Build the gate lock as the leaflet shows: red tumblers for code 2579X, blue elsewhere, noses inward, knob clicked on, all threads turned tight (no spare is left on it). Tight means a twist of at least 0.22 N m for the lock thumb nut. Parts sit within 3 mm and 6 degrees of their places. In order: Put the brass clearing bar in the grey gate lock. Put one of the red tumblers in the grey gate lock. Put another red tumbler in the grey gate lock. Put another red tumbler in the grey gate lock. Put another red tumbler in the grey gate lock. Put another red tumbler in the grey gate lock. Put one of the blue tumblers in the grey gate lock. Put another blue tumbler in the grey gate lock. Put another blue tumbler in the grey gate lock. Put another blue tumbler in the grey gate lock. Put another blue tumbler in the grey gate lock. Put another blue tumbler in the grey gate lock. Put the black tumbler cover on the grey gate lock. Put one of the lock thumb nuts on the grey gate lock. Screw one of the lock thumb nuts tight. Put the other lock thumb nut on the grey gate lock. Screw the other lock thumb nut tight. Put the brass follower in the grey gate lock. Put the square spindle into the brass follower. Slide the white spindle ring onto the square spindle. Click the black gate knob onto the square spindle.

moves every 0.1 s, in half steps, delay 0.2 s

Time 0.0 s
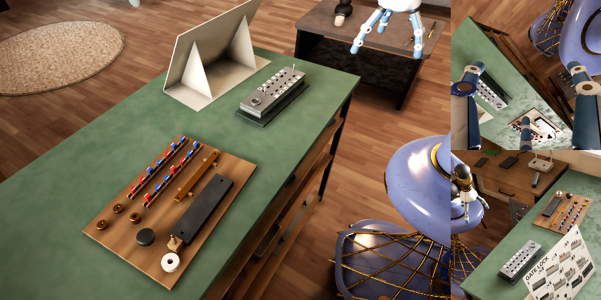C546 R593596434500600500475500403142t500418647i571541647m429541647e646521374

hold
Rt500506500i495497500m505497500
R500498500t500512500i490494500m510494500
Rt500511500i490494500m510494500
Rt500509499i491495499m509495499
Rt500506500i491495500m509495500
Rt500505500i490495500m510495500
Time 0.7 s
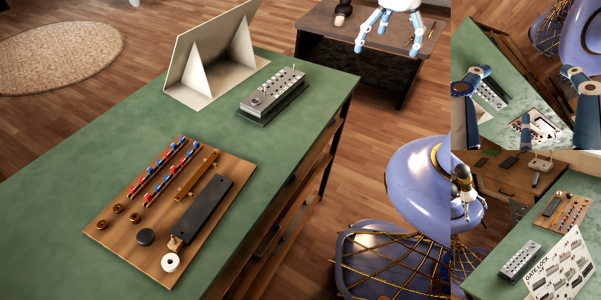C546 R593596434500600500475500403118t500432647i558533647m442533647e646521374

Rt500506500i490494500m510494500
Rt500507500i490494500m510494500
Rt500508500i490494500m510494500
Rt500508500i490494500m510494500
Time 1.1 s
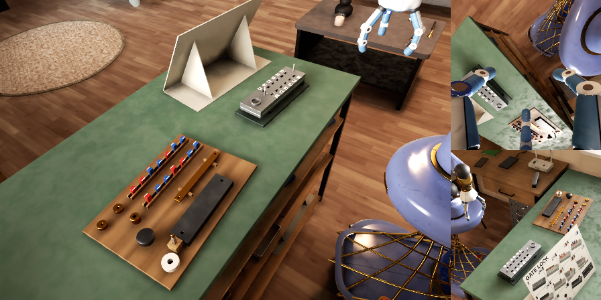C546 R593596434500600500475500403095t500440647i546527647m454527647e646521374

Rt500508500i490494500m510494500
Rt500508500i490494500m510494500
Rt500508500i489494500m511494500
Rt500511500i490494500m510494500
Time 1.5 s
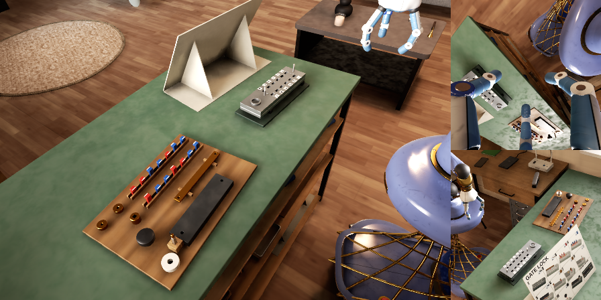C546 R593596434500600500475500403073t500449647i536521647m464521647e646521374

Rt500512500i495497500m505497500
Rt500512500i497498500m503498500
Rt500506500
Rt500507498i488493496m512493496
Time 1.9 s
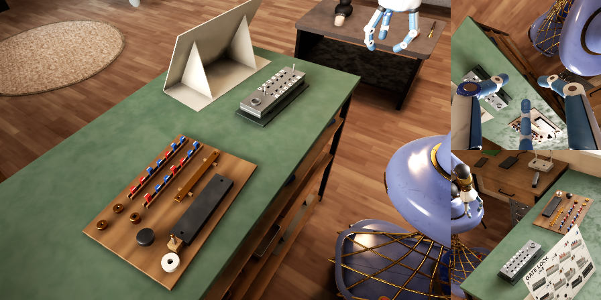C546 R593596434500600500475500403051t500463647i527516647m473516647e646521374

Rt500503500i499500500m501500500
Rt500505499i496498498m504498498
Rt500512497i490494495m510494495
Rt500501500i504502501m496502501
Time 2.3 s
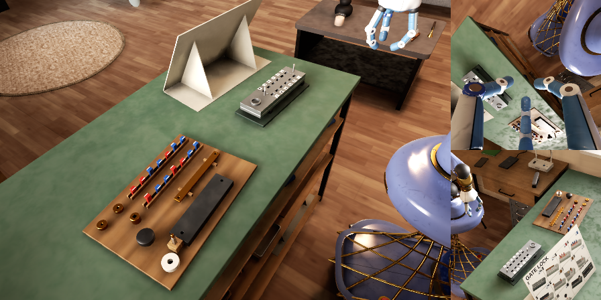C546 R593596434500600500475500403039t500469646i522513646m478513646e646521374

hold
Rt500495502
Ri504502501m496502501
B502501500
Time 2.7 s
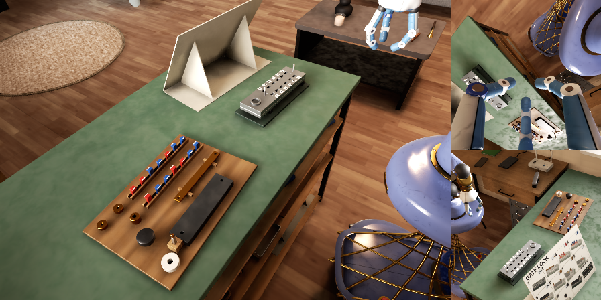C546 R593596434500600500475500403042t500470646i525514646m475514646e646521374

B508505500
B517510500
B525514500
B531518500
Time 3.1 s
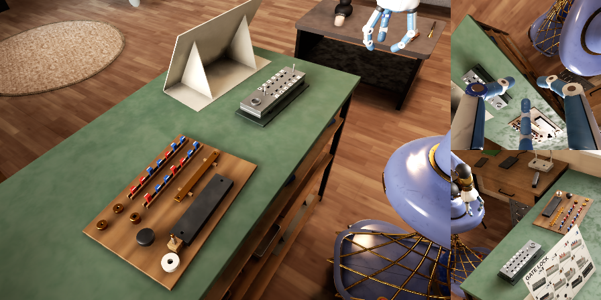C546 R588596432500600500475500403044t500470646i526515646m474515646e642521373

B537522500
B542525500
B546527500
B548529500
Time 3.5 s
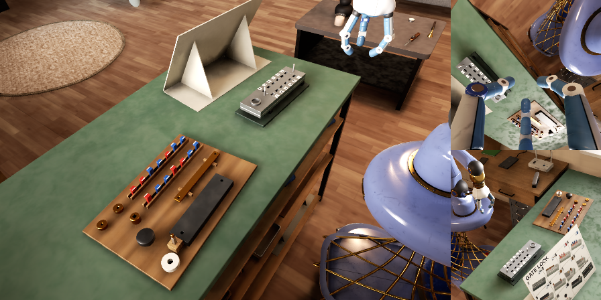C546 R569596427500600500475500403044t500470646i526515646m474515646e625521368

B548529500
B547528500
B544526500
B539523500
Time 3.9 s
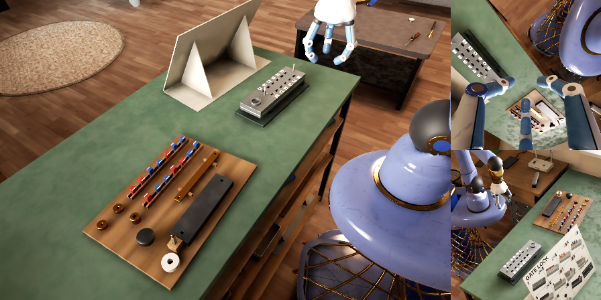C546 R549596421500600500475500403044t500470646i526515646m474515646e602521361

B534520500
B528516500
B520512500
B512507500
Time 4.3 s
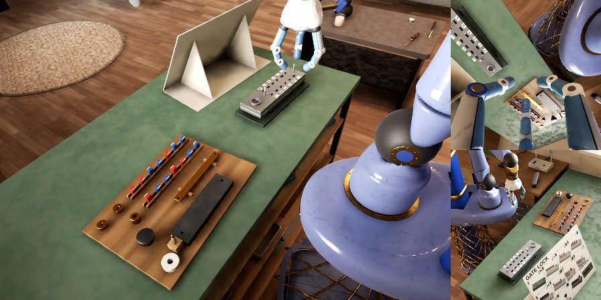C546 R532596417500600500475500403044t500470646i526515646m474515646e585521357

hold
hold
hold
hold
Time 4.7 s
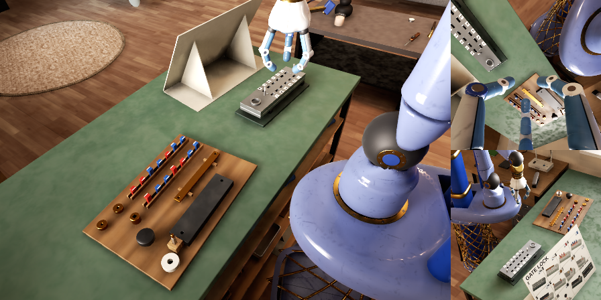C546 R529596416500600500475500403044t500470646i526515646m474515646e582521356

hold
hold
hold
R494502500500504500500
R486506501501512498500
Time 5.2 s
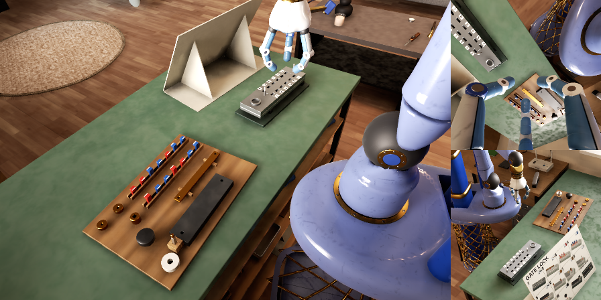C546 R529596416500600500475500403044t500470646i526515646m474515646e582521356

R473512501501520498500
R462518502504528498500
R450524500504538498500
R442530498506546500500
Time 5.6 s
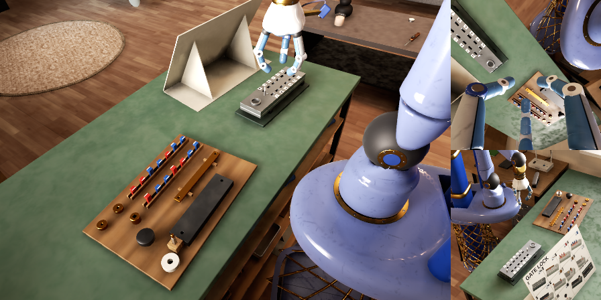C546 R522599416501600502459502409044t500470646i526515646m474515646e578521357

R431536494506552500500
R425542489506558502500
R419550484505562504500
R419558479505566504500
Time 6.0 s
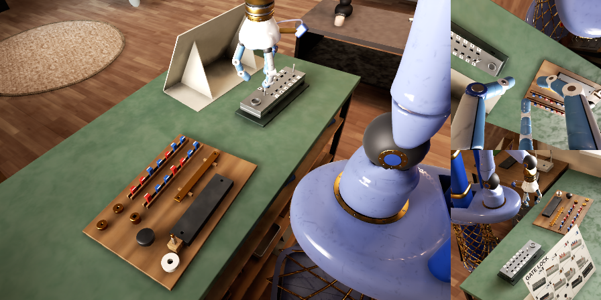C546 R509606415503600504430505429044t500470646i526515646m474515646e567521362

R417562472505568507500
R417566464504570508500
R423568458502568507500e436518517
R428570455499566507500e439520517
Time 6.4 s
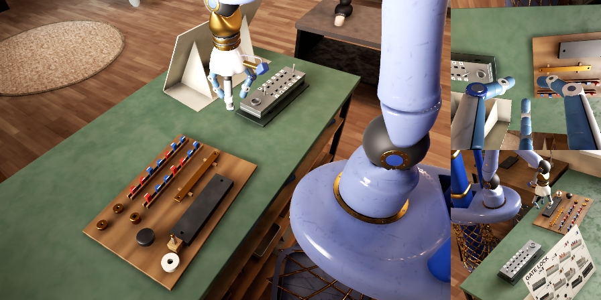C546 R490622408503600506403504478044t500470646i526515646m474515646e552523366

R435568453499564507500e443522515
R442564451498560506500e447524510
R452560452495556506500e454522508
R459552455495548506500e461520506
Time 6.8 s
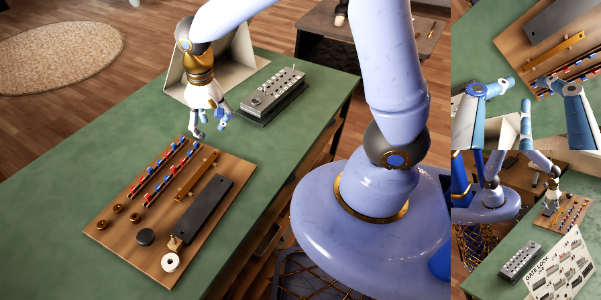C546 R476636397502600503403501524044t500470646i526515646m474515646e539529369

R467544462496540505500e468518504
R476534469497532503500e475514502
R485524477497522503500e483510501
R493512486499512502500e493504502
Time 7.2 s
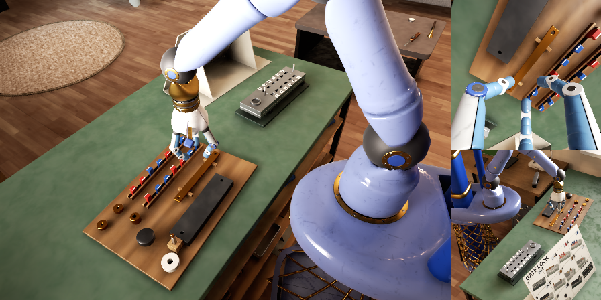C546 R470644390501600501412500548044t500470646i526515646m474515646e531533370

R497504495
hold
hold
hold
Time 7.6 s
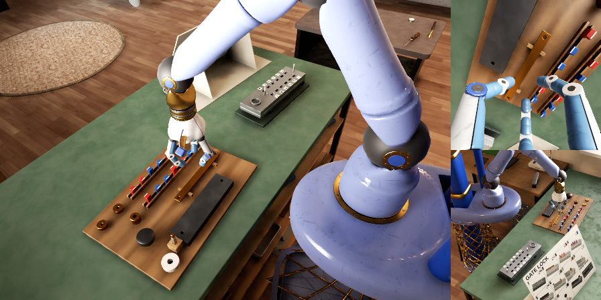C546 R469646389500600500415500553044t500470646i526515646m474515646e530533370

R504508495499502502500
R506516492
R504526495
R501532498
R500534500
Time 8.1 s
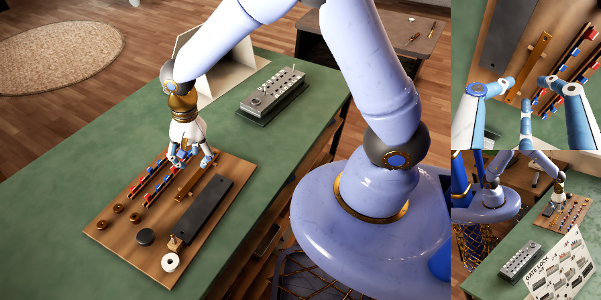C546 R470648388500600500416500554044t500470646i526515646m474515646e529534370

R500534500
R500530500
R500526500
R502524501
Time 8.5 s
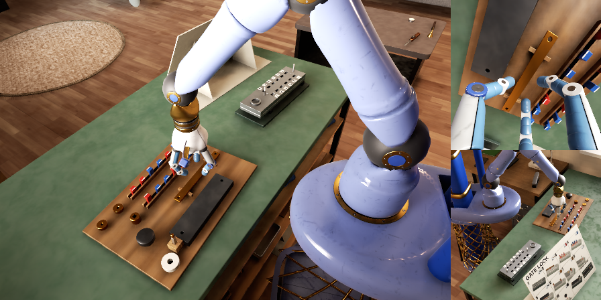C546 R470657388500600500416500554044t500470646i526515646m474515646e525537371

R500522500
R500514500
hold
hold
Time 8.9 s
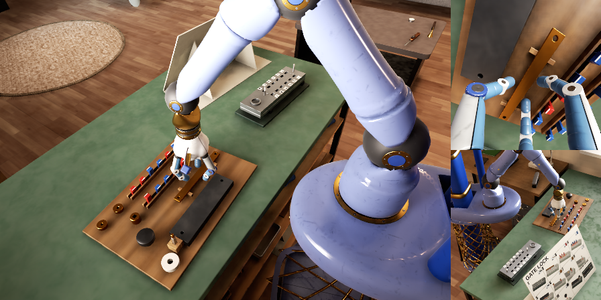C546 R470661388500600499416500554044t500470646i526515646m474515646e522539372

R500500500
hold
Rt500505500i495498500m505498500
Rt500510500i491495500m509495500
Rt500503499i496498499m504498499
Rt500501500i499499500m501499500
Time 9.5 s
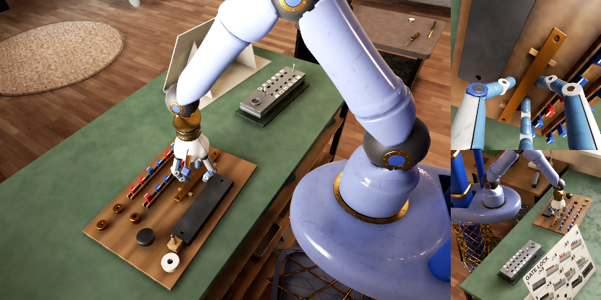C546 R470661388500600500416500554035t500475646i522513647m478513647e522539372

Rt500504500i497498500m504498500
Rt500503500i496498499m504497499
Rt500506498i492495497m508495497
Rt500508496i490494495m510493495
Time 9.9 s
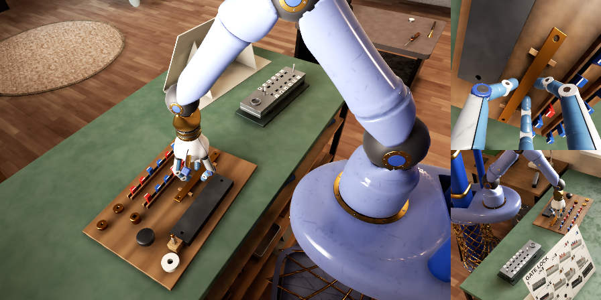C546 R470661388500600500416500554028t500478647i519511647m481512647e522539372

R500496500i493494496m508494495
R500488500t500509496i494494497m506494497
R506474505t500510496i497494498m503494498
R511460515t500509497i494495498m505495498
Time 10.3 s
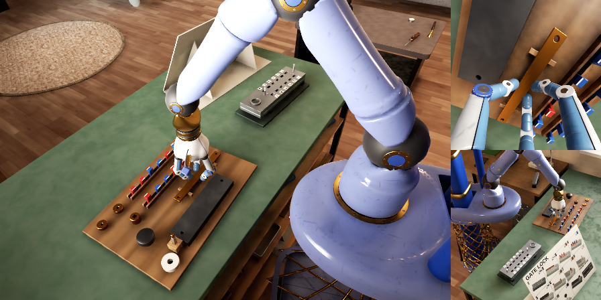C546 R470660388500600500416500554021t500478646i513510644m487510644e523538372

R527450536500502500500
R548448564500504500500
R563454587500504500500
R569462598500504500500i497494497m503494497
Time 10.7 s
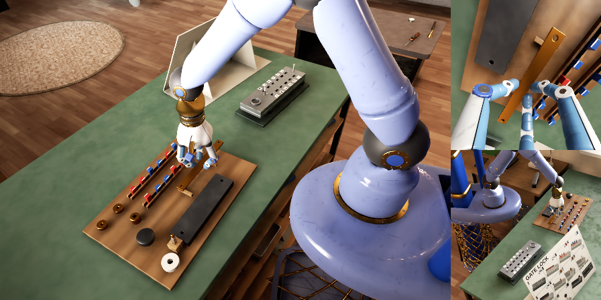C546 R475651395499600500416499555019t500478646i511510644m488510644e531533373

R575470600501504498500
R574474602501506498500
R575478603
R575480603500504497500
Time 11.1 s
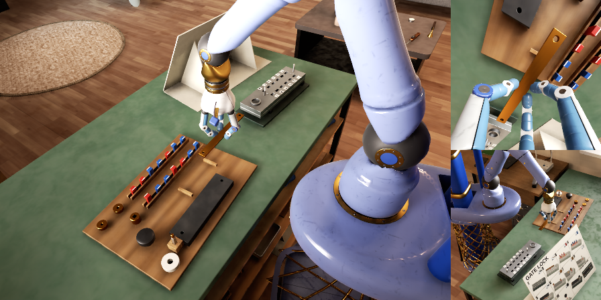C546 R493644420499600500419499558018t500478647i511509644m488509644e541530379

R575482603501506498500
R575486603500506500500
R575488603500504500500
R575488603501504498500
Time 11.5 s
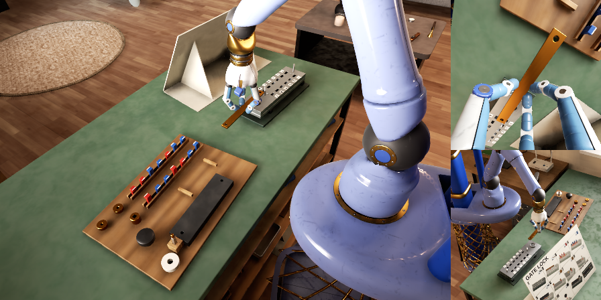C546 R507641439499600499420500561018t500478647i511509644m488509644e546530386

R575490603501506498500
R577494601501506498500
R574498602501504498500
R572502597503504500500
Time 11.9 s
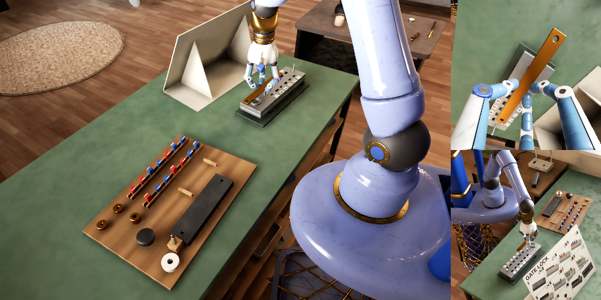C546 R525639464499600499423500564018t500478647i511509644m488509644e549535397

R561510583503504500500
R543518557
R523518532
R508508512
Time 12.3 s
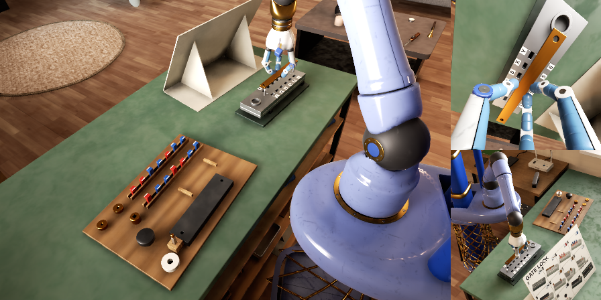C546 R536641479500600499424500565018t500478647i511509644m488509644e552542409

R502500501500502500500
hold
hold
R497498500498500499500
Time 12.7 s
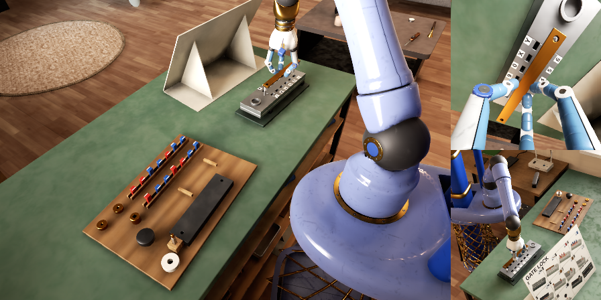C546 R537642481500600499425500566018t500478647i511509644m488509644e552543410

R490500502495498496500
R488500505492498494500
R492502504493500496500
R497504500496500499500
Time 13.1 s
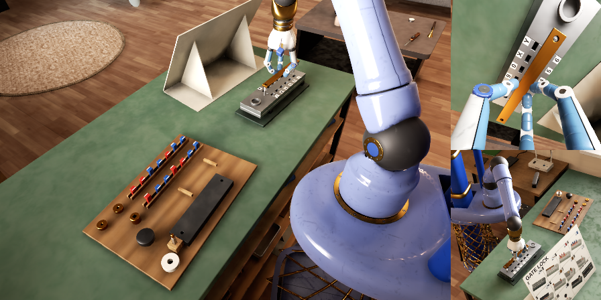C546 R536642481502600496424504565018t500478647i511509644m488509644e551545412

R500506500
R500508500
R500510500
R500510500
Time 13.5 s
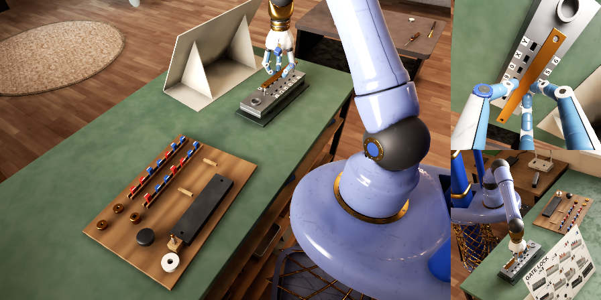C546 R536644482503600494424506565018t500478647i511509644m488509644e550547413

R500508500
R500508500
R501508498
R501510498
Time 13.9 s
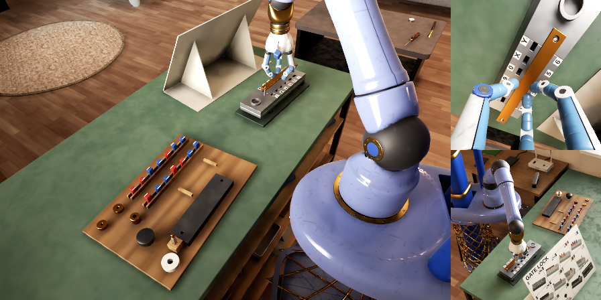C546 R536647482503600494424506565018t500478647i511509644m488509644e550548414

R500510500
R500508500
R500498500
hold
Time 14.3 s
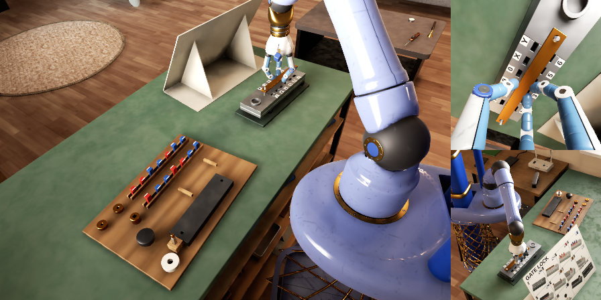C546 R536648481503600494424506565018t500478647i511509643m489509643e550548415

hold
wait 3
R498500496
R500502494
R499502502
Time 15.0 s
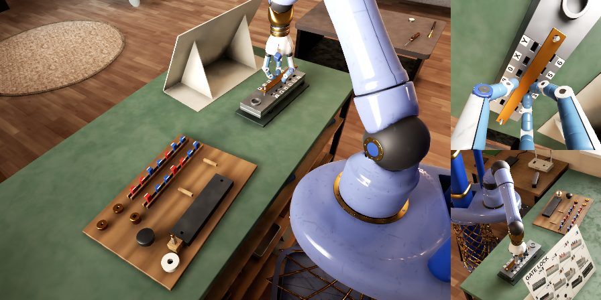C546 R536648481503600494424506565018t500478647i511509643m489509643e550548414

R499502507
R499502504
R500500497
R495498496
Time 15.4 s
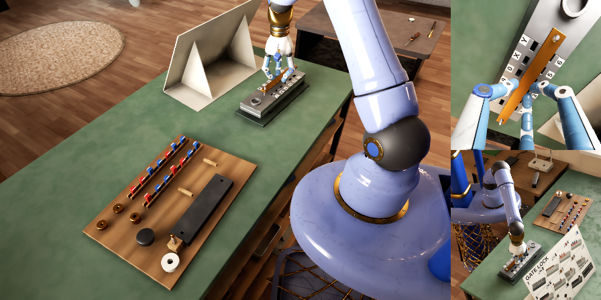C546 R536648482503600494424506565018t500478647i511509643m489509643e550549415

R494498498
R501498498
R507498498
R504498498
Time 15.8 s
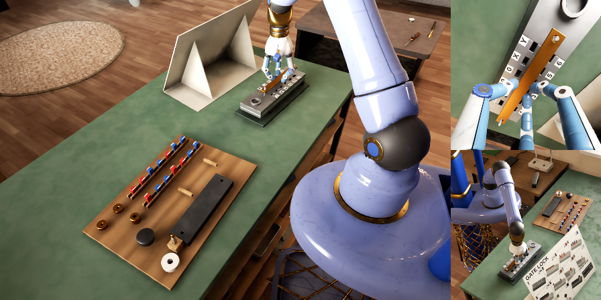C546 R535648482503600494424506565018t500478647i510509643m489509643e550548415

R497498500
hold
hold
hold
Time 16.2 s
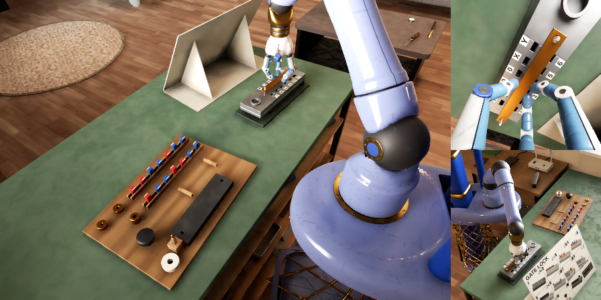C546 R536648481503600494424506565018t500478647i511509643m489509643e550548415

R500502500
R500506500
R501510498
R501510498
R501510498
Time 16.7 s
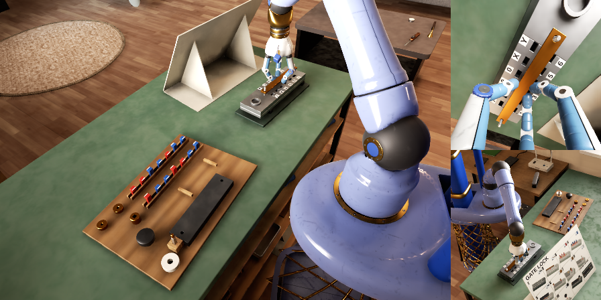C546 R536650481503600494424506565018t500478647i511509643m489509643e550549415

R500506500
R500498500
hold
hold
hold
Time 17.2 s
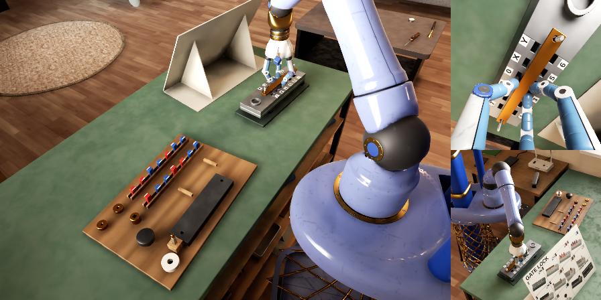C546 R536651481503600494424506565018t500478647i511509643m489509643e550549415

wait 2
Ri498495498m503495498
R500500500t500507497i499496499m501496499
Rt500503498i505500501m496499501
Rt500498500i510503503m490503503
Rt500496500i511503503m489503503
Ri510503502m489503503
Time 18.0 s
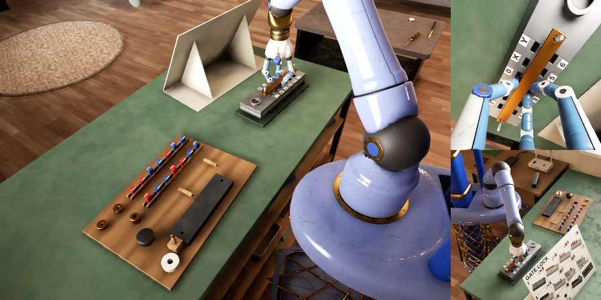C546 R536651481503600494424506565023t500477646i514511645m486511644e549549416

Ri508503501m491503502
Ri505502501m493503502
Rm494503502
R500496500
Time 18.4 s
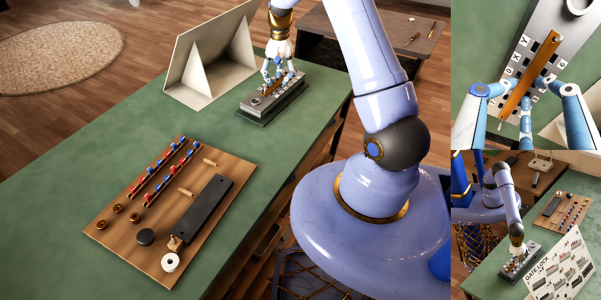C546 R536650481503600495424505565036t500474647i523513646m478512646e550549415

R500484500
R500482500i500501500m496503501
Ri498500500m502500500
Ri498499500m504499499
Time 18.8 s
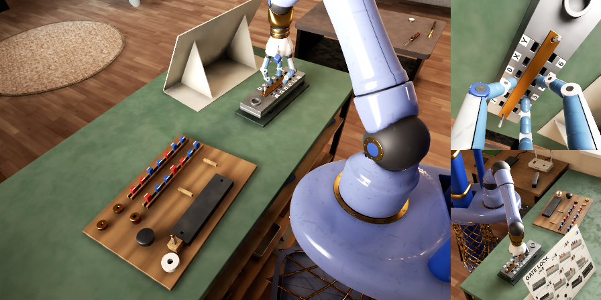C546 R536648481503600494424506565040t500474647i525514647m473514647e550548415

hold
hold
R494488495501504498500t500505500i495497500m505497500
R484472484501510498500
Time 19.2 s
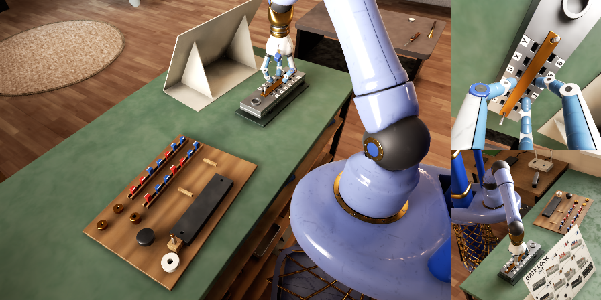C546 R536648481503600494424506565037t500474647i523513647m477514647e550548415

R467466462501524498500t500505500i495497500m504497500
R445468438501542498500i496498499m503498499
R426476420501554498500t500505498i492496497m507496497
R416482411503560497500t500502499i497498499m503499499
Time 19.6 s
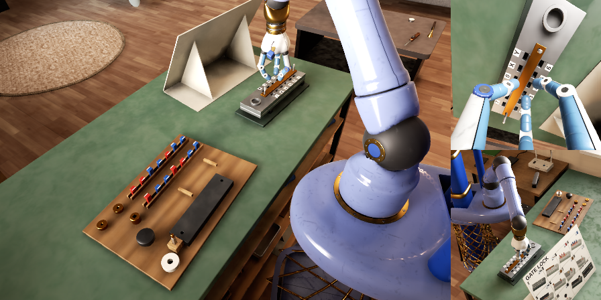C546 R529642474503600495437505578025t500479647i518510647m481510647e547542407

R414490407503562497500t500500501i501501501m500500501
R414494407503564500500t500498501
R415498405503564500500
R415500405501564498500
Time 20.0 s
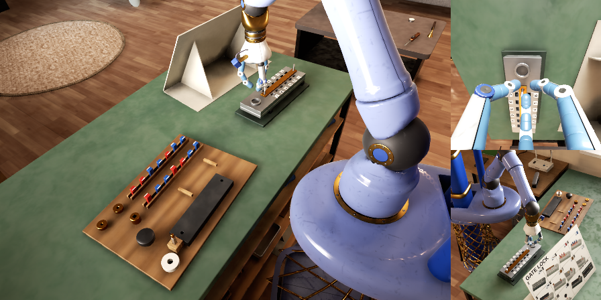C546 R508639451502600497484503599022t500480647i516509647m483510647e540536392

R414502407501564498500i501500500
R414504407502564501500
R414508407502562501500
R415510405503564500500
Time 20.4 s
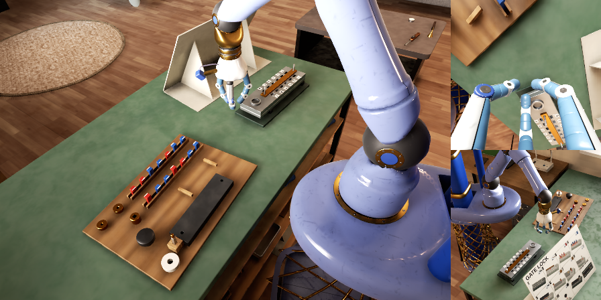C546 R492640433501600498526502597023t500480646i517510647m483510647e533534380

R414514407503564500500
R415518408502562501500
R419524410502560501500
R423530414502558501500
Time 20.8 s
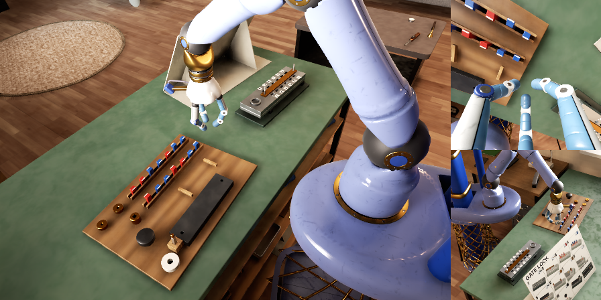C546 R474643413501600499567500575023t500480646i517510647m483510647e525536369

R439536433500546503500
R462540458500530503500
R481532479500516503500
hold
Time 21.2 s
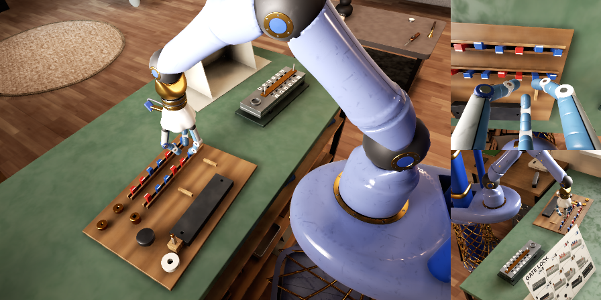C546 R461651399501600499588500548023t500480646i517510647m483510647e516542361

R498502499500500500500
hold
hold
R500504500
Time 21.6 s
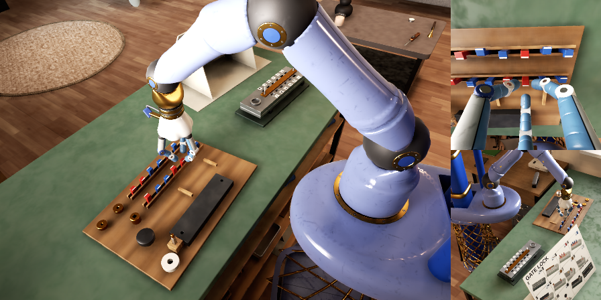C546 R460652397500600500589500546023t500480646i517510647m483510647e515543360

R501512498
R501520498502498501500
R500524500
R500518500500500500500
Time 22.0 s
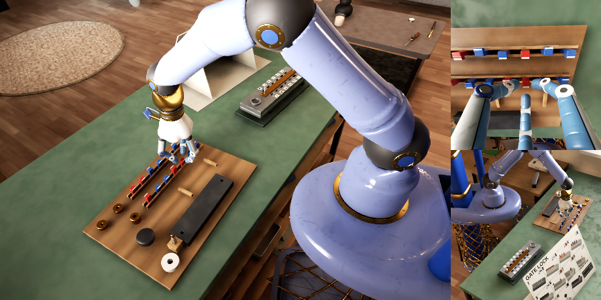C546 R460655397500600500589500546023t500480646i517510647m483510647e514544360

R500508500
hold
hold
Ri499500500m501500500
Rt500505500i495497500m505497500
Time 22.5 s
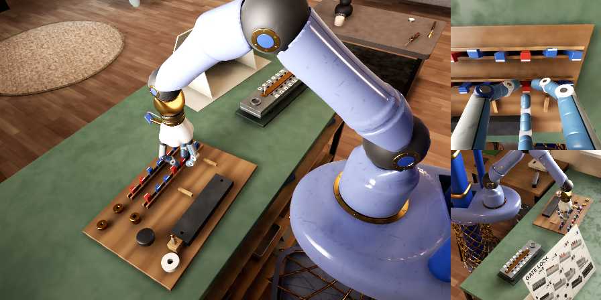C546 R460657397500600500589500546023t500480646i517510647m483510647e513545361

hold
Ri495497500m505497500
Rt500502500i499499499m505497499
Rt500499500m505497500
Rm505497500
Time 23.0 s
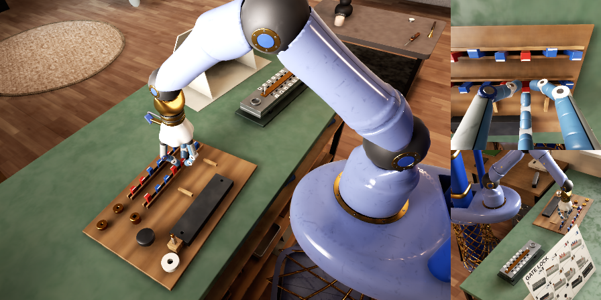C546 R460657397500600500589500546014t500484647i513508647m489506647e513545361

Rt500503499i496498499m502499499
Rt500506498i493496497m505497496
R500496500t500505498i494497498m502499497
R500488500m503499498
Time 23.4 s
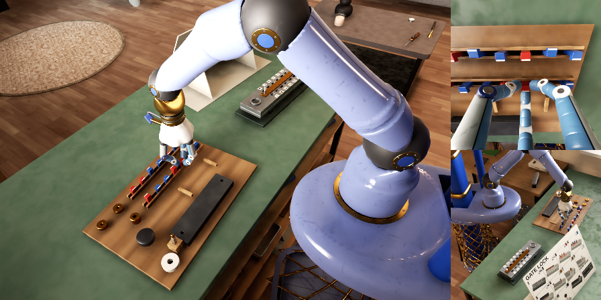C546 R460657397500600500589500546010t500484647i513508647m492505646e513545361

R503474503t500503499
R506458505i496496498
R522450524500502500500
R544450550
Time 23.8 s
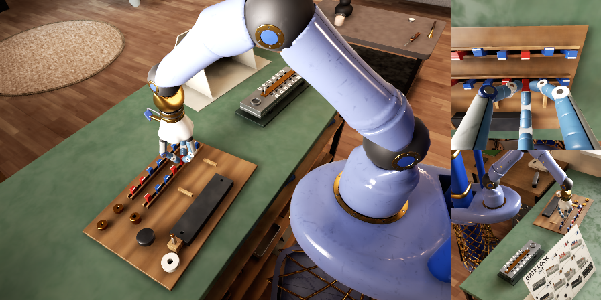C546 R460652398500600500589500547011t500484647i512508647m491505646e516543360

R564458573502504501500
R575466584502506501500
R578474587502506501500t500504498i495496497
R579480590502506501500i494496497
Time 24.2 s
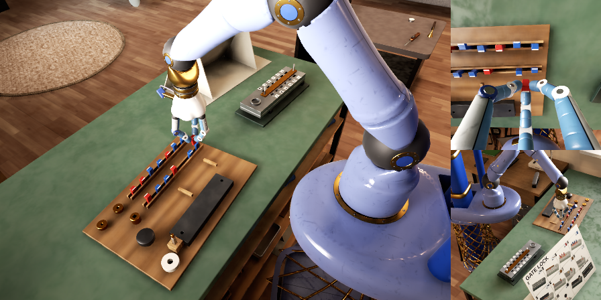C546 R473643412498600501590501544011t500484647i512508647m492505646e524536365

R580486588502506501500
R580488588502506501500
R580490588502504501500i494495497
R580492588503504500500t500504498
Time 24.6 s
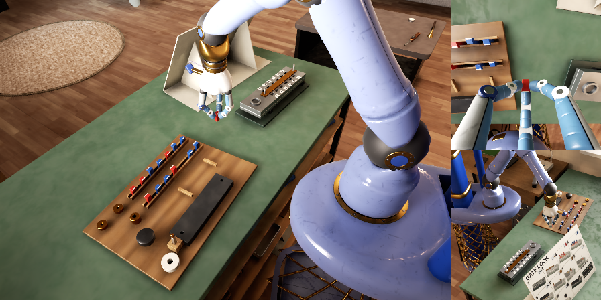C546 R492639433497600502592502540010t500485646i512508647m492505646e531534373

R580494588503506500500
R579496590502506501500
R580500591503506503500
R581502590503506503500
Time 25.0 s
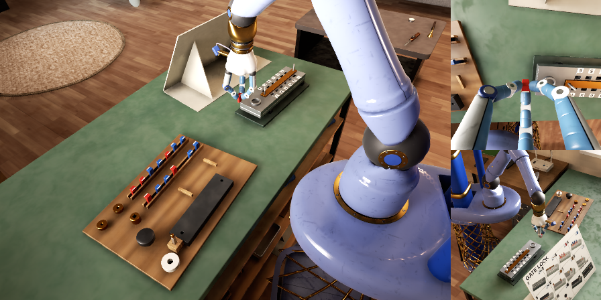C546 R507638450496600503593503536010t500485646i512508647m492505646e534535383

R578506584502506501500
R572512582502504501500
R558520565503504500500
R537528539
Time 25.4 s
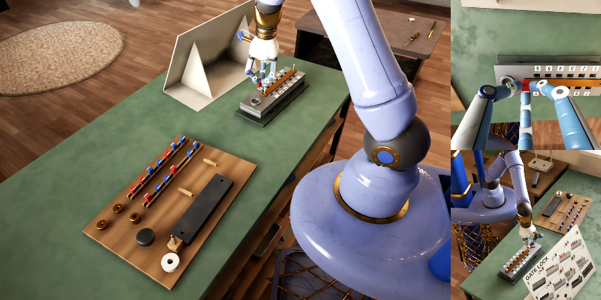C546 R525640471494600504594504532010t500485646i512508647m492505646e537539396

R519522518
R506510508502500501500
hold
Ri494495496
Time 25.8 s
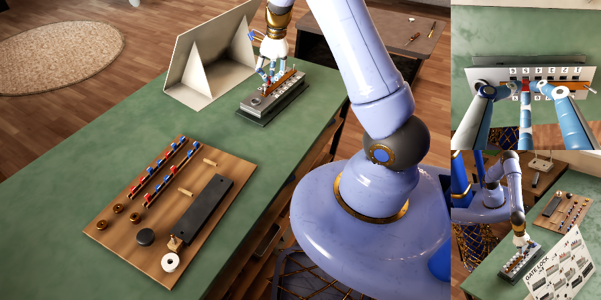C546 R529644475494600505595504532010t500485646i512508647m492505646e538542401

hold
hold
R498500499
R496504499501502496500
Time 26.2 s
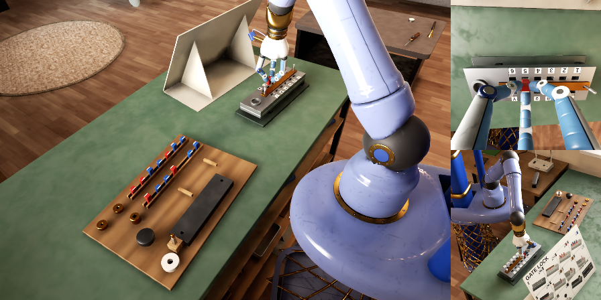C546 R528644475494600505595504532010t500485646i512508646m491505646e538542401

R494508500501502493500
R497508500501500493500
R500506500500500497500
R501506498
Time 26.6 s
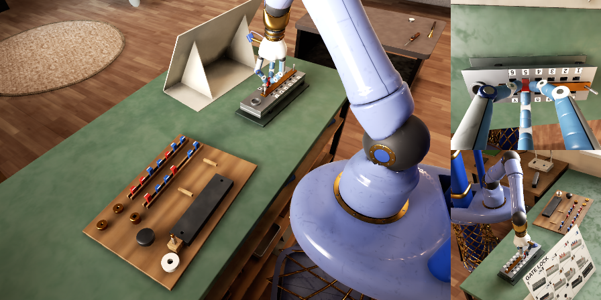C546 R528646475498600505595500531010t500485646i512508646m491505646e535544401

R501506498
R501508498
R500508500
R499510502
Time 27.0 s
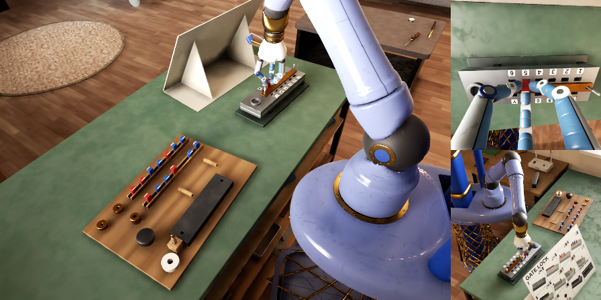C546 R528647475498600505595500531010t500485646i512508646m491505646e535544401

R500508500
R500504500
hold
hold
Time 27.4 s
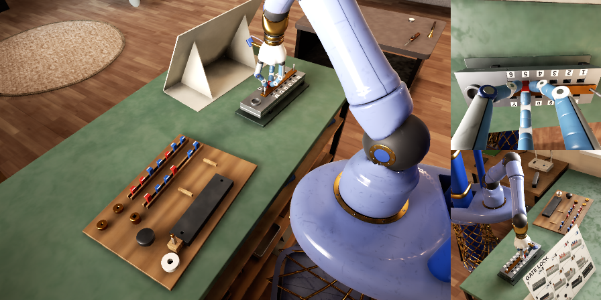C546 R528649475498600505595500531010t500485646i512508646m491505646e535545402

Rt500503499i496496498m502499499
R500500500t500501500i499499500m501500500
Rt500499500i501500500m499500500
Rt500499500i501501500m499501500
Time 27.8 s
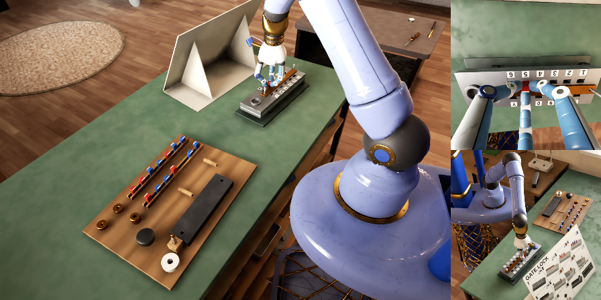C546 R528649475498600505595500531011t500484647i512508647m491505646e535545402

Rt500498500i501501500m498501500
Rt500497500i502501500m497502500
Rt500497500i503501500m497502500
Rm494503500
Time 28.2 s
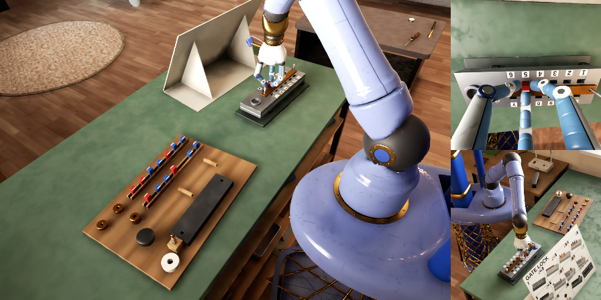C546 R528649475498600505595500531016t500481647i514509647m489506646e535545402

Rt500500499
Rt500501500m496502501
R500494500i501500500
R498476499t500500501
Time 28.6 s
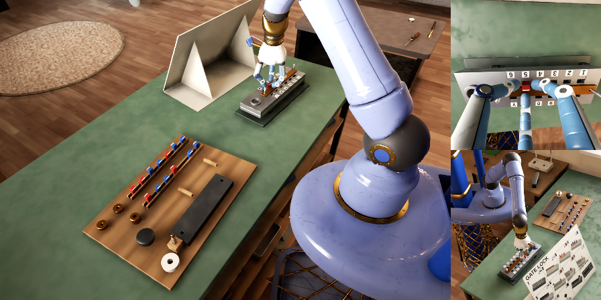C546 R528649475498600505595500531022t500481646i516510647m484509646e535545402

R491458492m499501500
R466456469500498500500
R437466444498496499500
R414480428498494499500
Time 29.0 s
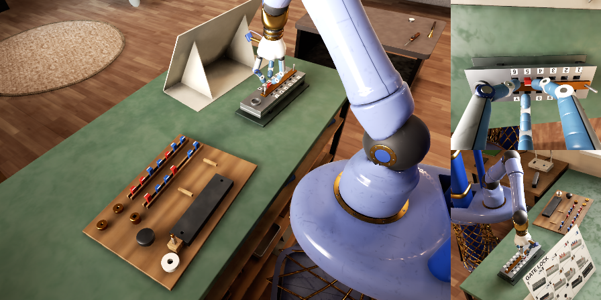C546 R525642472498600505595500532023t500481647i517510647m483510647e535541397

R407490421498494499500
R406496419496496499500
R406498419496494499500
R406502419498494499500
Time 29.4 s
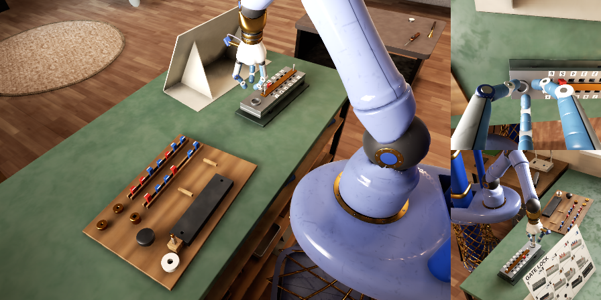C546 R506639455499600504594500535023t500480647i517510647m483510647e531538386

R406506419498494499500
R406508419497494500500
R406510419497494500500
R406512419497494500500
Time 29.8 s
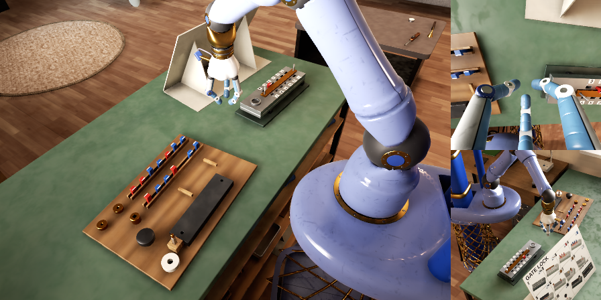C546 R486640438499600503592499539023t500480647i517510647m483510647e525538376

R406514419497494500500
R407518421
R410522421497496500500
R413528424497494500500
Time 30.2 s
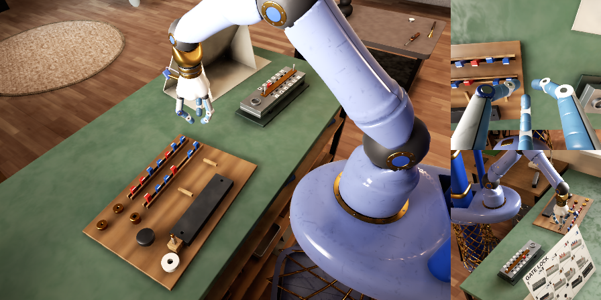C546 R466643420500600502590499543023t500480647i517510647m483510647e517543369

R423532433499494502500
R446536452
R469536471499498502500
R488522490
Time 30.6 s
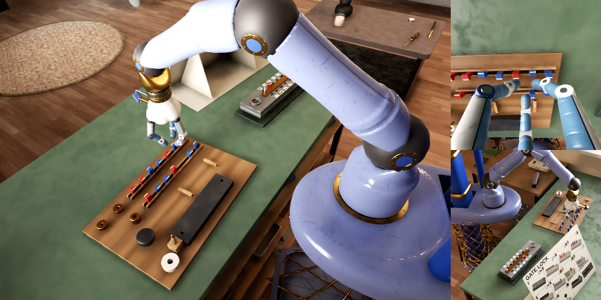C546 R449651405500600500589499546023t500480647i517510647m483510647e509550364

hold
hold
hold
R500502500
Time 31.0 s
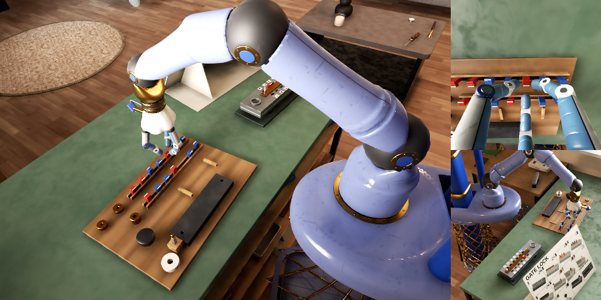C546 R448652404500600500589500546023t500480647i517510647m483510647e507552364

R500508500
R500516500
R500522500
R500522500
R502514501
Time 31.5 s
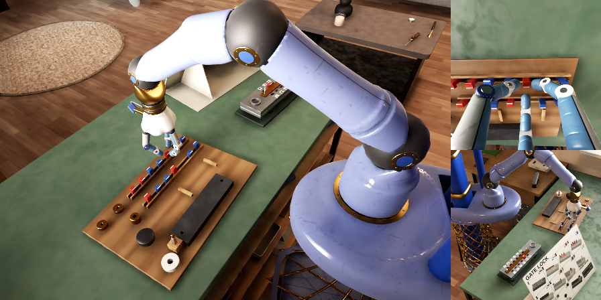C546 R448655404500600500589500546023t500480647i517510647m483510647e506553364

hold
hold
hold
hold
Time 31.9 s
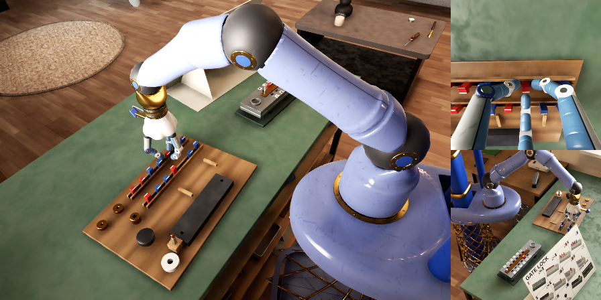C546 R448658405500600500589500546023t500480647i517510647m483510647e506554365

Rt500506500i495497500m504497500
hold
Rt500506500i495497500m504497500
Rt500501499i499499499m505498500
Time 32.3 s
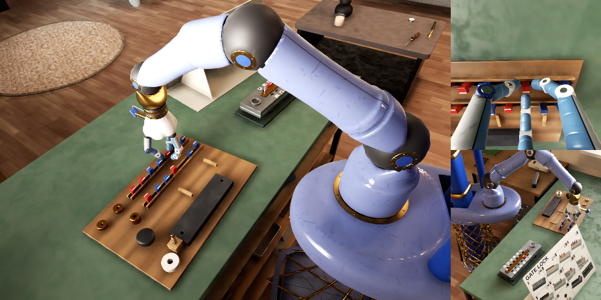C546 R448657404500600500589500546019t500483647i515509647m484509647e506554365

Rt500501499m505498500
Rm505498500
Rm505497500
Rt500502499m501499499
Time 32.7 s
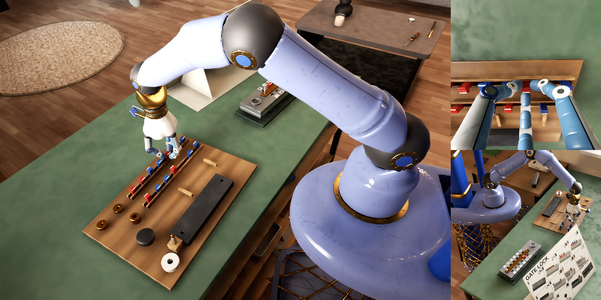C546 R448657404500600500589500546013t500485647i514509647m489506647e506554365

Rt500506498i494496497m505497497
Rt500506497i493496496m505497496
R500496500i493496497
R500490500
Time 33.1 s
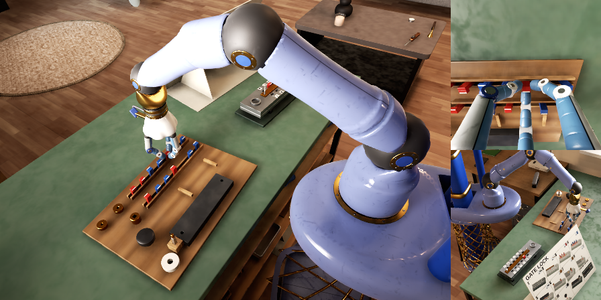C546 R448658404500600500589500546011t500486647i514508646m492505646e506554365

R502474501t500505498
R505452504m504498498
R524442521
R555446549502502501500
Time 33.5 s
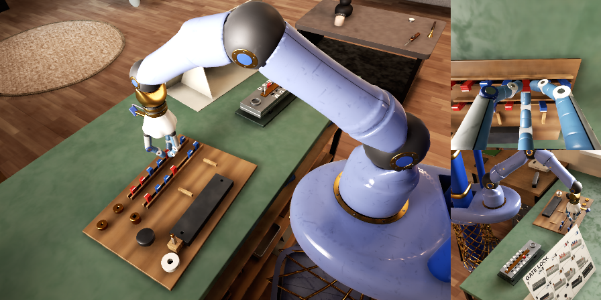C546 R449652405500600500589500546010t500486647i513508647m492505646e508551364

R578456571502504501500
R591464582500504500500
R594474587501506498500
R597480587503506500500
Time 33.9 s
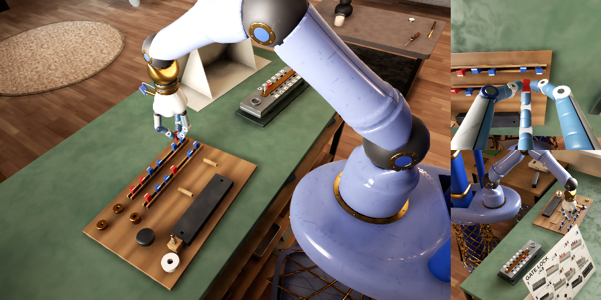C546 R463642418498600501590501544010t500486647i513508647m492505646e517542369

R597482584i494495497
R597484587500504500500
R597488587500506500500
R597490587503506500500
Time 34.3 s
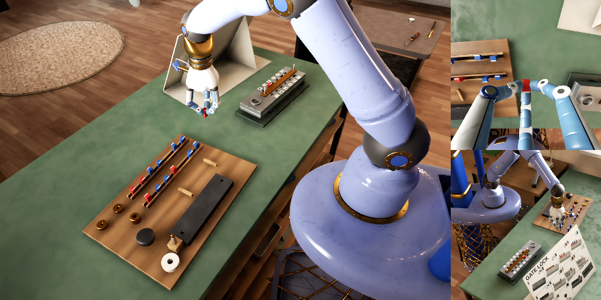C546 R482639435498600502591501542010t500486647i513508647m492505646e525538377

R597492587503504500500
R597496587502504501500
R597498587502506501500
R597498587503506500500
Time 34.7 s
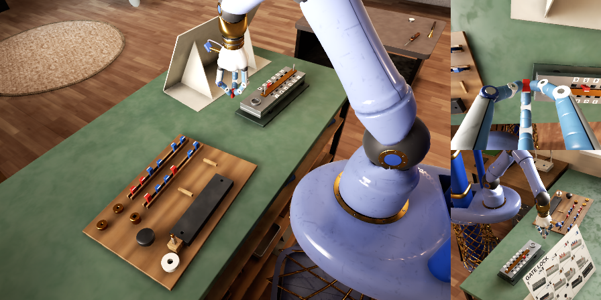C546 R502637454497600503592502538010t500486647i513508647m492505646e532538386

R595500586503504500500
R597504587502504501500
R595508586502504501500
R591514582504504501500
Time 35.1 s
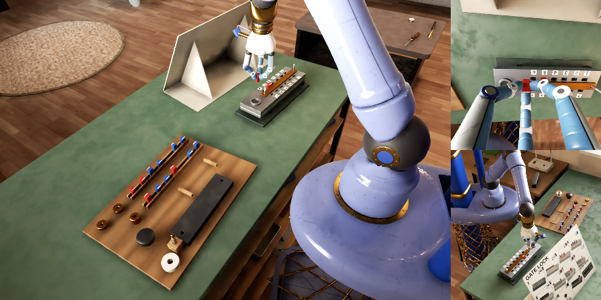C546 R523637473497600504594502535010t500486647i513508647m492505646e537542399

R572526563503504500500
R543538539
R519534518
R506516505i495494497m503498499
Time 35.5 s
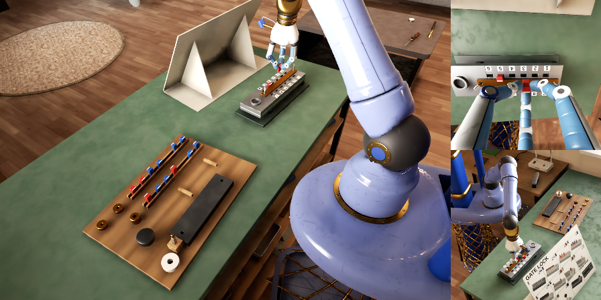C546 R541642489496600504595502532010t500486647i513508647m492505646e542549411

R501502498502500501500
hold
R500500500
R496502502498502496500
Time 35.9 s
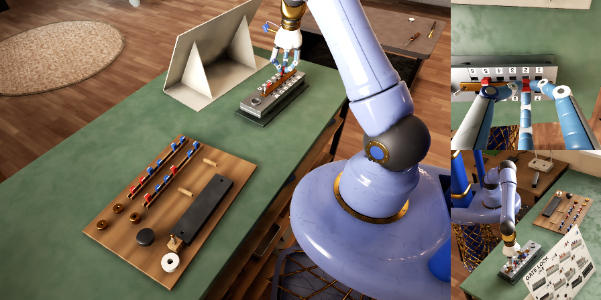C546 R542644490496600505595503532010t500486647i514508647m492505647e542550412

R492504504496502489500
R492506504495502488500
R499506502
R500506500
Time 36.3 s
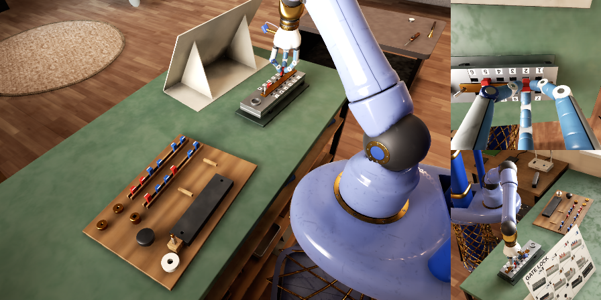C546 R541645490501600503595498531010t500486647i514508647m492505647e539552413

R501504498
R501506498
R501508498
R500508500
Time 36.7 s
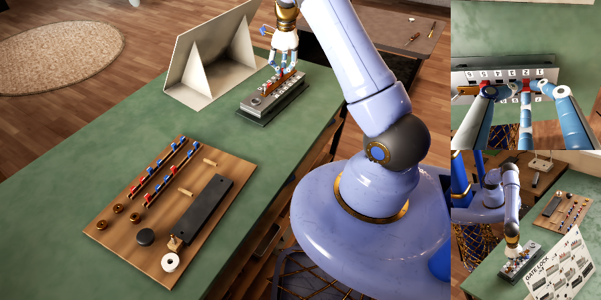C546 R541647490502600502595497531010t500486647i514508647m492505647e539553414

R499508502
R500508500
R500504500
hold
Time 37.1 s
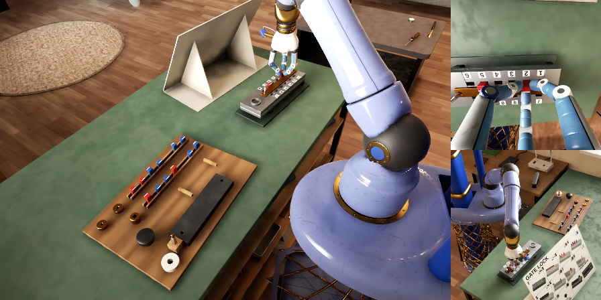C546 R541648490502600502595497531010t500486647i514508647m492505647e538554414

hold
Rt500504499i495496498m502499499
Rt500501499i498499499m501500499
Rt500499500i501500500m499500500
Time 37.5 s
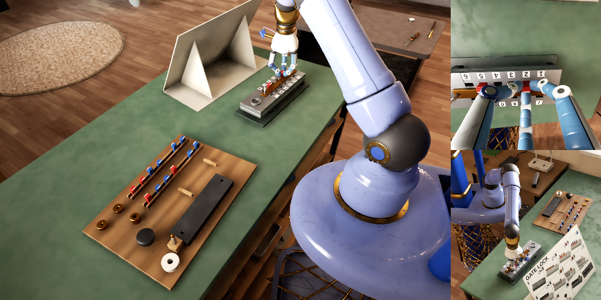C546 R541649490502600502595497531011t500486647i514508647m492505647e538554414

Rt500499500i501500500m499501500
Rt500498500i502501500m498501500
Rt500498500i502501500m497501500
Rt500495499i504502499m494503500
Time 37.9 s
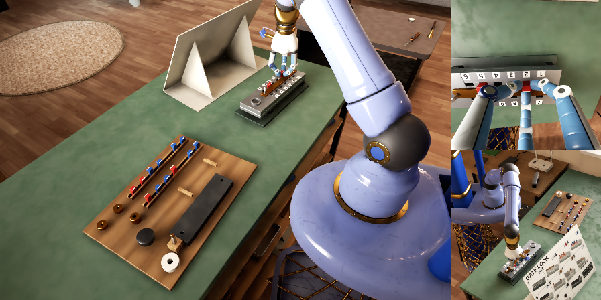C546 R541649490502600502595497531013t500484647i515509647m491506647e538554414

Rt500497499i503501499m493504500
Rt500498500i501500500
Ri499500500
R498496499500498500500
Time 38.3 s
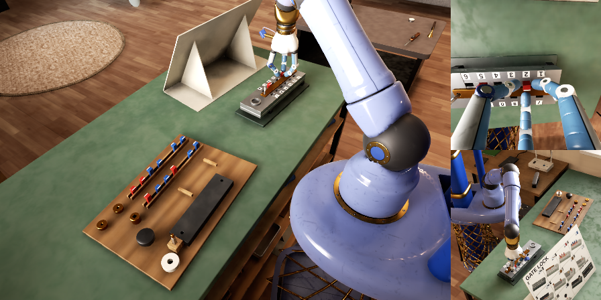C546 R541649490502600502595497531023t500480646i518510646m485509646e538554414

R497480495500494500500
R489464485500486500500
R465462460498464499500
R444470437496440499500
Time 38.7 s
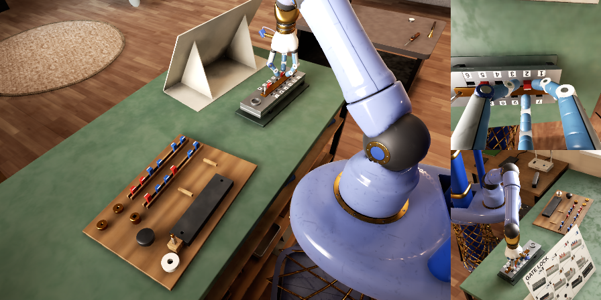C546 R540646489502600502594497534024t500480647i517510646m483510646e539551412

R431480424496428499500
R428486421497424500500
R426490420498422499500
R428494418497422497500
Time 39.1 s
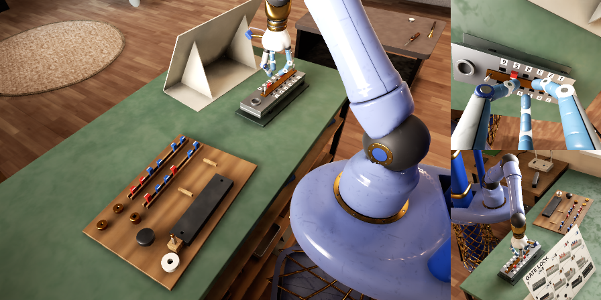C546 R528640476502600502570498571024t500480647i517510646m483510646e538542400

R428498418496422499500
R428498418496422499500
R429500419496424499500
R428502421496424499500
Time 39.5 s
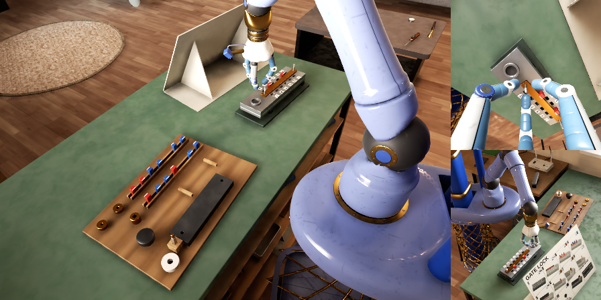C546 R511639456501600502512498599024t500480647i517510646m483510646e538536390

R426502420497424500500
R428502418497422500500
R429504419497422500500
R428506421497424500500
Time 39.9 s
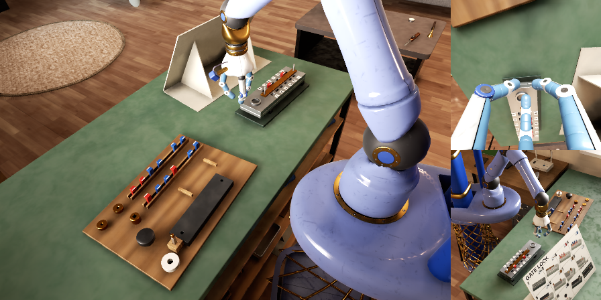C546 R497640440501600501462499593024t500480647i517510646m483510646e537533384

R426508420497424500500
R428508418497424500500
R429510419497424500500
R429512419499422502500
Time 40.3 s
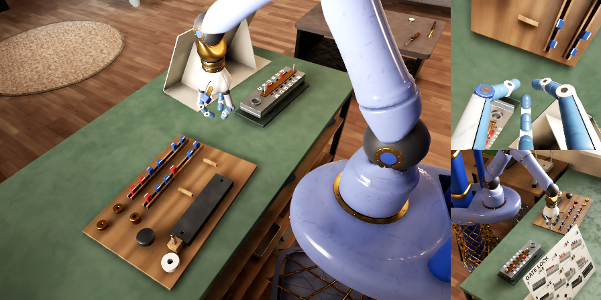C546 R482641423501600501417500556024t500480647i517510646m483510646e534534380

R428514421499422502500
R428516421499424502500
R431522421499426502500
R434528423499430502500
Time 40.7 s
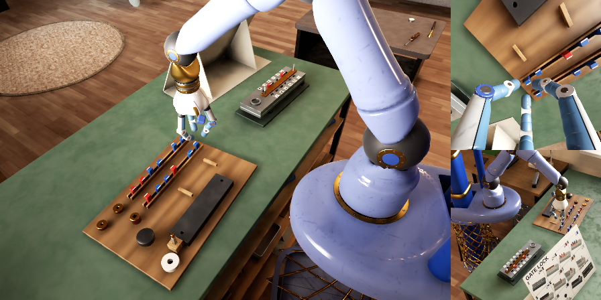C546 R466644405501600501400501502024t500480647i517510646m483510646e527537378

R450534445500446500500
R469536466500466500500
R487524484499484502500
R497508495
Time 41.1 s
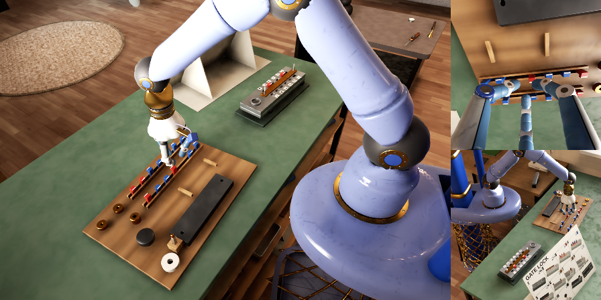C546 R454650392501600501410501457024t500480647i517510646m483510646e519543378

hold
hold
hold
R502508504
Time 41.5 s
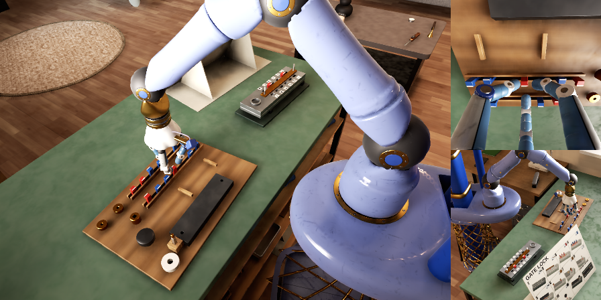C546 R453652390500600500412500453024t500480647i517510646m483510646e519544378

R500516506
R500522503
R502522501
R500514500
hold
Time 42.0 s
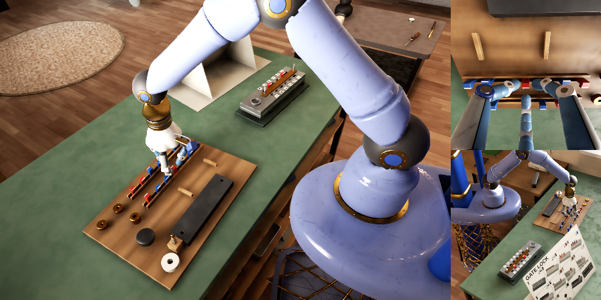C546 R453656391500600500411500454024t500480647i517510646m483510646e517545379

hold
hold
hold
Rt500505500i497498500m503498500
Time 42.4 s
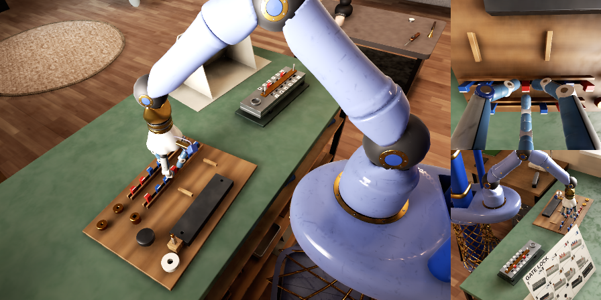C546 R453657391500600500411500454024t500480647i517510646m483510646e517546379

Rt500506500i496498500m504497500
Rt500506500i496498500
Rt500506500i496498500m504497500
Rt500500499i501500500m504498500
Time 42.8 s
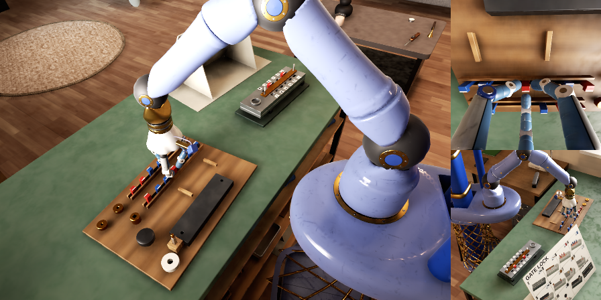C546 R453657391500600500411500454017t500484647i515509647m485508647e517546379

Rm505498500
Rt500499499m505498500
Rm505497500
Rm505497500
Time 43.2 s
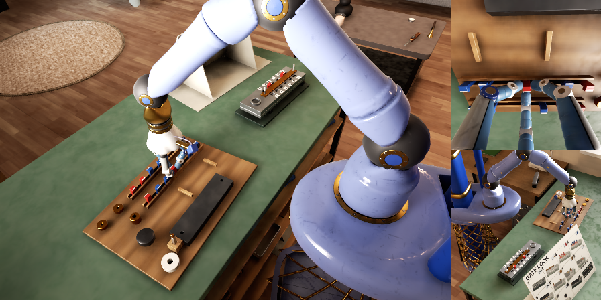C546 R453657391500600500411500454013t500485647i515509647m490506647e517546379

Ri499499500
Rt500504499i495497498m504497497
hold
R501498498i495497498m504498497
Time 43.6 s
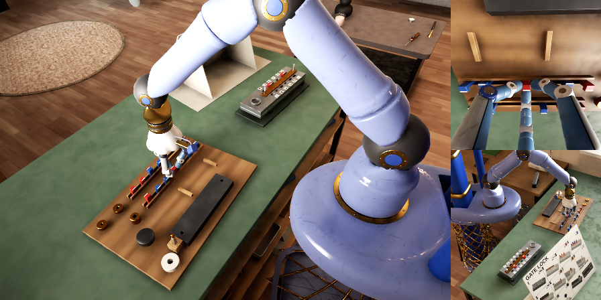C546 R453657391500600500411500454010t500485647i515509647m494504647e517546379

R501492498
R503480503
R508460509t500503498
R519446521500502500500
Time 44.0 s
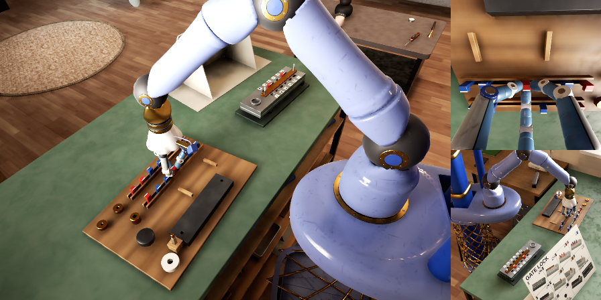C546 R453656391500600500411500454009t500486647i514508647m494504646e518545379

R545440546498504499500
R570444569498504499500
R584454584498504499500t500504499i495497498
R587462589498506499500i495496497m505497497
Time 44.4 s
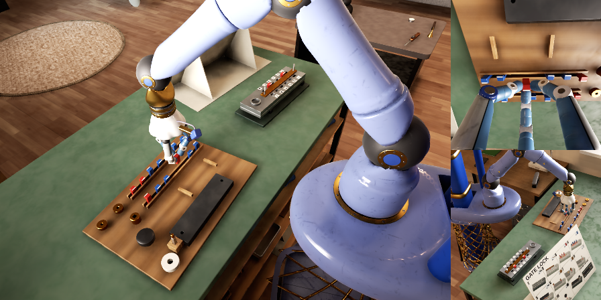C546 R462643400500600500411500455009t500486646i514508647m494504646e528537380

R590470592497506497500
R593474591497506497500
R592478593500506497500t500505498
R592482593500506497500
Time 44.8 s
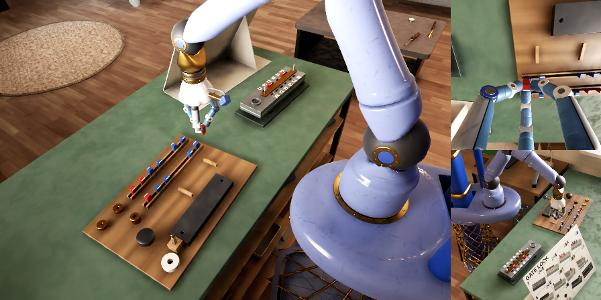C546 R479637417500600498409499459009t500486647i514508646m494503646e540532384

R592486593498506499500t500504498i496497498m503498498
R592490593498506499500
R593494591500504497500m503499499
R593500591500504497500
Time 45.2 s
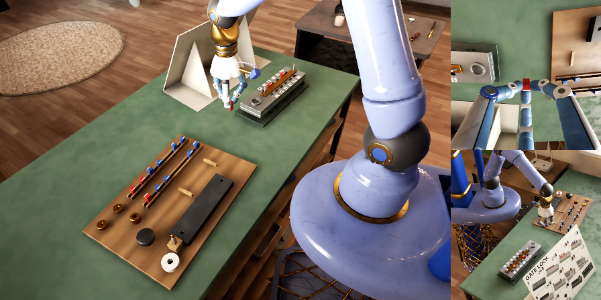C546 R499633437500600497407499463009t500486647i514508646m494503646e548531389

R592504593500506497500
R590512592500506497500
R587524586501506498500
R574536573i495497498m504498498
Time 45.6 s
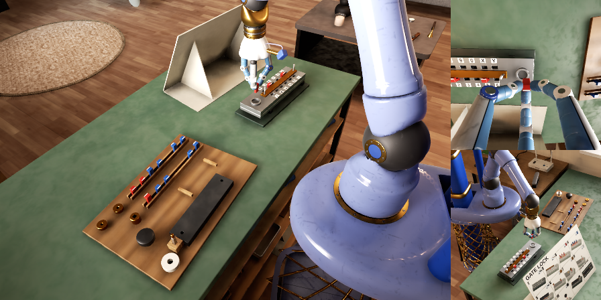C546 R518634457502600496406500466009t500486646i514508646m494504647e553534398

R548544548501502498500t500505498i495496498
R523544525501502498500
R506526508
Rt500504498m503498498
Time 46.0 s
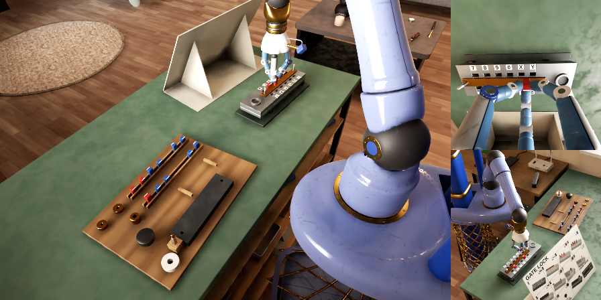C546 R532642471502600496405501469009t500486646i514509646m494504647e555540408

R498500499500500500500t500503498i496497497
hold
R500500500i496497498
hold
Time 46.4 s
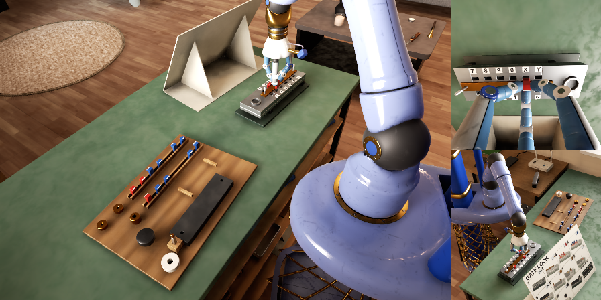C546 R532644471502600496405501469009t500486646i514509646m494504646e555541408

R500504500498498496500
R502508501498498493500
R500508500
R500506500
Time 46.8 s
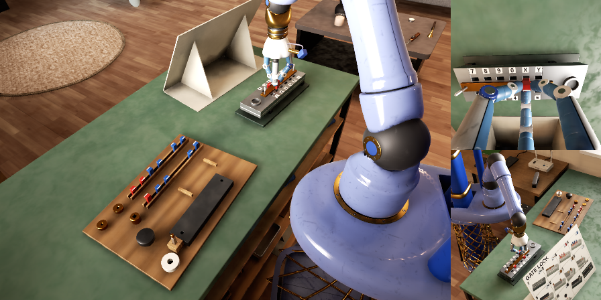C546 R532645471505600495405503468009t500486646i514509646m494504646e554542409

R500506500
R499506502
R500508500
R500508500
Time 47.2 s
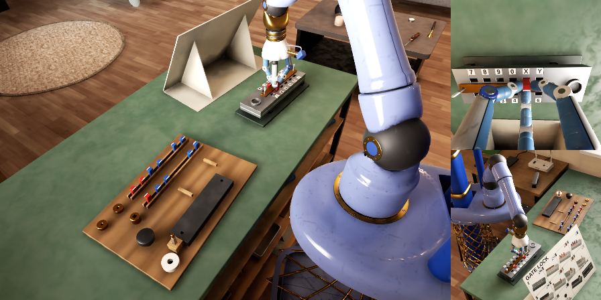C546 R532646471505600495405503468009t500486646i514509646m494504646e553542410

hold
hold
Rt500503499
Rt500501499i498499499m501499499
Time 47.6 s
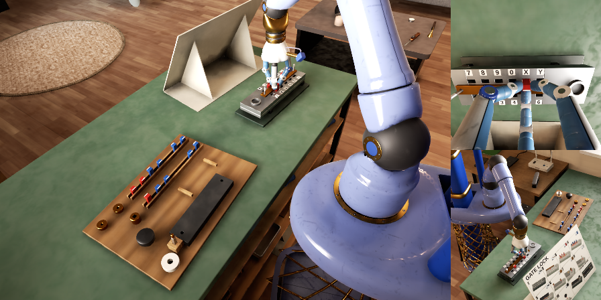C546 R532648472505600495405503468009t500486646i514509646m494504646e553543410

Rt500499500i501500500m499500500
Rt500499500i501501500m499501500
Rt500499500i502501500m499501500
Rt500498500i502501500m498501500
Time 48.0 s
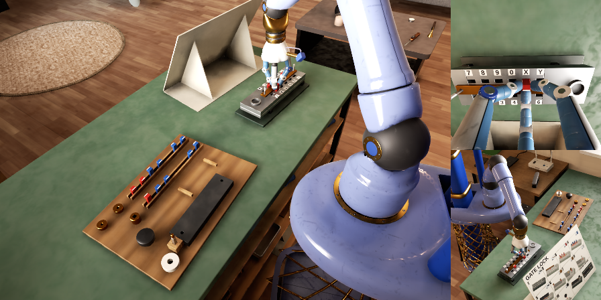C546 R532648472505600495405503468011t500485646i514509647m493504647e553543410

Rt500496500i503502500m496502500
Rt500497500i502501500m491505500
Ri501500500
Rt500499500i500499500
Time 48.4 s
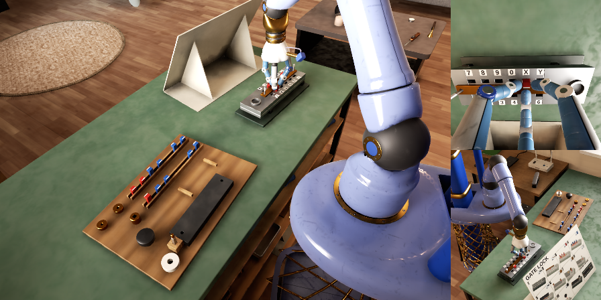C546 R532648472505600495405503468017t500482646i517511647m491505646e553543410

Rm495503501
R500484500m495503501
R498462499m494503502
R478454474m497501501
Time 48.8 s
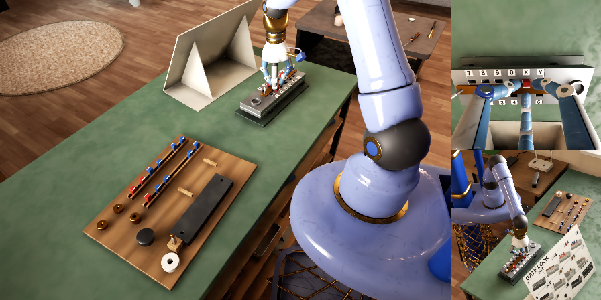C546 R532646471505600495405503468023t500480646i517510646m484509646e553542409

R447464439499498502500m500500501
R423476417500496503500m501500500
R414486409502496501500
R412492405500496500500
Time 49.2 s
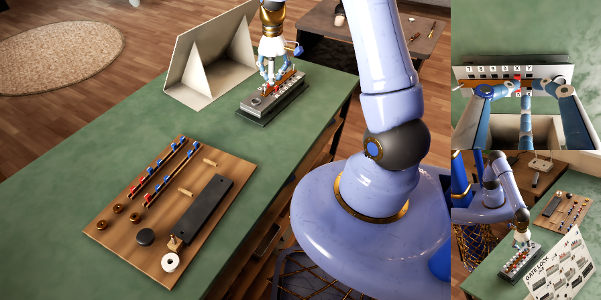C546 R525639463505600495406503467024t500480646i517510646m482510647e552536400

R412498405499496502500
R414500404500494503500
R414500404
R412502405500496503500
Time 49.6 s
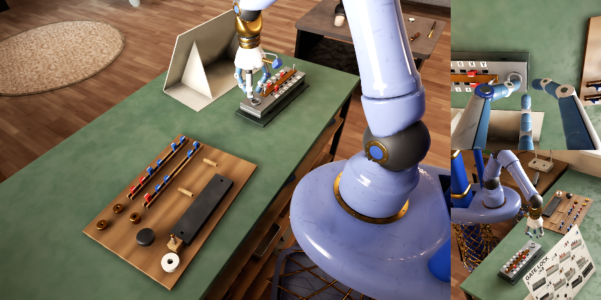C546 R506638443504600496407502465024t500480646i517510646m482510647e547532390

R414504407500496503500
R414506407500496503500
R414508404499496502500
R412508405499496502500
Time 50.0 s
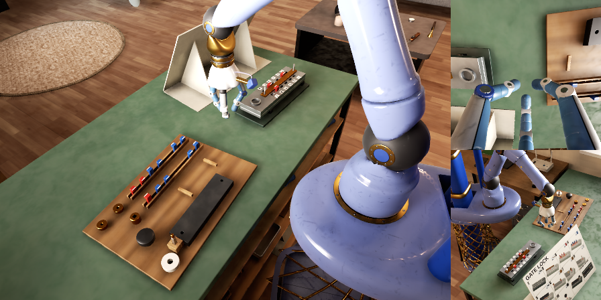C546 R485639419503600498408502461024t500480646i517510646m482510647e541532384

R412510405500494503500
R412512405
R415514405500496503500
R415516405502496504500
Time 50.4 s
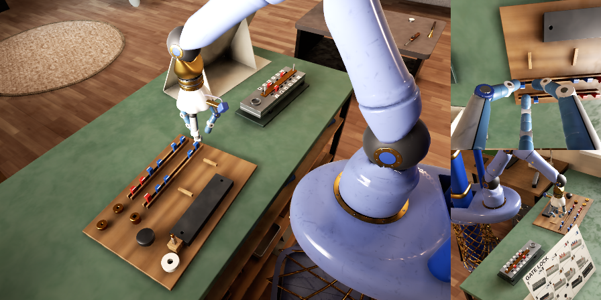C546 R469641401502600498409501458024t500480646i517510646m482510647e531535379

R415518405502496504500
R417524409500496503500
R422528416500496503500
R439534433500496503500
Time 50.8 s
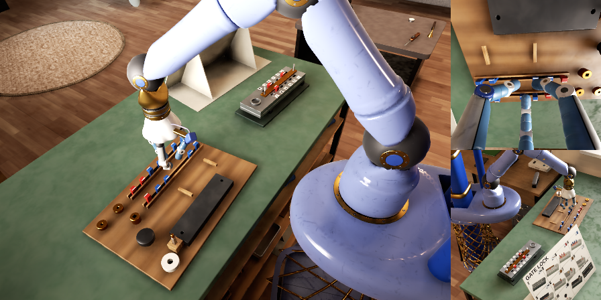C546 R451644381501600499410501456024t500480646i517510646m482510647e518542372

R461538457
R480528480
hold
hold
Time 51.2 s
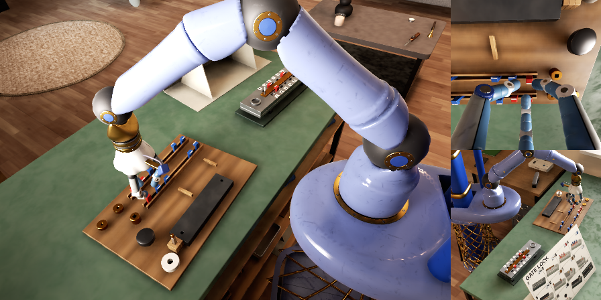C546 R439652368501600500411500454024t500480646i517510646m482510647e510550368

hold
hold
hold
hold
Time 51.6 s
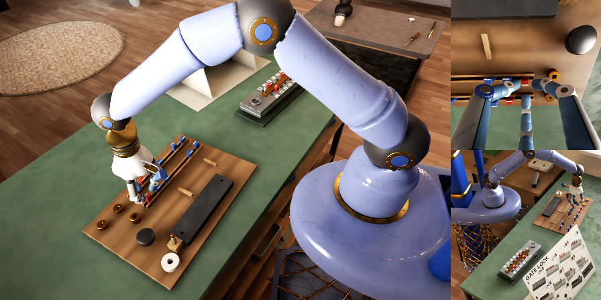C546 R439652368500600499411500454024t500480646i517510646m482510647e510550368

hold
R502508504502498501500
R503518505503496500500
R503522503501496498500
R500522500
R500514500
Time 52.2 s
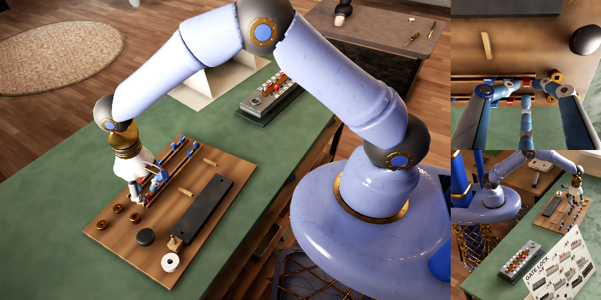C546 R439655368500600500412500452024t500480646i517510646m482510647e509551368

hold
hold
R500500500t500502500i498499500m503498500
Rt500504500i496498500m505497500
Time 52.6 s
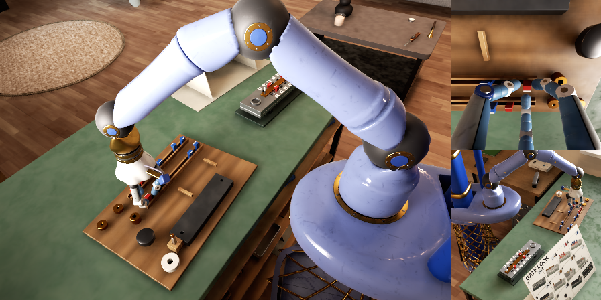C546 R439657368500600500412500452024t500480646i517510646m482510647e508552368

hold
Rt500504501i496497500m505497500
Rt500504501i496497500m505497500
Rt500499500i500499500m505497500
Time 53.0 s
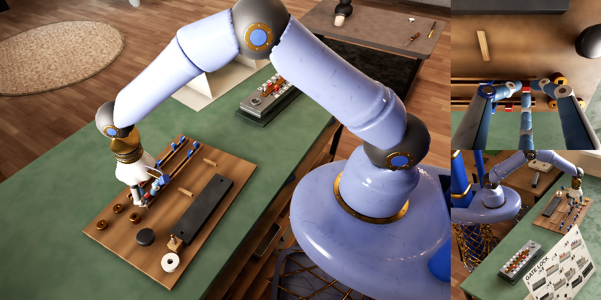C546 R439657368500600500412500452016t500484646i514509647m487508647e508552368

Rt500499499i500500499m505497499
Rm505497499
Rt500503499i497498499m502499499
Rt500505499i494496498m504498498
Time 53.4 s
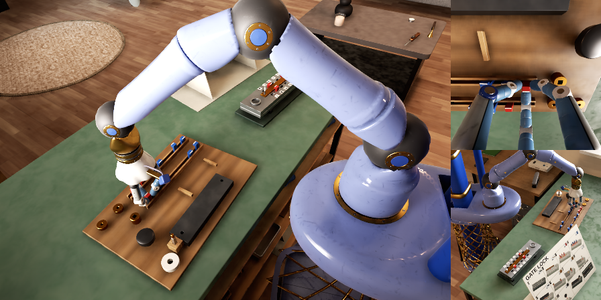C546 R439657368500600500412500452013t500483647i514508647m492505647e508552368

R500498500
R500492500m504498498
R502484501t500504498
R505466504
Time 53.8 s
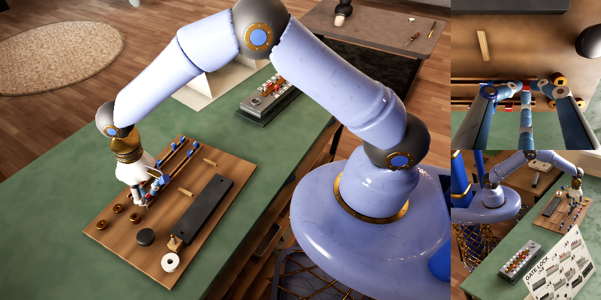C546 R439657368500600500412500452010t500485647i513508647m493504646e508551368

R512450513m503498498
R538448542500502500500
R564456570498504499500
R580464585498504499500
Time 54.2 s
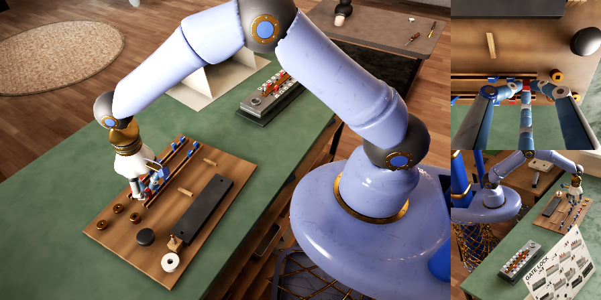C546 R443648372500600501412500452009t500485647i513508647m493504646e514546370

R583472591498504499500i494496497
R585478592498504499500t500504498m504498497
R586482593500504497500i493496496
R588486595500504497500
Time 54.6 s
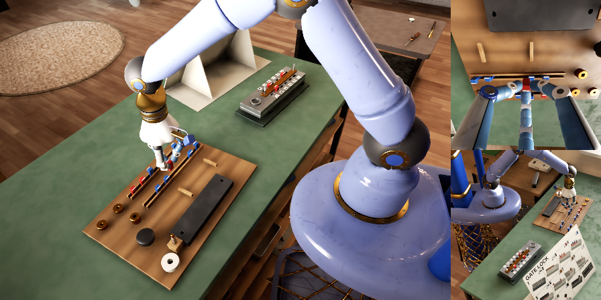C546 R458642389499600499411499455009t500485647i513508647m493504646e528536376

R588488595498504496500m504498498
R585488595498504496500
R585488595500504497500
R588490595498506499500i495495497
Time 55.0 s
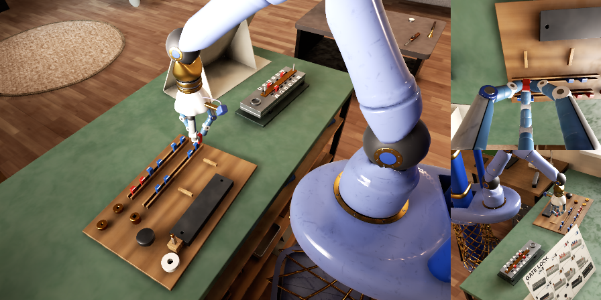C546 R477639409501600498409500457009t500485646i512508646m493504646e539532381

R586492593
R586494593500504497500
R586496593500504497500
R586496593500504497500
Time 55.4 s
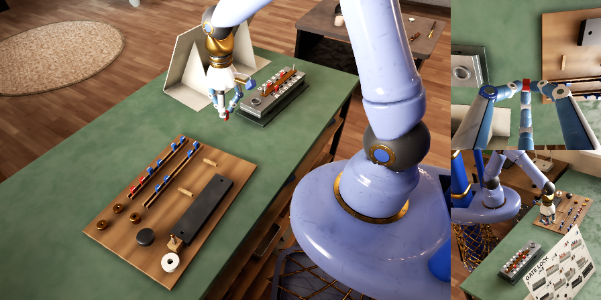C546 R495637430501600497408500460009t500485646i512508646m493504646e546531387

R588496595501504498500
R588500595501506498500
R586502593
R585502595500504497500
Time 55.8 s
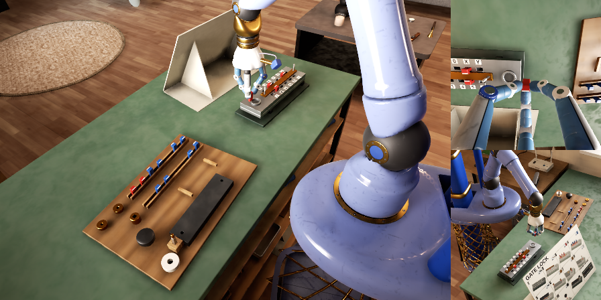C546 R516636453502600497407500464009t500485646i512508646m493504646e551533395

R586506593500504497500
R581512590500504500500
R575518582501504498500
R553530555501504498500
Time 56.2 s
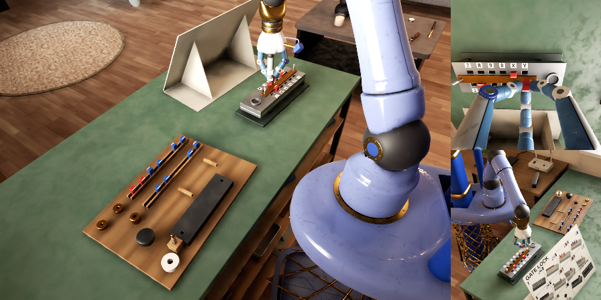C546 R534638473502600495406501467009t500485646i512508646m493504646e556539407

R526538528t499505498m504499499
R509526511
hold
Rt499504498i496495497m503499498
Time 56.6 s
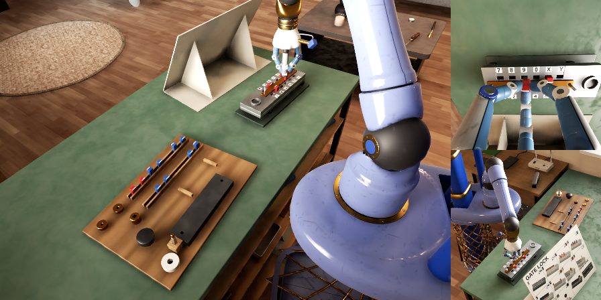C546 R542644481503600495405501468009t500485646i512508646m493504646e558545414

Ri496495498
hold
Rm502499499
R498500499i495496497
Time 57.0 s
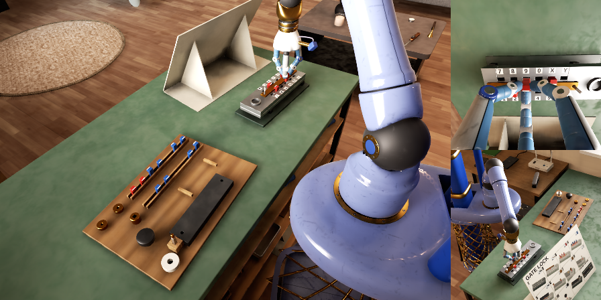C546 R542644481503600496405501468009t500485646i513508647m493504646e558545414

hold
hold
hold
hold
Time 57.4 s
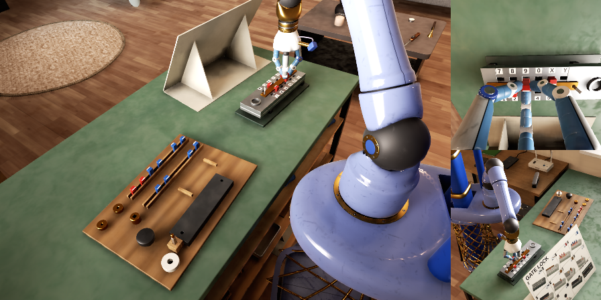C546 R541644481503600496405502468009t500485646i513508647m493504646e558545414

R500504500503498500500
R500506500504498501500
R500506500
R500504500
R499506502
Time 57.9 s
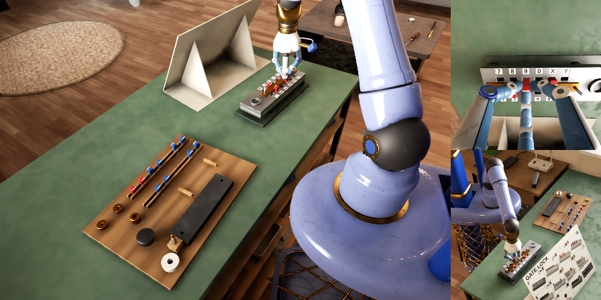C546 R541645481503600498405502468009t500485646i513508647m493504646e558544413

R499508502
R500508500
R501510498
R501510498
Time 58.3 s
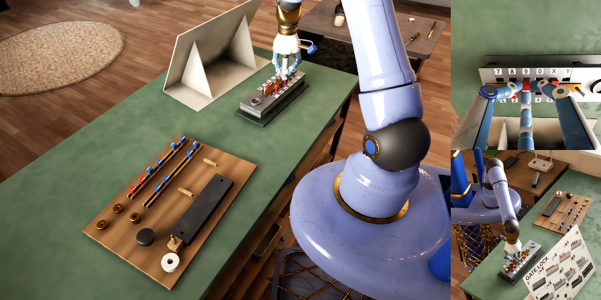C546 R541647482503600498405502468009t500485646i513508647m493504646e557545414

R500508500
hold
hold
hold
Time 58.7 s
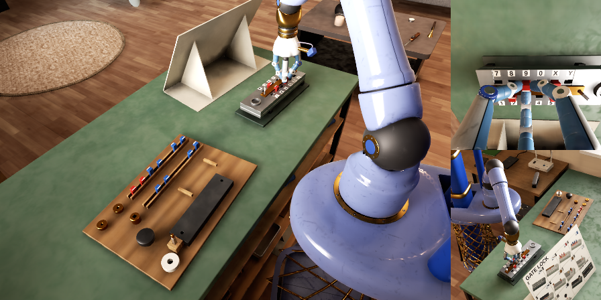C546 R541649481503600498405502468009t500485646i513508647m493504646e557546415

Rt500502500i497498499m501499500
Rt500499500i499500500m501500500
Ri501500500m499501500
Rt500498500i502501500m499501500
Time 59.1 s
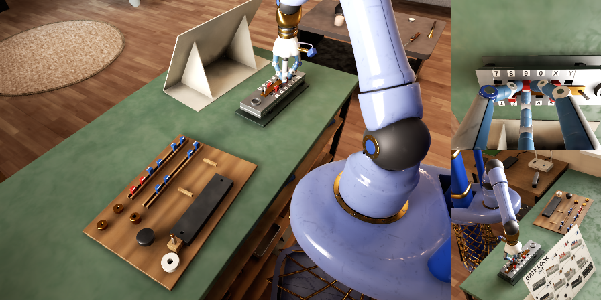C546 R541649481503600498405502468010t500485647i513509647m493504647e557546415

Rt500498500m498501500
Rt500497500i503501500m497502500
Rm494503500
Rm492504500
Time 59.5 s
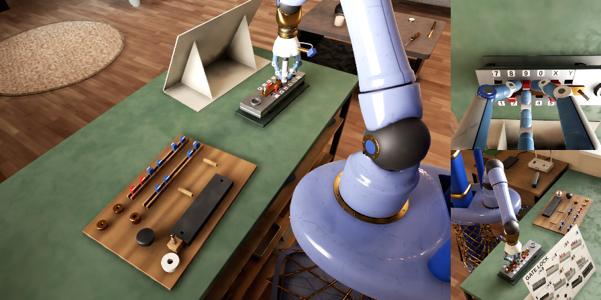C546 R541649481503600498405502468015t500482647i515510647m491505646e557546415

hold
hold
R497490497500502500500
R492472494500504500500
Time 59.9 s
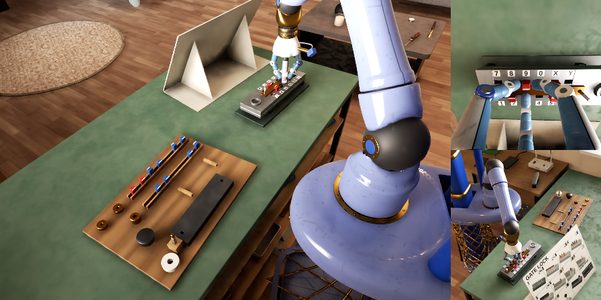C546 R541649481503600498405502468022t500481647i517510647m484509646e557546415

R475462477500518500500
R449466452500540500500
R426474432501558498500
R415482423501568498500
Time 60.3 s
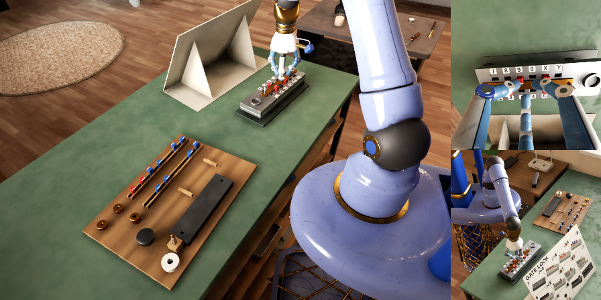C546 R536642476502600498402502482023t500481647i517510647m483509646e555541409

R411488420503572500500
R411492417503572500500
R411494417500572500500
R409498418500572500500
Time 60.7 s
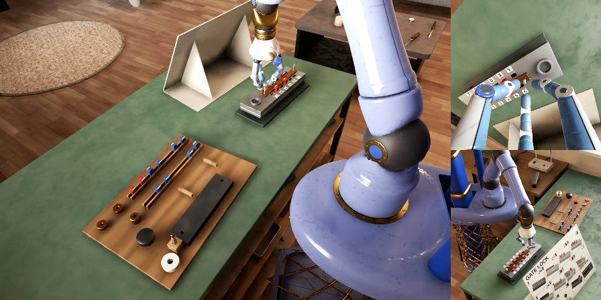C546 R515639456502600499408502540023t500481647i517510647m483509646e546535396

R409500418500572500500
R409500416502572501500
R411500417502572501500
R411502420502574501500
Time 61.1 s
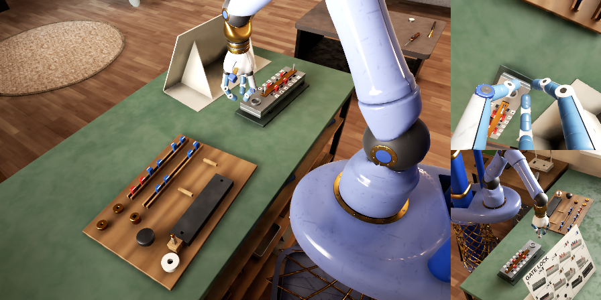C546 R498639441501600499436502577023t500481647i517510647m483509646e538534386

R409506418500574500500
R411506417500572500500
R411506417502572501500
R411506417502572501500e460518461
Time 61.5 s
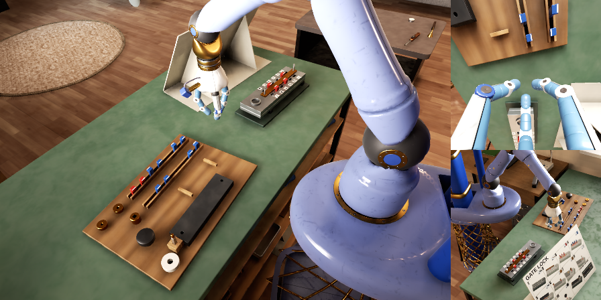C546 R476640420501600499492501600023t500481647i517510647m483509646e529536377

R411510417502572501500
R409512418502572501500
R411514417502572501500
R412516418500572503500
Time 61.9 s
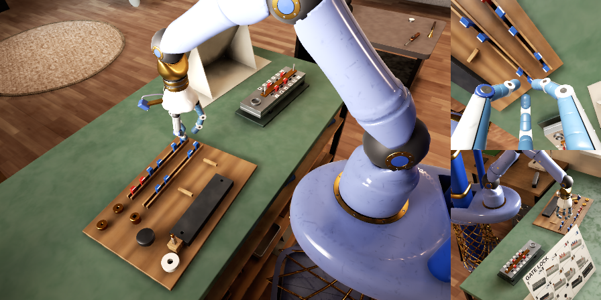C546 R456642402501600500544500590023t500481647i517510647m483509646e519541367

R415520421500570503500
R417526425502566501500
R432532438502554501500
R455536460500536503500
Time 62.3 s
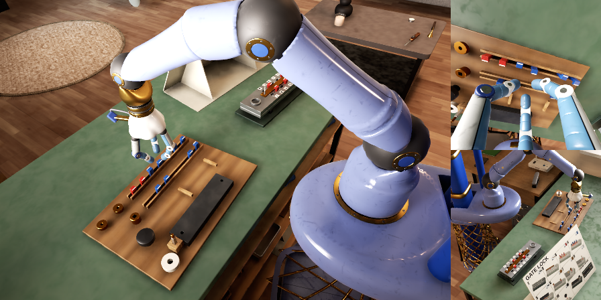C546 R440646387501600500579499561023t500481647i517510647m483509646e508551357

R477528481500520503500
R492514494
hold
hold
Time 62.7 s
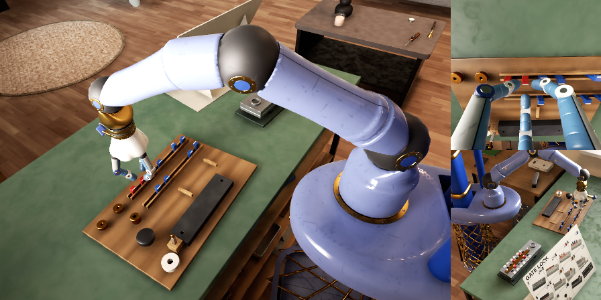C546 R434652381501600500589499546023t500481647i517510647m483509646e503557354

hold
hold
R500508500
R500518500500500503500
R500524500
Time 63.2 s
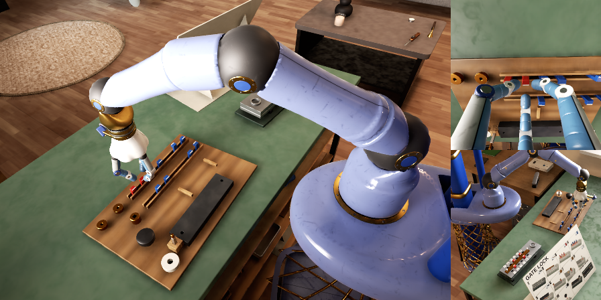C546 R434652381500600500589500546023t500481647i517510647m483509646e503557354

R500522500
R500514500
hold
hold
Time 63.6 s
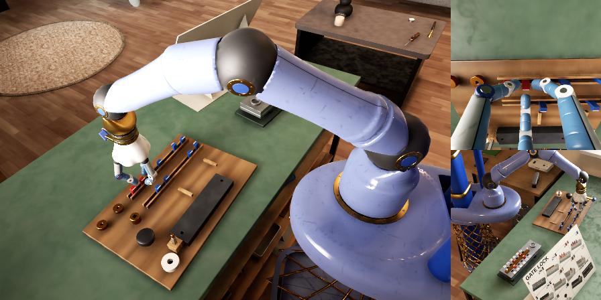C546 R434657381499600500589500546023t500481647i517510647m483509646e502559354

hold
Rt500501500i499499500
Rt500505500i495497500m504498500
hold
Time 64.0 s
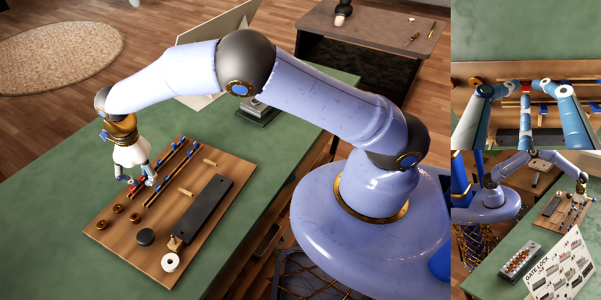C546 R434657381499600500589501546023t500481647i517510647m483509646e502559354

Rt500505500i495497499m504498500
Rt500500499i499499499m504498500
Rt500500499m504498500
Rm504498500
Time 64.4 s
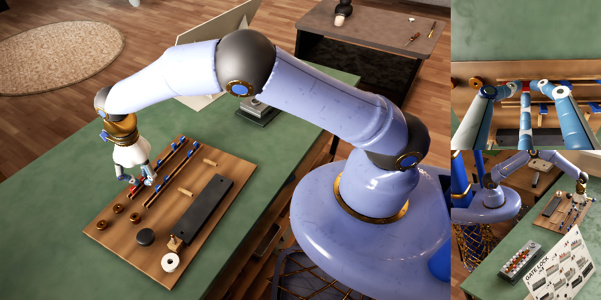C546 R434657381499600500589501546015t500485647i513508647m487507647e502559354

R500500500m505497500
Rm505497500
Ri498498499m502499499
Rt500505498i493496496m505497496
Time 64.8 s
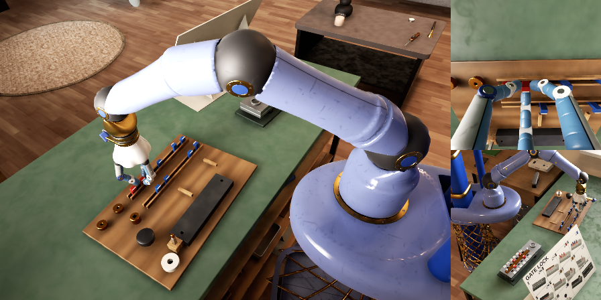C546 R434657381499600500589501546013t500484646i514508647m491505647e502559354

R500496500t500504498i494496497m503498497
R500488500
R502472501
R506454505500496500500t500504499
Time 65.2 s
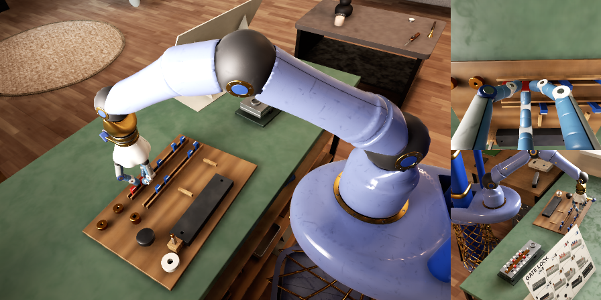C546 R434657381499600500589500546010t500484646i512508646m492504646e502558354

R525446523498482499500
R554448551498462499500
R574454570498446499500
R585462579500438497500i495496498m504498498
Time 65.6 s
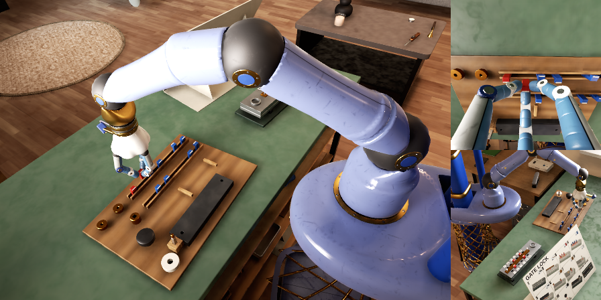C546 R438647385499600500584501554010t500484646i512508646m492504646e508551357

R589472583500436497500
R589478583498434499500
R591480584498434499500t500505498i495495497
R590482586500434497500
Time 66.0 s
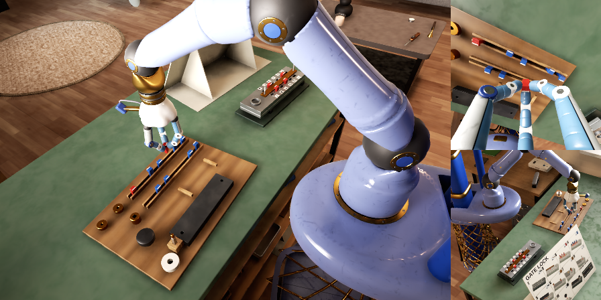C546 R458640404499600499546501589010t500484647i512508647m492504646e520540367

R590484586500434497500
R591488584497432497500
R591490584497432497500
R591490584498434499500
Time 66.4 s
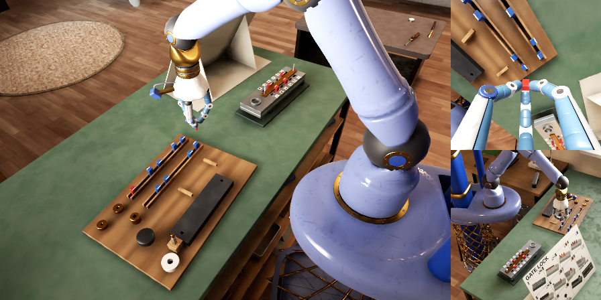C546 R475637420500600499504501600010t500485646i512508646m492504646e530535376

R591492584498434499500
R591492584498432499500
R590494586497432500500
R591496584497432500500
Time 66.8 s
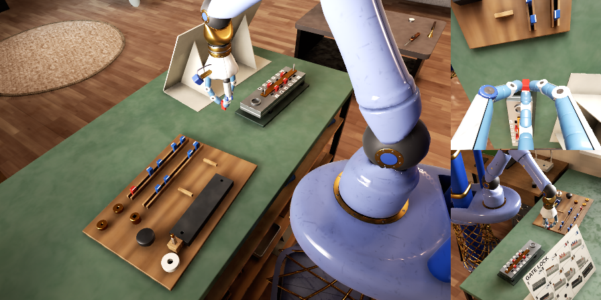C546 R495635439501600498455503589010t500485646i512508646m492504646e539533385

R591498584497432500500
R591500584500434500500
R591502584499434502500
R589504583497432500500
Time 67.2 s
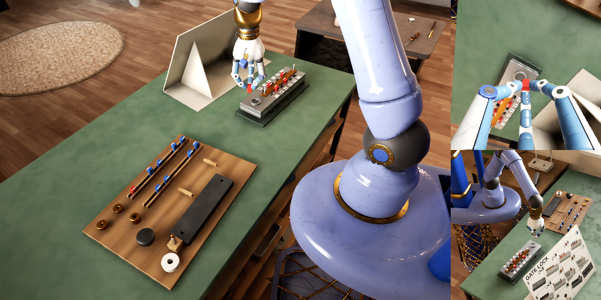C546 R517634460502600497414503552010t500485646i512508646m492504646e546535396

R591506584497432500500m503498499
R589510583499432502500
R588516582499436502500
R583522578499440502500
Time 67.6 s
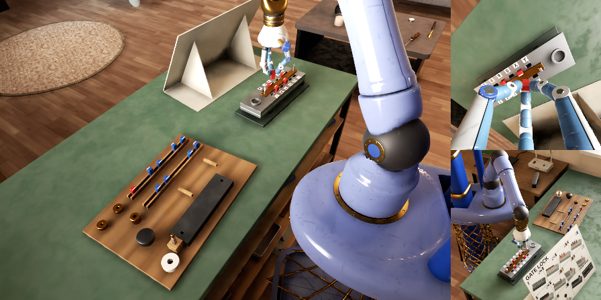C546 R534635476503600496401503510010t500485646i512508646m492504646e554541408

R563532558499452502500
R537542534500472500500
R512534513501488498500
R502514504503496500500
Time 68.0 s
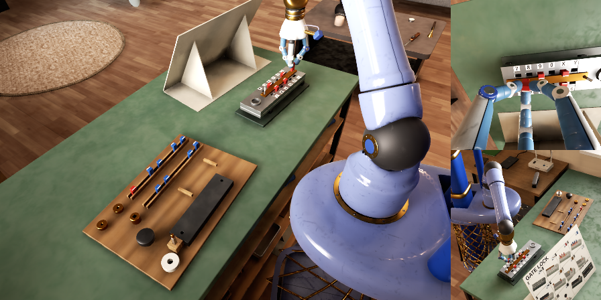C546 R550641490503600495404501471010t500485646i512508646m492504647e561550419

R500502500t500504498i497495498m501500499
hold
hold
R500502500501500498500i497496498
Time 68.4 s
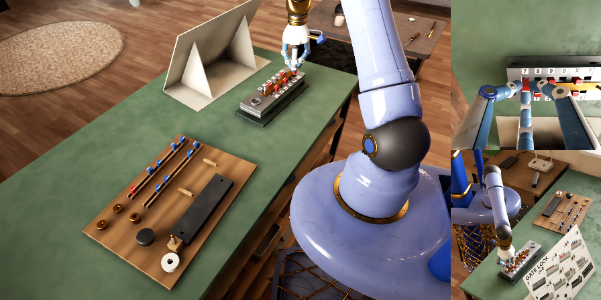C546 R550644491503600496405502468010t500485646i512507647m492505646e561551420

R502504501504498498500
R502506501
R500506500
R499506502
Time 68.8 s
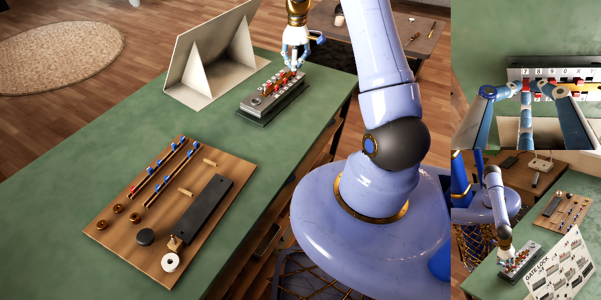C546 R550645491504600497406503467011t500485646i513508647m492505646e561550419

R497506500
R499506502
R500508500
R501510498
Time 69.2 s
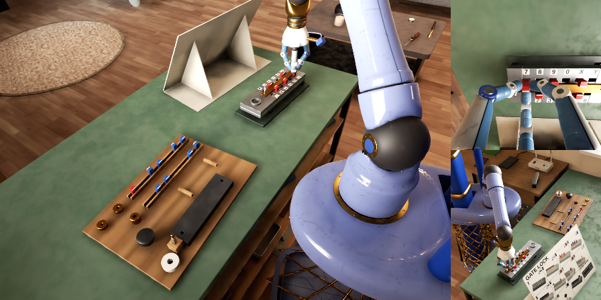C546 R550646492504600498406503467011t500485646i513508647m492505646e560551420

R501512498
hold
R500502500
hold
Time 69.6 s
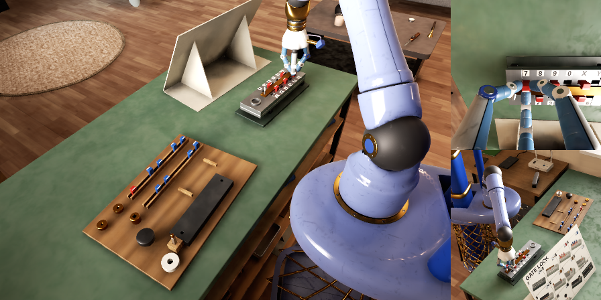C546 R550648491504600497406503467011t500485646i513508647m492505646e560552421

hold
Rt500503499i497497499
Rt500501500i499499500m500499500
Rt500499500i501500500m499500500
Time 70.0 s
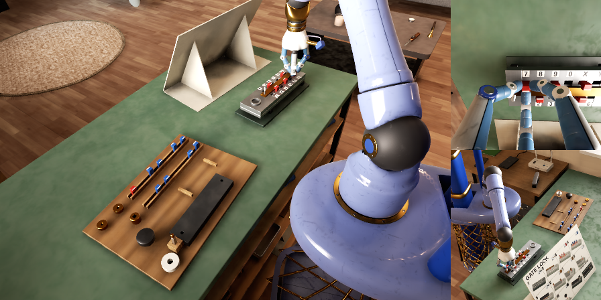C546 R550649491504600498406503467011t500485646i513508647m492505646e560552421

Rt500499500i501501500m499501500
Rt500498500i502501500m498502500
Rt500497500i502501500m497502500
Rt500497499i503501499m496502500
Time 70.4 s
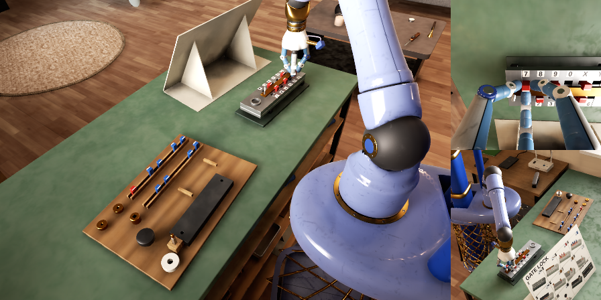C546 R550649492504600498406503467014t500483647i514509647m491506646e560552421

Rm494503500
Rt500499500
Rm496502500
R498496499
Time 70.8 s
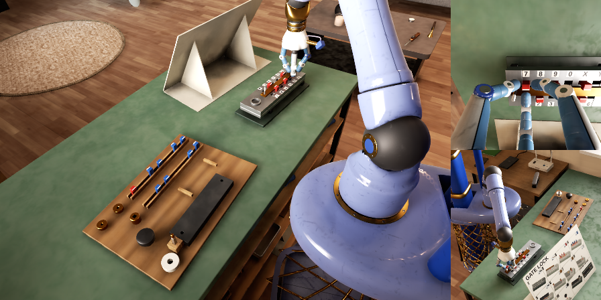C546 R550649492504600498406503467022t500480646i517510646m485509646e560552421

R494478495
R483462483
R455462457500498500500
R428470434499496502500
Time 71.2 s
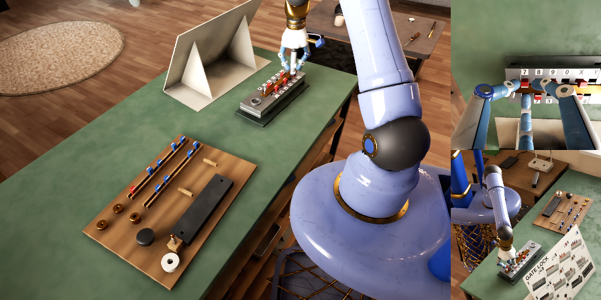C546 R549644490504600498406503467023t500480646i517510646m483510646e560549418

R412480418499494502500
R409488413
R406492410500496503500
R404496412500496503500
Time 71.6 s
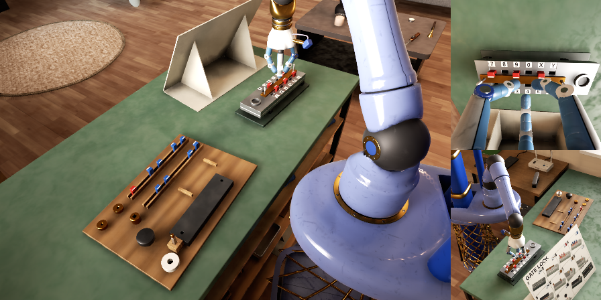C546 R531640474503600498407503464023t500480646i517510646m483510646e554540407

R406500410499494502500
R404502412499494502500
R404504412
R407506411499496502500
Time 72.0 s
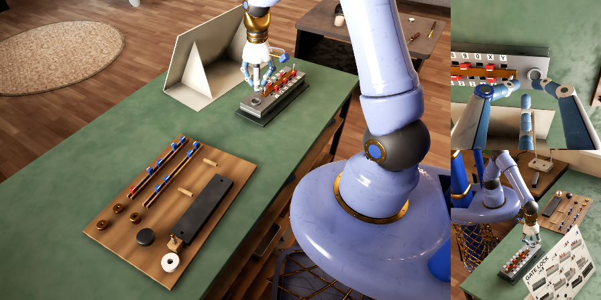C546 R511640454502600499408502461023t500480646i517510646m483510646e548535397

R407510411500494503500
R407514411500494503500
R407516411
R408520414499496502500
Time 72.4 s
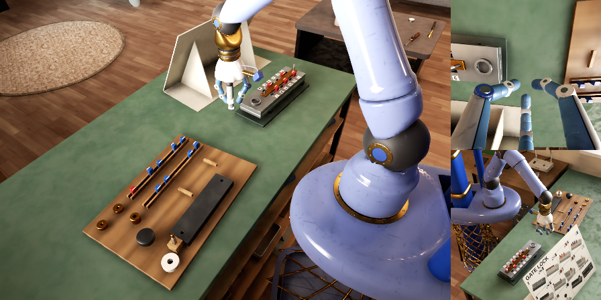C546 R491642435501600500410501457023t500480646i517510646m483510646e541534390

R411526417500494503500
R421534426
R446540446
R468538470500498503500
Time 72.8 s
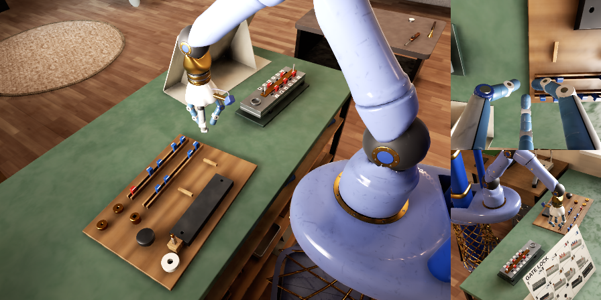C546 R472648417501600500411501455023t500480646i517510646m483510646e530538386

R486522488
R497508497
hold
hold
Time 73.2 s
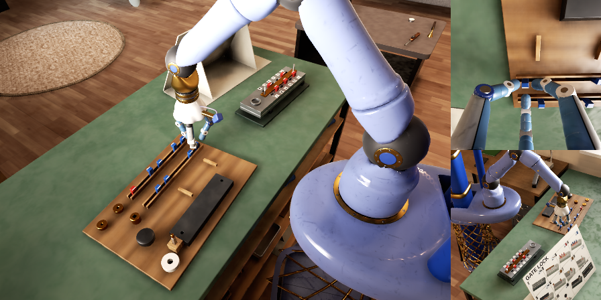C546 R468653413500600500411500454023t500480646i517510646m483510646e526541386

R500498500
hold
R499498502
R496498505500498497500
R495504506
R497512503500500500500
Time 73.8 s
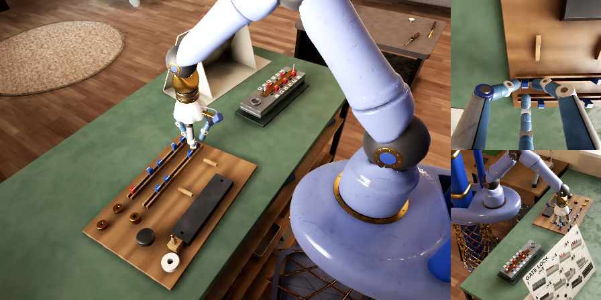C546 R468653413500600500411500454023t500480646i517510646m483510646e526541386

R500516500
R500520500
R500518500
hold
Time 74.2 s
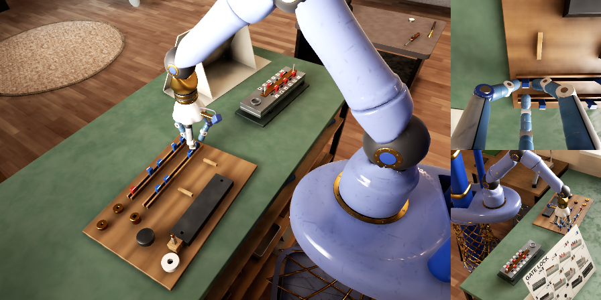C546 R467655414500600500411500454023t500480646i517510646m483510646e525543387

hold
hold
hold
Rt500505500i496498500m504498500
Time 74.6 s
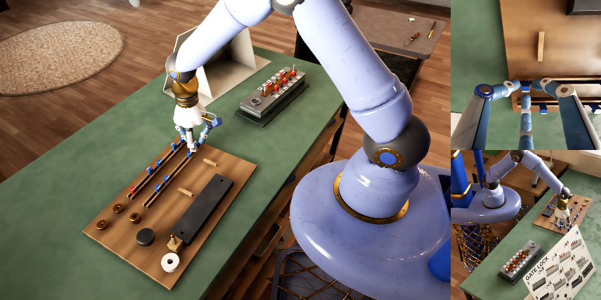C546 R467657414500600500411500454023t500480646i517510646m483510646e524543387

hold
Rt500505500
Rt500505500i496498500m504498500
Rt500499500i501500500m504498500
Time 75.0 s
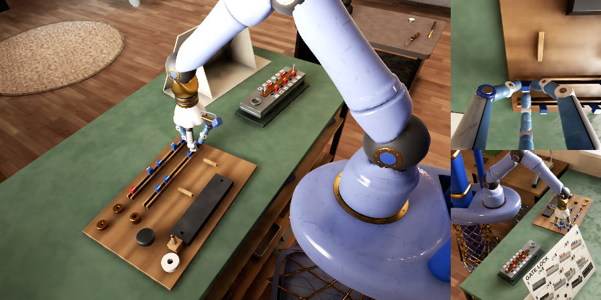C546 R467657414500600500411500454017t500484647i514509646m486508646e524543387

Rt500499500i501500500m504498500
Rm504498500
Rm504498500
Rm504497500
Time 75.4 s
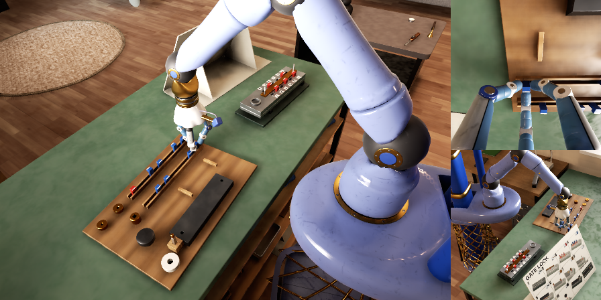C546 R467657414500600500411500454014t500484647i515509647m490506647e524543387

Rm504497500
Rt500504499i496497498m503498498
Rt500504498i495497498m503498497
R500496500t500505498i495497498m504498497
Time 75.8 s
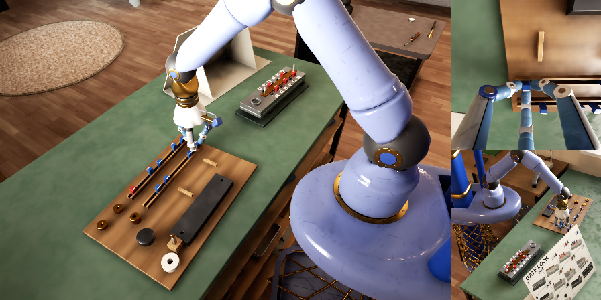C546 R467657414500600500411500454010t500485647i514508646m493504647e524543387

R500490500
R505472504
R511454509t500503499
R531442526498502499500
R557442551498504499500
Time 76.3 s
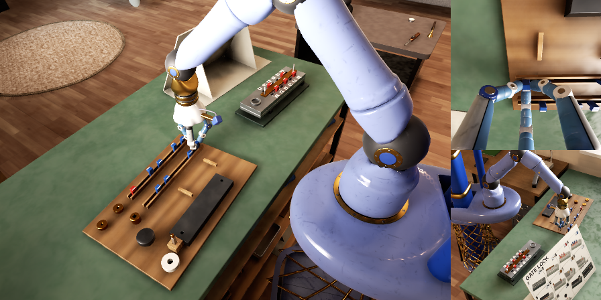C546 R468653414500600500412500453010t500485646i514508646m493504646e527541386

R578448569498506499500
R590456576498508499500t500504498i495497498
R595464580497508497500m504497498
R595470583498508496500
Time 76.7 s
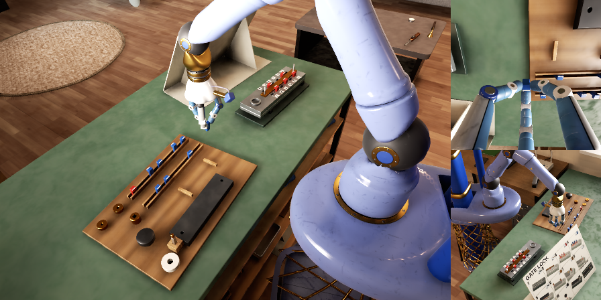C546 R481641426500600499410500457010t500485647i514508646m493504646e539534388

R597476584500508497500t500503499i496497498m503498498
R597482584500508497500t500504499i495497498
R597486584497506497500t500503499i496497498
R597494584497506497500
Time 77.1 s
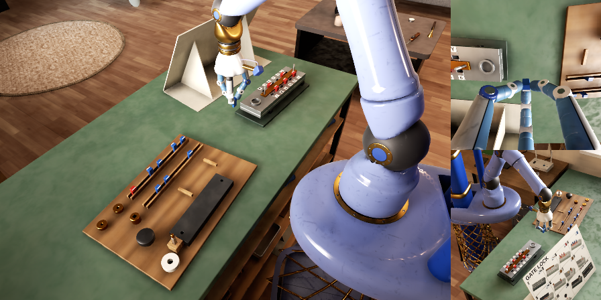C546 R502635444501600498408500462009t500485647i513508646m493504646e547533392

R595506580500508497500
R589522575500508497500
R563538553
R529552524
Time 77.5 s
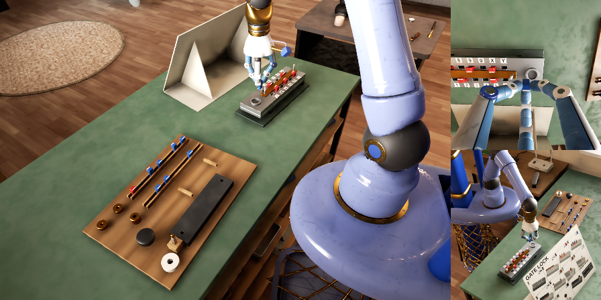C546 R522635461502600496406501467009t500485647i513508646m493504646e553536401

R506542505
Rt500504498i495497498
R498502499t500505498i495496497m504498498
Rt500504498i496497498m503498499
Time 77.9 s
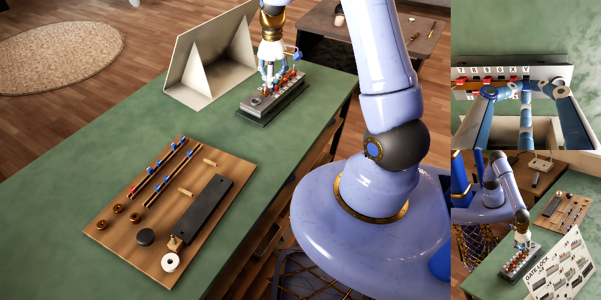C546 R528644467503600496405501468009t500485647i513508646m493504646e552539405

hold
R500502500498500496500
R501504498493500489500
R500506497492500488500
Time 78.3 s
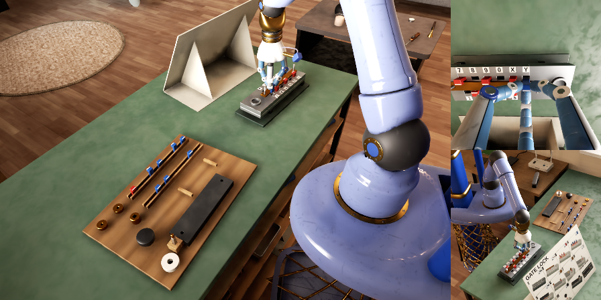C546 R528644466503600496405502468009t500486646i513509646m493504647e552539405

R500508500
R500506500498500499500
R500506500
R499508502
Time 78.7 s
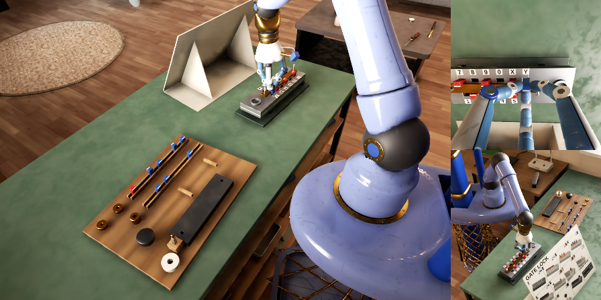C546 R528646466509599492406506468009t500486646i513509646m493504647e550542407

R500510500
hold
R501502498
hold
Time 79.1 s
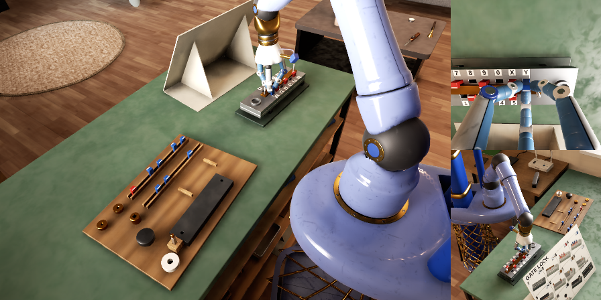C546 R528647466509599491406506468009t500486646i513509646m493504647e549542408

R500500500
Rt500503499m503499498
Rt500501499i498498499m502499499
R500500500t500499500i501500500m499500500
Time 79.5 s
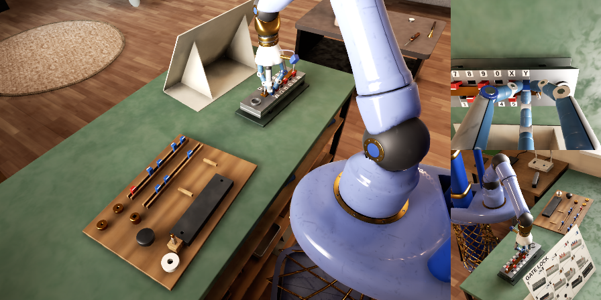C546 R528648466509599492406506468009t500486646i513509646m493504647e549542408

Ri501501500
Rt500499500i501501500m498501500
Rt500498500i502501500m498501500
Rt500497500i503502500m497502500
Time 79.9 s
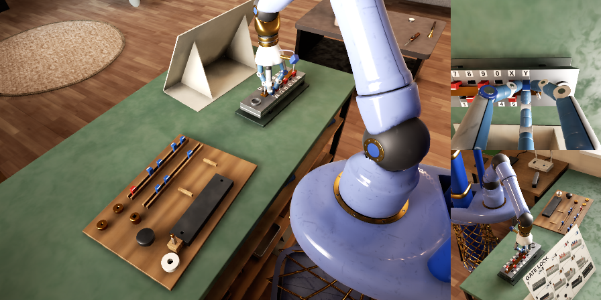C546 R528648466509599492406506468012t500484647i514509647m492504647e549542408

Rt500496500i503501500m492505500
Rm492505500
Ri500499500
Ri500499500
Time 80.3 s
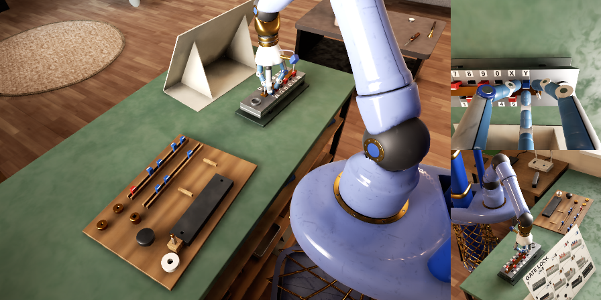C546 R528648466509599492406506468021t500481646i517511647m486508646e549542408

R500486500
R500464500
R479452485500498500500
R447454463500496503500
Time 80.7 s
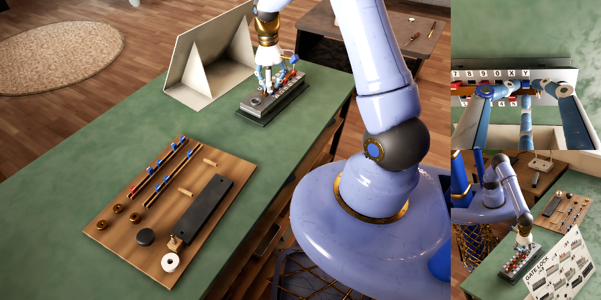C546 R528646466509599492406506468024t500480646i517510647m483510647e550541407

R417466446502496504500
R401482435502494504500t500501500
R395496430503494503500
R395502430502494504500
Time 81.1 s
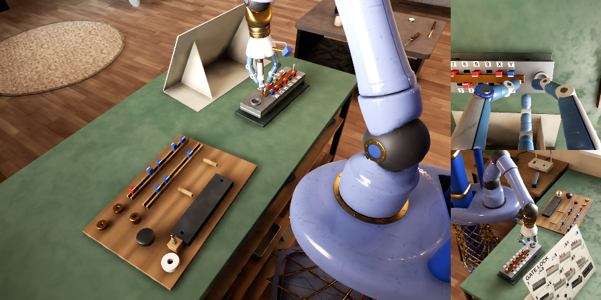C546 R515637457507599493406505465024t500480647i517510647m483510647e546537399

R396504428502494504500
R397508429502494504500
R395512430503494505500
R396516431503494505500
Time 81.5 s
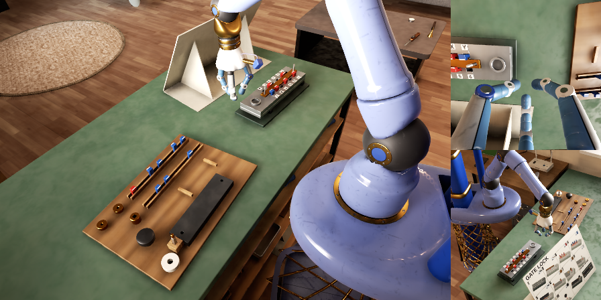C546 R490638440505600496408503461023t500481647i517510647m483510647e538537393

R397518429503494505500
R397522429503494505500
R399528433502494504500
R407536437502494504500
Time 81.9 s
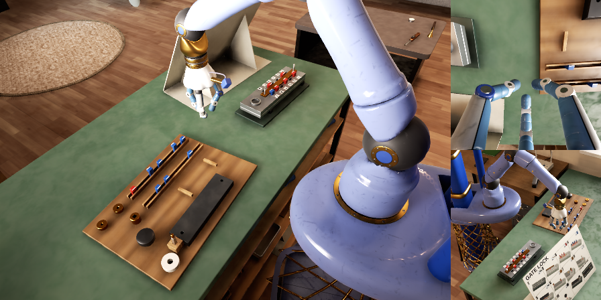C546 R467642425503600498410502457023t500481647i517510647m483510647e528542389

R428542452502496504500
R455544470502498504500
R479532485
R492514494
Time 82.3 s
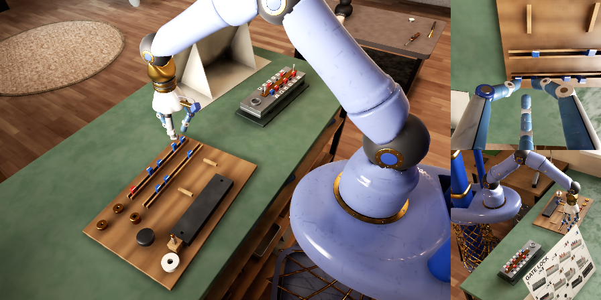C546 R452649415501600499411501454023t500481647i517510647m483510647e517549387

hold
hold
hold
hold
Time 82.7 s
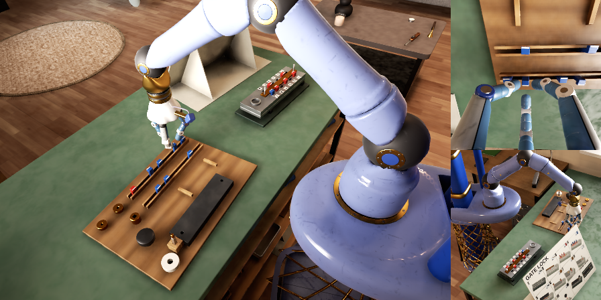C546 R451652413500600500411500454023t500481647i517510647m483510647e516550387

R502506501
R503516503502502501500
R503522503
R503522500
R500514500
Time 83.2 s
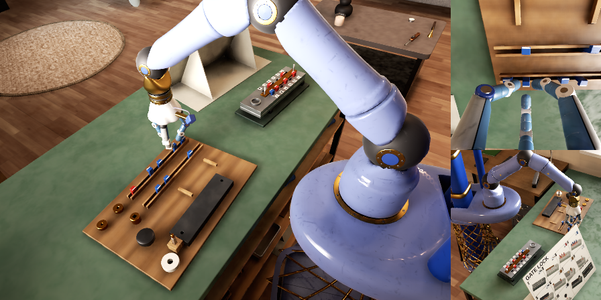C546 R451655414500600500411500455023t500481647i517510647m483510647e516551387

hold
hold
hold
Rt500505500i496497500m504497500
hold
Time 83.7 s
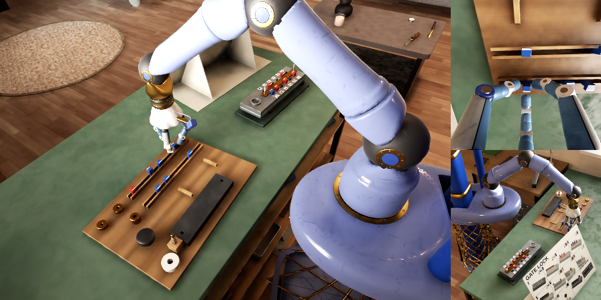C546 R451657414500600500411500455023t500481647i517510647m483510647e515552387

Rt500505500i495497500m504497500
Ri499500500m505497500
Rt500499500m505498500
Rt500499500m505498500
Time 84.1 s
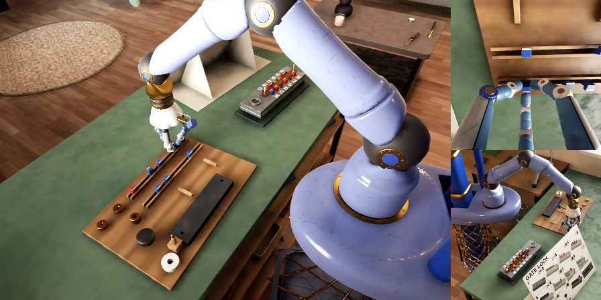C546 R451657414500600500411500455014t500485647i514509647m488507647e515552387

Rm505497499
Rm505497499
Rm503498499
Rt500504498i494496497m504498497
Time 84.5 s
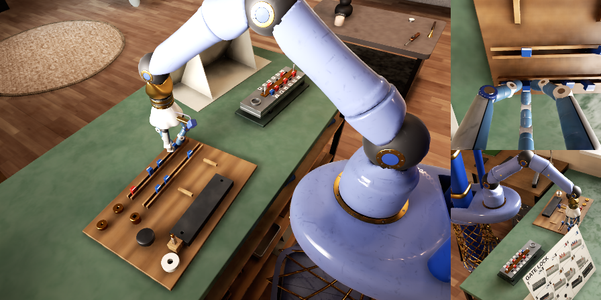C546 R451657414500600500411500455012t500484647i515509647m492504647e515552387

R500496500t500505498
R500490500
R503476503m503498499
R510458506
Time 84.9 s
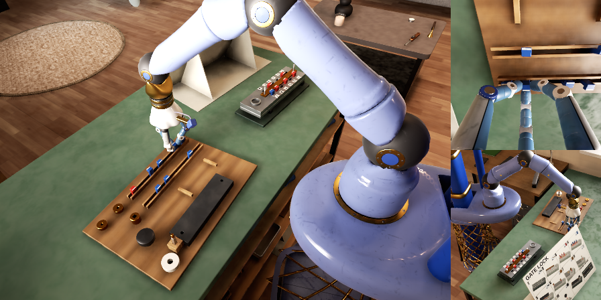C546 R451656414500600500411500455009t500485646i513508647m493504645e515551387

R530446520498502499500
R557444541
R579450559498504499500
R591458566498504499500m504498498
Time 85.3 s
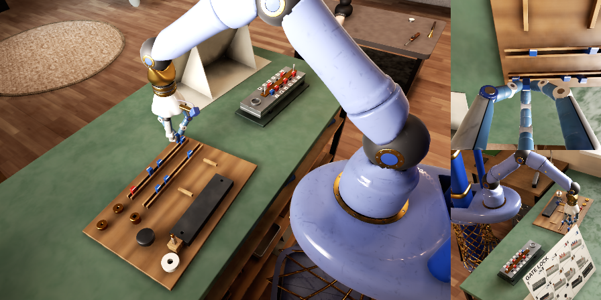C546 R457646418500600500410500455009t500485647i513508647m493504646e522545388

R597466568497504497500t500504498i494496497m505498497
R600472571497506497500
R600478574
R600482574500504497500i495497498m503499499
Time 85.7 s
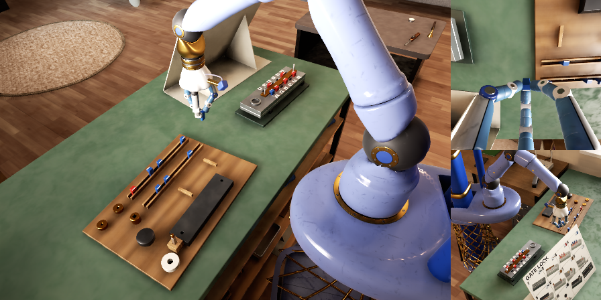C546 R478638433500600498409500459009t500485646i513508647m494503646e535538391

R600484571498506496500t500503499
R600488571498506496500
R601492572500504497500
R601496572498504499500i496496498
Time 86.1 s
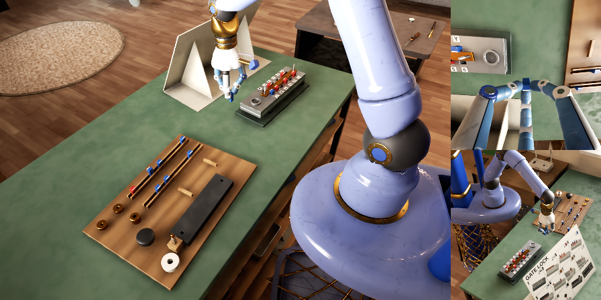C546 R502635451502600497407501462009t500485647i513509647m494504646e544535395

R601500572498506499500
R601504572500506497500
R598512570500504497500
R591524566500504497500
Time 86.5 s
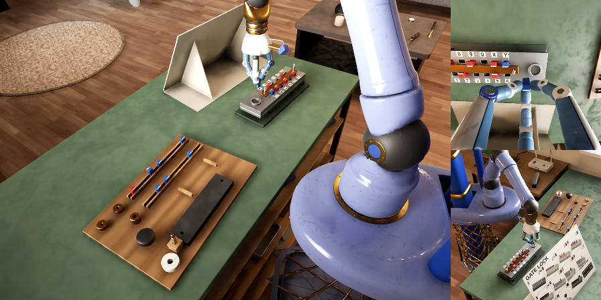C546 R521635465502600496406501466009t500485647i513508647m494504646e552537401

R573534553500504497500
R544542532i495497497
R518536513t500504498i494496497m504498497
R506518502
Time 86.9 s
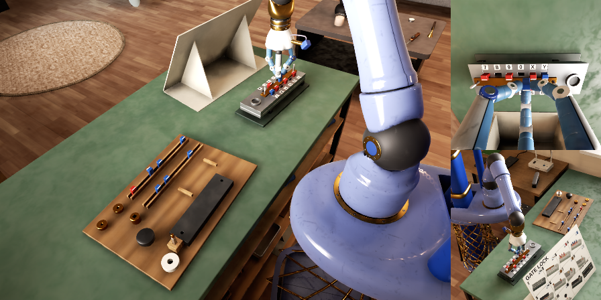C546 R536642476503600495405502468009t500485647i513508647m494504646e556542410

Ri495497498m503499498
Rt500503499
hold
R499500502498500499500
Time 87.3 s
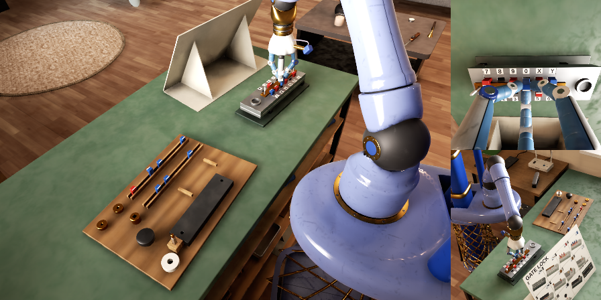C546 R537644476504600496405502468009t500485646i513509647m494504646e555543411

R497504503497500495500i496496498
R497508503497500495500
R499508502
R499506502
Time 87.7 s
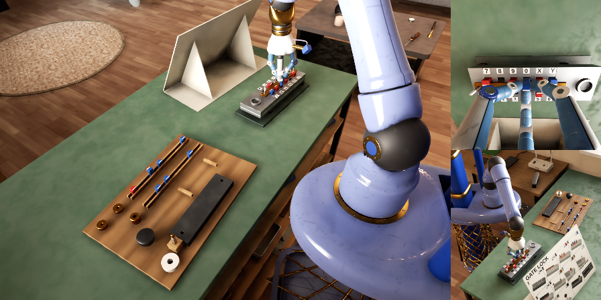C546 R537645477506600494406504468009t500485647i513508647m494504646e554544412

R499506502
R497506500
R500508500
R501508498
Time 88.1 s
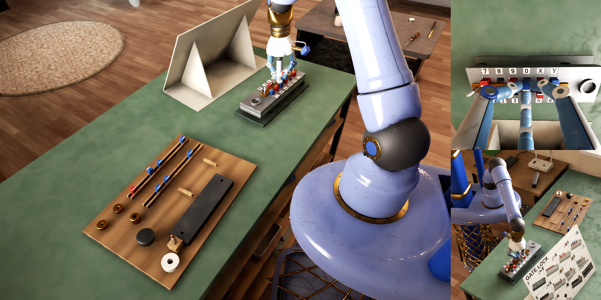C546 R537647477506600494405504468009t500485647i513508647m494504646e554545413

hold
hold
hold
Rt500502500i497498499m501500500
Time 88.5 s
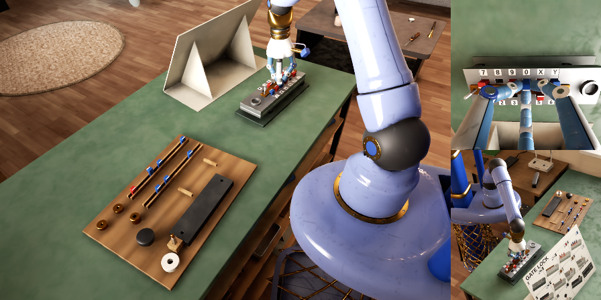C546 R537648477506600494405504468009t500485647i513508647m494504646e554545413

Rt500501500i499500500m501500500
Rt500499500i501500500m499500500
Rt500498500i502501500m499501500
Rt500497499i502501499m498501499
Rt500497500i503501500m497502500
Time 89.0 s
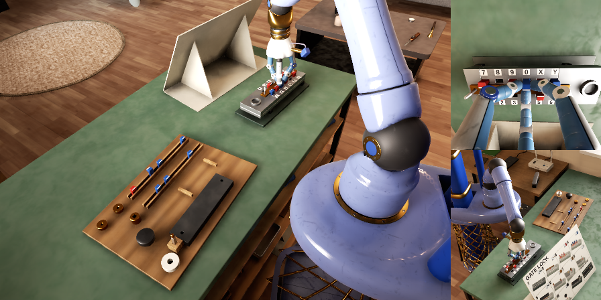C546 R537647477506600494405504468011t500484647i514509647m493504646e554545413

Rt500495500i503501500m492505501
Rt500495500i502500500m492505501
Rt500495500
hold
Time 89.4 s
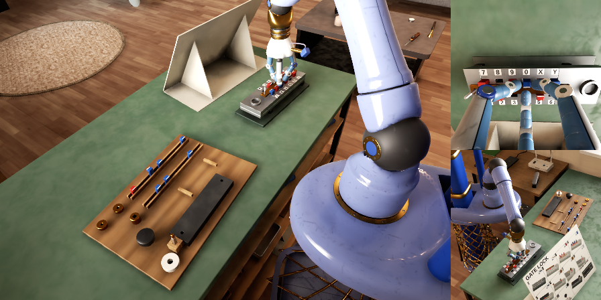C546 R537647477506600494405504468019t500482646i517510647m488507646e554545413

R498490499500504500500t500496501m498501500
R493470496500508500500t500496502
R477460483501524498500t500499501
R453464466504550498500t500503500
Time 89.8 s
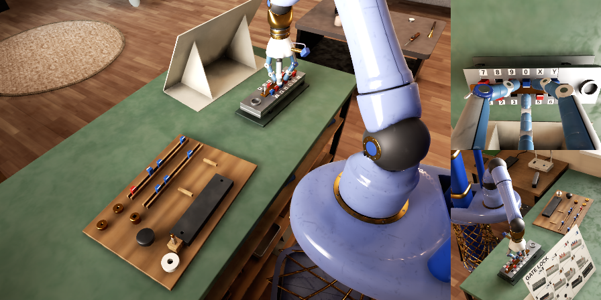C546 R536646477506600494405504470025t500478646i518510647m484510646e554544412

R435476453505568497500
R429484451505574497500
R429490451504576498500
R429494451504576498500
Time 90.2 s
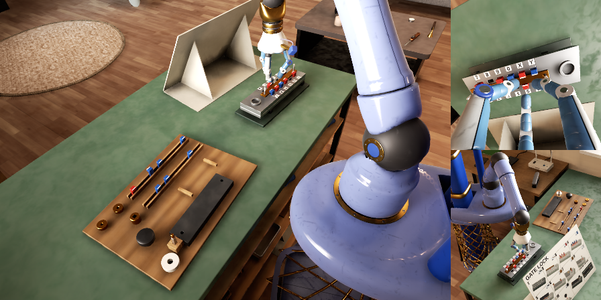C546 R524639468505600495401506515024t500480647i518510647m483510646e547540404

R429496451506576500500
R430498449506576500500
R430500449504578498500
R429504451503578500500
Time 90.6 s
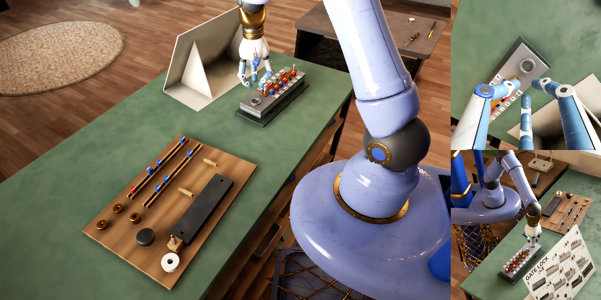C546 R509638457504600496425505566024t500480647i518510647m483510646e540538395

R429504451504576501500
R430504449504576501500
R430506449503576500500
R429508451503576500500
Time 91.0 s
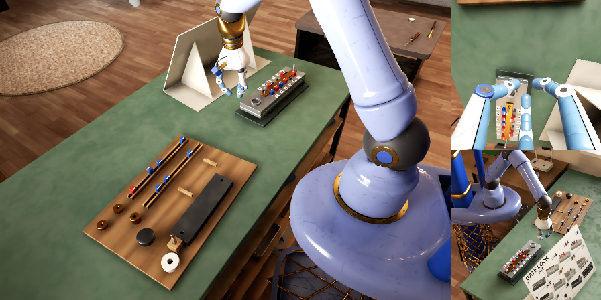C546 R495639447503600497466503594024t500480647i518510647m483510646e532538388

R429510451504576501500
R430512449504576501500
R430514449504576501500
R430516449502576501500
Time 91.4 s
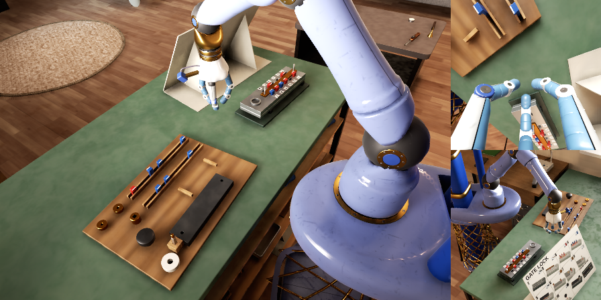C546 R480641436502600499522501597024t500480647i518510647m483510646e523541381

R430520449502576501500
R431526452503576503500
R441534458503564503500
R459540471502546501500
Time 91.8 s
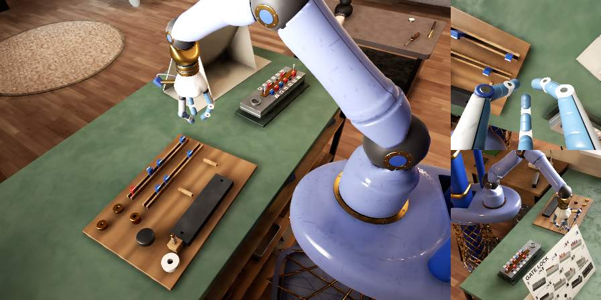C546 R465645425501600499571500570024t500480647i518510647m483510646e514547373

R477534483502526501500
hold
hold
hold
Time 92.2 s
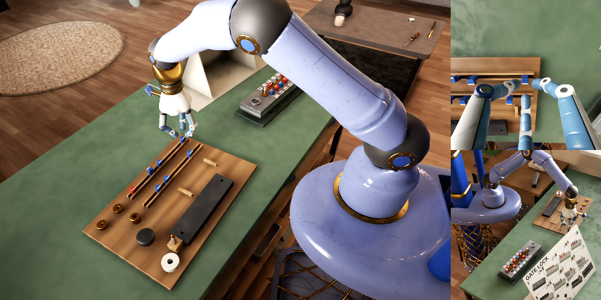C546 R457652420501600500589499546024t500480647i518510647m483510646e509551370

hold
R501510498
R501520498499498502500
R500526500
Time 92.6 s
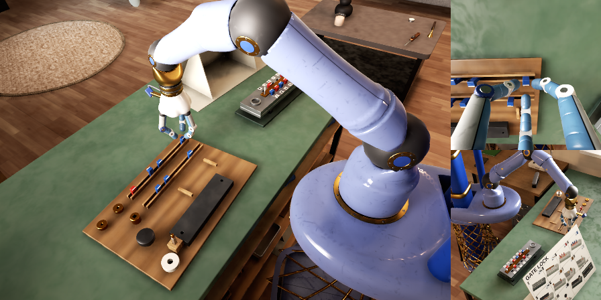C546 R457653420500600501589500546024t500480647i518510647m483510646e509552370

R502524501
R502514501
R500504500
hold
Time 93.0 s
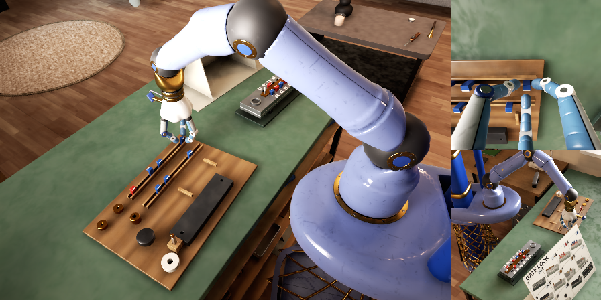C546 R458657420500600500588500547024t500480647i518510647m483510646e508553371

hold
Rt500503500i497499500m502499500
Rt500505500i495497500m504498500
Rt500505500
Rt500505500i495497499m504498500
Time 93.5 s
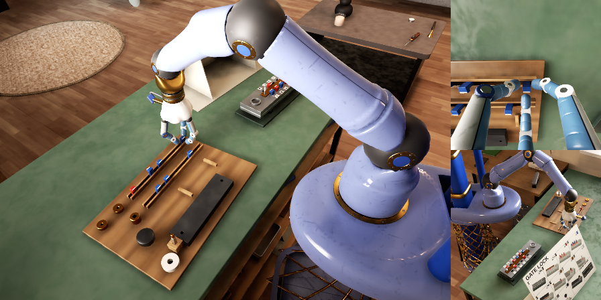C546 R457658420500600500588500547019t500483647i516509647m484509646e508553371

Rt500500499i499500499m504497500
Rt500500499m504497500
Rm504497500
Rm504498500
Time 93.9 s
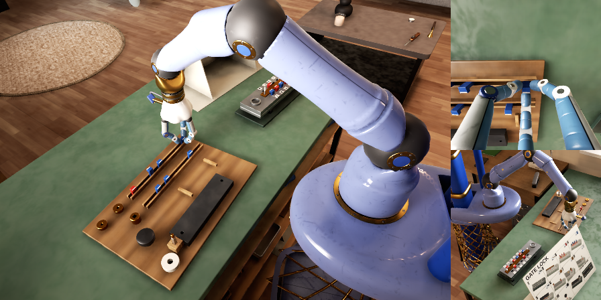C546 R457658420500600500588500547014t500484646i514509647m489506647e508553371

Rt500502500i497498499m502499499
Rt500503499i495496498m503498498
Rt500504499
R500492500
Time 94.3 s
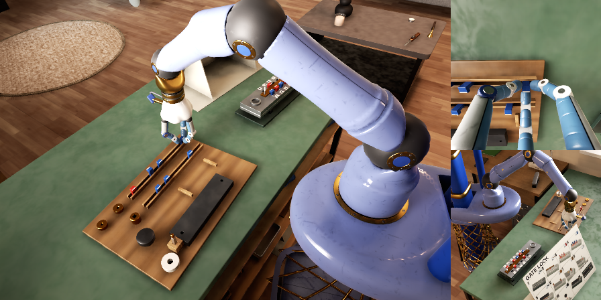C546 R457658420500600500588500547011t500484647i513508646m491505646e508553371

R502484501
R509466505
R518452513500502500500
R545446533502504501500
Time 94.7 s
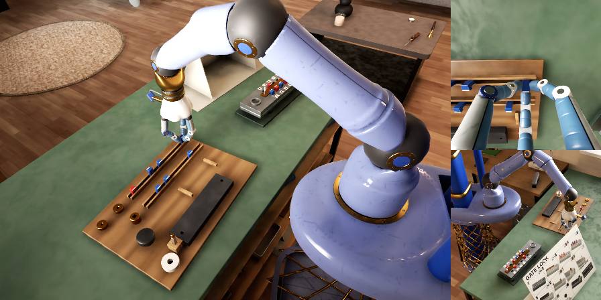C546 R458654420500600500588500547011t500485647i513508647m491505646e509551371

R574450555502506501500
R592456567502506501500
R597466571500506500500
R600472574500508500500t500504498i496496498m504498498
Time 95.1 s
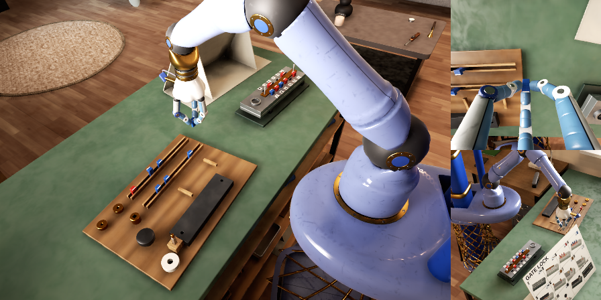C546 R472643431498600501590501543011t500485647i513508647m491505646e518543373

R600478577502508501500i495495498
R603482576503506500500
R602486575503506500500t500504498i495495497
R602492575502508501500
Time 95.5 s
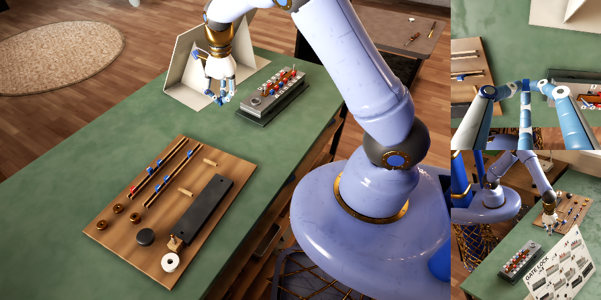C546 R494638447497600502592502539010t500485646i513508647m492505646e527538380

R602496575502508501500
R598506573503508500500i497496498m502499499
R588516566503506500500
R561530546502504501500
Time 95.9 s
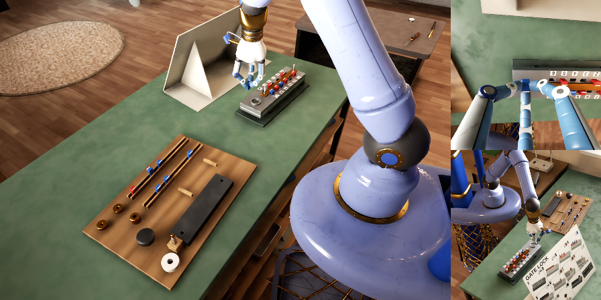C546 R515638463496600504594503533010t500485646i513508647m492505646e533539390

R530538523
R510528506
hold
hold
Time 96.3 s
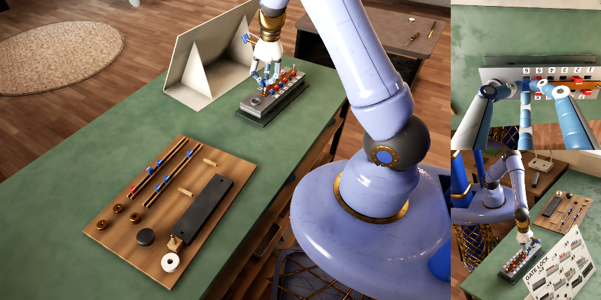C546 R524644470495600504595503532011t500485646i513508647m492505646e534542397

hold
R500500500500500497500
R499504502498500493500
R499506502
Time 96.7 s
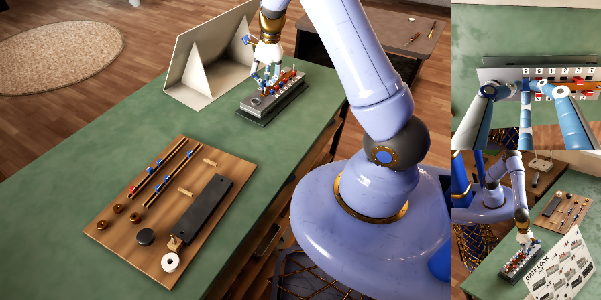C546 R524644470496600504595502532011t500485646i513508647m492505646e534542397

R499506502
R501506498
R501506498
R501506498m501499499
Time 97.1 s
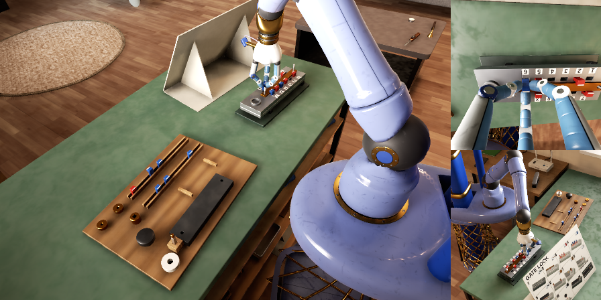C546 R524646470498600503595500532011t500485646i513508647m492505646e532543397

R500508500
R500508500
hold
R500500500
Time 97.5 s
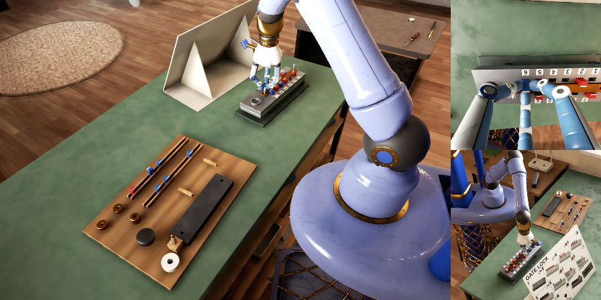C546 R524648470499600503595500532011t500485646i513508647m491505646e532544398

hold
hold
R500500500498500499500t500502499i498498499m501499500
Rt500499500i499500500m501500500
Ri501500500m499501500
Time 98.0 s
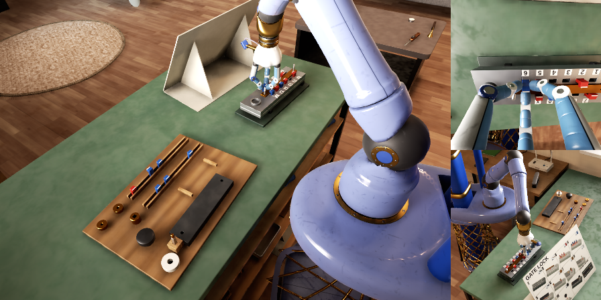C546 R524648470499600503595500532011t500485646i513508647m491505646e532544398

R500498500t500499500i502501500m498501500
Rt500498500i502501500m497501500
Rt500497500i503501500m497502500
Rt500497500m495503500
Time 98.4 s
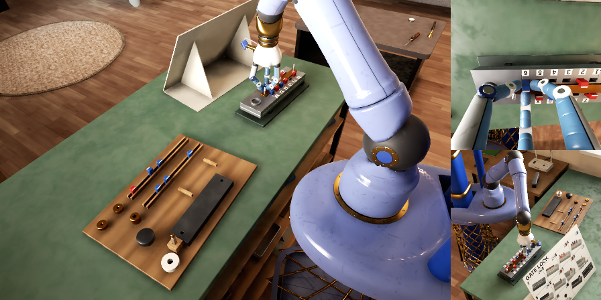C546 R524648470499600503595500532015t500483647i515509647m489506646e532544398

Rt500499500m495503500
Rm496503500
hold
R500488500
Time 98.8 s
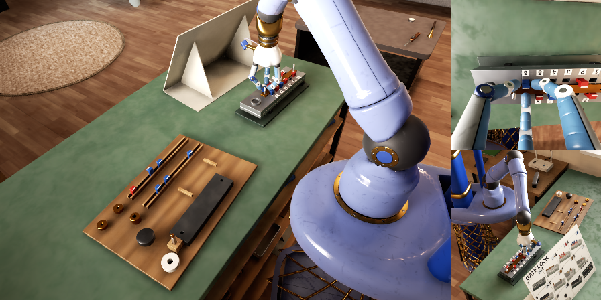C546 R524648470499600503595500532021t500481647i517509647m485509646e532544398

R500468500
R487454484
R464452459500498500500
R441464437498496499500
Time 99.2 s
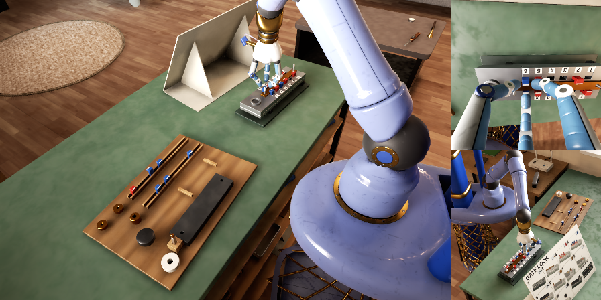C546 R522641467499600503595500532022t500481647i517510647m484510646e533542395

R425480421498494499500m499500500
R419494413497494500500
R417500409497494500500
R417506412498494499500
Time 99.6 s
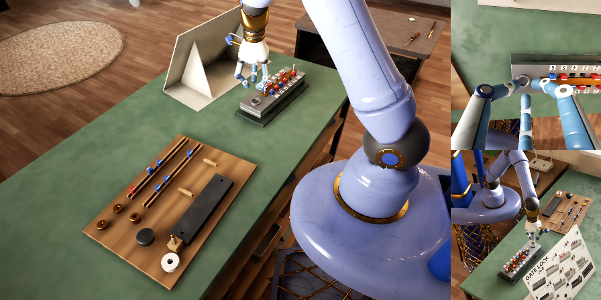C546 R508637452499600502593500536023t500481647i517510647m483510646e531536383

R417508412498494499500
R417512412497494500500
R417514412497494500500
R417520412497494500500
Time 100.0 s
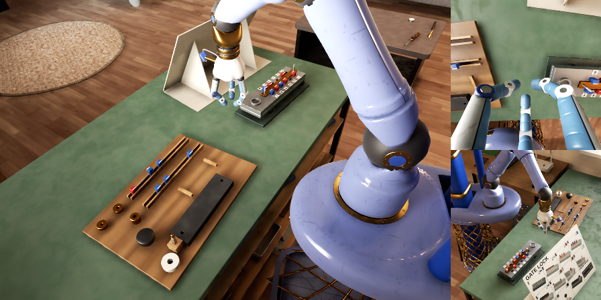C546 R488639431500600501592500540023t500481647i517510647m483510646e528535373

R417524412497494500500
R422528416497494500500
R429534422497494500500
R442540438
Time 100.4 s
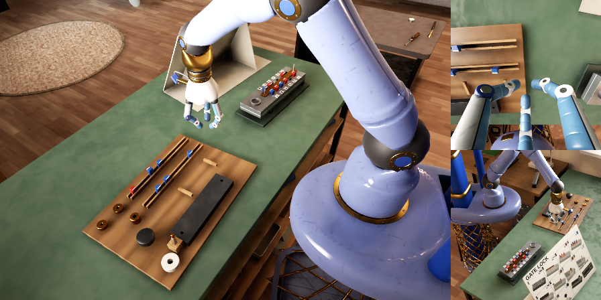C546 R473644414500600500590500544023t500481647i517510647m483510646e521539365

R463542461500498500500
R483534480500498500500
R495516493
hold
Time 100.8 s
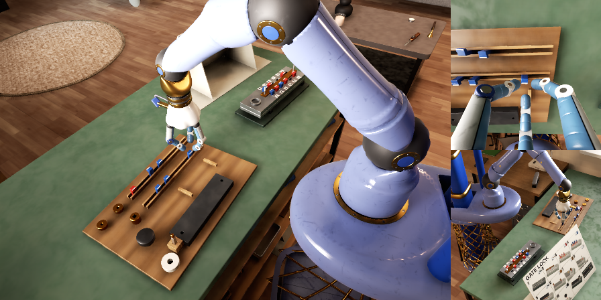C546 R464652405501600500589499546023t500481647i517510647m483510646e515544361

hold
hold
R502508501500498503500
R503518503500496503500
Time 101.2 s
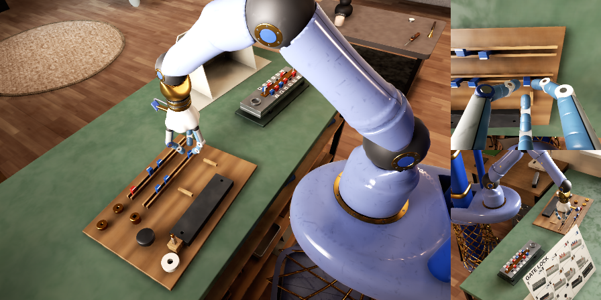C546 R464652404501600500589500546023t500481647i517510647m483510646e515544362

R502522501
R502522501
R502514501
hold
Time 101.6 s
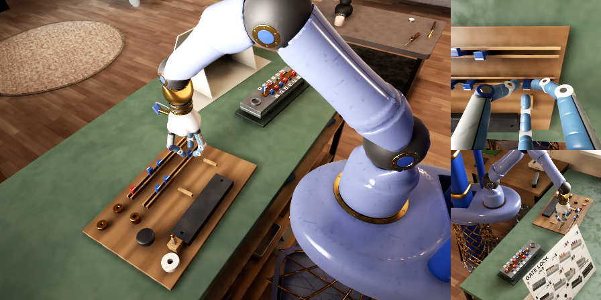C546 R464657405500600500588500547023t500481647i517510647m483510646e514545363

hold
Rt500503500i497498499m502499500
Rt500505500i495497499m504498500
Rt500505500i495497500
Rt500505500i496498500m504498500
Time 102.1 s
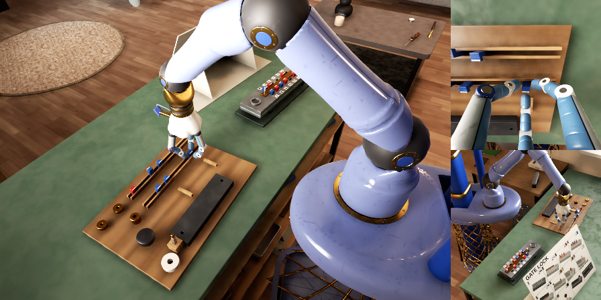C546 R464657405500600500588501547019t500483647i515508647m484509646e513545363

Rt500499500i501500500m504498500
Ri501500499m504498500
Rt500499499m504498500
Rm504498500
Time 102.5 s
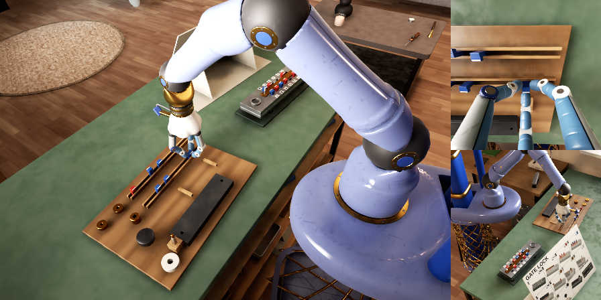C546 R464657405499600500588501547015t500484647i514508647m489507646e513545363

Rm504497500
Rm504497500
Rt500502499i498499499m502499498
R500500500t500504499i495498498m504498497
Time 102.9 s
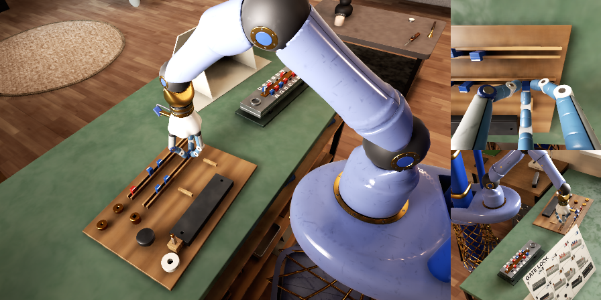C546 R465657405500600500588501547013t500483647i515508647m492505647e513545363

hold
R500494500i496497498
R502484501
R506466508
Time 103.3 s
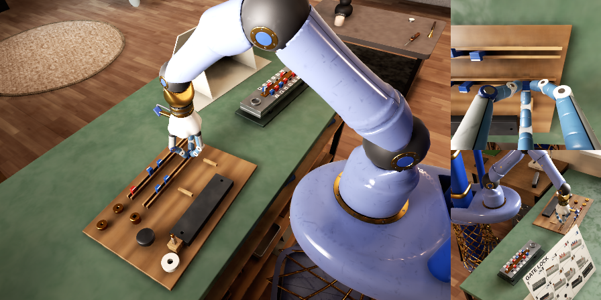C546 R464656405500600500588501547010t500485647i513508646m493504646e514545363

R517452520
R542448546500504500500
R567452572502506501500
R583460588502506501500
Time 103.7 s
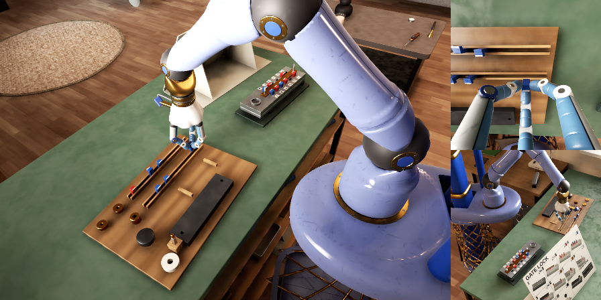C546 R469648410499600500589501546010t500485647i514508646m493504646e519540364

R587470592502506501500
R588476595500506500500
R588478595501506498500
R589482596503506500500
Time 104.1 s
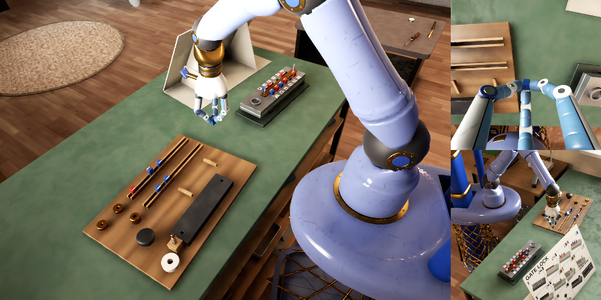C546 R487641429498600501591502542010t500485647i514508646m493504646e527535372

R590486594502506501500
R589490596502508501500t500503498m502498499
R589492596503508500500
R589496596503506500500
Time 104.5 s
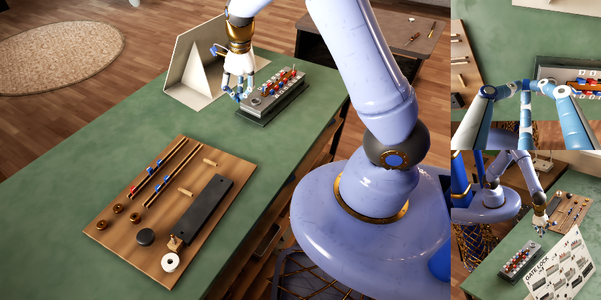C546 R508638453497600502593502537010t500485646i514508646m493504646e532536382

R589498596504506501500
R585506592503506503500
R579516583502506501500
R555530559t500504498i496497498
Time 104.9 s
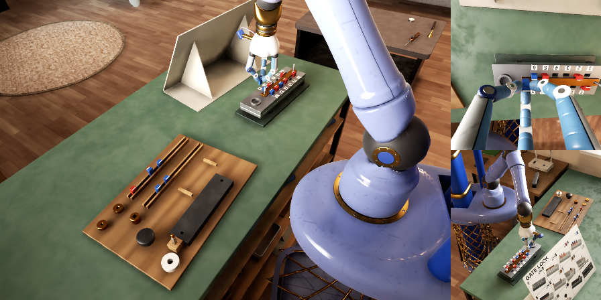C546 R525638471496600503594503534010t500485646i513508646m493504646e536540396

R528540529503502500500i495497498m503498498
R509528511
hold
Rt500503499i497497498m503499499
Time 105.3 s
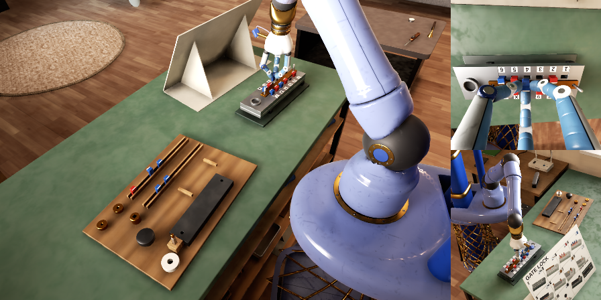C546 R533645480496600504595503532010t500485646i513508646m493504646e537546404

Rm502499499
hold
R500502500503500503500
R500506500505500504500i497497499
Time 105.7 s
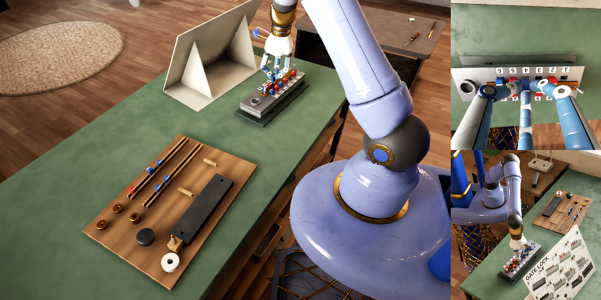C546 R533645479496600505595503532010t500485646i513508646m493504646e537545404

R500506500505500504500
R500506500
R500506500
R501506498
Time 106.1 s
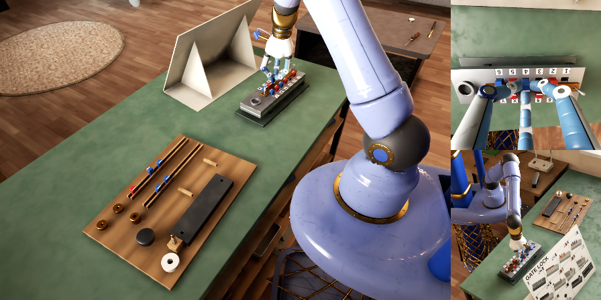C546 R533646480493600507595504532010t500485646i513508646m493504646e538545404

R501506498
R500508500
hold
hold
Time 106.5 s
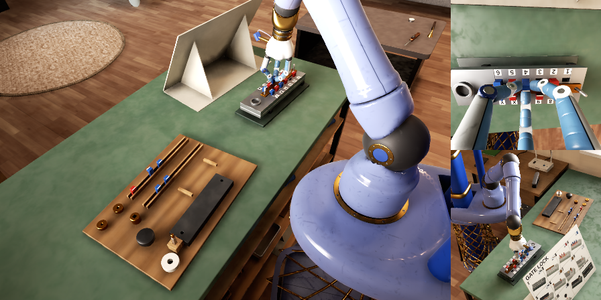C546 R533648480493600507595504532010t500485646i513508646m493504646e537545404

hold
Rt500502499i497498498m502499499
Rt500501500i499499500m501500500
Rt500499500i501500500m499500500
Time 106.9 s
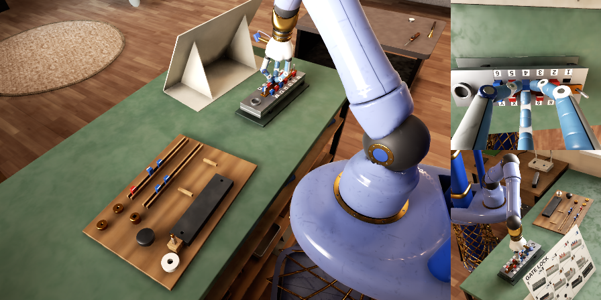C546 R533648480493600507595504532010t500485646i513508646m493504646e537545405

Rt500499500i501501500m499501500
Rt500498500i502501500m498501500
Rt500497500i502501500m497501500
Rt500497500i503501500m496502500
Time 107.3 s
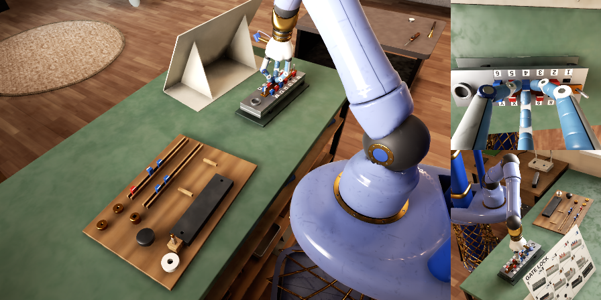C546 R533648480493600507595504532013t500483646i515509647m492505646e537545404

Ri501501500
Rt500498500
Rt500498500
R498498499t500498500m499501500
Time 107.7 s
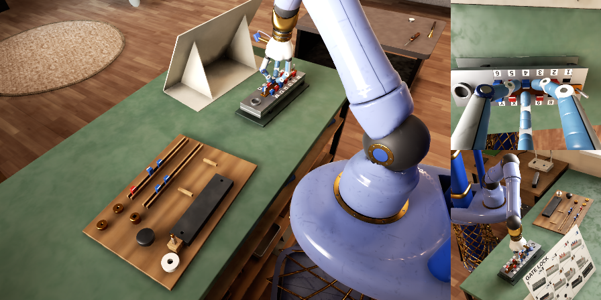C546 R533648480493600507595504532019t500481646i517510647m488507646e537545404

R495480496
R488464487t500498501
R463462463498498499500t500500501m496502500
R432470440497496497500t500501500
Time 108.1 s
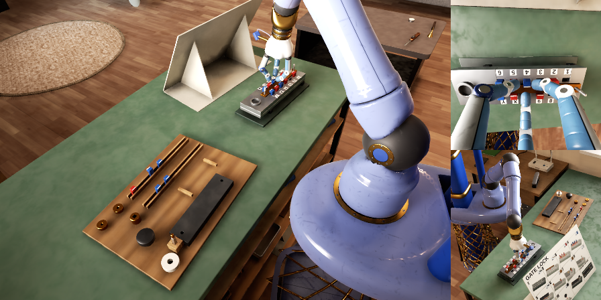C546 R532644478493600507595504532021t500479646i516510647m487507646e538543402

R416478426498496496500t500501500i501500500
R411486420497496497500e470482436
R408492417497496497500
R406496416497496497500m499501500
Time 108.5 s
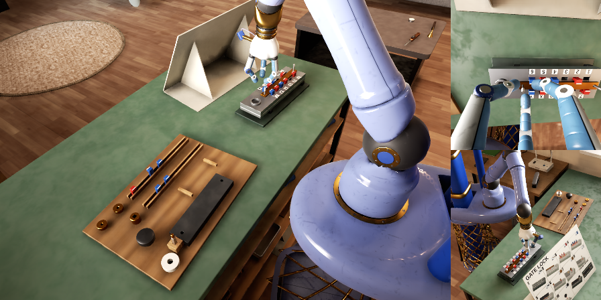C546 R513639461495600505594503535023t500480646i517510647m484509646e533538389

R408498417498494499500
R408502417498494499500
R406504416497496497500
R406506416497496497500
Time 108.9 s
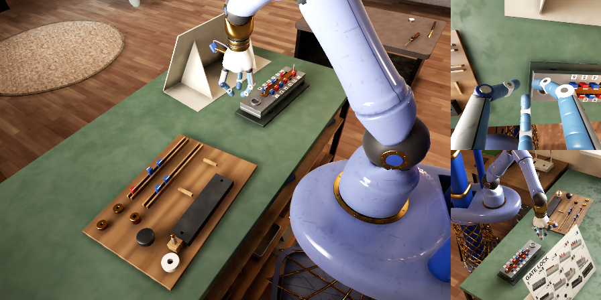C546 R495638445496600505593501538024t500480646i517510647m483510646e528537378

R408508417496496499500
R409510416497494500500
R409512416498494499500
R409512418498496499500
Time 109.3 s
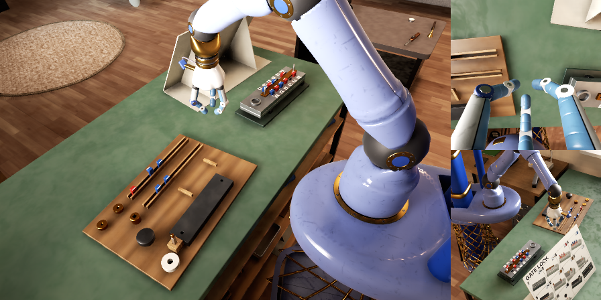C546 R473641424498600503591500542024t500480646i517510647m483510646e521539369

R409516418496496499500
R409520418496494499500
R414526422
R422532429497496500500
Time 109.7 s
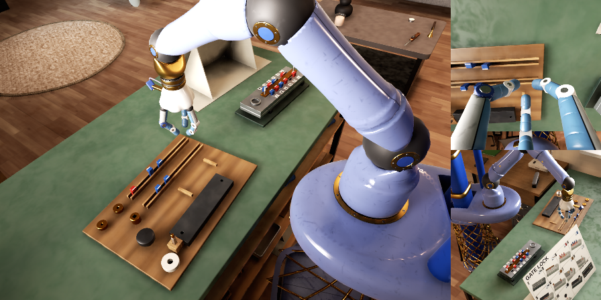C546 R454644407500600501590499545024t500480646i517510647m483510646e513546362

R444538448
R468538470
R486524488
hold
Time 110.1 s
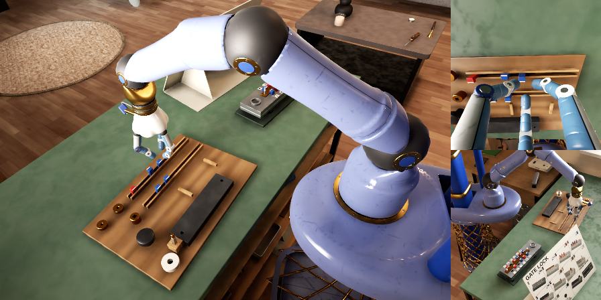C546 R443652397501600500589499546024t500480646i517510647m483510646e505554358

hold
hold
hold
hold
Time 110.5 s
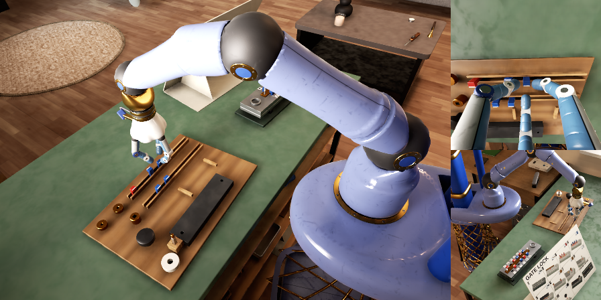C546 R443652397500600500589500546024t500480646i517510647m483510646e505554358

hold
R502500501
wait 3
R500508500501498498500
R501518498
R501522498500498500500
R501522498
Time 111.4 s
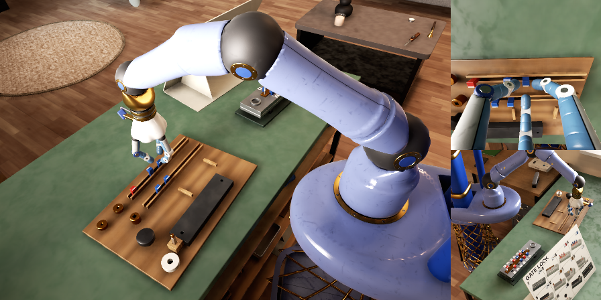C546 R443654397501600500589499546024t500480646i517510647m483510646e504555358

R500514500
hold
hold
hold
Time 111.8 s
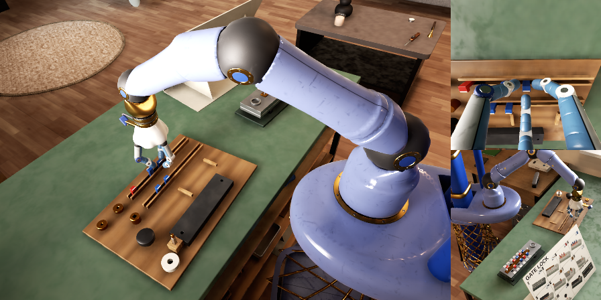C546 R443657397501600500588499547024t500480646i517510647m483510646e504557359

Rt500504500i496497500m503498500
hold
Rt500505500i495497500m504498500
Rt500505500i495497499m504498500
Rt500499500i499500499m504498500
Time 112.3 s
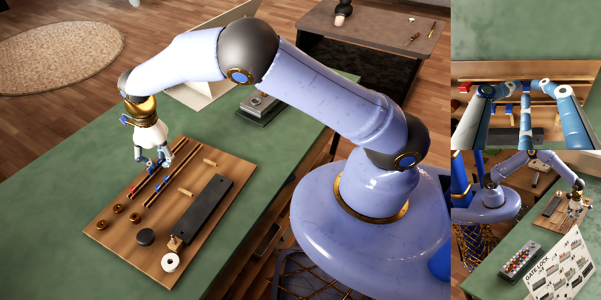C546 R443657397501600500588500547018t500483646i515508647m485509646e504556358

Rt500499500m504498500
Rm504498500
Ri500499500m504498500
Rm504497500
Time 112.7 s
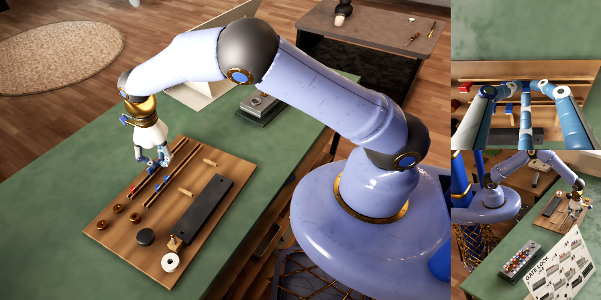C546 R443657397501600500588500547014t500483647i514509647m489506646e504556358

Rt500503499i498498499m502498499
Rt500504498i496497497m503498497
Rt500505498i495497497m503498497
R500496500i496497498m503498498
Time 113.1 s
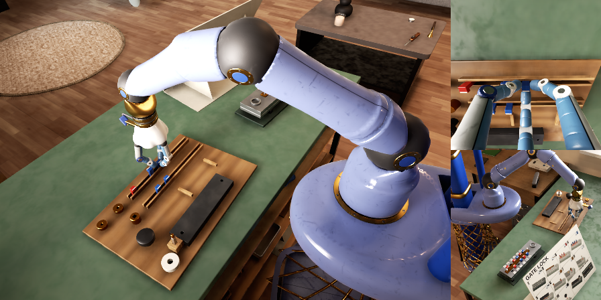C546 R443657397501600500588500547012t500484647i514508647m492505647e504556358

R500490500i496498499
R506476505
R514460512
R534452531502502501500
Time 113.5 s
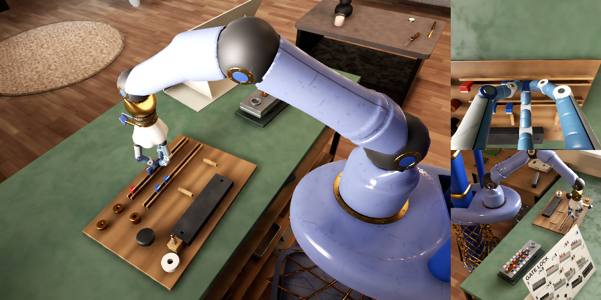C546 R443656397500600500588500547010t500485646i513508646m492505646e505555358

R560454556502504501500
R580460575500504500500
R591468582500504500500
R594474587503504500500
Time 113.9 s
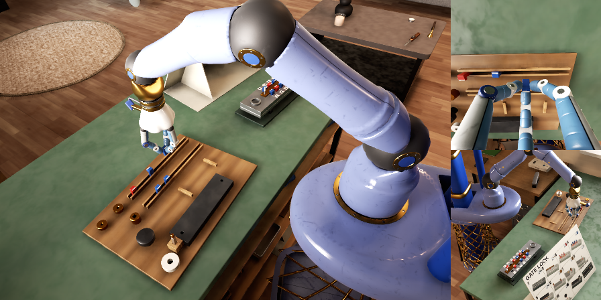C546 R453646406499600501589500545010t500485646i513508646m492505646e512546362

R594478587503506500500
R594482587i495496497m504498498
R596484588501504498500i496496498m503499499
R596486588500506500500
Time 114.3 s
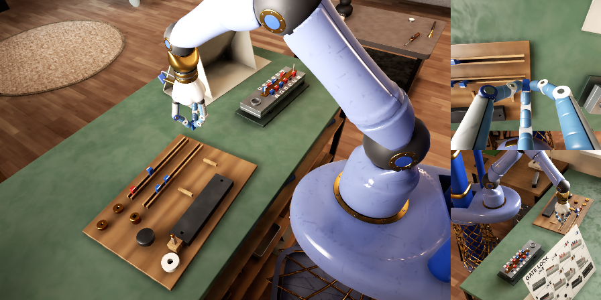C546 R475641427498600502591501542010t500485646i513508646m492505646e521540370

R596488588502506501500
R596490588503504500500
R595490586503504500500
R594492587502506501500
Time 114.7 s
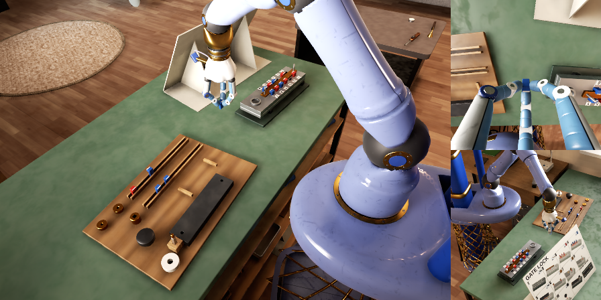C546 R493638444498600503592501539010t500485646i513508646m492505646e527537379

R596494588
R596498588503504500500
R594502587503506500500
R592506586502506501500
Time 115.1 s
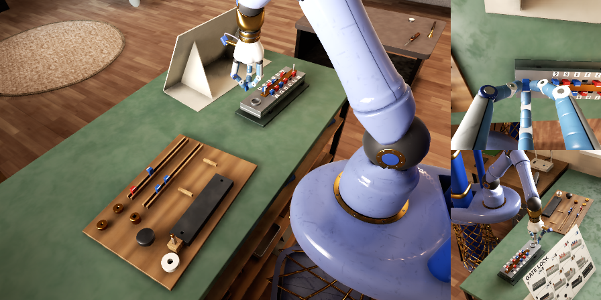C546 R514637463497600503593502536010t500485646i513508646m492505646e532539391

R591512582502504501500
R572522566503504500500
R545534540
R520534517i495497497
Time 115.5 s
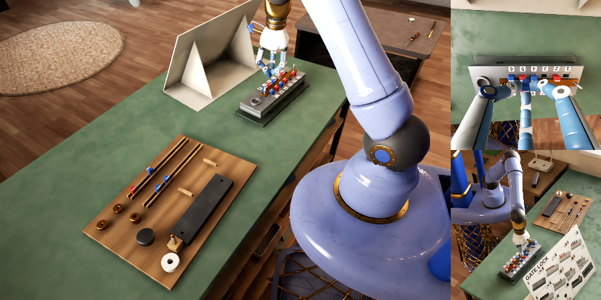C546 R533639481497600504595502533010t500485646i513508646m492505646e537546405

Rt500505498i494496497m504498498
R500504500t500504499i495497498m503498499
Rt500503499i496497498m503499499
hold
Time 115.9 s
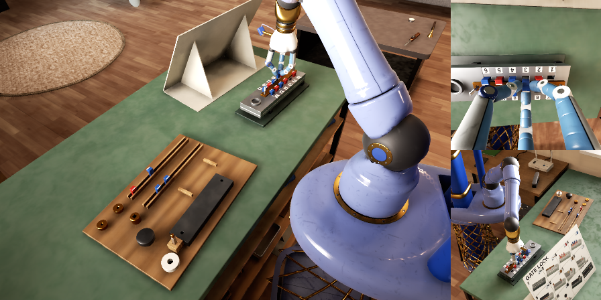C546 R537644485497600505595501532010t500485646i513508646m492505646e538548408

hold
hold
R498498499
hold
hold
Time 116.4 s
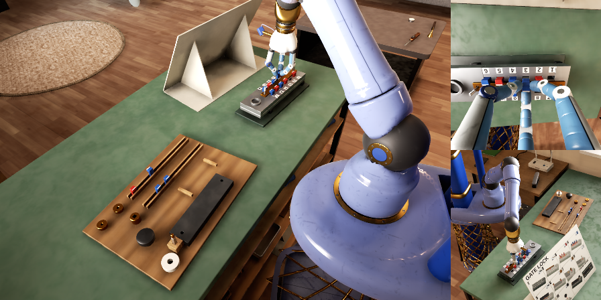C546 R537644484497600505595501532010t500485647i513508646m492505646e538548408

hold
R499502502497498500500
R499506504496496499500
R499508504494496498500
R499506502
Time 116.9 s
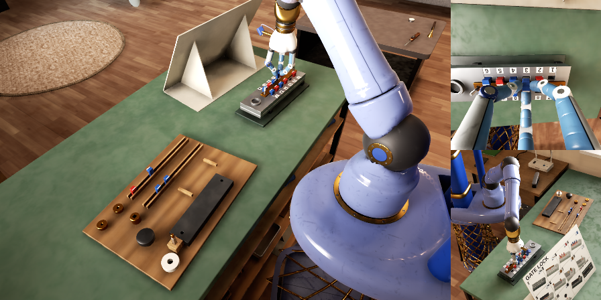C546 R537645485497600504594502533010t500485647i513508646m492505646e537549409

R501506498
R504506498
R503506500
R500508500
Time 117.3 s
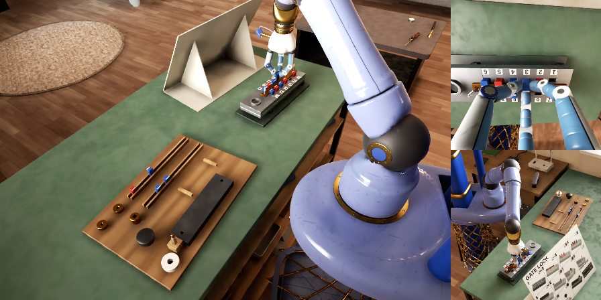C546 R537646485498600502594501534010t500485647i513508646m492505646e537550410

R499508502
hold
R500500500
hold
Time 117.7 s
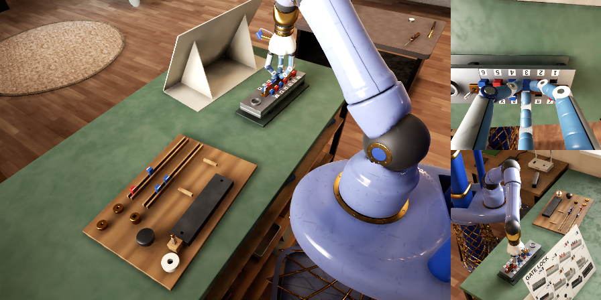C546 R537648485498600502594501534010t500485647i513508646m492505646e537551410

hold
Rt500502499i498498499m501499499
Rt500501500i499500500m501500500
Rt500499500i501501500m499501500
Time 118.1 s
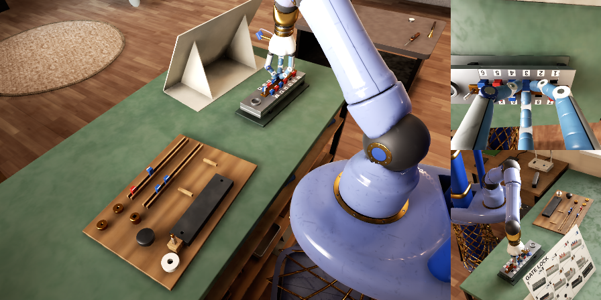C546 R537648485498600502594501534011t500485647i513508646m492505646e537551410

Rt500498500i502501500m498501500
Rt500497500m498501500
Rt500497500i503501500m497502500
Rt500495500i503501500m493504500
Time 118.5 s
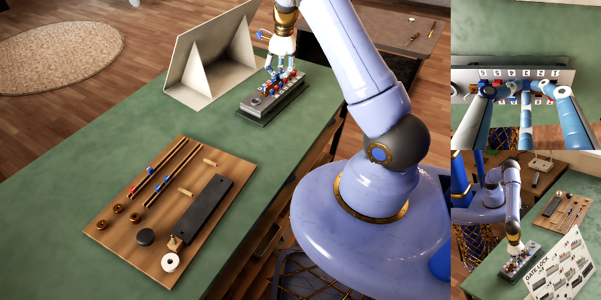C546 R537648485498600502594501534014t500484647i514510647m490506647e537551410

Rt500494500
Ri503501500m495502500
Rt500495501
R497490495t500495502m497501501
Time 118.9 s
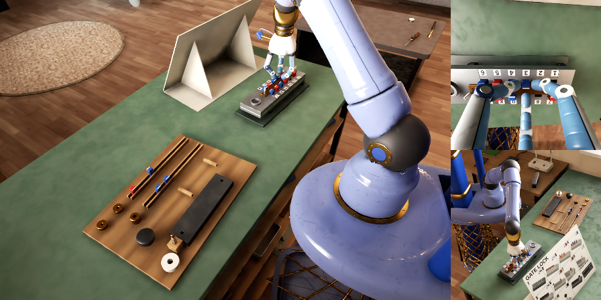C546 R537648485498600502594501534022t500480645i517510646m485509646e537551410

R492474491m497501501
R476466472t500498501i500499500
R453470444501498498500t500503500i499499500m499500500
R432478422m501500500
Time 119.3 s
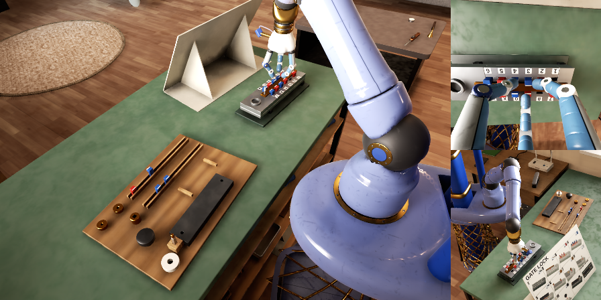C546 R535643482498600502594502534027t500476647i518511646m483510647e537548407

R423486411498496499500t500503500m501500500
R423492409
R420494406498496499500
R418496405498496499500
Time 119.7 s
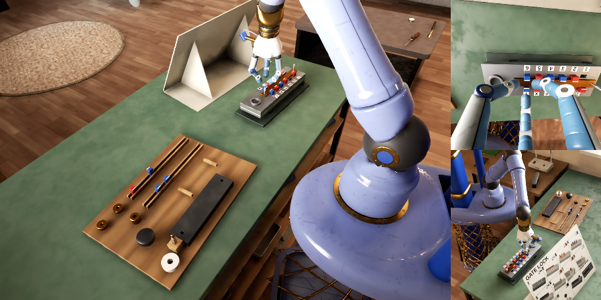C546 R519640464498600503593501536024t500480647i517510646m483510647e533540392

R420500406497496500500
R421502407497496500500
R420502406
R420502406498496499500
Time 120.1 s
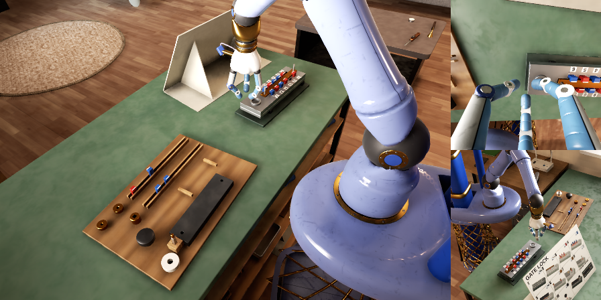C546 R502640444499600502592500539023t500480647i517510646m483510647e530535378

R420504406
R420506406498496499500
R420508406
R421510407499496502500
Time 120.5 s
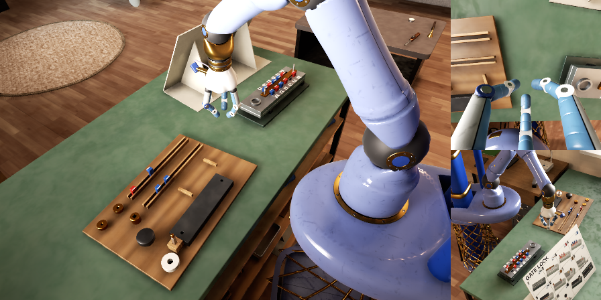C546 R483641420500600502591499542023t500480647i517510646m483510647e527535368

R421512407499496502500
R420512406
R421516407498496499500
R424520410
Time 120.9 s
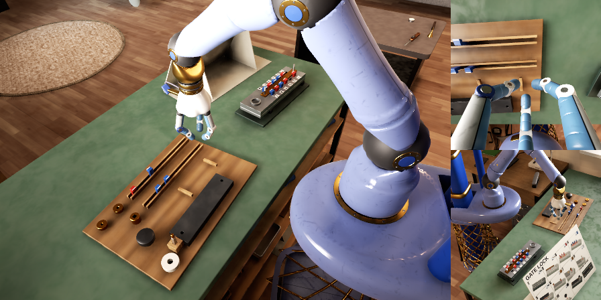C546 R468643403500600501590500543023t500480647i517510646m483510647e521538358

R426524414499496502500
R441530430
R461536454499498502500
R480528478
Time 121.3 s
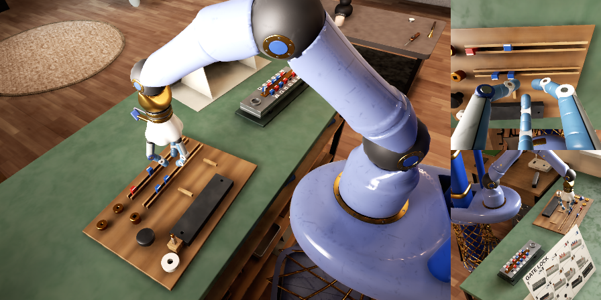C546 R453648385501600501589499546023t500480647i517510646m483510647e514545351

R494514492
hold
hold
hold
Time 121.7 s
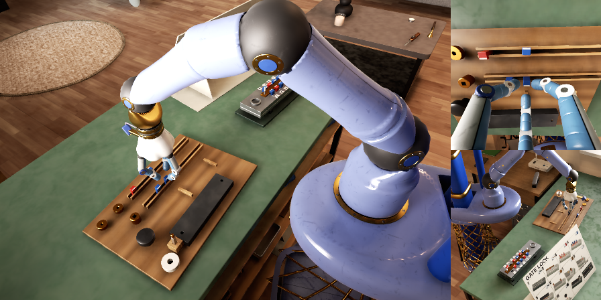C546 R450652382500600501589499546023t500480647i517510646m483510647e511547350

R500508500500502500500
R502516501499504502500
R502522501
R503522500
R502516501
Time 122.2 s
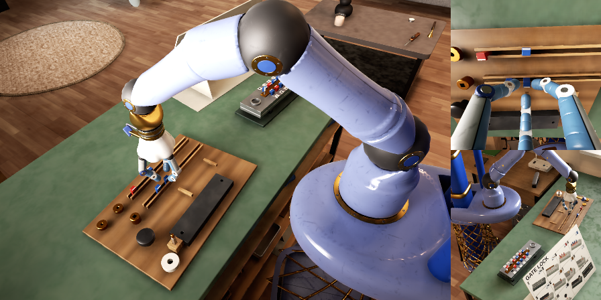C546 R450655382500600500590500544023t500480647i517510646m483510647e511548350

hold
hold
hold
Rt500504500i498499501m503498500
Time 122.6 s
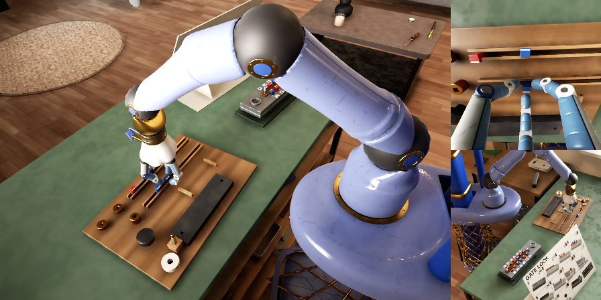C546 R450657382500600500590500544023t500480647i517510646m483510647e510549350

Rt500506500i496498501m505497500
Rt500506500i496498500
Rt500506500i494497500m505497500
Rt500501499i498499499m505497499
Rm505497500
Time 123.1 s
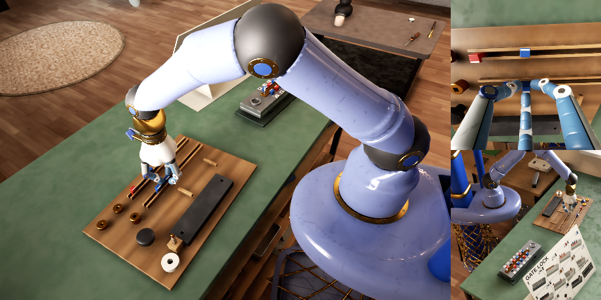C546 R450657382500600500590500544015t500485647i515509647m487507647e510549350

Rm505497500
Rt500506498i493496497m503498498
R500498500t500507498i493495497
R500492500m502499497
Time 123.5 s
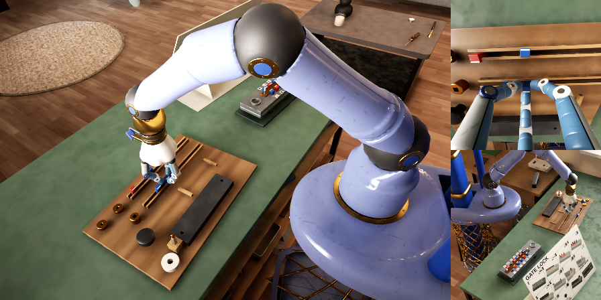C546 R450657382500600500590500544012t500485647i514509647m491505648e510549350

R500484500
R506468505t500505498m503498498
R516454519
R536450544
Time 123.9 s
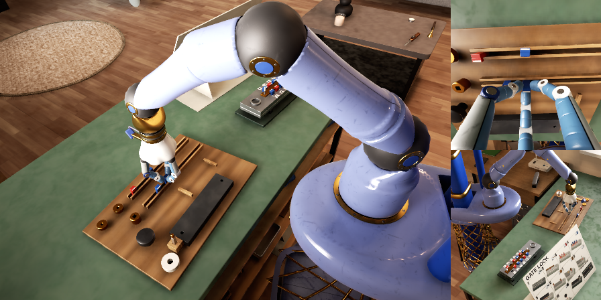C546 R451654382499600500590501544011t500487647i513509647m491505646e512547350

R558454567501502498500
R573460585501504498500
R579468590500504500500
R579474593500504500500i495494497
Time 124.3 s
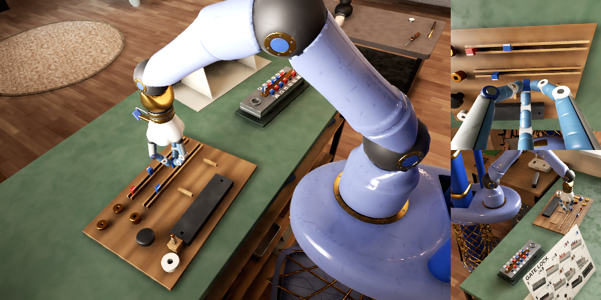C546 R460645393499600501590500544010t500487647i513509647m491505646e520539356

R579478593
R580480594503504500500m503499499
R582484595
R580486594503504500500
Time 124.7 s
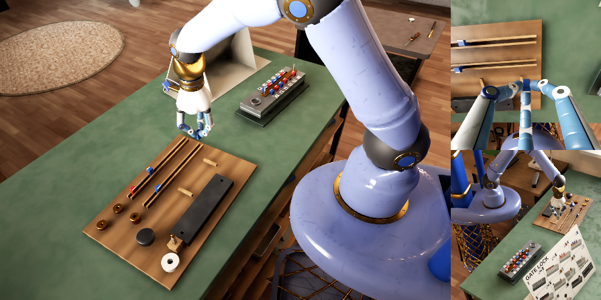C546 R479639415498600501591501541010t500487647i513509647m491505646e527534364

R580488594
R580488594500504500500
R580490594
R580492594503504500500
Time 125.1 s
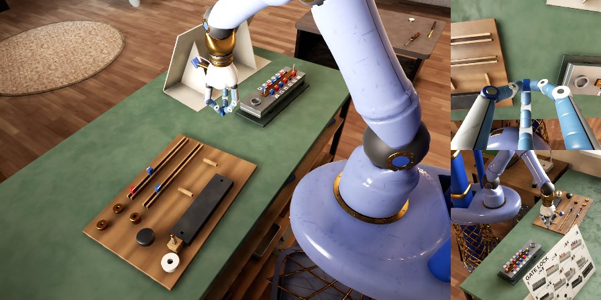C546 R494636433498600502592501539011t500487647i513509647m491506646e531533373

R580494594
R582496592503504500500
R582498595502504501500
R580500594502504501500
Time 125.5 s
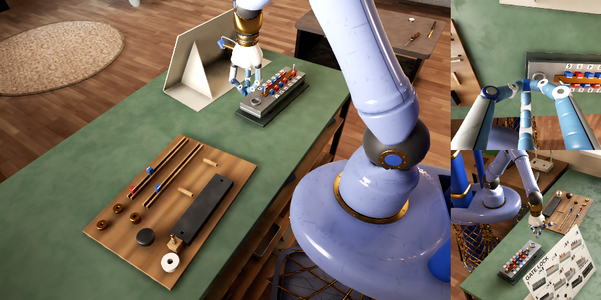C546 R511635454498600502593501536011t500487647i513509647m491506646e534536385

R580502594
R580506594503504500500
R582510592t500506498i494493497m503498498
R577518589503504503500m504498498
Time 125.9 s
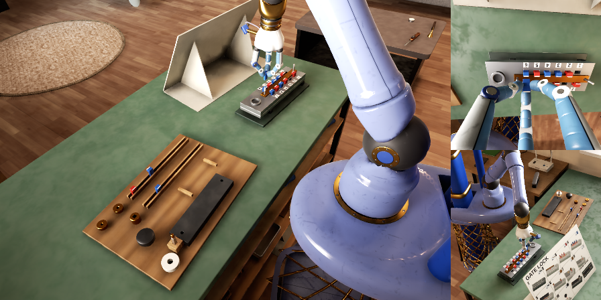C546 R529635474497600503594502534010t500487647i513509647m491506646e537542400

R569526579t500506497
R546534554m503498498
R522540529
R507528511
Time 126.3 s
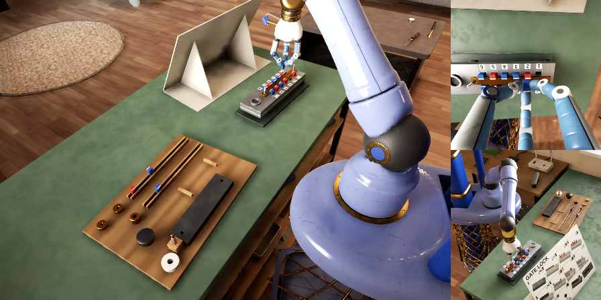C546 R544640492496600503595503532010t500487647i514508648m492506646e542552415

Rt500505498m502498499
Ri494494497m501499500
hold
hold
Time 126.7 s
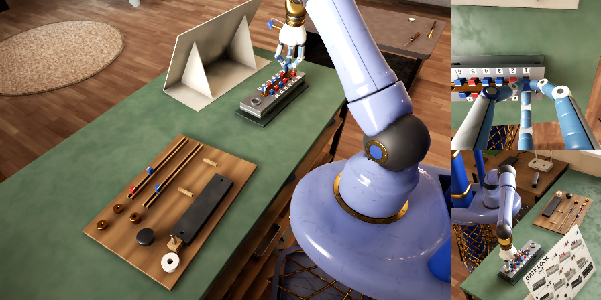C546 R546644495496600504595502532010t500487647i514508648m491505646e542554416

R498502499504502501500
R497504500504504501500
R497506500503502500500
R499506502
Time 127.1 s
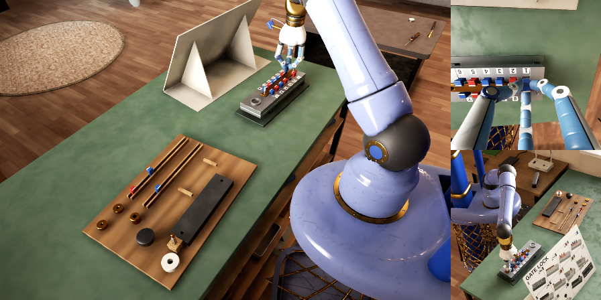C546 R546645495496600506595502531011t500486647i514508648m491506646e542553416

R501506498
R503506497
R501508498
R500508500
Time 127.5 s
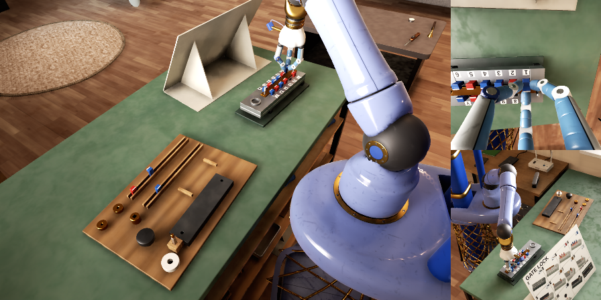C546 R546646495496600507595502531011t500486647i514508648m491506646e542553416

hold
hold
R498500499
hold
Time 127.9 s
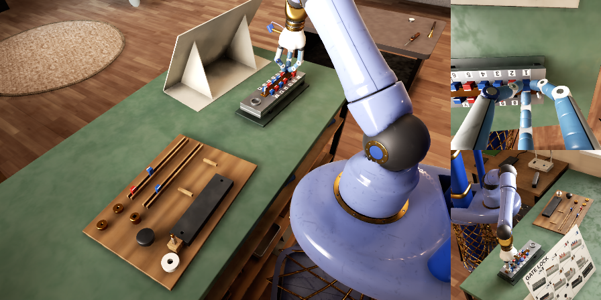C546 R546648495496600507595502530011t500486647i514508648m491506646e542554416

R499500502t500504498i496496497m501499499
Rt500501499i498498499
R500500500t500499500i501500500m499500500
Rt500499500i501501500m499501500
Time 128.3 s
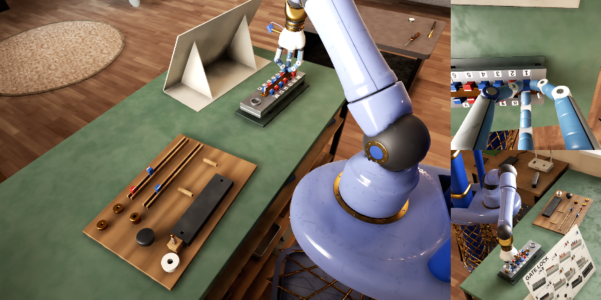C546 R546648495496600507595502531011t500486647i514508648m491506646e542554416

Rt500498500i502501500m498502500
Rt500497500i502501500m497502500
Rt500494500i504502500m493504501
Rt500494500i503501499m494503500
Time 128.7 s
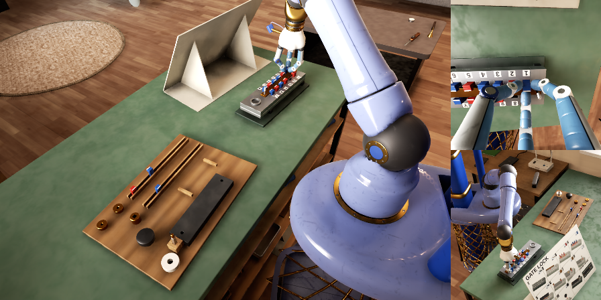C546 R546648495496600507595502530015t500485647i516510648m490507646e542554416

Rt500494500i501500499
Rt500495500m496502500
R498498499t500495501
R494482492500496500500m497502501
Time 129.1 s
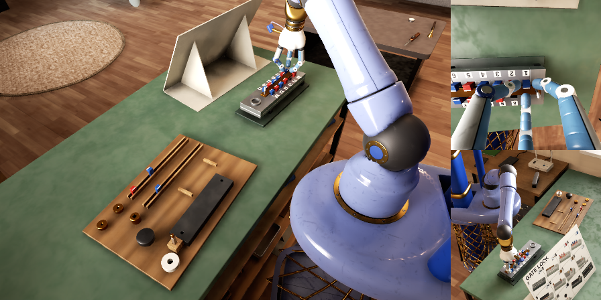C546 R546647495496600507595502530022t500481646i518511647m485509646e542554416

R483466483500486500500i499499500m497501502
R458466460501464498500t500501501m500500501
R434476436501440496500t500503500
R417484422500428494500e478458439
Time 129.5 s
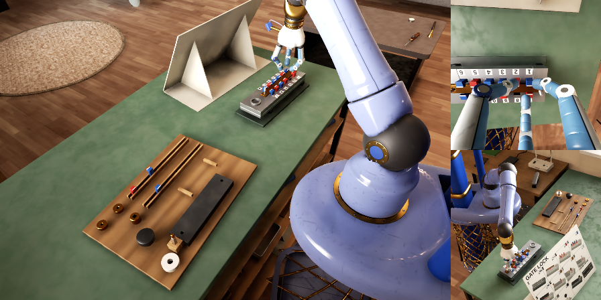C546 R541642491495600507590501543027t500477647i517510647m482511647e541549411

R411488417500424494500
R409492416500422494500
R409496416500422494500
R409498416500422494500
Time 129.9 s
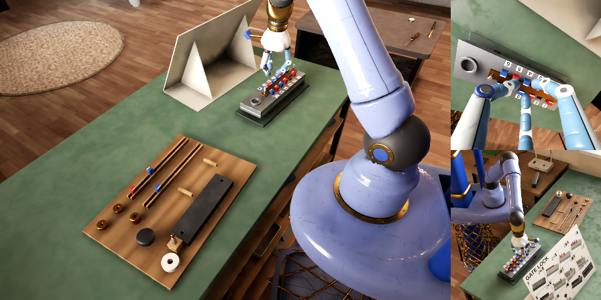C546 R525640475496600506560498580024t500480647i517510647m483510647e537540398

R409500416498422496500
R410500414498422496500
R411502417498422496500
R411502417498422496500
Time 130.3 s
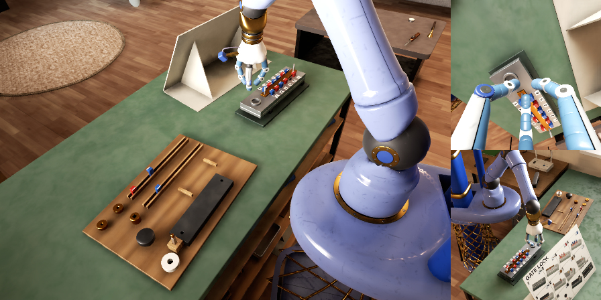C546 R506640457497600504505496600024t500480647i517510647m483510647e536536389

R411504417498424496500
R410504414500424497500
R410506414498422499500
R410508414497422497500
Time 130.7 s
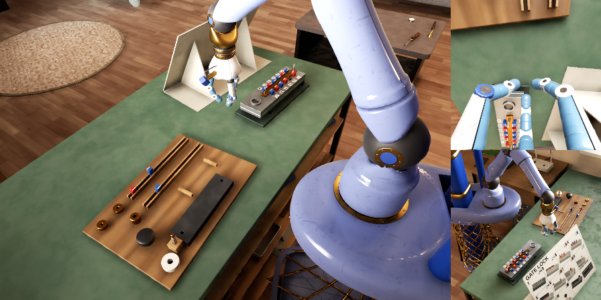C546 R487640438498600503449497586024t500480647i517510647m483510647e532536383

R411510417497422497500
R411510417498422499500
R412512415498422499500
R410514414498424499500
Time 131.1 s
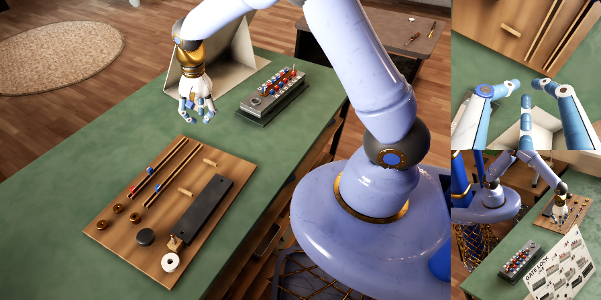C546 R467642420500600501410499543024t500480647i517510647m483510647e525539380

R411518417498424499500
R414522419498426499500
R420528425497430500500
R441534443499448502500
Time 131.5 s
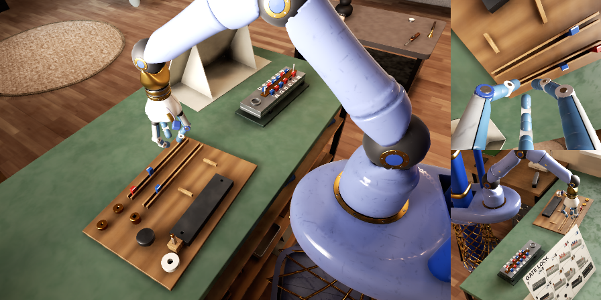C546 R448645401501600501401501486024t500480647i517510647m483510647e515547378

R464534465499470502500
R484522484499486502500
hold
hold
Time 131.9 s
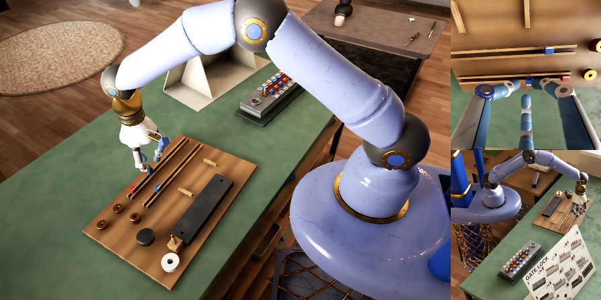C546 R437652390501600500411501455024t500480647i517510647m483510647e508555377

hold
hold
hold
hold
R502500501
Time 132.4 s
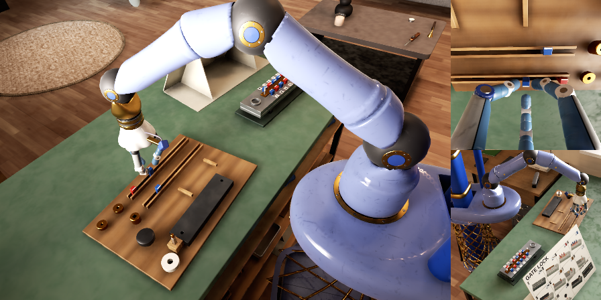C546 R437653390501600500411500454024t500480647i517510647m483510647e508554377

hold
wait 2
R499506502502504501500
R497512500502508501500
R498518499502508501500
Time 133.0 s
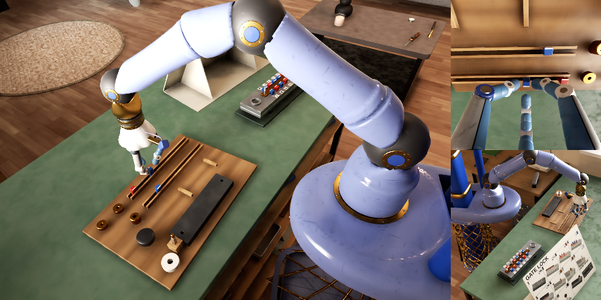C546 R437653391501600500411500454024t500480647i517510647m483510647e508554377

R500522500
R500514500
R500504500
hold
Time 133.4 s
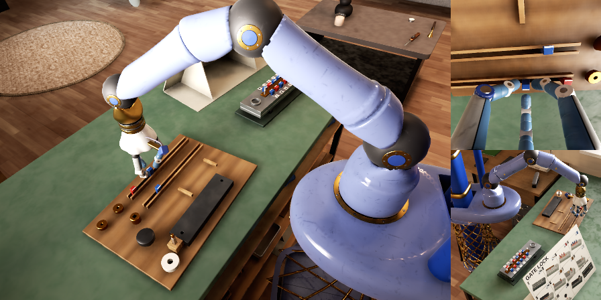C546 R437657391500600501409500458024t500480647i517510647m483510647e507556376

hold
Rt500503500i497498500m503498500
Rt500505500i495497500m505497500
Rt500505500i495497500m505497500
Rt500505500i494497500m505497500
Rt500500499i499500499m505497499
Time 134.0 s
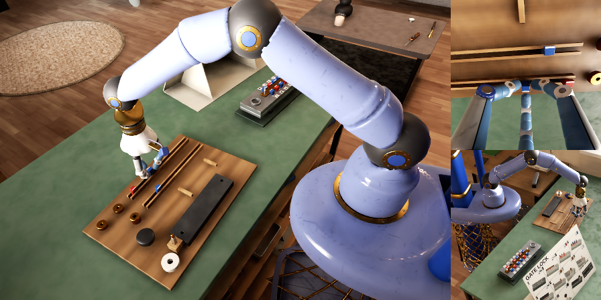C546 R437657391500600501409500458017t500483647i514508647m486508647e507556376

Rm505497500
Rt500500499m505497499
Rm505497500
Rt500503499i495496498m503498498
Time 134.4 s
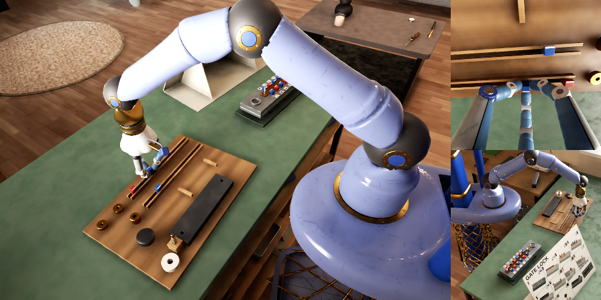C546 R437657391500600501409500458013t500483646i514508647m491505647e507556376

Rt500504499i494496498
hold
R500492500m502499498
R502484501i496496498
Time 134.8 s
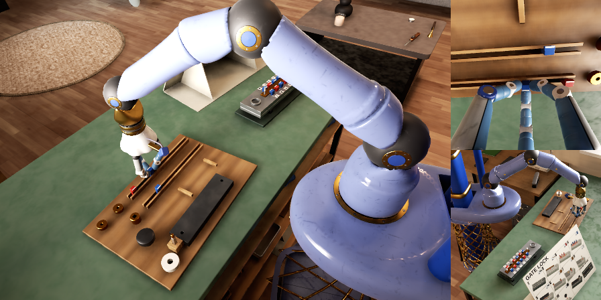C546 R437657391500600501409500458010t500484647i512508647m493504646e507556376

R508468506t500504498
R517454514
R541450535498500499500
R567454557498502499500
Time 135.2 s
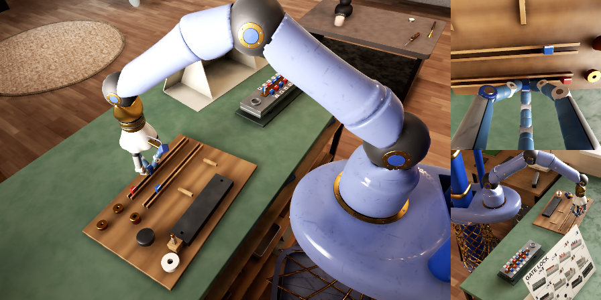C546 R438652392500600501409500458010t500484647i512508647m493504646e510552377

R583460572
R587466576498502499500i496495497m503498499
R590474579497504497500t500504498i495494497
R592478580t500505498
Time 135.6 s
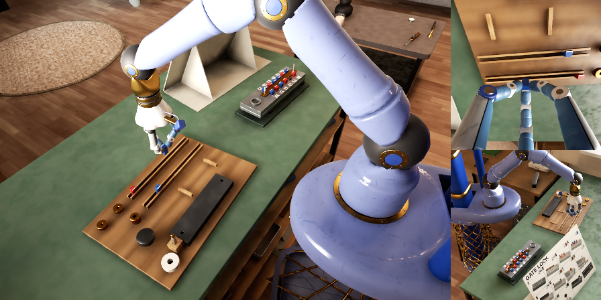C546 R452643404499600500409499459010t500484646i512508647m493504646e522542381

R592480580498502496500
R592482580500502497500
R592486580500504497500t500504499i496495498m502499499
R592488580m501499499
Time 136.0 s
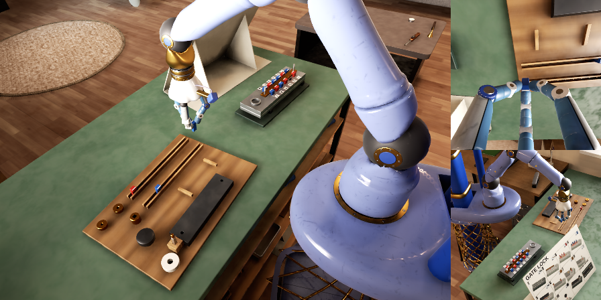C546 R472638421500600499408500461009t500484646i512507647m493504646e534536386

R592488580497502497500t500504498
R592490580497504497500
R591492582
R592494580500502497500
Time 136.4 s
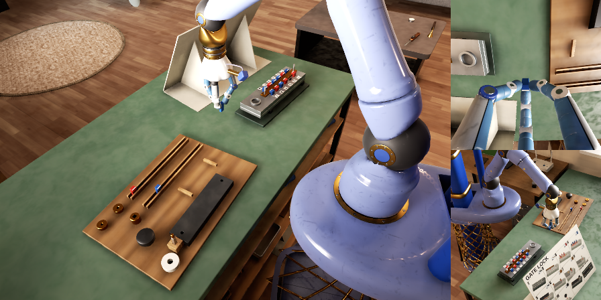C546 R494635441501600497407500464010t500484647i512507647m493504646e543534391

R593496579500502497500
R592498580500504497500
R592500580
R592502580501502498500
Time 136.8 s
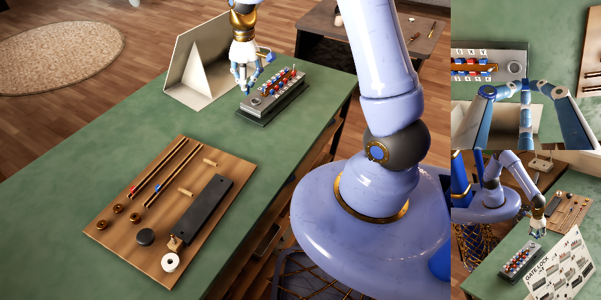C546 R511634456502600497406501465010t500484646i512507647m493504646e549535398

R592506580501504498500
R590510579
R586518575498502499500t500505498i495495497
R577526567m502499499
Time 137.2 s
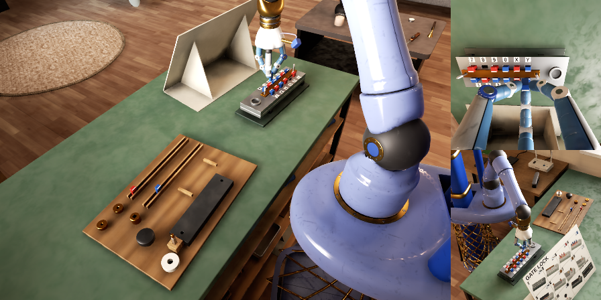C546 R531635474503600496405501467010t500484646i512507647m493504646e555540408

R552536547501502498500i495494496
R528538523
R509526508
Ri496495497
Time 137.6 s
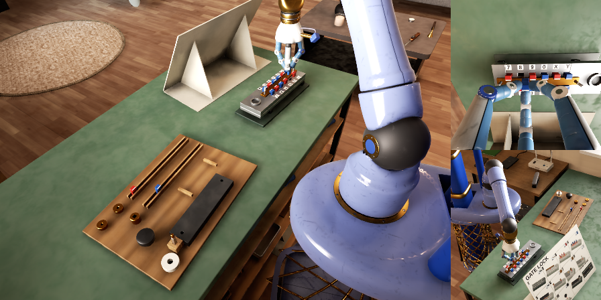C546 R545642486503600495405502468009t500484646i512507647m493504646e558547417

Rt500504499i496496498m501500500
Rt500504498
hold
Rt500505498
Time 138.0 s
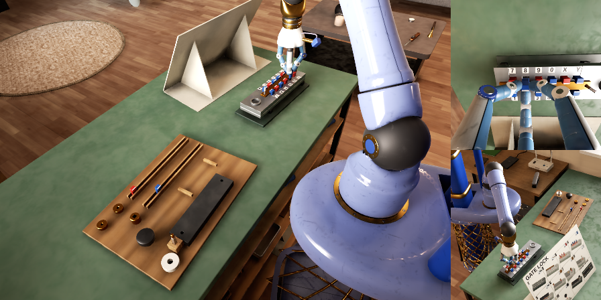C546 R546644487504600496405502469010t500484647i512507647m492504646e558548417

R500500500502500501500
R501504498504500501500
R501506498504498501500
R500506500
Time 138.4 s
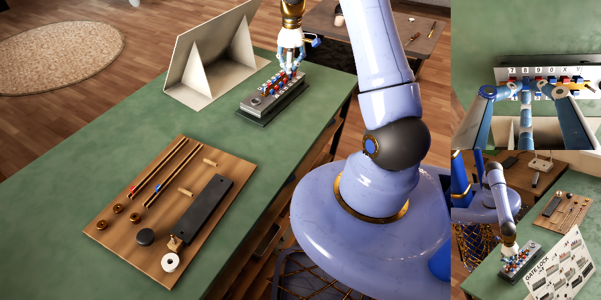C546 R546644487503600496405502469010t500485646i512508647m492504647e558547416

R499506502502500501500
R499506502
R498506499
R500510500
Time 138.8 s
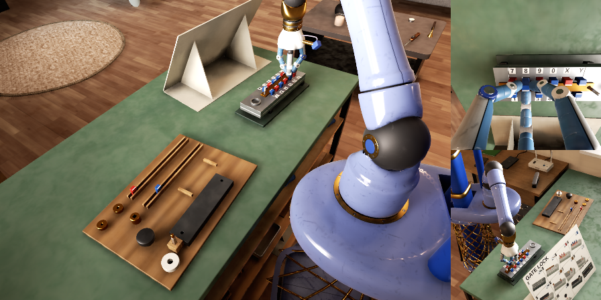C546 R546646487502600498405502468010t500485646i512508647m492505647e559547416

R500508500
hold
hold
Rt500503498i497496498
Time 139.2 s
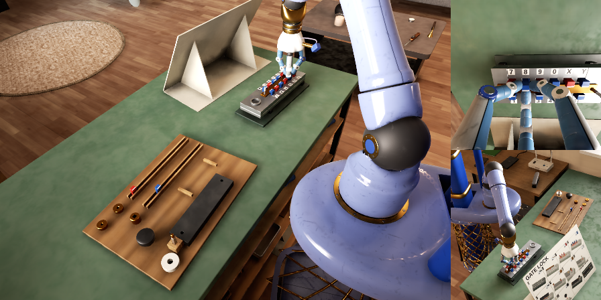C546 R545648487502600498405502468010t500485646i512508647m492505647e558548417

Rt500501500i499499500m501500500
Rt500499500i501500500m499500500
Rt500499500i501501500m499501500
Rt500498500i502501500m498501500
Rt500498500i502501500m497502500
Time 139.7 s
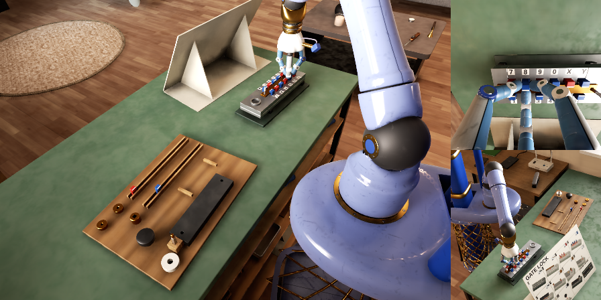C546 R545647487502600498405502468012t500483647i513508647m492505647e558548417

Rt500496500i504502500m494503500
Rt500498500m492504500
Ri503501499
Rt500499500
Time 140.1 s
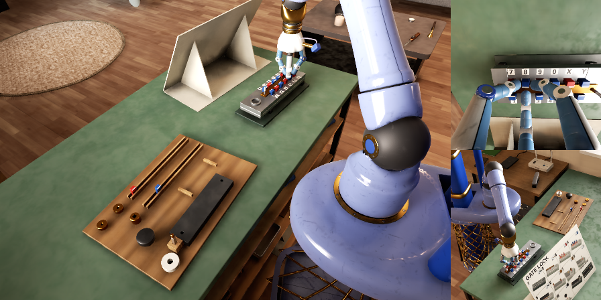C546 R545647487502600498405502468018t500481646i515509647m488507646e558548417

Rm497502501
R500490500t500498500
R500480500m497502501
R500484500t500501500m499501500
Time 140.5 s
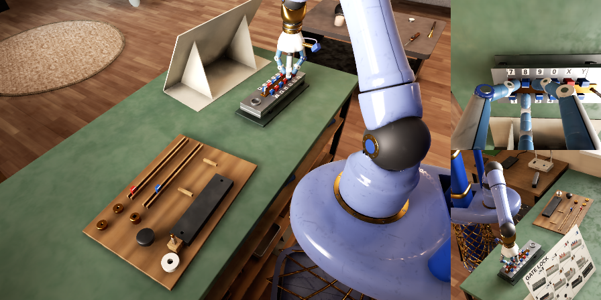C546 R545647487502600498405502468023t500480646i517510646m484509646e559547417

R500494500t500501500i499500500
hold
Rm501500500
R500498497t500497500i503501500m497501500
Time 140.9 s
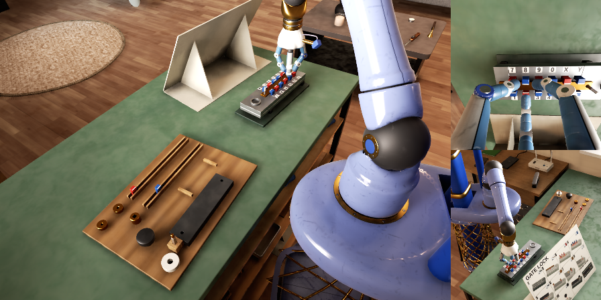C546 R545644487502600499405502468024t500480646i517510646m483510647e559546416

R492488485500504500500t500491500i508504500m492504500
R480476468500506500500t500486500i513507500m488507500
R462476439500512500500t500483500i515509500m485509500
R447482414500518500500t500483500i516509500m484509500
R437488397500522500500t500483500i516509500m484509500
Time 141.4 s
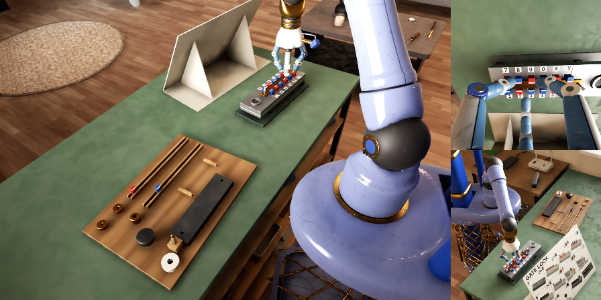C546 R541641479502600499404502473050t500466647i528516646m472516647e557541410

R435492391500522500500t500486500i513507500m487507500
R434496389500522500500t500492500m492505500
R434498389500524500500
R432500388497524500500t500499500
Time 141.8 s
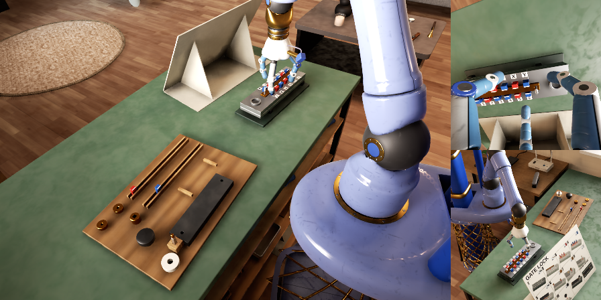C546 R528639456502600500401502489087t500448647i544525646m456525647e553532395

R432502388497522500500
R432504388499522502500
R432504388499524502500
R434506389499524502500
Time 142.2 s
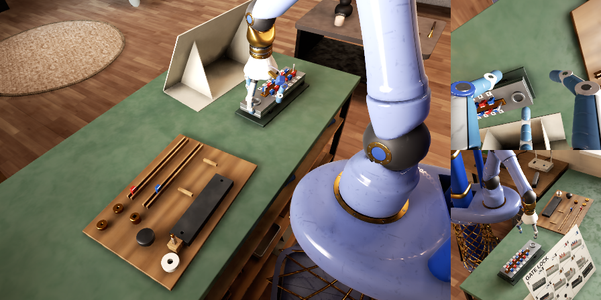C546 R512640429501600500400501509089t500447647i546526646m454526647e551527382

R432508391500522500500
R434510389500522500500
R432510388499522502500
R432512388499522502500
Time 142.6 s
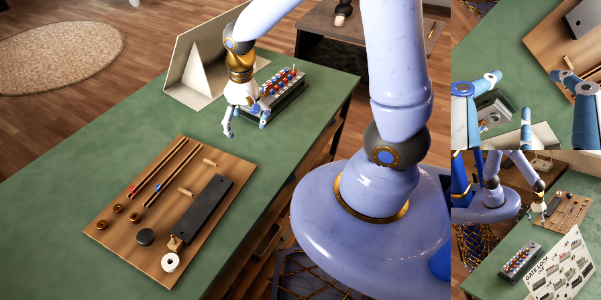C546 R499641408502600500403502524089t500447647i546526646m454526647e548526373

R432516391499522502500
R432518391499522502500
R434522392499522502500
R437526395499522502500
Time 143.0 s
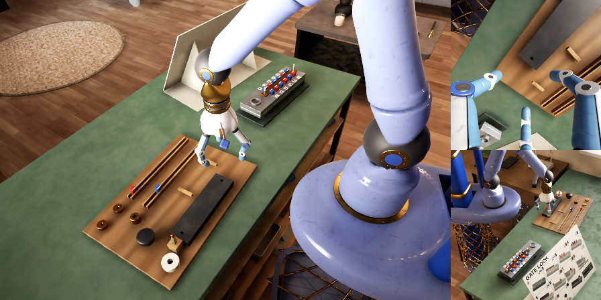C546 R483645382501600500409501541089t500447647i546526646m454526647e541527367

R442532404499520502500
R457538430497514503500
R472540458497508503500
R487524481499504502500
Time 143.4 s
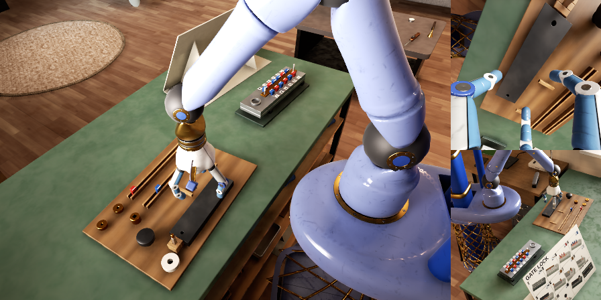C546 R473652365501600500415501552089t500447647i546526646m454526647e530532361

R497508495
hold
hold
R502502504502500501500
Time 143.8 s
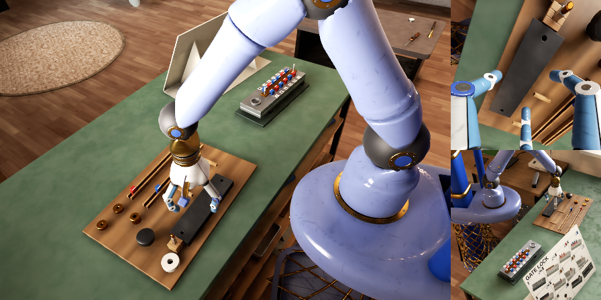C546 R472655362501600499416501554089t500447647i546526646m454526647e528533361

R506504505
R505512504500500503500
R503522503
R502526501
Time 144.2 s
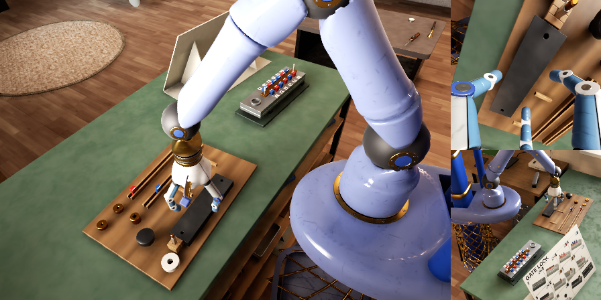C546 R473656363499600500416500554089t500447647i546526646m454526647e528533361

R500522500
R500514500
hold
hold
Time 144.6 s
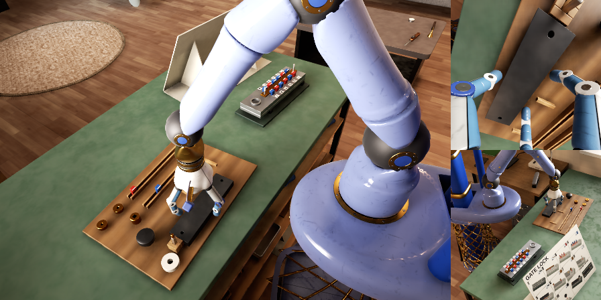C546 R473661363499600500416499554089t500447647i546526646m454526647e525535361

hold
Rt500506500i495497500m505497500
Rt500511500i490495500m509495500
Rt500502500i496498500m503498500
Rt500505499i493496499m506496499
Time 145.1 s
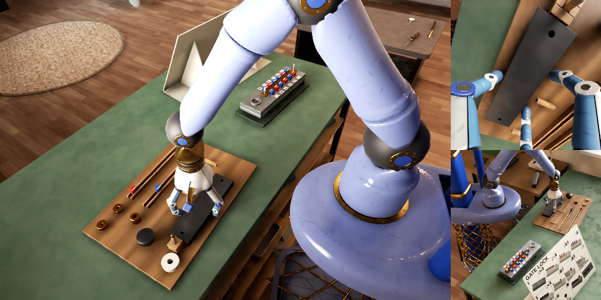C546 R473661363499600500416499554077t500453647i540523646m460524647e525535361

Rt500508499i490494499m510494498
Rt500510499i488493498m512492498
R500496500t500515498i487492497m513491497
R500488500t500516497i490491497m510491497
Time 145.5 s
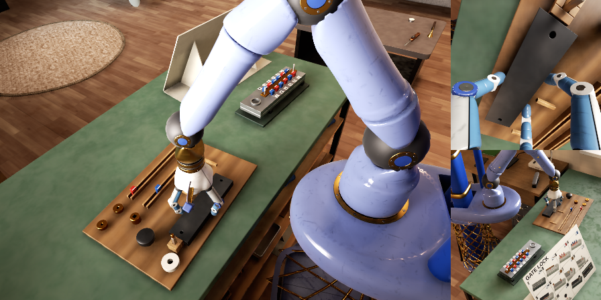C546 R473661363499600500416499554069t500454647i533521646m465522646e525535361

R502474501t500517497i493490498m508491498
R504458508t500515497i495489498m505491498
R517448530m504490499
R532446561500502500500t500514498i496489498m503490499
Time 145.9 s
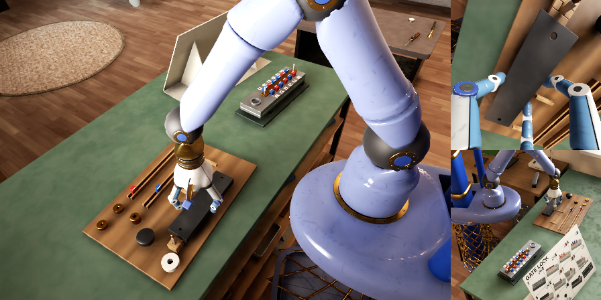C546 R473656364499600500416499554064t500454647i530521645m469521645e528533361

R546452588501504498500i497489499m502490499
R553460602500504497500i498489499m502491499
R554468606500504497500t500514498m501491499
R556474607500504500500i499490499
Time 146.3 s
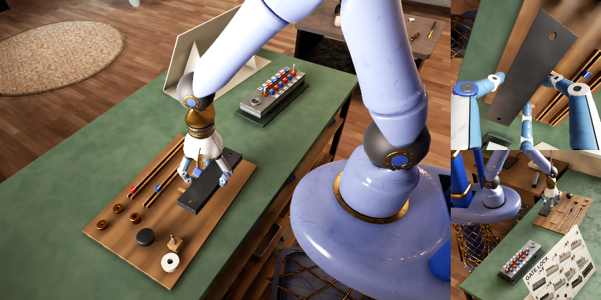C546 R482646381499600500417499555064t500454647i531520646m469521646e540527366

R558478609500504500500
R558480609501504498500
R556482610501506498500
R558484609i499489498m500490499
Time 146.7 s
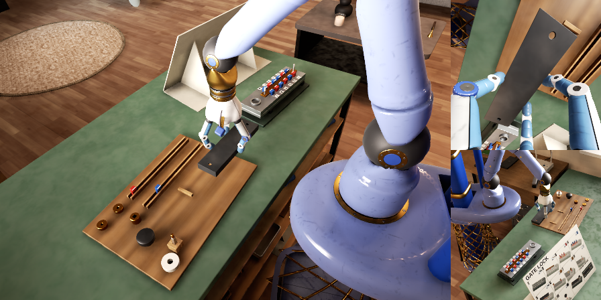C546 R495640407499600499419499558065t500453647i531520646m469520646e547526371

R558486609501504498500
R558488609501504498500
R556490610501504498500
R556492610501506498500t500516497i498489498m501490499
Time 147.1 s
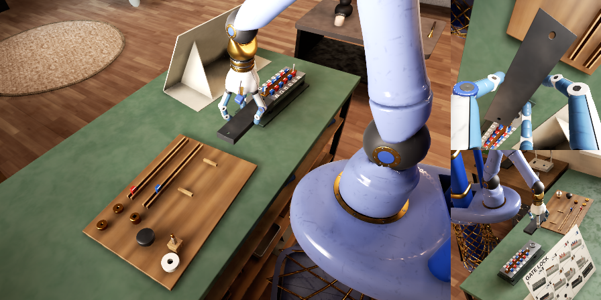C546 R506638427499600499420499560065t500453647i531519646m468520646e549527378

R558494609t500517497
R558494609503504500500
R556496610503504500500
R558498609501504498500
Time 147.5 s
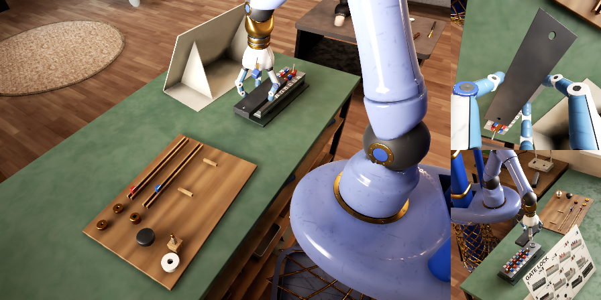C546 R518636451499600499422500563064t500453647i531519646m468520646e549531389

R554502606501504498500
R553504602503506500500
R544512584
R532518561
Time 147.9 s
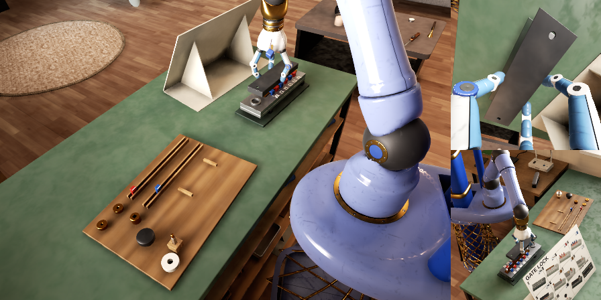C546 R531637477499600500425500566064t500453647i531519646m468520646e549539404

R517518535
hold
hold
R498498499500502500500
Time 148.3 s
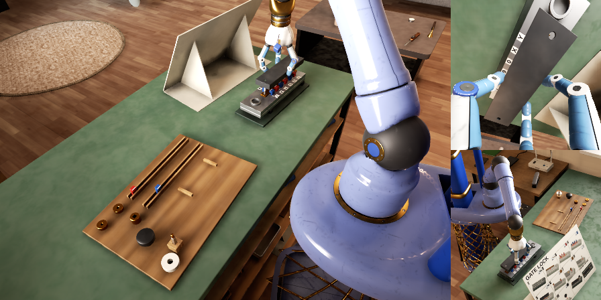C546 R534640483499600500425500566064t500453647i531519646m468520646e550544411

hold
hold
R501500496503498500500
R501504496
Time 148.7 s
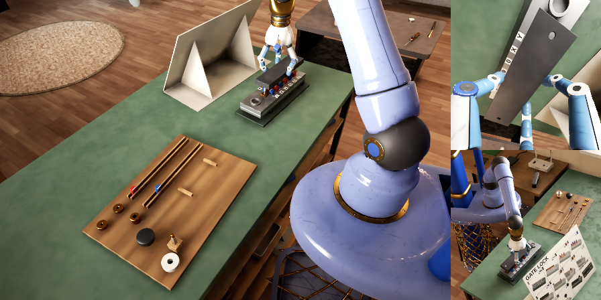C546 R534640483499600500425500567064t500453647i531519646m468520646e550544411

R500516497503498500500
R498526499
R500520497
hold
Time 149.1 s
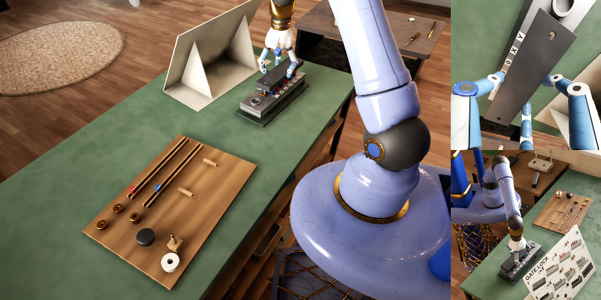C546 R534643483499600502424498565064t500453647i531519646m468520646e549544410

hold
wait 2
R500498503500502500500
R500500503
R500506500
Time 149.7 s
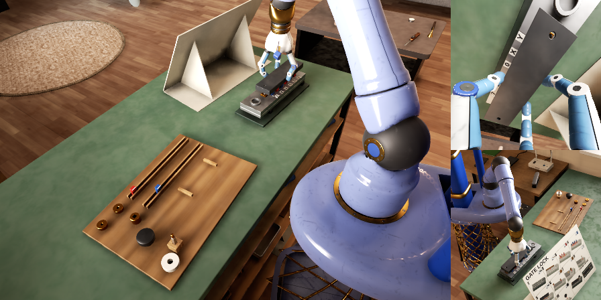C546 R534644483499600502424498566064t500453647i531519646m468520646e549545411

R500508500
R500508500
R500508500
R500508500
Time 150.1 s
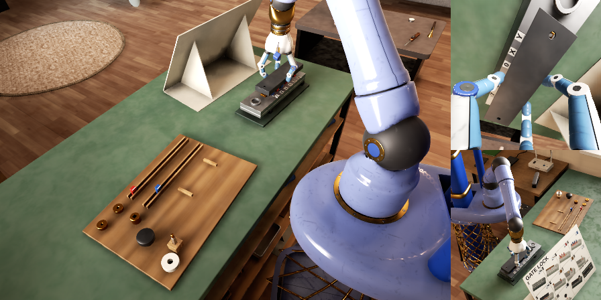C546 R534646483499600502425498566064t500453647i531519646m468520646e549545411

R500508500
R500508500
R498508499
R500510497
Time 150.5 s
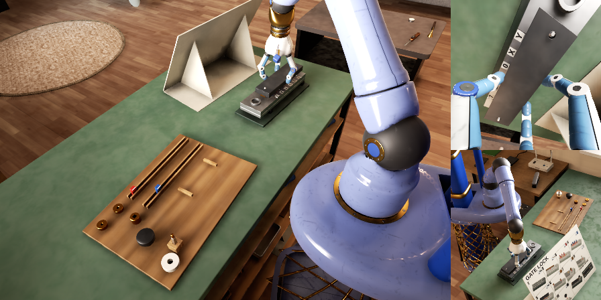C546 R534648483499600502425498566064t500453647i531519646m469520646e549546412

R500508500
hold
R500498500
Rt500516497i498490499m500491499
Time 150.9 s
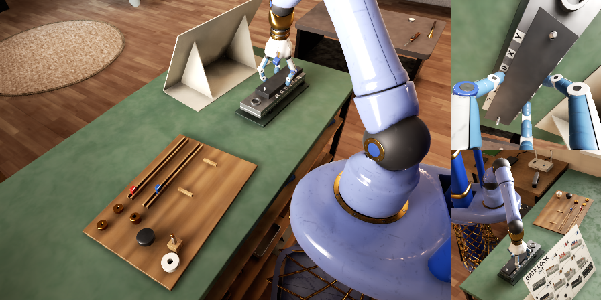C546 R534649483499600502425498566064t500453647i531519646m469520646e549547413

hold
hold
hold
hold
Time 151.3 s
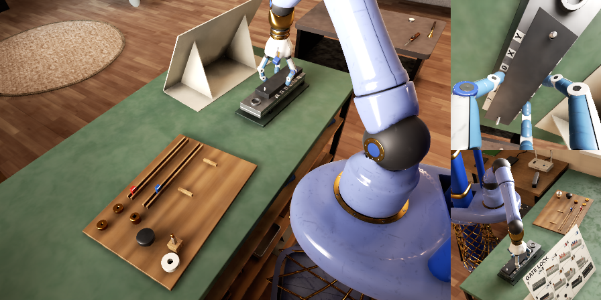C546 R534649483499600502425498566065t500453647i531519646m468520646e549546413

R501502496
hold
R500502503
R499500507t500515497i499491498
Rm499491498
R498500499
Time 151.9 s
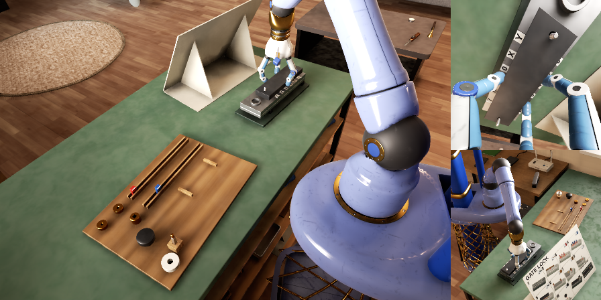C546 R534649483499600502425498566065t500453647i531519646m468520646e549547413

R495500496500500500500t500517497i497490498m500490498
hold
R503498500
R508498499
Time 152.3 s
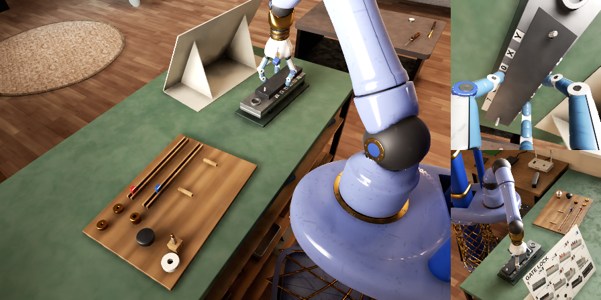C546 R534650483500600502425499566064t500453647i531519645m468519646e549547413

R506500500
R497500500
hold
hold
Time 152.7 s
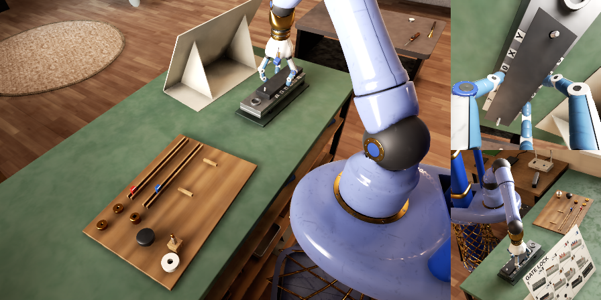C546 R535650483499600502425498566064t500453647i531519645m468520646e549547413

hold
R500500500t500509499i498495500m501496500
Rt500499500i499500500m500499500
Ri501500500m499500500
Rt500499500i502500500m498500500
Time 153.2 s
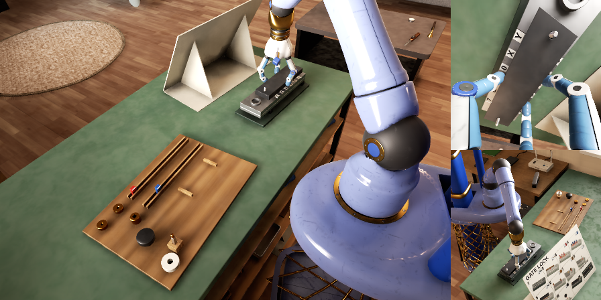C546 R534650483500600502425499566068t500450647i532520646m467521646e549547413

Rt500499500i503501500m497501500
Rt500498500i504501500m497501500
Rt500496500i510504500m490504500
hold
Rt500499500i507503501
Rt500502500
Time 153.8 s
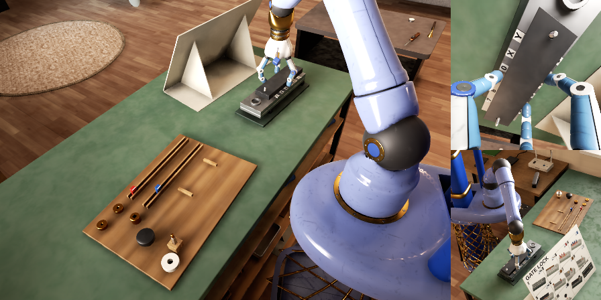C546 R534650483499600502425499566081t500447647i539523646m460523646e549547413

R500492500t500504500m499500501
R500478500
R500474500
R500484500
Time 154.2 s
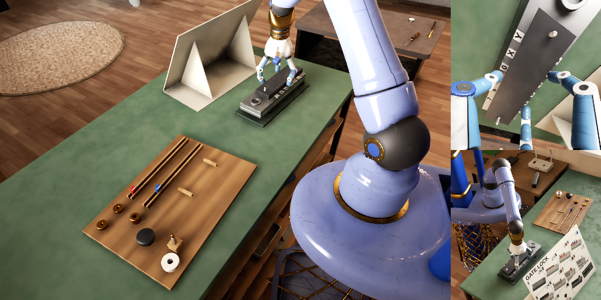C546 R534648483499600502425498566083t500450647i542525647m457525647e549546412

R500496500
hold
hold
R491486489500496500500t500506500i495497500m505497500
R477474475500492500500t500511500i490494500m510495500
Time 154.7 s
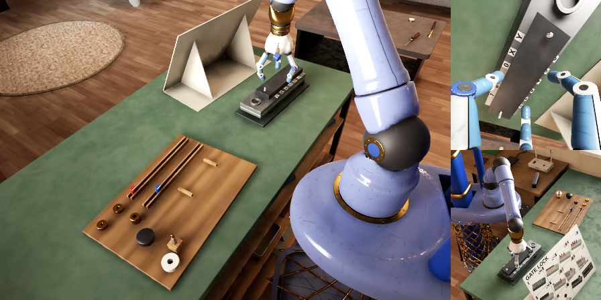C546 R534646483499600502425498566083t500450647i542525647m457524647e549545411

R453472450500486500500t500512500i490494500m510494500
R433478430498482499500t500512500i490494500m511494500
R421486417498478499500t500512500i489494500m511494500
R416490413498474499500i492495500
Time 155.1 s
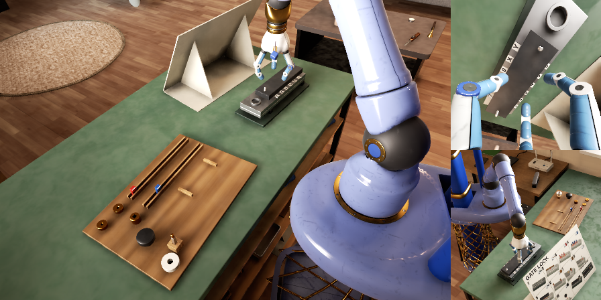C546 R527641475499600502420498560062t500462647i534520647m466520647e547540404

R413494411498474499500t500504499i494496498m506497498
R411496410497474500500t500502500i498499500m502499500
R414498409497474500500t500502499i498499499m502498499
R414500409499474502500t500506498i494496498m507496498
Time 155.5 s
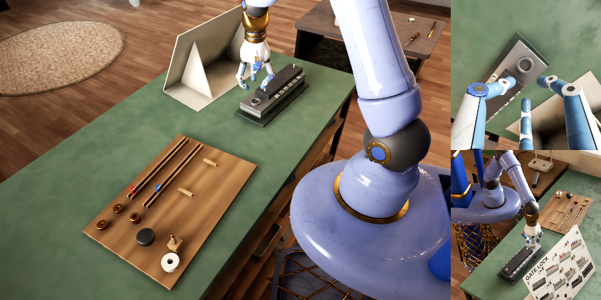C546 R509639456500600502410499544040t500472646i524514646m476514646e543535393

R413502411500474500500t500500501i501500500m500499500
R413502411498474499500t500503500i496498499m504498499
R413504411497474500500t500499501i501501501m499501501
R413506411499474502500t500503499i497498499m503498499
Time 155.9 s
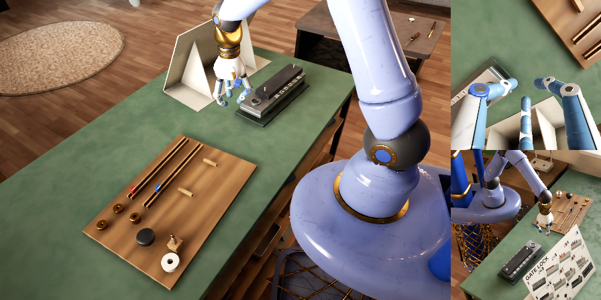C546 R490640437500600502403500526034t500474646i522512645m479512646e538534386

R414506409499474502500t500499500i501501501m498501501
R414508409498474499500
R413508411500474500500
R413510411499474502500
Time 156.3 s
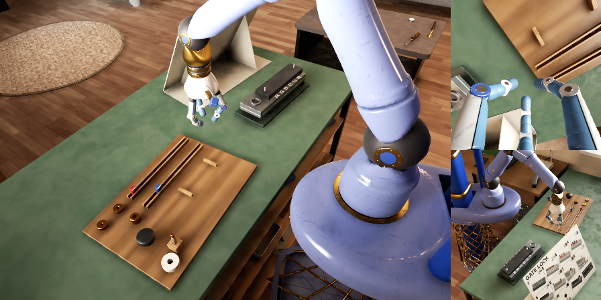C546 R472641417500600501400500506032t500475646i521512646m479512646e530536381

R416510411499474502500
R416514411499474502500
R413516411499474502500
R414516409499474502500
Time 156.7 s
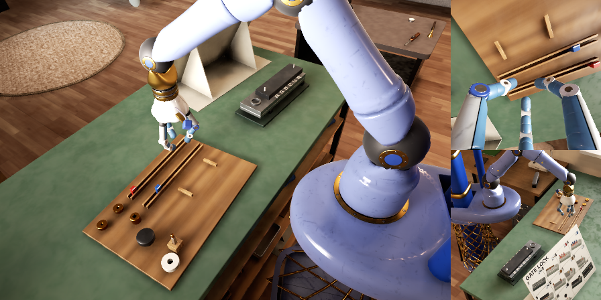C546 R453643397501600500401501487035t500474646i522513646m478513646e520542376

R416518411499474502500
R416522413499474502500
R419528416500476500500
R428534424502478501500
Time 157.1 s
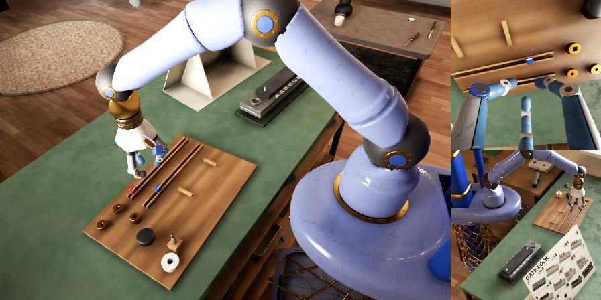C546 R435647378501600500405501468035t500474646i522513646m478513646e507553370

R447538445500484503500
R469538469499490504500
R486524488
R497508497
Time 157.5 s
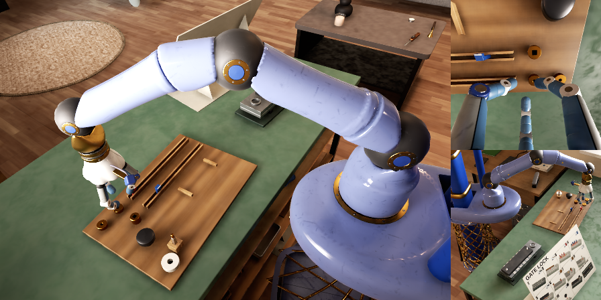C546 R422654364501600500411501455035t500474646i522513646m478513646e498567364

R500500500500500500500
hold
hold
R500508500
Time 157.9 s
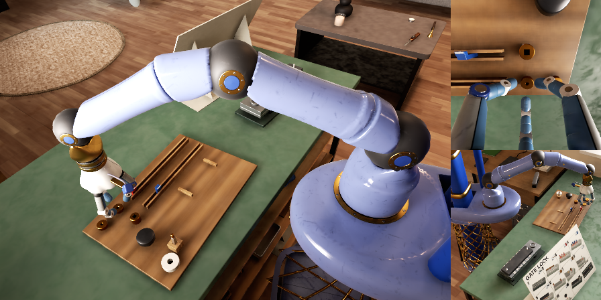C546 R421656363501600500411500454035t500474646i522513646m478513646e497568364

R500516497
R500522497
R501522498
R502516501
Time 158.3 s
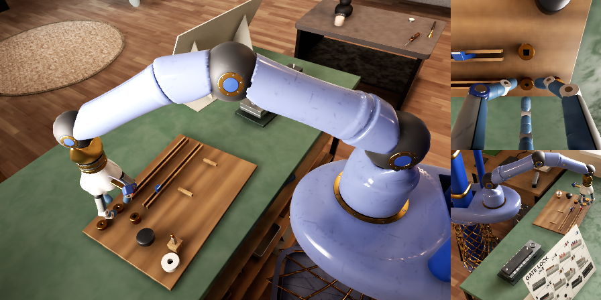C546 R420659362500600500411500454035t500474646i522513646m478513646e497569364

R500504500500500503500
hold
R500498500
Rt500502500i499499500m502499500
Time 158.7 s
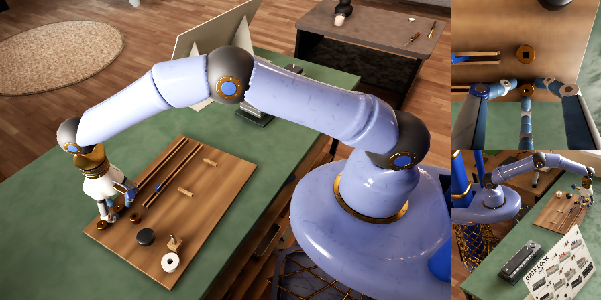C546 R421661362499600500411499454035t500474646i522513646m478513646e497569364

Rt500504500i497498500m504498500
hold
Rt500504500i497498500m504498500
Rt500504500i497498500m504498500
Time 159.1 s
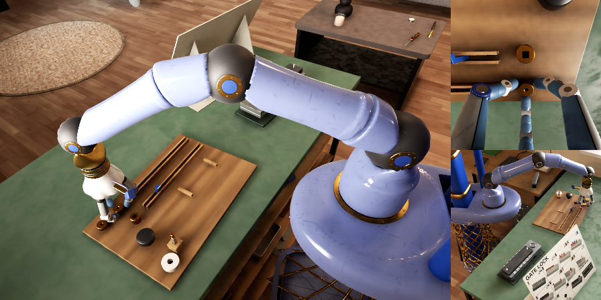C546 R421661362499600500411499454029t500478646i520512646m481511646e497569364

Rt500504500i497498500
Rt500501500i498499499m502499499
Rt500504498i493496497m507496497
Rt500508496i489493494m511494494
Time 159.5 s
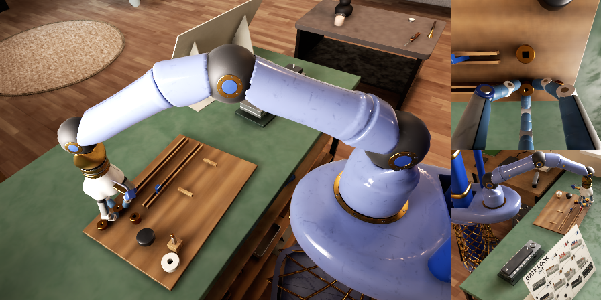C546 R421661362499600500411499454023t500481647i518510647m483510647e497569364

Ri489493494m511494494
hold
R500492500
R502484501
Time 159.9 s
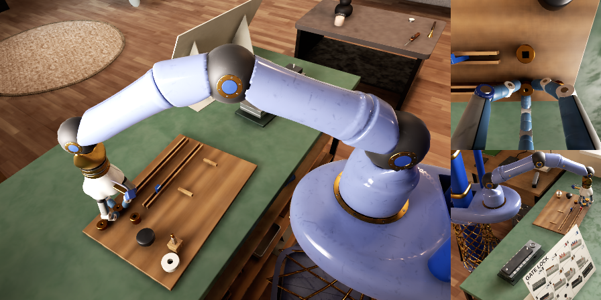C546 R421661362499600500411499454021t500481646i517509646m485509645e497569364

R509466508500498500500m509495496
R520452520500496500500
R544446545500490500500
R567450567500484497500
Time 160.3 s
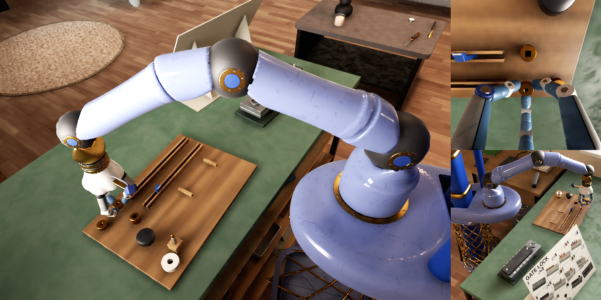C546 R422655364499600500412499453021t500481646i517509646m485509646e499564365

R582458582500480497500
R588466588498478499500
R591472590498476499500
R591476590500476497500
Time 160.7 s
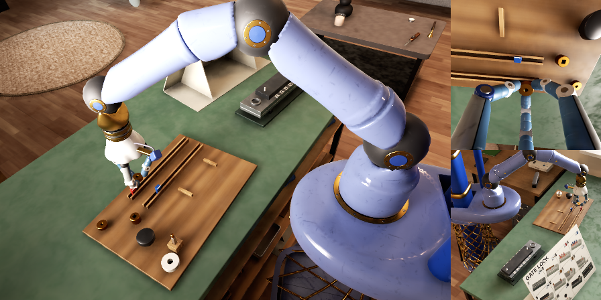C546 R439646380499600500419499441021t500481646i517509646m485509646e512548374

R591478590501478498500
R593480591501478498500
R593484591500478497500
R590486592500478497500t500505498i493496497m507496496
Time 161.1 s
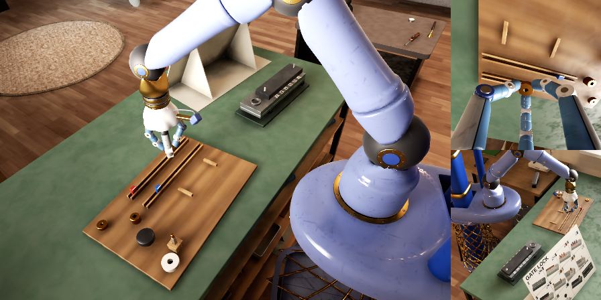C546 R458641400499600500431499428012t500485644i512507643m489506644e527538381

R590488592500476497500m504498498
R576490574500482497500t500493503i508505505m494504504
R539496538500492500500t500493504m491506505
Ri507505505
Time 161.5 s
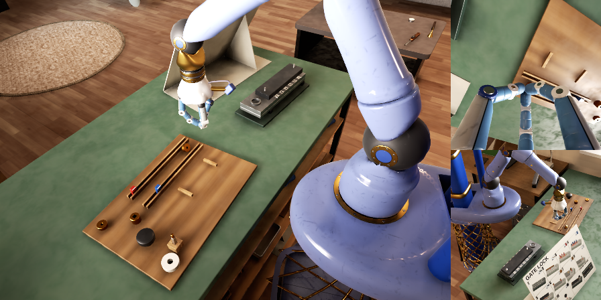C546 R477639419500600500443499418003t500488643i508504642m493504642e538534387

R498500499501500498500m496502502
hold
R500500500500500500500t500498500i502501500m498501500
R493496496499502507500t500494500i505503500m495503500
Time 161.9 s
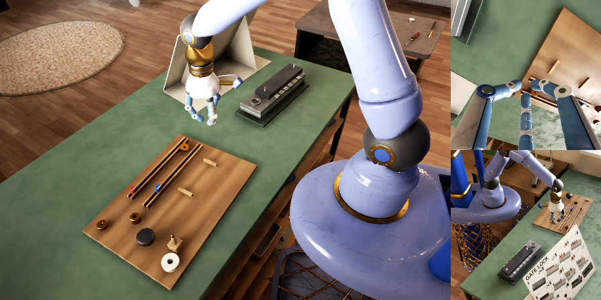C546 R478639420500600500444500417019t500482646i515509647m485509646e539534387

R482492493501506517500m495503500
R465506486503512531500
R447530479502516544500
R444552476501518545500
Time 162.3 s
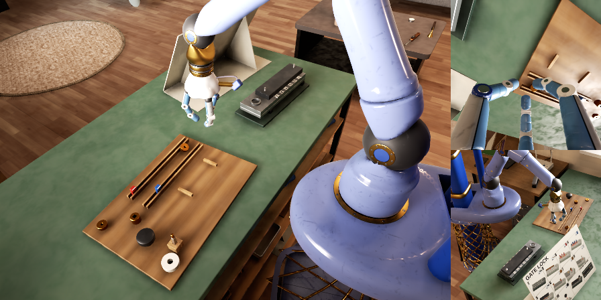C546 R472640417483599501440491421030t500477646i520512647m480511646e541532386

R451566480501516543500
R468564489501510530500
R485552493500506516500
R495532496499502507500
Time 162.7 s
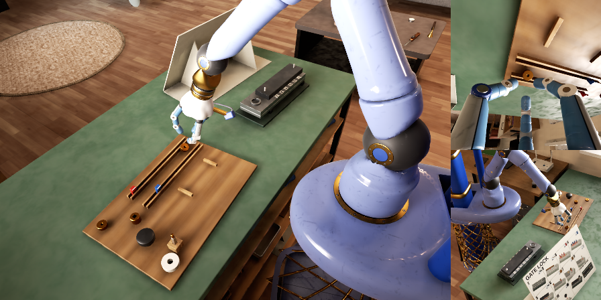C546 R462651414461592504437476426031t500476646i520512647m480512646e540535391

R498514499
hold
hold
hold
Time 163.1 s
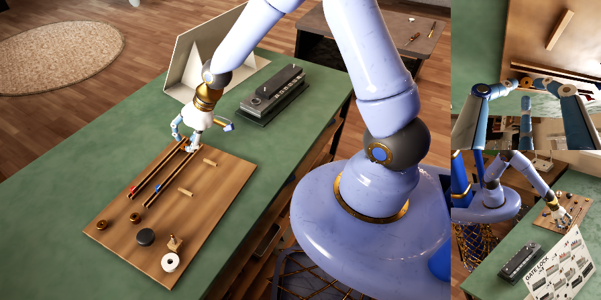C546 R462655414458591504437474427031t500476646i520512647m480512646e538537394

R498502499502512501500
R495506496503528503500
R492508494504536501500
R494506495504538501500
R494506498504526501500
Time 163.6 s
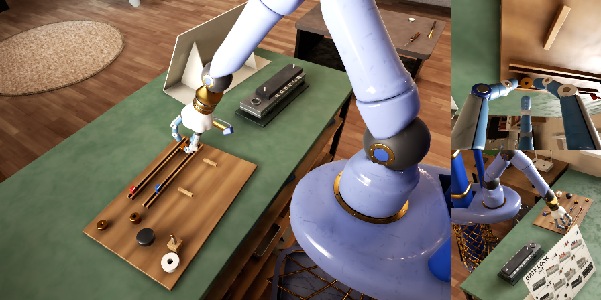C546 R461656413458590511428474436031t500476646i520512647m480512646e533536386

R494508500503512500500
R496510502
R496510502500500500500
R496508502
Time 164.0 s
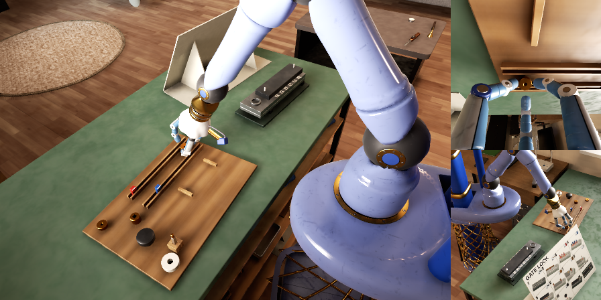C546 R460658413460590519419475447031t500476646i520512647m480512646e528537380

R497506503
R499506502
R499504502
hold
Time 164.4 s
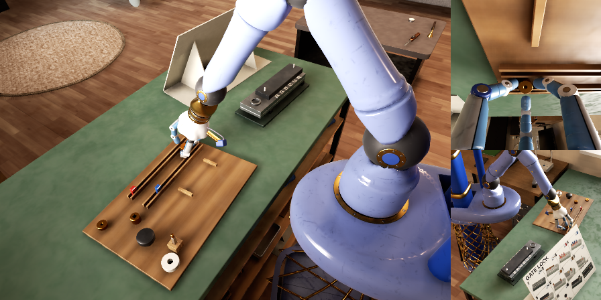C546 R459660414460590519419475447031t500476646i520512647m480512646e527538381

R500502500
hold
R500500500
hold
Rt500499501
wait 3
Rt500500501i499499500
Rt500505500i495497500m504498500
hold
Rm504498500
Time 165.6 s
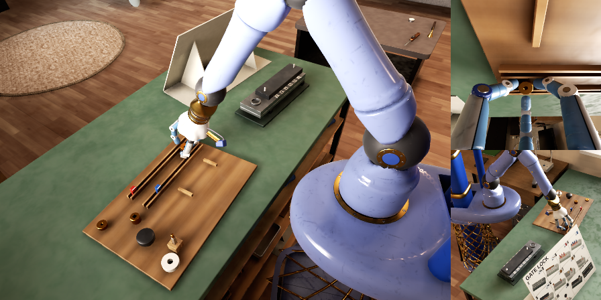C546 R459660414460590519419475447030t500477647i520511647m480512646e527538381

R498500499t500503499i496497498m502499499
Rt500507497i491494495m506497497
Rt500511495i487492493m510494495
R499498502t500509496i490493495m507496496
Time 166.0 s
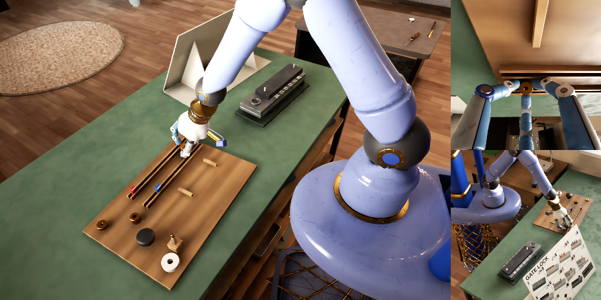C546 R459660414460590519419475447024t500479647i518511647m484509646e527538381

R499492502t500507497i492494496m505497498
R500486500
R500480500t500508496i491493495m506497497
R500478500t500509496i490492495m507496496
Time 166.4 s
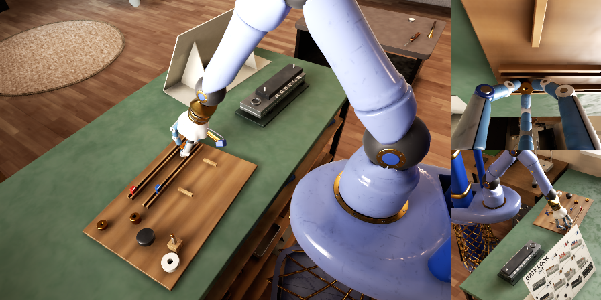C546 R459659414460590519419475447022t500480647i517510647m485509645e528537380

R500476500
R500480500
hold
hold
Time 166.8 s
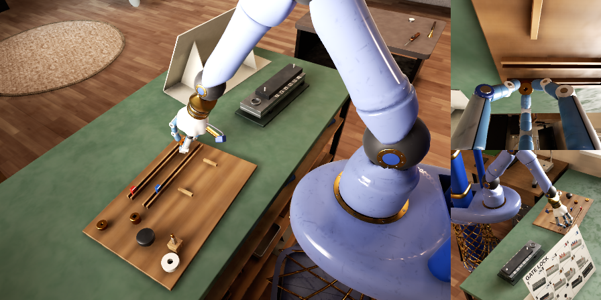C546 R459654414460590519419475447021t500480646i516510646m485509645e530535379

R502496501
R508478506501498498500t500509496i490491494m508496496
R520458517502492494500t500510496
R546452536502484486500i489491494
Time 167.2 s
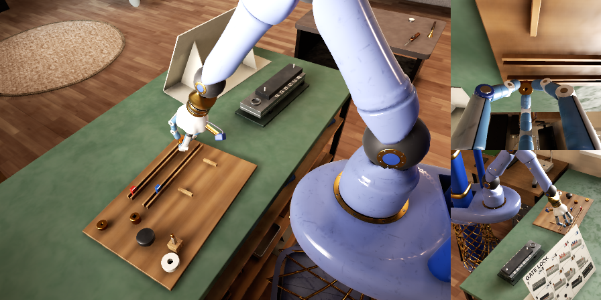C546 R459653414460590519419475447021t500480646i516510646m485509645e532534378

R567454557502478479500
R581462568502472476500
R587470571502468473500
R590476573500466472500
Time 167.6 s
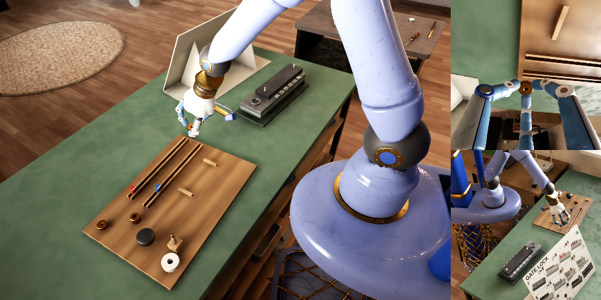C546 R473643425470594515426487434021t500480646i516510646m485509645e542530381

R592480575499466470500
R593484576498466472500
R593488576496466473500
R593492576493464474500
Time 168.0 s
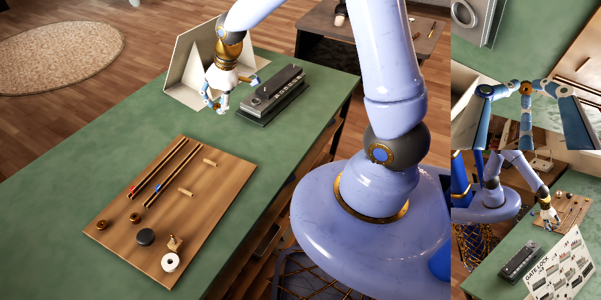C546 R492638441486599510444500417021t500480646i516510646m485509645e548530387

R592498575493464474500
R588502572494466476500
R581508565492470478500
R561518549494478482500
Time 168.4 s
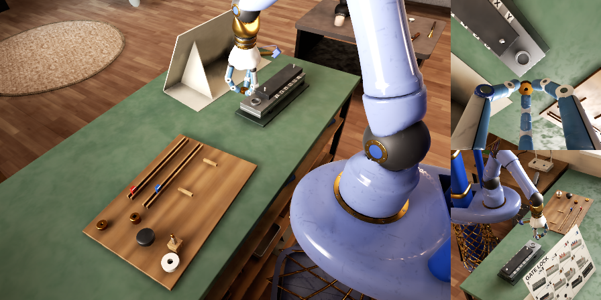C546 R510637454500600504465504407021t500480646i516510646m485509645e551534397

R537524531496486489500
R517516514
hold
R500500500501500498500
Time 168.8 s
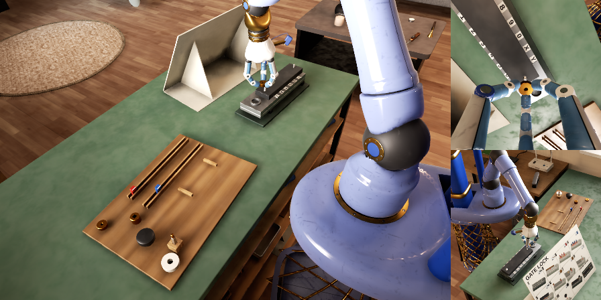C546 R521641464510599500479502402021t500480646i516510646m485509645e551538403

hold
R500500500
R501500498501498498500
R503500497503498497500
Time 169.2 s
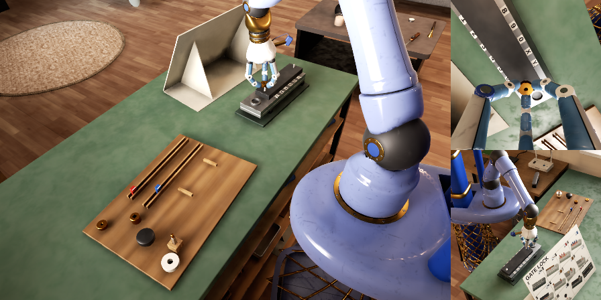C546 R522641464511599501479503402021t500480646i516510646m485509645e551538403

R501504498
R501508498i490490494m508495496
R500508500
R500508500e490504499
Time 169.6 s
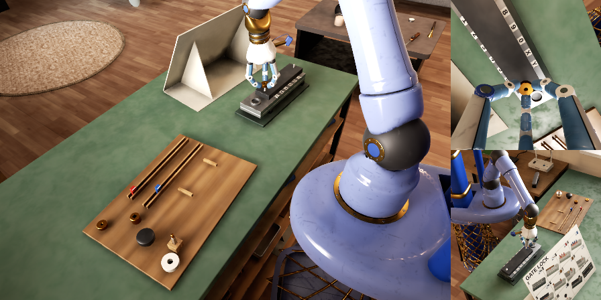C546 R522642464512599502480505402021t500480646i517510646m485509645e550538403

R500510500500498500500
R500508500
R500504500
hold
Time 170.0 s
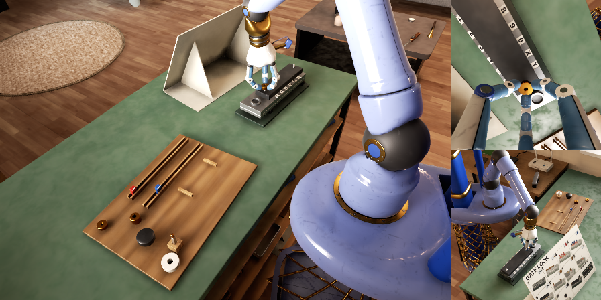C546 R522644464512599502481504402021t500480646i517509646m485508645e549539403

Ri489493494
hold
Rt500507497i491495496m506497497
Rt500503499i497498499m502499499
Rt500499500i501500500m499500500
Rt500499500i501500500m499501500
Rt500498500i502500500m498501500
Rt500498500i502501500m498501500
Rt500496500i503502500m497502500
Rt500497500
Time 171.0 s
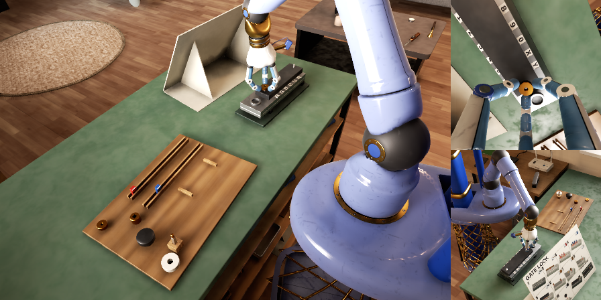C546 R522644464512599502481504402026t500478647i520510647m484510645e549539403

Rm497502501
Ri501501500m497501501
Ri500501500
R502500501499488504500i500501500m498501501
R503500500497474510500
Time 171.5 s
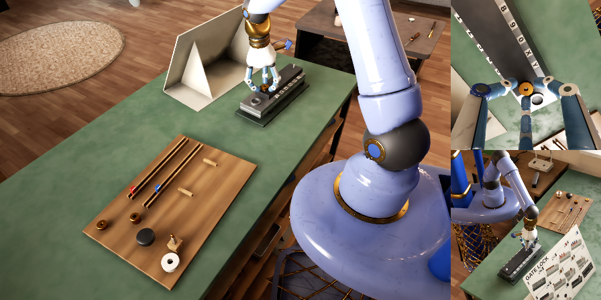C546 R522644464512599502481504402033t500475647i522512647m480512646e549539403

R504502501494464516500
R504502501493462518500
R504500501495476512500
hold
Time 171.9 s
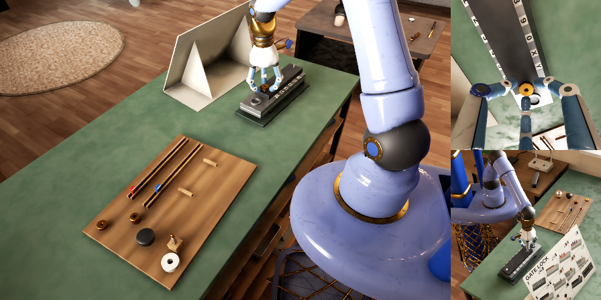C546 R522645464502600500504500400034t500475647i522512647m479512646e555538404

R500500500502498501500
hold
hold
hold
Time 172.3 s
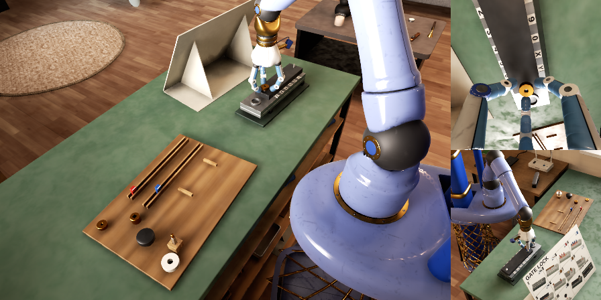C546 R523645464500600500509500400034t500475647i522512647m479512646e556537404

hold
hold
R500500497
hold
R500500500
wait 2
Rt500506500i495498500m504498500
hold
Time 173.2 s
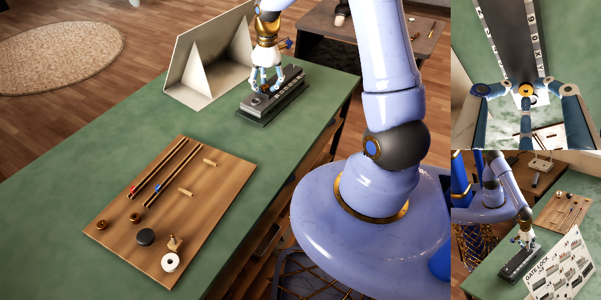C546 R523645464500600500508500400034t500475647i522512647m479512646e556537404

Rt500506500i495498500m504498500
Ri496498500m504498500
Rt500504498i496497498m504498498
R500502500t500507497i492495496m508495496
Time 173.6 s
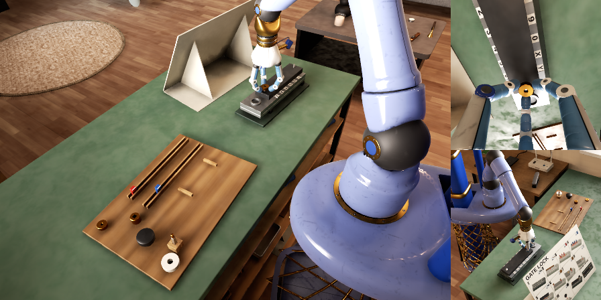C546 R523645464500600500508500400023t500481647i517510647m483510647e556537404

hold
Rt500507497i492495496
R500502500
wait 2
Rt500507497i491495496m509495496
R500502500500512500500t500508496i490494495m510494495
R500502500500530500500t500509496i489493494m511494495
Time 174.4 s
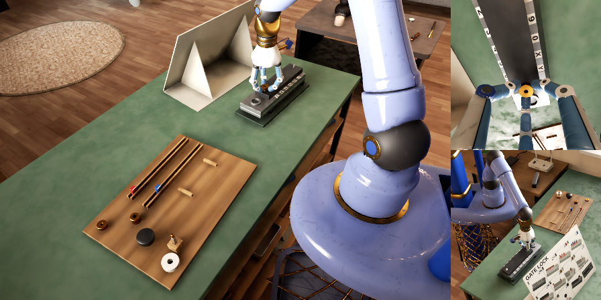C546 R523645464500600500508500400021t500482646i516510646m483510646e556538405

R501502498500556500500m510494495
R501502498500586500500
R501502498500606500500
R500500500500612500500
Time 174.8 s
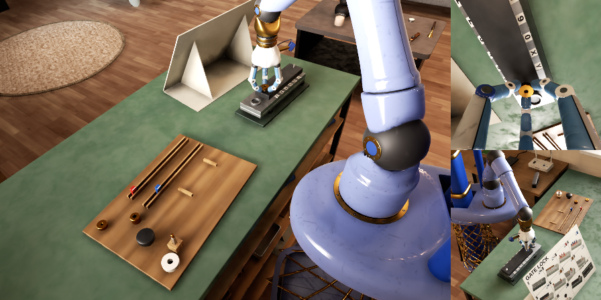C546 R523645464500600500478500402021t500482646i516509646m484510646e553537403

R500500500500612500500
R501502498502612501500
R500502497502610501500
R498500499500610500500
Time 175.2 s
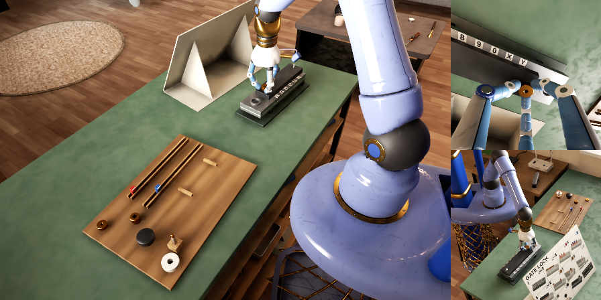C546 R523645464500600500414500450021t500482646i516509646m484510646e549537401

R498502499500612500500
R500502500502612501500
R498502499502610501500i489495495m510493495
R498502499500610500500
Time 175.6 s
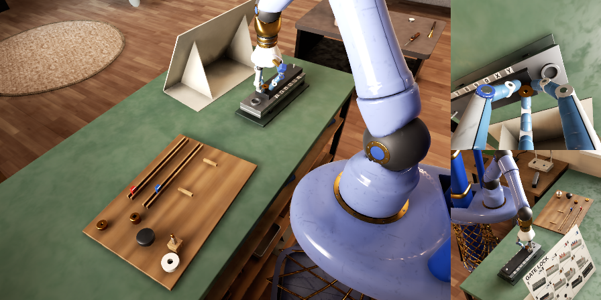C546 R523645464500600501405500530021t500482646i516509646m484510646e543538399

R498500499499610502500
R498502499502610501500
R498502499502612501500
R500502500502612501500
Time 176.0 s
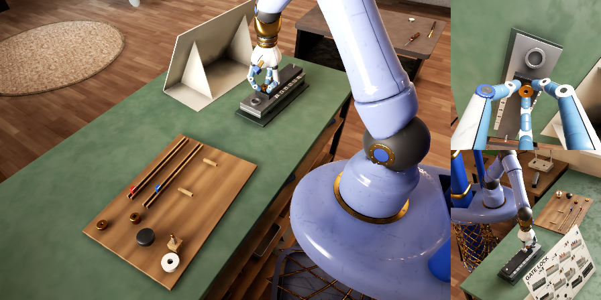C546 R523645464500600500457499590021t500482646i516509646m483509646e538539396

R499500502500610500500
R499500502500610500500
R499502502502610501500
R500502500503610500500
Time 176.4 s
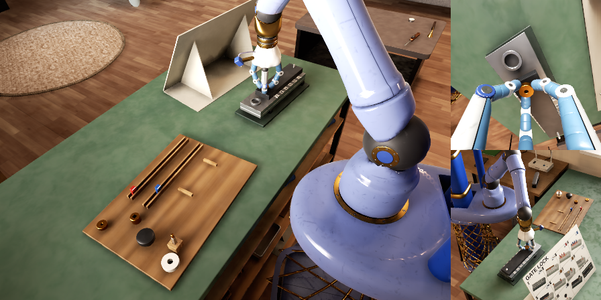C546 R523645464500600500537500593021t500482646i516510646m484509646e532541394

R500502500500610500500
R499502502500610500500
R500502500500610500500
R500502500503612500500
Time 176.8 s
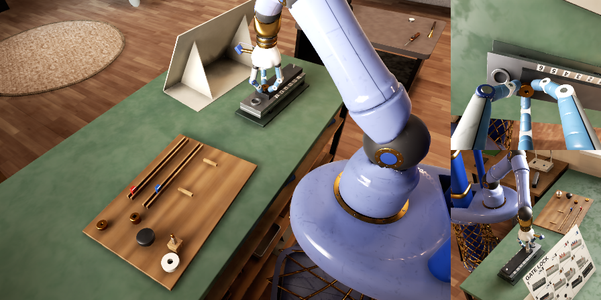C546 R523646464500600500593500536021t500482646i516510646m484509646e525545392

R500502500503612500500
R500502500500610500500
R500502500500586500500
R500500500500542500500
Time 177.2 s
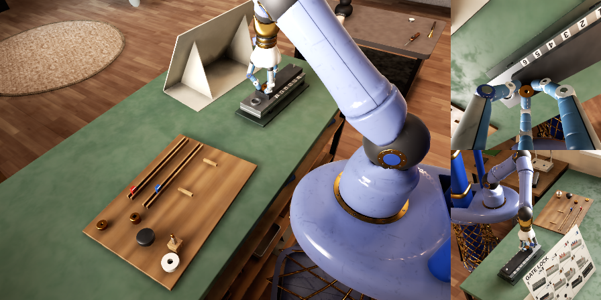C546 R523646464500600501589500455021t500482646i516510646m484509646e519549390

hold
Rt500507497i490495495m508495496
Rt500505498i492496496m506496497
R500500500500498500500t500503499i496498498m503498499
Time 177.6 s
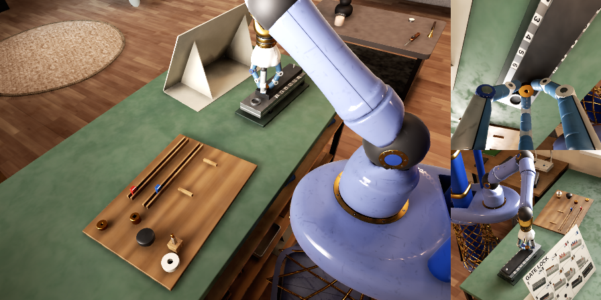C546 R523646464500600500573500432021t500482646i517510646m484509646e517550389

R500498500500492500500t500501500i499500500m500499500
R501498498500478500500t500499500i501500500m499500500
R501498498500460500500t500498500i501500500m499500500
R501498498500434500500t500498499i502501499m499501499
R502496501500408500500t500498500i502501500m498502500
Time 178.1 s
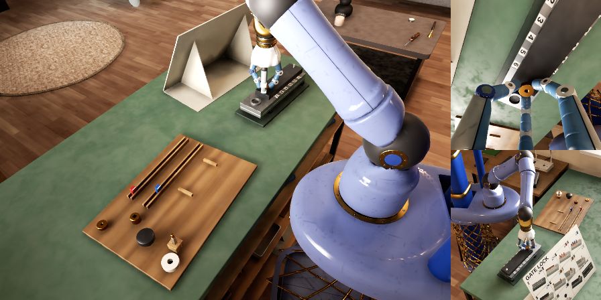C546 R523645464500600500581500441024t500481647i518511646m482510646e519549390

R502496501500390500500t500497500i503501500
R500498500500386500500m498501500
R500500500498386499500t500498500
R500500500498386499500t500498500m498501500
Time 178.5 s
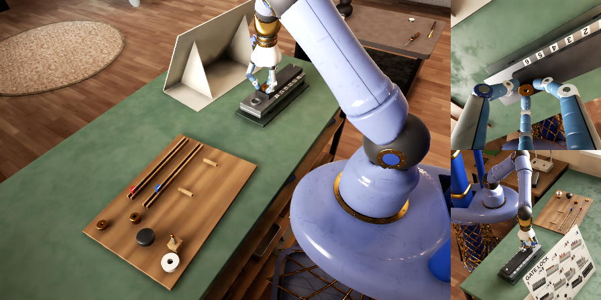C546 R523645464500600501600500507029t500478646i520512646m481511646e526544391

R500500500498384499500m498501501
R500498500500384500500i501501500
R500500500500386500500t500499500
R500500500498386499500
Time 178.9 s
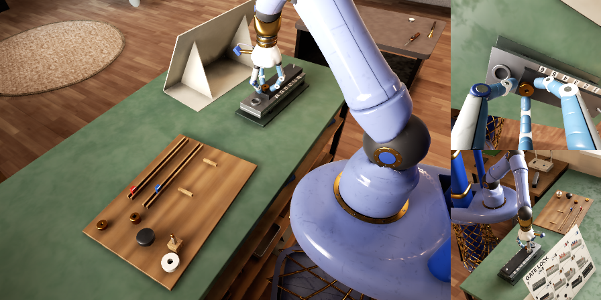C546 R523645464500600501551499586033t500475646i522512646m479512646e533541394

R500500500498386499500
R500498500497384500500
R502500501498384499500
R502500501500386500500
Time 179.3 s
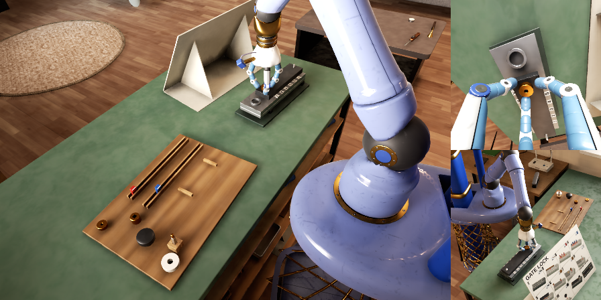C546 R523645464500600501478499598035t500475646i522513646m478512647e539539397

R500500500500386500500
R501500498498386499500e519498508
R500500500498386499500
R500500500498386499500
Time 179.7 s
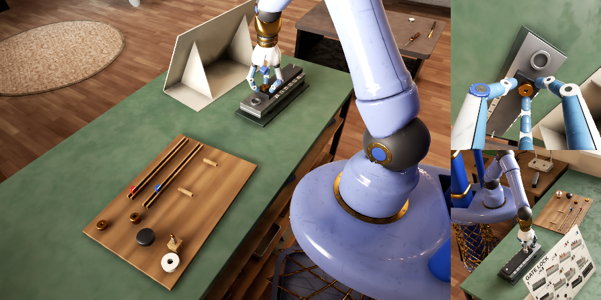C546 R523645464500600501407500537035t500475646i522513646m478512647e545538399

R500500500498384499500
R500500500498384499500
R500500500500386500500
R500498500499386502500
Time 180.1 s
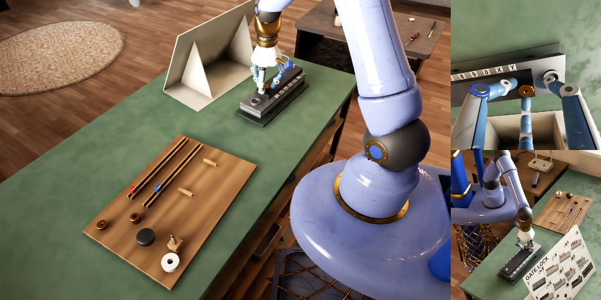C546 R523645464500600500407501464035t500475646i522513646m478512647e550537402

R498498499498386499500
R500500500500386500500
R500500500500410500500
R501500498500456500500
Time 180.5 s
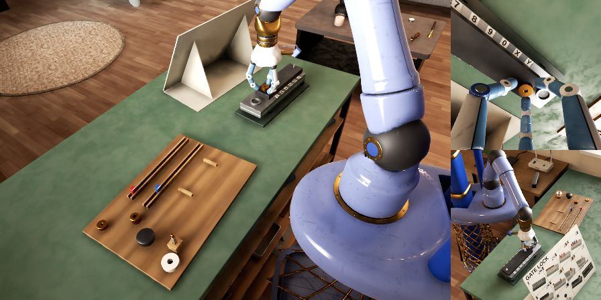C546 R523645464500600501477501403035t500475646i522513646m478512647e555537404

hold
R500500500500500500500
hold
Rt500504500i496498500m504497500
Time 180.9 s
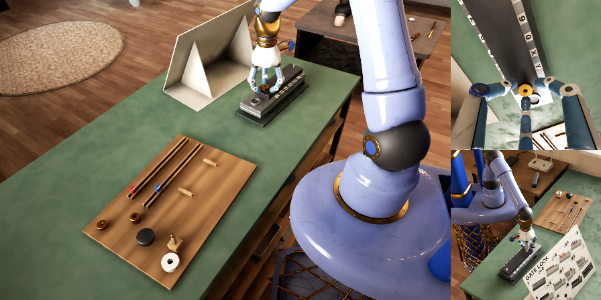C546 R523645464500600501496501400035t500475646i522513646m478512647e557538405

hold
Rt500504500i496498500m505497500
Rt500504500i496497500m504498500
Rt500501500i499499500m502500500
Rt500503499i496497498m506497497
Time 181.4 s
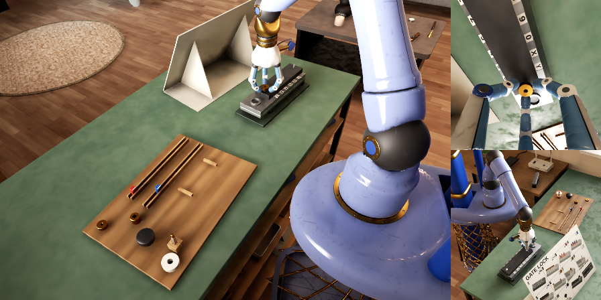C546 R523645464500600501496501400024t500479647i517510647m483510647e557538405

Rt500503498i496497497
Rt500504498i495497498
R500498500500524500500t500505498i495497498m507496497
R500498500500568500500t500506498i494497497m508496496
R501498498502600501500m507495496
R501498498502612501500i492497497m507494496
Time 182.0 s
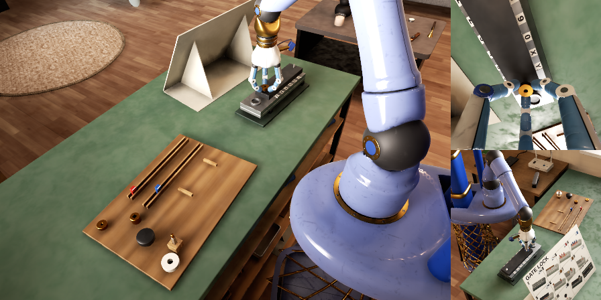C546 R523645464500600500482501402022t500480646i517509646m484510646e555538404

R501498498500612500500t500507497i491497496m508493495
R500498500500612500500t500508497m510493495
R500498500502612501500t500508496i491496495m511493494
R501498498502612501500
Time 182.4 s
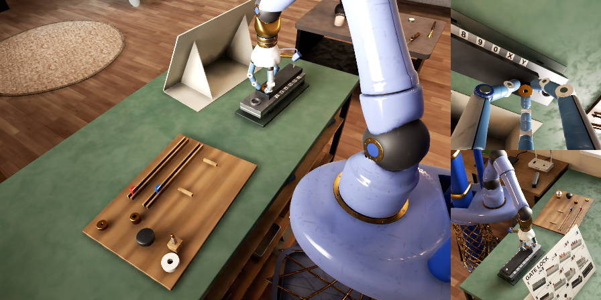C546 R523645464500600501411500455021t500481646i516509645m484509646e550537402

R501498498500612500500m511492494
R500498500500612500500
R500498500502610501500
R501496498502610501500
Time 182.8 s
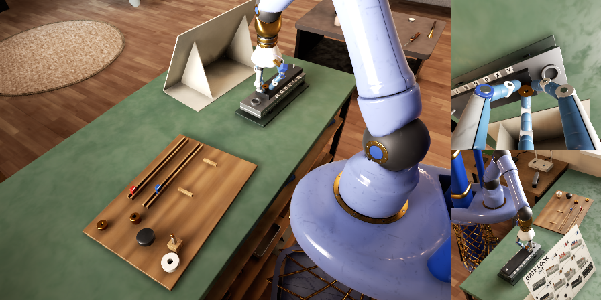C546 R523645464500600501403500526021t500481645i516509645m484509646e545538399

R501496498500612500500
R500498500500612500500e466506487
R498496499502612501500
R498496499502612501500
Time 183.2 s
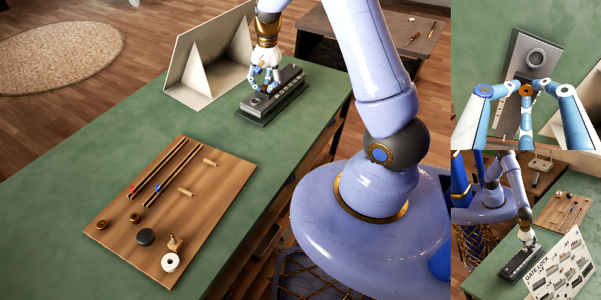C546 R523645464500600500454500589021t500481645i516509645m485509646e539539397

R500496500502612501500
R500496500502612501500
R498496499500610500500
R500496500500610500500
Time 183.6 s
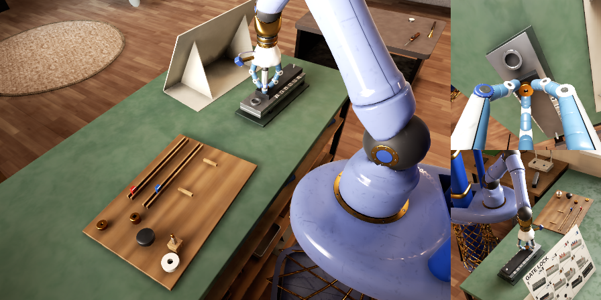C546 R523645464500600501536499593021t500481645i516509645m484509646e533541394

R500496500503612500500
R500496500503612500500i490496496m510492494
R500496500502612501500
R500496500502612501500
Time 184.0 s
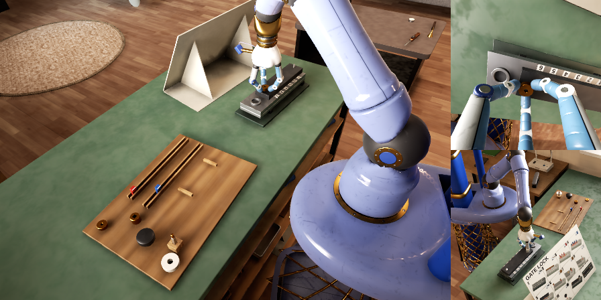C546 R523645464501600501593499537021t500481645i516509645m484509646e526544392

R500496500502612501500e462526486
R500496500500610500500
R500496500500586500500
R500496500500542500500
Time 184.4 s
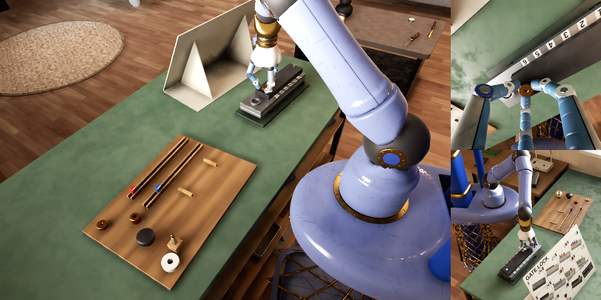C546 R523645464500600500590500456021t500481645i516509646m484509646e519549390

hold
Rt500505498i493499497m506494496
R500496500501500498500
hold
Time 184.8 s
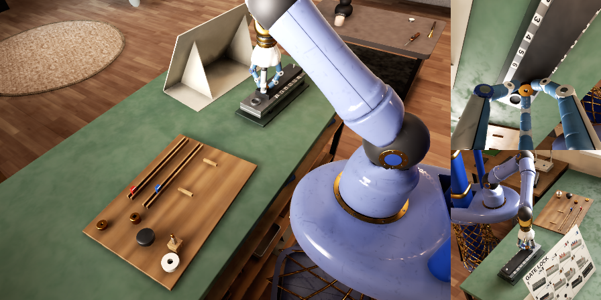C546 R523645464500600500573500432021t500481645i516509646m484509646e517550389

Ri494498497m507494496
R501496498500498500500t500502499i497499499m504497498
R501496498499492502500t500499500i500499500m500501500
R500496500499478502500i501500500m499501500
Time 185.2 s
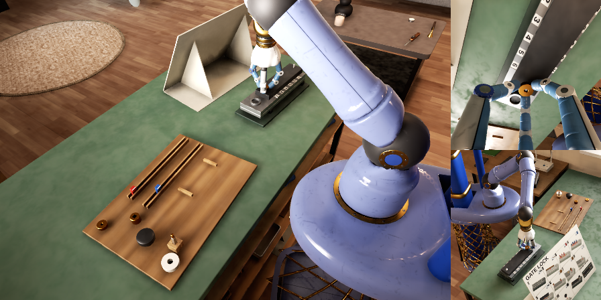C546 R523645464501600501574500432022t500480646i516510646m484508646e517550389

R500496500500460500500t500499500i501501500m498501500
R501498498500434500500t500498500i502501500m498501500
R501498498500408500500t500497500i502502500m498502500
R500498500500390500500t500498500
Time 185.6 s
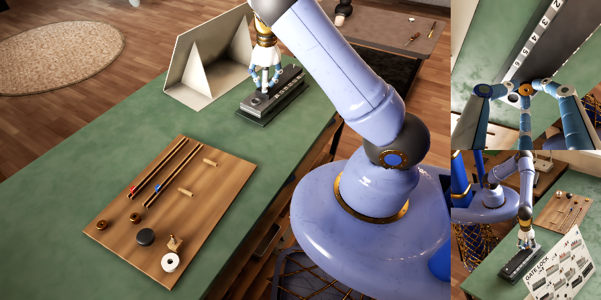C546 R523645464500600500587500451026t500479646i518511646m482509646e520548390

R500498500498386499500i502501500m497502500
R500500500498384499500t500499500
R500500500500384500500t500498501i502500500m498501500
R500500500499384502500m499501500
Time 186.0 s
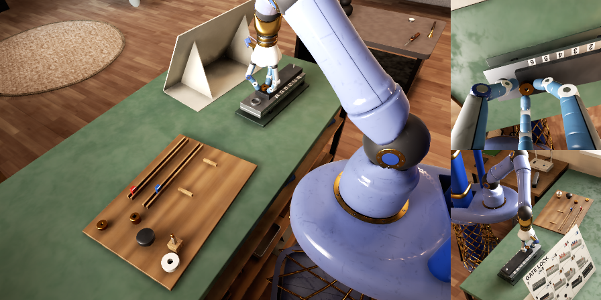C546 R523645464500600500592499539031t500477646i520512646m479512646e527543392

R500498500498386499500
R500500500498386499500
R500500500498384499500
R502500501498384499500
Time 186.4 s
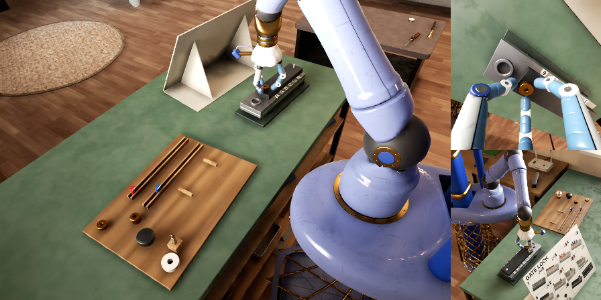C546 R523645464500600501541499591034t500475647i521512646m478512646e534540395

R500498500500386500500
R500498500497386500500
R500500500498384499500
R500500500500384500500
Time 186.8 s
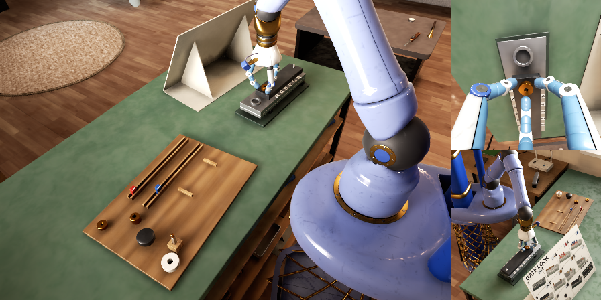C546 R523645463500600501457499590034t500475647i521512646m478512646e541538397

R501500498500384500500
R500500500498386499500
R500500500498386499500
R500500500498384499500
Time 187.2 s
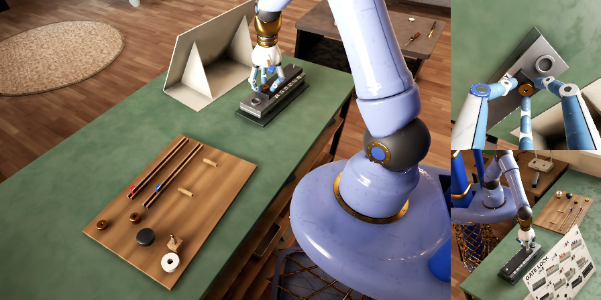C546 R523645463500600501403500525034t500475647i521512646m478512646e547537400

R500498500498384499500e519500508
R500500500500384500500
R500500500500384500500
R500500500498386499500
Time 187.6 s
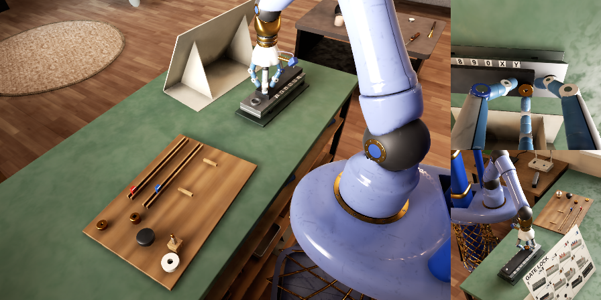C546 R523645464501600501418501443034t500475647i521512646m478512646e551537402

R500500500498386499500
R500500500500410500500
R501498498500456500500
hold
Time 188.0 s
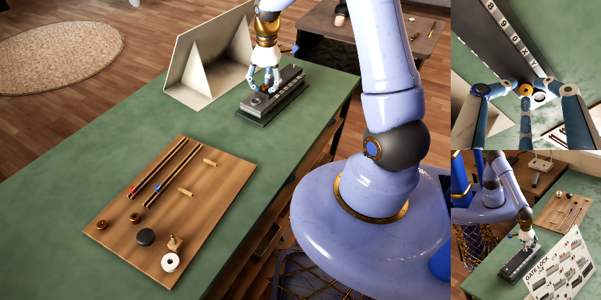C546 R523645464501600501488501401034t500475647i521512646m478512646e556537404

R500500500
hold
Rt500505500i496498500m504498500
hold
Rt500505500m504498500
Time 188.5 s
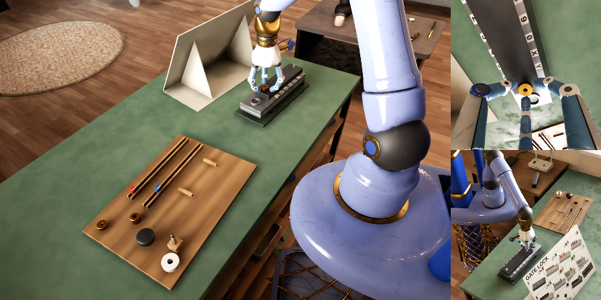C546 R523645464501600501498501400033t500476647i521512646m478512646e557537404

Rt500504500i496498500m504498500
Rt500502499i498499499m502499499
Rt500505497i495497497m505497497
Rt500509496i491495495m509495495
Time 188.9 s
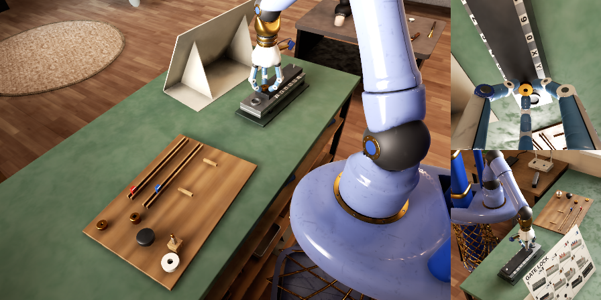C546 R523645464500600501498501400023t500480646i516509645m483509646e557537404

Rt500510496i490494495m510494495
R500498500500524500500
R501498498502568501500
R500498497502600501500
R498498499502612501500
R500498500502612501500
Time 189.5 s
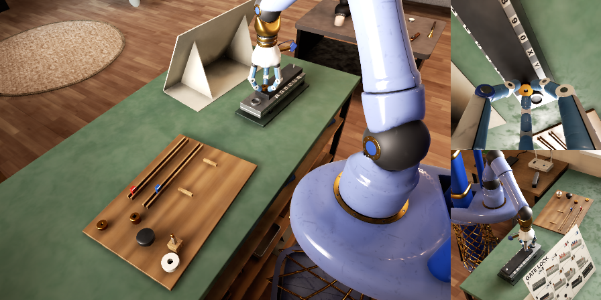C546 R523645464500600501466501406021t500481646i516508645m484510645e554537403

R500498500502612501500i490497496m509493495
R500498500500612500500
R500498500500612500500
R500498500502612501500m509491495
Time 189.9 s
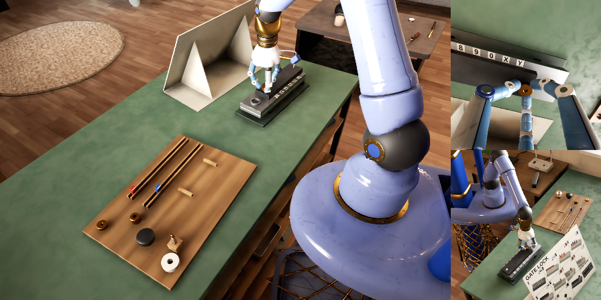C546 R523645464500600501407501462021t500482646i516508645m484510645e549537401

R500498500502612501500
R500498500502612501500i489497495m508491495
R500498500502612501500
R500498500502612501500
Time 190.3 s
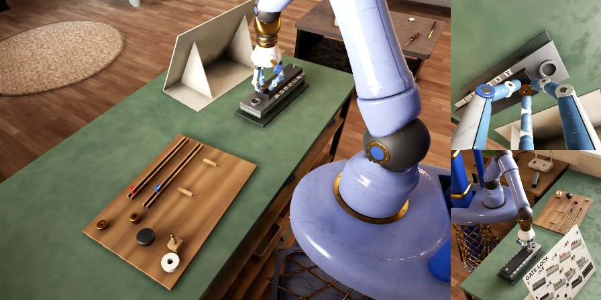C546 R523645464501600501410500544021t500482646i516508645m484510646e544538398

R500496500502612501500e468506486
R500496500502612501500
R501498498502612501500
R503496500502612501500
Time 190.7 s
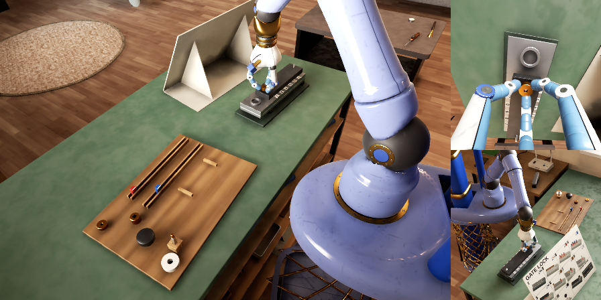C546 R522645464501600501483499598021t500482646i516509645m484510646e537539396

R503496500500614500500
R501496498500612500500
R501496498502612501500i489498495
R501496498503612500500
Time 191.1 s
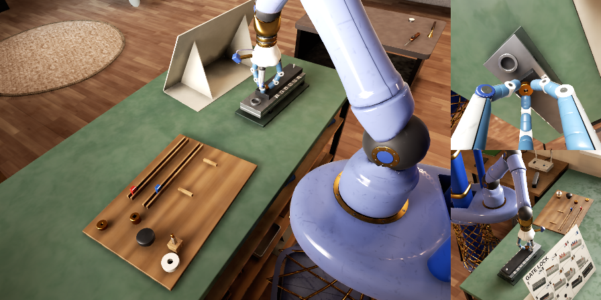C546 R522645464501600500553499585021t500482646i516509645m484510646e531542394

R501496498501612498500
R501496498502612501500
R503496497502612501500
R501496496502612501500
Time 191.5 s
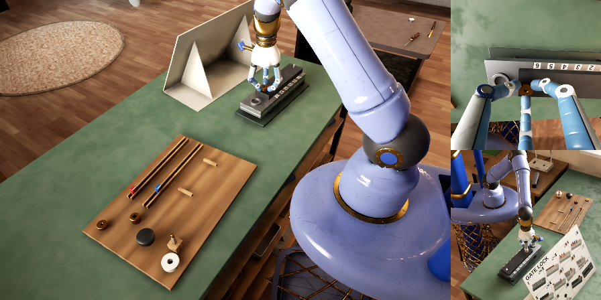C546 R523645464501600500599499517021t500482646i516509645m484510646e525545391

R500496497500612500500e463526488
R500496497500588500500
R500496497500542500500
R500496497500510500500
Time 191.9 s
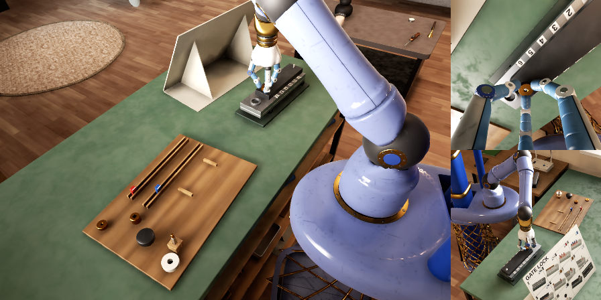C546 R523645464500600500580500440021t500482646i516509645m484509646e518550389

hold
hold
R500496497500494500500t500504498i494499498m504495498
R500498497500484500500t500499500i499500500m501500500
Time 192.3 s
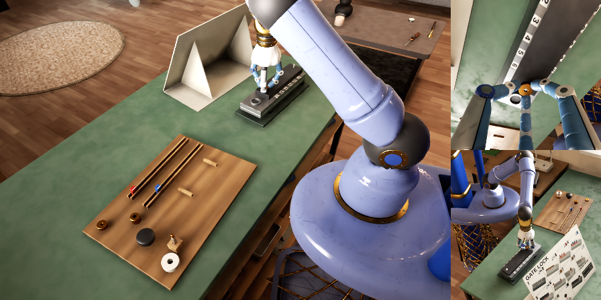C546 R523645464500600501573500431021t500482646i516509645m484509646e517550389

R500498497500466500500i501500500m499501500
R500498497500446500500t500499500i501501500m499501500
R500500497498420499500t500498500i502501500m498501500
R500502500498396499500t500497500i502501499m497502500
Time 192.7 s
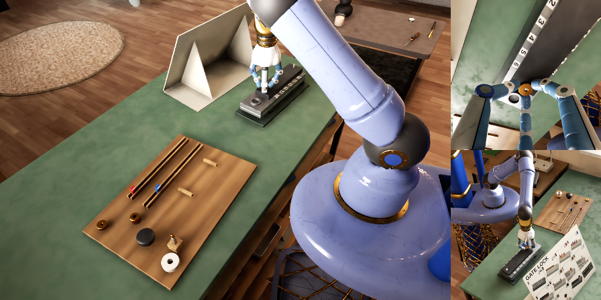C546 R523645464500600501584500445024t500480647i517510646m483510646e520548389

R500500500498384499500t500497500i503501499
R500500500500384500500
R500500500500384500500t500498500
R502500501498384499500i501501501m499501500
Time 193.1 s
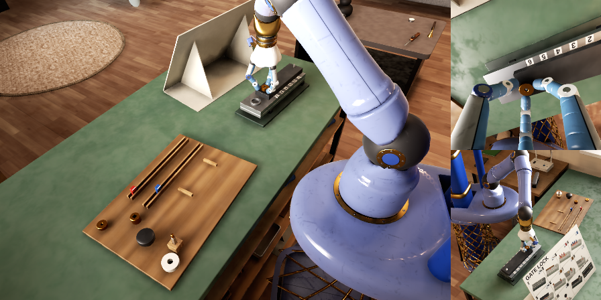C546 R523645463500600501596499529031t500476647i520512645m480512646e527544392

R502498501498384499500i501501501
R500498500498384499500m499501501
R501500498498382499500
R500500500497382500500m499500500
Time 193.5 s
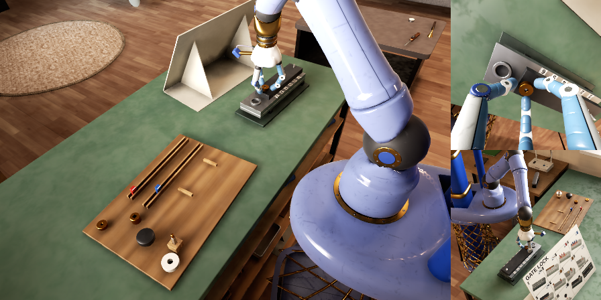C546 R523645463501600501539499592033t500475647i521513646m479513646e534540394

R500498500497384500500
R500498500500384500500i501500500e522494508
R500500500500384500500
R500500500498384499500
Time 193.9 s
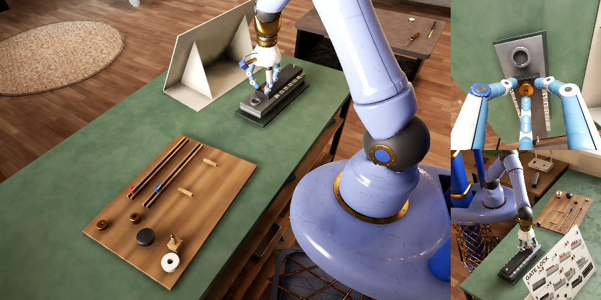C546 R523645463500600501455499589034t500475647i522513646m478513646e540538397

R500500500498384499500
R500500500498384499500
R500500500498384499500
R500500500499384502500
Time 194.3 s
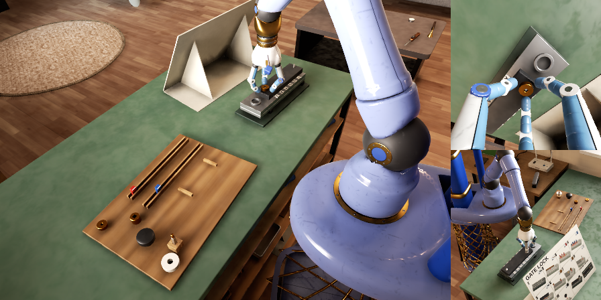C546 R523645463500600501406500533034t500475647i522513646m478513646e545538399

R500500500499382502500
R501500498500384500500
R500500500500384500500
R500498500498384499500
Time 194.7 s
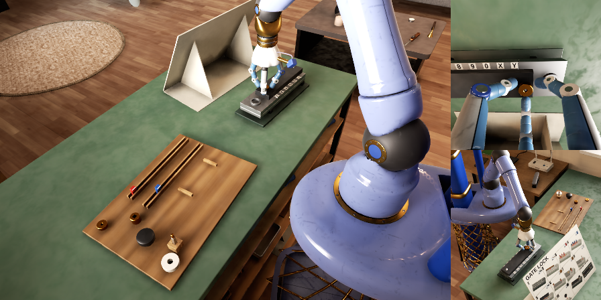C546 R523645464500600500414500449035t500475647i522513646m478513646e551537402

R500498500498384499500
R500500500500392500500
R500500500500432500500
R500500500500474500500
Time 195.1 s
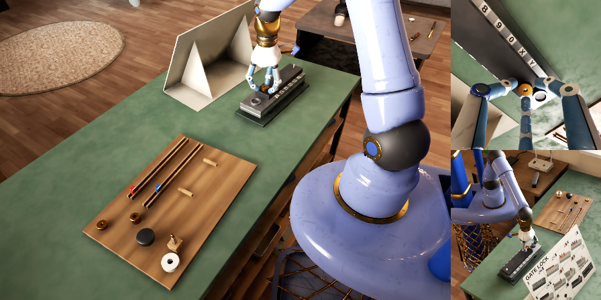C546 R523645463500600500483500401035t500475647i522513646m478513646e556538405

hold
hold
Rt500503500i498499500m502499500
Rt500505500i496498500m504498500
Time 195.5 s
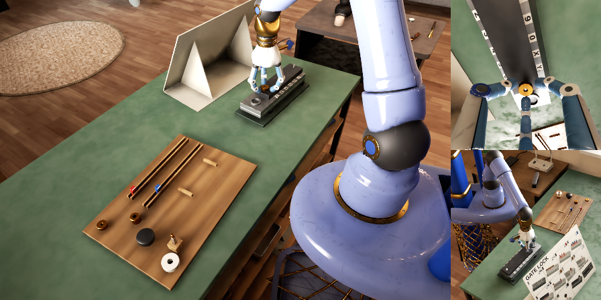C546 R523645464500600500504500400034t500476647i522513646m478513646e557538405

Rt500505500
Rt500505500i496498500m504498500
Rt500501500i496498500m504498500
Rt500502499i499499500m501499500
R500500497t500505498i496498498m504497498
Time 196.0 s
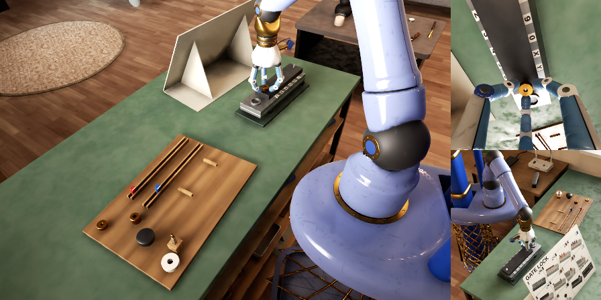C546 R523645464500600500503500400025t500480647i518510646m482510646e557538405

Rt500509496i492495495m508495495
R500500500500508500500t500510496i491495495m509495495
R500500500500546500500t500510495i491495495m509495495
R500498497500588500500
R500498497502610501500t500509496i490496496
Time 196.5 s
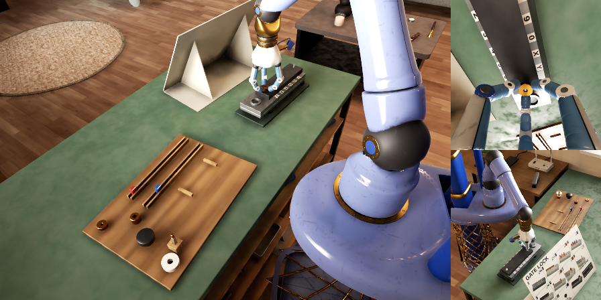C546 R523645464500600500497500400021t500481646i516509645m484510645e556538405

R501498498503614500500m508494496
R500498500500614500500
R498498499500614500500
R500498500500614500500
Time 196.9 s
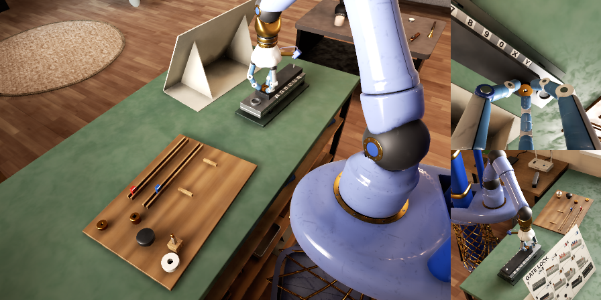C546 R523645464500600501426501433021t500481646i516508645m484510645e551537402

R500498500500614500500
R500498500500614500500m509493495
R500498500501612498500
R500498500501612498500
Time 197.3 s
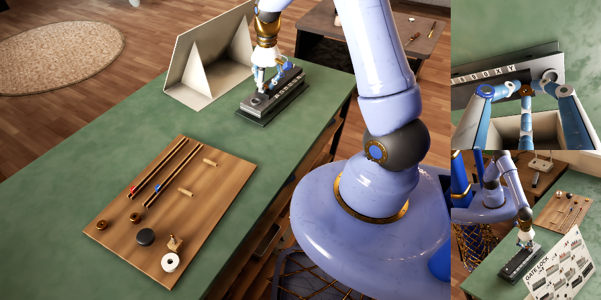C546 R523645464500600500401500511021t500482646i516509645m484510646e546538400

R500498500502612501500
R501498498502614501500e469504484
R501498498503614500500
R500498500501614498500
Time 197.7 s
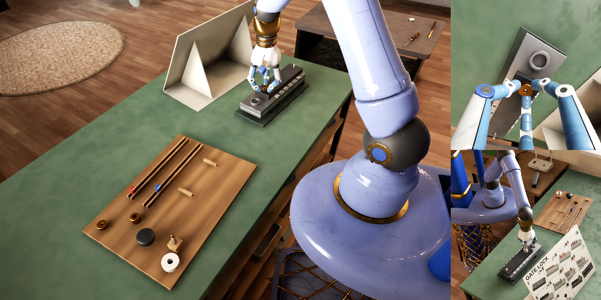C546 R523645464500600500442500581021t500482646i516509646m484510646e540539397

R500496500500612500500
R501496498500612500500i490496495m509491495
R501498498502614501500
R501498498503614500500
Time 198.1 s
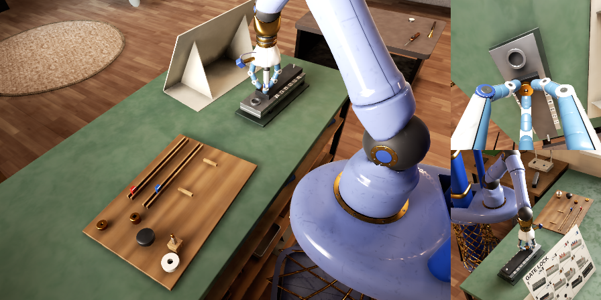C546 R523645464500600500533500595021t500482646i516509646m484510646e533541395

R501496498501612498500
R501496498500612500500
R501496498502614501500
R501496498502614501500i489497495m508491495
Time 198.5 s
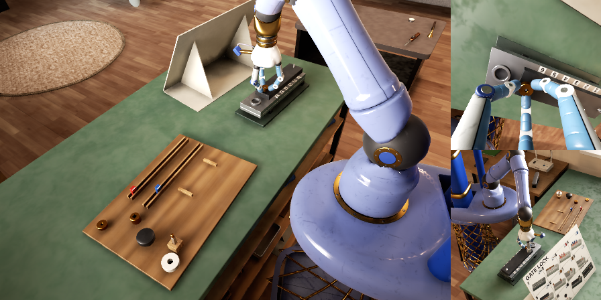C546 R523645464500600500588500548021t500482646i517509646m484510646e527544393

R500496497500612500500
R500496497500612500500
R500496497501606498500
R500496497501566498500
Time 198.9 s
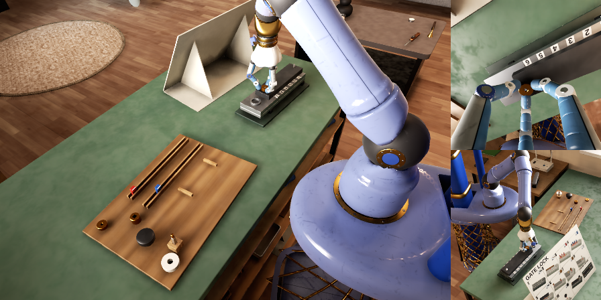C546 R523645464500600500590500456021t500482646i516509646m484509646e521548390

R500496497500524500500
hold
hold
R500496497500492500500t500506497i491498496m506494496
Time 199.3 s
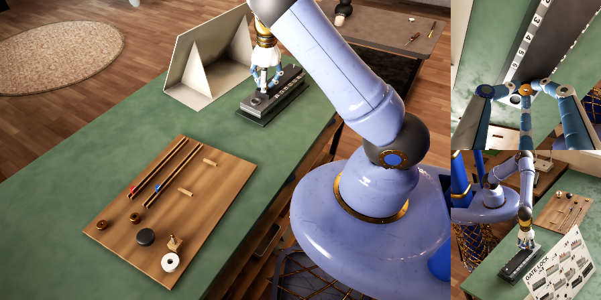C546 R523645464500600500573500431021t500482646i516509646m484509646e518550389

R500496497500484500500t500502499i497499499m502498499
R500496497498468499500t500499500i501500500m499500500e504498501
R498498499498448499500t500499500i501500500m499501500
R500498500500420500500t500499500i502501500m499502500
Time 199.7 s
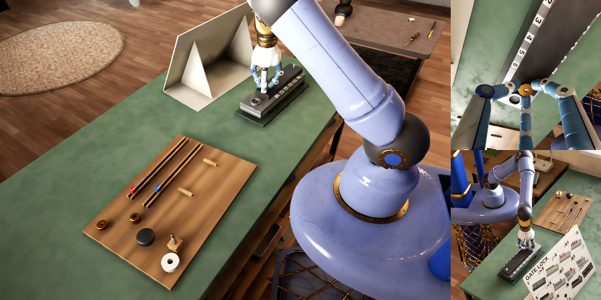C546 R523645464500600500580500440023t500480647i517510646m483509646e519549389

R503500500500400500500t500498500i502501500m498502500
R500500500498392499500t500497500i503501500m497502500
R500500500498390499500t500497500
R500500500500390500500
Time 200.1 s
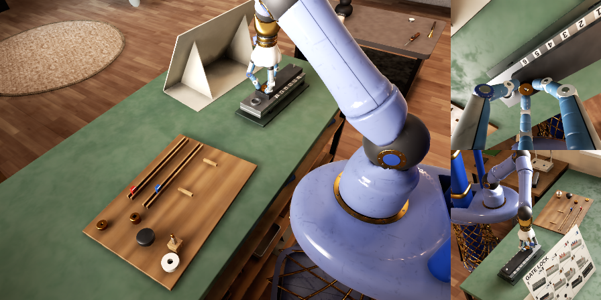C546 R523645463500600500600500494027t500478647i519511646m482511646e524545391

R500500500500390500500t500498500i501501500
R500498500498392499500i501501500m499501500
R502498501498392499500
R503500500498390499500
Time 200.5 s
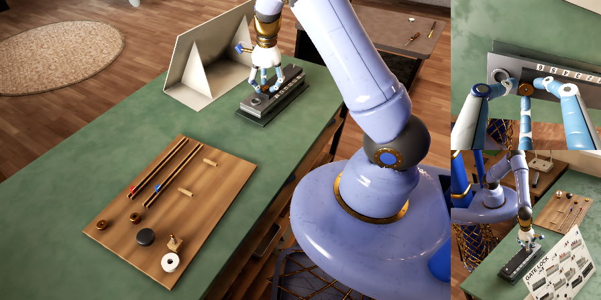C546 R523645464500600501572499569032t500475647i521512646m479512646e531542394

R500500500500390500500
R500500500499392502500
R500498500498392499500
R500500500498390499500
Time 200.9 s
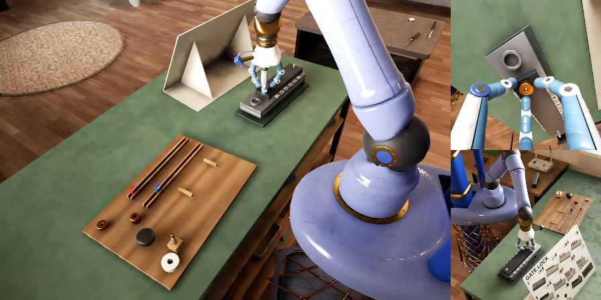C546 R523645464500600501499499600034t500475647i522512646m479513646e538539396

R500500500498390499500
R500500500500392500500
R500498500500392500500e519496508
R500500500498390499500
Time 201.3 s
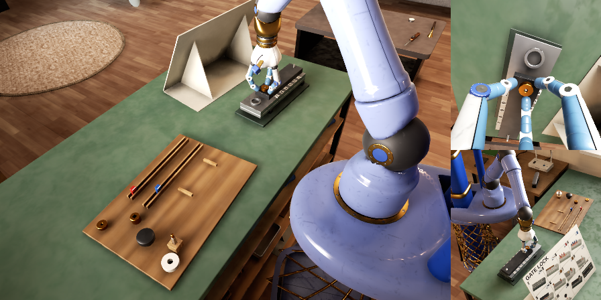C546 R523645464500600501420499560034t500475647i522512646m479513646e544538398

R500500500498390499500
R500500500498390499500
R500500500498390499500
R500500500500392500500
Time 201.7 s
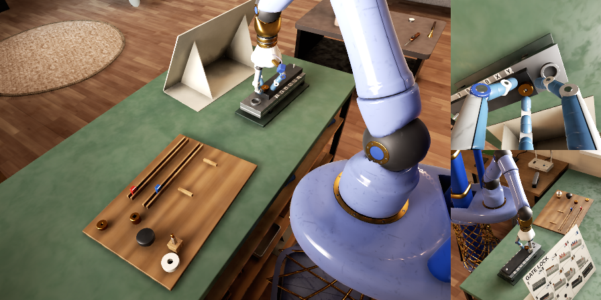C546 R523645464500600501402500482034t500475647i522512646m479513646e548537401

R501500498500392500500
R501498498500390500500
R500498500498390499500
R499500502498392499500
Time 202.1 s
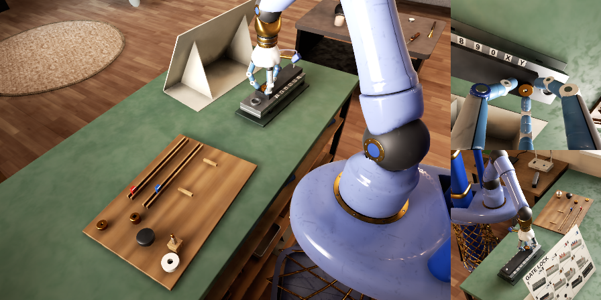C546 R523645463500600501438501422034t500475647i522512646m479513646e553537403

R500500500500398500500
R501500498500436500500
R501500498500478500500
hold
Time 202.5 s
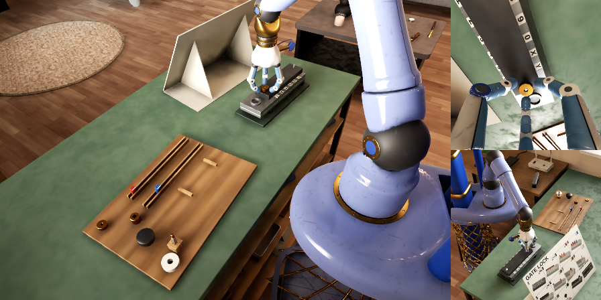C546 R523645464500600501508501400034t500475647i522512646m479513646e558538405

hold
Rt500503500i498499500m501499500
Rt500505500i493496500m506496500
Rt500505500i492495500m508495500
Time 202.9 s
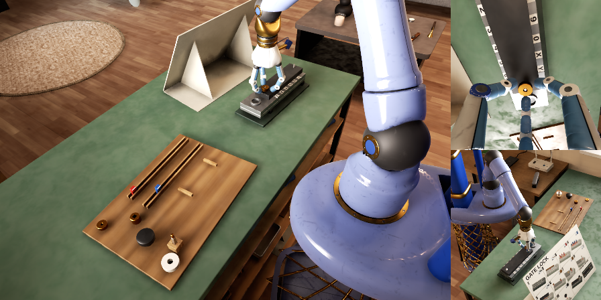C546 R523645464500600501512501401033t500476647i521512646m479512646e558538405

Rt500505500i496498500m503498500
Rt500499500i500501500m501499500
Rt500509496i489494494m510494495
R500500500t500517491i479487487m521488487
Rt500524487i472483480m528484480
R500498500500506500500i473485481m527485481
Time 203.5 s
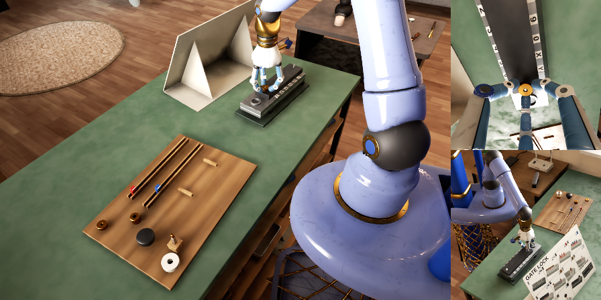C546 R523645464500600501512501401021t500480646i516509646m484509646e558538405

R500498500500542500500t500522488
R500498500500582500500
R500498500502602501500t500521489m526483481
R500498500502606501500
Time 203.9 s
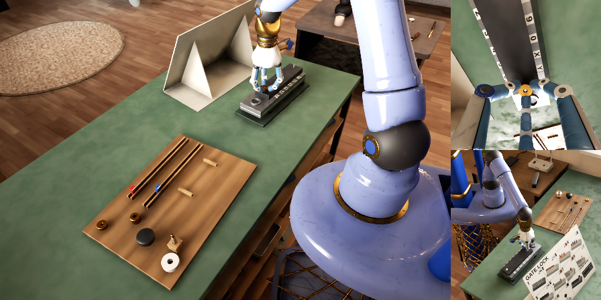C546 R523645464500600500481500402019t500482645i515507646m485510646e556538404

R500496500500606500500
R500496500500606500500i472488481
R500498500502606501500
R500498500502606501500
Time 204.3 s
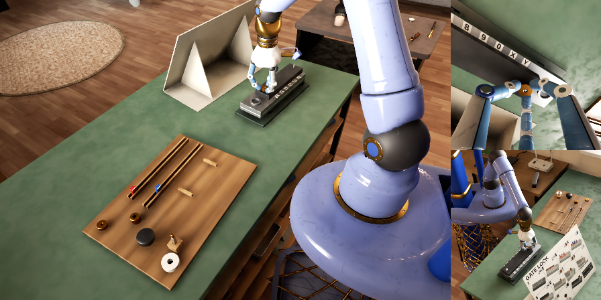C546 R523645464500600500423500436019t500482646i515507646m485510646e551537402

R500496500500606500500
R500496500500606500500
R500496500502606501500
R502496501502606501500
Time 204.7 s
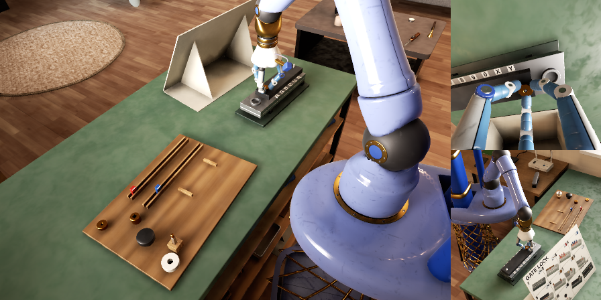C546 R523645464500600501401500510019t500482646i515508646m485510646e546538400

R500496500500606500500
R500496500500608500500t500520489i471489481m525482481e468506486
R501496498502606501500
R503496500503606500500
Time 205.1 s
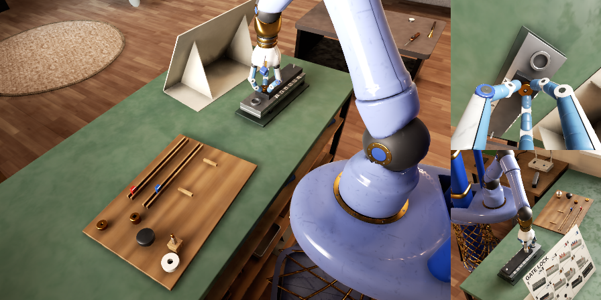C546 R523645464500600501438500578019t500482646i515508646m485510646e540539397

R503496500500606500500
R501496498500606500500
R501496498502606501500
R501496498503606500500
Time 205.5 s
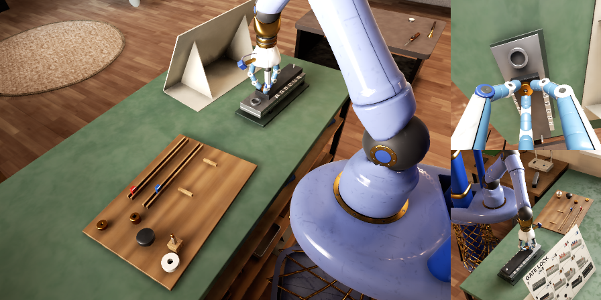C546 R522645464500600501522499598019t500482645i515508646m485509646e534540395

R501496498500606500500
R501496498500604500500
R501496498500590500500
R501494498502574501500
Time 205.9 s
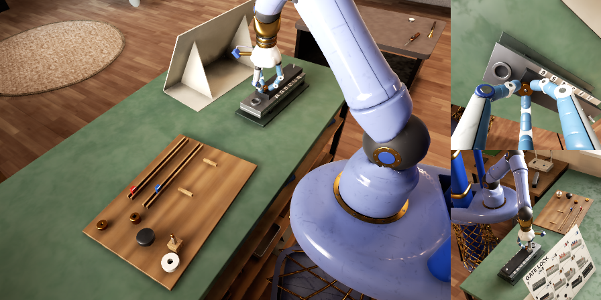C546 R523646464500600500579499561019t500482645i515508646m485509646e528543393

R501494498502558501500
R500494497500544500500
R500496497500536500500i470491481m525480480
R500496497501534498500
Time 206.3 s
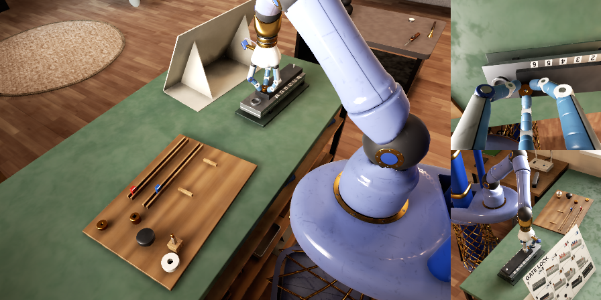C546 R523646464500600501599500514019t500482645i516506646m486511646e525545392

R500494497500534500500i469493481m524478480
R500494497500536500500
R501496498500536500500t500519490i467494480m523477480
R500496497500534500500
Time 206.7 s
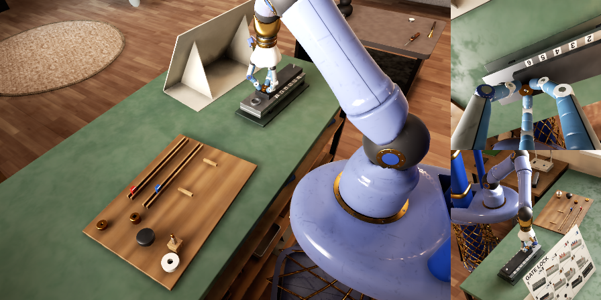C546 R523646464500600500599500489019t500483645i516506646m487512646e523546391

R500494497500526500500i467495480m522476480
R500494497500516500500
R500496497500512500500i467496480m522474479
R500496497500514500500
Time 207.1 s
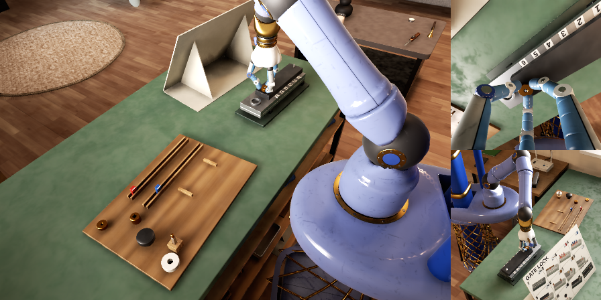C546 R523646464500600501594500467019t500483645i516506646m487512646e521547391

R500494497500514500500
R500496497500512500500i467496480m521473479e490506497
R498496499500512500500i473489482m519474480
R498496499500512500500t500521489i475486483
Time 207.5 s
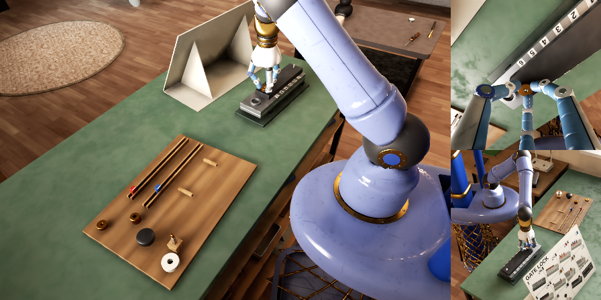C546 R523645464500600501591500459019t500482646i511513645m488512645e520548390

R498496499500512500500
R497496500498512499500
R497496500498514499500i476486483m519473480
R497496500500514500500
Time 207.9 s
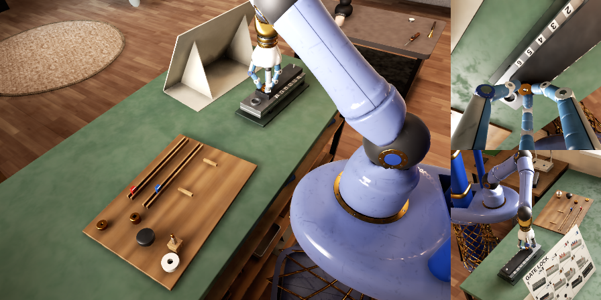C546 R523645464501600500587500451019t500482646i511513645m488511645e519549390

R497496500500514500500i476485483
R497496500500512500500
R497496500500512500500
R500500500500500500500
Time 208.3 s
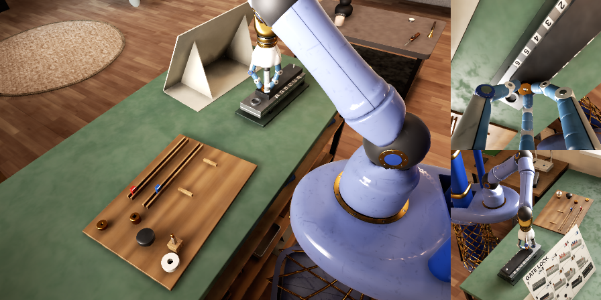C546 R523645463501600500583499445019t500481646i512512645m488511645e518549389

R500500500500494500500t501522488i476485484m517473481
hold
hold
hold
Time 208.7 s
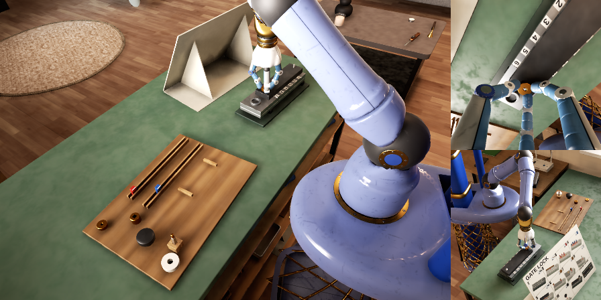C546 R523645463501600501583500445018t500480646i512511645m488510645e519549389

Rt500518491i481488488m516479485
Rt500507497i492495496m506493496
Rt500499500i500501500m499500500
Rt500499500i501501500m499500500
Rt500498500i501501500m498500500
Rt500498500i501501500m498500500
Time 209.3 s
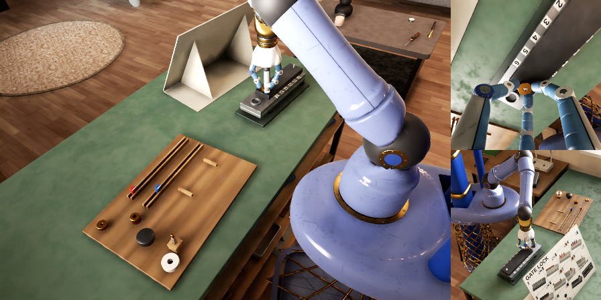C546 R523645463501600500583500444023t500478647i514513646m487513646e519549389

Rt500496500i505502500m495501500
Rt500497500i507501500m492501500
Rm493500501
Ri504499501m496500501
R500498500
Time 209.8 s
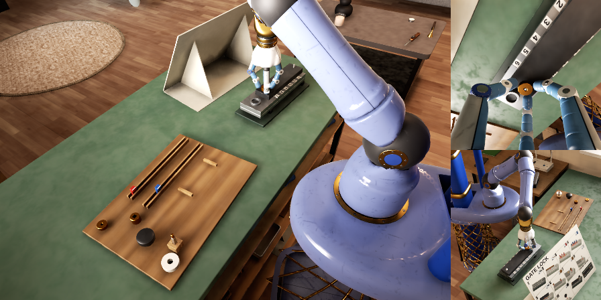C546 R523645463501600500583500444033t500475647i520514646m480513646e518549389

R498480499
R494462495500496500500
R470460470500478500500
R444472442498458499500
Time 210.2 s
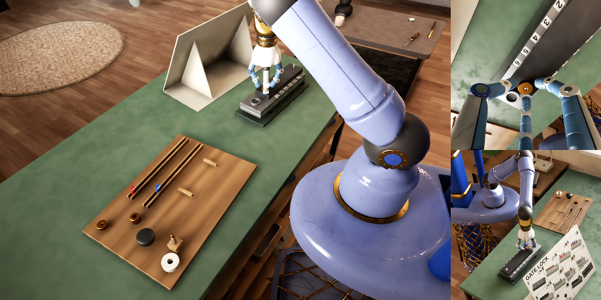C546 R523643463501600500583500445035t500475647i522513647m478513647e519547388

R424482423498446499500
R416490416498440499500
R413496414498438499500
R413500414499438502500
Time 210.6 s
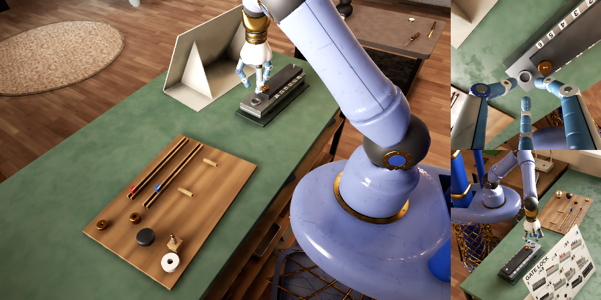C546 R510637450501600501596499474035t500475647i522513647m478513647e521541375

R413502414499438502500
R413502414498438499500
R413502414498436499500
R414506412497436500500
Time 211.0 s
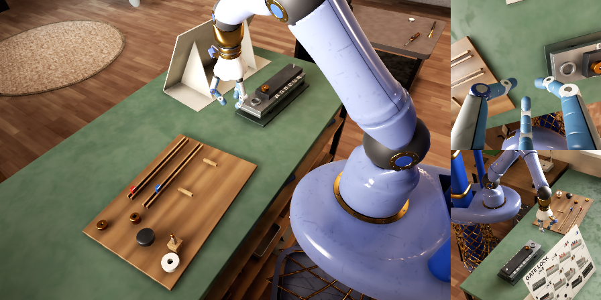C546 R491637432501600501598499520035t500475647i522513647m478513647e522538364

R414506412497438500500
R413506414499438502500
R413508414499438502500
R415510415499438502500
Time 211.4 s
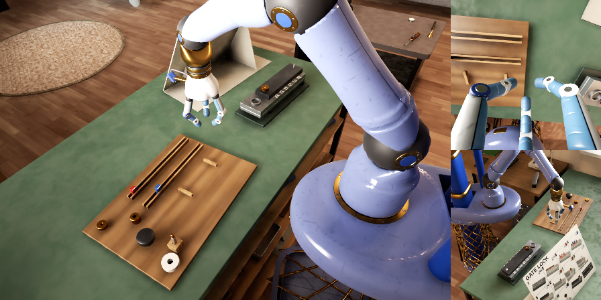C546 R470638410501600501574499568035t500475647i522513647m478513647e520539358

R415510415499438502500
R413512414499438502500
R413512414499438502500
R413514414497438500500e461542478
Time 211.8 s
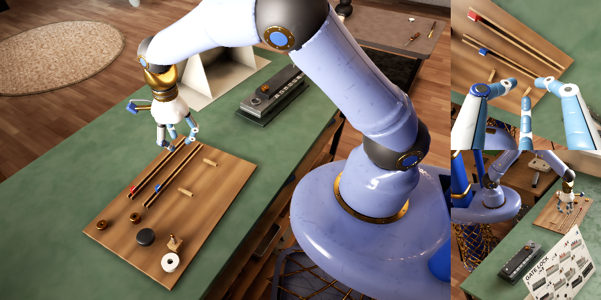C546 R454640394501600501541499591035t500475647i522513647m478513647e515544353

R415516415499438502500
R415518415499440502500
R416520416499440502500
R416524416499440502500
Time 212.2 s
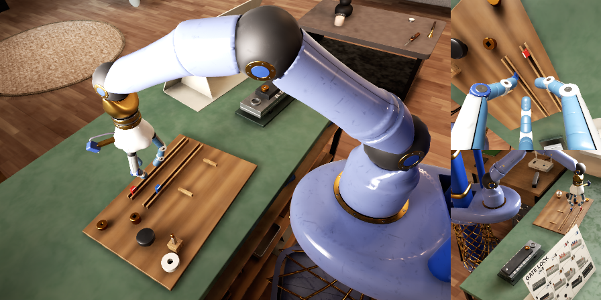C546 R436644375501600501495499600035t500475647i522513647m478513647e506554349

R419530419499442502500
R426534427499446502500
R444540448499460502500
R468540470499476502500
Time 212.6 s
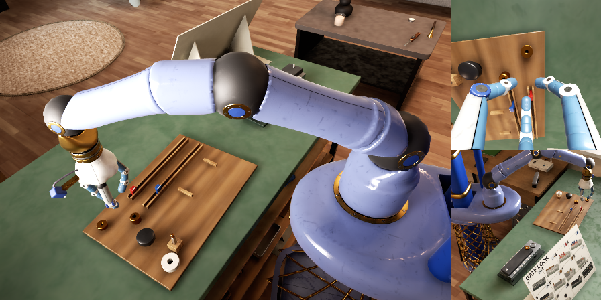C546 R417650355501600501449500586035t500475647i522513647m478513647e495572347

R485526487
hold
hold
hold
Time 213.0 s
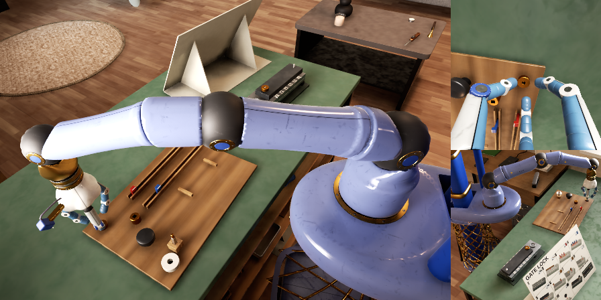C546 R412656351501600500440500580035t500475647i522513647m478513647e492581348

hold
hold
hold
R499500502
hold
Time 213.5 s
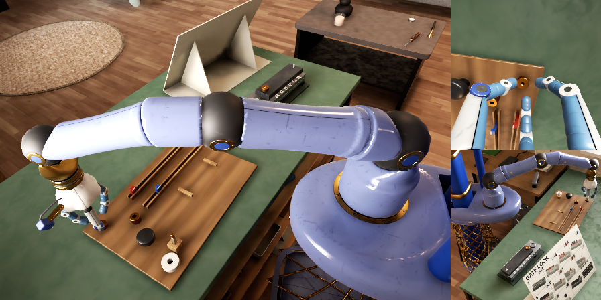C546 R412655351500600500440500580035t500475647i522513647m478513647e492581348

hold
hold
R507502498499498502500
R514506496
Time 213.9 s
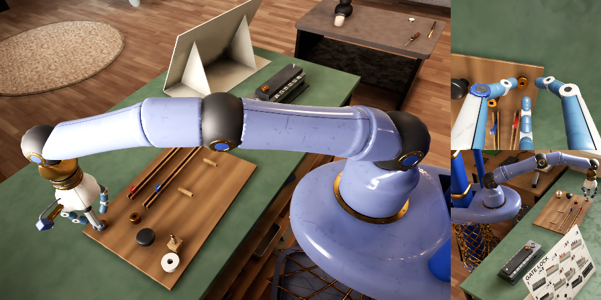C546 R412656351500600500440500580035t500475647i522513647m478513647e492581348

R511512496
R503516497
R500522500
R500522500
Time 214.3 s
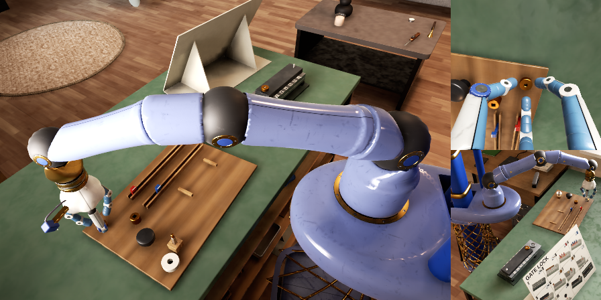C546 R414658350500600500439500579035t500475647i522513647m478513647e493578347

R500514500
hold
hold
hold
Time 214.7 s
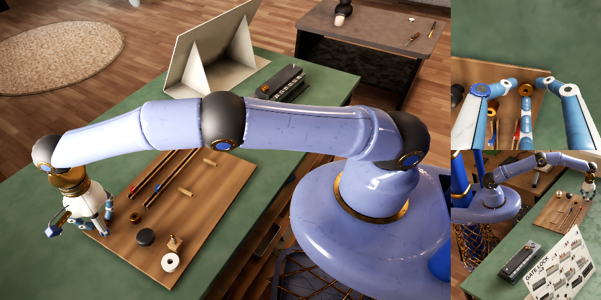C546 R414661350500600500439500579035t500475647i522513647m478513647e493580347

Rt500505500i495497500m504497500
hold
Rt500505500i495497500m504497500
Rt500501500i499499500m501499500
Rt500504499i495497498m505497498
Rt500507497i490494495m509495495
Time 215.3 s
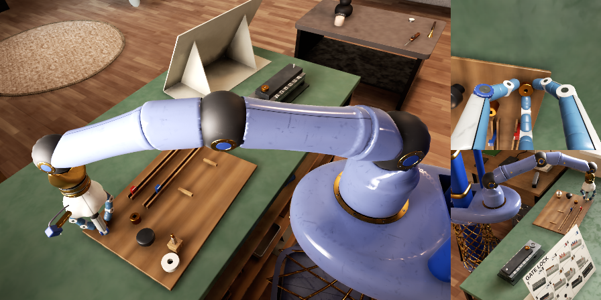C546 R414661350500600500439500579025t500480647i518510647m482510647e493579347

Rt500510496i487492493m512493494
Ri489493494
R502496501
R502488501
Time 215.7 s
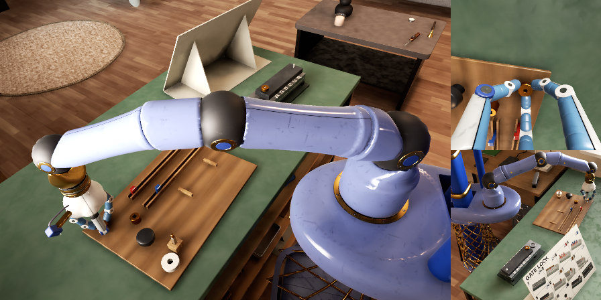C546 R414661350500600500439500579021t500481646i516509646m484509646e493579347

R505476507500496500500
R516462516500494500500
R534456537500486500500
R559456563500476500500
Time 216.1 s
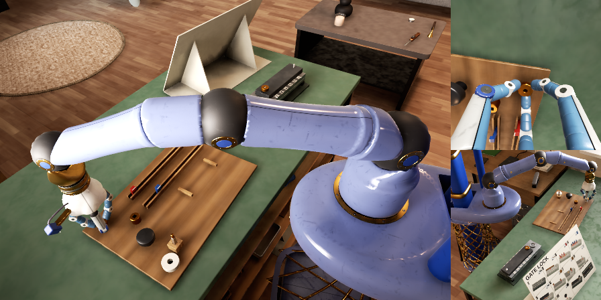C546 R414658351500600500438500578021t500481646i516509646m484509645e494575347

R578462581501470498500
R586468591501466498500
R587474592501466498500
R590476594500466497500
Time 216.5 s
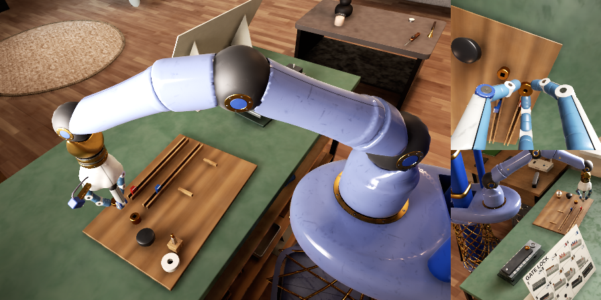C546 R428649365499600500425499566021t500481646i516509646m484509645e504555353

R590478594500464497500
R589482596501464498500
R589484596501464498500
R590484594500464497500
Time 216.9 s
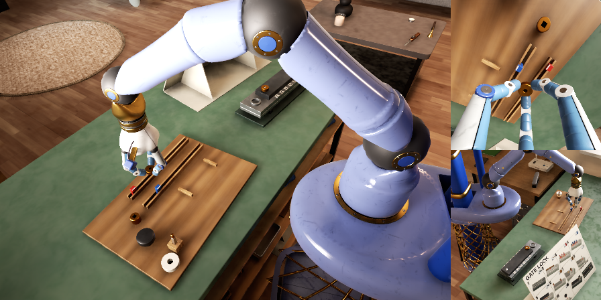C546 R447645385499600500410499544021t500481646i516509646m484509645e516542363

R590486594500464497500e544472537
R590488594500464497500
R589488596501466498500t500509496m509493496
R589488596501466498500
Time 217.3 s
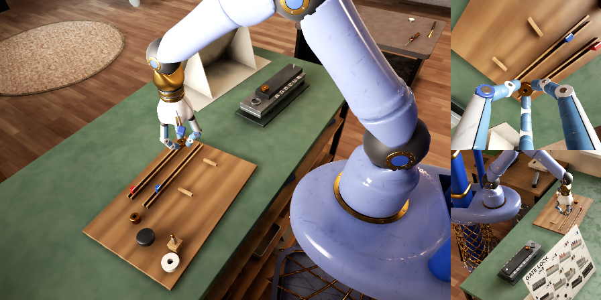C546 R466642405499600499402499518021t500481646i516509646m484509645e527535372

R589490593501464498500
R589490593500464497500
R589492593500464497500
R589492593501464498500
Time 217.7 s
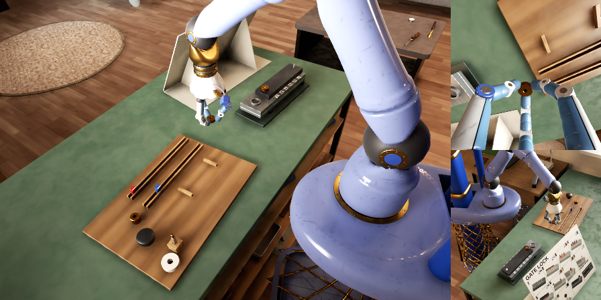C546 R485640426499600500400499491021t500481646i515509646m484509646e536533380

R590492594501464498500
R590494594500466500500
R589496593500466500500
R589496593501464498500
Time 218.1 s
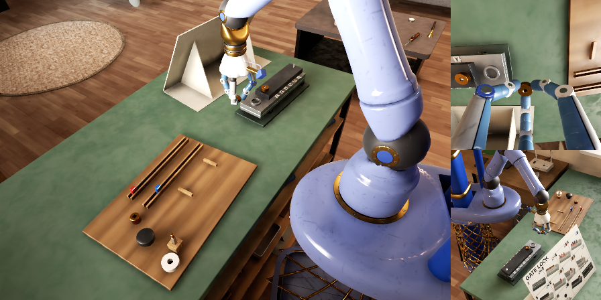C546 R504638446500600499406499465021t500481646i515509646m484509646e543533390

R589494593501464498500i491493496m510494495
R589496593501464498500
R589498593500464500500
R589500593502464501500
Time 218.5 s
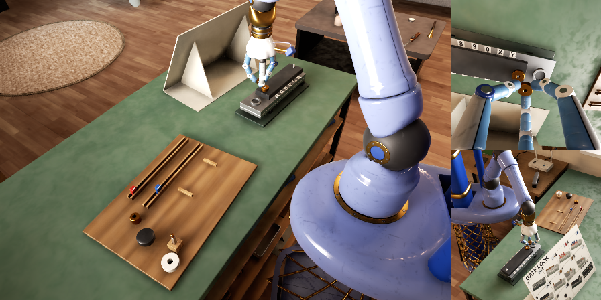C546 R526637469500600499421499439021t500481646i516509646m484509646e549537402

R587502592503466500500
R586506588503466500500
R572512573500470500500
R551518554500480500500
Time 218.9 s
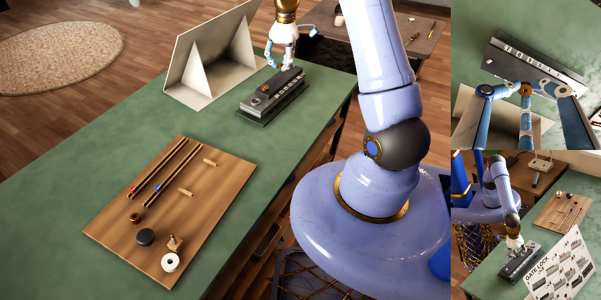C546 R544637489500600499439499421021t500481646i516509646m484509646e557546415

R528516532503488500500
R512508513
hold
hold
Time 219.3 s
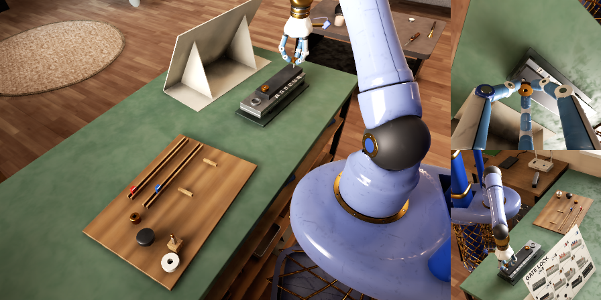C546 R552640497500600499448499415021t500481646i516509646m484509646e561552421

hold
R497498500
R492498501501500498500
R492502501
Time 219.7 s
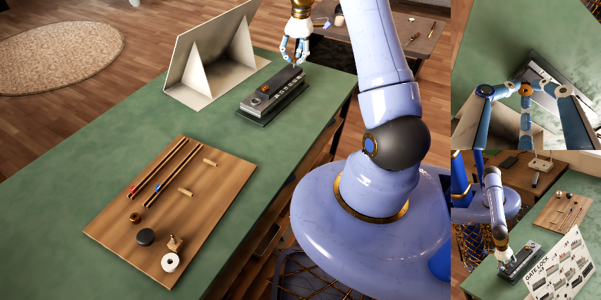C546 R552640497500600500448500415021t500481646i516509646m484509646e561552421

R497506500
R500510500
R500510500
R498510499e490506502
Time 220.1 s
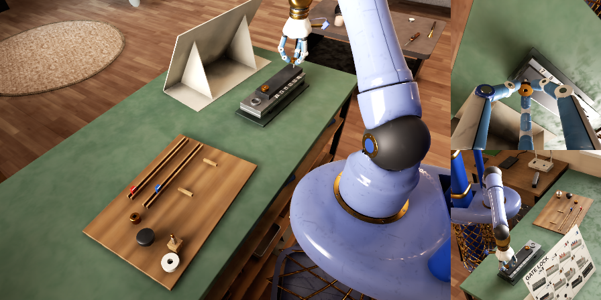C546 R551642497501600500448500415021t500481646i516509646m484509646e560552421

R500510500e490506502
R497510500e496506505
R500500500
R500492500i489494494m508493495
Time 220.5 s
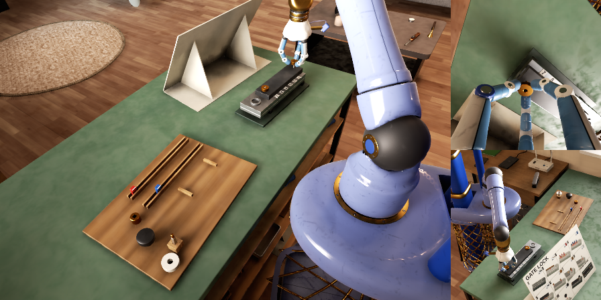C546 R551643497501600500448500415021t500481646i516509646m484509646e559553422

hold
hold
hold
hold
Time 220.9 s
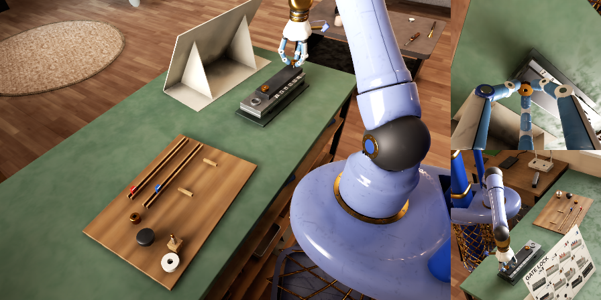C546 R551643497501600500448500415021t500481646i516509646m484509646e559553421

R497500500500504500500
R497500500500522500500
R497502500500544500500
R498502499500572500500
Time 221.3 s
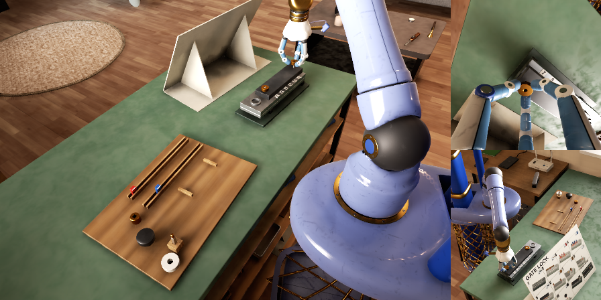C546 R551643497501600500442500418021t500481646i516509646m484509646e559553421

R498502499500592500500
R498504499500602500500
R499502502502604501500t500510495i491494495
R500502500503604500500
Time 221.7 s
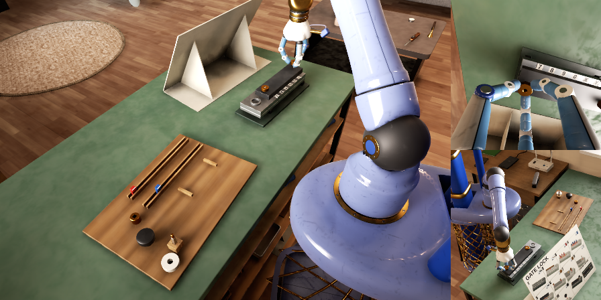C546 R551643497501600500409500459021t500481646i515509646m484508646e555554421

R500500500501604498500
R498500499500604500500
R498502499502602501500
R500502500502602501500
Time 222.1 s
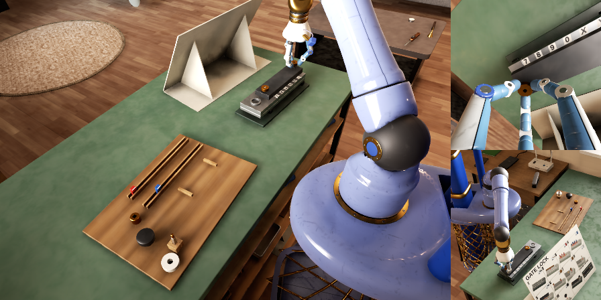C546 R551644497500600500410500544021t500481646i515509646m483508646e551555420

R500502500500604500500
R500502500500604500500
R498502499500602500500
R498502499502602501500i493493496
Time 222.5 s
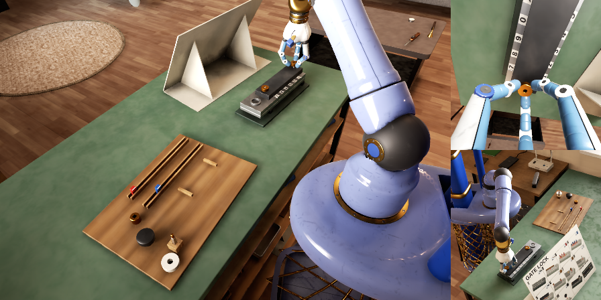C546 R551644497500600500466500594021t500481646i515509646m483509646e546557420

R498500499503604500500
R498500499501604498500
R498502499500604500500
R496502499502602501500
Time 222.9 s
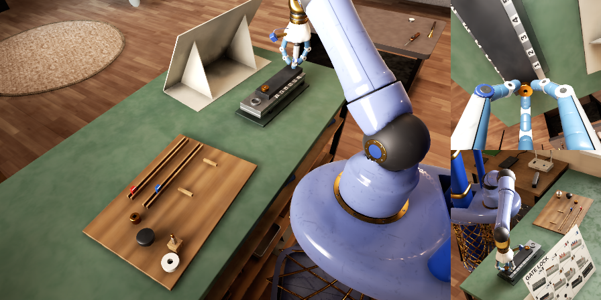C546 R551645497500600501532499595021t500482645i515509646m483510646e542559420

R496502499502602501500i491492495m509491495
R496502499500604500500
R496502499500604500500
R496502499503602500500
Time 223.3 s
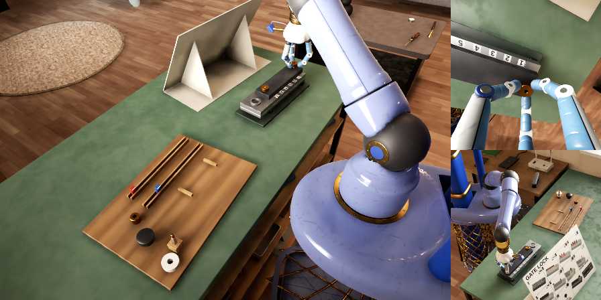C546 R551645497500600500589500545021t500483645i516509646m484510646e538562420

R496502499503602500500
R496502499500604500500
R496502499500604500500
R496502499502604501500
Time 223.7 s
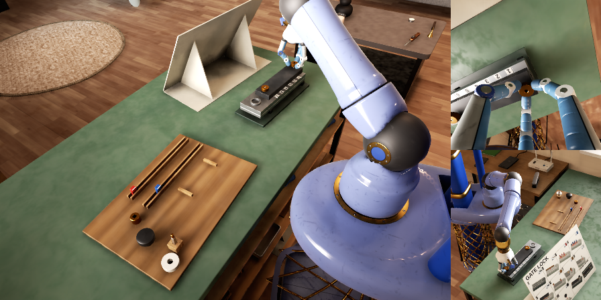C546 R551645497501600500592499461021t500483645i517509646m485511646e534565420

R496502499502594501500t500508497i489493495
R497502500500556500500
R497502500500518500500m506490496
Ri487494494
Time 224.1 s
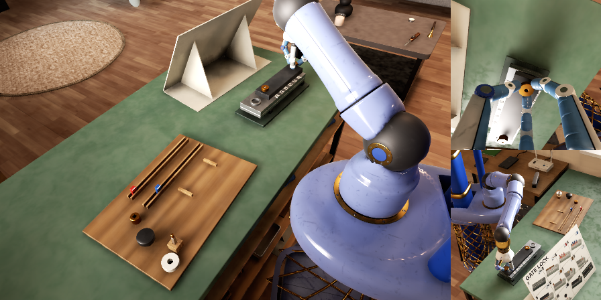C546 R551645497501600500552500414021t500482645i517509646m485510645e532567420

hold
R500500500500500500500
hold
hold
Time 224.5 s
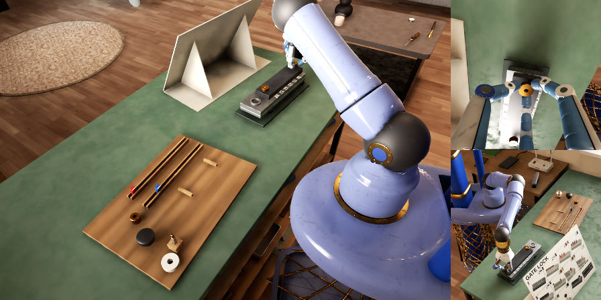C546 R551645497501600500550500414021t500482646i517509646m485510646e532567420

hold
R500500500500500500500
hold
hold
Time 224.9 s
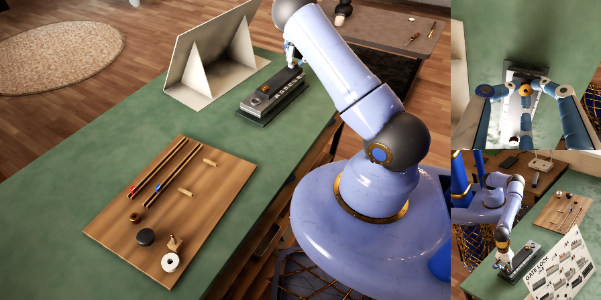C546 R552645497501600500550500413021t500482646i516509646m484510646e532567420

hold
R497500500500492500500t500508496i490495495m507492495
R496502499500484500500t500504498i496498498m503496498
R497502500499468502500t500499500i500499500m500501500
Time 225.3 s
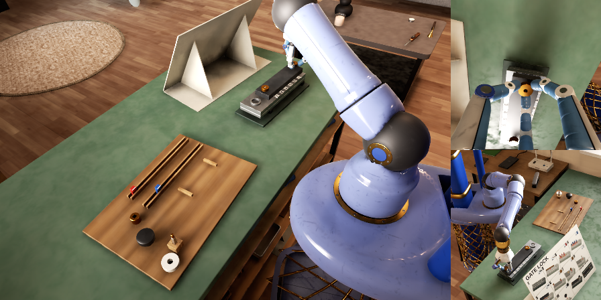C546 R552645497501600500551500414021t500482646i516509646m484509646e532567420

R497502500497448500500i501500500m499501500
R500502500498418499500t500498500i501500500m498501500
R500500500500396500500t500498500i502499499m498501500
R501498498499386502500t500496500i503501499m497502500
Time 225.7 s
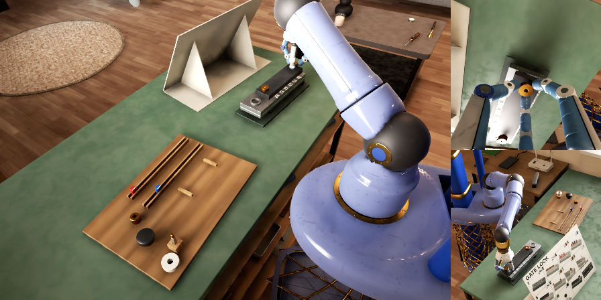C546 R551645497501600500581499441025t500480646i518511647m483510646e534566420

R502498501499384502500t500497500
R500500500498384499500e517488501
R500498500498384499500t500499500i502501500m499501500
R500500500497384500500i501500501m499501501
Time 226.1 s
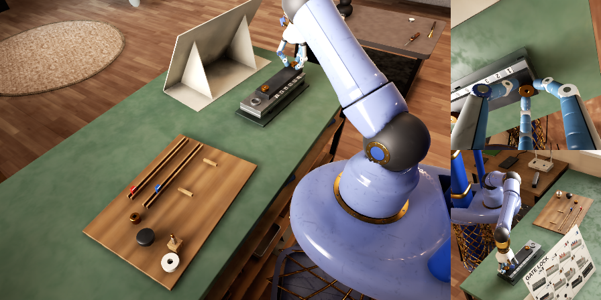C546 R551645497501600500598499522031t500477646i521512646m480512646e538562420

R502498501499384502500t500499501i501500501m498501501
R500500500499384502500t500499501
R501500498500384500500
R502500501498384499500t500499500
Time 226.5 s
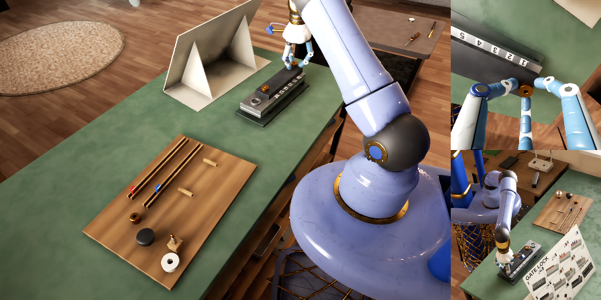C546 R551645497501600500555500583034t500476646i522512647m479513647e544558420

R500498500498384499500e519492503
R500500500497384500500
R501500498497384500500
R500500500499384502500
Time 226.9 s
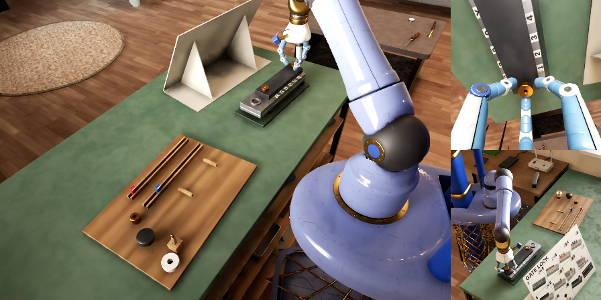C546 R551645497501600501472500596035t500474647i522512647m478513647e548556421

R500500500500384500500
R500500500500384500500
R500500500498384499500
R500498500498384499500
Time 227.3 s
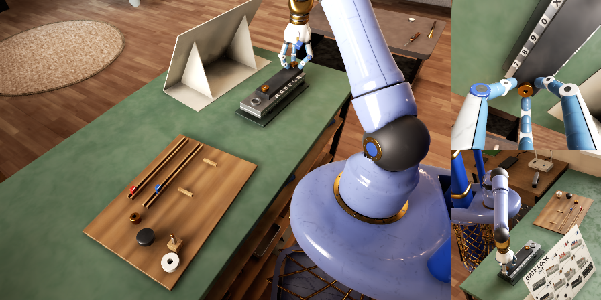C546 R551645497501600501409500541035t500474647i522512647m478513647e554554421

R500498500497384500500
R500500500499384502500
R500500500499384502500
R500500497500384500500
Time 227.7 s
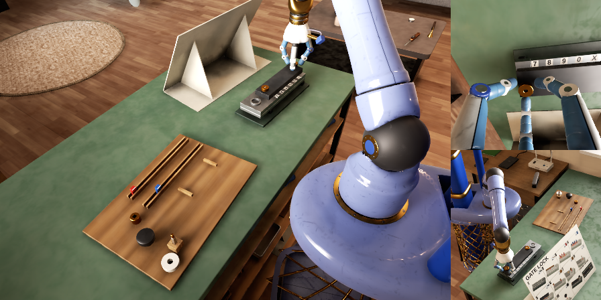C546 R551645497500600500410500457035t500474647i522512647m478513647e560554422

R498500499500386500500e517498501
R500500500498392499500
R500502500498400499500e536504507
R500500500499428502500e546504507
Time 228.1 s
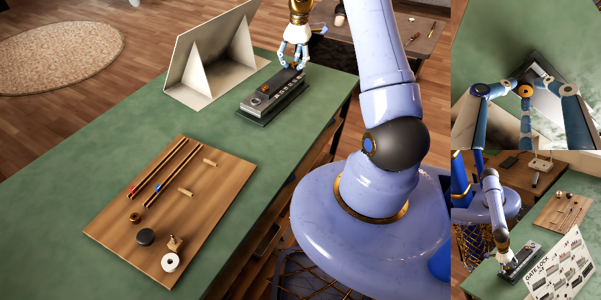C546 R551645497500600500474500404035t500474647i522512647m478513647e565554423

R502498501500468503500
hold
R498500499
Rt500501500i499500500m501500500
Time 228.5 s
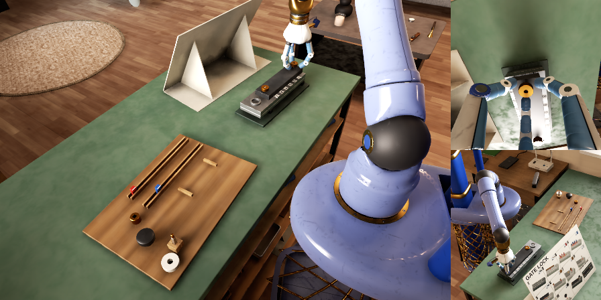C546 R551645498500600500516500401035t500474647i522512647m478513647e571554424

Rt500505500i495497500m504497500
hold
Rt500505500i495497500m505497500
Rt500501499i498499499m502499499
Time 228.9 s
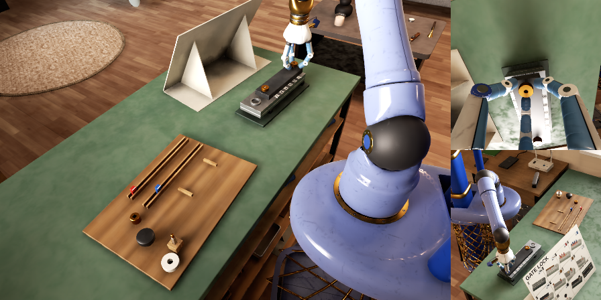C546 R551645497500600500516500401028t500478647i519511647m481511647e571554424

Rt500504498i494497497m505497497
Rt500506498i493496497m506497497
R500498500500530500500t500504499i495497498m504498499
R500498500500578500500t500505498i494496497m505497498
R500498500501608498500i492496496m506496497
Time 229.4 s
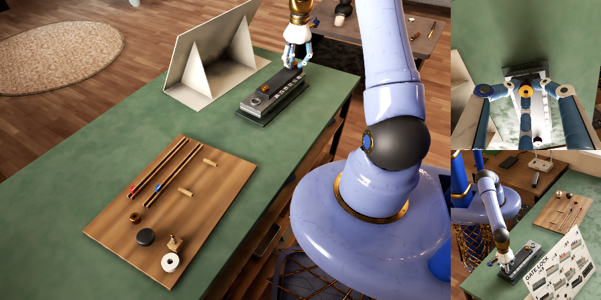C546 R551645497500600500513500401022t500480646i517509646m484509646e570554424

R500498500500616497500t500506497i490497495m507494496
R500498500500618500500t500507497i489497495m508493495
R500498500500618500500t500508497i487497495m509492495
R498498499500618500500
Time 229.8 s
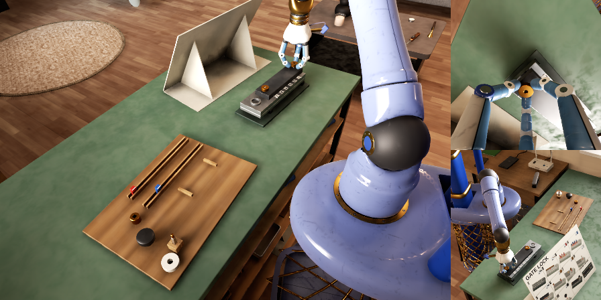C546 R551645497500600500439500421021t500481646i517508646m485510646e565553423

R500498500500616500500m509492495
R500498500500616500500
R499498502501618498500
R499498502501618498500
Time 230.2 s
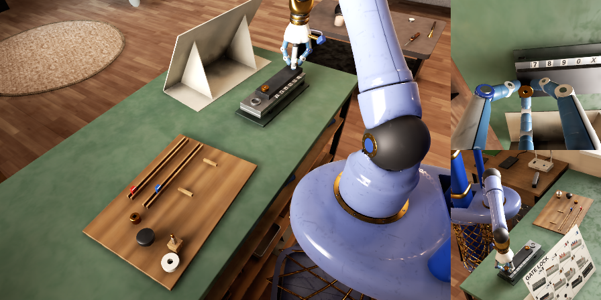C546 R551645497500600500400500496021t500481646i516508646m484510646e560554422

R500498500500618500500
R500498500500618500500
R500498500500616500500
R500498500501616498500
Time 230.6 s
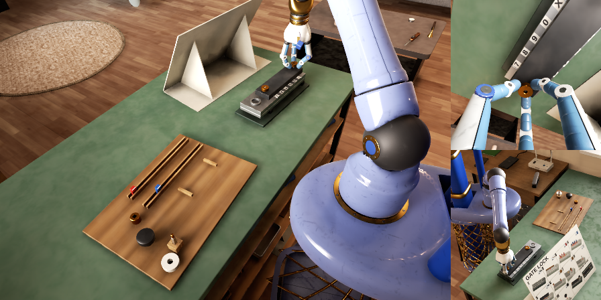C546 R551645497500600500433500574021t500481646i516508646m484509646e554555421

R500498500501618498500i488498494m510492494
R500496500502618501500
R501496498502618501500
R501496498501618498500
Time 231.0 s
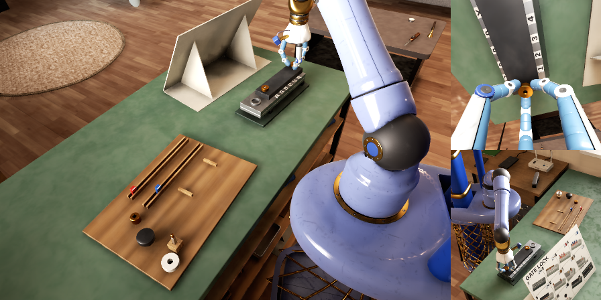C546 R551646497499600500525500597021t500481646i515509646m483509646e549556421

R500496500501618498500
R500496500500616500500
R501496498500616500500
R500496497501618498500
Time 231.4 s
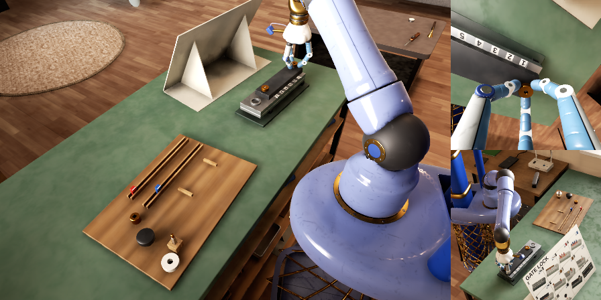C546 R551646498500600500590500543021t500482646i515509646m483509646e543559421

R500496497501618498500
R500496497501618498500
R498496499501618498500
R498496499502616501500e473520498
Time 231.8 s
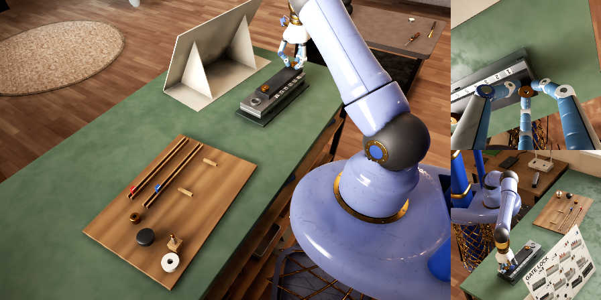C546 R552646498500600500595500468021t500482646i516509646m484509646e538562420

R498496499502616501500
R497496497500586500500
R498496499500540500500
hold
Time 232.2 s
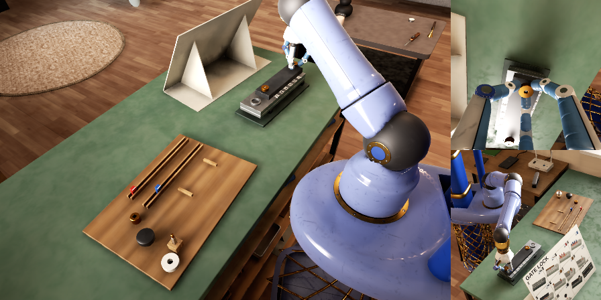C546 R552646498500600500539500408021t500482646i516509646m484510646e534566420

hold
R497496497498494499500t500505498i491498497m508494496
R497494497500484497500t500501499i497499499m502498499
R497494497498466499500t500499500i501500500m499500500
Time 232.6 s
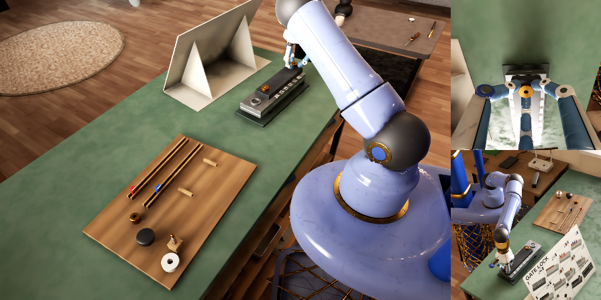C546 R552646498500600500530500405021t500482646i516510646m484510646e534566420

R498494499498448499500t500499500i501500500m499501500
R501496498500422500500t500499500i501501499m498502500
R501498498500398500500t500498500i501501499m498502500
R501500498498388499500t500497500i503501499m497502500
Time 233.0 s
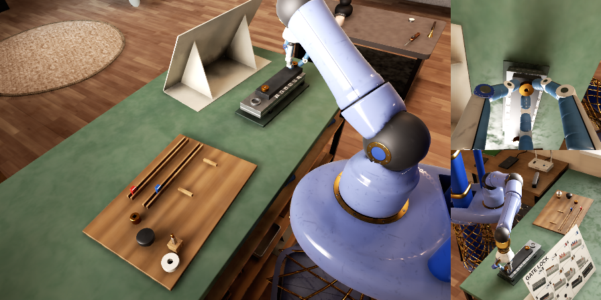C546 R551645497501600500564499423025t500480646i518511647m482510646e535564420

R500500500498388499500t500497500i503501500m498501500
R500500500497388500500
R500498500499388502500t500498500m499501500
R500500500499388502500m499501500
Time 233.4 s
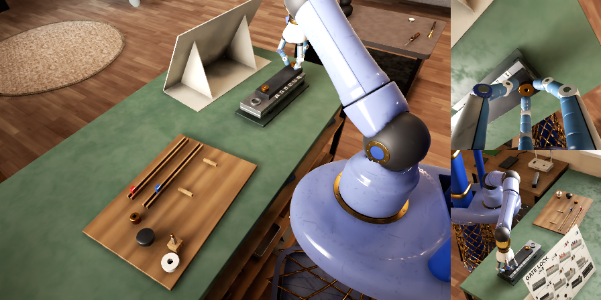C546 R551645497501600501600499496031t500477646i521512646m480512646e540560420

R500500500500388500500
R500500500498388499500t500499500i501500500m499500500
R501498498498388499500
R500498500497388500500
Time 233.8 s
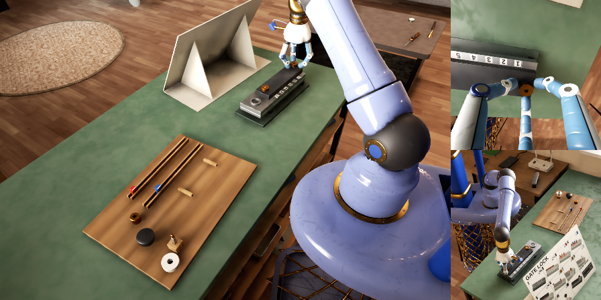C546 R551645497501600501570499572033t500475646i521512646m479513646e545556420

R500500500497388500500
R502500501499388502500e521496502
R500500500499388502500
R500500500498388499500
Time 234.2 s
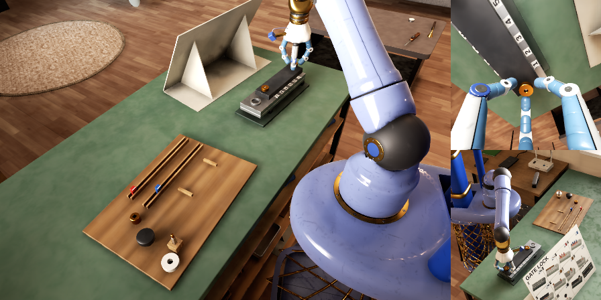C546 R551645497500600501504499600034t500475646i522512646m479512646e551555421

R500500500498388499500
R500500500499388502500
R500498500499388502500
R500498500500388500500
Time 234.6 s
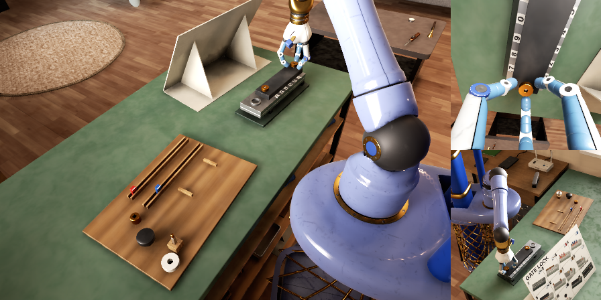C546 R551645497500600500428500570034t500475646i522512646m478512646e556554421

R500500500498388499500
R500500500498388499500
R500500500499388502500
R501500498499388502500
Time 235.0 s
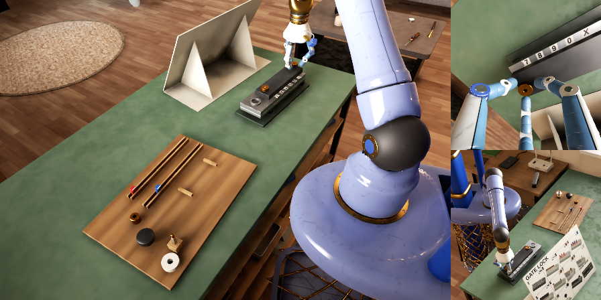C546 R551645497500600500400500493034t500475646i522512646m478512646e561554422

R500500500500388500500
R500500500500390500500
R500500500498388499500
R500500500498388499500
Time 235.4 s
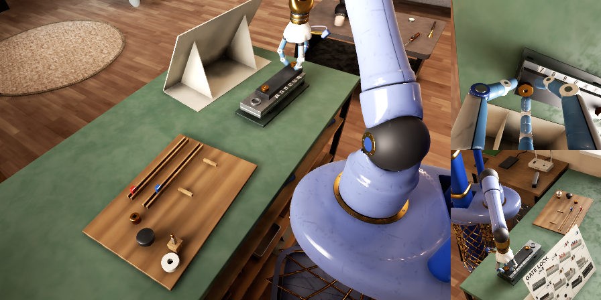C546 R551645497500600500439500421034t500475646i522512646m478512646e567554423

R500500500500396500500
R501500498499434502500
hold
hold
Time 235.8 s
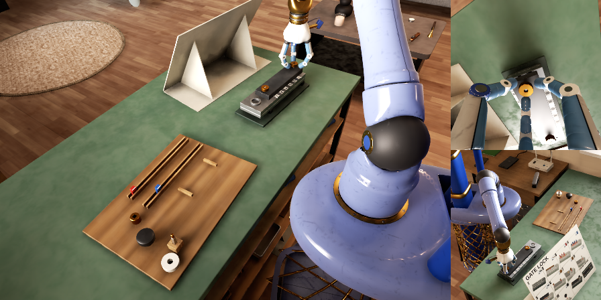C546 R552645497501600500511500401034t500475646i522512646m478512646e571554424

hold
Rt500502500i498499500m501499500
Rt500504500i496498500m503498500
Rt500504500
Rt500504500i496498500m503498500
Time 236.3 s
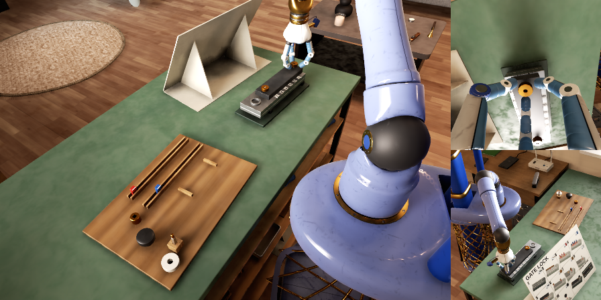C546 R552645497501600499515499401029t500477646i520511646m480511646e571554424

Rt500504500i496498500m503498500
Rm503498500
Rt500501499i498499499m502499499
Rt500504498i494497497m505497498
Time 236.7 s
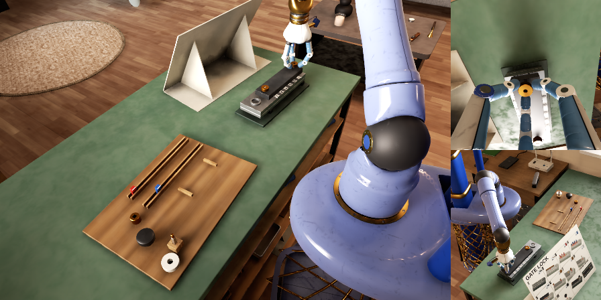C546 R552645497501600499515499401024t500480647i517510647m483510646e571554424

R498500499500508500500t500506497i492495496m507496496
R498498499501548498500
R500498500501592498500t500507498
R500498500503614500500t500507497i491496496m506496497
R500498500503618500500t500508497i490496496m507494497
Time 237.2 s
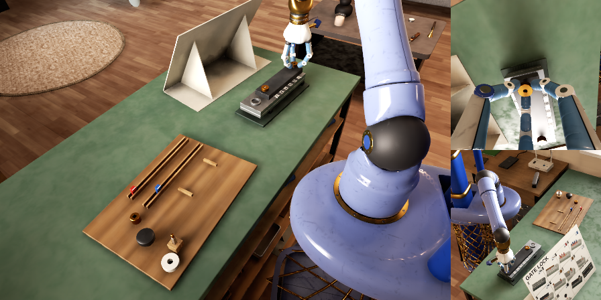C546 R551645497501600499491500400022t500481646i517508646m484510645e569554424

R500498500501618498500i489495495m508493496
R500498500501618498500t500509496i488494494m509493495
R500498500501618498500
R500498500501618498500m509493495
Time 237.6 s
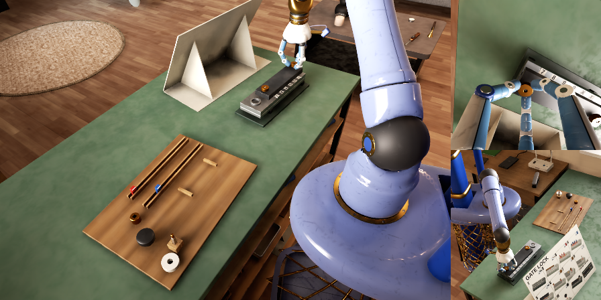C546 R551645497501600499417501444021t500481646i516509646m484510646e563554423

R500498500501618498500
R500496500503618500500
R500496500503618500500
R501496498501618498500
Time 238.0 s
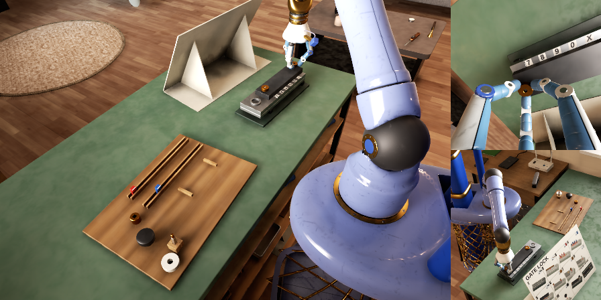C546 R551645497501600499404501528021t500481646i516509646m484510645e558554422

R501496498501618498500
R501498498501618498500
R501496498501618498500m508492495
R501496498501618498500
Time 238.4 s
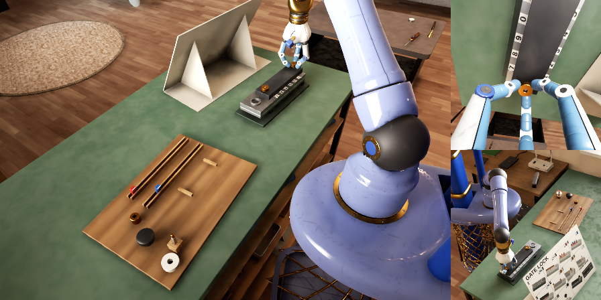C546 R551645497501600499460501592021t500481646i516509646m484510646e552555421

R500496497503618500500
R500496497503618500500
R500496497501618498500
R500496497501616498500
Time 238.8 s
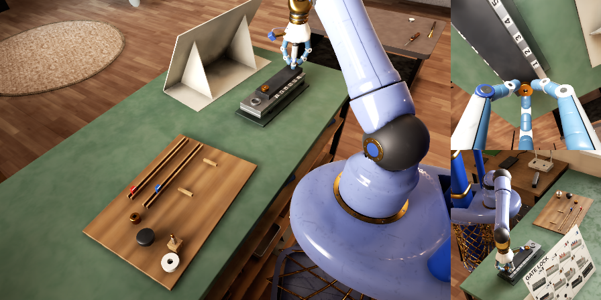C546 R552645498500600499555500583021t500482646i516509646m484510646e547557421

R500496497501616498500
R498496499503618500500
R498496499503618500500m508491495
R498496499501618498500
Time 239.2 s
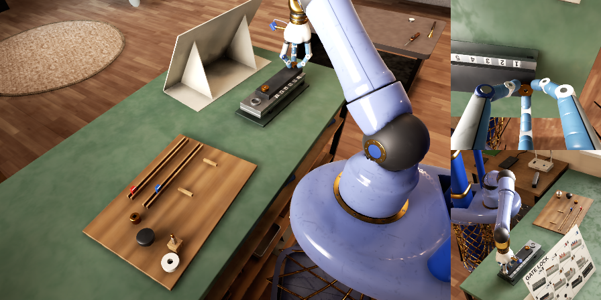C546 R552645498501600499598500522021t500482646i516509646m484510646e542559420

R498496499501618498500
R498496499501618498500
R498496499501618498500
R498496499503610500500
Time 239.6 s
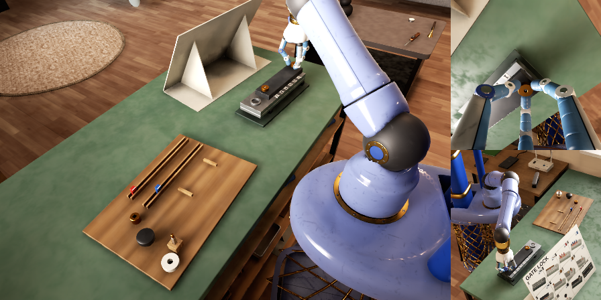C546 R552645497501600499572499430021t500482646i516509646m484509646e537563420

R498496499503570500500
hold
hold
hold
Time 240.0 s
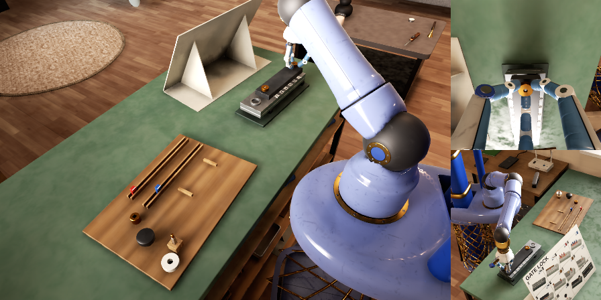C546 R552645497501600500526500404021t500481646i516509646m484509646e535565420

R497496500500494500500t500504498i494497497m504495498
R497496500500484500500t500501500i499500500m501500500
R498496499499466502500t500499500i501500500m499501500
R500496500499448502500t500498500i501500500m498501500
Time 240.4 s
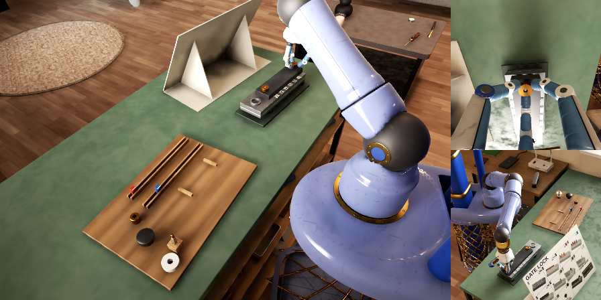C546 R552645497501600500529500404022t500481646i516510646m484509646e535564420

R500498500500422500500t500498499i501500499
R500500500498398499500t500498500i502501500m497501500e511490499
R500500500498388499500t500497500i503501500m498501500
R502500501499388502500
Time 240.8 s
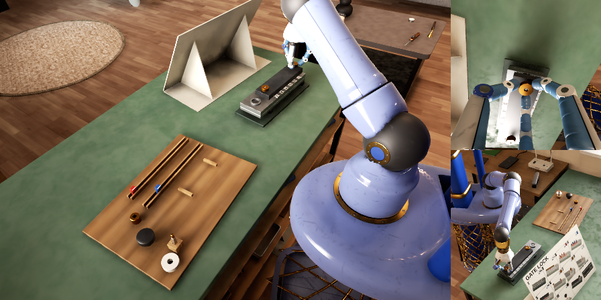C546 R551645497501600500569500428026t500479646i518511646m482510646e537562420

R501500498499388502500t500498500i502501500m498501500
R501500498498386499500m498501500
R500500500498386499500t500499500i501501500
R500498500499388502500
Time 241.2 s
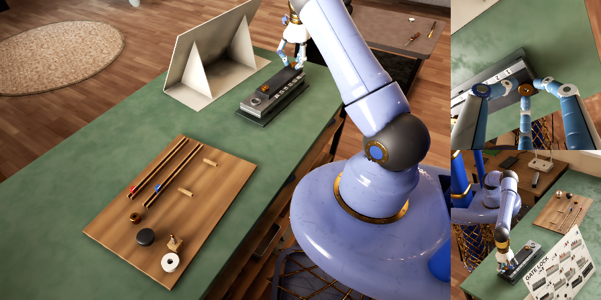C546 R551645497501600500599499514032t500476646i521512646m479512646e542559420

R500500500499388502500
R500500500498388499500m499501500
R500500500498388499500
R500500500499386502500
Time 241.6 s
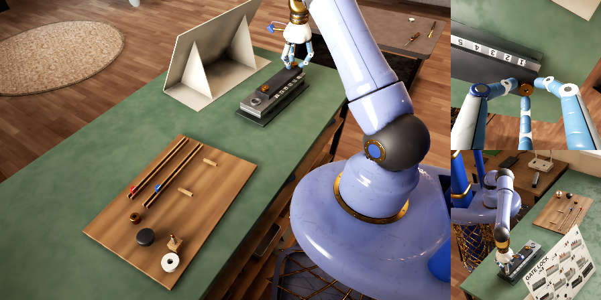C546 R552645497501600500564499577034t500475646i522512647m479512646e547556420

R500498500499386502500
R500498500498388499500
R500500500498388499500
R501500498497388500500
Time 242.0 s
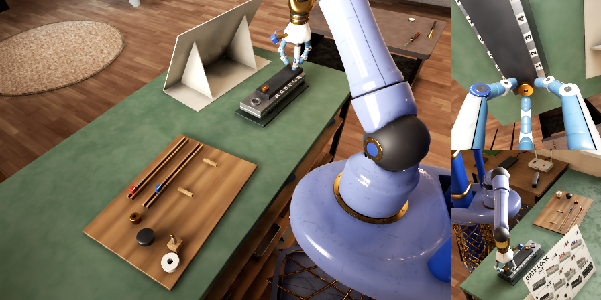C546 R552645497500600501484499599034t500475646i522512647m478513646e553554421

R501500498499388502500
R500500500499388502500
R500500500498388499500
R500500500498388499500
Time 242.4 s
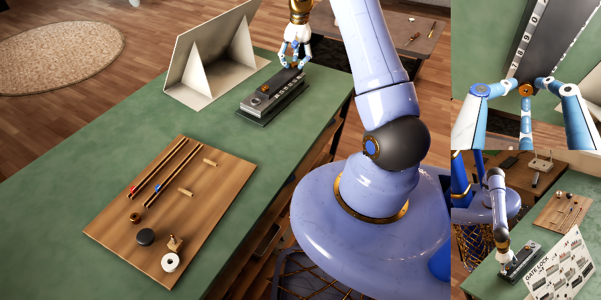C546 R552645497500600500411500545034t500475646i522512647m478513646e559553422

R500498500499386502500
R500500500499386502500
R500500500500388500500
R500500500500388500500
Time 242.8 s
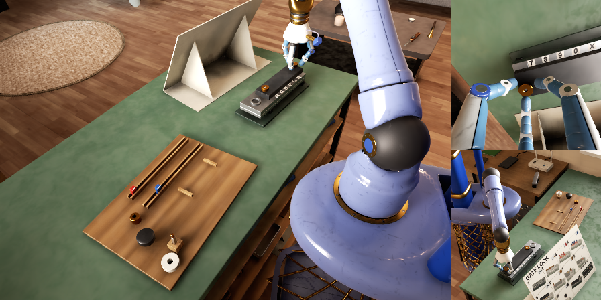C546 R552645497500600500404500473034t500475646i522513647m478513646e565553423

R500500500498388499500
R500500500498388499500
R500500500499388502500
R500500500499394502500
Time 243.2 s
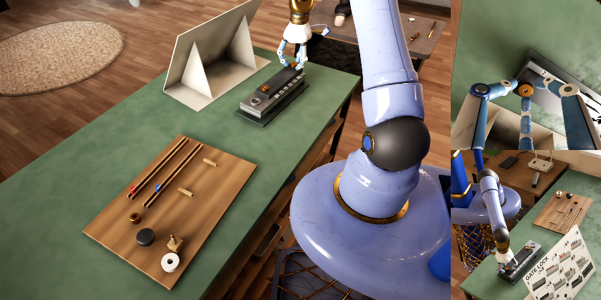C546 R551645497501600500456500410034t500475646i522513647m478513646e569554424

R500500500500434500500
R498500499500476500500
hold
hold
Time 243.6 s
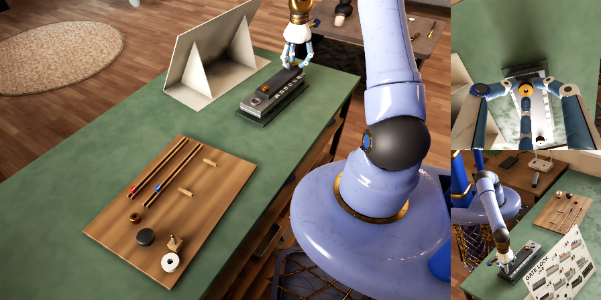C546 R551645497501600500516500401034t500475646i522513647m478513646e573555424

Rt500502500i498499500m501499500
Rt500504500i496498500m503498500
hold
Rt500504500i496498500m503498500
Rt500504500i496498500m504498500
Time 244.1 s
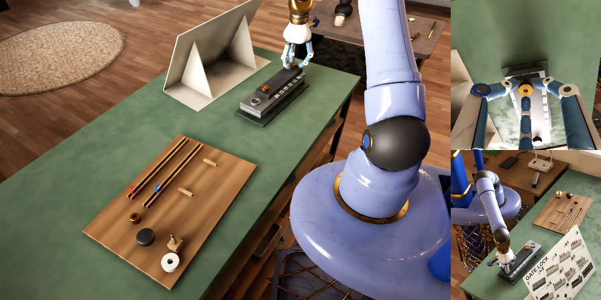C546 R551645497501600500515500401030t500478646i519511647m479512646e573555424

hold
Rt500499500i499499500m501499500
Rt500503498i495497497m504498498
Rt500507497i490494495m508495496
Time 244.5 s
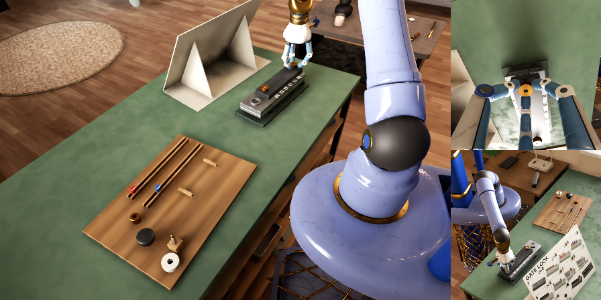C546 R551645497501600500515499401022t500481646i516509646m483510646e573555424

Rt500510496i488492493m511494494
R500498500500508500500m510494495
R500498500500550500500
R500498500501594498500i489493494
R500498500503614500500
R500498500503618500500
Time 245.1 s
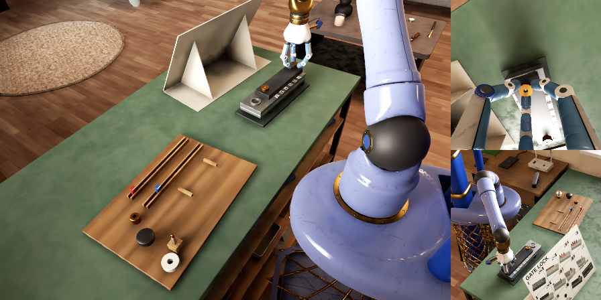C546 R551645497501600499480500402021t500481646i516509646m484510645e570554424

R500498500501620498500
R500498500501620498500
R501498498501618498500
R501496498501618498500
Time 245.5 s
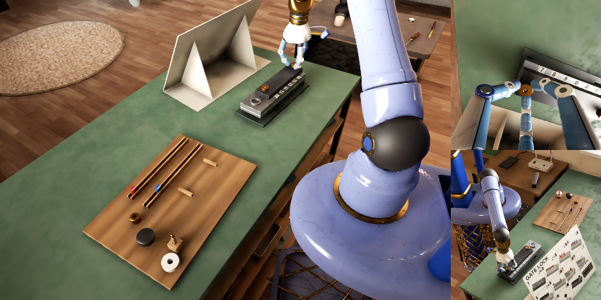C546 R551645497501600500411501454021t500481646i516509646m484510645e565553423

R500498500500618500500
R500498500502620501500i489494494m508493495
R501496498501620498500
R501496498501618498500
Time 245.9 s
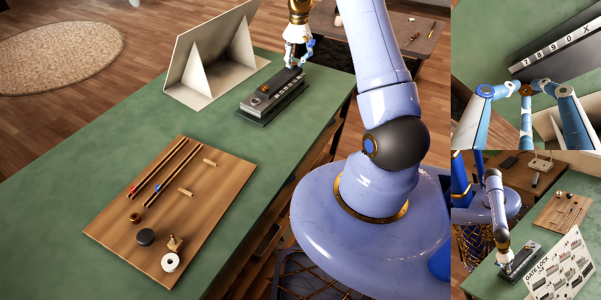C546 R551645497501600500408501539021t500481646i516509646m484510646e559554422

R500496500501618498500
R500496500501618498500
R500496500501618498500
R501496498503620500500
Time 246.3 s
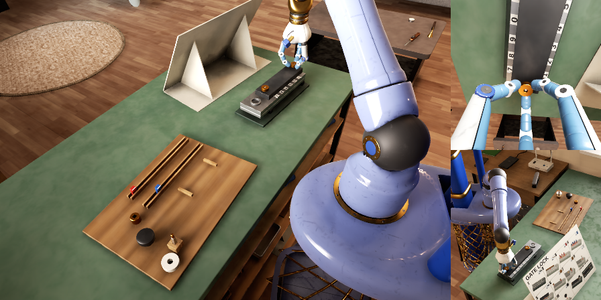C546 R551645497501600499483501599021t500482646i516509646m483510646e553555422

R501496498503620500500
R500496500501618498500
R500496500501618498500
R500496497503618500500
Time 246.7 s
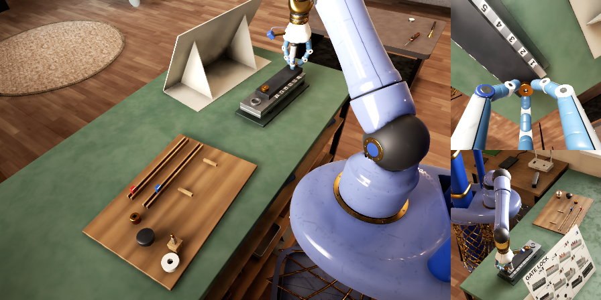C546 R552645498501600499557501582021t500481646i516509646m483509646e548557421

R500496497503620500500
R498496499501620498500
R500496500501618498500
R500496500501618498500
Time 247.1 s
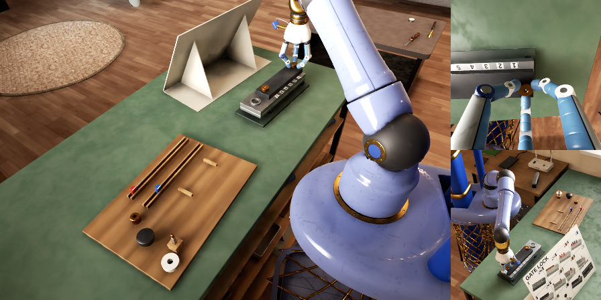C546 R552645497500600499600500507021t500482646i516509646m483510646e543559421

R500496500501618498500
R498496499501618498500
R498496499501620498500
R500496500501612498500
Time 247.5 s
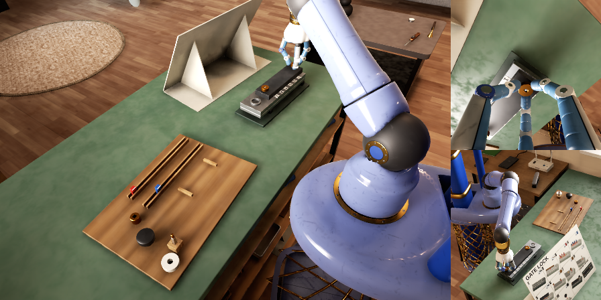C546 R552645497500600499569499428021t500482646i516509646m483510646e538562420

R500494500501570498500
Rm508492495
hold
R500496500500500500500
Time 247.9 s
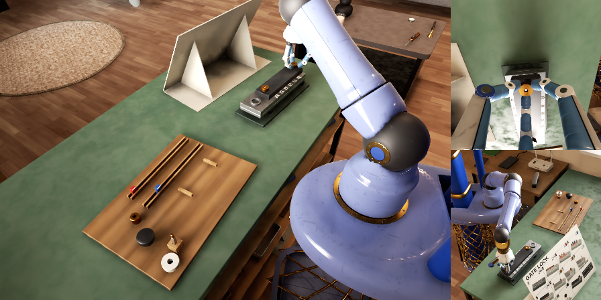C546 R552645497501600499523499403021t500482646i516509646m484510645e535564420

hold
Rt500507497i491495496m506494497
R500496500502494501500t500502499i497498499m502498499
R500496500502486501500t500499500i501500500m499500500
R501496498500468500500t500498500i501500500m499501500
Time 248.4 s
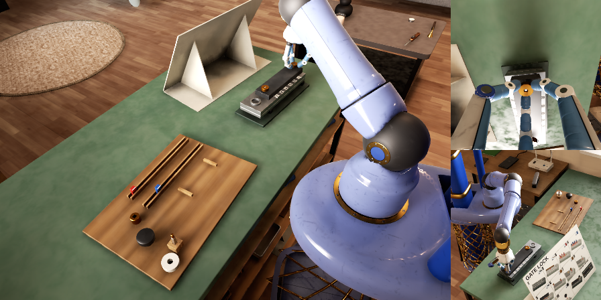C546 R552645497500600500524500403022t500482646i516510646m483510646e536564420

R501498498500450500500t500498500i502500500m499501500
R500500500500424500500t500498500i502501500m498501500e507492498
R500500500500404500500t500497500i503501500m498501500
R500500500498396499500
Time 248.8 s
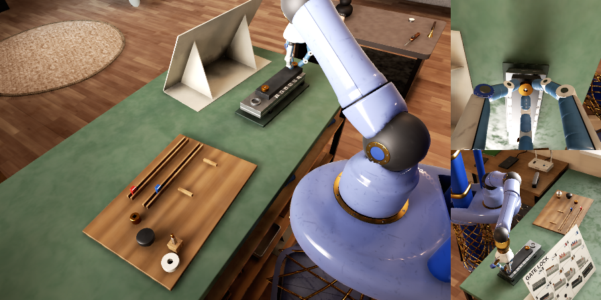C546 R552645497500600500558500419026t500479646i518511647m481511646e537562420

R501500498498394499500t500498500i502501500m499501500
R500500500499392502500t500498500i502501500m499501500
R500500500499394502500m498501501
R501500498500394500500
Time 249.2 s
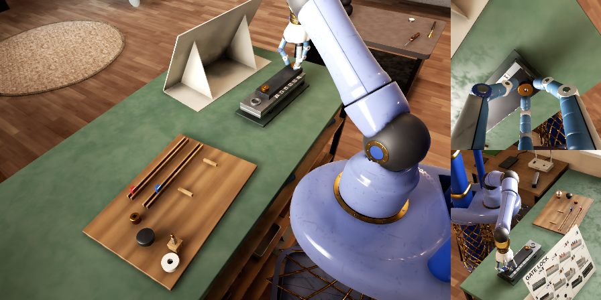C546 R552645497500600500597500474031t500476646i520512647m480511646e541559420

R500498500500394500500
R500498500497394500500
R500500500497394500500
R500500500500394500500
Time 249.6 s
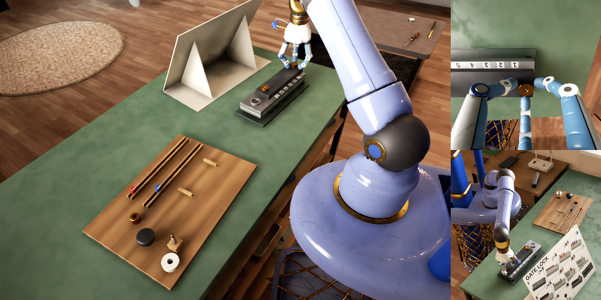C546 R552645497500600500586500551034t500475646i522512647m478512647e546557421

R500500500500394500500
R500500500497392500500
R500498500497392500500
R500498500500394500500
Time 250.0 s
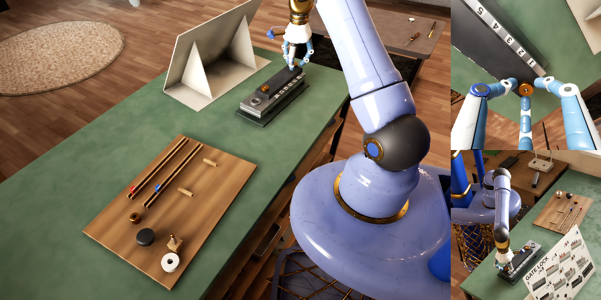C546 R552645497500600500524500597034t500475646i522512647m478512647e551555421

R501500498500402500500
R500500500498438499500
hold
R500500500500498500500
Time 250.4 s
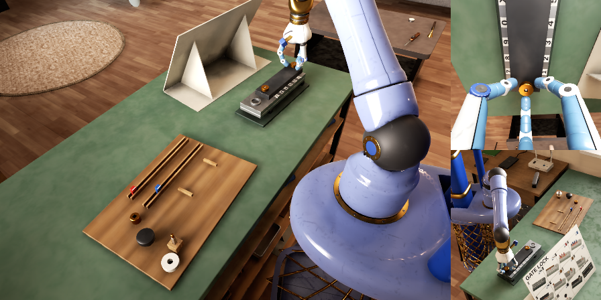C546 R552645497501600500452500588034t500475646i522512647m478512647e556554421

hold
Rt500502501i497498500m503499500
Rt500504501i495497500m505498500
Rt500505500m505497500
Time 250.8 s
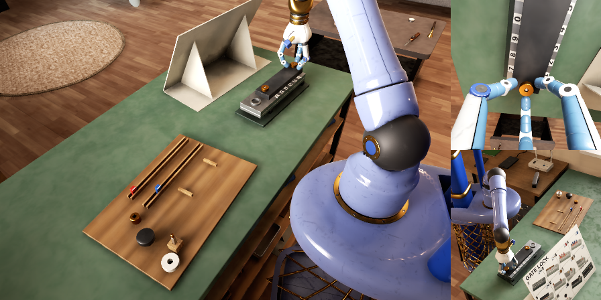C546 R552645497501600500449501586033t500475646i521512647m478512647e556554422

Ri498499500m503498500
Rt500504498i495497498m504497498
Rt500506497i491495495m508495495
R500500500500506500500
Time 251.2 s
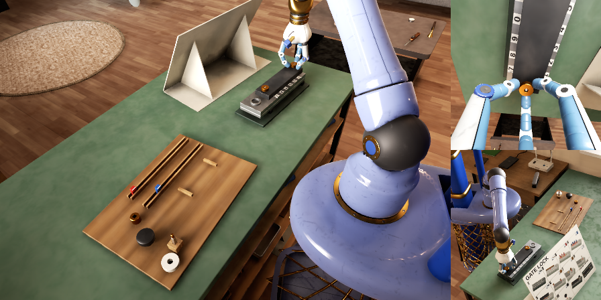C546 R552645497501600500449501586024t500480646i518510647m483510647e556554422

R500498500500542500500
R500498500502584501500m507497497
R500498500503602500500t500505498i491496496m507496497
R501498498501604498500t500506497i489496495m508495496
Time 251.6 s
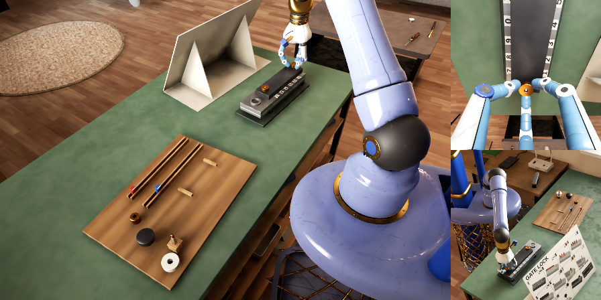C546 R552645497501600500478500598022t500481646i518509646m484509646e554555421

R500498500501606498500t500507497i488496495m509494496
R500496500503606500500i487496494m509493495
R500496500503606500500t500507497
R500498500503606500500
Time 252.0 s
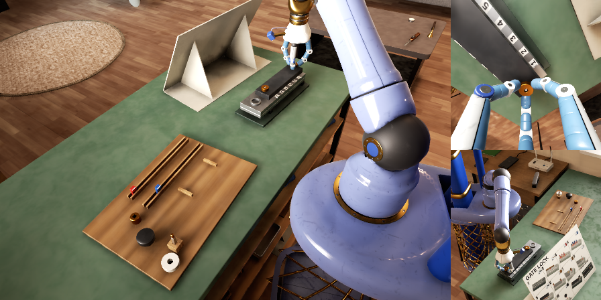C546 R552645497501600500562500579021t500482645i517509646m484509646e549556421

R500498500503604500500
R500496500501604498500
R501496498501606498500
R501496498503606500500
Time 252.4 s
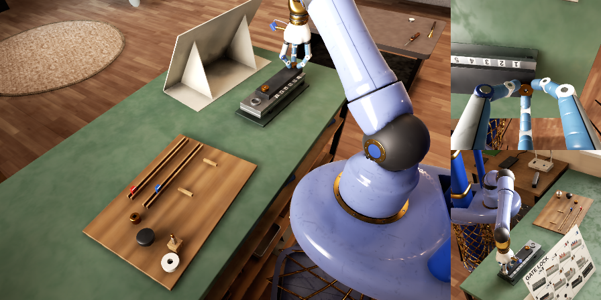C546 R552645497501600500598499522021t500481645i517509646m484509646e544558420

R500496500503604500500e471516497
R500496500501604498500
R500496500501606498500
R501496498501598498500
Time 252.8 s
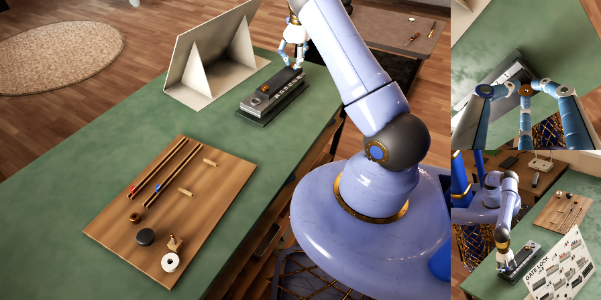C546 R552645497501600500585499447021t500482645i517509646m484509646e538562420

R501496498501562498500
hold
Rt500506497i491497496m508495496
R500496500500500500500t500505498i492498497m506496497
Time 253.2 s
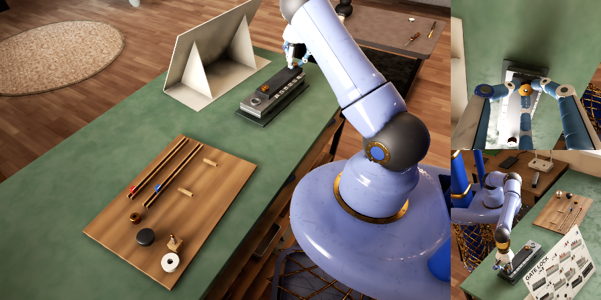C546 R552645497501600499551499414022t500481646i517510646m484509646e536564420

hold
Rt500504499i494498498m505497498
R501498498500494500500t500501499i498499499m502499499
R501498498502486501500t500499500i501500500m500500499
R501498498502468501500t500499500m499500500
R500498500500448500500t500498500i502501500m499501500
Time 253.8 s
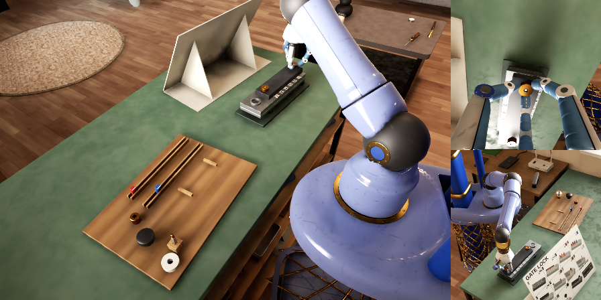C546 R552645497501600500555499416024t500480646i517510646m483509646e536563420

R500498500499422502500t500498500i502501500m498502500
R500500500499400502500t500498500i503502500m498502500
R501500498500388500500t500499500
R500498500498386499500t500499500m498501500
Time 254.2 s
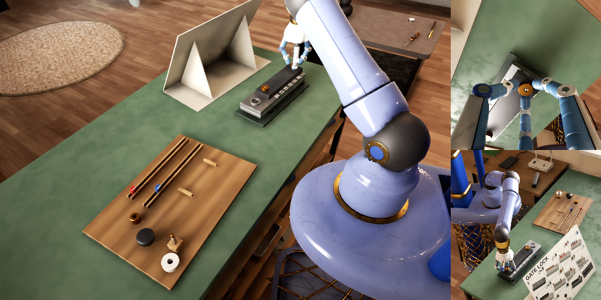C546 R552645497500600500595500467029t500477646i520511646m481511646e540560420

R500500500498386499500t500498500i501501500m498501500
R500500500499388502500i501501500m498501500
R500500500499388502500
R500498500497386500500
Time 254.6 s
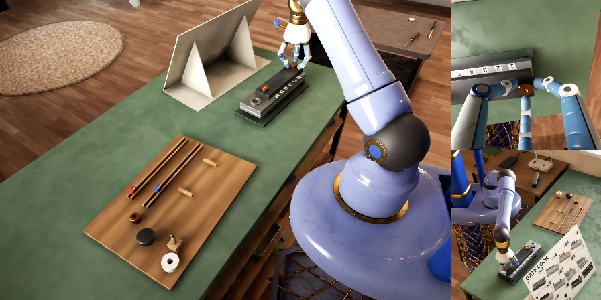C546 R552645497500600500587500549033t500475646i521512646m479512646e545557420

R500498500498386499500m500501500
R500500500500386500500
R500500500499386502500
R500500500497388500500
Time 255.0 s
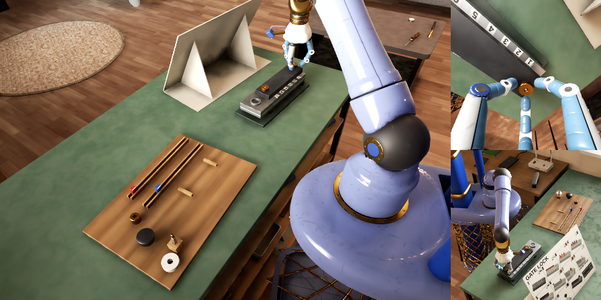C546 R552645497501600500530499595034t500475646i522513646m478513646e550555421

R500500500498388499500
R500500500500394500500
R501498498499434502500
R500498500500476500500
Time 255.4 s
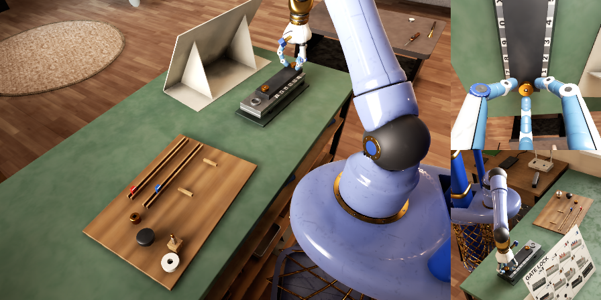C546 R552645497500600500445500584034t500475646i522513646m478513646e556554421

R500500500500496500500
hold
hold
R500500500
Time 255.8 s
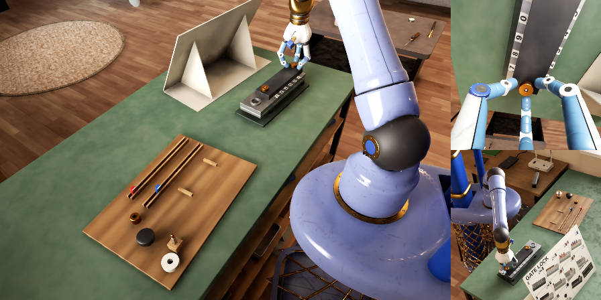C546 R552645497500600500441500581034t500475646i522513646m478513646e557554422

R500502500
hold
hold
hold
Rt500504500i496497500m504497500
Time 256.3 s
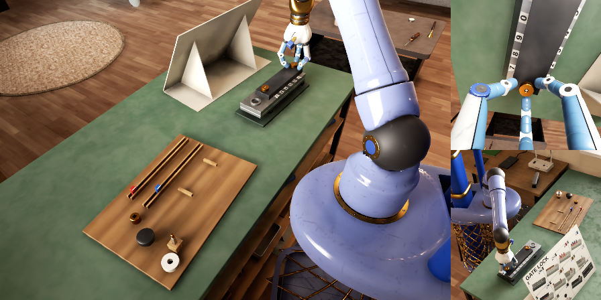C546 R552646497500600500442500581034t500475646i522513646m478513646e557554422

Rt500509500i492495500m508495500
Rt500505498i493496497m507496497
Rt500500501i499500500m501500500
Rt500504499i494497498m505497498
Rt500513495i483490492m515491493
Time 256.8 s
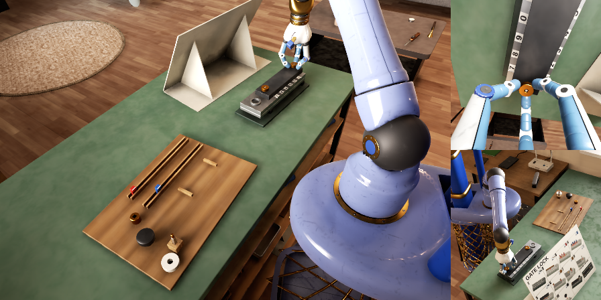C546 R552646497500600500442500581024t500480646i518510646m483510646e557554422

Rt500521489i473484483m525485484
Ri474485483
R502498501500524500500t500515493i480489488m519489489
R502498501500566500500i480490488
R500498500500598500500t500517492i476489486m521487487
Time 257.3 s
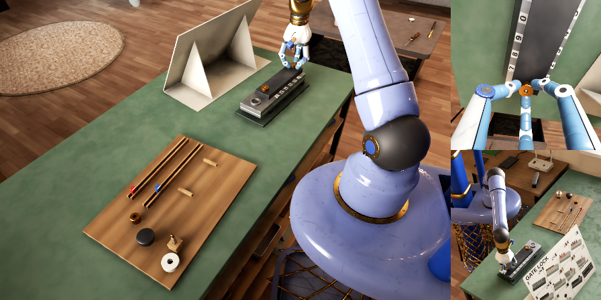C546 R552646497500600500443500582019t500483646i516508646m485509645e556554422

R500498500501608498500t500519490i473488483m524486484
R500498500501608498500t500521488i471487481m526484482
R502498501500608500500
R502498501502608501500
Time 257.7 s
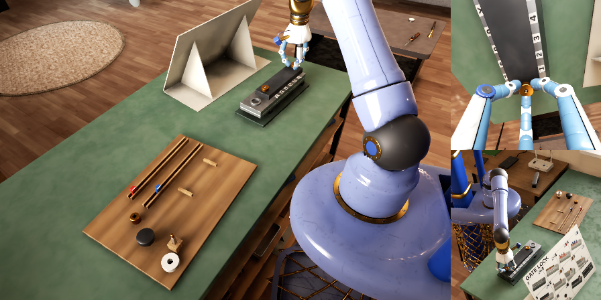C546 R552646497500600500510500599019t500482646i517508646m485509645e551555421

R503498500503608500500i471488481
R503498500501608498500
R502498501500608500500e470516498
R502496501500600500500
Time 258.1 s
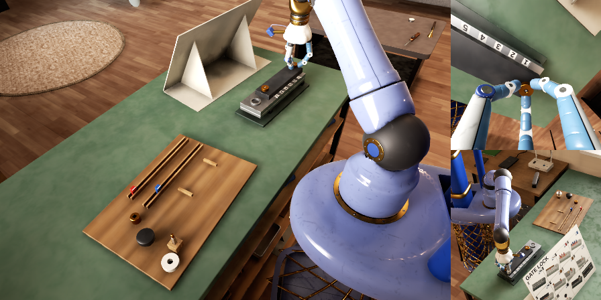C546 R552646497500600500585500553019t500483646i517507646m485509645e546557421

R503498500501584498500
R503498500501566498500t500518490i473491484m523485484
R503496500501548498500t500520489i471491482m524483483
R503496500500536500500t500521489i469491481m525482482
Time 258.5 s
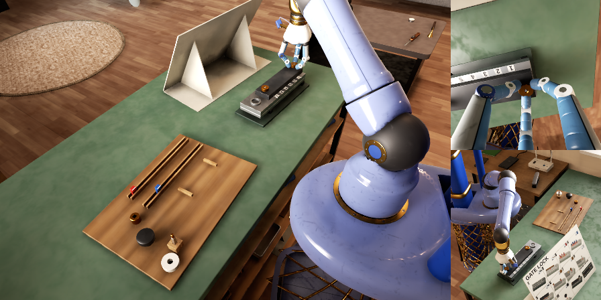C546 R552646497500600500600500493019t500483646i517507646m486510645e542560420

R503498500500534500500m525482481
R503498500500534500500m524481481
R503496500500534500500
R503496500501534498500i468493481m524480481
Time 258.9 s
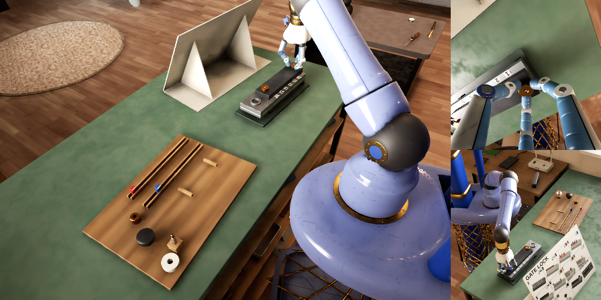C546 R552646497500600500594500467019t500483646i517506646m486510646e540561420

R501498498501534498500
R501498498500528500500
R503496500500520500500i467495481m523478481
R503496500500514500500
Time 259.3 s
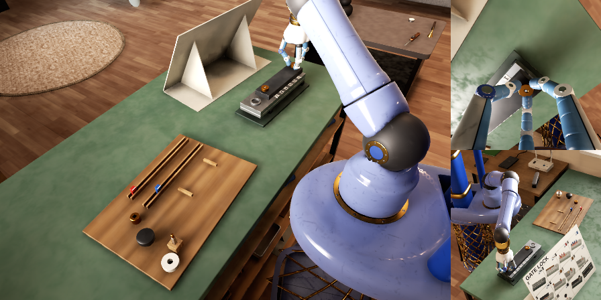C546 R552646497500600500585500448019t500483646i517506646m487511645e539561420

R501498498500512500500i467495480m522476480
R501498498500512500500
R500498500500512500500t500521488i472490482m521476481
R500498500500512500500i474487482
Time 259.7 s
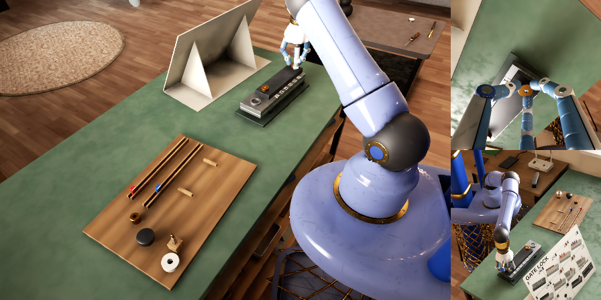C546 R552646497500600500580500440019t500482646i512512645m487511645e539562420

R500498500500512500500
R500498500500514500500i475486483m520476481
R500498500500514500500
R500498500500512500500
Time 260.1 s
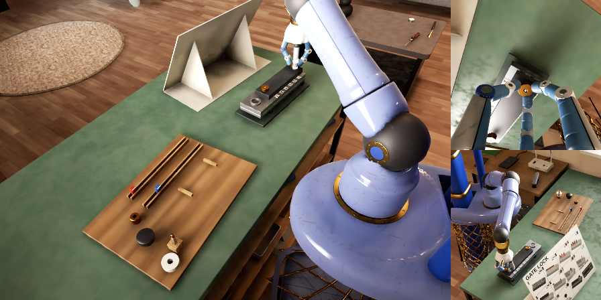C546 R552646497499600500574501432019t500482646i513512645m487511645e538562420

R502498501500512500500m520475481
R502498501500514500500
R500498500498514499500
R500498500498514499500i475487483m519474481
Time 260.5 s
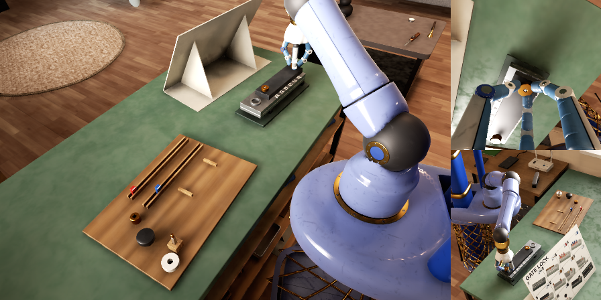C546 R552646497499600500568501427019t500482646i513511645m487511645e538562420

R500498503500512500500
R500498503500512500500
R500500500500498500500
Ri476487484m518473481
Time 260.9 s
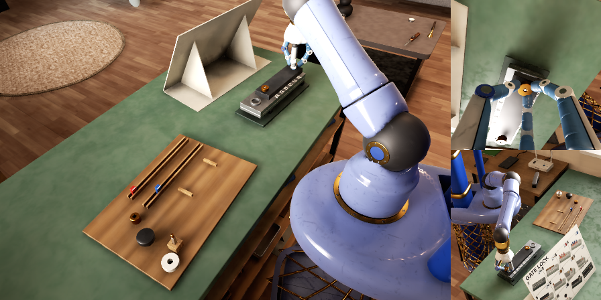C546 R552646497500600500563500422019t500481646i514510645m488511645e537563420

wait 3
Rt500518491i482490489m517481486
Rt500506497i493496497m505493496
Rt500499500i500501500m499500500
Rt500499500i501501500
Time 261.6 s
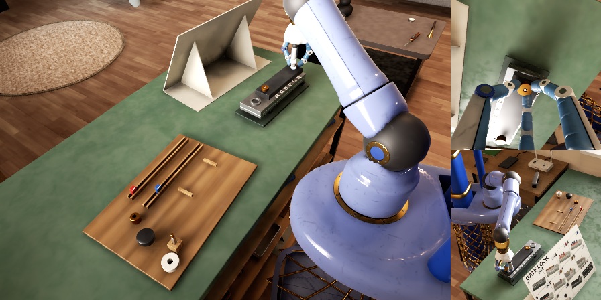C546 R552646497500600500565500424019t500480646i514510646m488511645e537562420

Rt500498500i501501500m498500500
Rt500498500i501501500m498500500
Rt500496500i504502500m495501500
Ri505502500m493501500
Rt500498500m494501501
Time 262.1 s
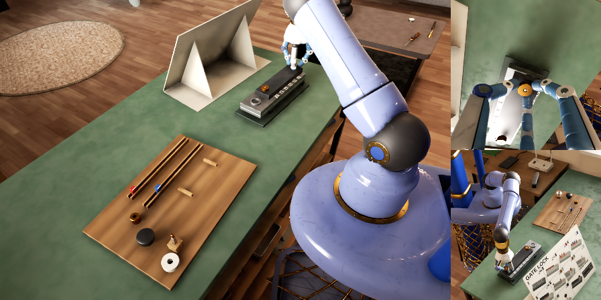C546 R552646497500600500564500423026t500477647i517512646m484512646e537562420

Ri503500501m496500501
R500496500
R498478499
R494460492500498500500i501500500
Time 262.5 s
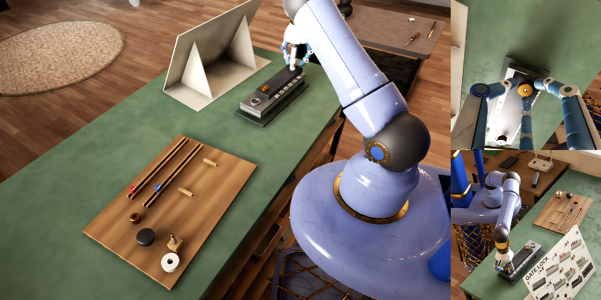C546 R552646497500600500564500423034t500475647i521513646m479513646e537562420

R471462463500490500500
R446474434500480500500
R427482415500474500500
R423490409498472499500
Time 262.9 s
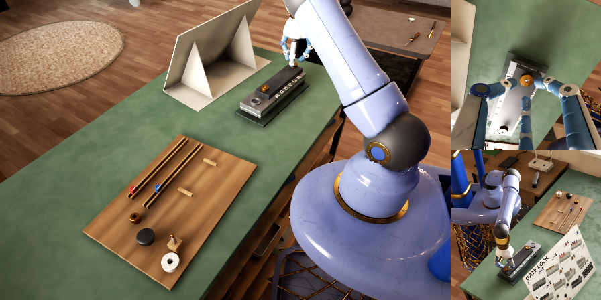C546 R548639492499600500568500427034t500475647i522513647m478513647e534555412

R421494405498472499500
R421496405498470499500
R421498405498470499500
R421502405497470500500
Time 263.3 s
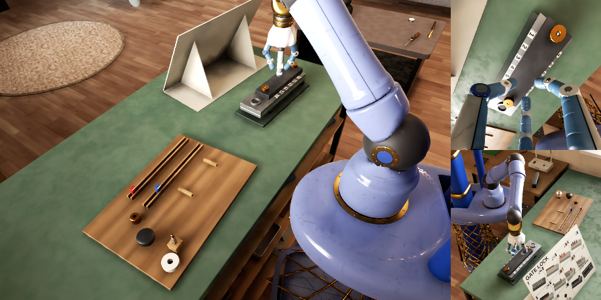C546 R531637472500600501582501442035t500475647i522513647m478513647e529544394

R419502403497472500500
R421502405498472499500
R421502405498472499500
R421504407497470500500
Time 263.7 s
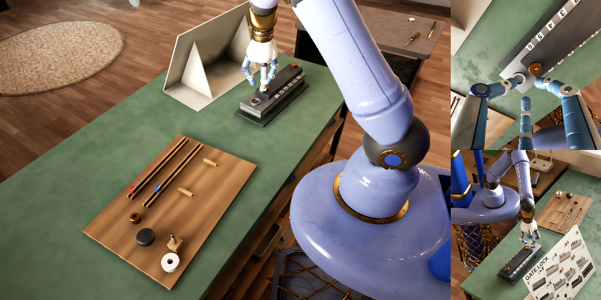C546 R512638449500600501593500464035t500475647i522513647m478513647e528537378

R421506407497470500500
R420506406499472502500
R421506405500472500500
R422506406500472500500
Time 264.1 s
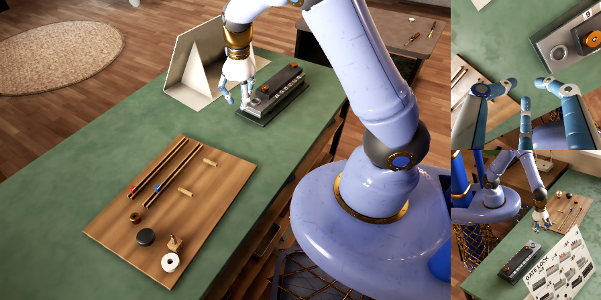C546 R497639431500600500598500483035t500475647i522513647m478513647e528534367

R422508406497472500500
R422508406497470500500
R421508407499470502500
R421510407499472502500
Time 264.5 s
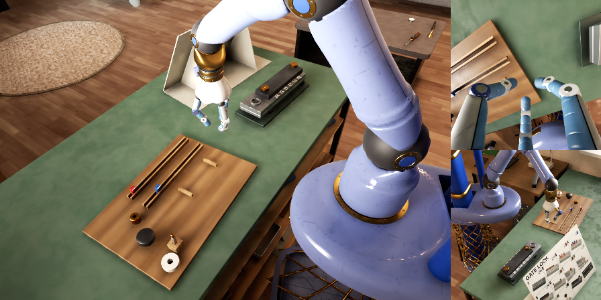C546 R481640410501600500600499504035t500475647i522513647m478513647e526535358

R421512407500472500500
R421512405500472500500
R422514406499472502500
R424516407499472502500
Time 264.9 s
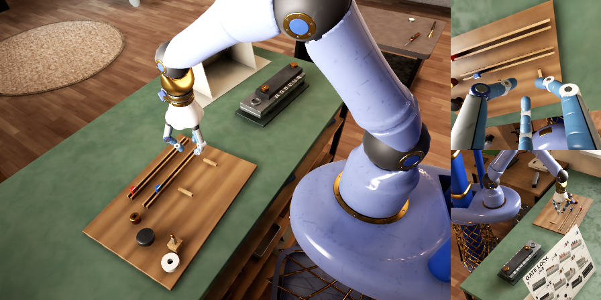C546 R464642390501600501597499525035t500475647i522513647m478513647e520539350

R421518407499470502500
R423522409499472502500
R427526413499474502500
R434530421499476502500
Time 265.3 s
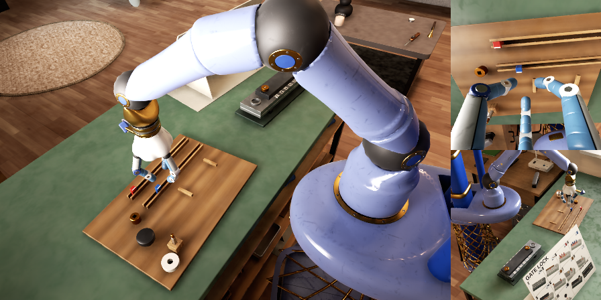C546 R447646370501600501589499546035t500475647i522513647m478513647e512547343

R451534443499482502500
R470536467500488503500
R488522487
hold
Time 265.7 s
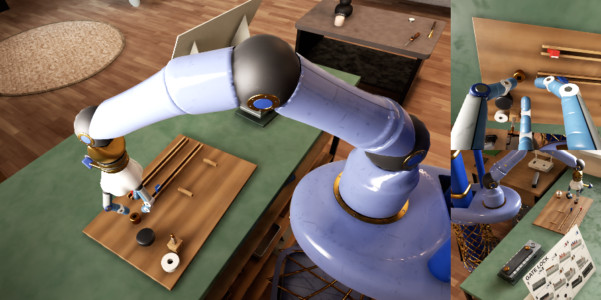C546 R434654354501600501580499559035t500475647i522513647m478513647e506557339

R500500500499500502500
hold
hold
R500508503
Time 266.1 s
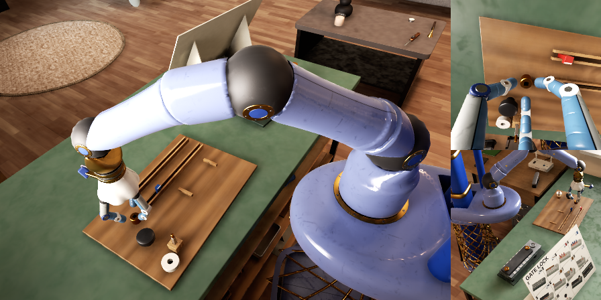C546 R434655354500600500580500560035t500475647i522513647m478513647e505557339

R500518503497500500500
R499524502
R500522500
R500514500
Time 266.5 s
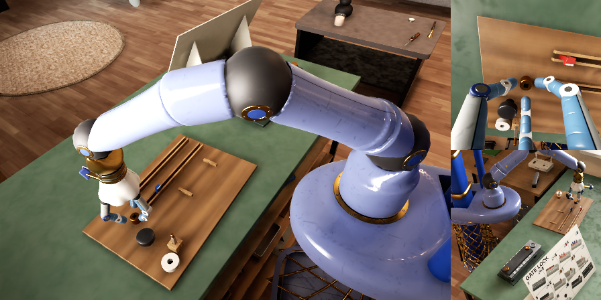C546 R434657354500600499580500560035t500475647i522513647m478513647e504559340

hold
hold
hold
Rt500505500i496497500m504498500
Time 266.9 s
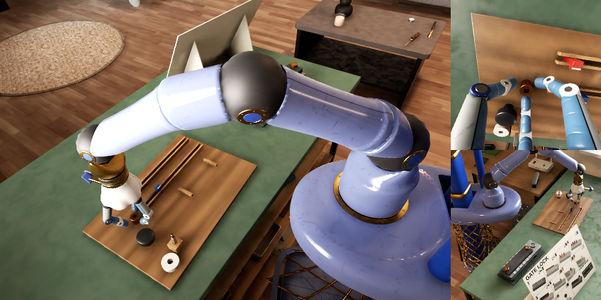C546 R433660354500600499580500560035t500475647i522513647m478513647e504559340

hold
Rt500505500i495497500m504497500
Rt500505500i495498500m504497500
Rt500502499i497499499m503498499
Rt500506498i492496497m507496497
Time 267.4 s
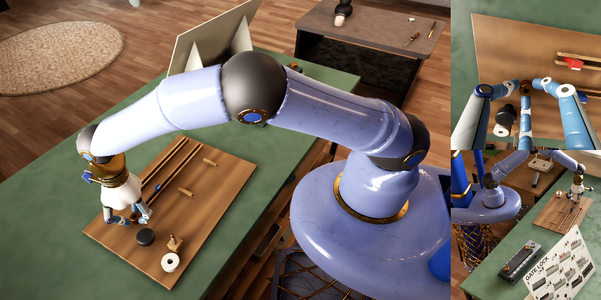C546 R433660354500600499580500560023t500481647i517510647m483510647e504559340

Rt500508496i489493494m511494494
Rt500509496i488493494m512494494
R500496500
R500490500
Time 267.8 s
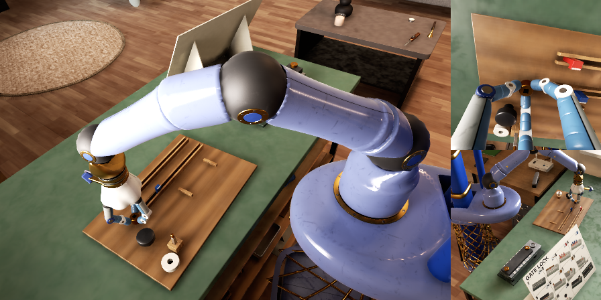C546 R433660354500600499580500560019t500483646i515509646m485509646e504559340

R505476507m510494495
R514462517
R532454537500502500500
R552456565500504500500
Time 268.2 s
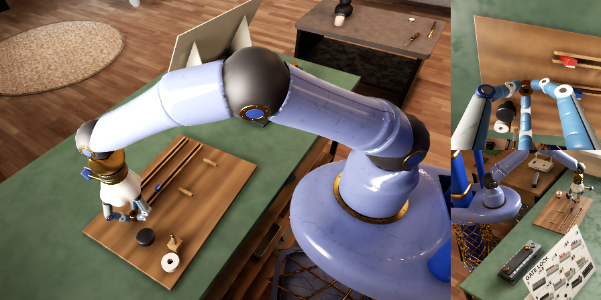C546 R435655356500600499580501560019t500483646i515509646m485509646e506556340

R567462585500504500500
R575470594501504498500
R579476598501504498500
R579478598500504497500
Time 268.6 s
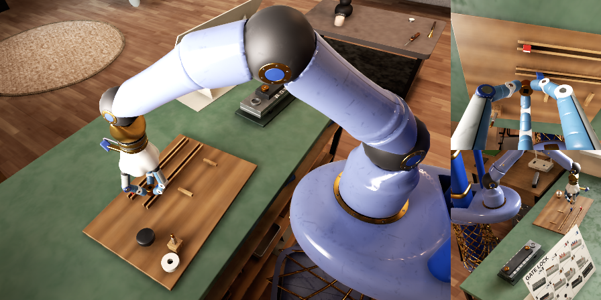C546 R448647372499600499582501558019t500483646i515509646m485509646e514545347

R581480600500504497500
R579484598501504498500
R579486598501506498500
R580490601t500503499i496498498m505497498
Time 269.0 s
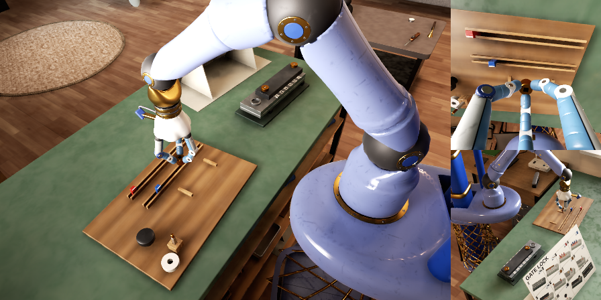C546 R465643393499600499583501555004t500489643i508504642m491505642e522537356

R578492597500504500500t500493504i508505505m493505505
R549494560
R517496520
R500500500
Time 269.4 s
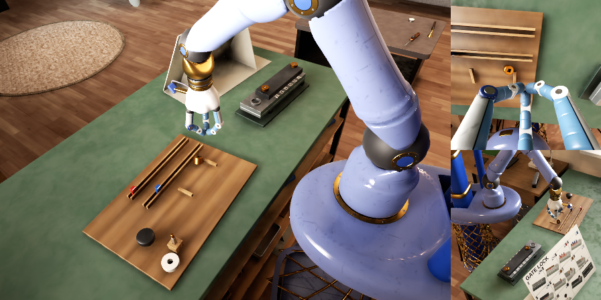C546 R479641412499600499585502553011t500485645i511507645m489507645e528534364

R500500500500500500500t500499500i502501500m498501500
R495494493t500493500i506504500m494503500
R487490484500504500500t500491500i508505500m492504500
R475500468501506498500
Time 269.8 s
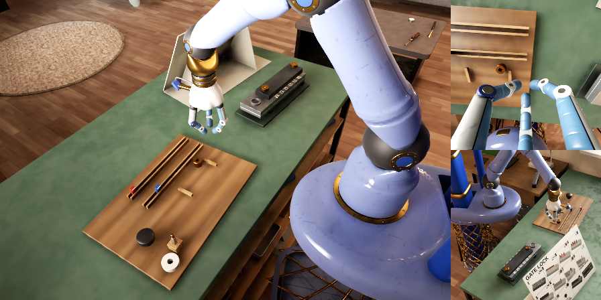C546 R479641412499600499585502553020t500482646i516509646m485509646e528534364

R463520453501508498500t500497500i504502500
R462540449501510498500
R465554455500510500500
R476556469
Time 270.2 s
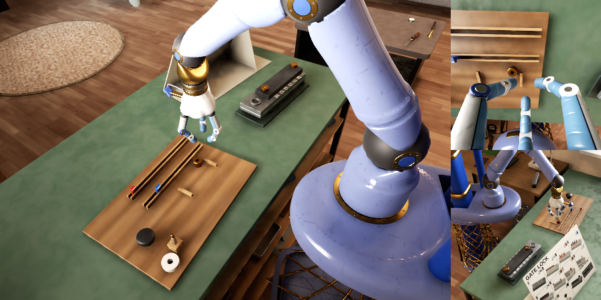C546 R473645403500600500588500547035t500475646i522513646m478512647e524536359

R487548484500502500500
R497530495
hold
hold
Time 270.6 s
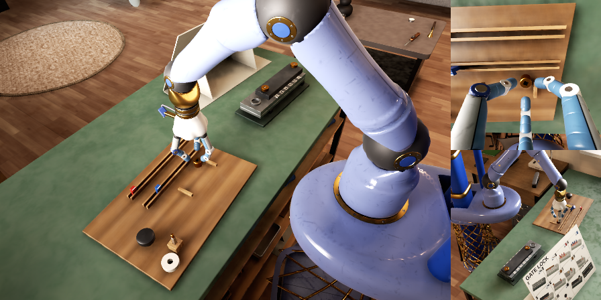C546 R469655399501600500589499545035t500475646i522513646m478512647e517541358

R501506498
R503516500500500503500
R502522501
R500522500
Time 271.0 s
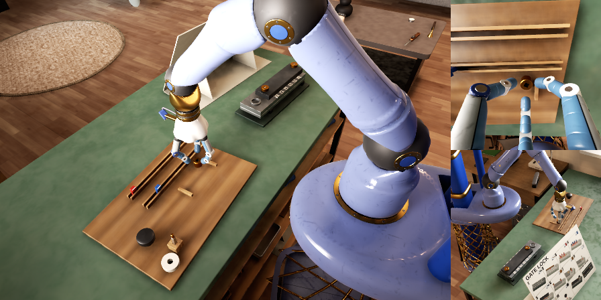C546 R470657398500600500589500545035t500475646i522513646m478512647e517541359

R500514500
hold
R502500501
hold
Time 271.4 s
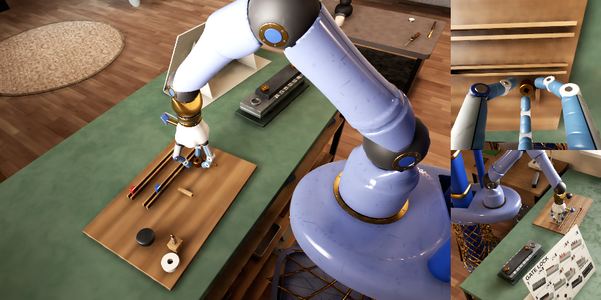C546 R470660399499600500589501545035t500475646i522513646m478512647e516543359

Rt500502500i498499500m502499500
Rt500505500i496498500m504498500
Rm504498500
Rt500505500i496498500m504498500
Rt500504500i496498500m504498500
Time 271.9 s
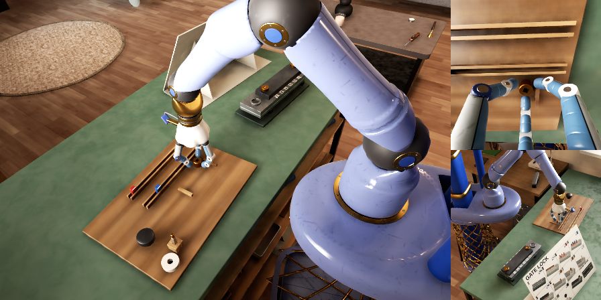C546 R470660399499600500589501545028t500479646i519511646m481511647e516543359

Rt500501500i499500500m501500500
Rt500503499i496497498m505497498
Rt500507497i492495496m509495496
Rt500509496i489493494m512493494
R500492500
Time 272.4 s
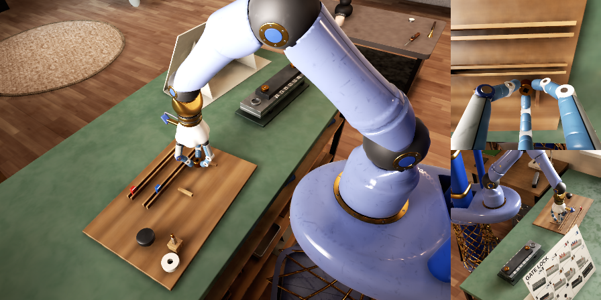C546 R470660399499600500589501545021t500482646i516509646m484509646e516543359

R500484500
R506468508i490495495
R516452519498498499500
R538446545498492499500
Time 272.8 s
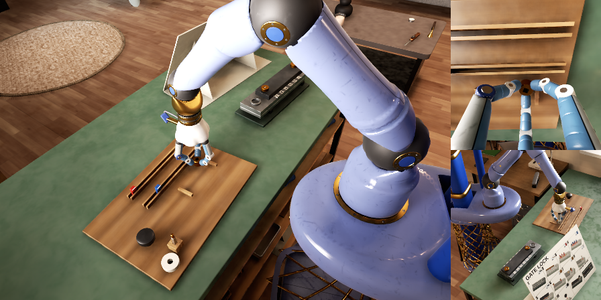C546 R470658399499600500589501545019t500483646i515509645m485509646e518541359

R557448572500488500500
R567458588500486500500
R573466593500486500500
R578474597501486498500
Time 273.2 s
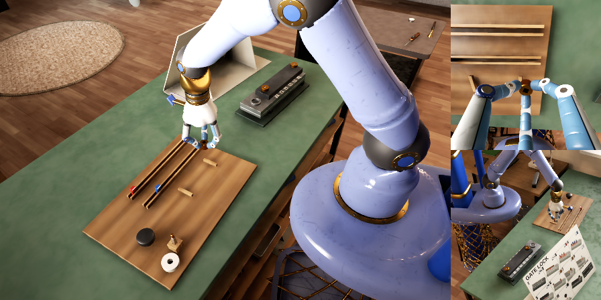C546 R479647410499600500586501551019t500483646i515509645m485509646e526535365

R579478598500486497500
R577484599500486497500
R577490599500484500500
R576498596500484500500
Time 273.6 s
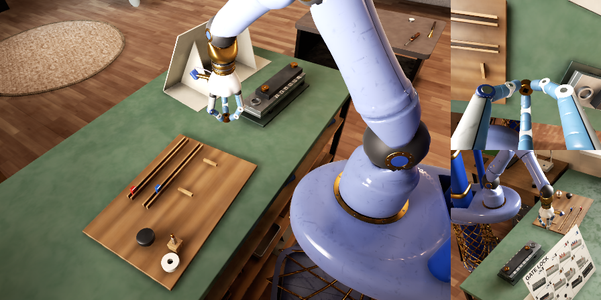C546 R497641434499600499579501561019t500483646i515509645m485509646e531534375

R570504588501486498500
R552514565501490498500
R533522541
R517516520502498501500
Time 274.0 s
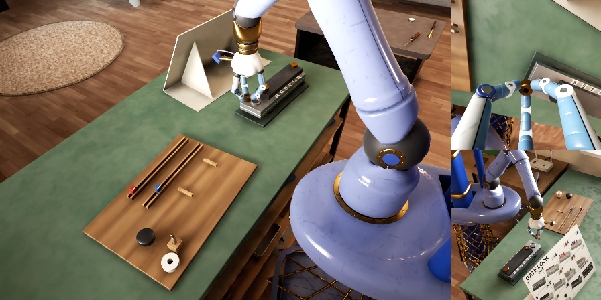C546 R512642452500600499573501569019t500483646i515509645m485509646e533537387

R505506507
hold
hold
hold
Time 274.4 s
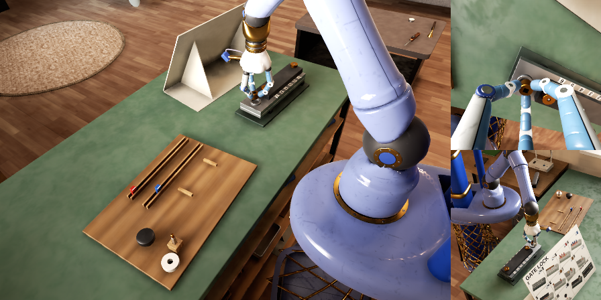C546 R514644455499600499572501569019t500483646i515509645m485509646e533538389

hold
R502500494501502498500
R504500493
R502502494
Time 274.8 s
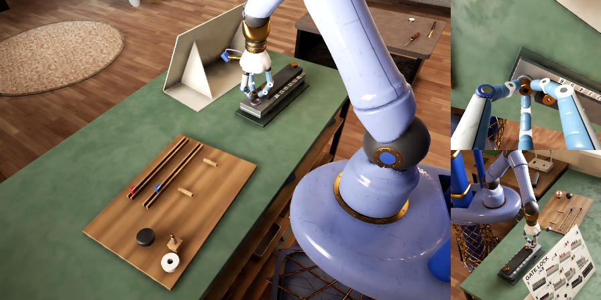C546 R514644454500600500573500569019t500483646i515509645m485509646e533538389

R501506498
R500510500
R500510500
R500508500
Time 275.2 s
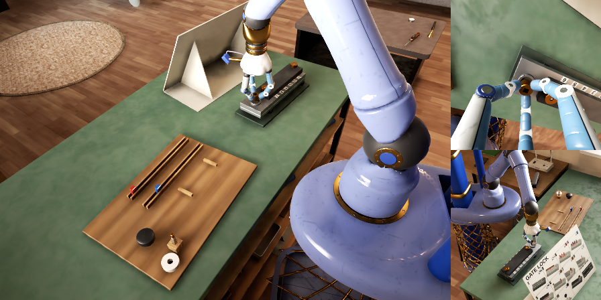C546 R514646454500600500573500569019t500483646i515509645m485509646e533538389

R500508500
R500510500t500508496m510493494
R500510500
hold
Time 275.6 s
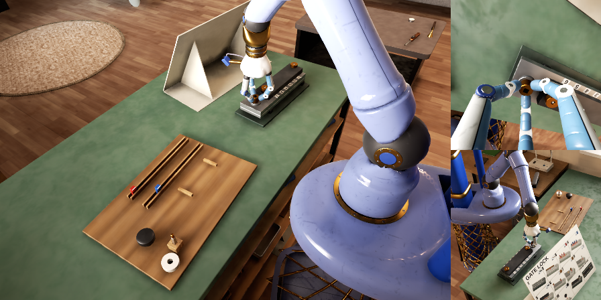C546 R514648454500600500573500569019t500483646i515509645m485509646e532539389

hold
hold
Rt500504498i495498498m505496497
Rt500501500i499500500m501500500
Rt500499500i501500500m499500500
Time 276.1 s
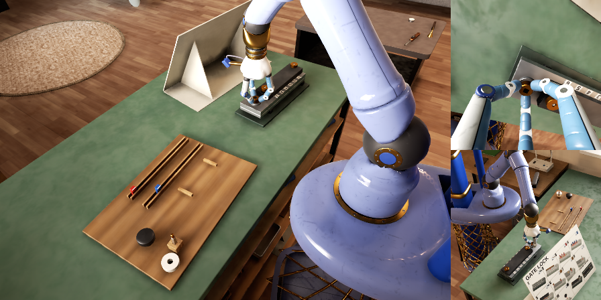C546 R514649454500600500573500569019t500483646i515509645m485509646e532539390

Rt500498500i502500500m499501500
Rt500498500i502501500m498501500
Rt500497500i502501500
Ri502501500m498501500
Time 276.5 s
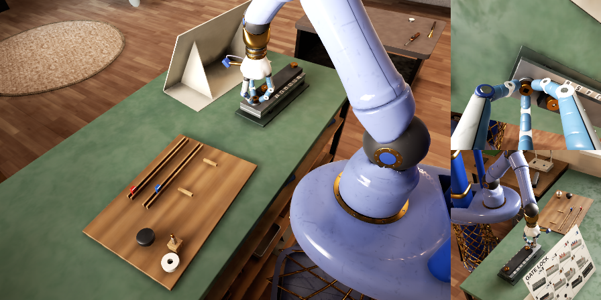C546 R514649454500600500573500569023t500481646i517510646m483510646e532539390

Rt500497500i502501500m498501500
Ri502501500m498501500
Rt500498500m498501500
R500496500i502501501
R500486500
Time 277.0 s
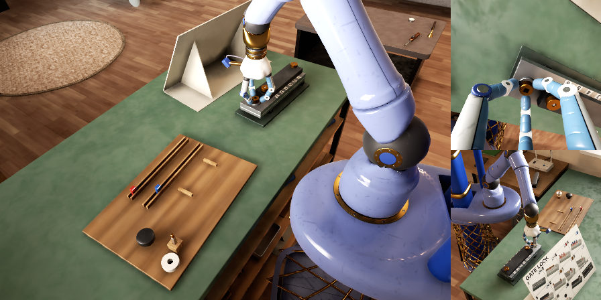C546 R514648454500600500573500569030t500477646i520512646m480511646e532539390

R501484498
R501490498
hold
hold
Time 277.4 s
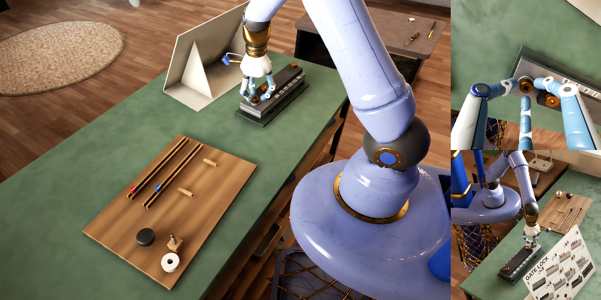C546 R514646454500600500573500569032t500476646i521512647m479512646e533538389

hold
R495486488i498499499m502499499
R485472471t500504499i494496498m506497498
R471472439t500501500i498499499m501500500
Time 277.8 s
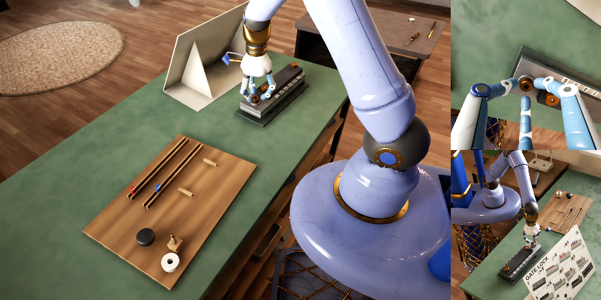C546 R514645453500600500573500569032t500476646i521512647m479512646e533537388

R457478411t500504499i495497498m504497499
R448484394t500499501i502501501m498501501
R446488387m498501501
R446492384
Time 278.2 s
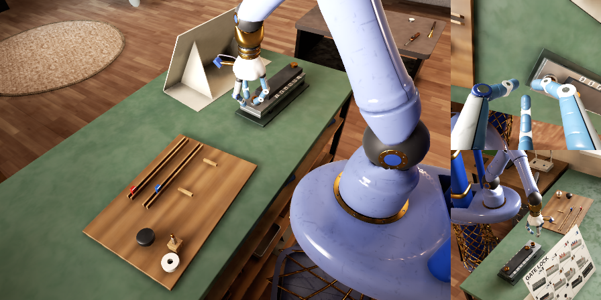C546 R506640435500600501573500569024t500479646i517510645m483510645e536531376

R446494384497502500500i502501501
R445496385
R443498384
R443498384
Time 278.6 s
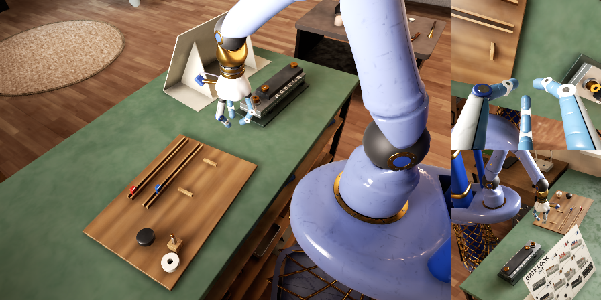C546 R494639410500600500573500568029t500477646i519511647m481511646e540527364

R446498384
R446500384
R445502385
R445504385
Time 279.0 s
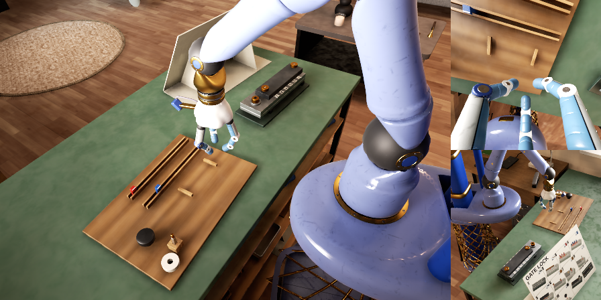C546 R482638385500600500573500568029t500477646i520511647m481511646e540527355

R445504385
R446508384
R446510384500502500500
R447512390
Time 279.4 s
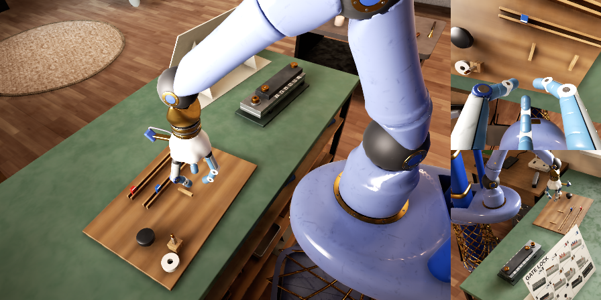C546 R471640360500600500573500568029t500477646i520511647m481511646e535530347

R450514398499500502500
R464522422
R476526451
R488516477
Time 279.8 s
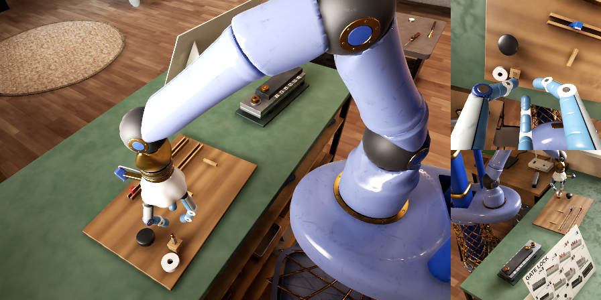C546 R461643339501600501574499568029t500477646i520511647m481511646e528536337

hold
R502500501
hold
hold
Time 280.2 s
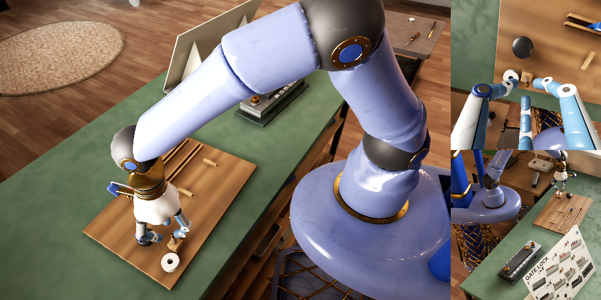C546 R459645336500600500574500568029t500477646i520511647m481511646e526537336

hold
R504502501
R508506499
R508514499
R503522500
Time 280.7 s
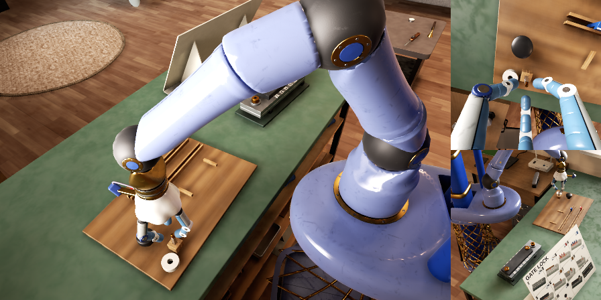C546 R460646336500600500574500568029t500477646i520511647m481511646e527537336

R500528500
R500532500
R500532500
R502528501
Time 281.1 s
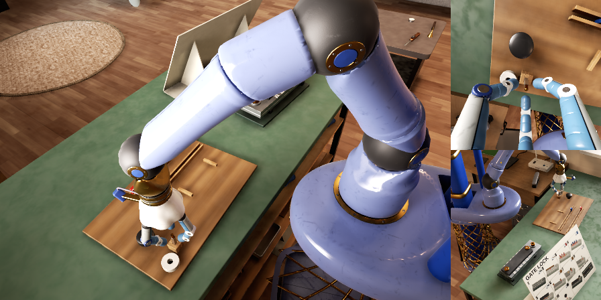C546 R461653336500600500574500568029t500477646i520511647m481511646e524539335

R502516501
hold
hold
Rt500503500i497499500m502499500
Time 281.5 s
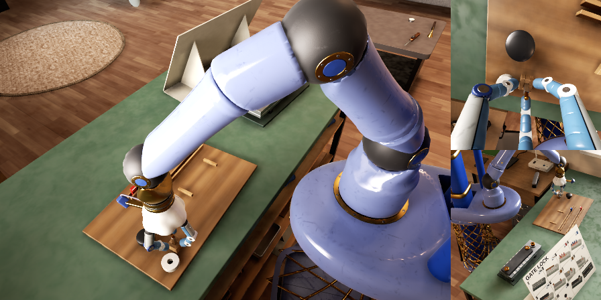C546 R461656336500600500574500568029t500477646i520511647m481511646e522541334

Rt500505500i496497500m504498500
Ri495497500
Rt500505500i495497500m504498500
Rt500505500i495497500m504498500
Rt500505500i495497500m504498500
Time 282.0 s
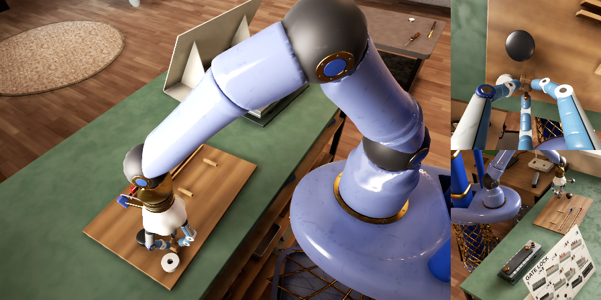C546 R461656336500600500574500568019t500483646i515509647m484509646e523541334

Rt500505500i495497500m504498500
Rt500505500i495497500m504498500
Rt500505500i495497499m504497500
Rt500499500i499500499m504497500
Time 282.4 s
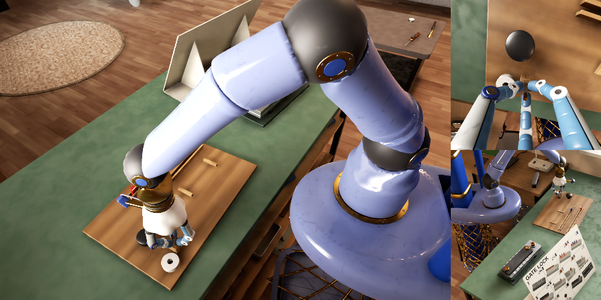C546 R461656336500600500574500568008t500489647i510506647m489507647e523541334

Rt500502499i496498498m501499499
Rt500506497i492495496m505497497
R500498500m504498497
R500492500t500505498
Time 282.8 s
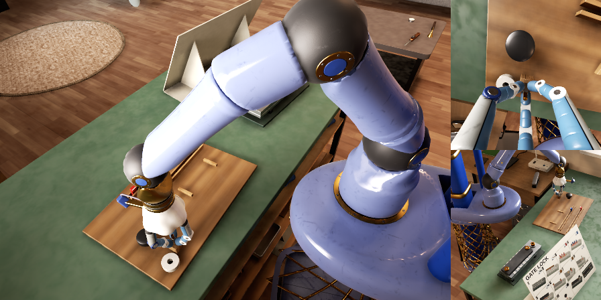C546 R461656336500600500574500568006t500490647i510505647m490506647e523541334

R500484500i493496496
R502464501m505498497
R505446512
R523442548500502500500
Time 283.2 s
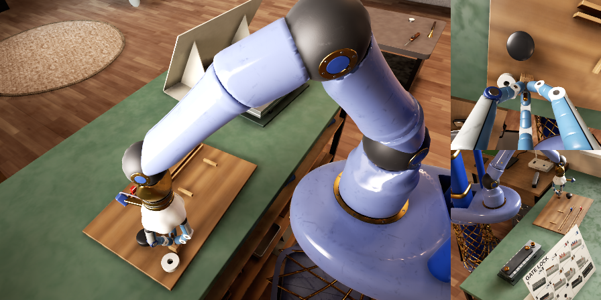C546 R461652336500600500574500568006t500490647i509506647m490506646e525539335

R538448585500504500500
R549458607500504500500t500505497i493495496m506498497
R552470615500504500500t500506497i492494496m507497497
R555476617500504497500
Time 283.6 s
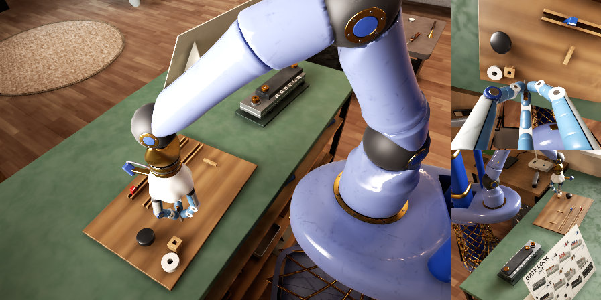C546 R468641351499600500575501566006t500490647i509506647m490506646e534531343

R556480620500506497500
R554484619501506498500i492494495
R554486619501504498500
R556486620501504498500
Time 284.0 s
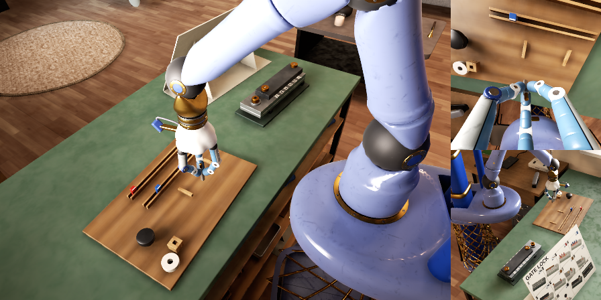C546 R479636377499600499578501563005t500490646i509505648m490506646e541527353

R556488620501504498500
R556492620501504498500
R554492619501506498500
R554494619501506498500
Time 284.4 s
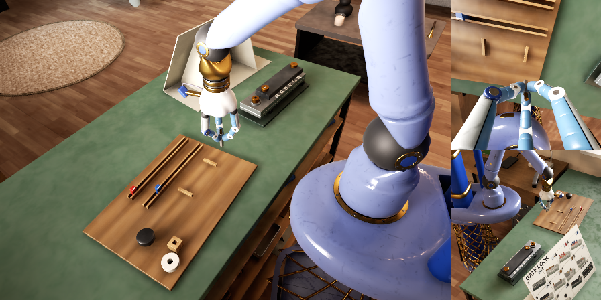C546 R492634406499600499580501560005t500490646i509505647m490506646e543526361

R554496619503504500500
R554498619503504500500
R555500617501506498500
R554504616
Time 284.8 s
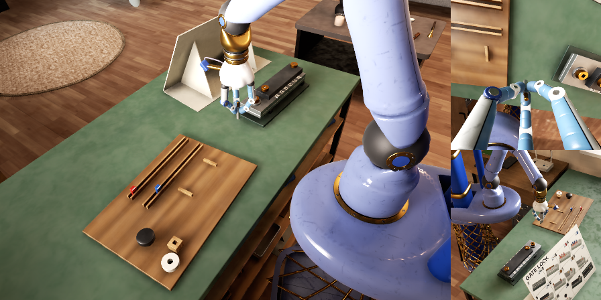C546 R503633428499600499582501558005t500490646i509505647m490506646e540528370

R549508607503504500500i492494495m508498496
R538516582
R525520555502502501500
R511514527
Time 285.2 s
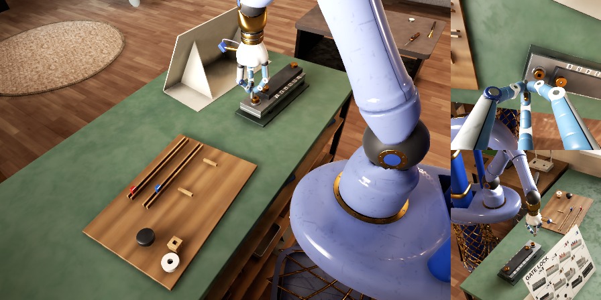C546 R513635450500600499583501555005t500490646i509505647m490506646e535534383

Rt500505498i493494496m506498498
R501500498t500504498i494495496m505499498
hold
R500500500
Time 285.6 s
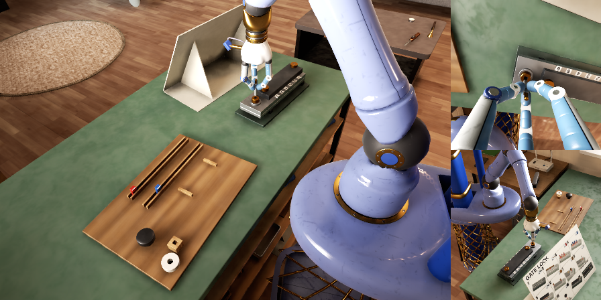C546 R514637454499600499584501555006t500490647i510505647m490506646e534536386

R497504500506500500500
R496508499508498499500
R497508497508498499500
R500508497
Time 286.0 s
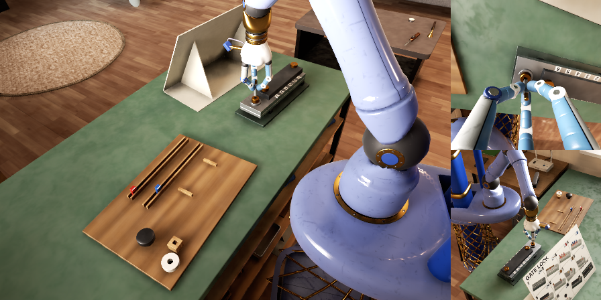C546 R514638454500600503583498556006t500490647i510505647m490506646e534535385

R501508498
R503508500
R503506500
R500506500
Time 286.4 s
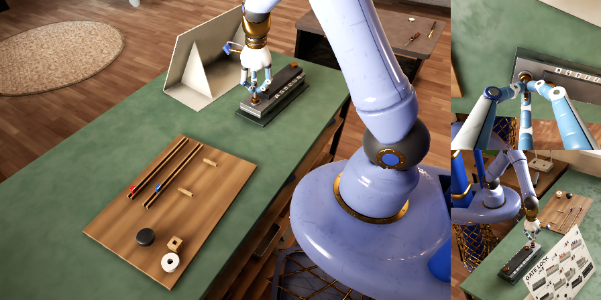C546 R514640454500600505583497556006t500490647i510505647m490506646e534535384

R500506500
R500508500
R500510500
R500510500
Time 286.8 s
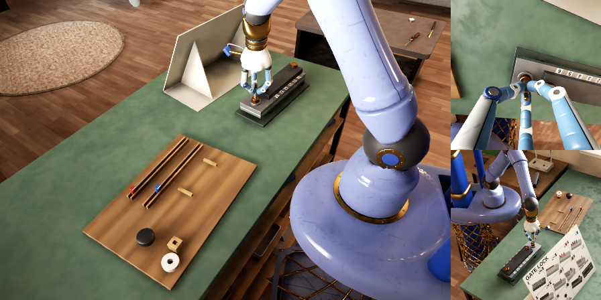C546 R514641454500600505583497556006t500490647i510505647m490506646e533536385

R500510500
R500510500
R498508499
R498506499
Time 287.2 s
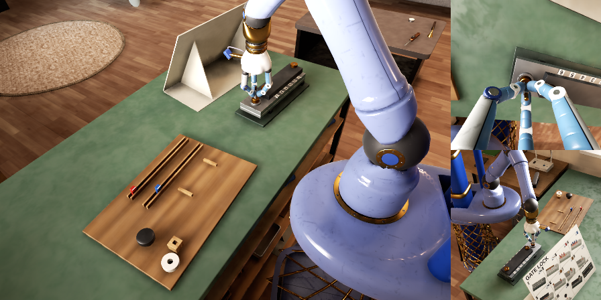C546 R514644454500600505583497556006t500490647i510505647m490506646e532537385

R500504500
Ri493496496
hold
R500500500
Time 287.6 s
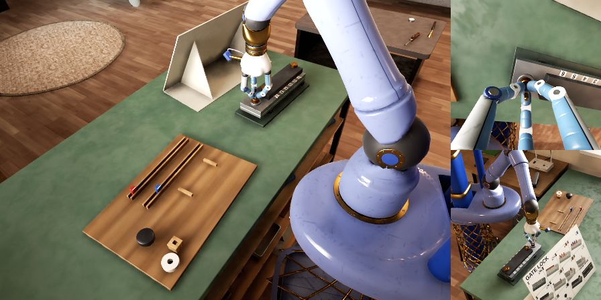C546 R514645454500600505583498556006t500490646i510505647m490506646e532537386

hold
Rt500502499i496498498m502499499
Rt500499500i500499500m500499500
Ri501500500m499500500
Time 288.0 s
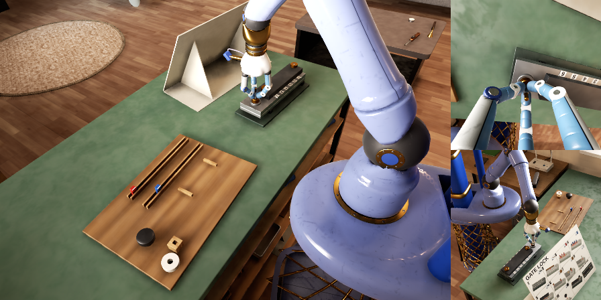C546 R514645454500600505583498556006t500490646i510506647m490506646e532537386

Rt500498500i502501500m499501500
Rt500498500m498502500
Rt500497500i502502500m497502500
Rt500495500i505503499m495503500
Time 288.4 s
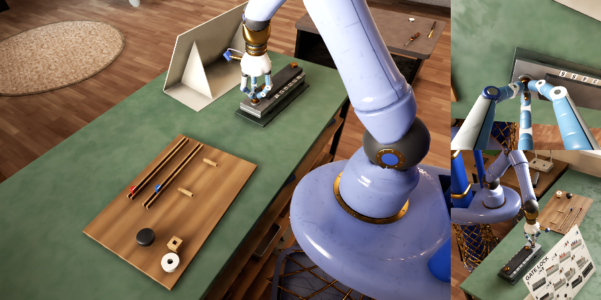C546 R514645454500600505583498556010t500488647i512506648m489507646e532537386

Rt500495500i504502499m497502500
R500500500m498501500
hold
R500490500
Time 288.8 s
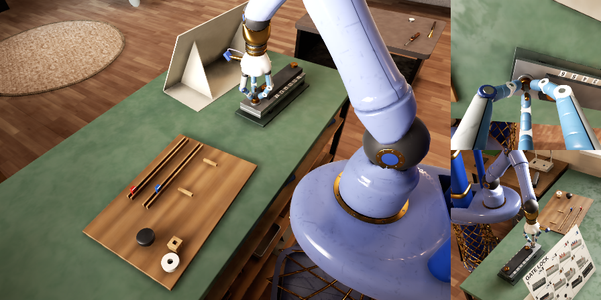C546 R514645454500600505583498556019t500482647i515509647m485509646e532537386

R500474500
R500462500
R500458500
R500468500
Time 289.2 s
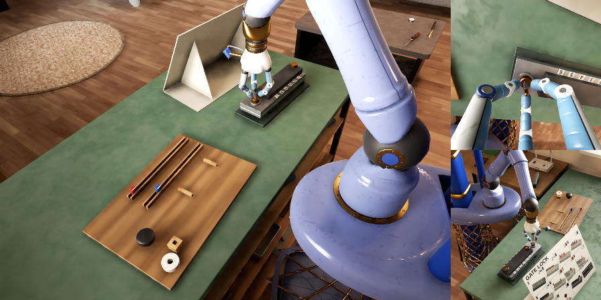C546 R514640454500600505583498556020t500482647i516509647m485509646e534535384

R500484500
R500496500
hold
hold
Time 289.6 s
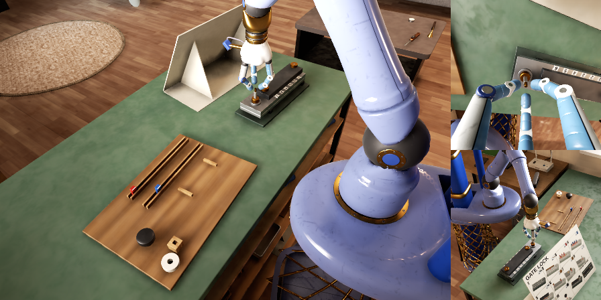C546 R514636454500600505583498556020t500482647i516509647m485509646e535534383

R493490484500496500500t500495500i505503500m495503500
R484480463500492500500t500489500i509506500m490505500
R470482433500484500500t500485500i513508500m487507500
R460490408498476499500i510506500
R452498392497472497500
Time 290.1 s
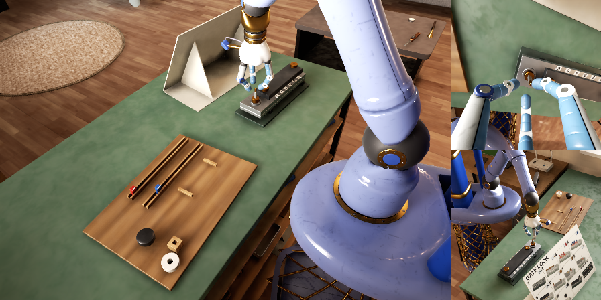C546 R512633448500600505581497559034t500474647i521512646m479512646e538531377

R449502387497472497500
R449504384498472499500
R449506384497472500500
R449508384496472499500
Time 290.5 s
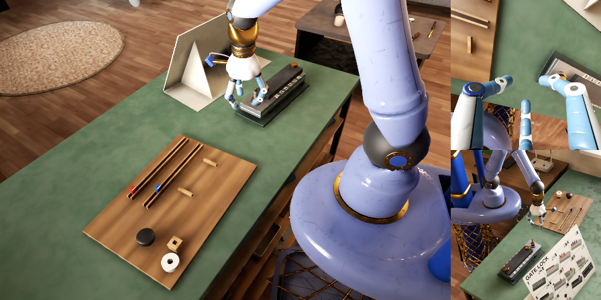C546 R501633425500600504567497574051t500466647i529517647m471517647e543526366

R448510385496470499500
R449510384497470500500
R449512384497472500500
R450514385498472499500
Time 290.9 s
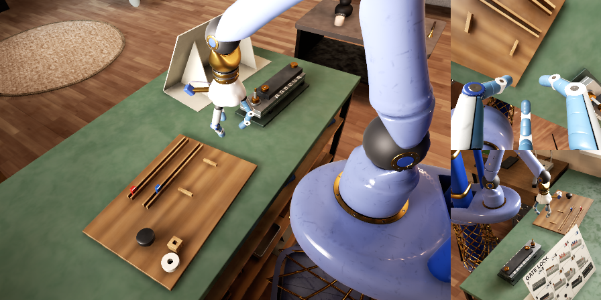C546 R491635400500600503549497587052t500466647i529517647m471517647e545525360

R449516387498472499500
R448516385497472500500
R449518387496472499500
R449522387497470500500
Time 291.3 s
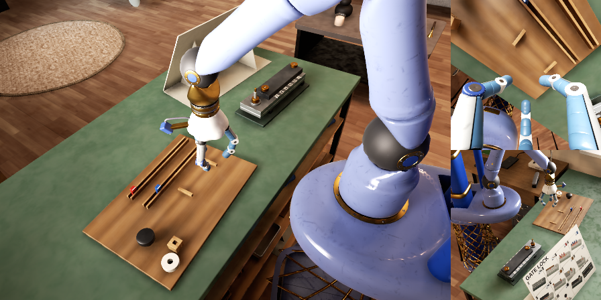C546 R480638375500600503530497595052t500466647i529517647m471517647e541527353

R449524387496472502500
R449528387496472502500
R451532391497472500500
R453540395497474500500
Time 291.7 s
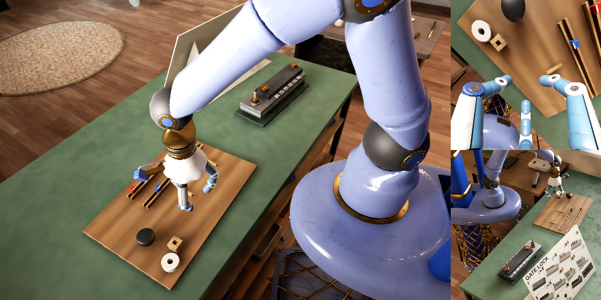C546 R468644347500600501506499600052t500466647i529517647m471517647e532532345

R458546407497476500500
R470550436499484502500
R483546465497492503500
R493528486497496503500
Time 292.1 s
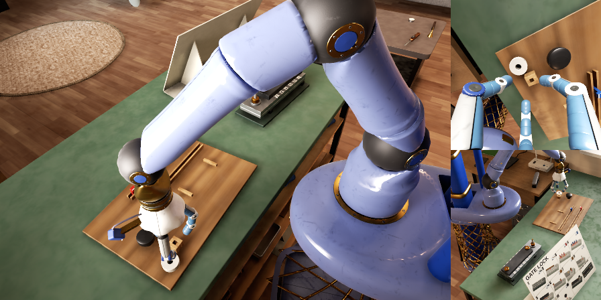C546 R459653327501600501489499599052t500466647i529517647m471517647e522540337

R498510499
hold
hold
R502506501
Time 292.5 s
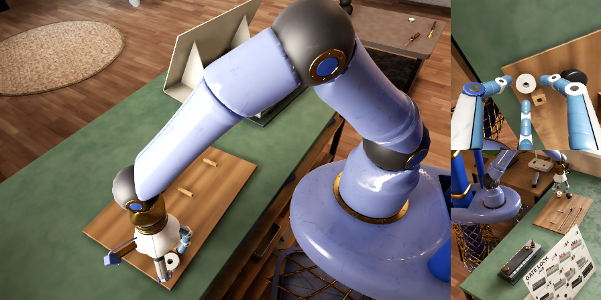C546 R459657325500600500487500599052t500466647i529517647m471517647e520542336

R503514503
R503520503
R502522501
R500514500
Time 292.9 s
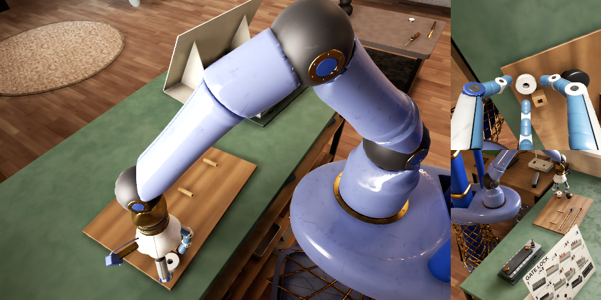C546 R459660326500600500487500599052t500466647i529517647m471517647e519543336

hold
hold
Rt500503500i498499500m502499500
Rt500505500i496497500m504498500
Rt500505500
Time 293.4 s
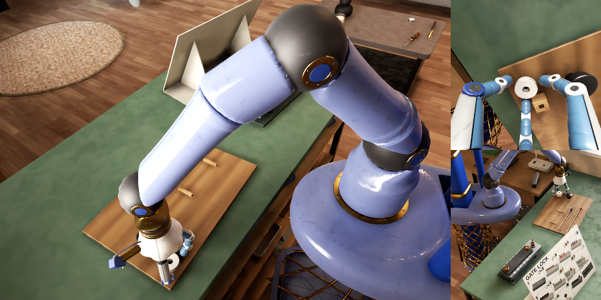C546 R459661326500600500487500599051t500467647i529517647m471517647e518544335

Rt500505500i496497500m504498500
Rt500501500i499500500m501499500
Rt500504499i495497499m505497499
Rt500502500i498499500m502499500
Rt500503499i497498499m503498499
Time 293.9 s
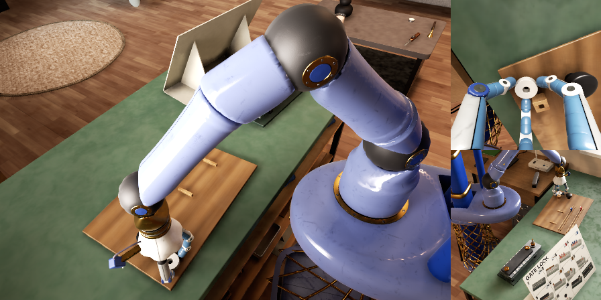C546 R459661326500600500487500599038t500473646i524514646m477514646e518544335

Rt500506498i493496497m507496497
Rt500509496i488493495m511493495
hold
R500494500t500508497
R502484501m511495496
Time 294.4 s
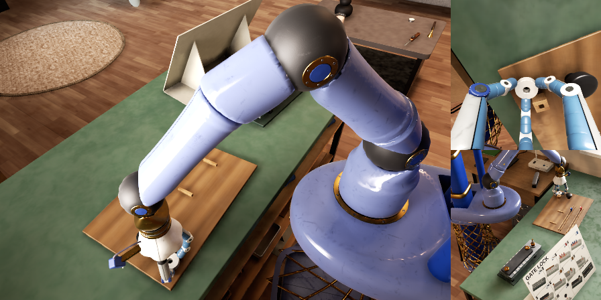C546 R459661326500600500487500599035t500475646i522513646m478512646e518544335

R504466508
R509450521500502500500
R521442549500508500500
R534442581501514498500
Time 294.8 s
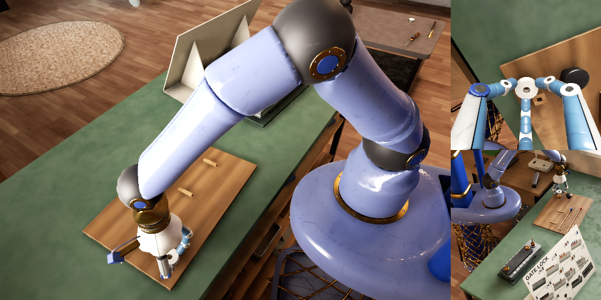C546 R460655328499600500488500599034t500475646i522513646m478512646e522540337

R543448601500516497500
R549458609500516497500
R551466613500516500500
R551470616501518498500
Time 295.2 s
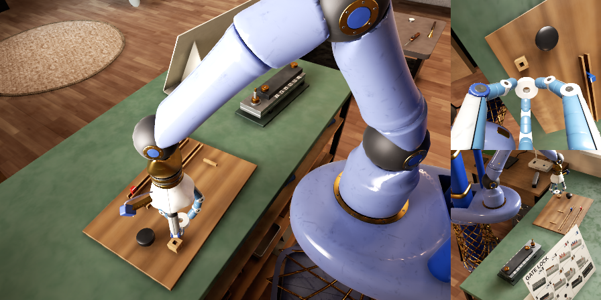C546 R468644348500600499498501600034t500475646i522513646m478512646e533531347

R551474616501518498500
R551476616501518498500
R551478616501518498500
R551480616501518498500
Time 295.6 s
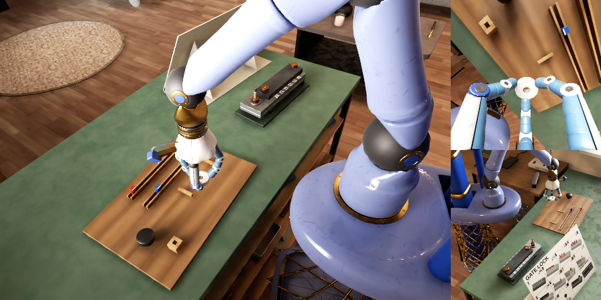C546 R479638372499600499512501599034t500475646i522513646m478512646e542526355

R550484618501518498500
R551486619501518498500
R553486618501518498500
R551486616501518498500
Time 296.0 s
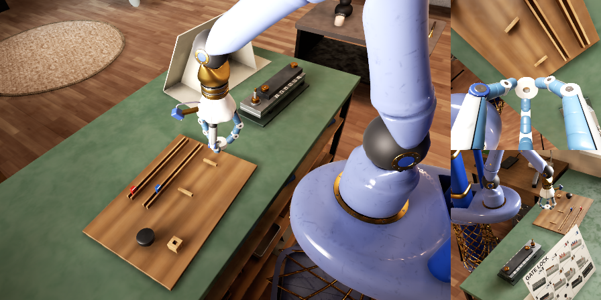C546 R490634397499600499525501597034t500476645i522513646m479512645e546525362

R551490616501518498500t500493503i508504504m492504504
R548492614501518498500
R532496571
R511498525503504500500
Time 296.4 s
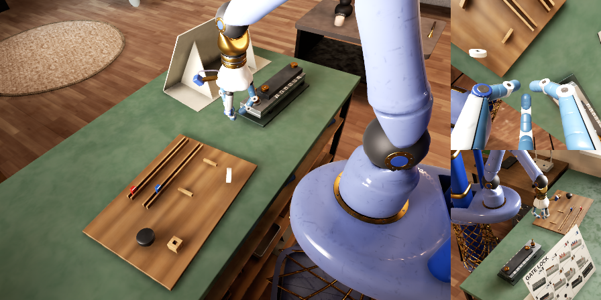C546 R501632422499600499538501593029t500476646i519511646m481511646e544527369

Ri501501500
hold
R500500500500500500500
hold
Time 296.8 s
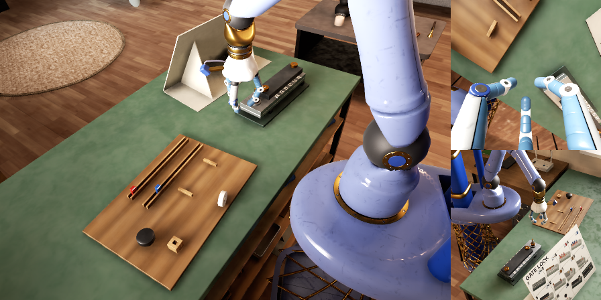C546 R502632426500600500539500592035t500474647i522513647m478513647e544527370

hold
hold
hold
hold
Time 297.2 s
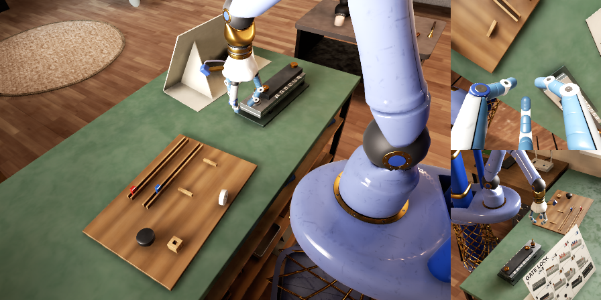C546 R502632426499600500539501592035t500474647i522513647m478513647e544527370

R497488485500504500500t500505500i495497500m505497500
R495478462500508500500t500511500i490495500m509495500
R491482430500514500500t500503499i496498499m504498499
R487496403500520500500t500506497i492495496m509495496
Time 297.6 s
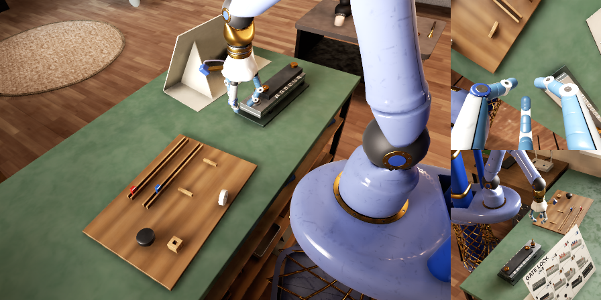C546 R501629420499600500543500590022t500481647i517510647m483510647e547525368

R485508385500524500500t500504500i497498500m504498500
R484518376498526499500t500502500i498499500m502499500
R482526375498526499500t500503499i495498498m504497498
R484532376498524499500t500501501i499500501m500500501
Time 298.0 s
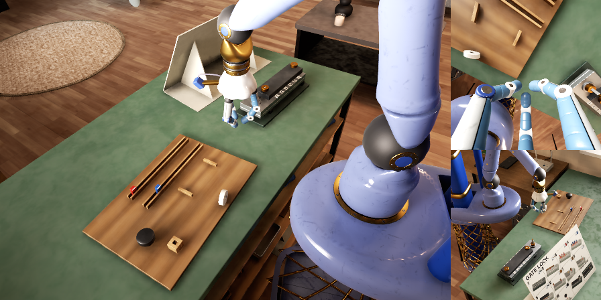C546 R499631398500600500557500582014t500484646i513508646m487507646e555522361

R486542381497524500500t500501500i499499500m502499500
R486552386499524502500t500498502i503501502m498501502
R488568406500520500500t500501500i499499500m501499500
R491580430499516502500t500505498i494497497m506497497
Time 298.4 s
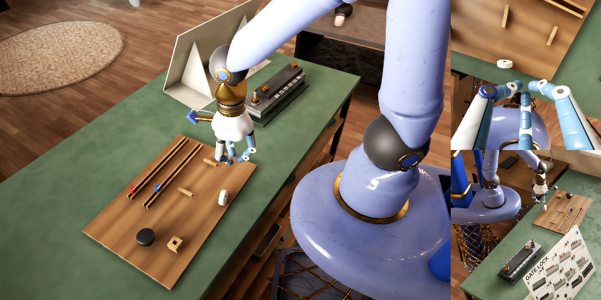C546 R495640373500600501570499571012t500485646i512507646m489506646e554523356

R494578461t500501500i499500500m501499500
R500562487497502500500i502501501m498502501
R500534500
R500512503m497502501
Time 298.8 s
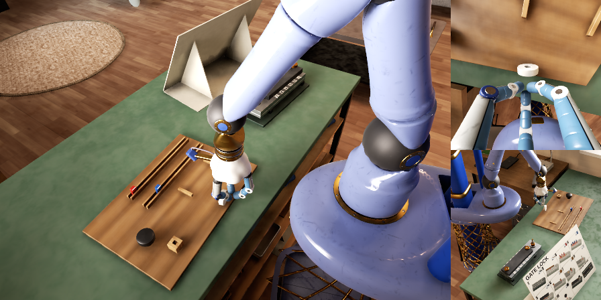C546 R494655363500600500575499566008t500487646i510506645m490505645e541527352

hold
hold
R499502504500502500500
R498504509502502501500
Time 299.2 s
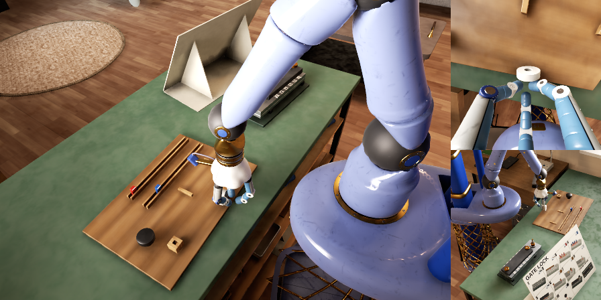C546 R494657363500600500575500566012t500486646i512507646m488507646e539527352

R496502507
R495500506
R493500505
R492500504
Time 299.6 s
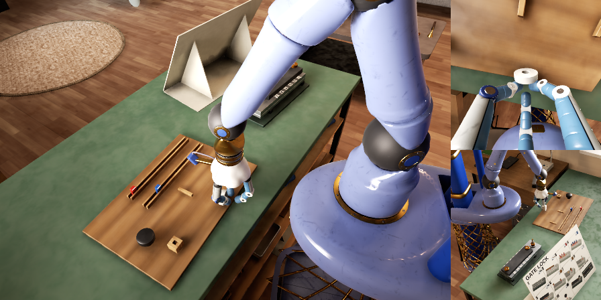C546 R494657364500600500576500565012t500486646i512507646m488507646e538528352

R493500502
R493500502
R492500504
R492500504
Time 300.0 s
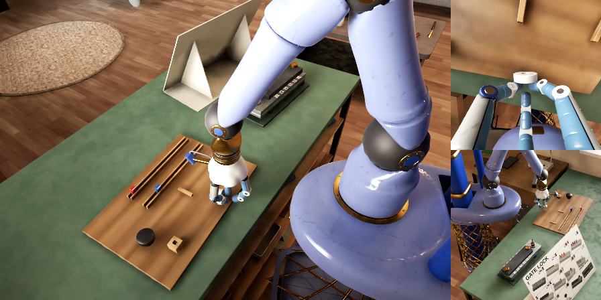C546 R492657365500600500576500565012t500486646i512507646m488507646e537528352

R490500502
R490498502
R492498504
R492500504
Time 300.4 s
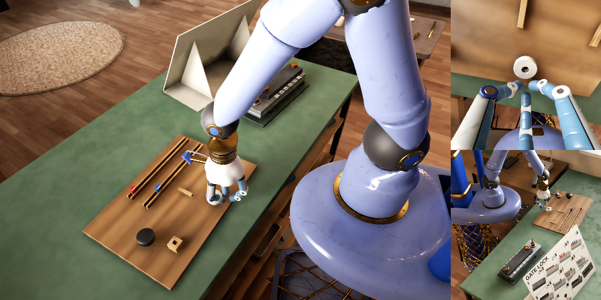C546 R490657366500600500576500565012t500486646i512507646m488507646e536529353

hold
hold
hold
R499492502500502500500t500494500i505503500m495503500
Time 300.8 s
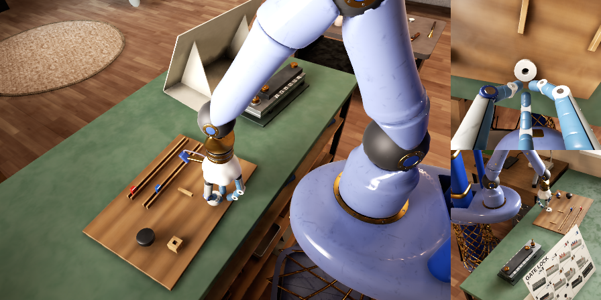C546 R489657366500600500576500565012t500486646i512507646m488507646e535529353

R496486502t500488500i510506500m490506500
R489486504500504500500t500484500i514508500m486508500
R479488506500508500500t500486500i513508500m487507500
R475494508498512499500
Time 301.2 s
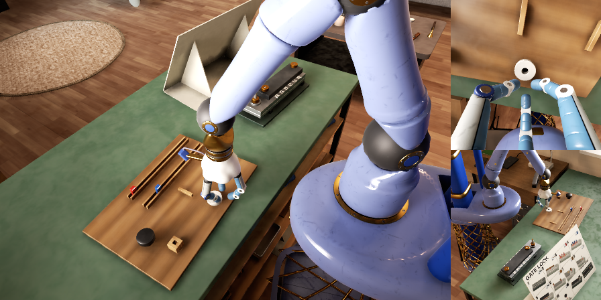C546 R488655366500600500577500564032t500475646i520512646m479512646e536529353

R474502509498512499500
R481510507500508500500
R492512504
R499508502
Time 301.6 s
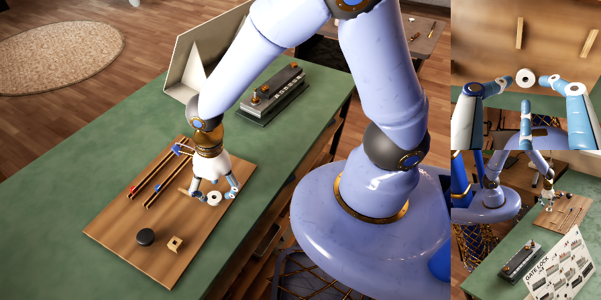C546 R483656368500600500582500558051t500466646i529517646m471517646e532531352

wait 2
R500500500
hold
R498508499
R498514499
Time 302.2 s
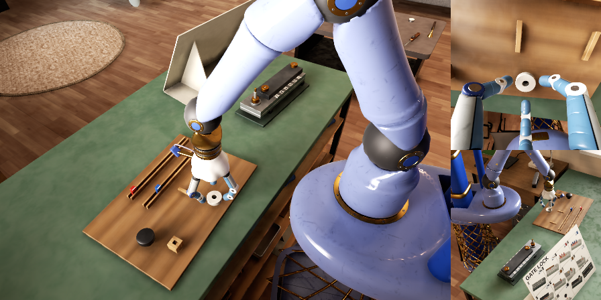C546 R482657368500600500582500558051t500466646i529517646m471517646e531531352

R498520499
R500522500
R500514500
hold
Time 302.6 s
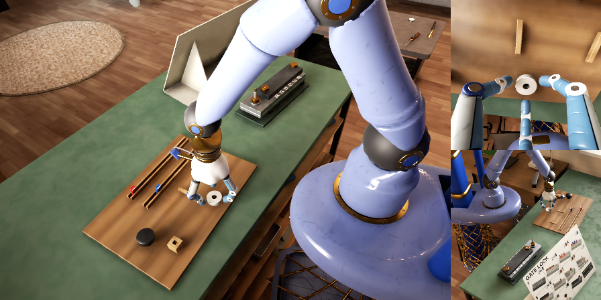C546 R482660368500600500582500558051t500466646i529517646m471517646e528533352

R503500500
hold
R500500500t500502500i499499500m502499500
Rt500504500i497498500m504498500
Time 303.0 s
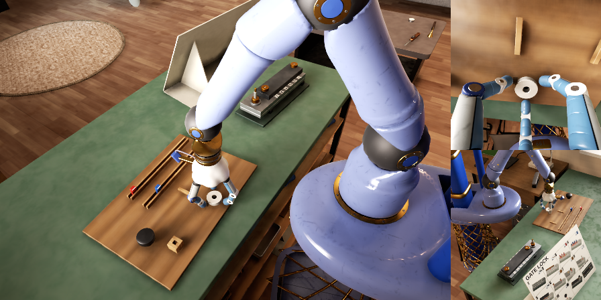C546 R482661368500600500582500558051t500466646i529517646m471517646e528533353

Rt500504500
Rt500504500i497498500m504498500
Rt500504500i497498500m504498500
Ri497498500
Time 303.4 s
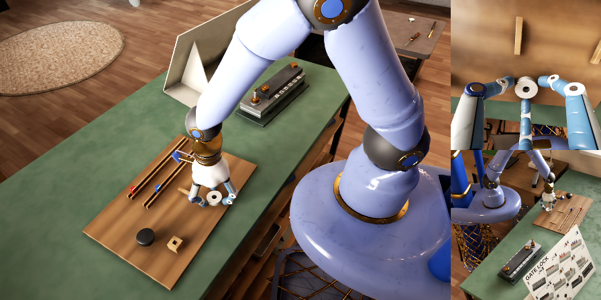C546 R482661368500600500582500558044t500470646i527516646m474515646e528533353

Rt500499500i499500500m500499500
Rt500503499i496498499m504497499
Rt500507498i492495497m508495497
Rt500508498i491495497m510495496
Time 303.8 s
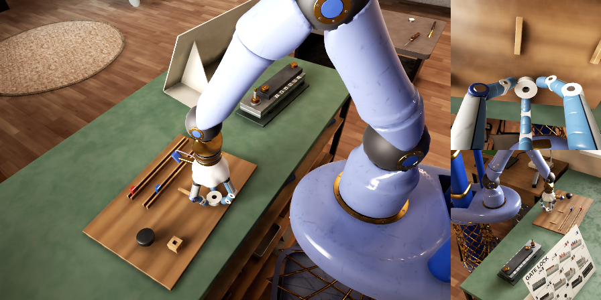C546 R482661368500600500582500558039t500472646i525514646m477513646e528533353

R500498500t500507498i491495497m510495496
R500492500
R502484501
R502468507m508495497
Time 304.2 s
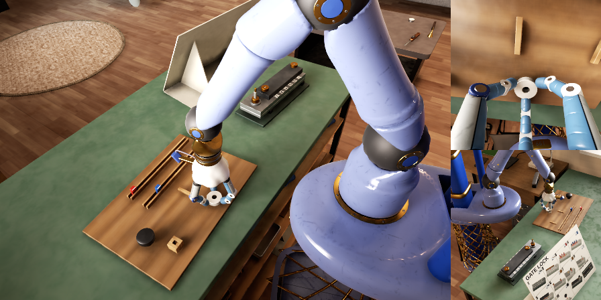C546 R482661368500600500582500558035t500475646i523513646m478513646e528533352

R506450518
R516440543
R526438572500498500500
R535442592t500507497m510494496
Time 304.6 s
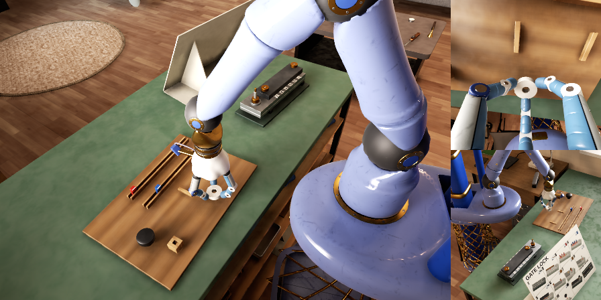C546 R484651372500600500582500558035t500475646i523513646m478512646e536529354

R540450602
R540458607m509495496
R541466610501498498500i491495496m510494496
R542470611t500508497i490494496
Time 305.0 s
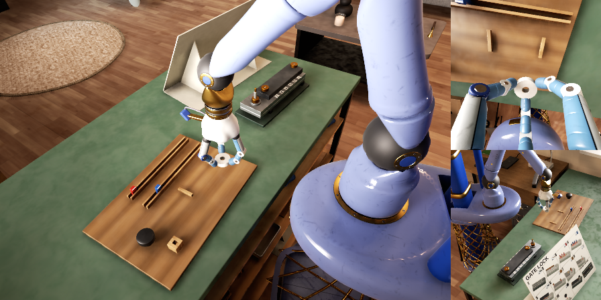C546 R492640394499600500581501559035t500475646i523513646m478512646e545525361

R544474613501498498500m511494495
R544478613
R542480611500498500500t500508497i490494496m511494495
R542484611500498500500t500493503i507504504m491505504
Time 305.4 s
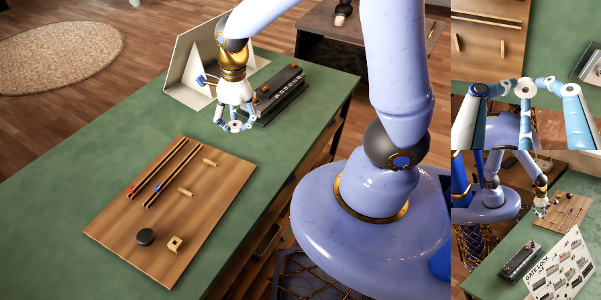C546 R500635415499600500580501560024t500479644i518510644m483509644e545526368

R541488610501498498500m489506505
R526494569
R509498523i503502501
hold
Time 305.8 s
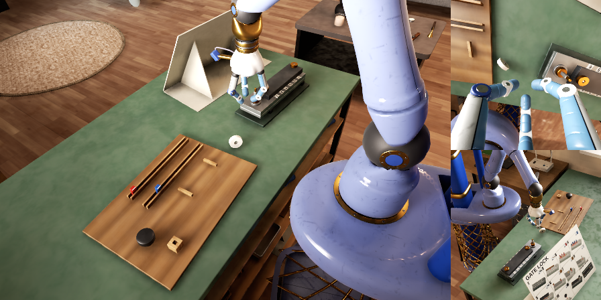C546 R509632439500600499579501561034t500475646i522512647m479512646e542529377

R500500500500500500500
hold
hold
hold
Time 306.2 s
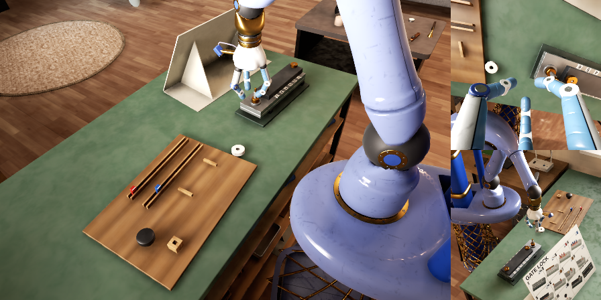C546 R509632439500600499579501561036t500474646i522513647m478513646e541529377

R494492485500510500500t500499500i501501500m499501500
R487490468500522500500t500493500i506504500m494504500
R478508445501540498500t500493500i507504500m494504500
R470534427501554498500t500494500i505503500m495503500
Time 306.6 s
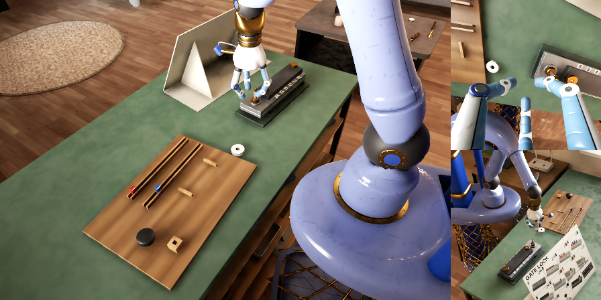C546 R508631436500600499584501554039t500472646i524514647m476514646e542528375

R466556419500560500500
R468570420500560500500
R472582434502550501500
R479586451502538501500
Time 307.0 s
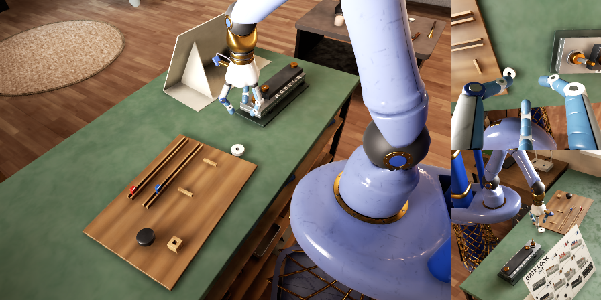C546 R502639422500600500598500520051t500466646i529517647m471517646e538529368

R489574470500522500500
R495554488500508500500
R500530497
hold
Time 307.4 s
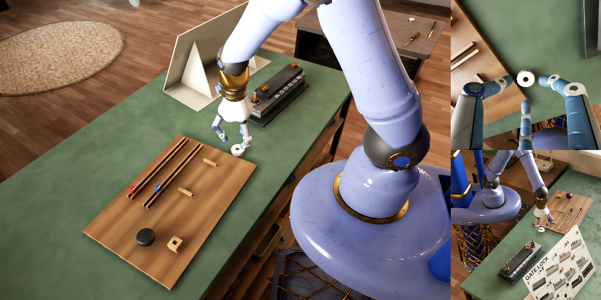C546 R498656412501600500600499497051t500466646i529517647m471517646e528534368

hold
hold
R500500500
R502504501499502502500
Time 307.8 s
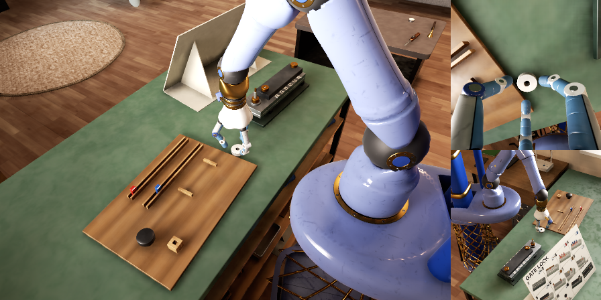C546 R498659412500600500600500496051t500466646i529517647m471517646e528534369

R503508503499504502500
R503510503
R502510501
R503510500
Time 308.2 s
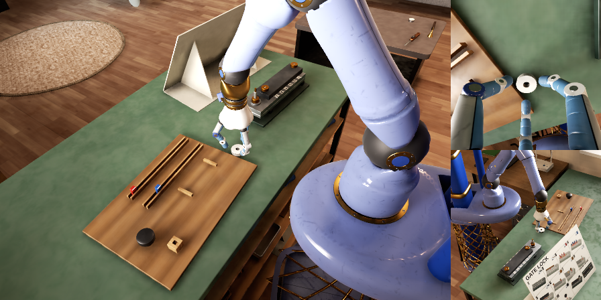C546 R498660413500600500600500495051t500466646i529517647m471517646e527535370

R501510498
R500510500
R500512500
R500510500
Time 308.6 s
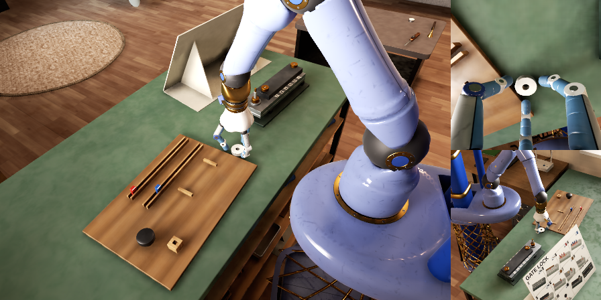C546 R499662413500600500600500495051t500466646i529517647m471517646e526536371

hold
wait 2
Rt500505500i495497500m504498500
hold
Rt500505500m504498500
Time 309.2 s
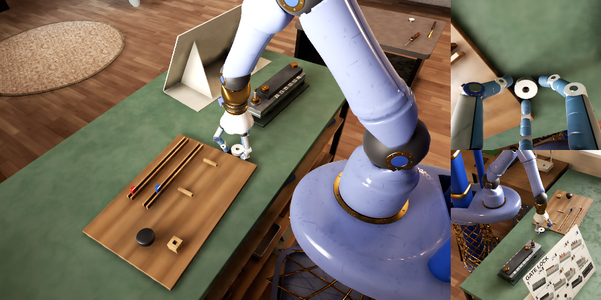C546 R499664413500600500600500495051t500466646i529517647m471517646e525537371

Rt500505500i495497500m504497500
Rt500505500i495497500m504497500
Rt500505500m504497500
Rt500502499i497498498m502499499
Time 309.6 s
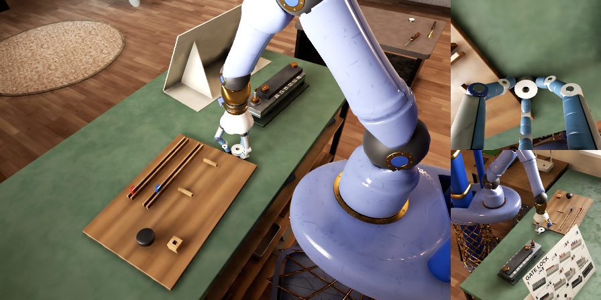C546 R499664413500600500600500495037t500473647i523513647m476514647e525537371

Rt500505498i492495496m507496497
Rt500510496i487492494m512493495
Rt500511496i486491494m514492494
R500496500i486492494
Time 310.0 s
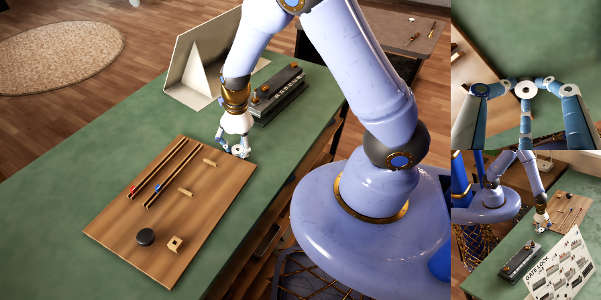C546 R499664413500600500600500495036t500474647i522513646m477513646e525537371

R500488500m513494494
R500474503
R502456504
R507440514500494500500
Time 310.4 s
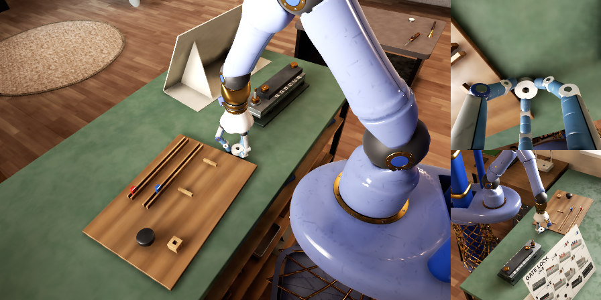C546 R499662413500600500600500495034t500475646i521512646m478512646e527535370

R512430529500488500500
R517432545500482500500
R520438556501478498500
R524446565501474498500
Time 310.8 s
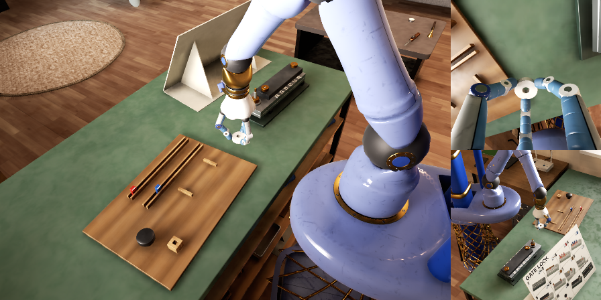C546 R501647418499600500600501503034t500475646i521512646m478512646e535530369

R527452570498472499500
R529460571498470499500
R529466574500470500500
R529472577500470500500
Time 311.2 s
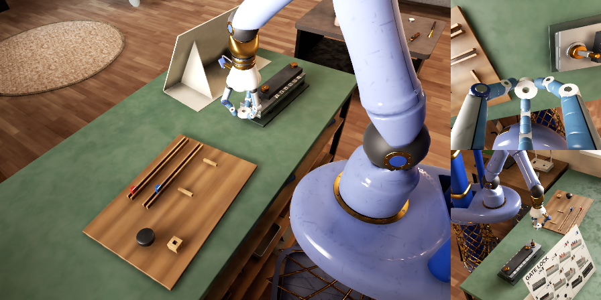C546 R506637431499600499598501520034t500475646i521512646m478512646e539529374

R532480580500468500500
R527494570501472498500
R521510552501478498500
R513516532502486501500
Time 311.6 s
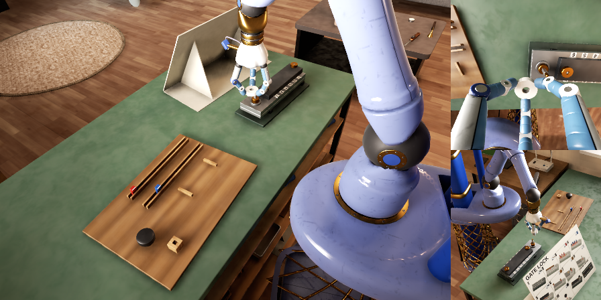C546 R512632448499600499590501543034t500475646i521512646m478512646e539532382

R506510515
hold
hold
hold
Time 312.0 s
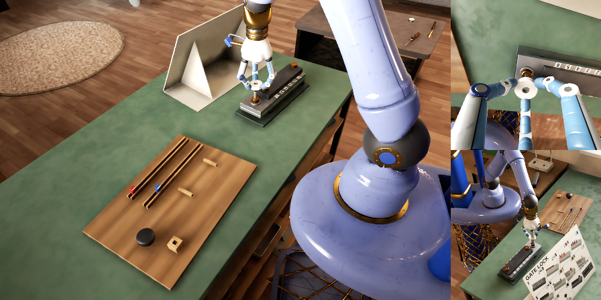C546 R514635454499600500587501550034t500475646i521512646m478512646e538534386

R500504500501500498500
R499510502500500497500
R499516502
R500520500t500511495i487491494m513495495
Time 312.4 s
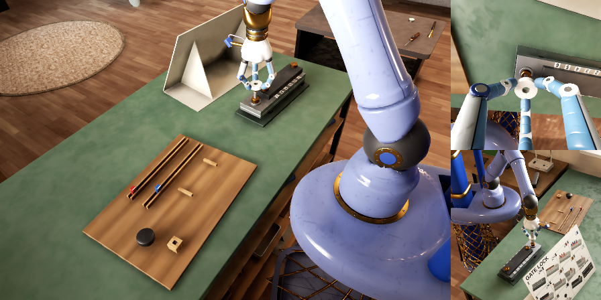C546 R514636454500600500587500550034t500475646i521512646m478512646e537535386

R501514498
R500504500
hold
hold
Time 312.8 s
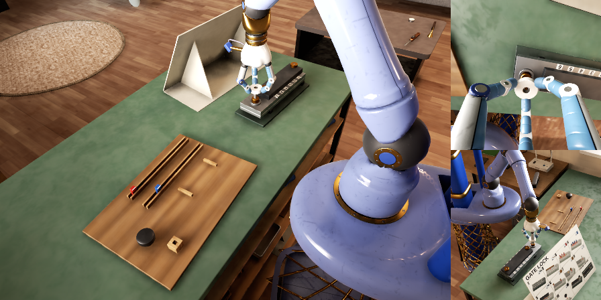C546 R514638454500600499587500550034t500475646i522512646m478513646e536535387

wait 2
R500502500
R500506500
R500508500
R500510500
R500510500
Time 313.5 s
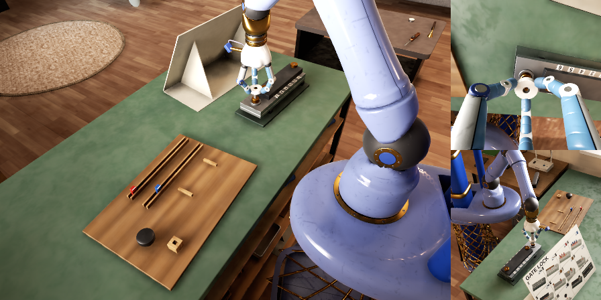C546 R514639454500600500587500550034t500475646i522512646m478513646e536536388

R500510500
R500510500
R500512500502500501500
R500512500t500510496i486492493m512493495
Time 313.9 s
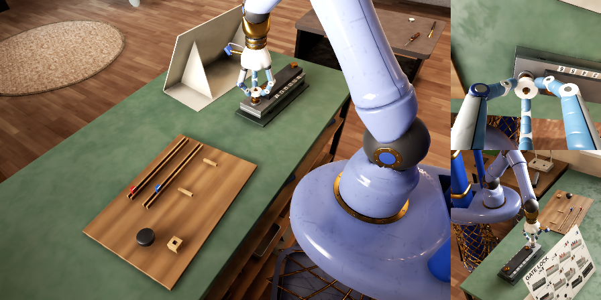C546 R514642454500600500587500550034t500475646i522512646m478513646e535537388

R498510499
R500510500
R500510500
R500510500
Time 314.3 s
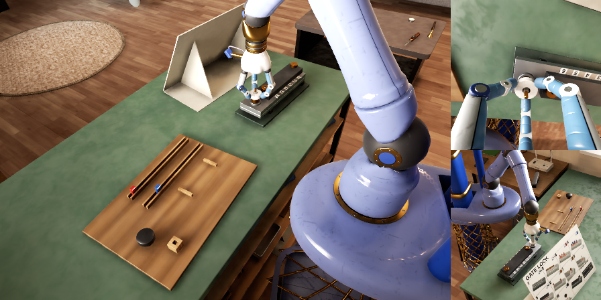C546 R514644454500600500587500550034t500475646i522512646m478513646e534537389

hold
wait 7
Rt500506498i491495497m508496497
Rt500501500i498499500m501499500
Rt500499500i501500500m499500500
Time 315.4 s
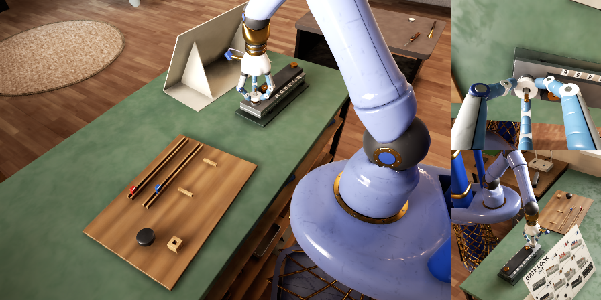C546 R514645454500600500587500550036t500474646i522513647m477513646e534538389

Rt500499500i501501500m499501500
Rt500498500i502501500m499501500
Rt500498500m498501500
Rt500494500i505503500m495503500
hold
Rt500496500
Ri502501500
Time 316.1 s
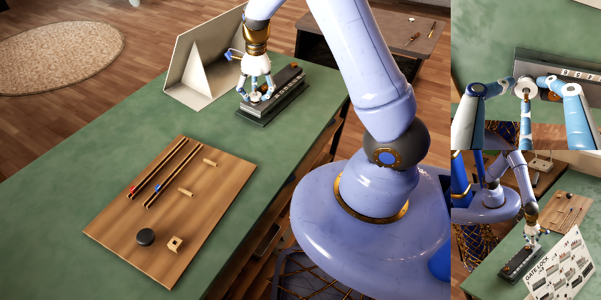C546 R514646454500600500587500550047t500468646i527516647m473516646e534538390

R500490500t500499500m499501500
R500468500
R493450489
R477446465500498500500
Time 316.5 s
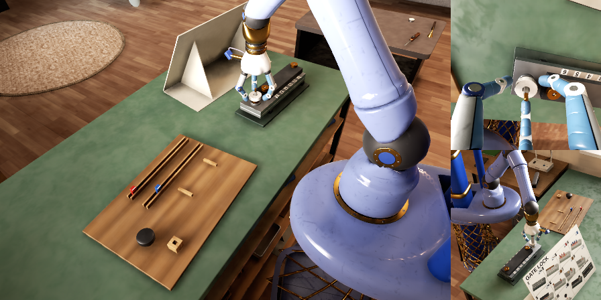C546 R514643454500600500587500550051t500466646i529517647m471517646e535537388

R460454435498494499500
R444472411498492499500
R434490398500492500500
R431498392500492500500
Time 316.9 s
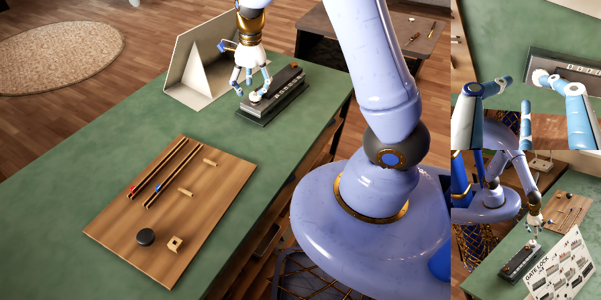C546 R506633441500600500585500553051t500466646i529517647m471517646e538531378

R432500391498492499500
R432502391498492499500
R432506391497492500500
R432508391499492502500
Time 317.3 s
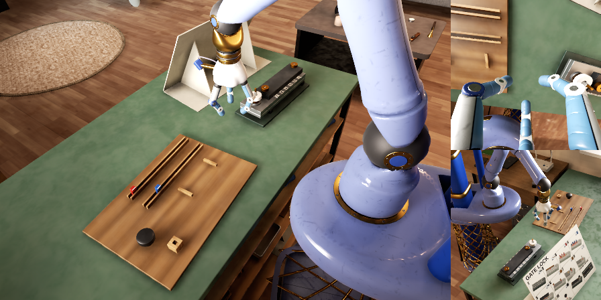C546 R490634415501600501581499559051t500466646i529517647m471517646e539528368

R431508392499492502500
R431508392499492502500
R433510394497492500500
R434512392498490499500
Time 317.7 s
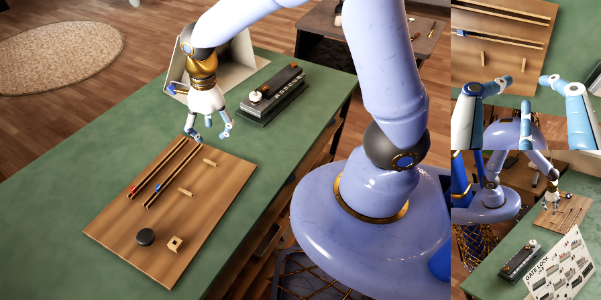C546 R477635394500600501578499563051t500466646i529517647m471517646e536529360

R434516392500490500500
R432518391499492502500
R433518394499492502500
R433522394499492502500
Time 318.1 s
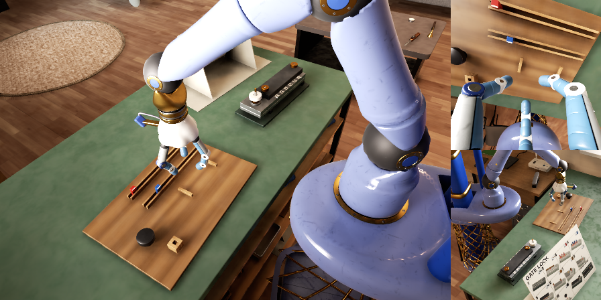C546 R463638371501600500573499568051t500466646i529517647m471517646e529533352

R436526396499492502500
R439532402499492502500
R446538418500494503500
R464544443500496503500
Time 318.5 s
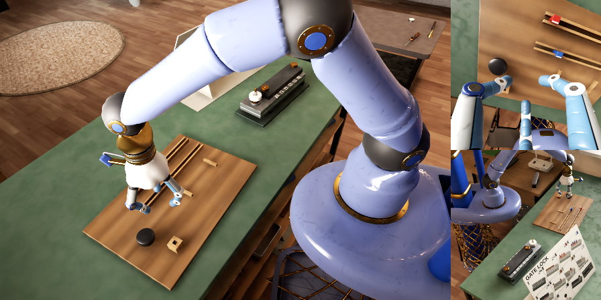C546 R449644348502600500569499572051t500466646i529517647m471517646e519541343

R480538470
R492520491499498502500
hold
R500498500499500502500
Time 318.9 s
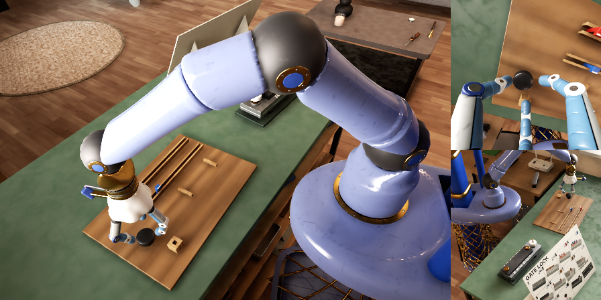C546 R444651340501600501568499574051t500466646i529517647m471517646e513547339

hold
R500500500
R498502496499500502500
R497506495
R498512496
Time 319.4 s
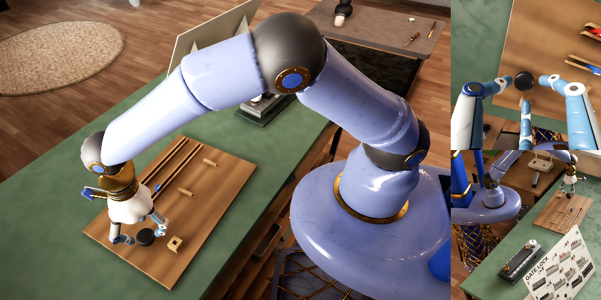C546 R444651340500600500568500574051t500466646i529517647m471517646e513547339

R500520500
R502528501
R502528501
hold
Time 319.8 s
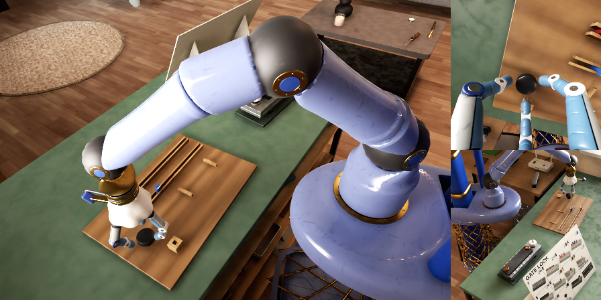C546 R444655339500600500568500574051t500466646i529517647m471517646e512549339

R500502500
hold
hold
Rt500504500i496498500m503498500
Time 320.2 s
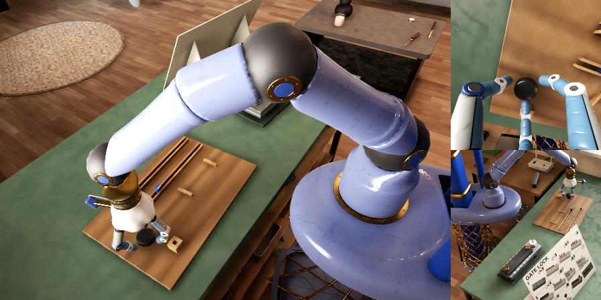C546 R444658339500600500568500574051t500466646i529517647m471517646e511550338

Ri495497500m504498500
Rt500504500m504498500
Rt500504500i495497500m504498500
Rt500504500i495497500m503498500
Rt500504500m503498500
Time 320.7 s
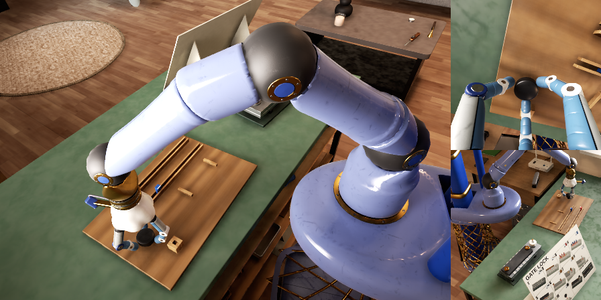C546 R444658339500600500568500574040t500472646i523513647m475515646e511550338

Rt500499500i499500499m504497500
Rt500503499i494497498m504497499
Rt500507497i489494495m509495496
Rt500508497
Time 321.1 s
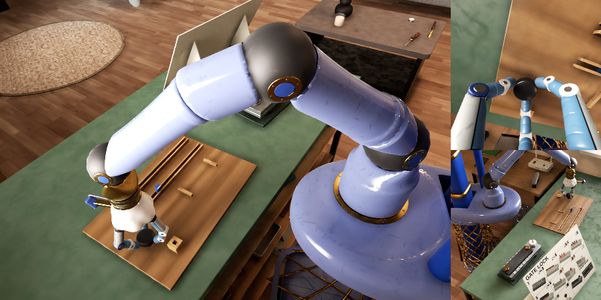C546 R444658339500600500568500574037t500473646i522513647m477513647e511550338

R500498500i490494496
R500492500
R502478504i491494496
R507462511
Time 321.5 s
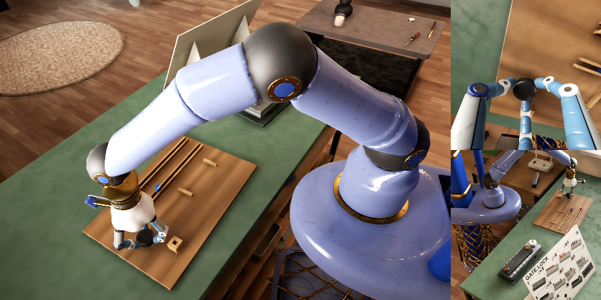C546 R444657339500600500568500574036t500473646i521512646m477513646e511550338

R515450526500504500500
R530448549500508500500
R543452567500508500500
R549458578500510500500
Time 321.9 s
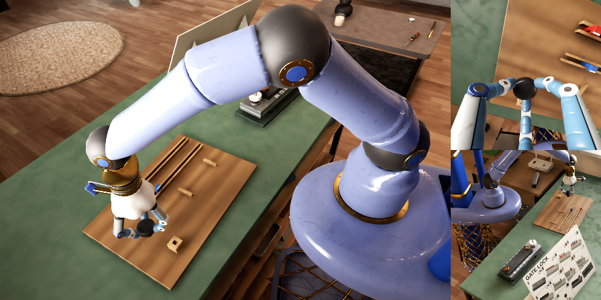C546 R448646347499600499570501571035t500473646i521512646m478513646e517543341

R551464582501510498500t500509497i489493495m510494496
R551470582500510497500t500510497i488492495m511493496
R553474584500510497500i487492494m512493495
R553476584501510498500t500510496
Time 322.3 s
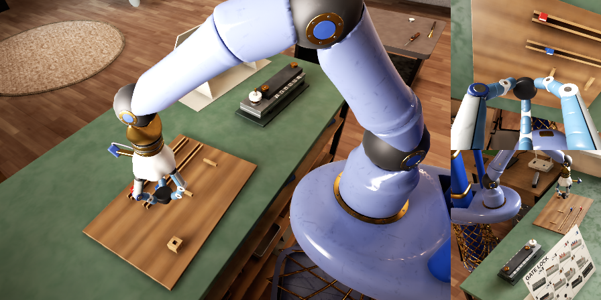C546 R459639364499600499575501566035t500474646i521512646m478513646e526535349

R553478584501510498500
R553480584500512500500
R553482586500512500500t500509497i489493496m510493496
R553482586501510498500t500508497i491494496m508494496
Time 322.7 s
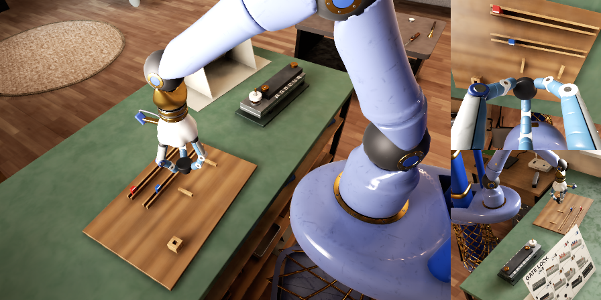C546 R469635380499600499580501560035t500474646i521512646m478513646e534530355

R553484584501510498500t500507498i492494497m507495497
R554486585501512498500
R553486586501512498500
R553486586501510498500
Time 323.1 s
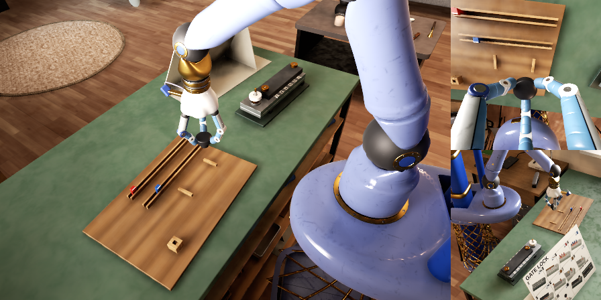C546 R482631401499600500585501552035t500473646i521512646m478513646e539527361

R553488586501510498500
R554490585500512500500
R554492585500512500500
R553492586501510498500
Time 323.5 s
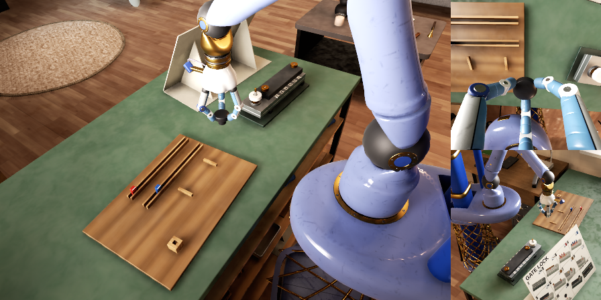C546 R493629420499600499589501545035t500473646i521512646m478513646e541527366

R553492586501510498500
R553494586501512498500
R554498585500512500500
R553502584500510500500
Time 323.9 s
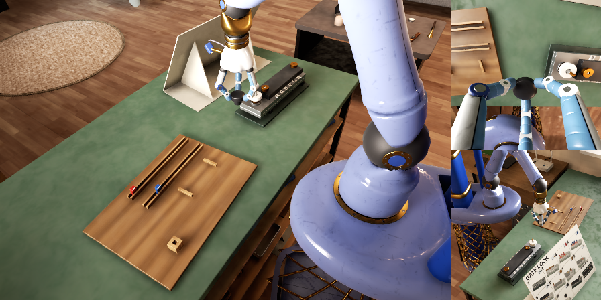C546 R504628438499600499593501538035t500473646i521512646m478513646e540529374

R548506577501510498500
R538514558501508498500
R523516538
R510510516
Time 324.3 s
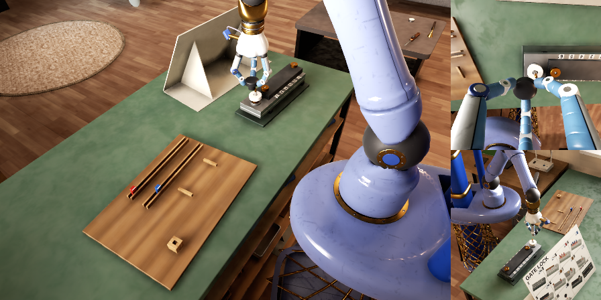C546 R513629452500600499595501532035t500473646i521512647m478513646e537533383

hold
hold
R500500500502500501500
hold
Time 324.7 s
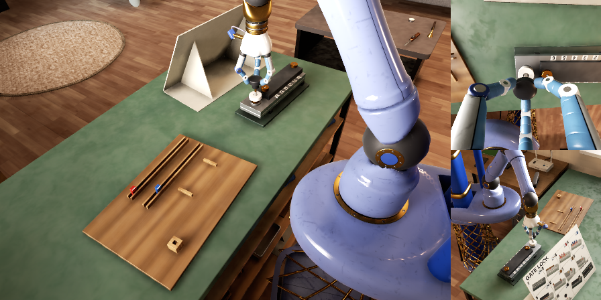C546 R514631454500600500595501532035t500473646i521512647m478513646e537534384

R500498500
hold
Rm507494497
R500502500
R503504500498502499500
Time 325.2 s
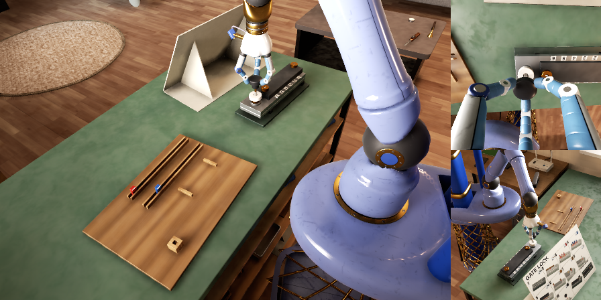C546 R514631454499600500595501532035t500473646i521512647m477513646e537534384

R503506500
R500508500
R500508500
R500508500
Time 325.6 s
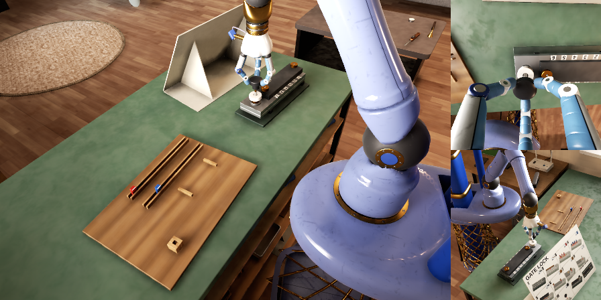C546 R515632454500600499595501531035t500473646i521512646m477513646e536534385

R500510500
R500510500
R500508500
R500508500
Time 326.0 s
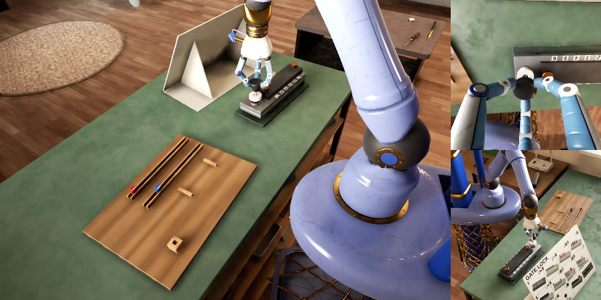C546 R514634454500600499595500531035t500473646i521512646m477513646e536535385

R500506500
Rt500509497i492493497m508494497
Rt500510496i491492496m509493496
Rt500511496i490492495m511493496
R501504498t500513495i487490494m513491494
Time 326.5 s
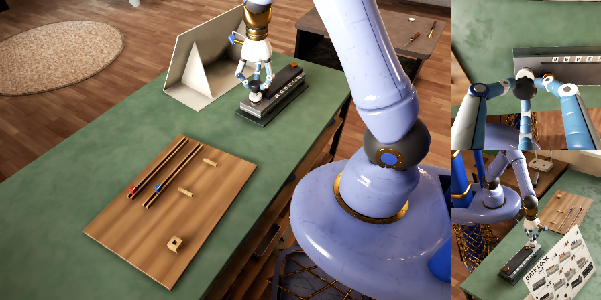C546 R514635454499600499595501531035t500473646i521511646m477513646e535535386

R501508498t500521490i477485486m523486487
R500512500t500527486i470481479m530482480
R500516500t500527486
R501520498m530481481
R501524498
R501526498t500526487i468482479m530482481
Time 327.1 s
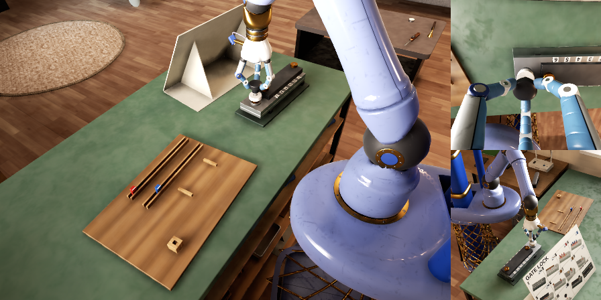C546 R514635454499600500595501531033t500474645i520511645m478513645e535535386

R501530498
R499500502
R500500500498500499500
hold
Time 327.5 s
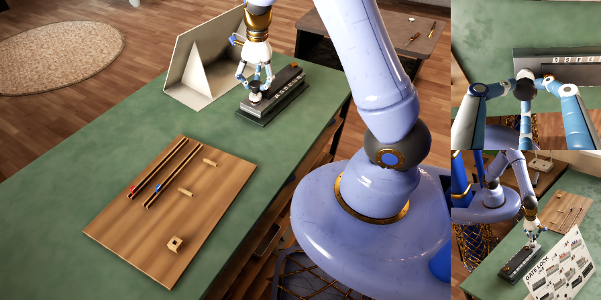C546 R514636454499600500595501531033t500475645i520512645m478513645e535535386

hold
hold
hold
R500500500500500500500
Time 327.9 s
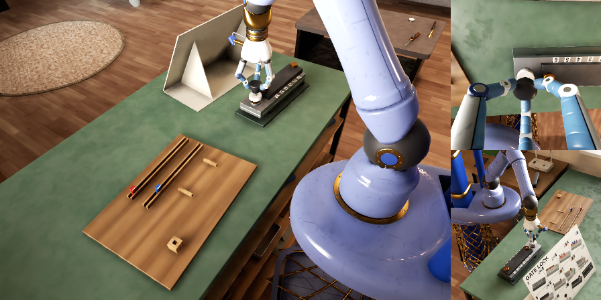C546 R514635454499600500595501531033t500475645i520512645m478513645e535535386

hold
hold
hold
R500500500
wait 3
Rt500521491i474484484m526485485
Rt500508497i489494495m511494496
Rt500499500i500500501m500500501
Ri501501500m499501500
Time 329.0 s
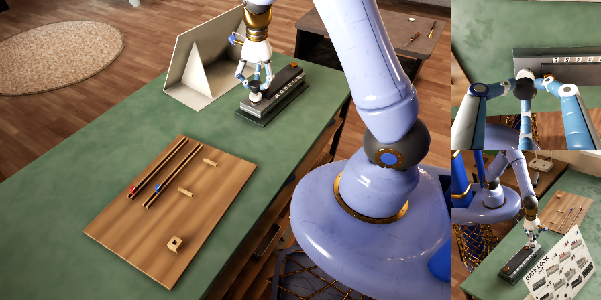C546 R514635454499600500595501531035t500474646i521512646m478513646e536535386

Rt500499500i501501500m499501500
Rt500498499i501501499m499501499
Rt500495500i505503500m496502500
Rt500492500i509505500m493504500
Rt500494501m494503501
hold
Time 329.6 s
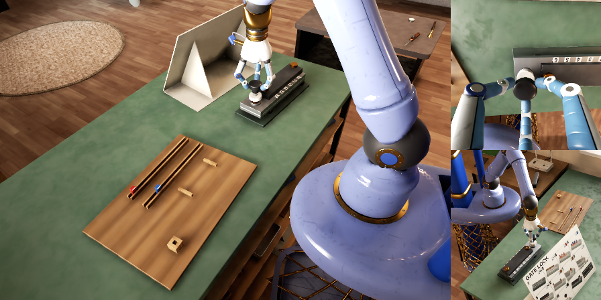C546 R514635454499600500595501531044t500469645i525514646m474515646e535535386

R500498500
R500484500
R503468497
R506446490
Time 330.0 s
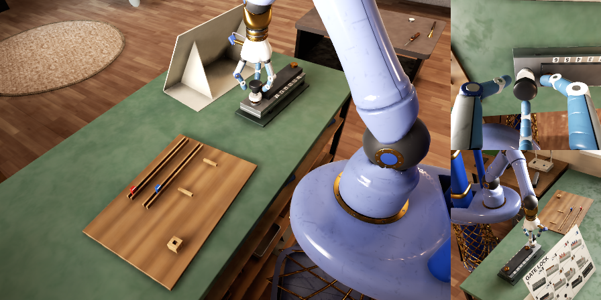C546 R514634454499600500595501531055t500464646i531518646m470518646e536535385

R512428479498500499500
R525420461
R535424443
R541438430
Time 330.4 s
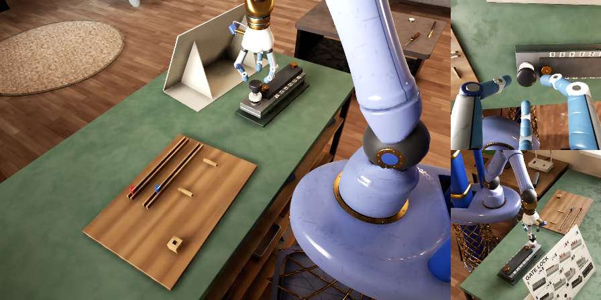C546 R516622451499600500595501531055t500464646i531518646m470518646e543529378

R542456428
R535480440
R525498458
R512504476
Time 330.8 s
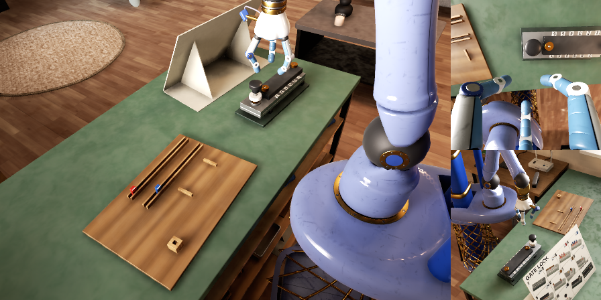C546 R525611437499600500595501531055t500464646i531518646m470518646e561522367

hold
R501500498
hold
hold
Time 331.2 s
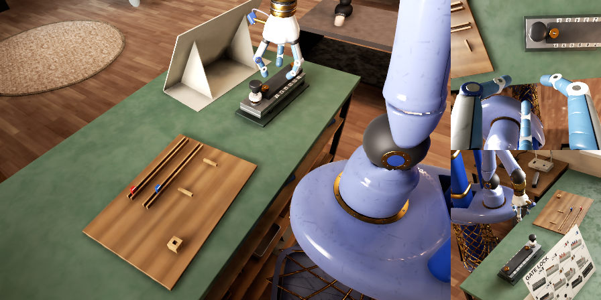C546 R527611433500600499595501531055t500464646i531518646m470518646e564521366

hold
hold
hold
hold
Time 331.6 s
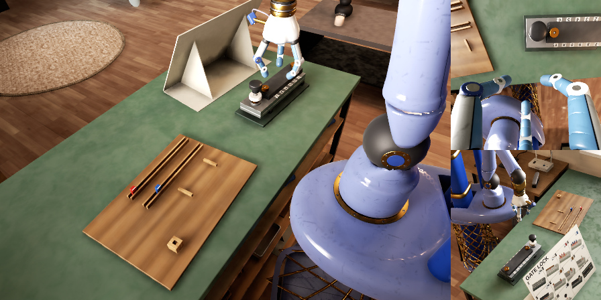C546 R527611433500600499595501531055t500464646i531518646m470518646e564521366

hold
hold
hold
hold
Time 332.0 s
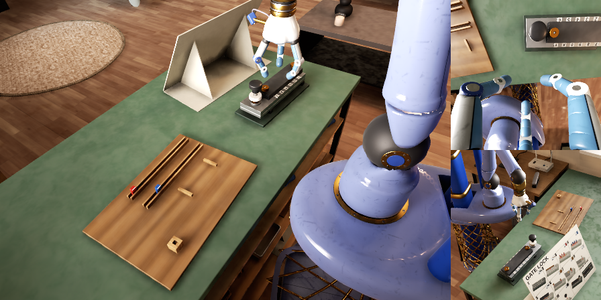C546 R527611433500600499595501531055t500464646i531518646m470518646e564521366

done
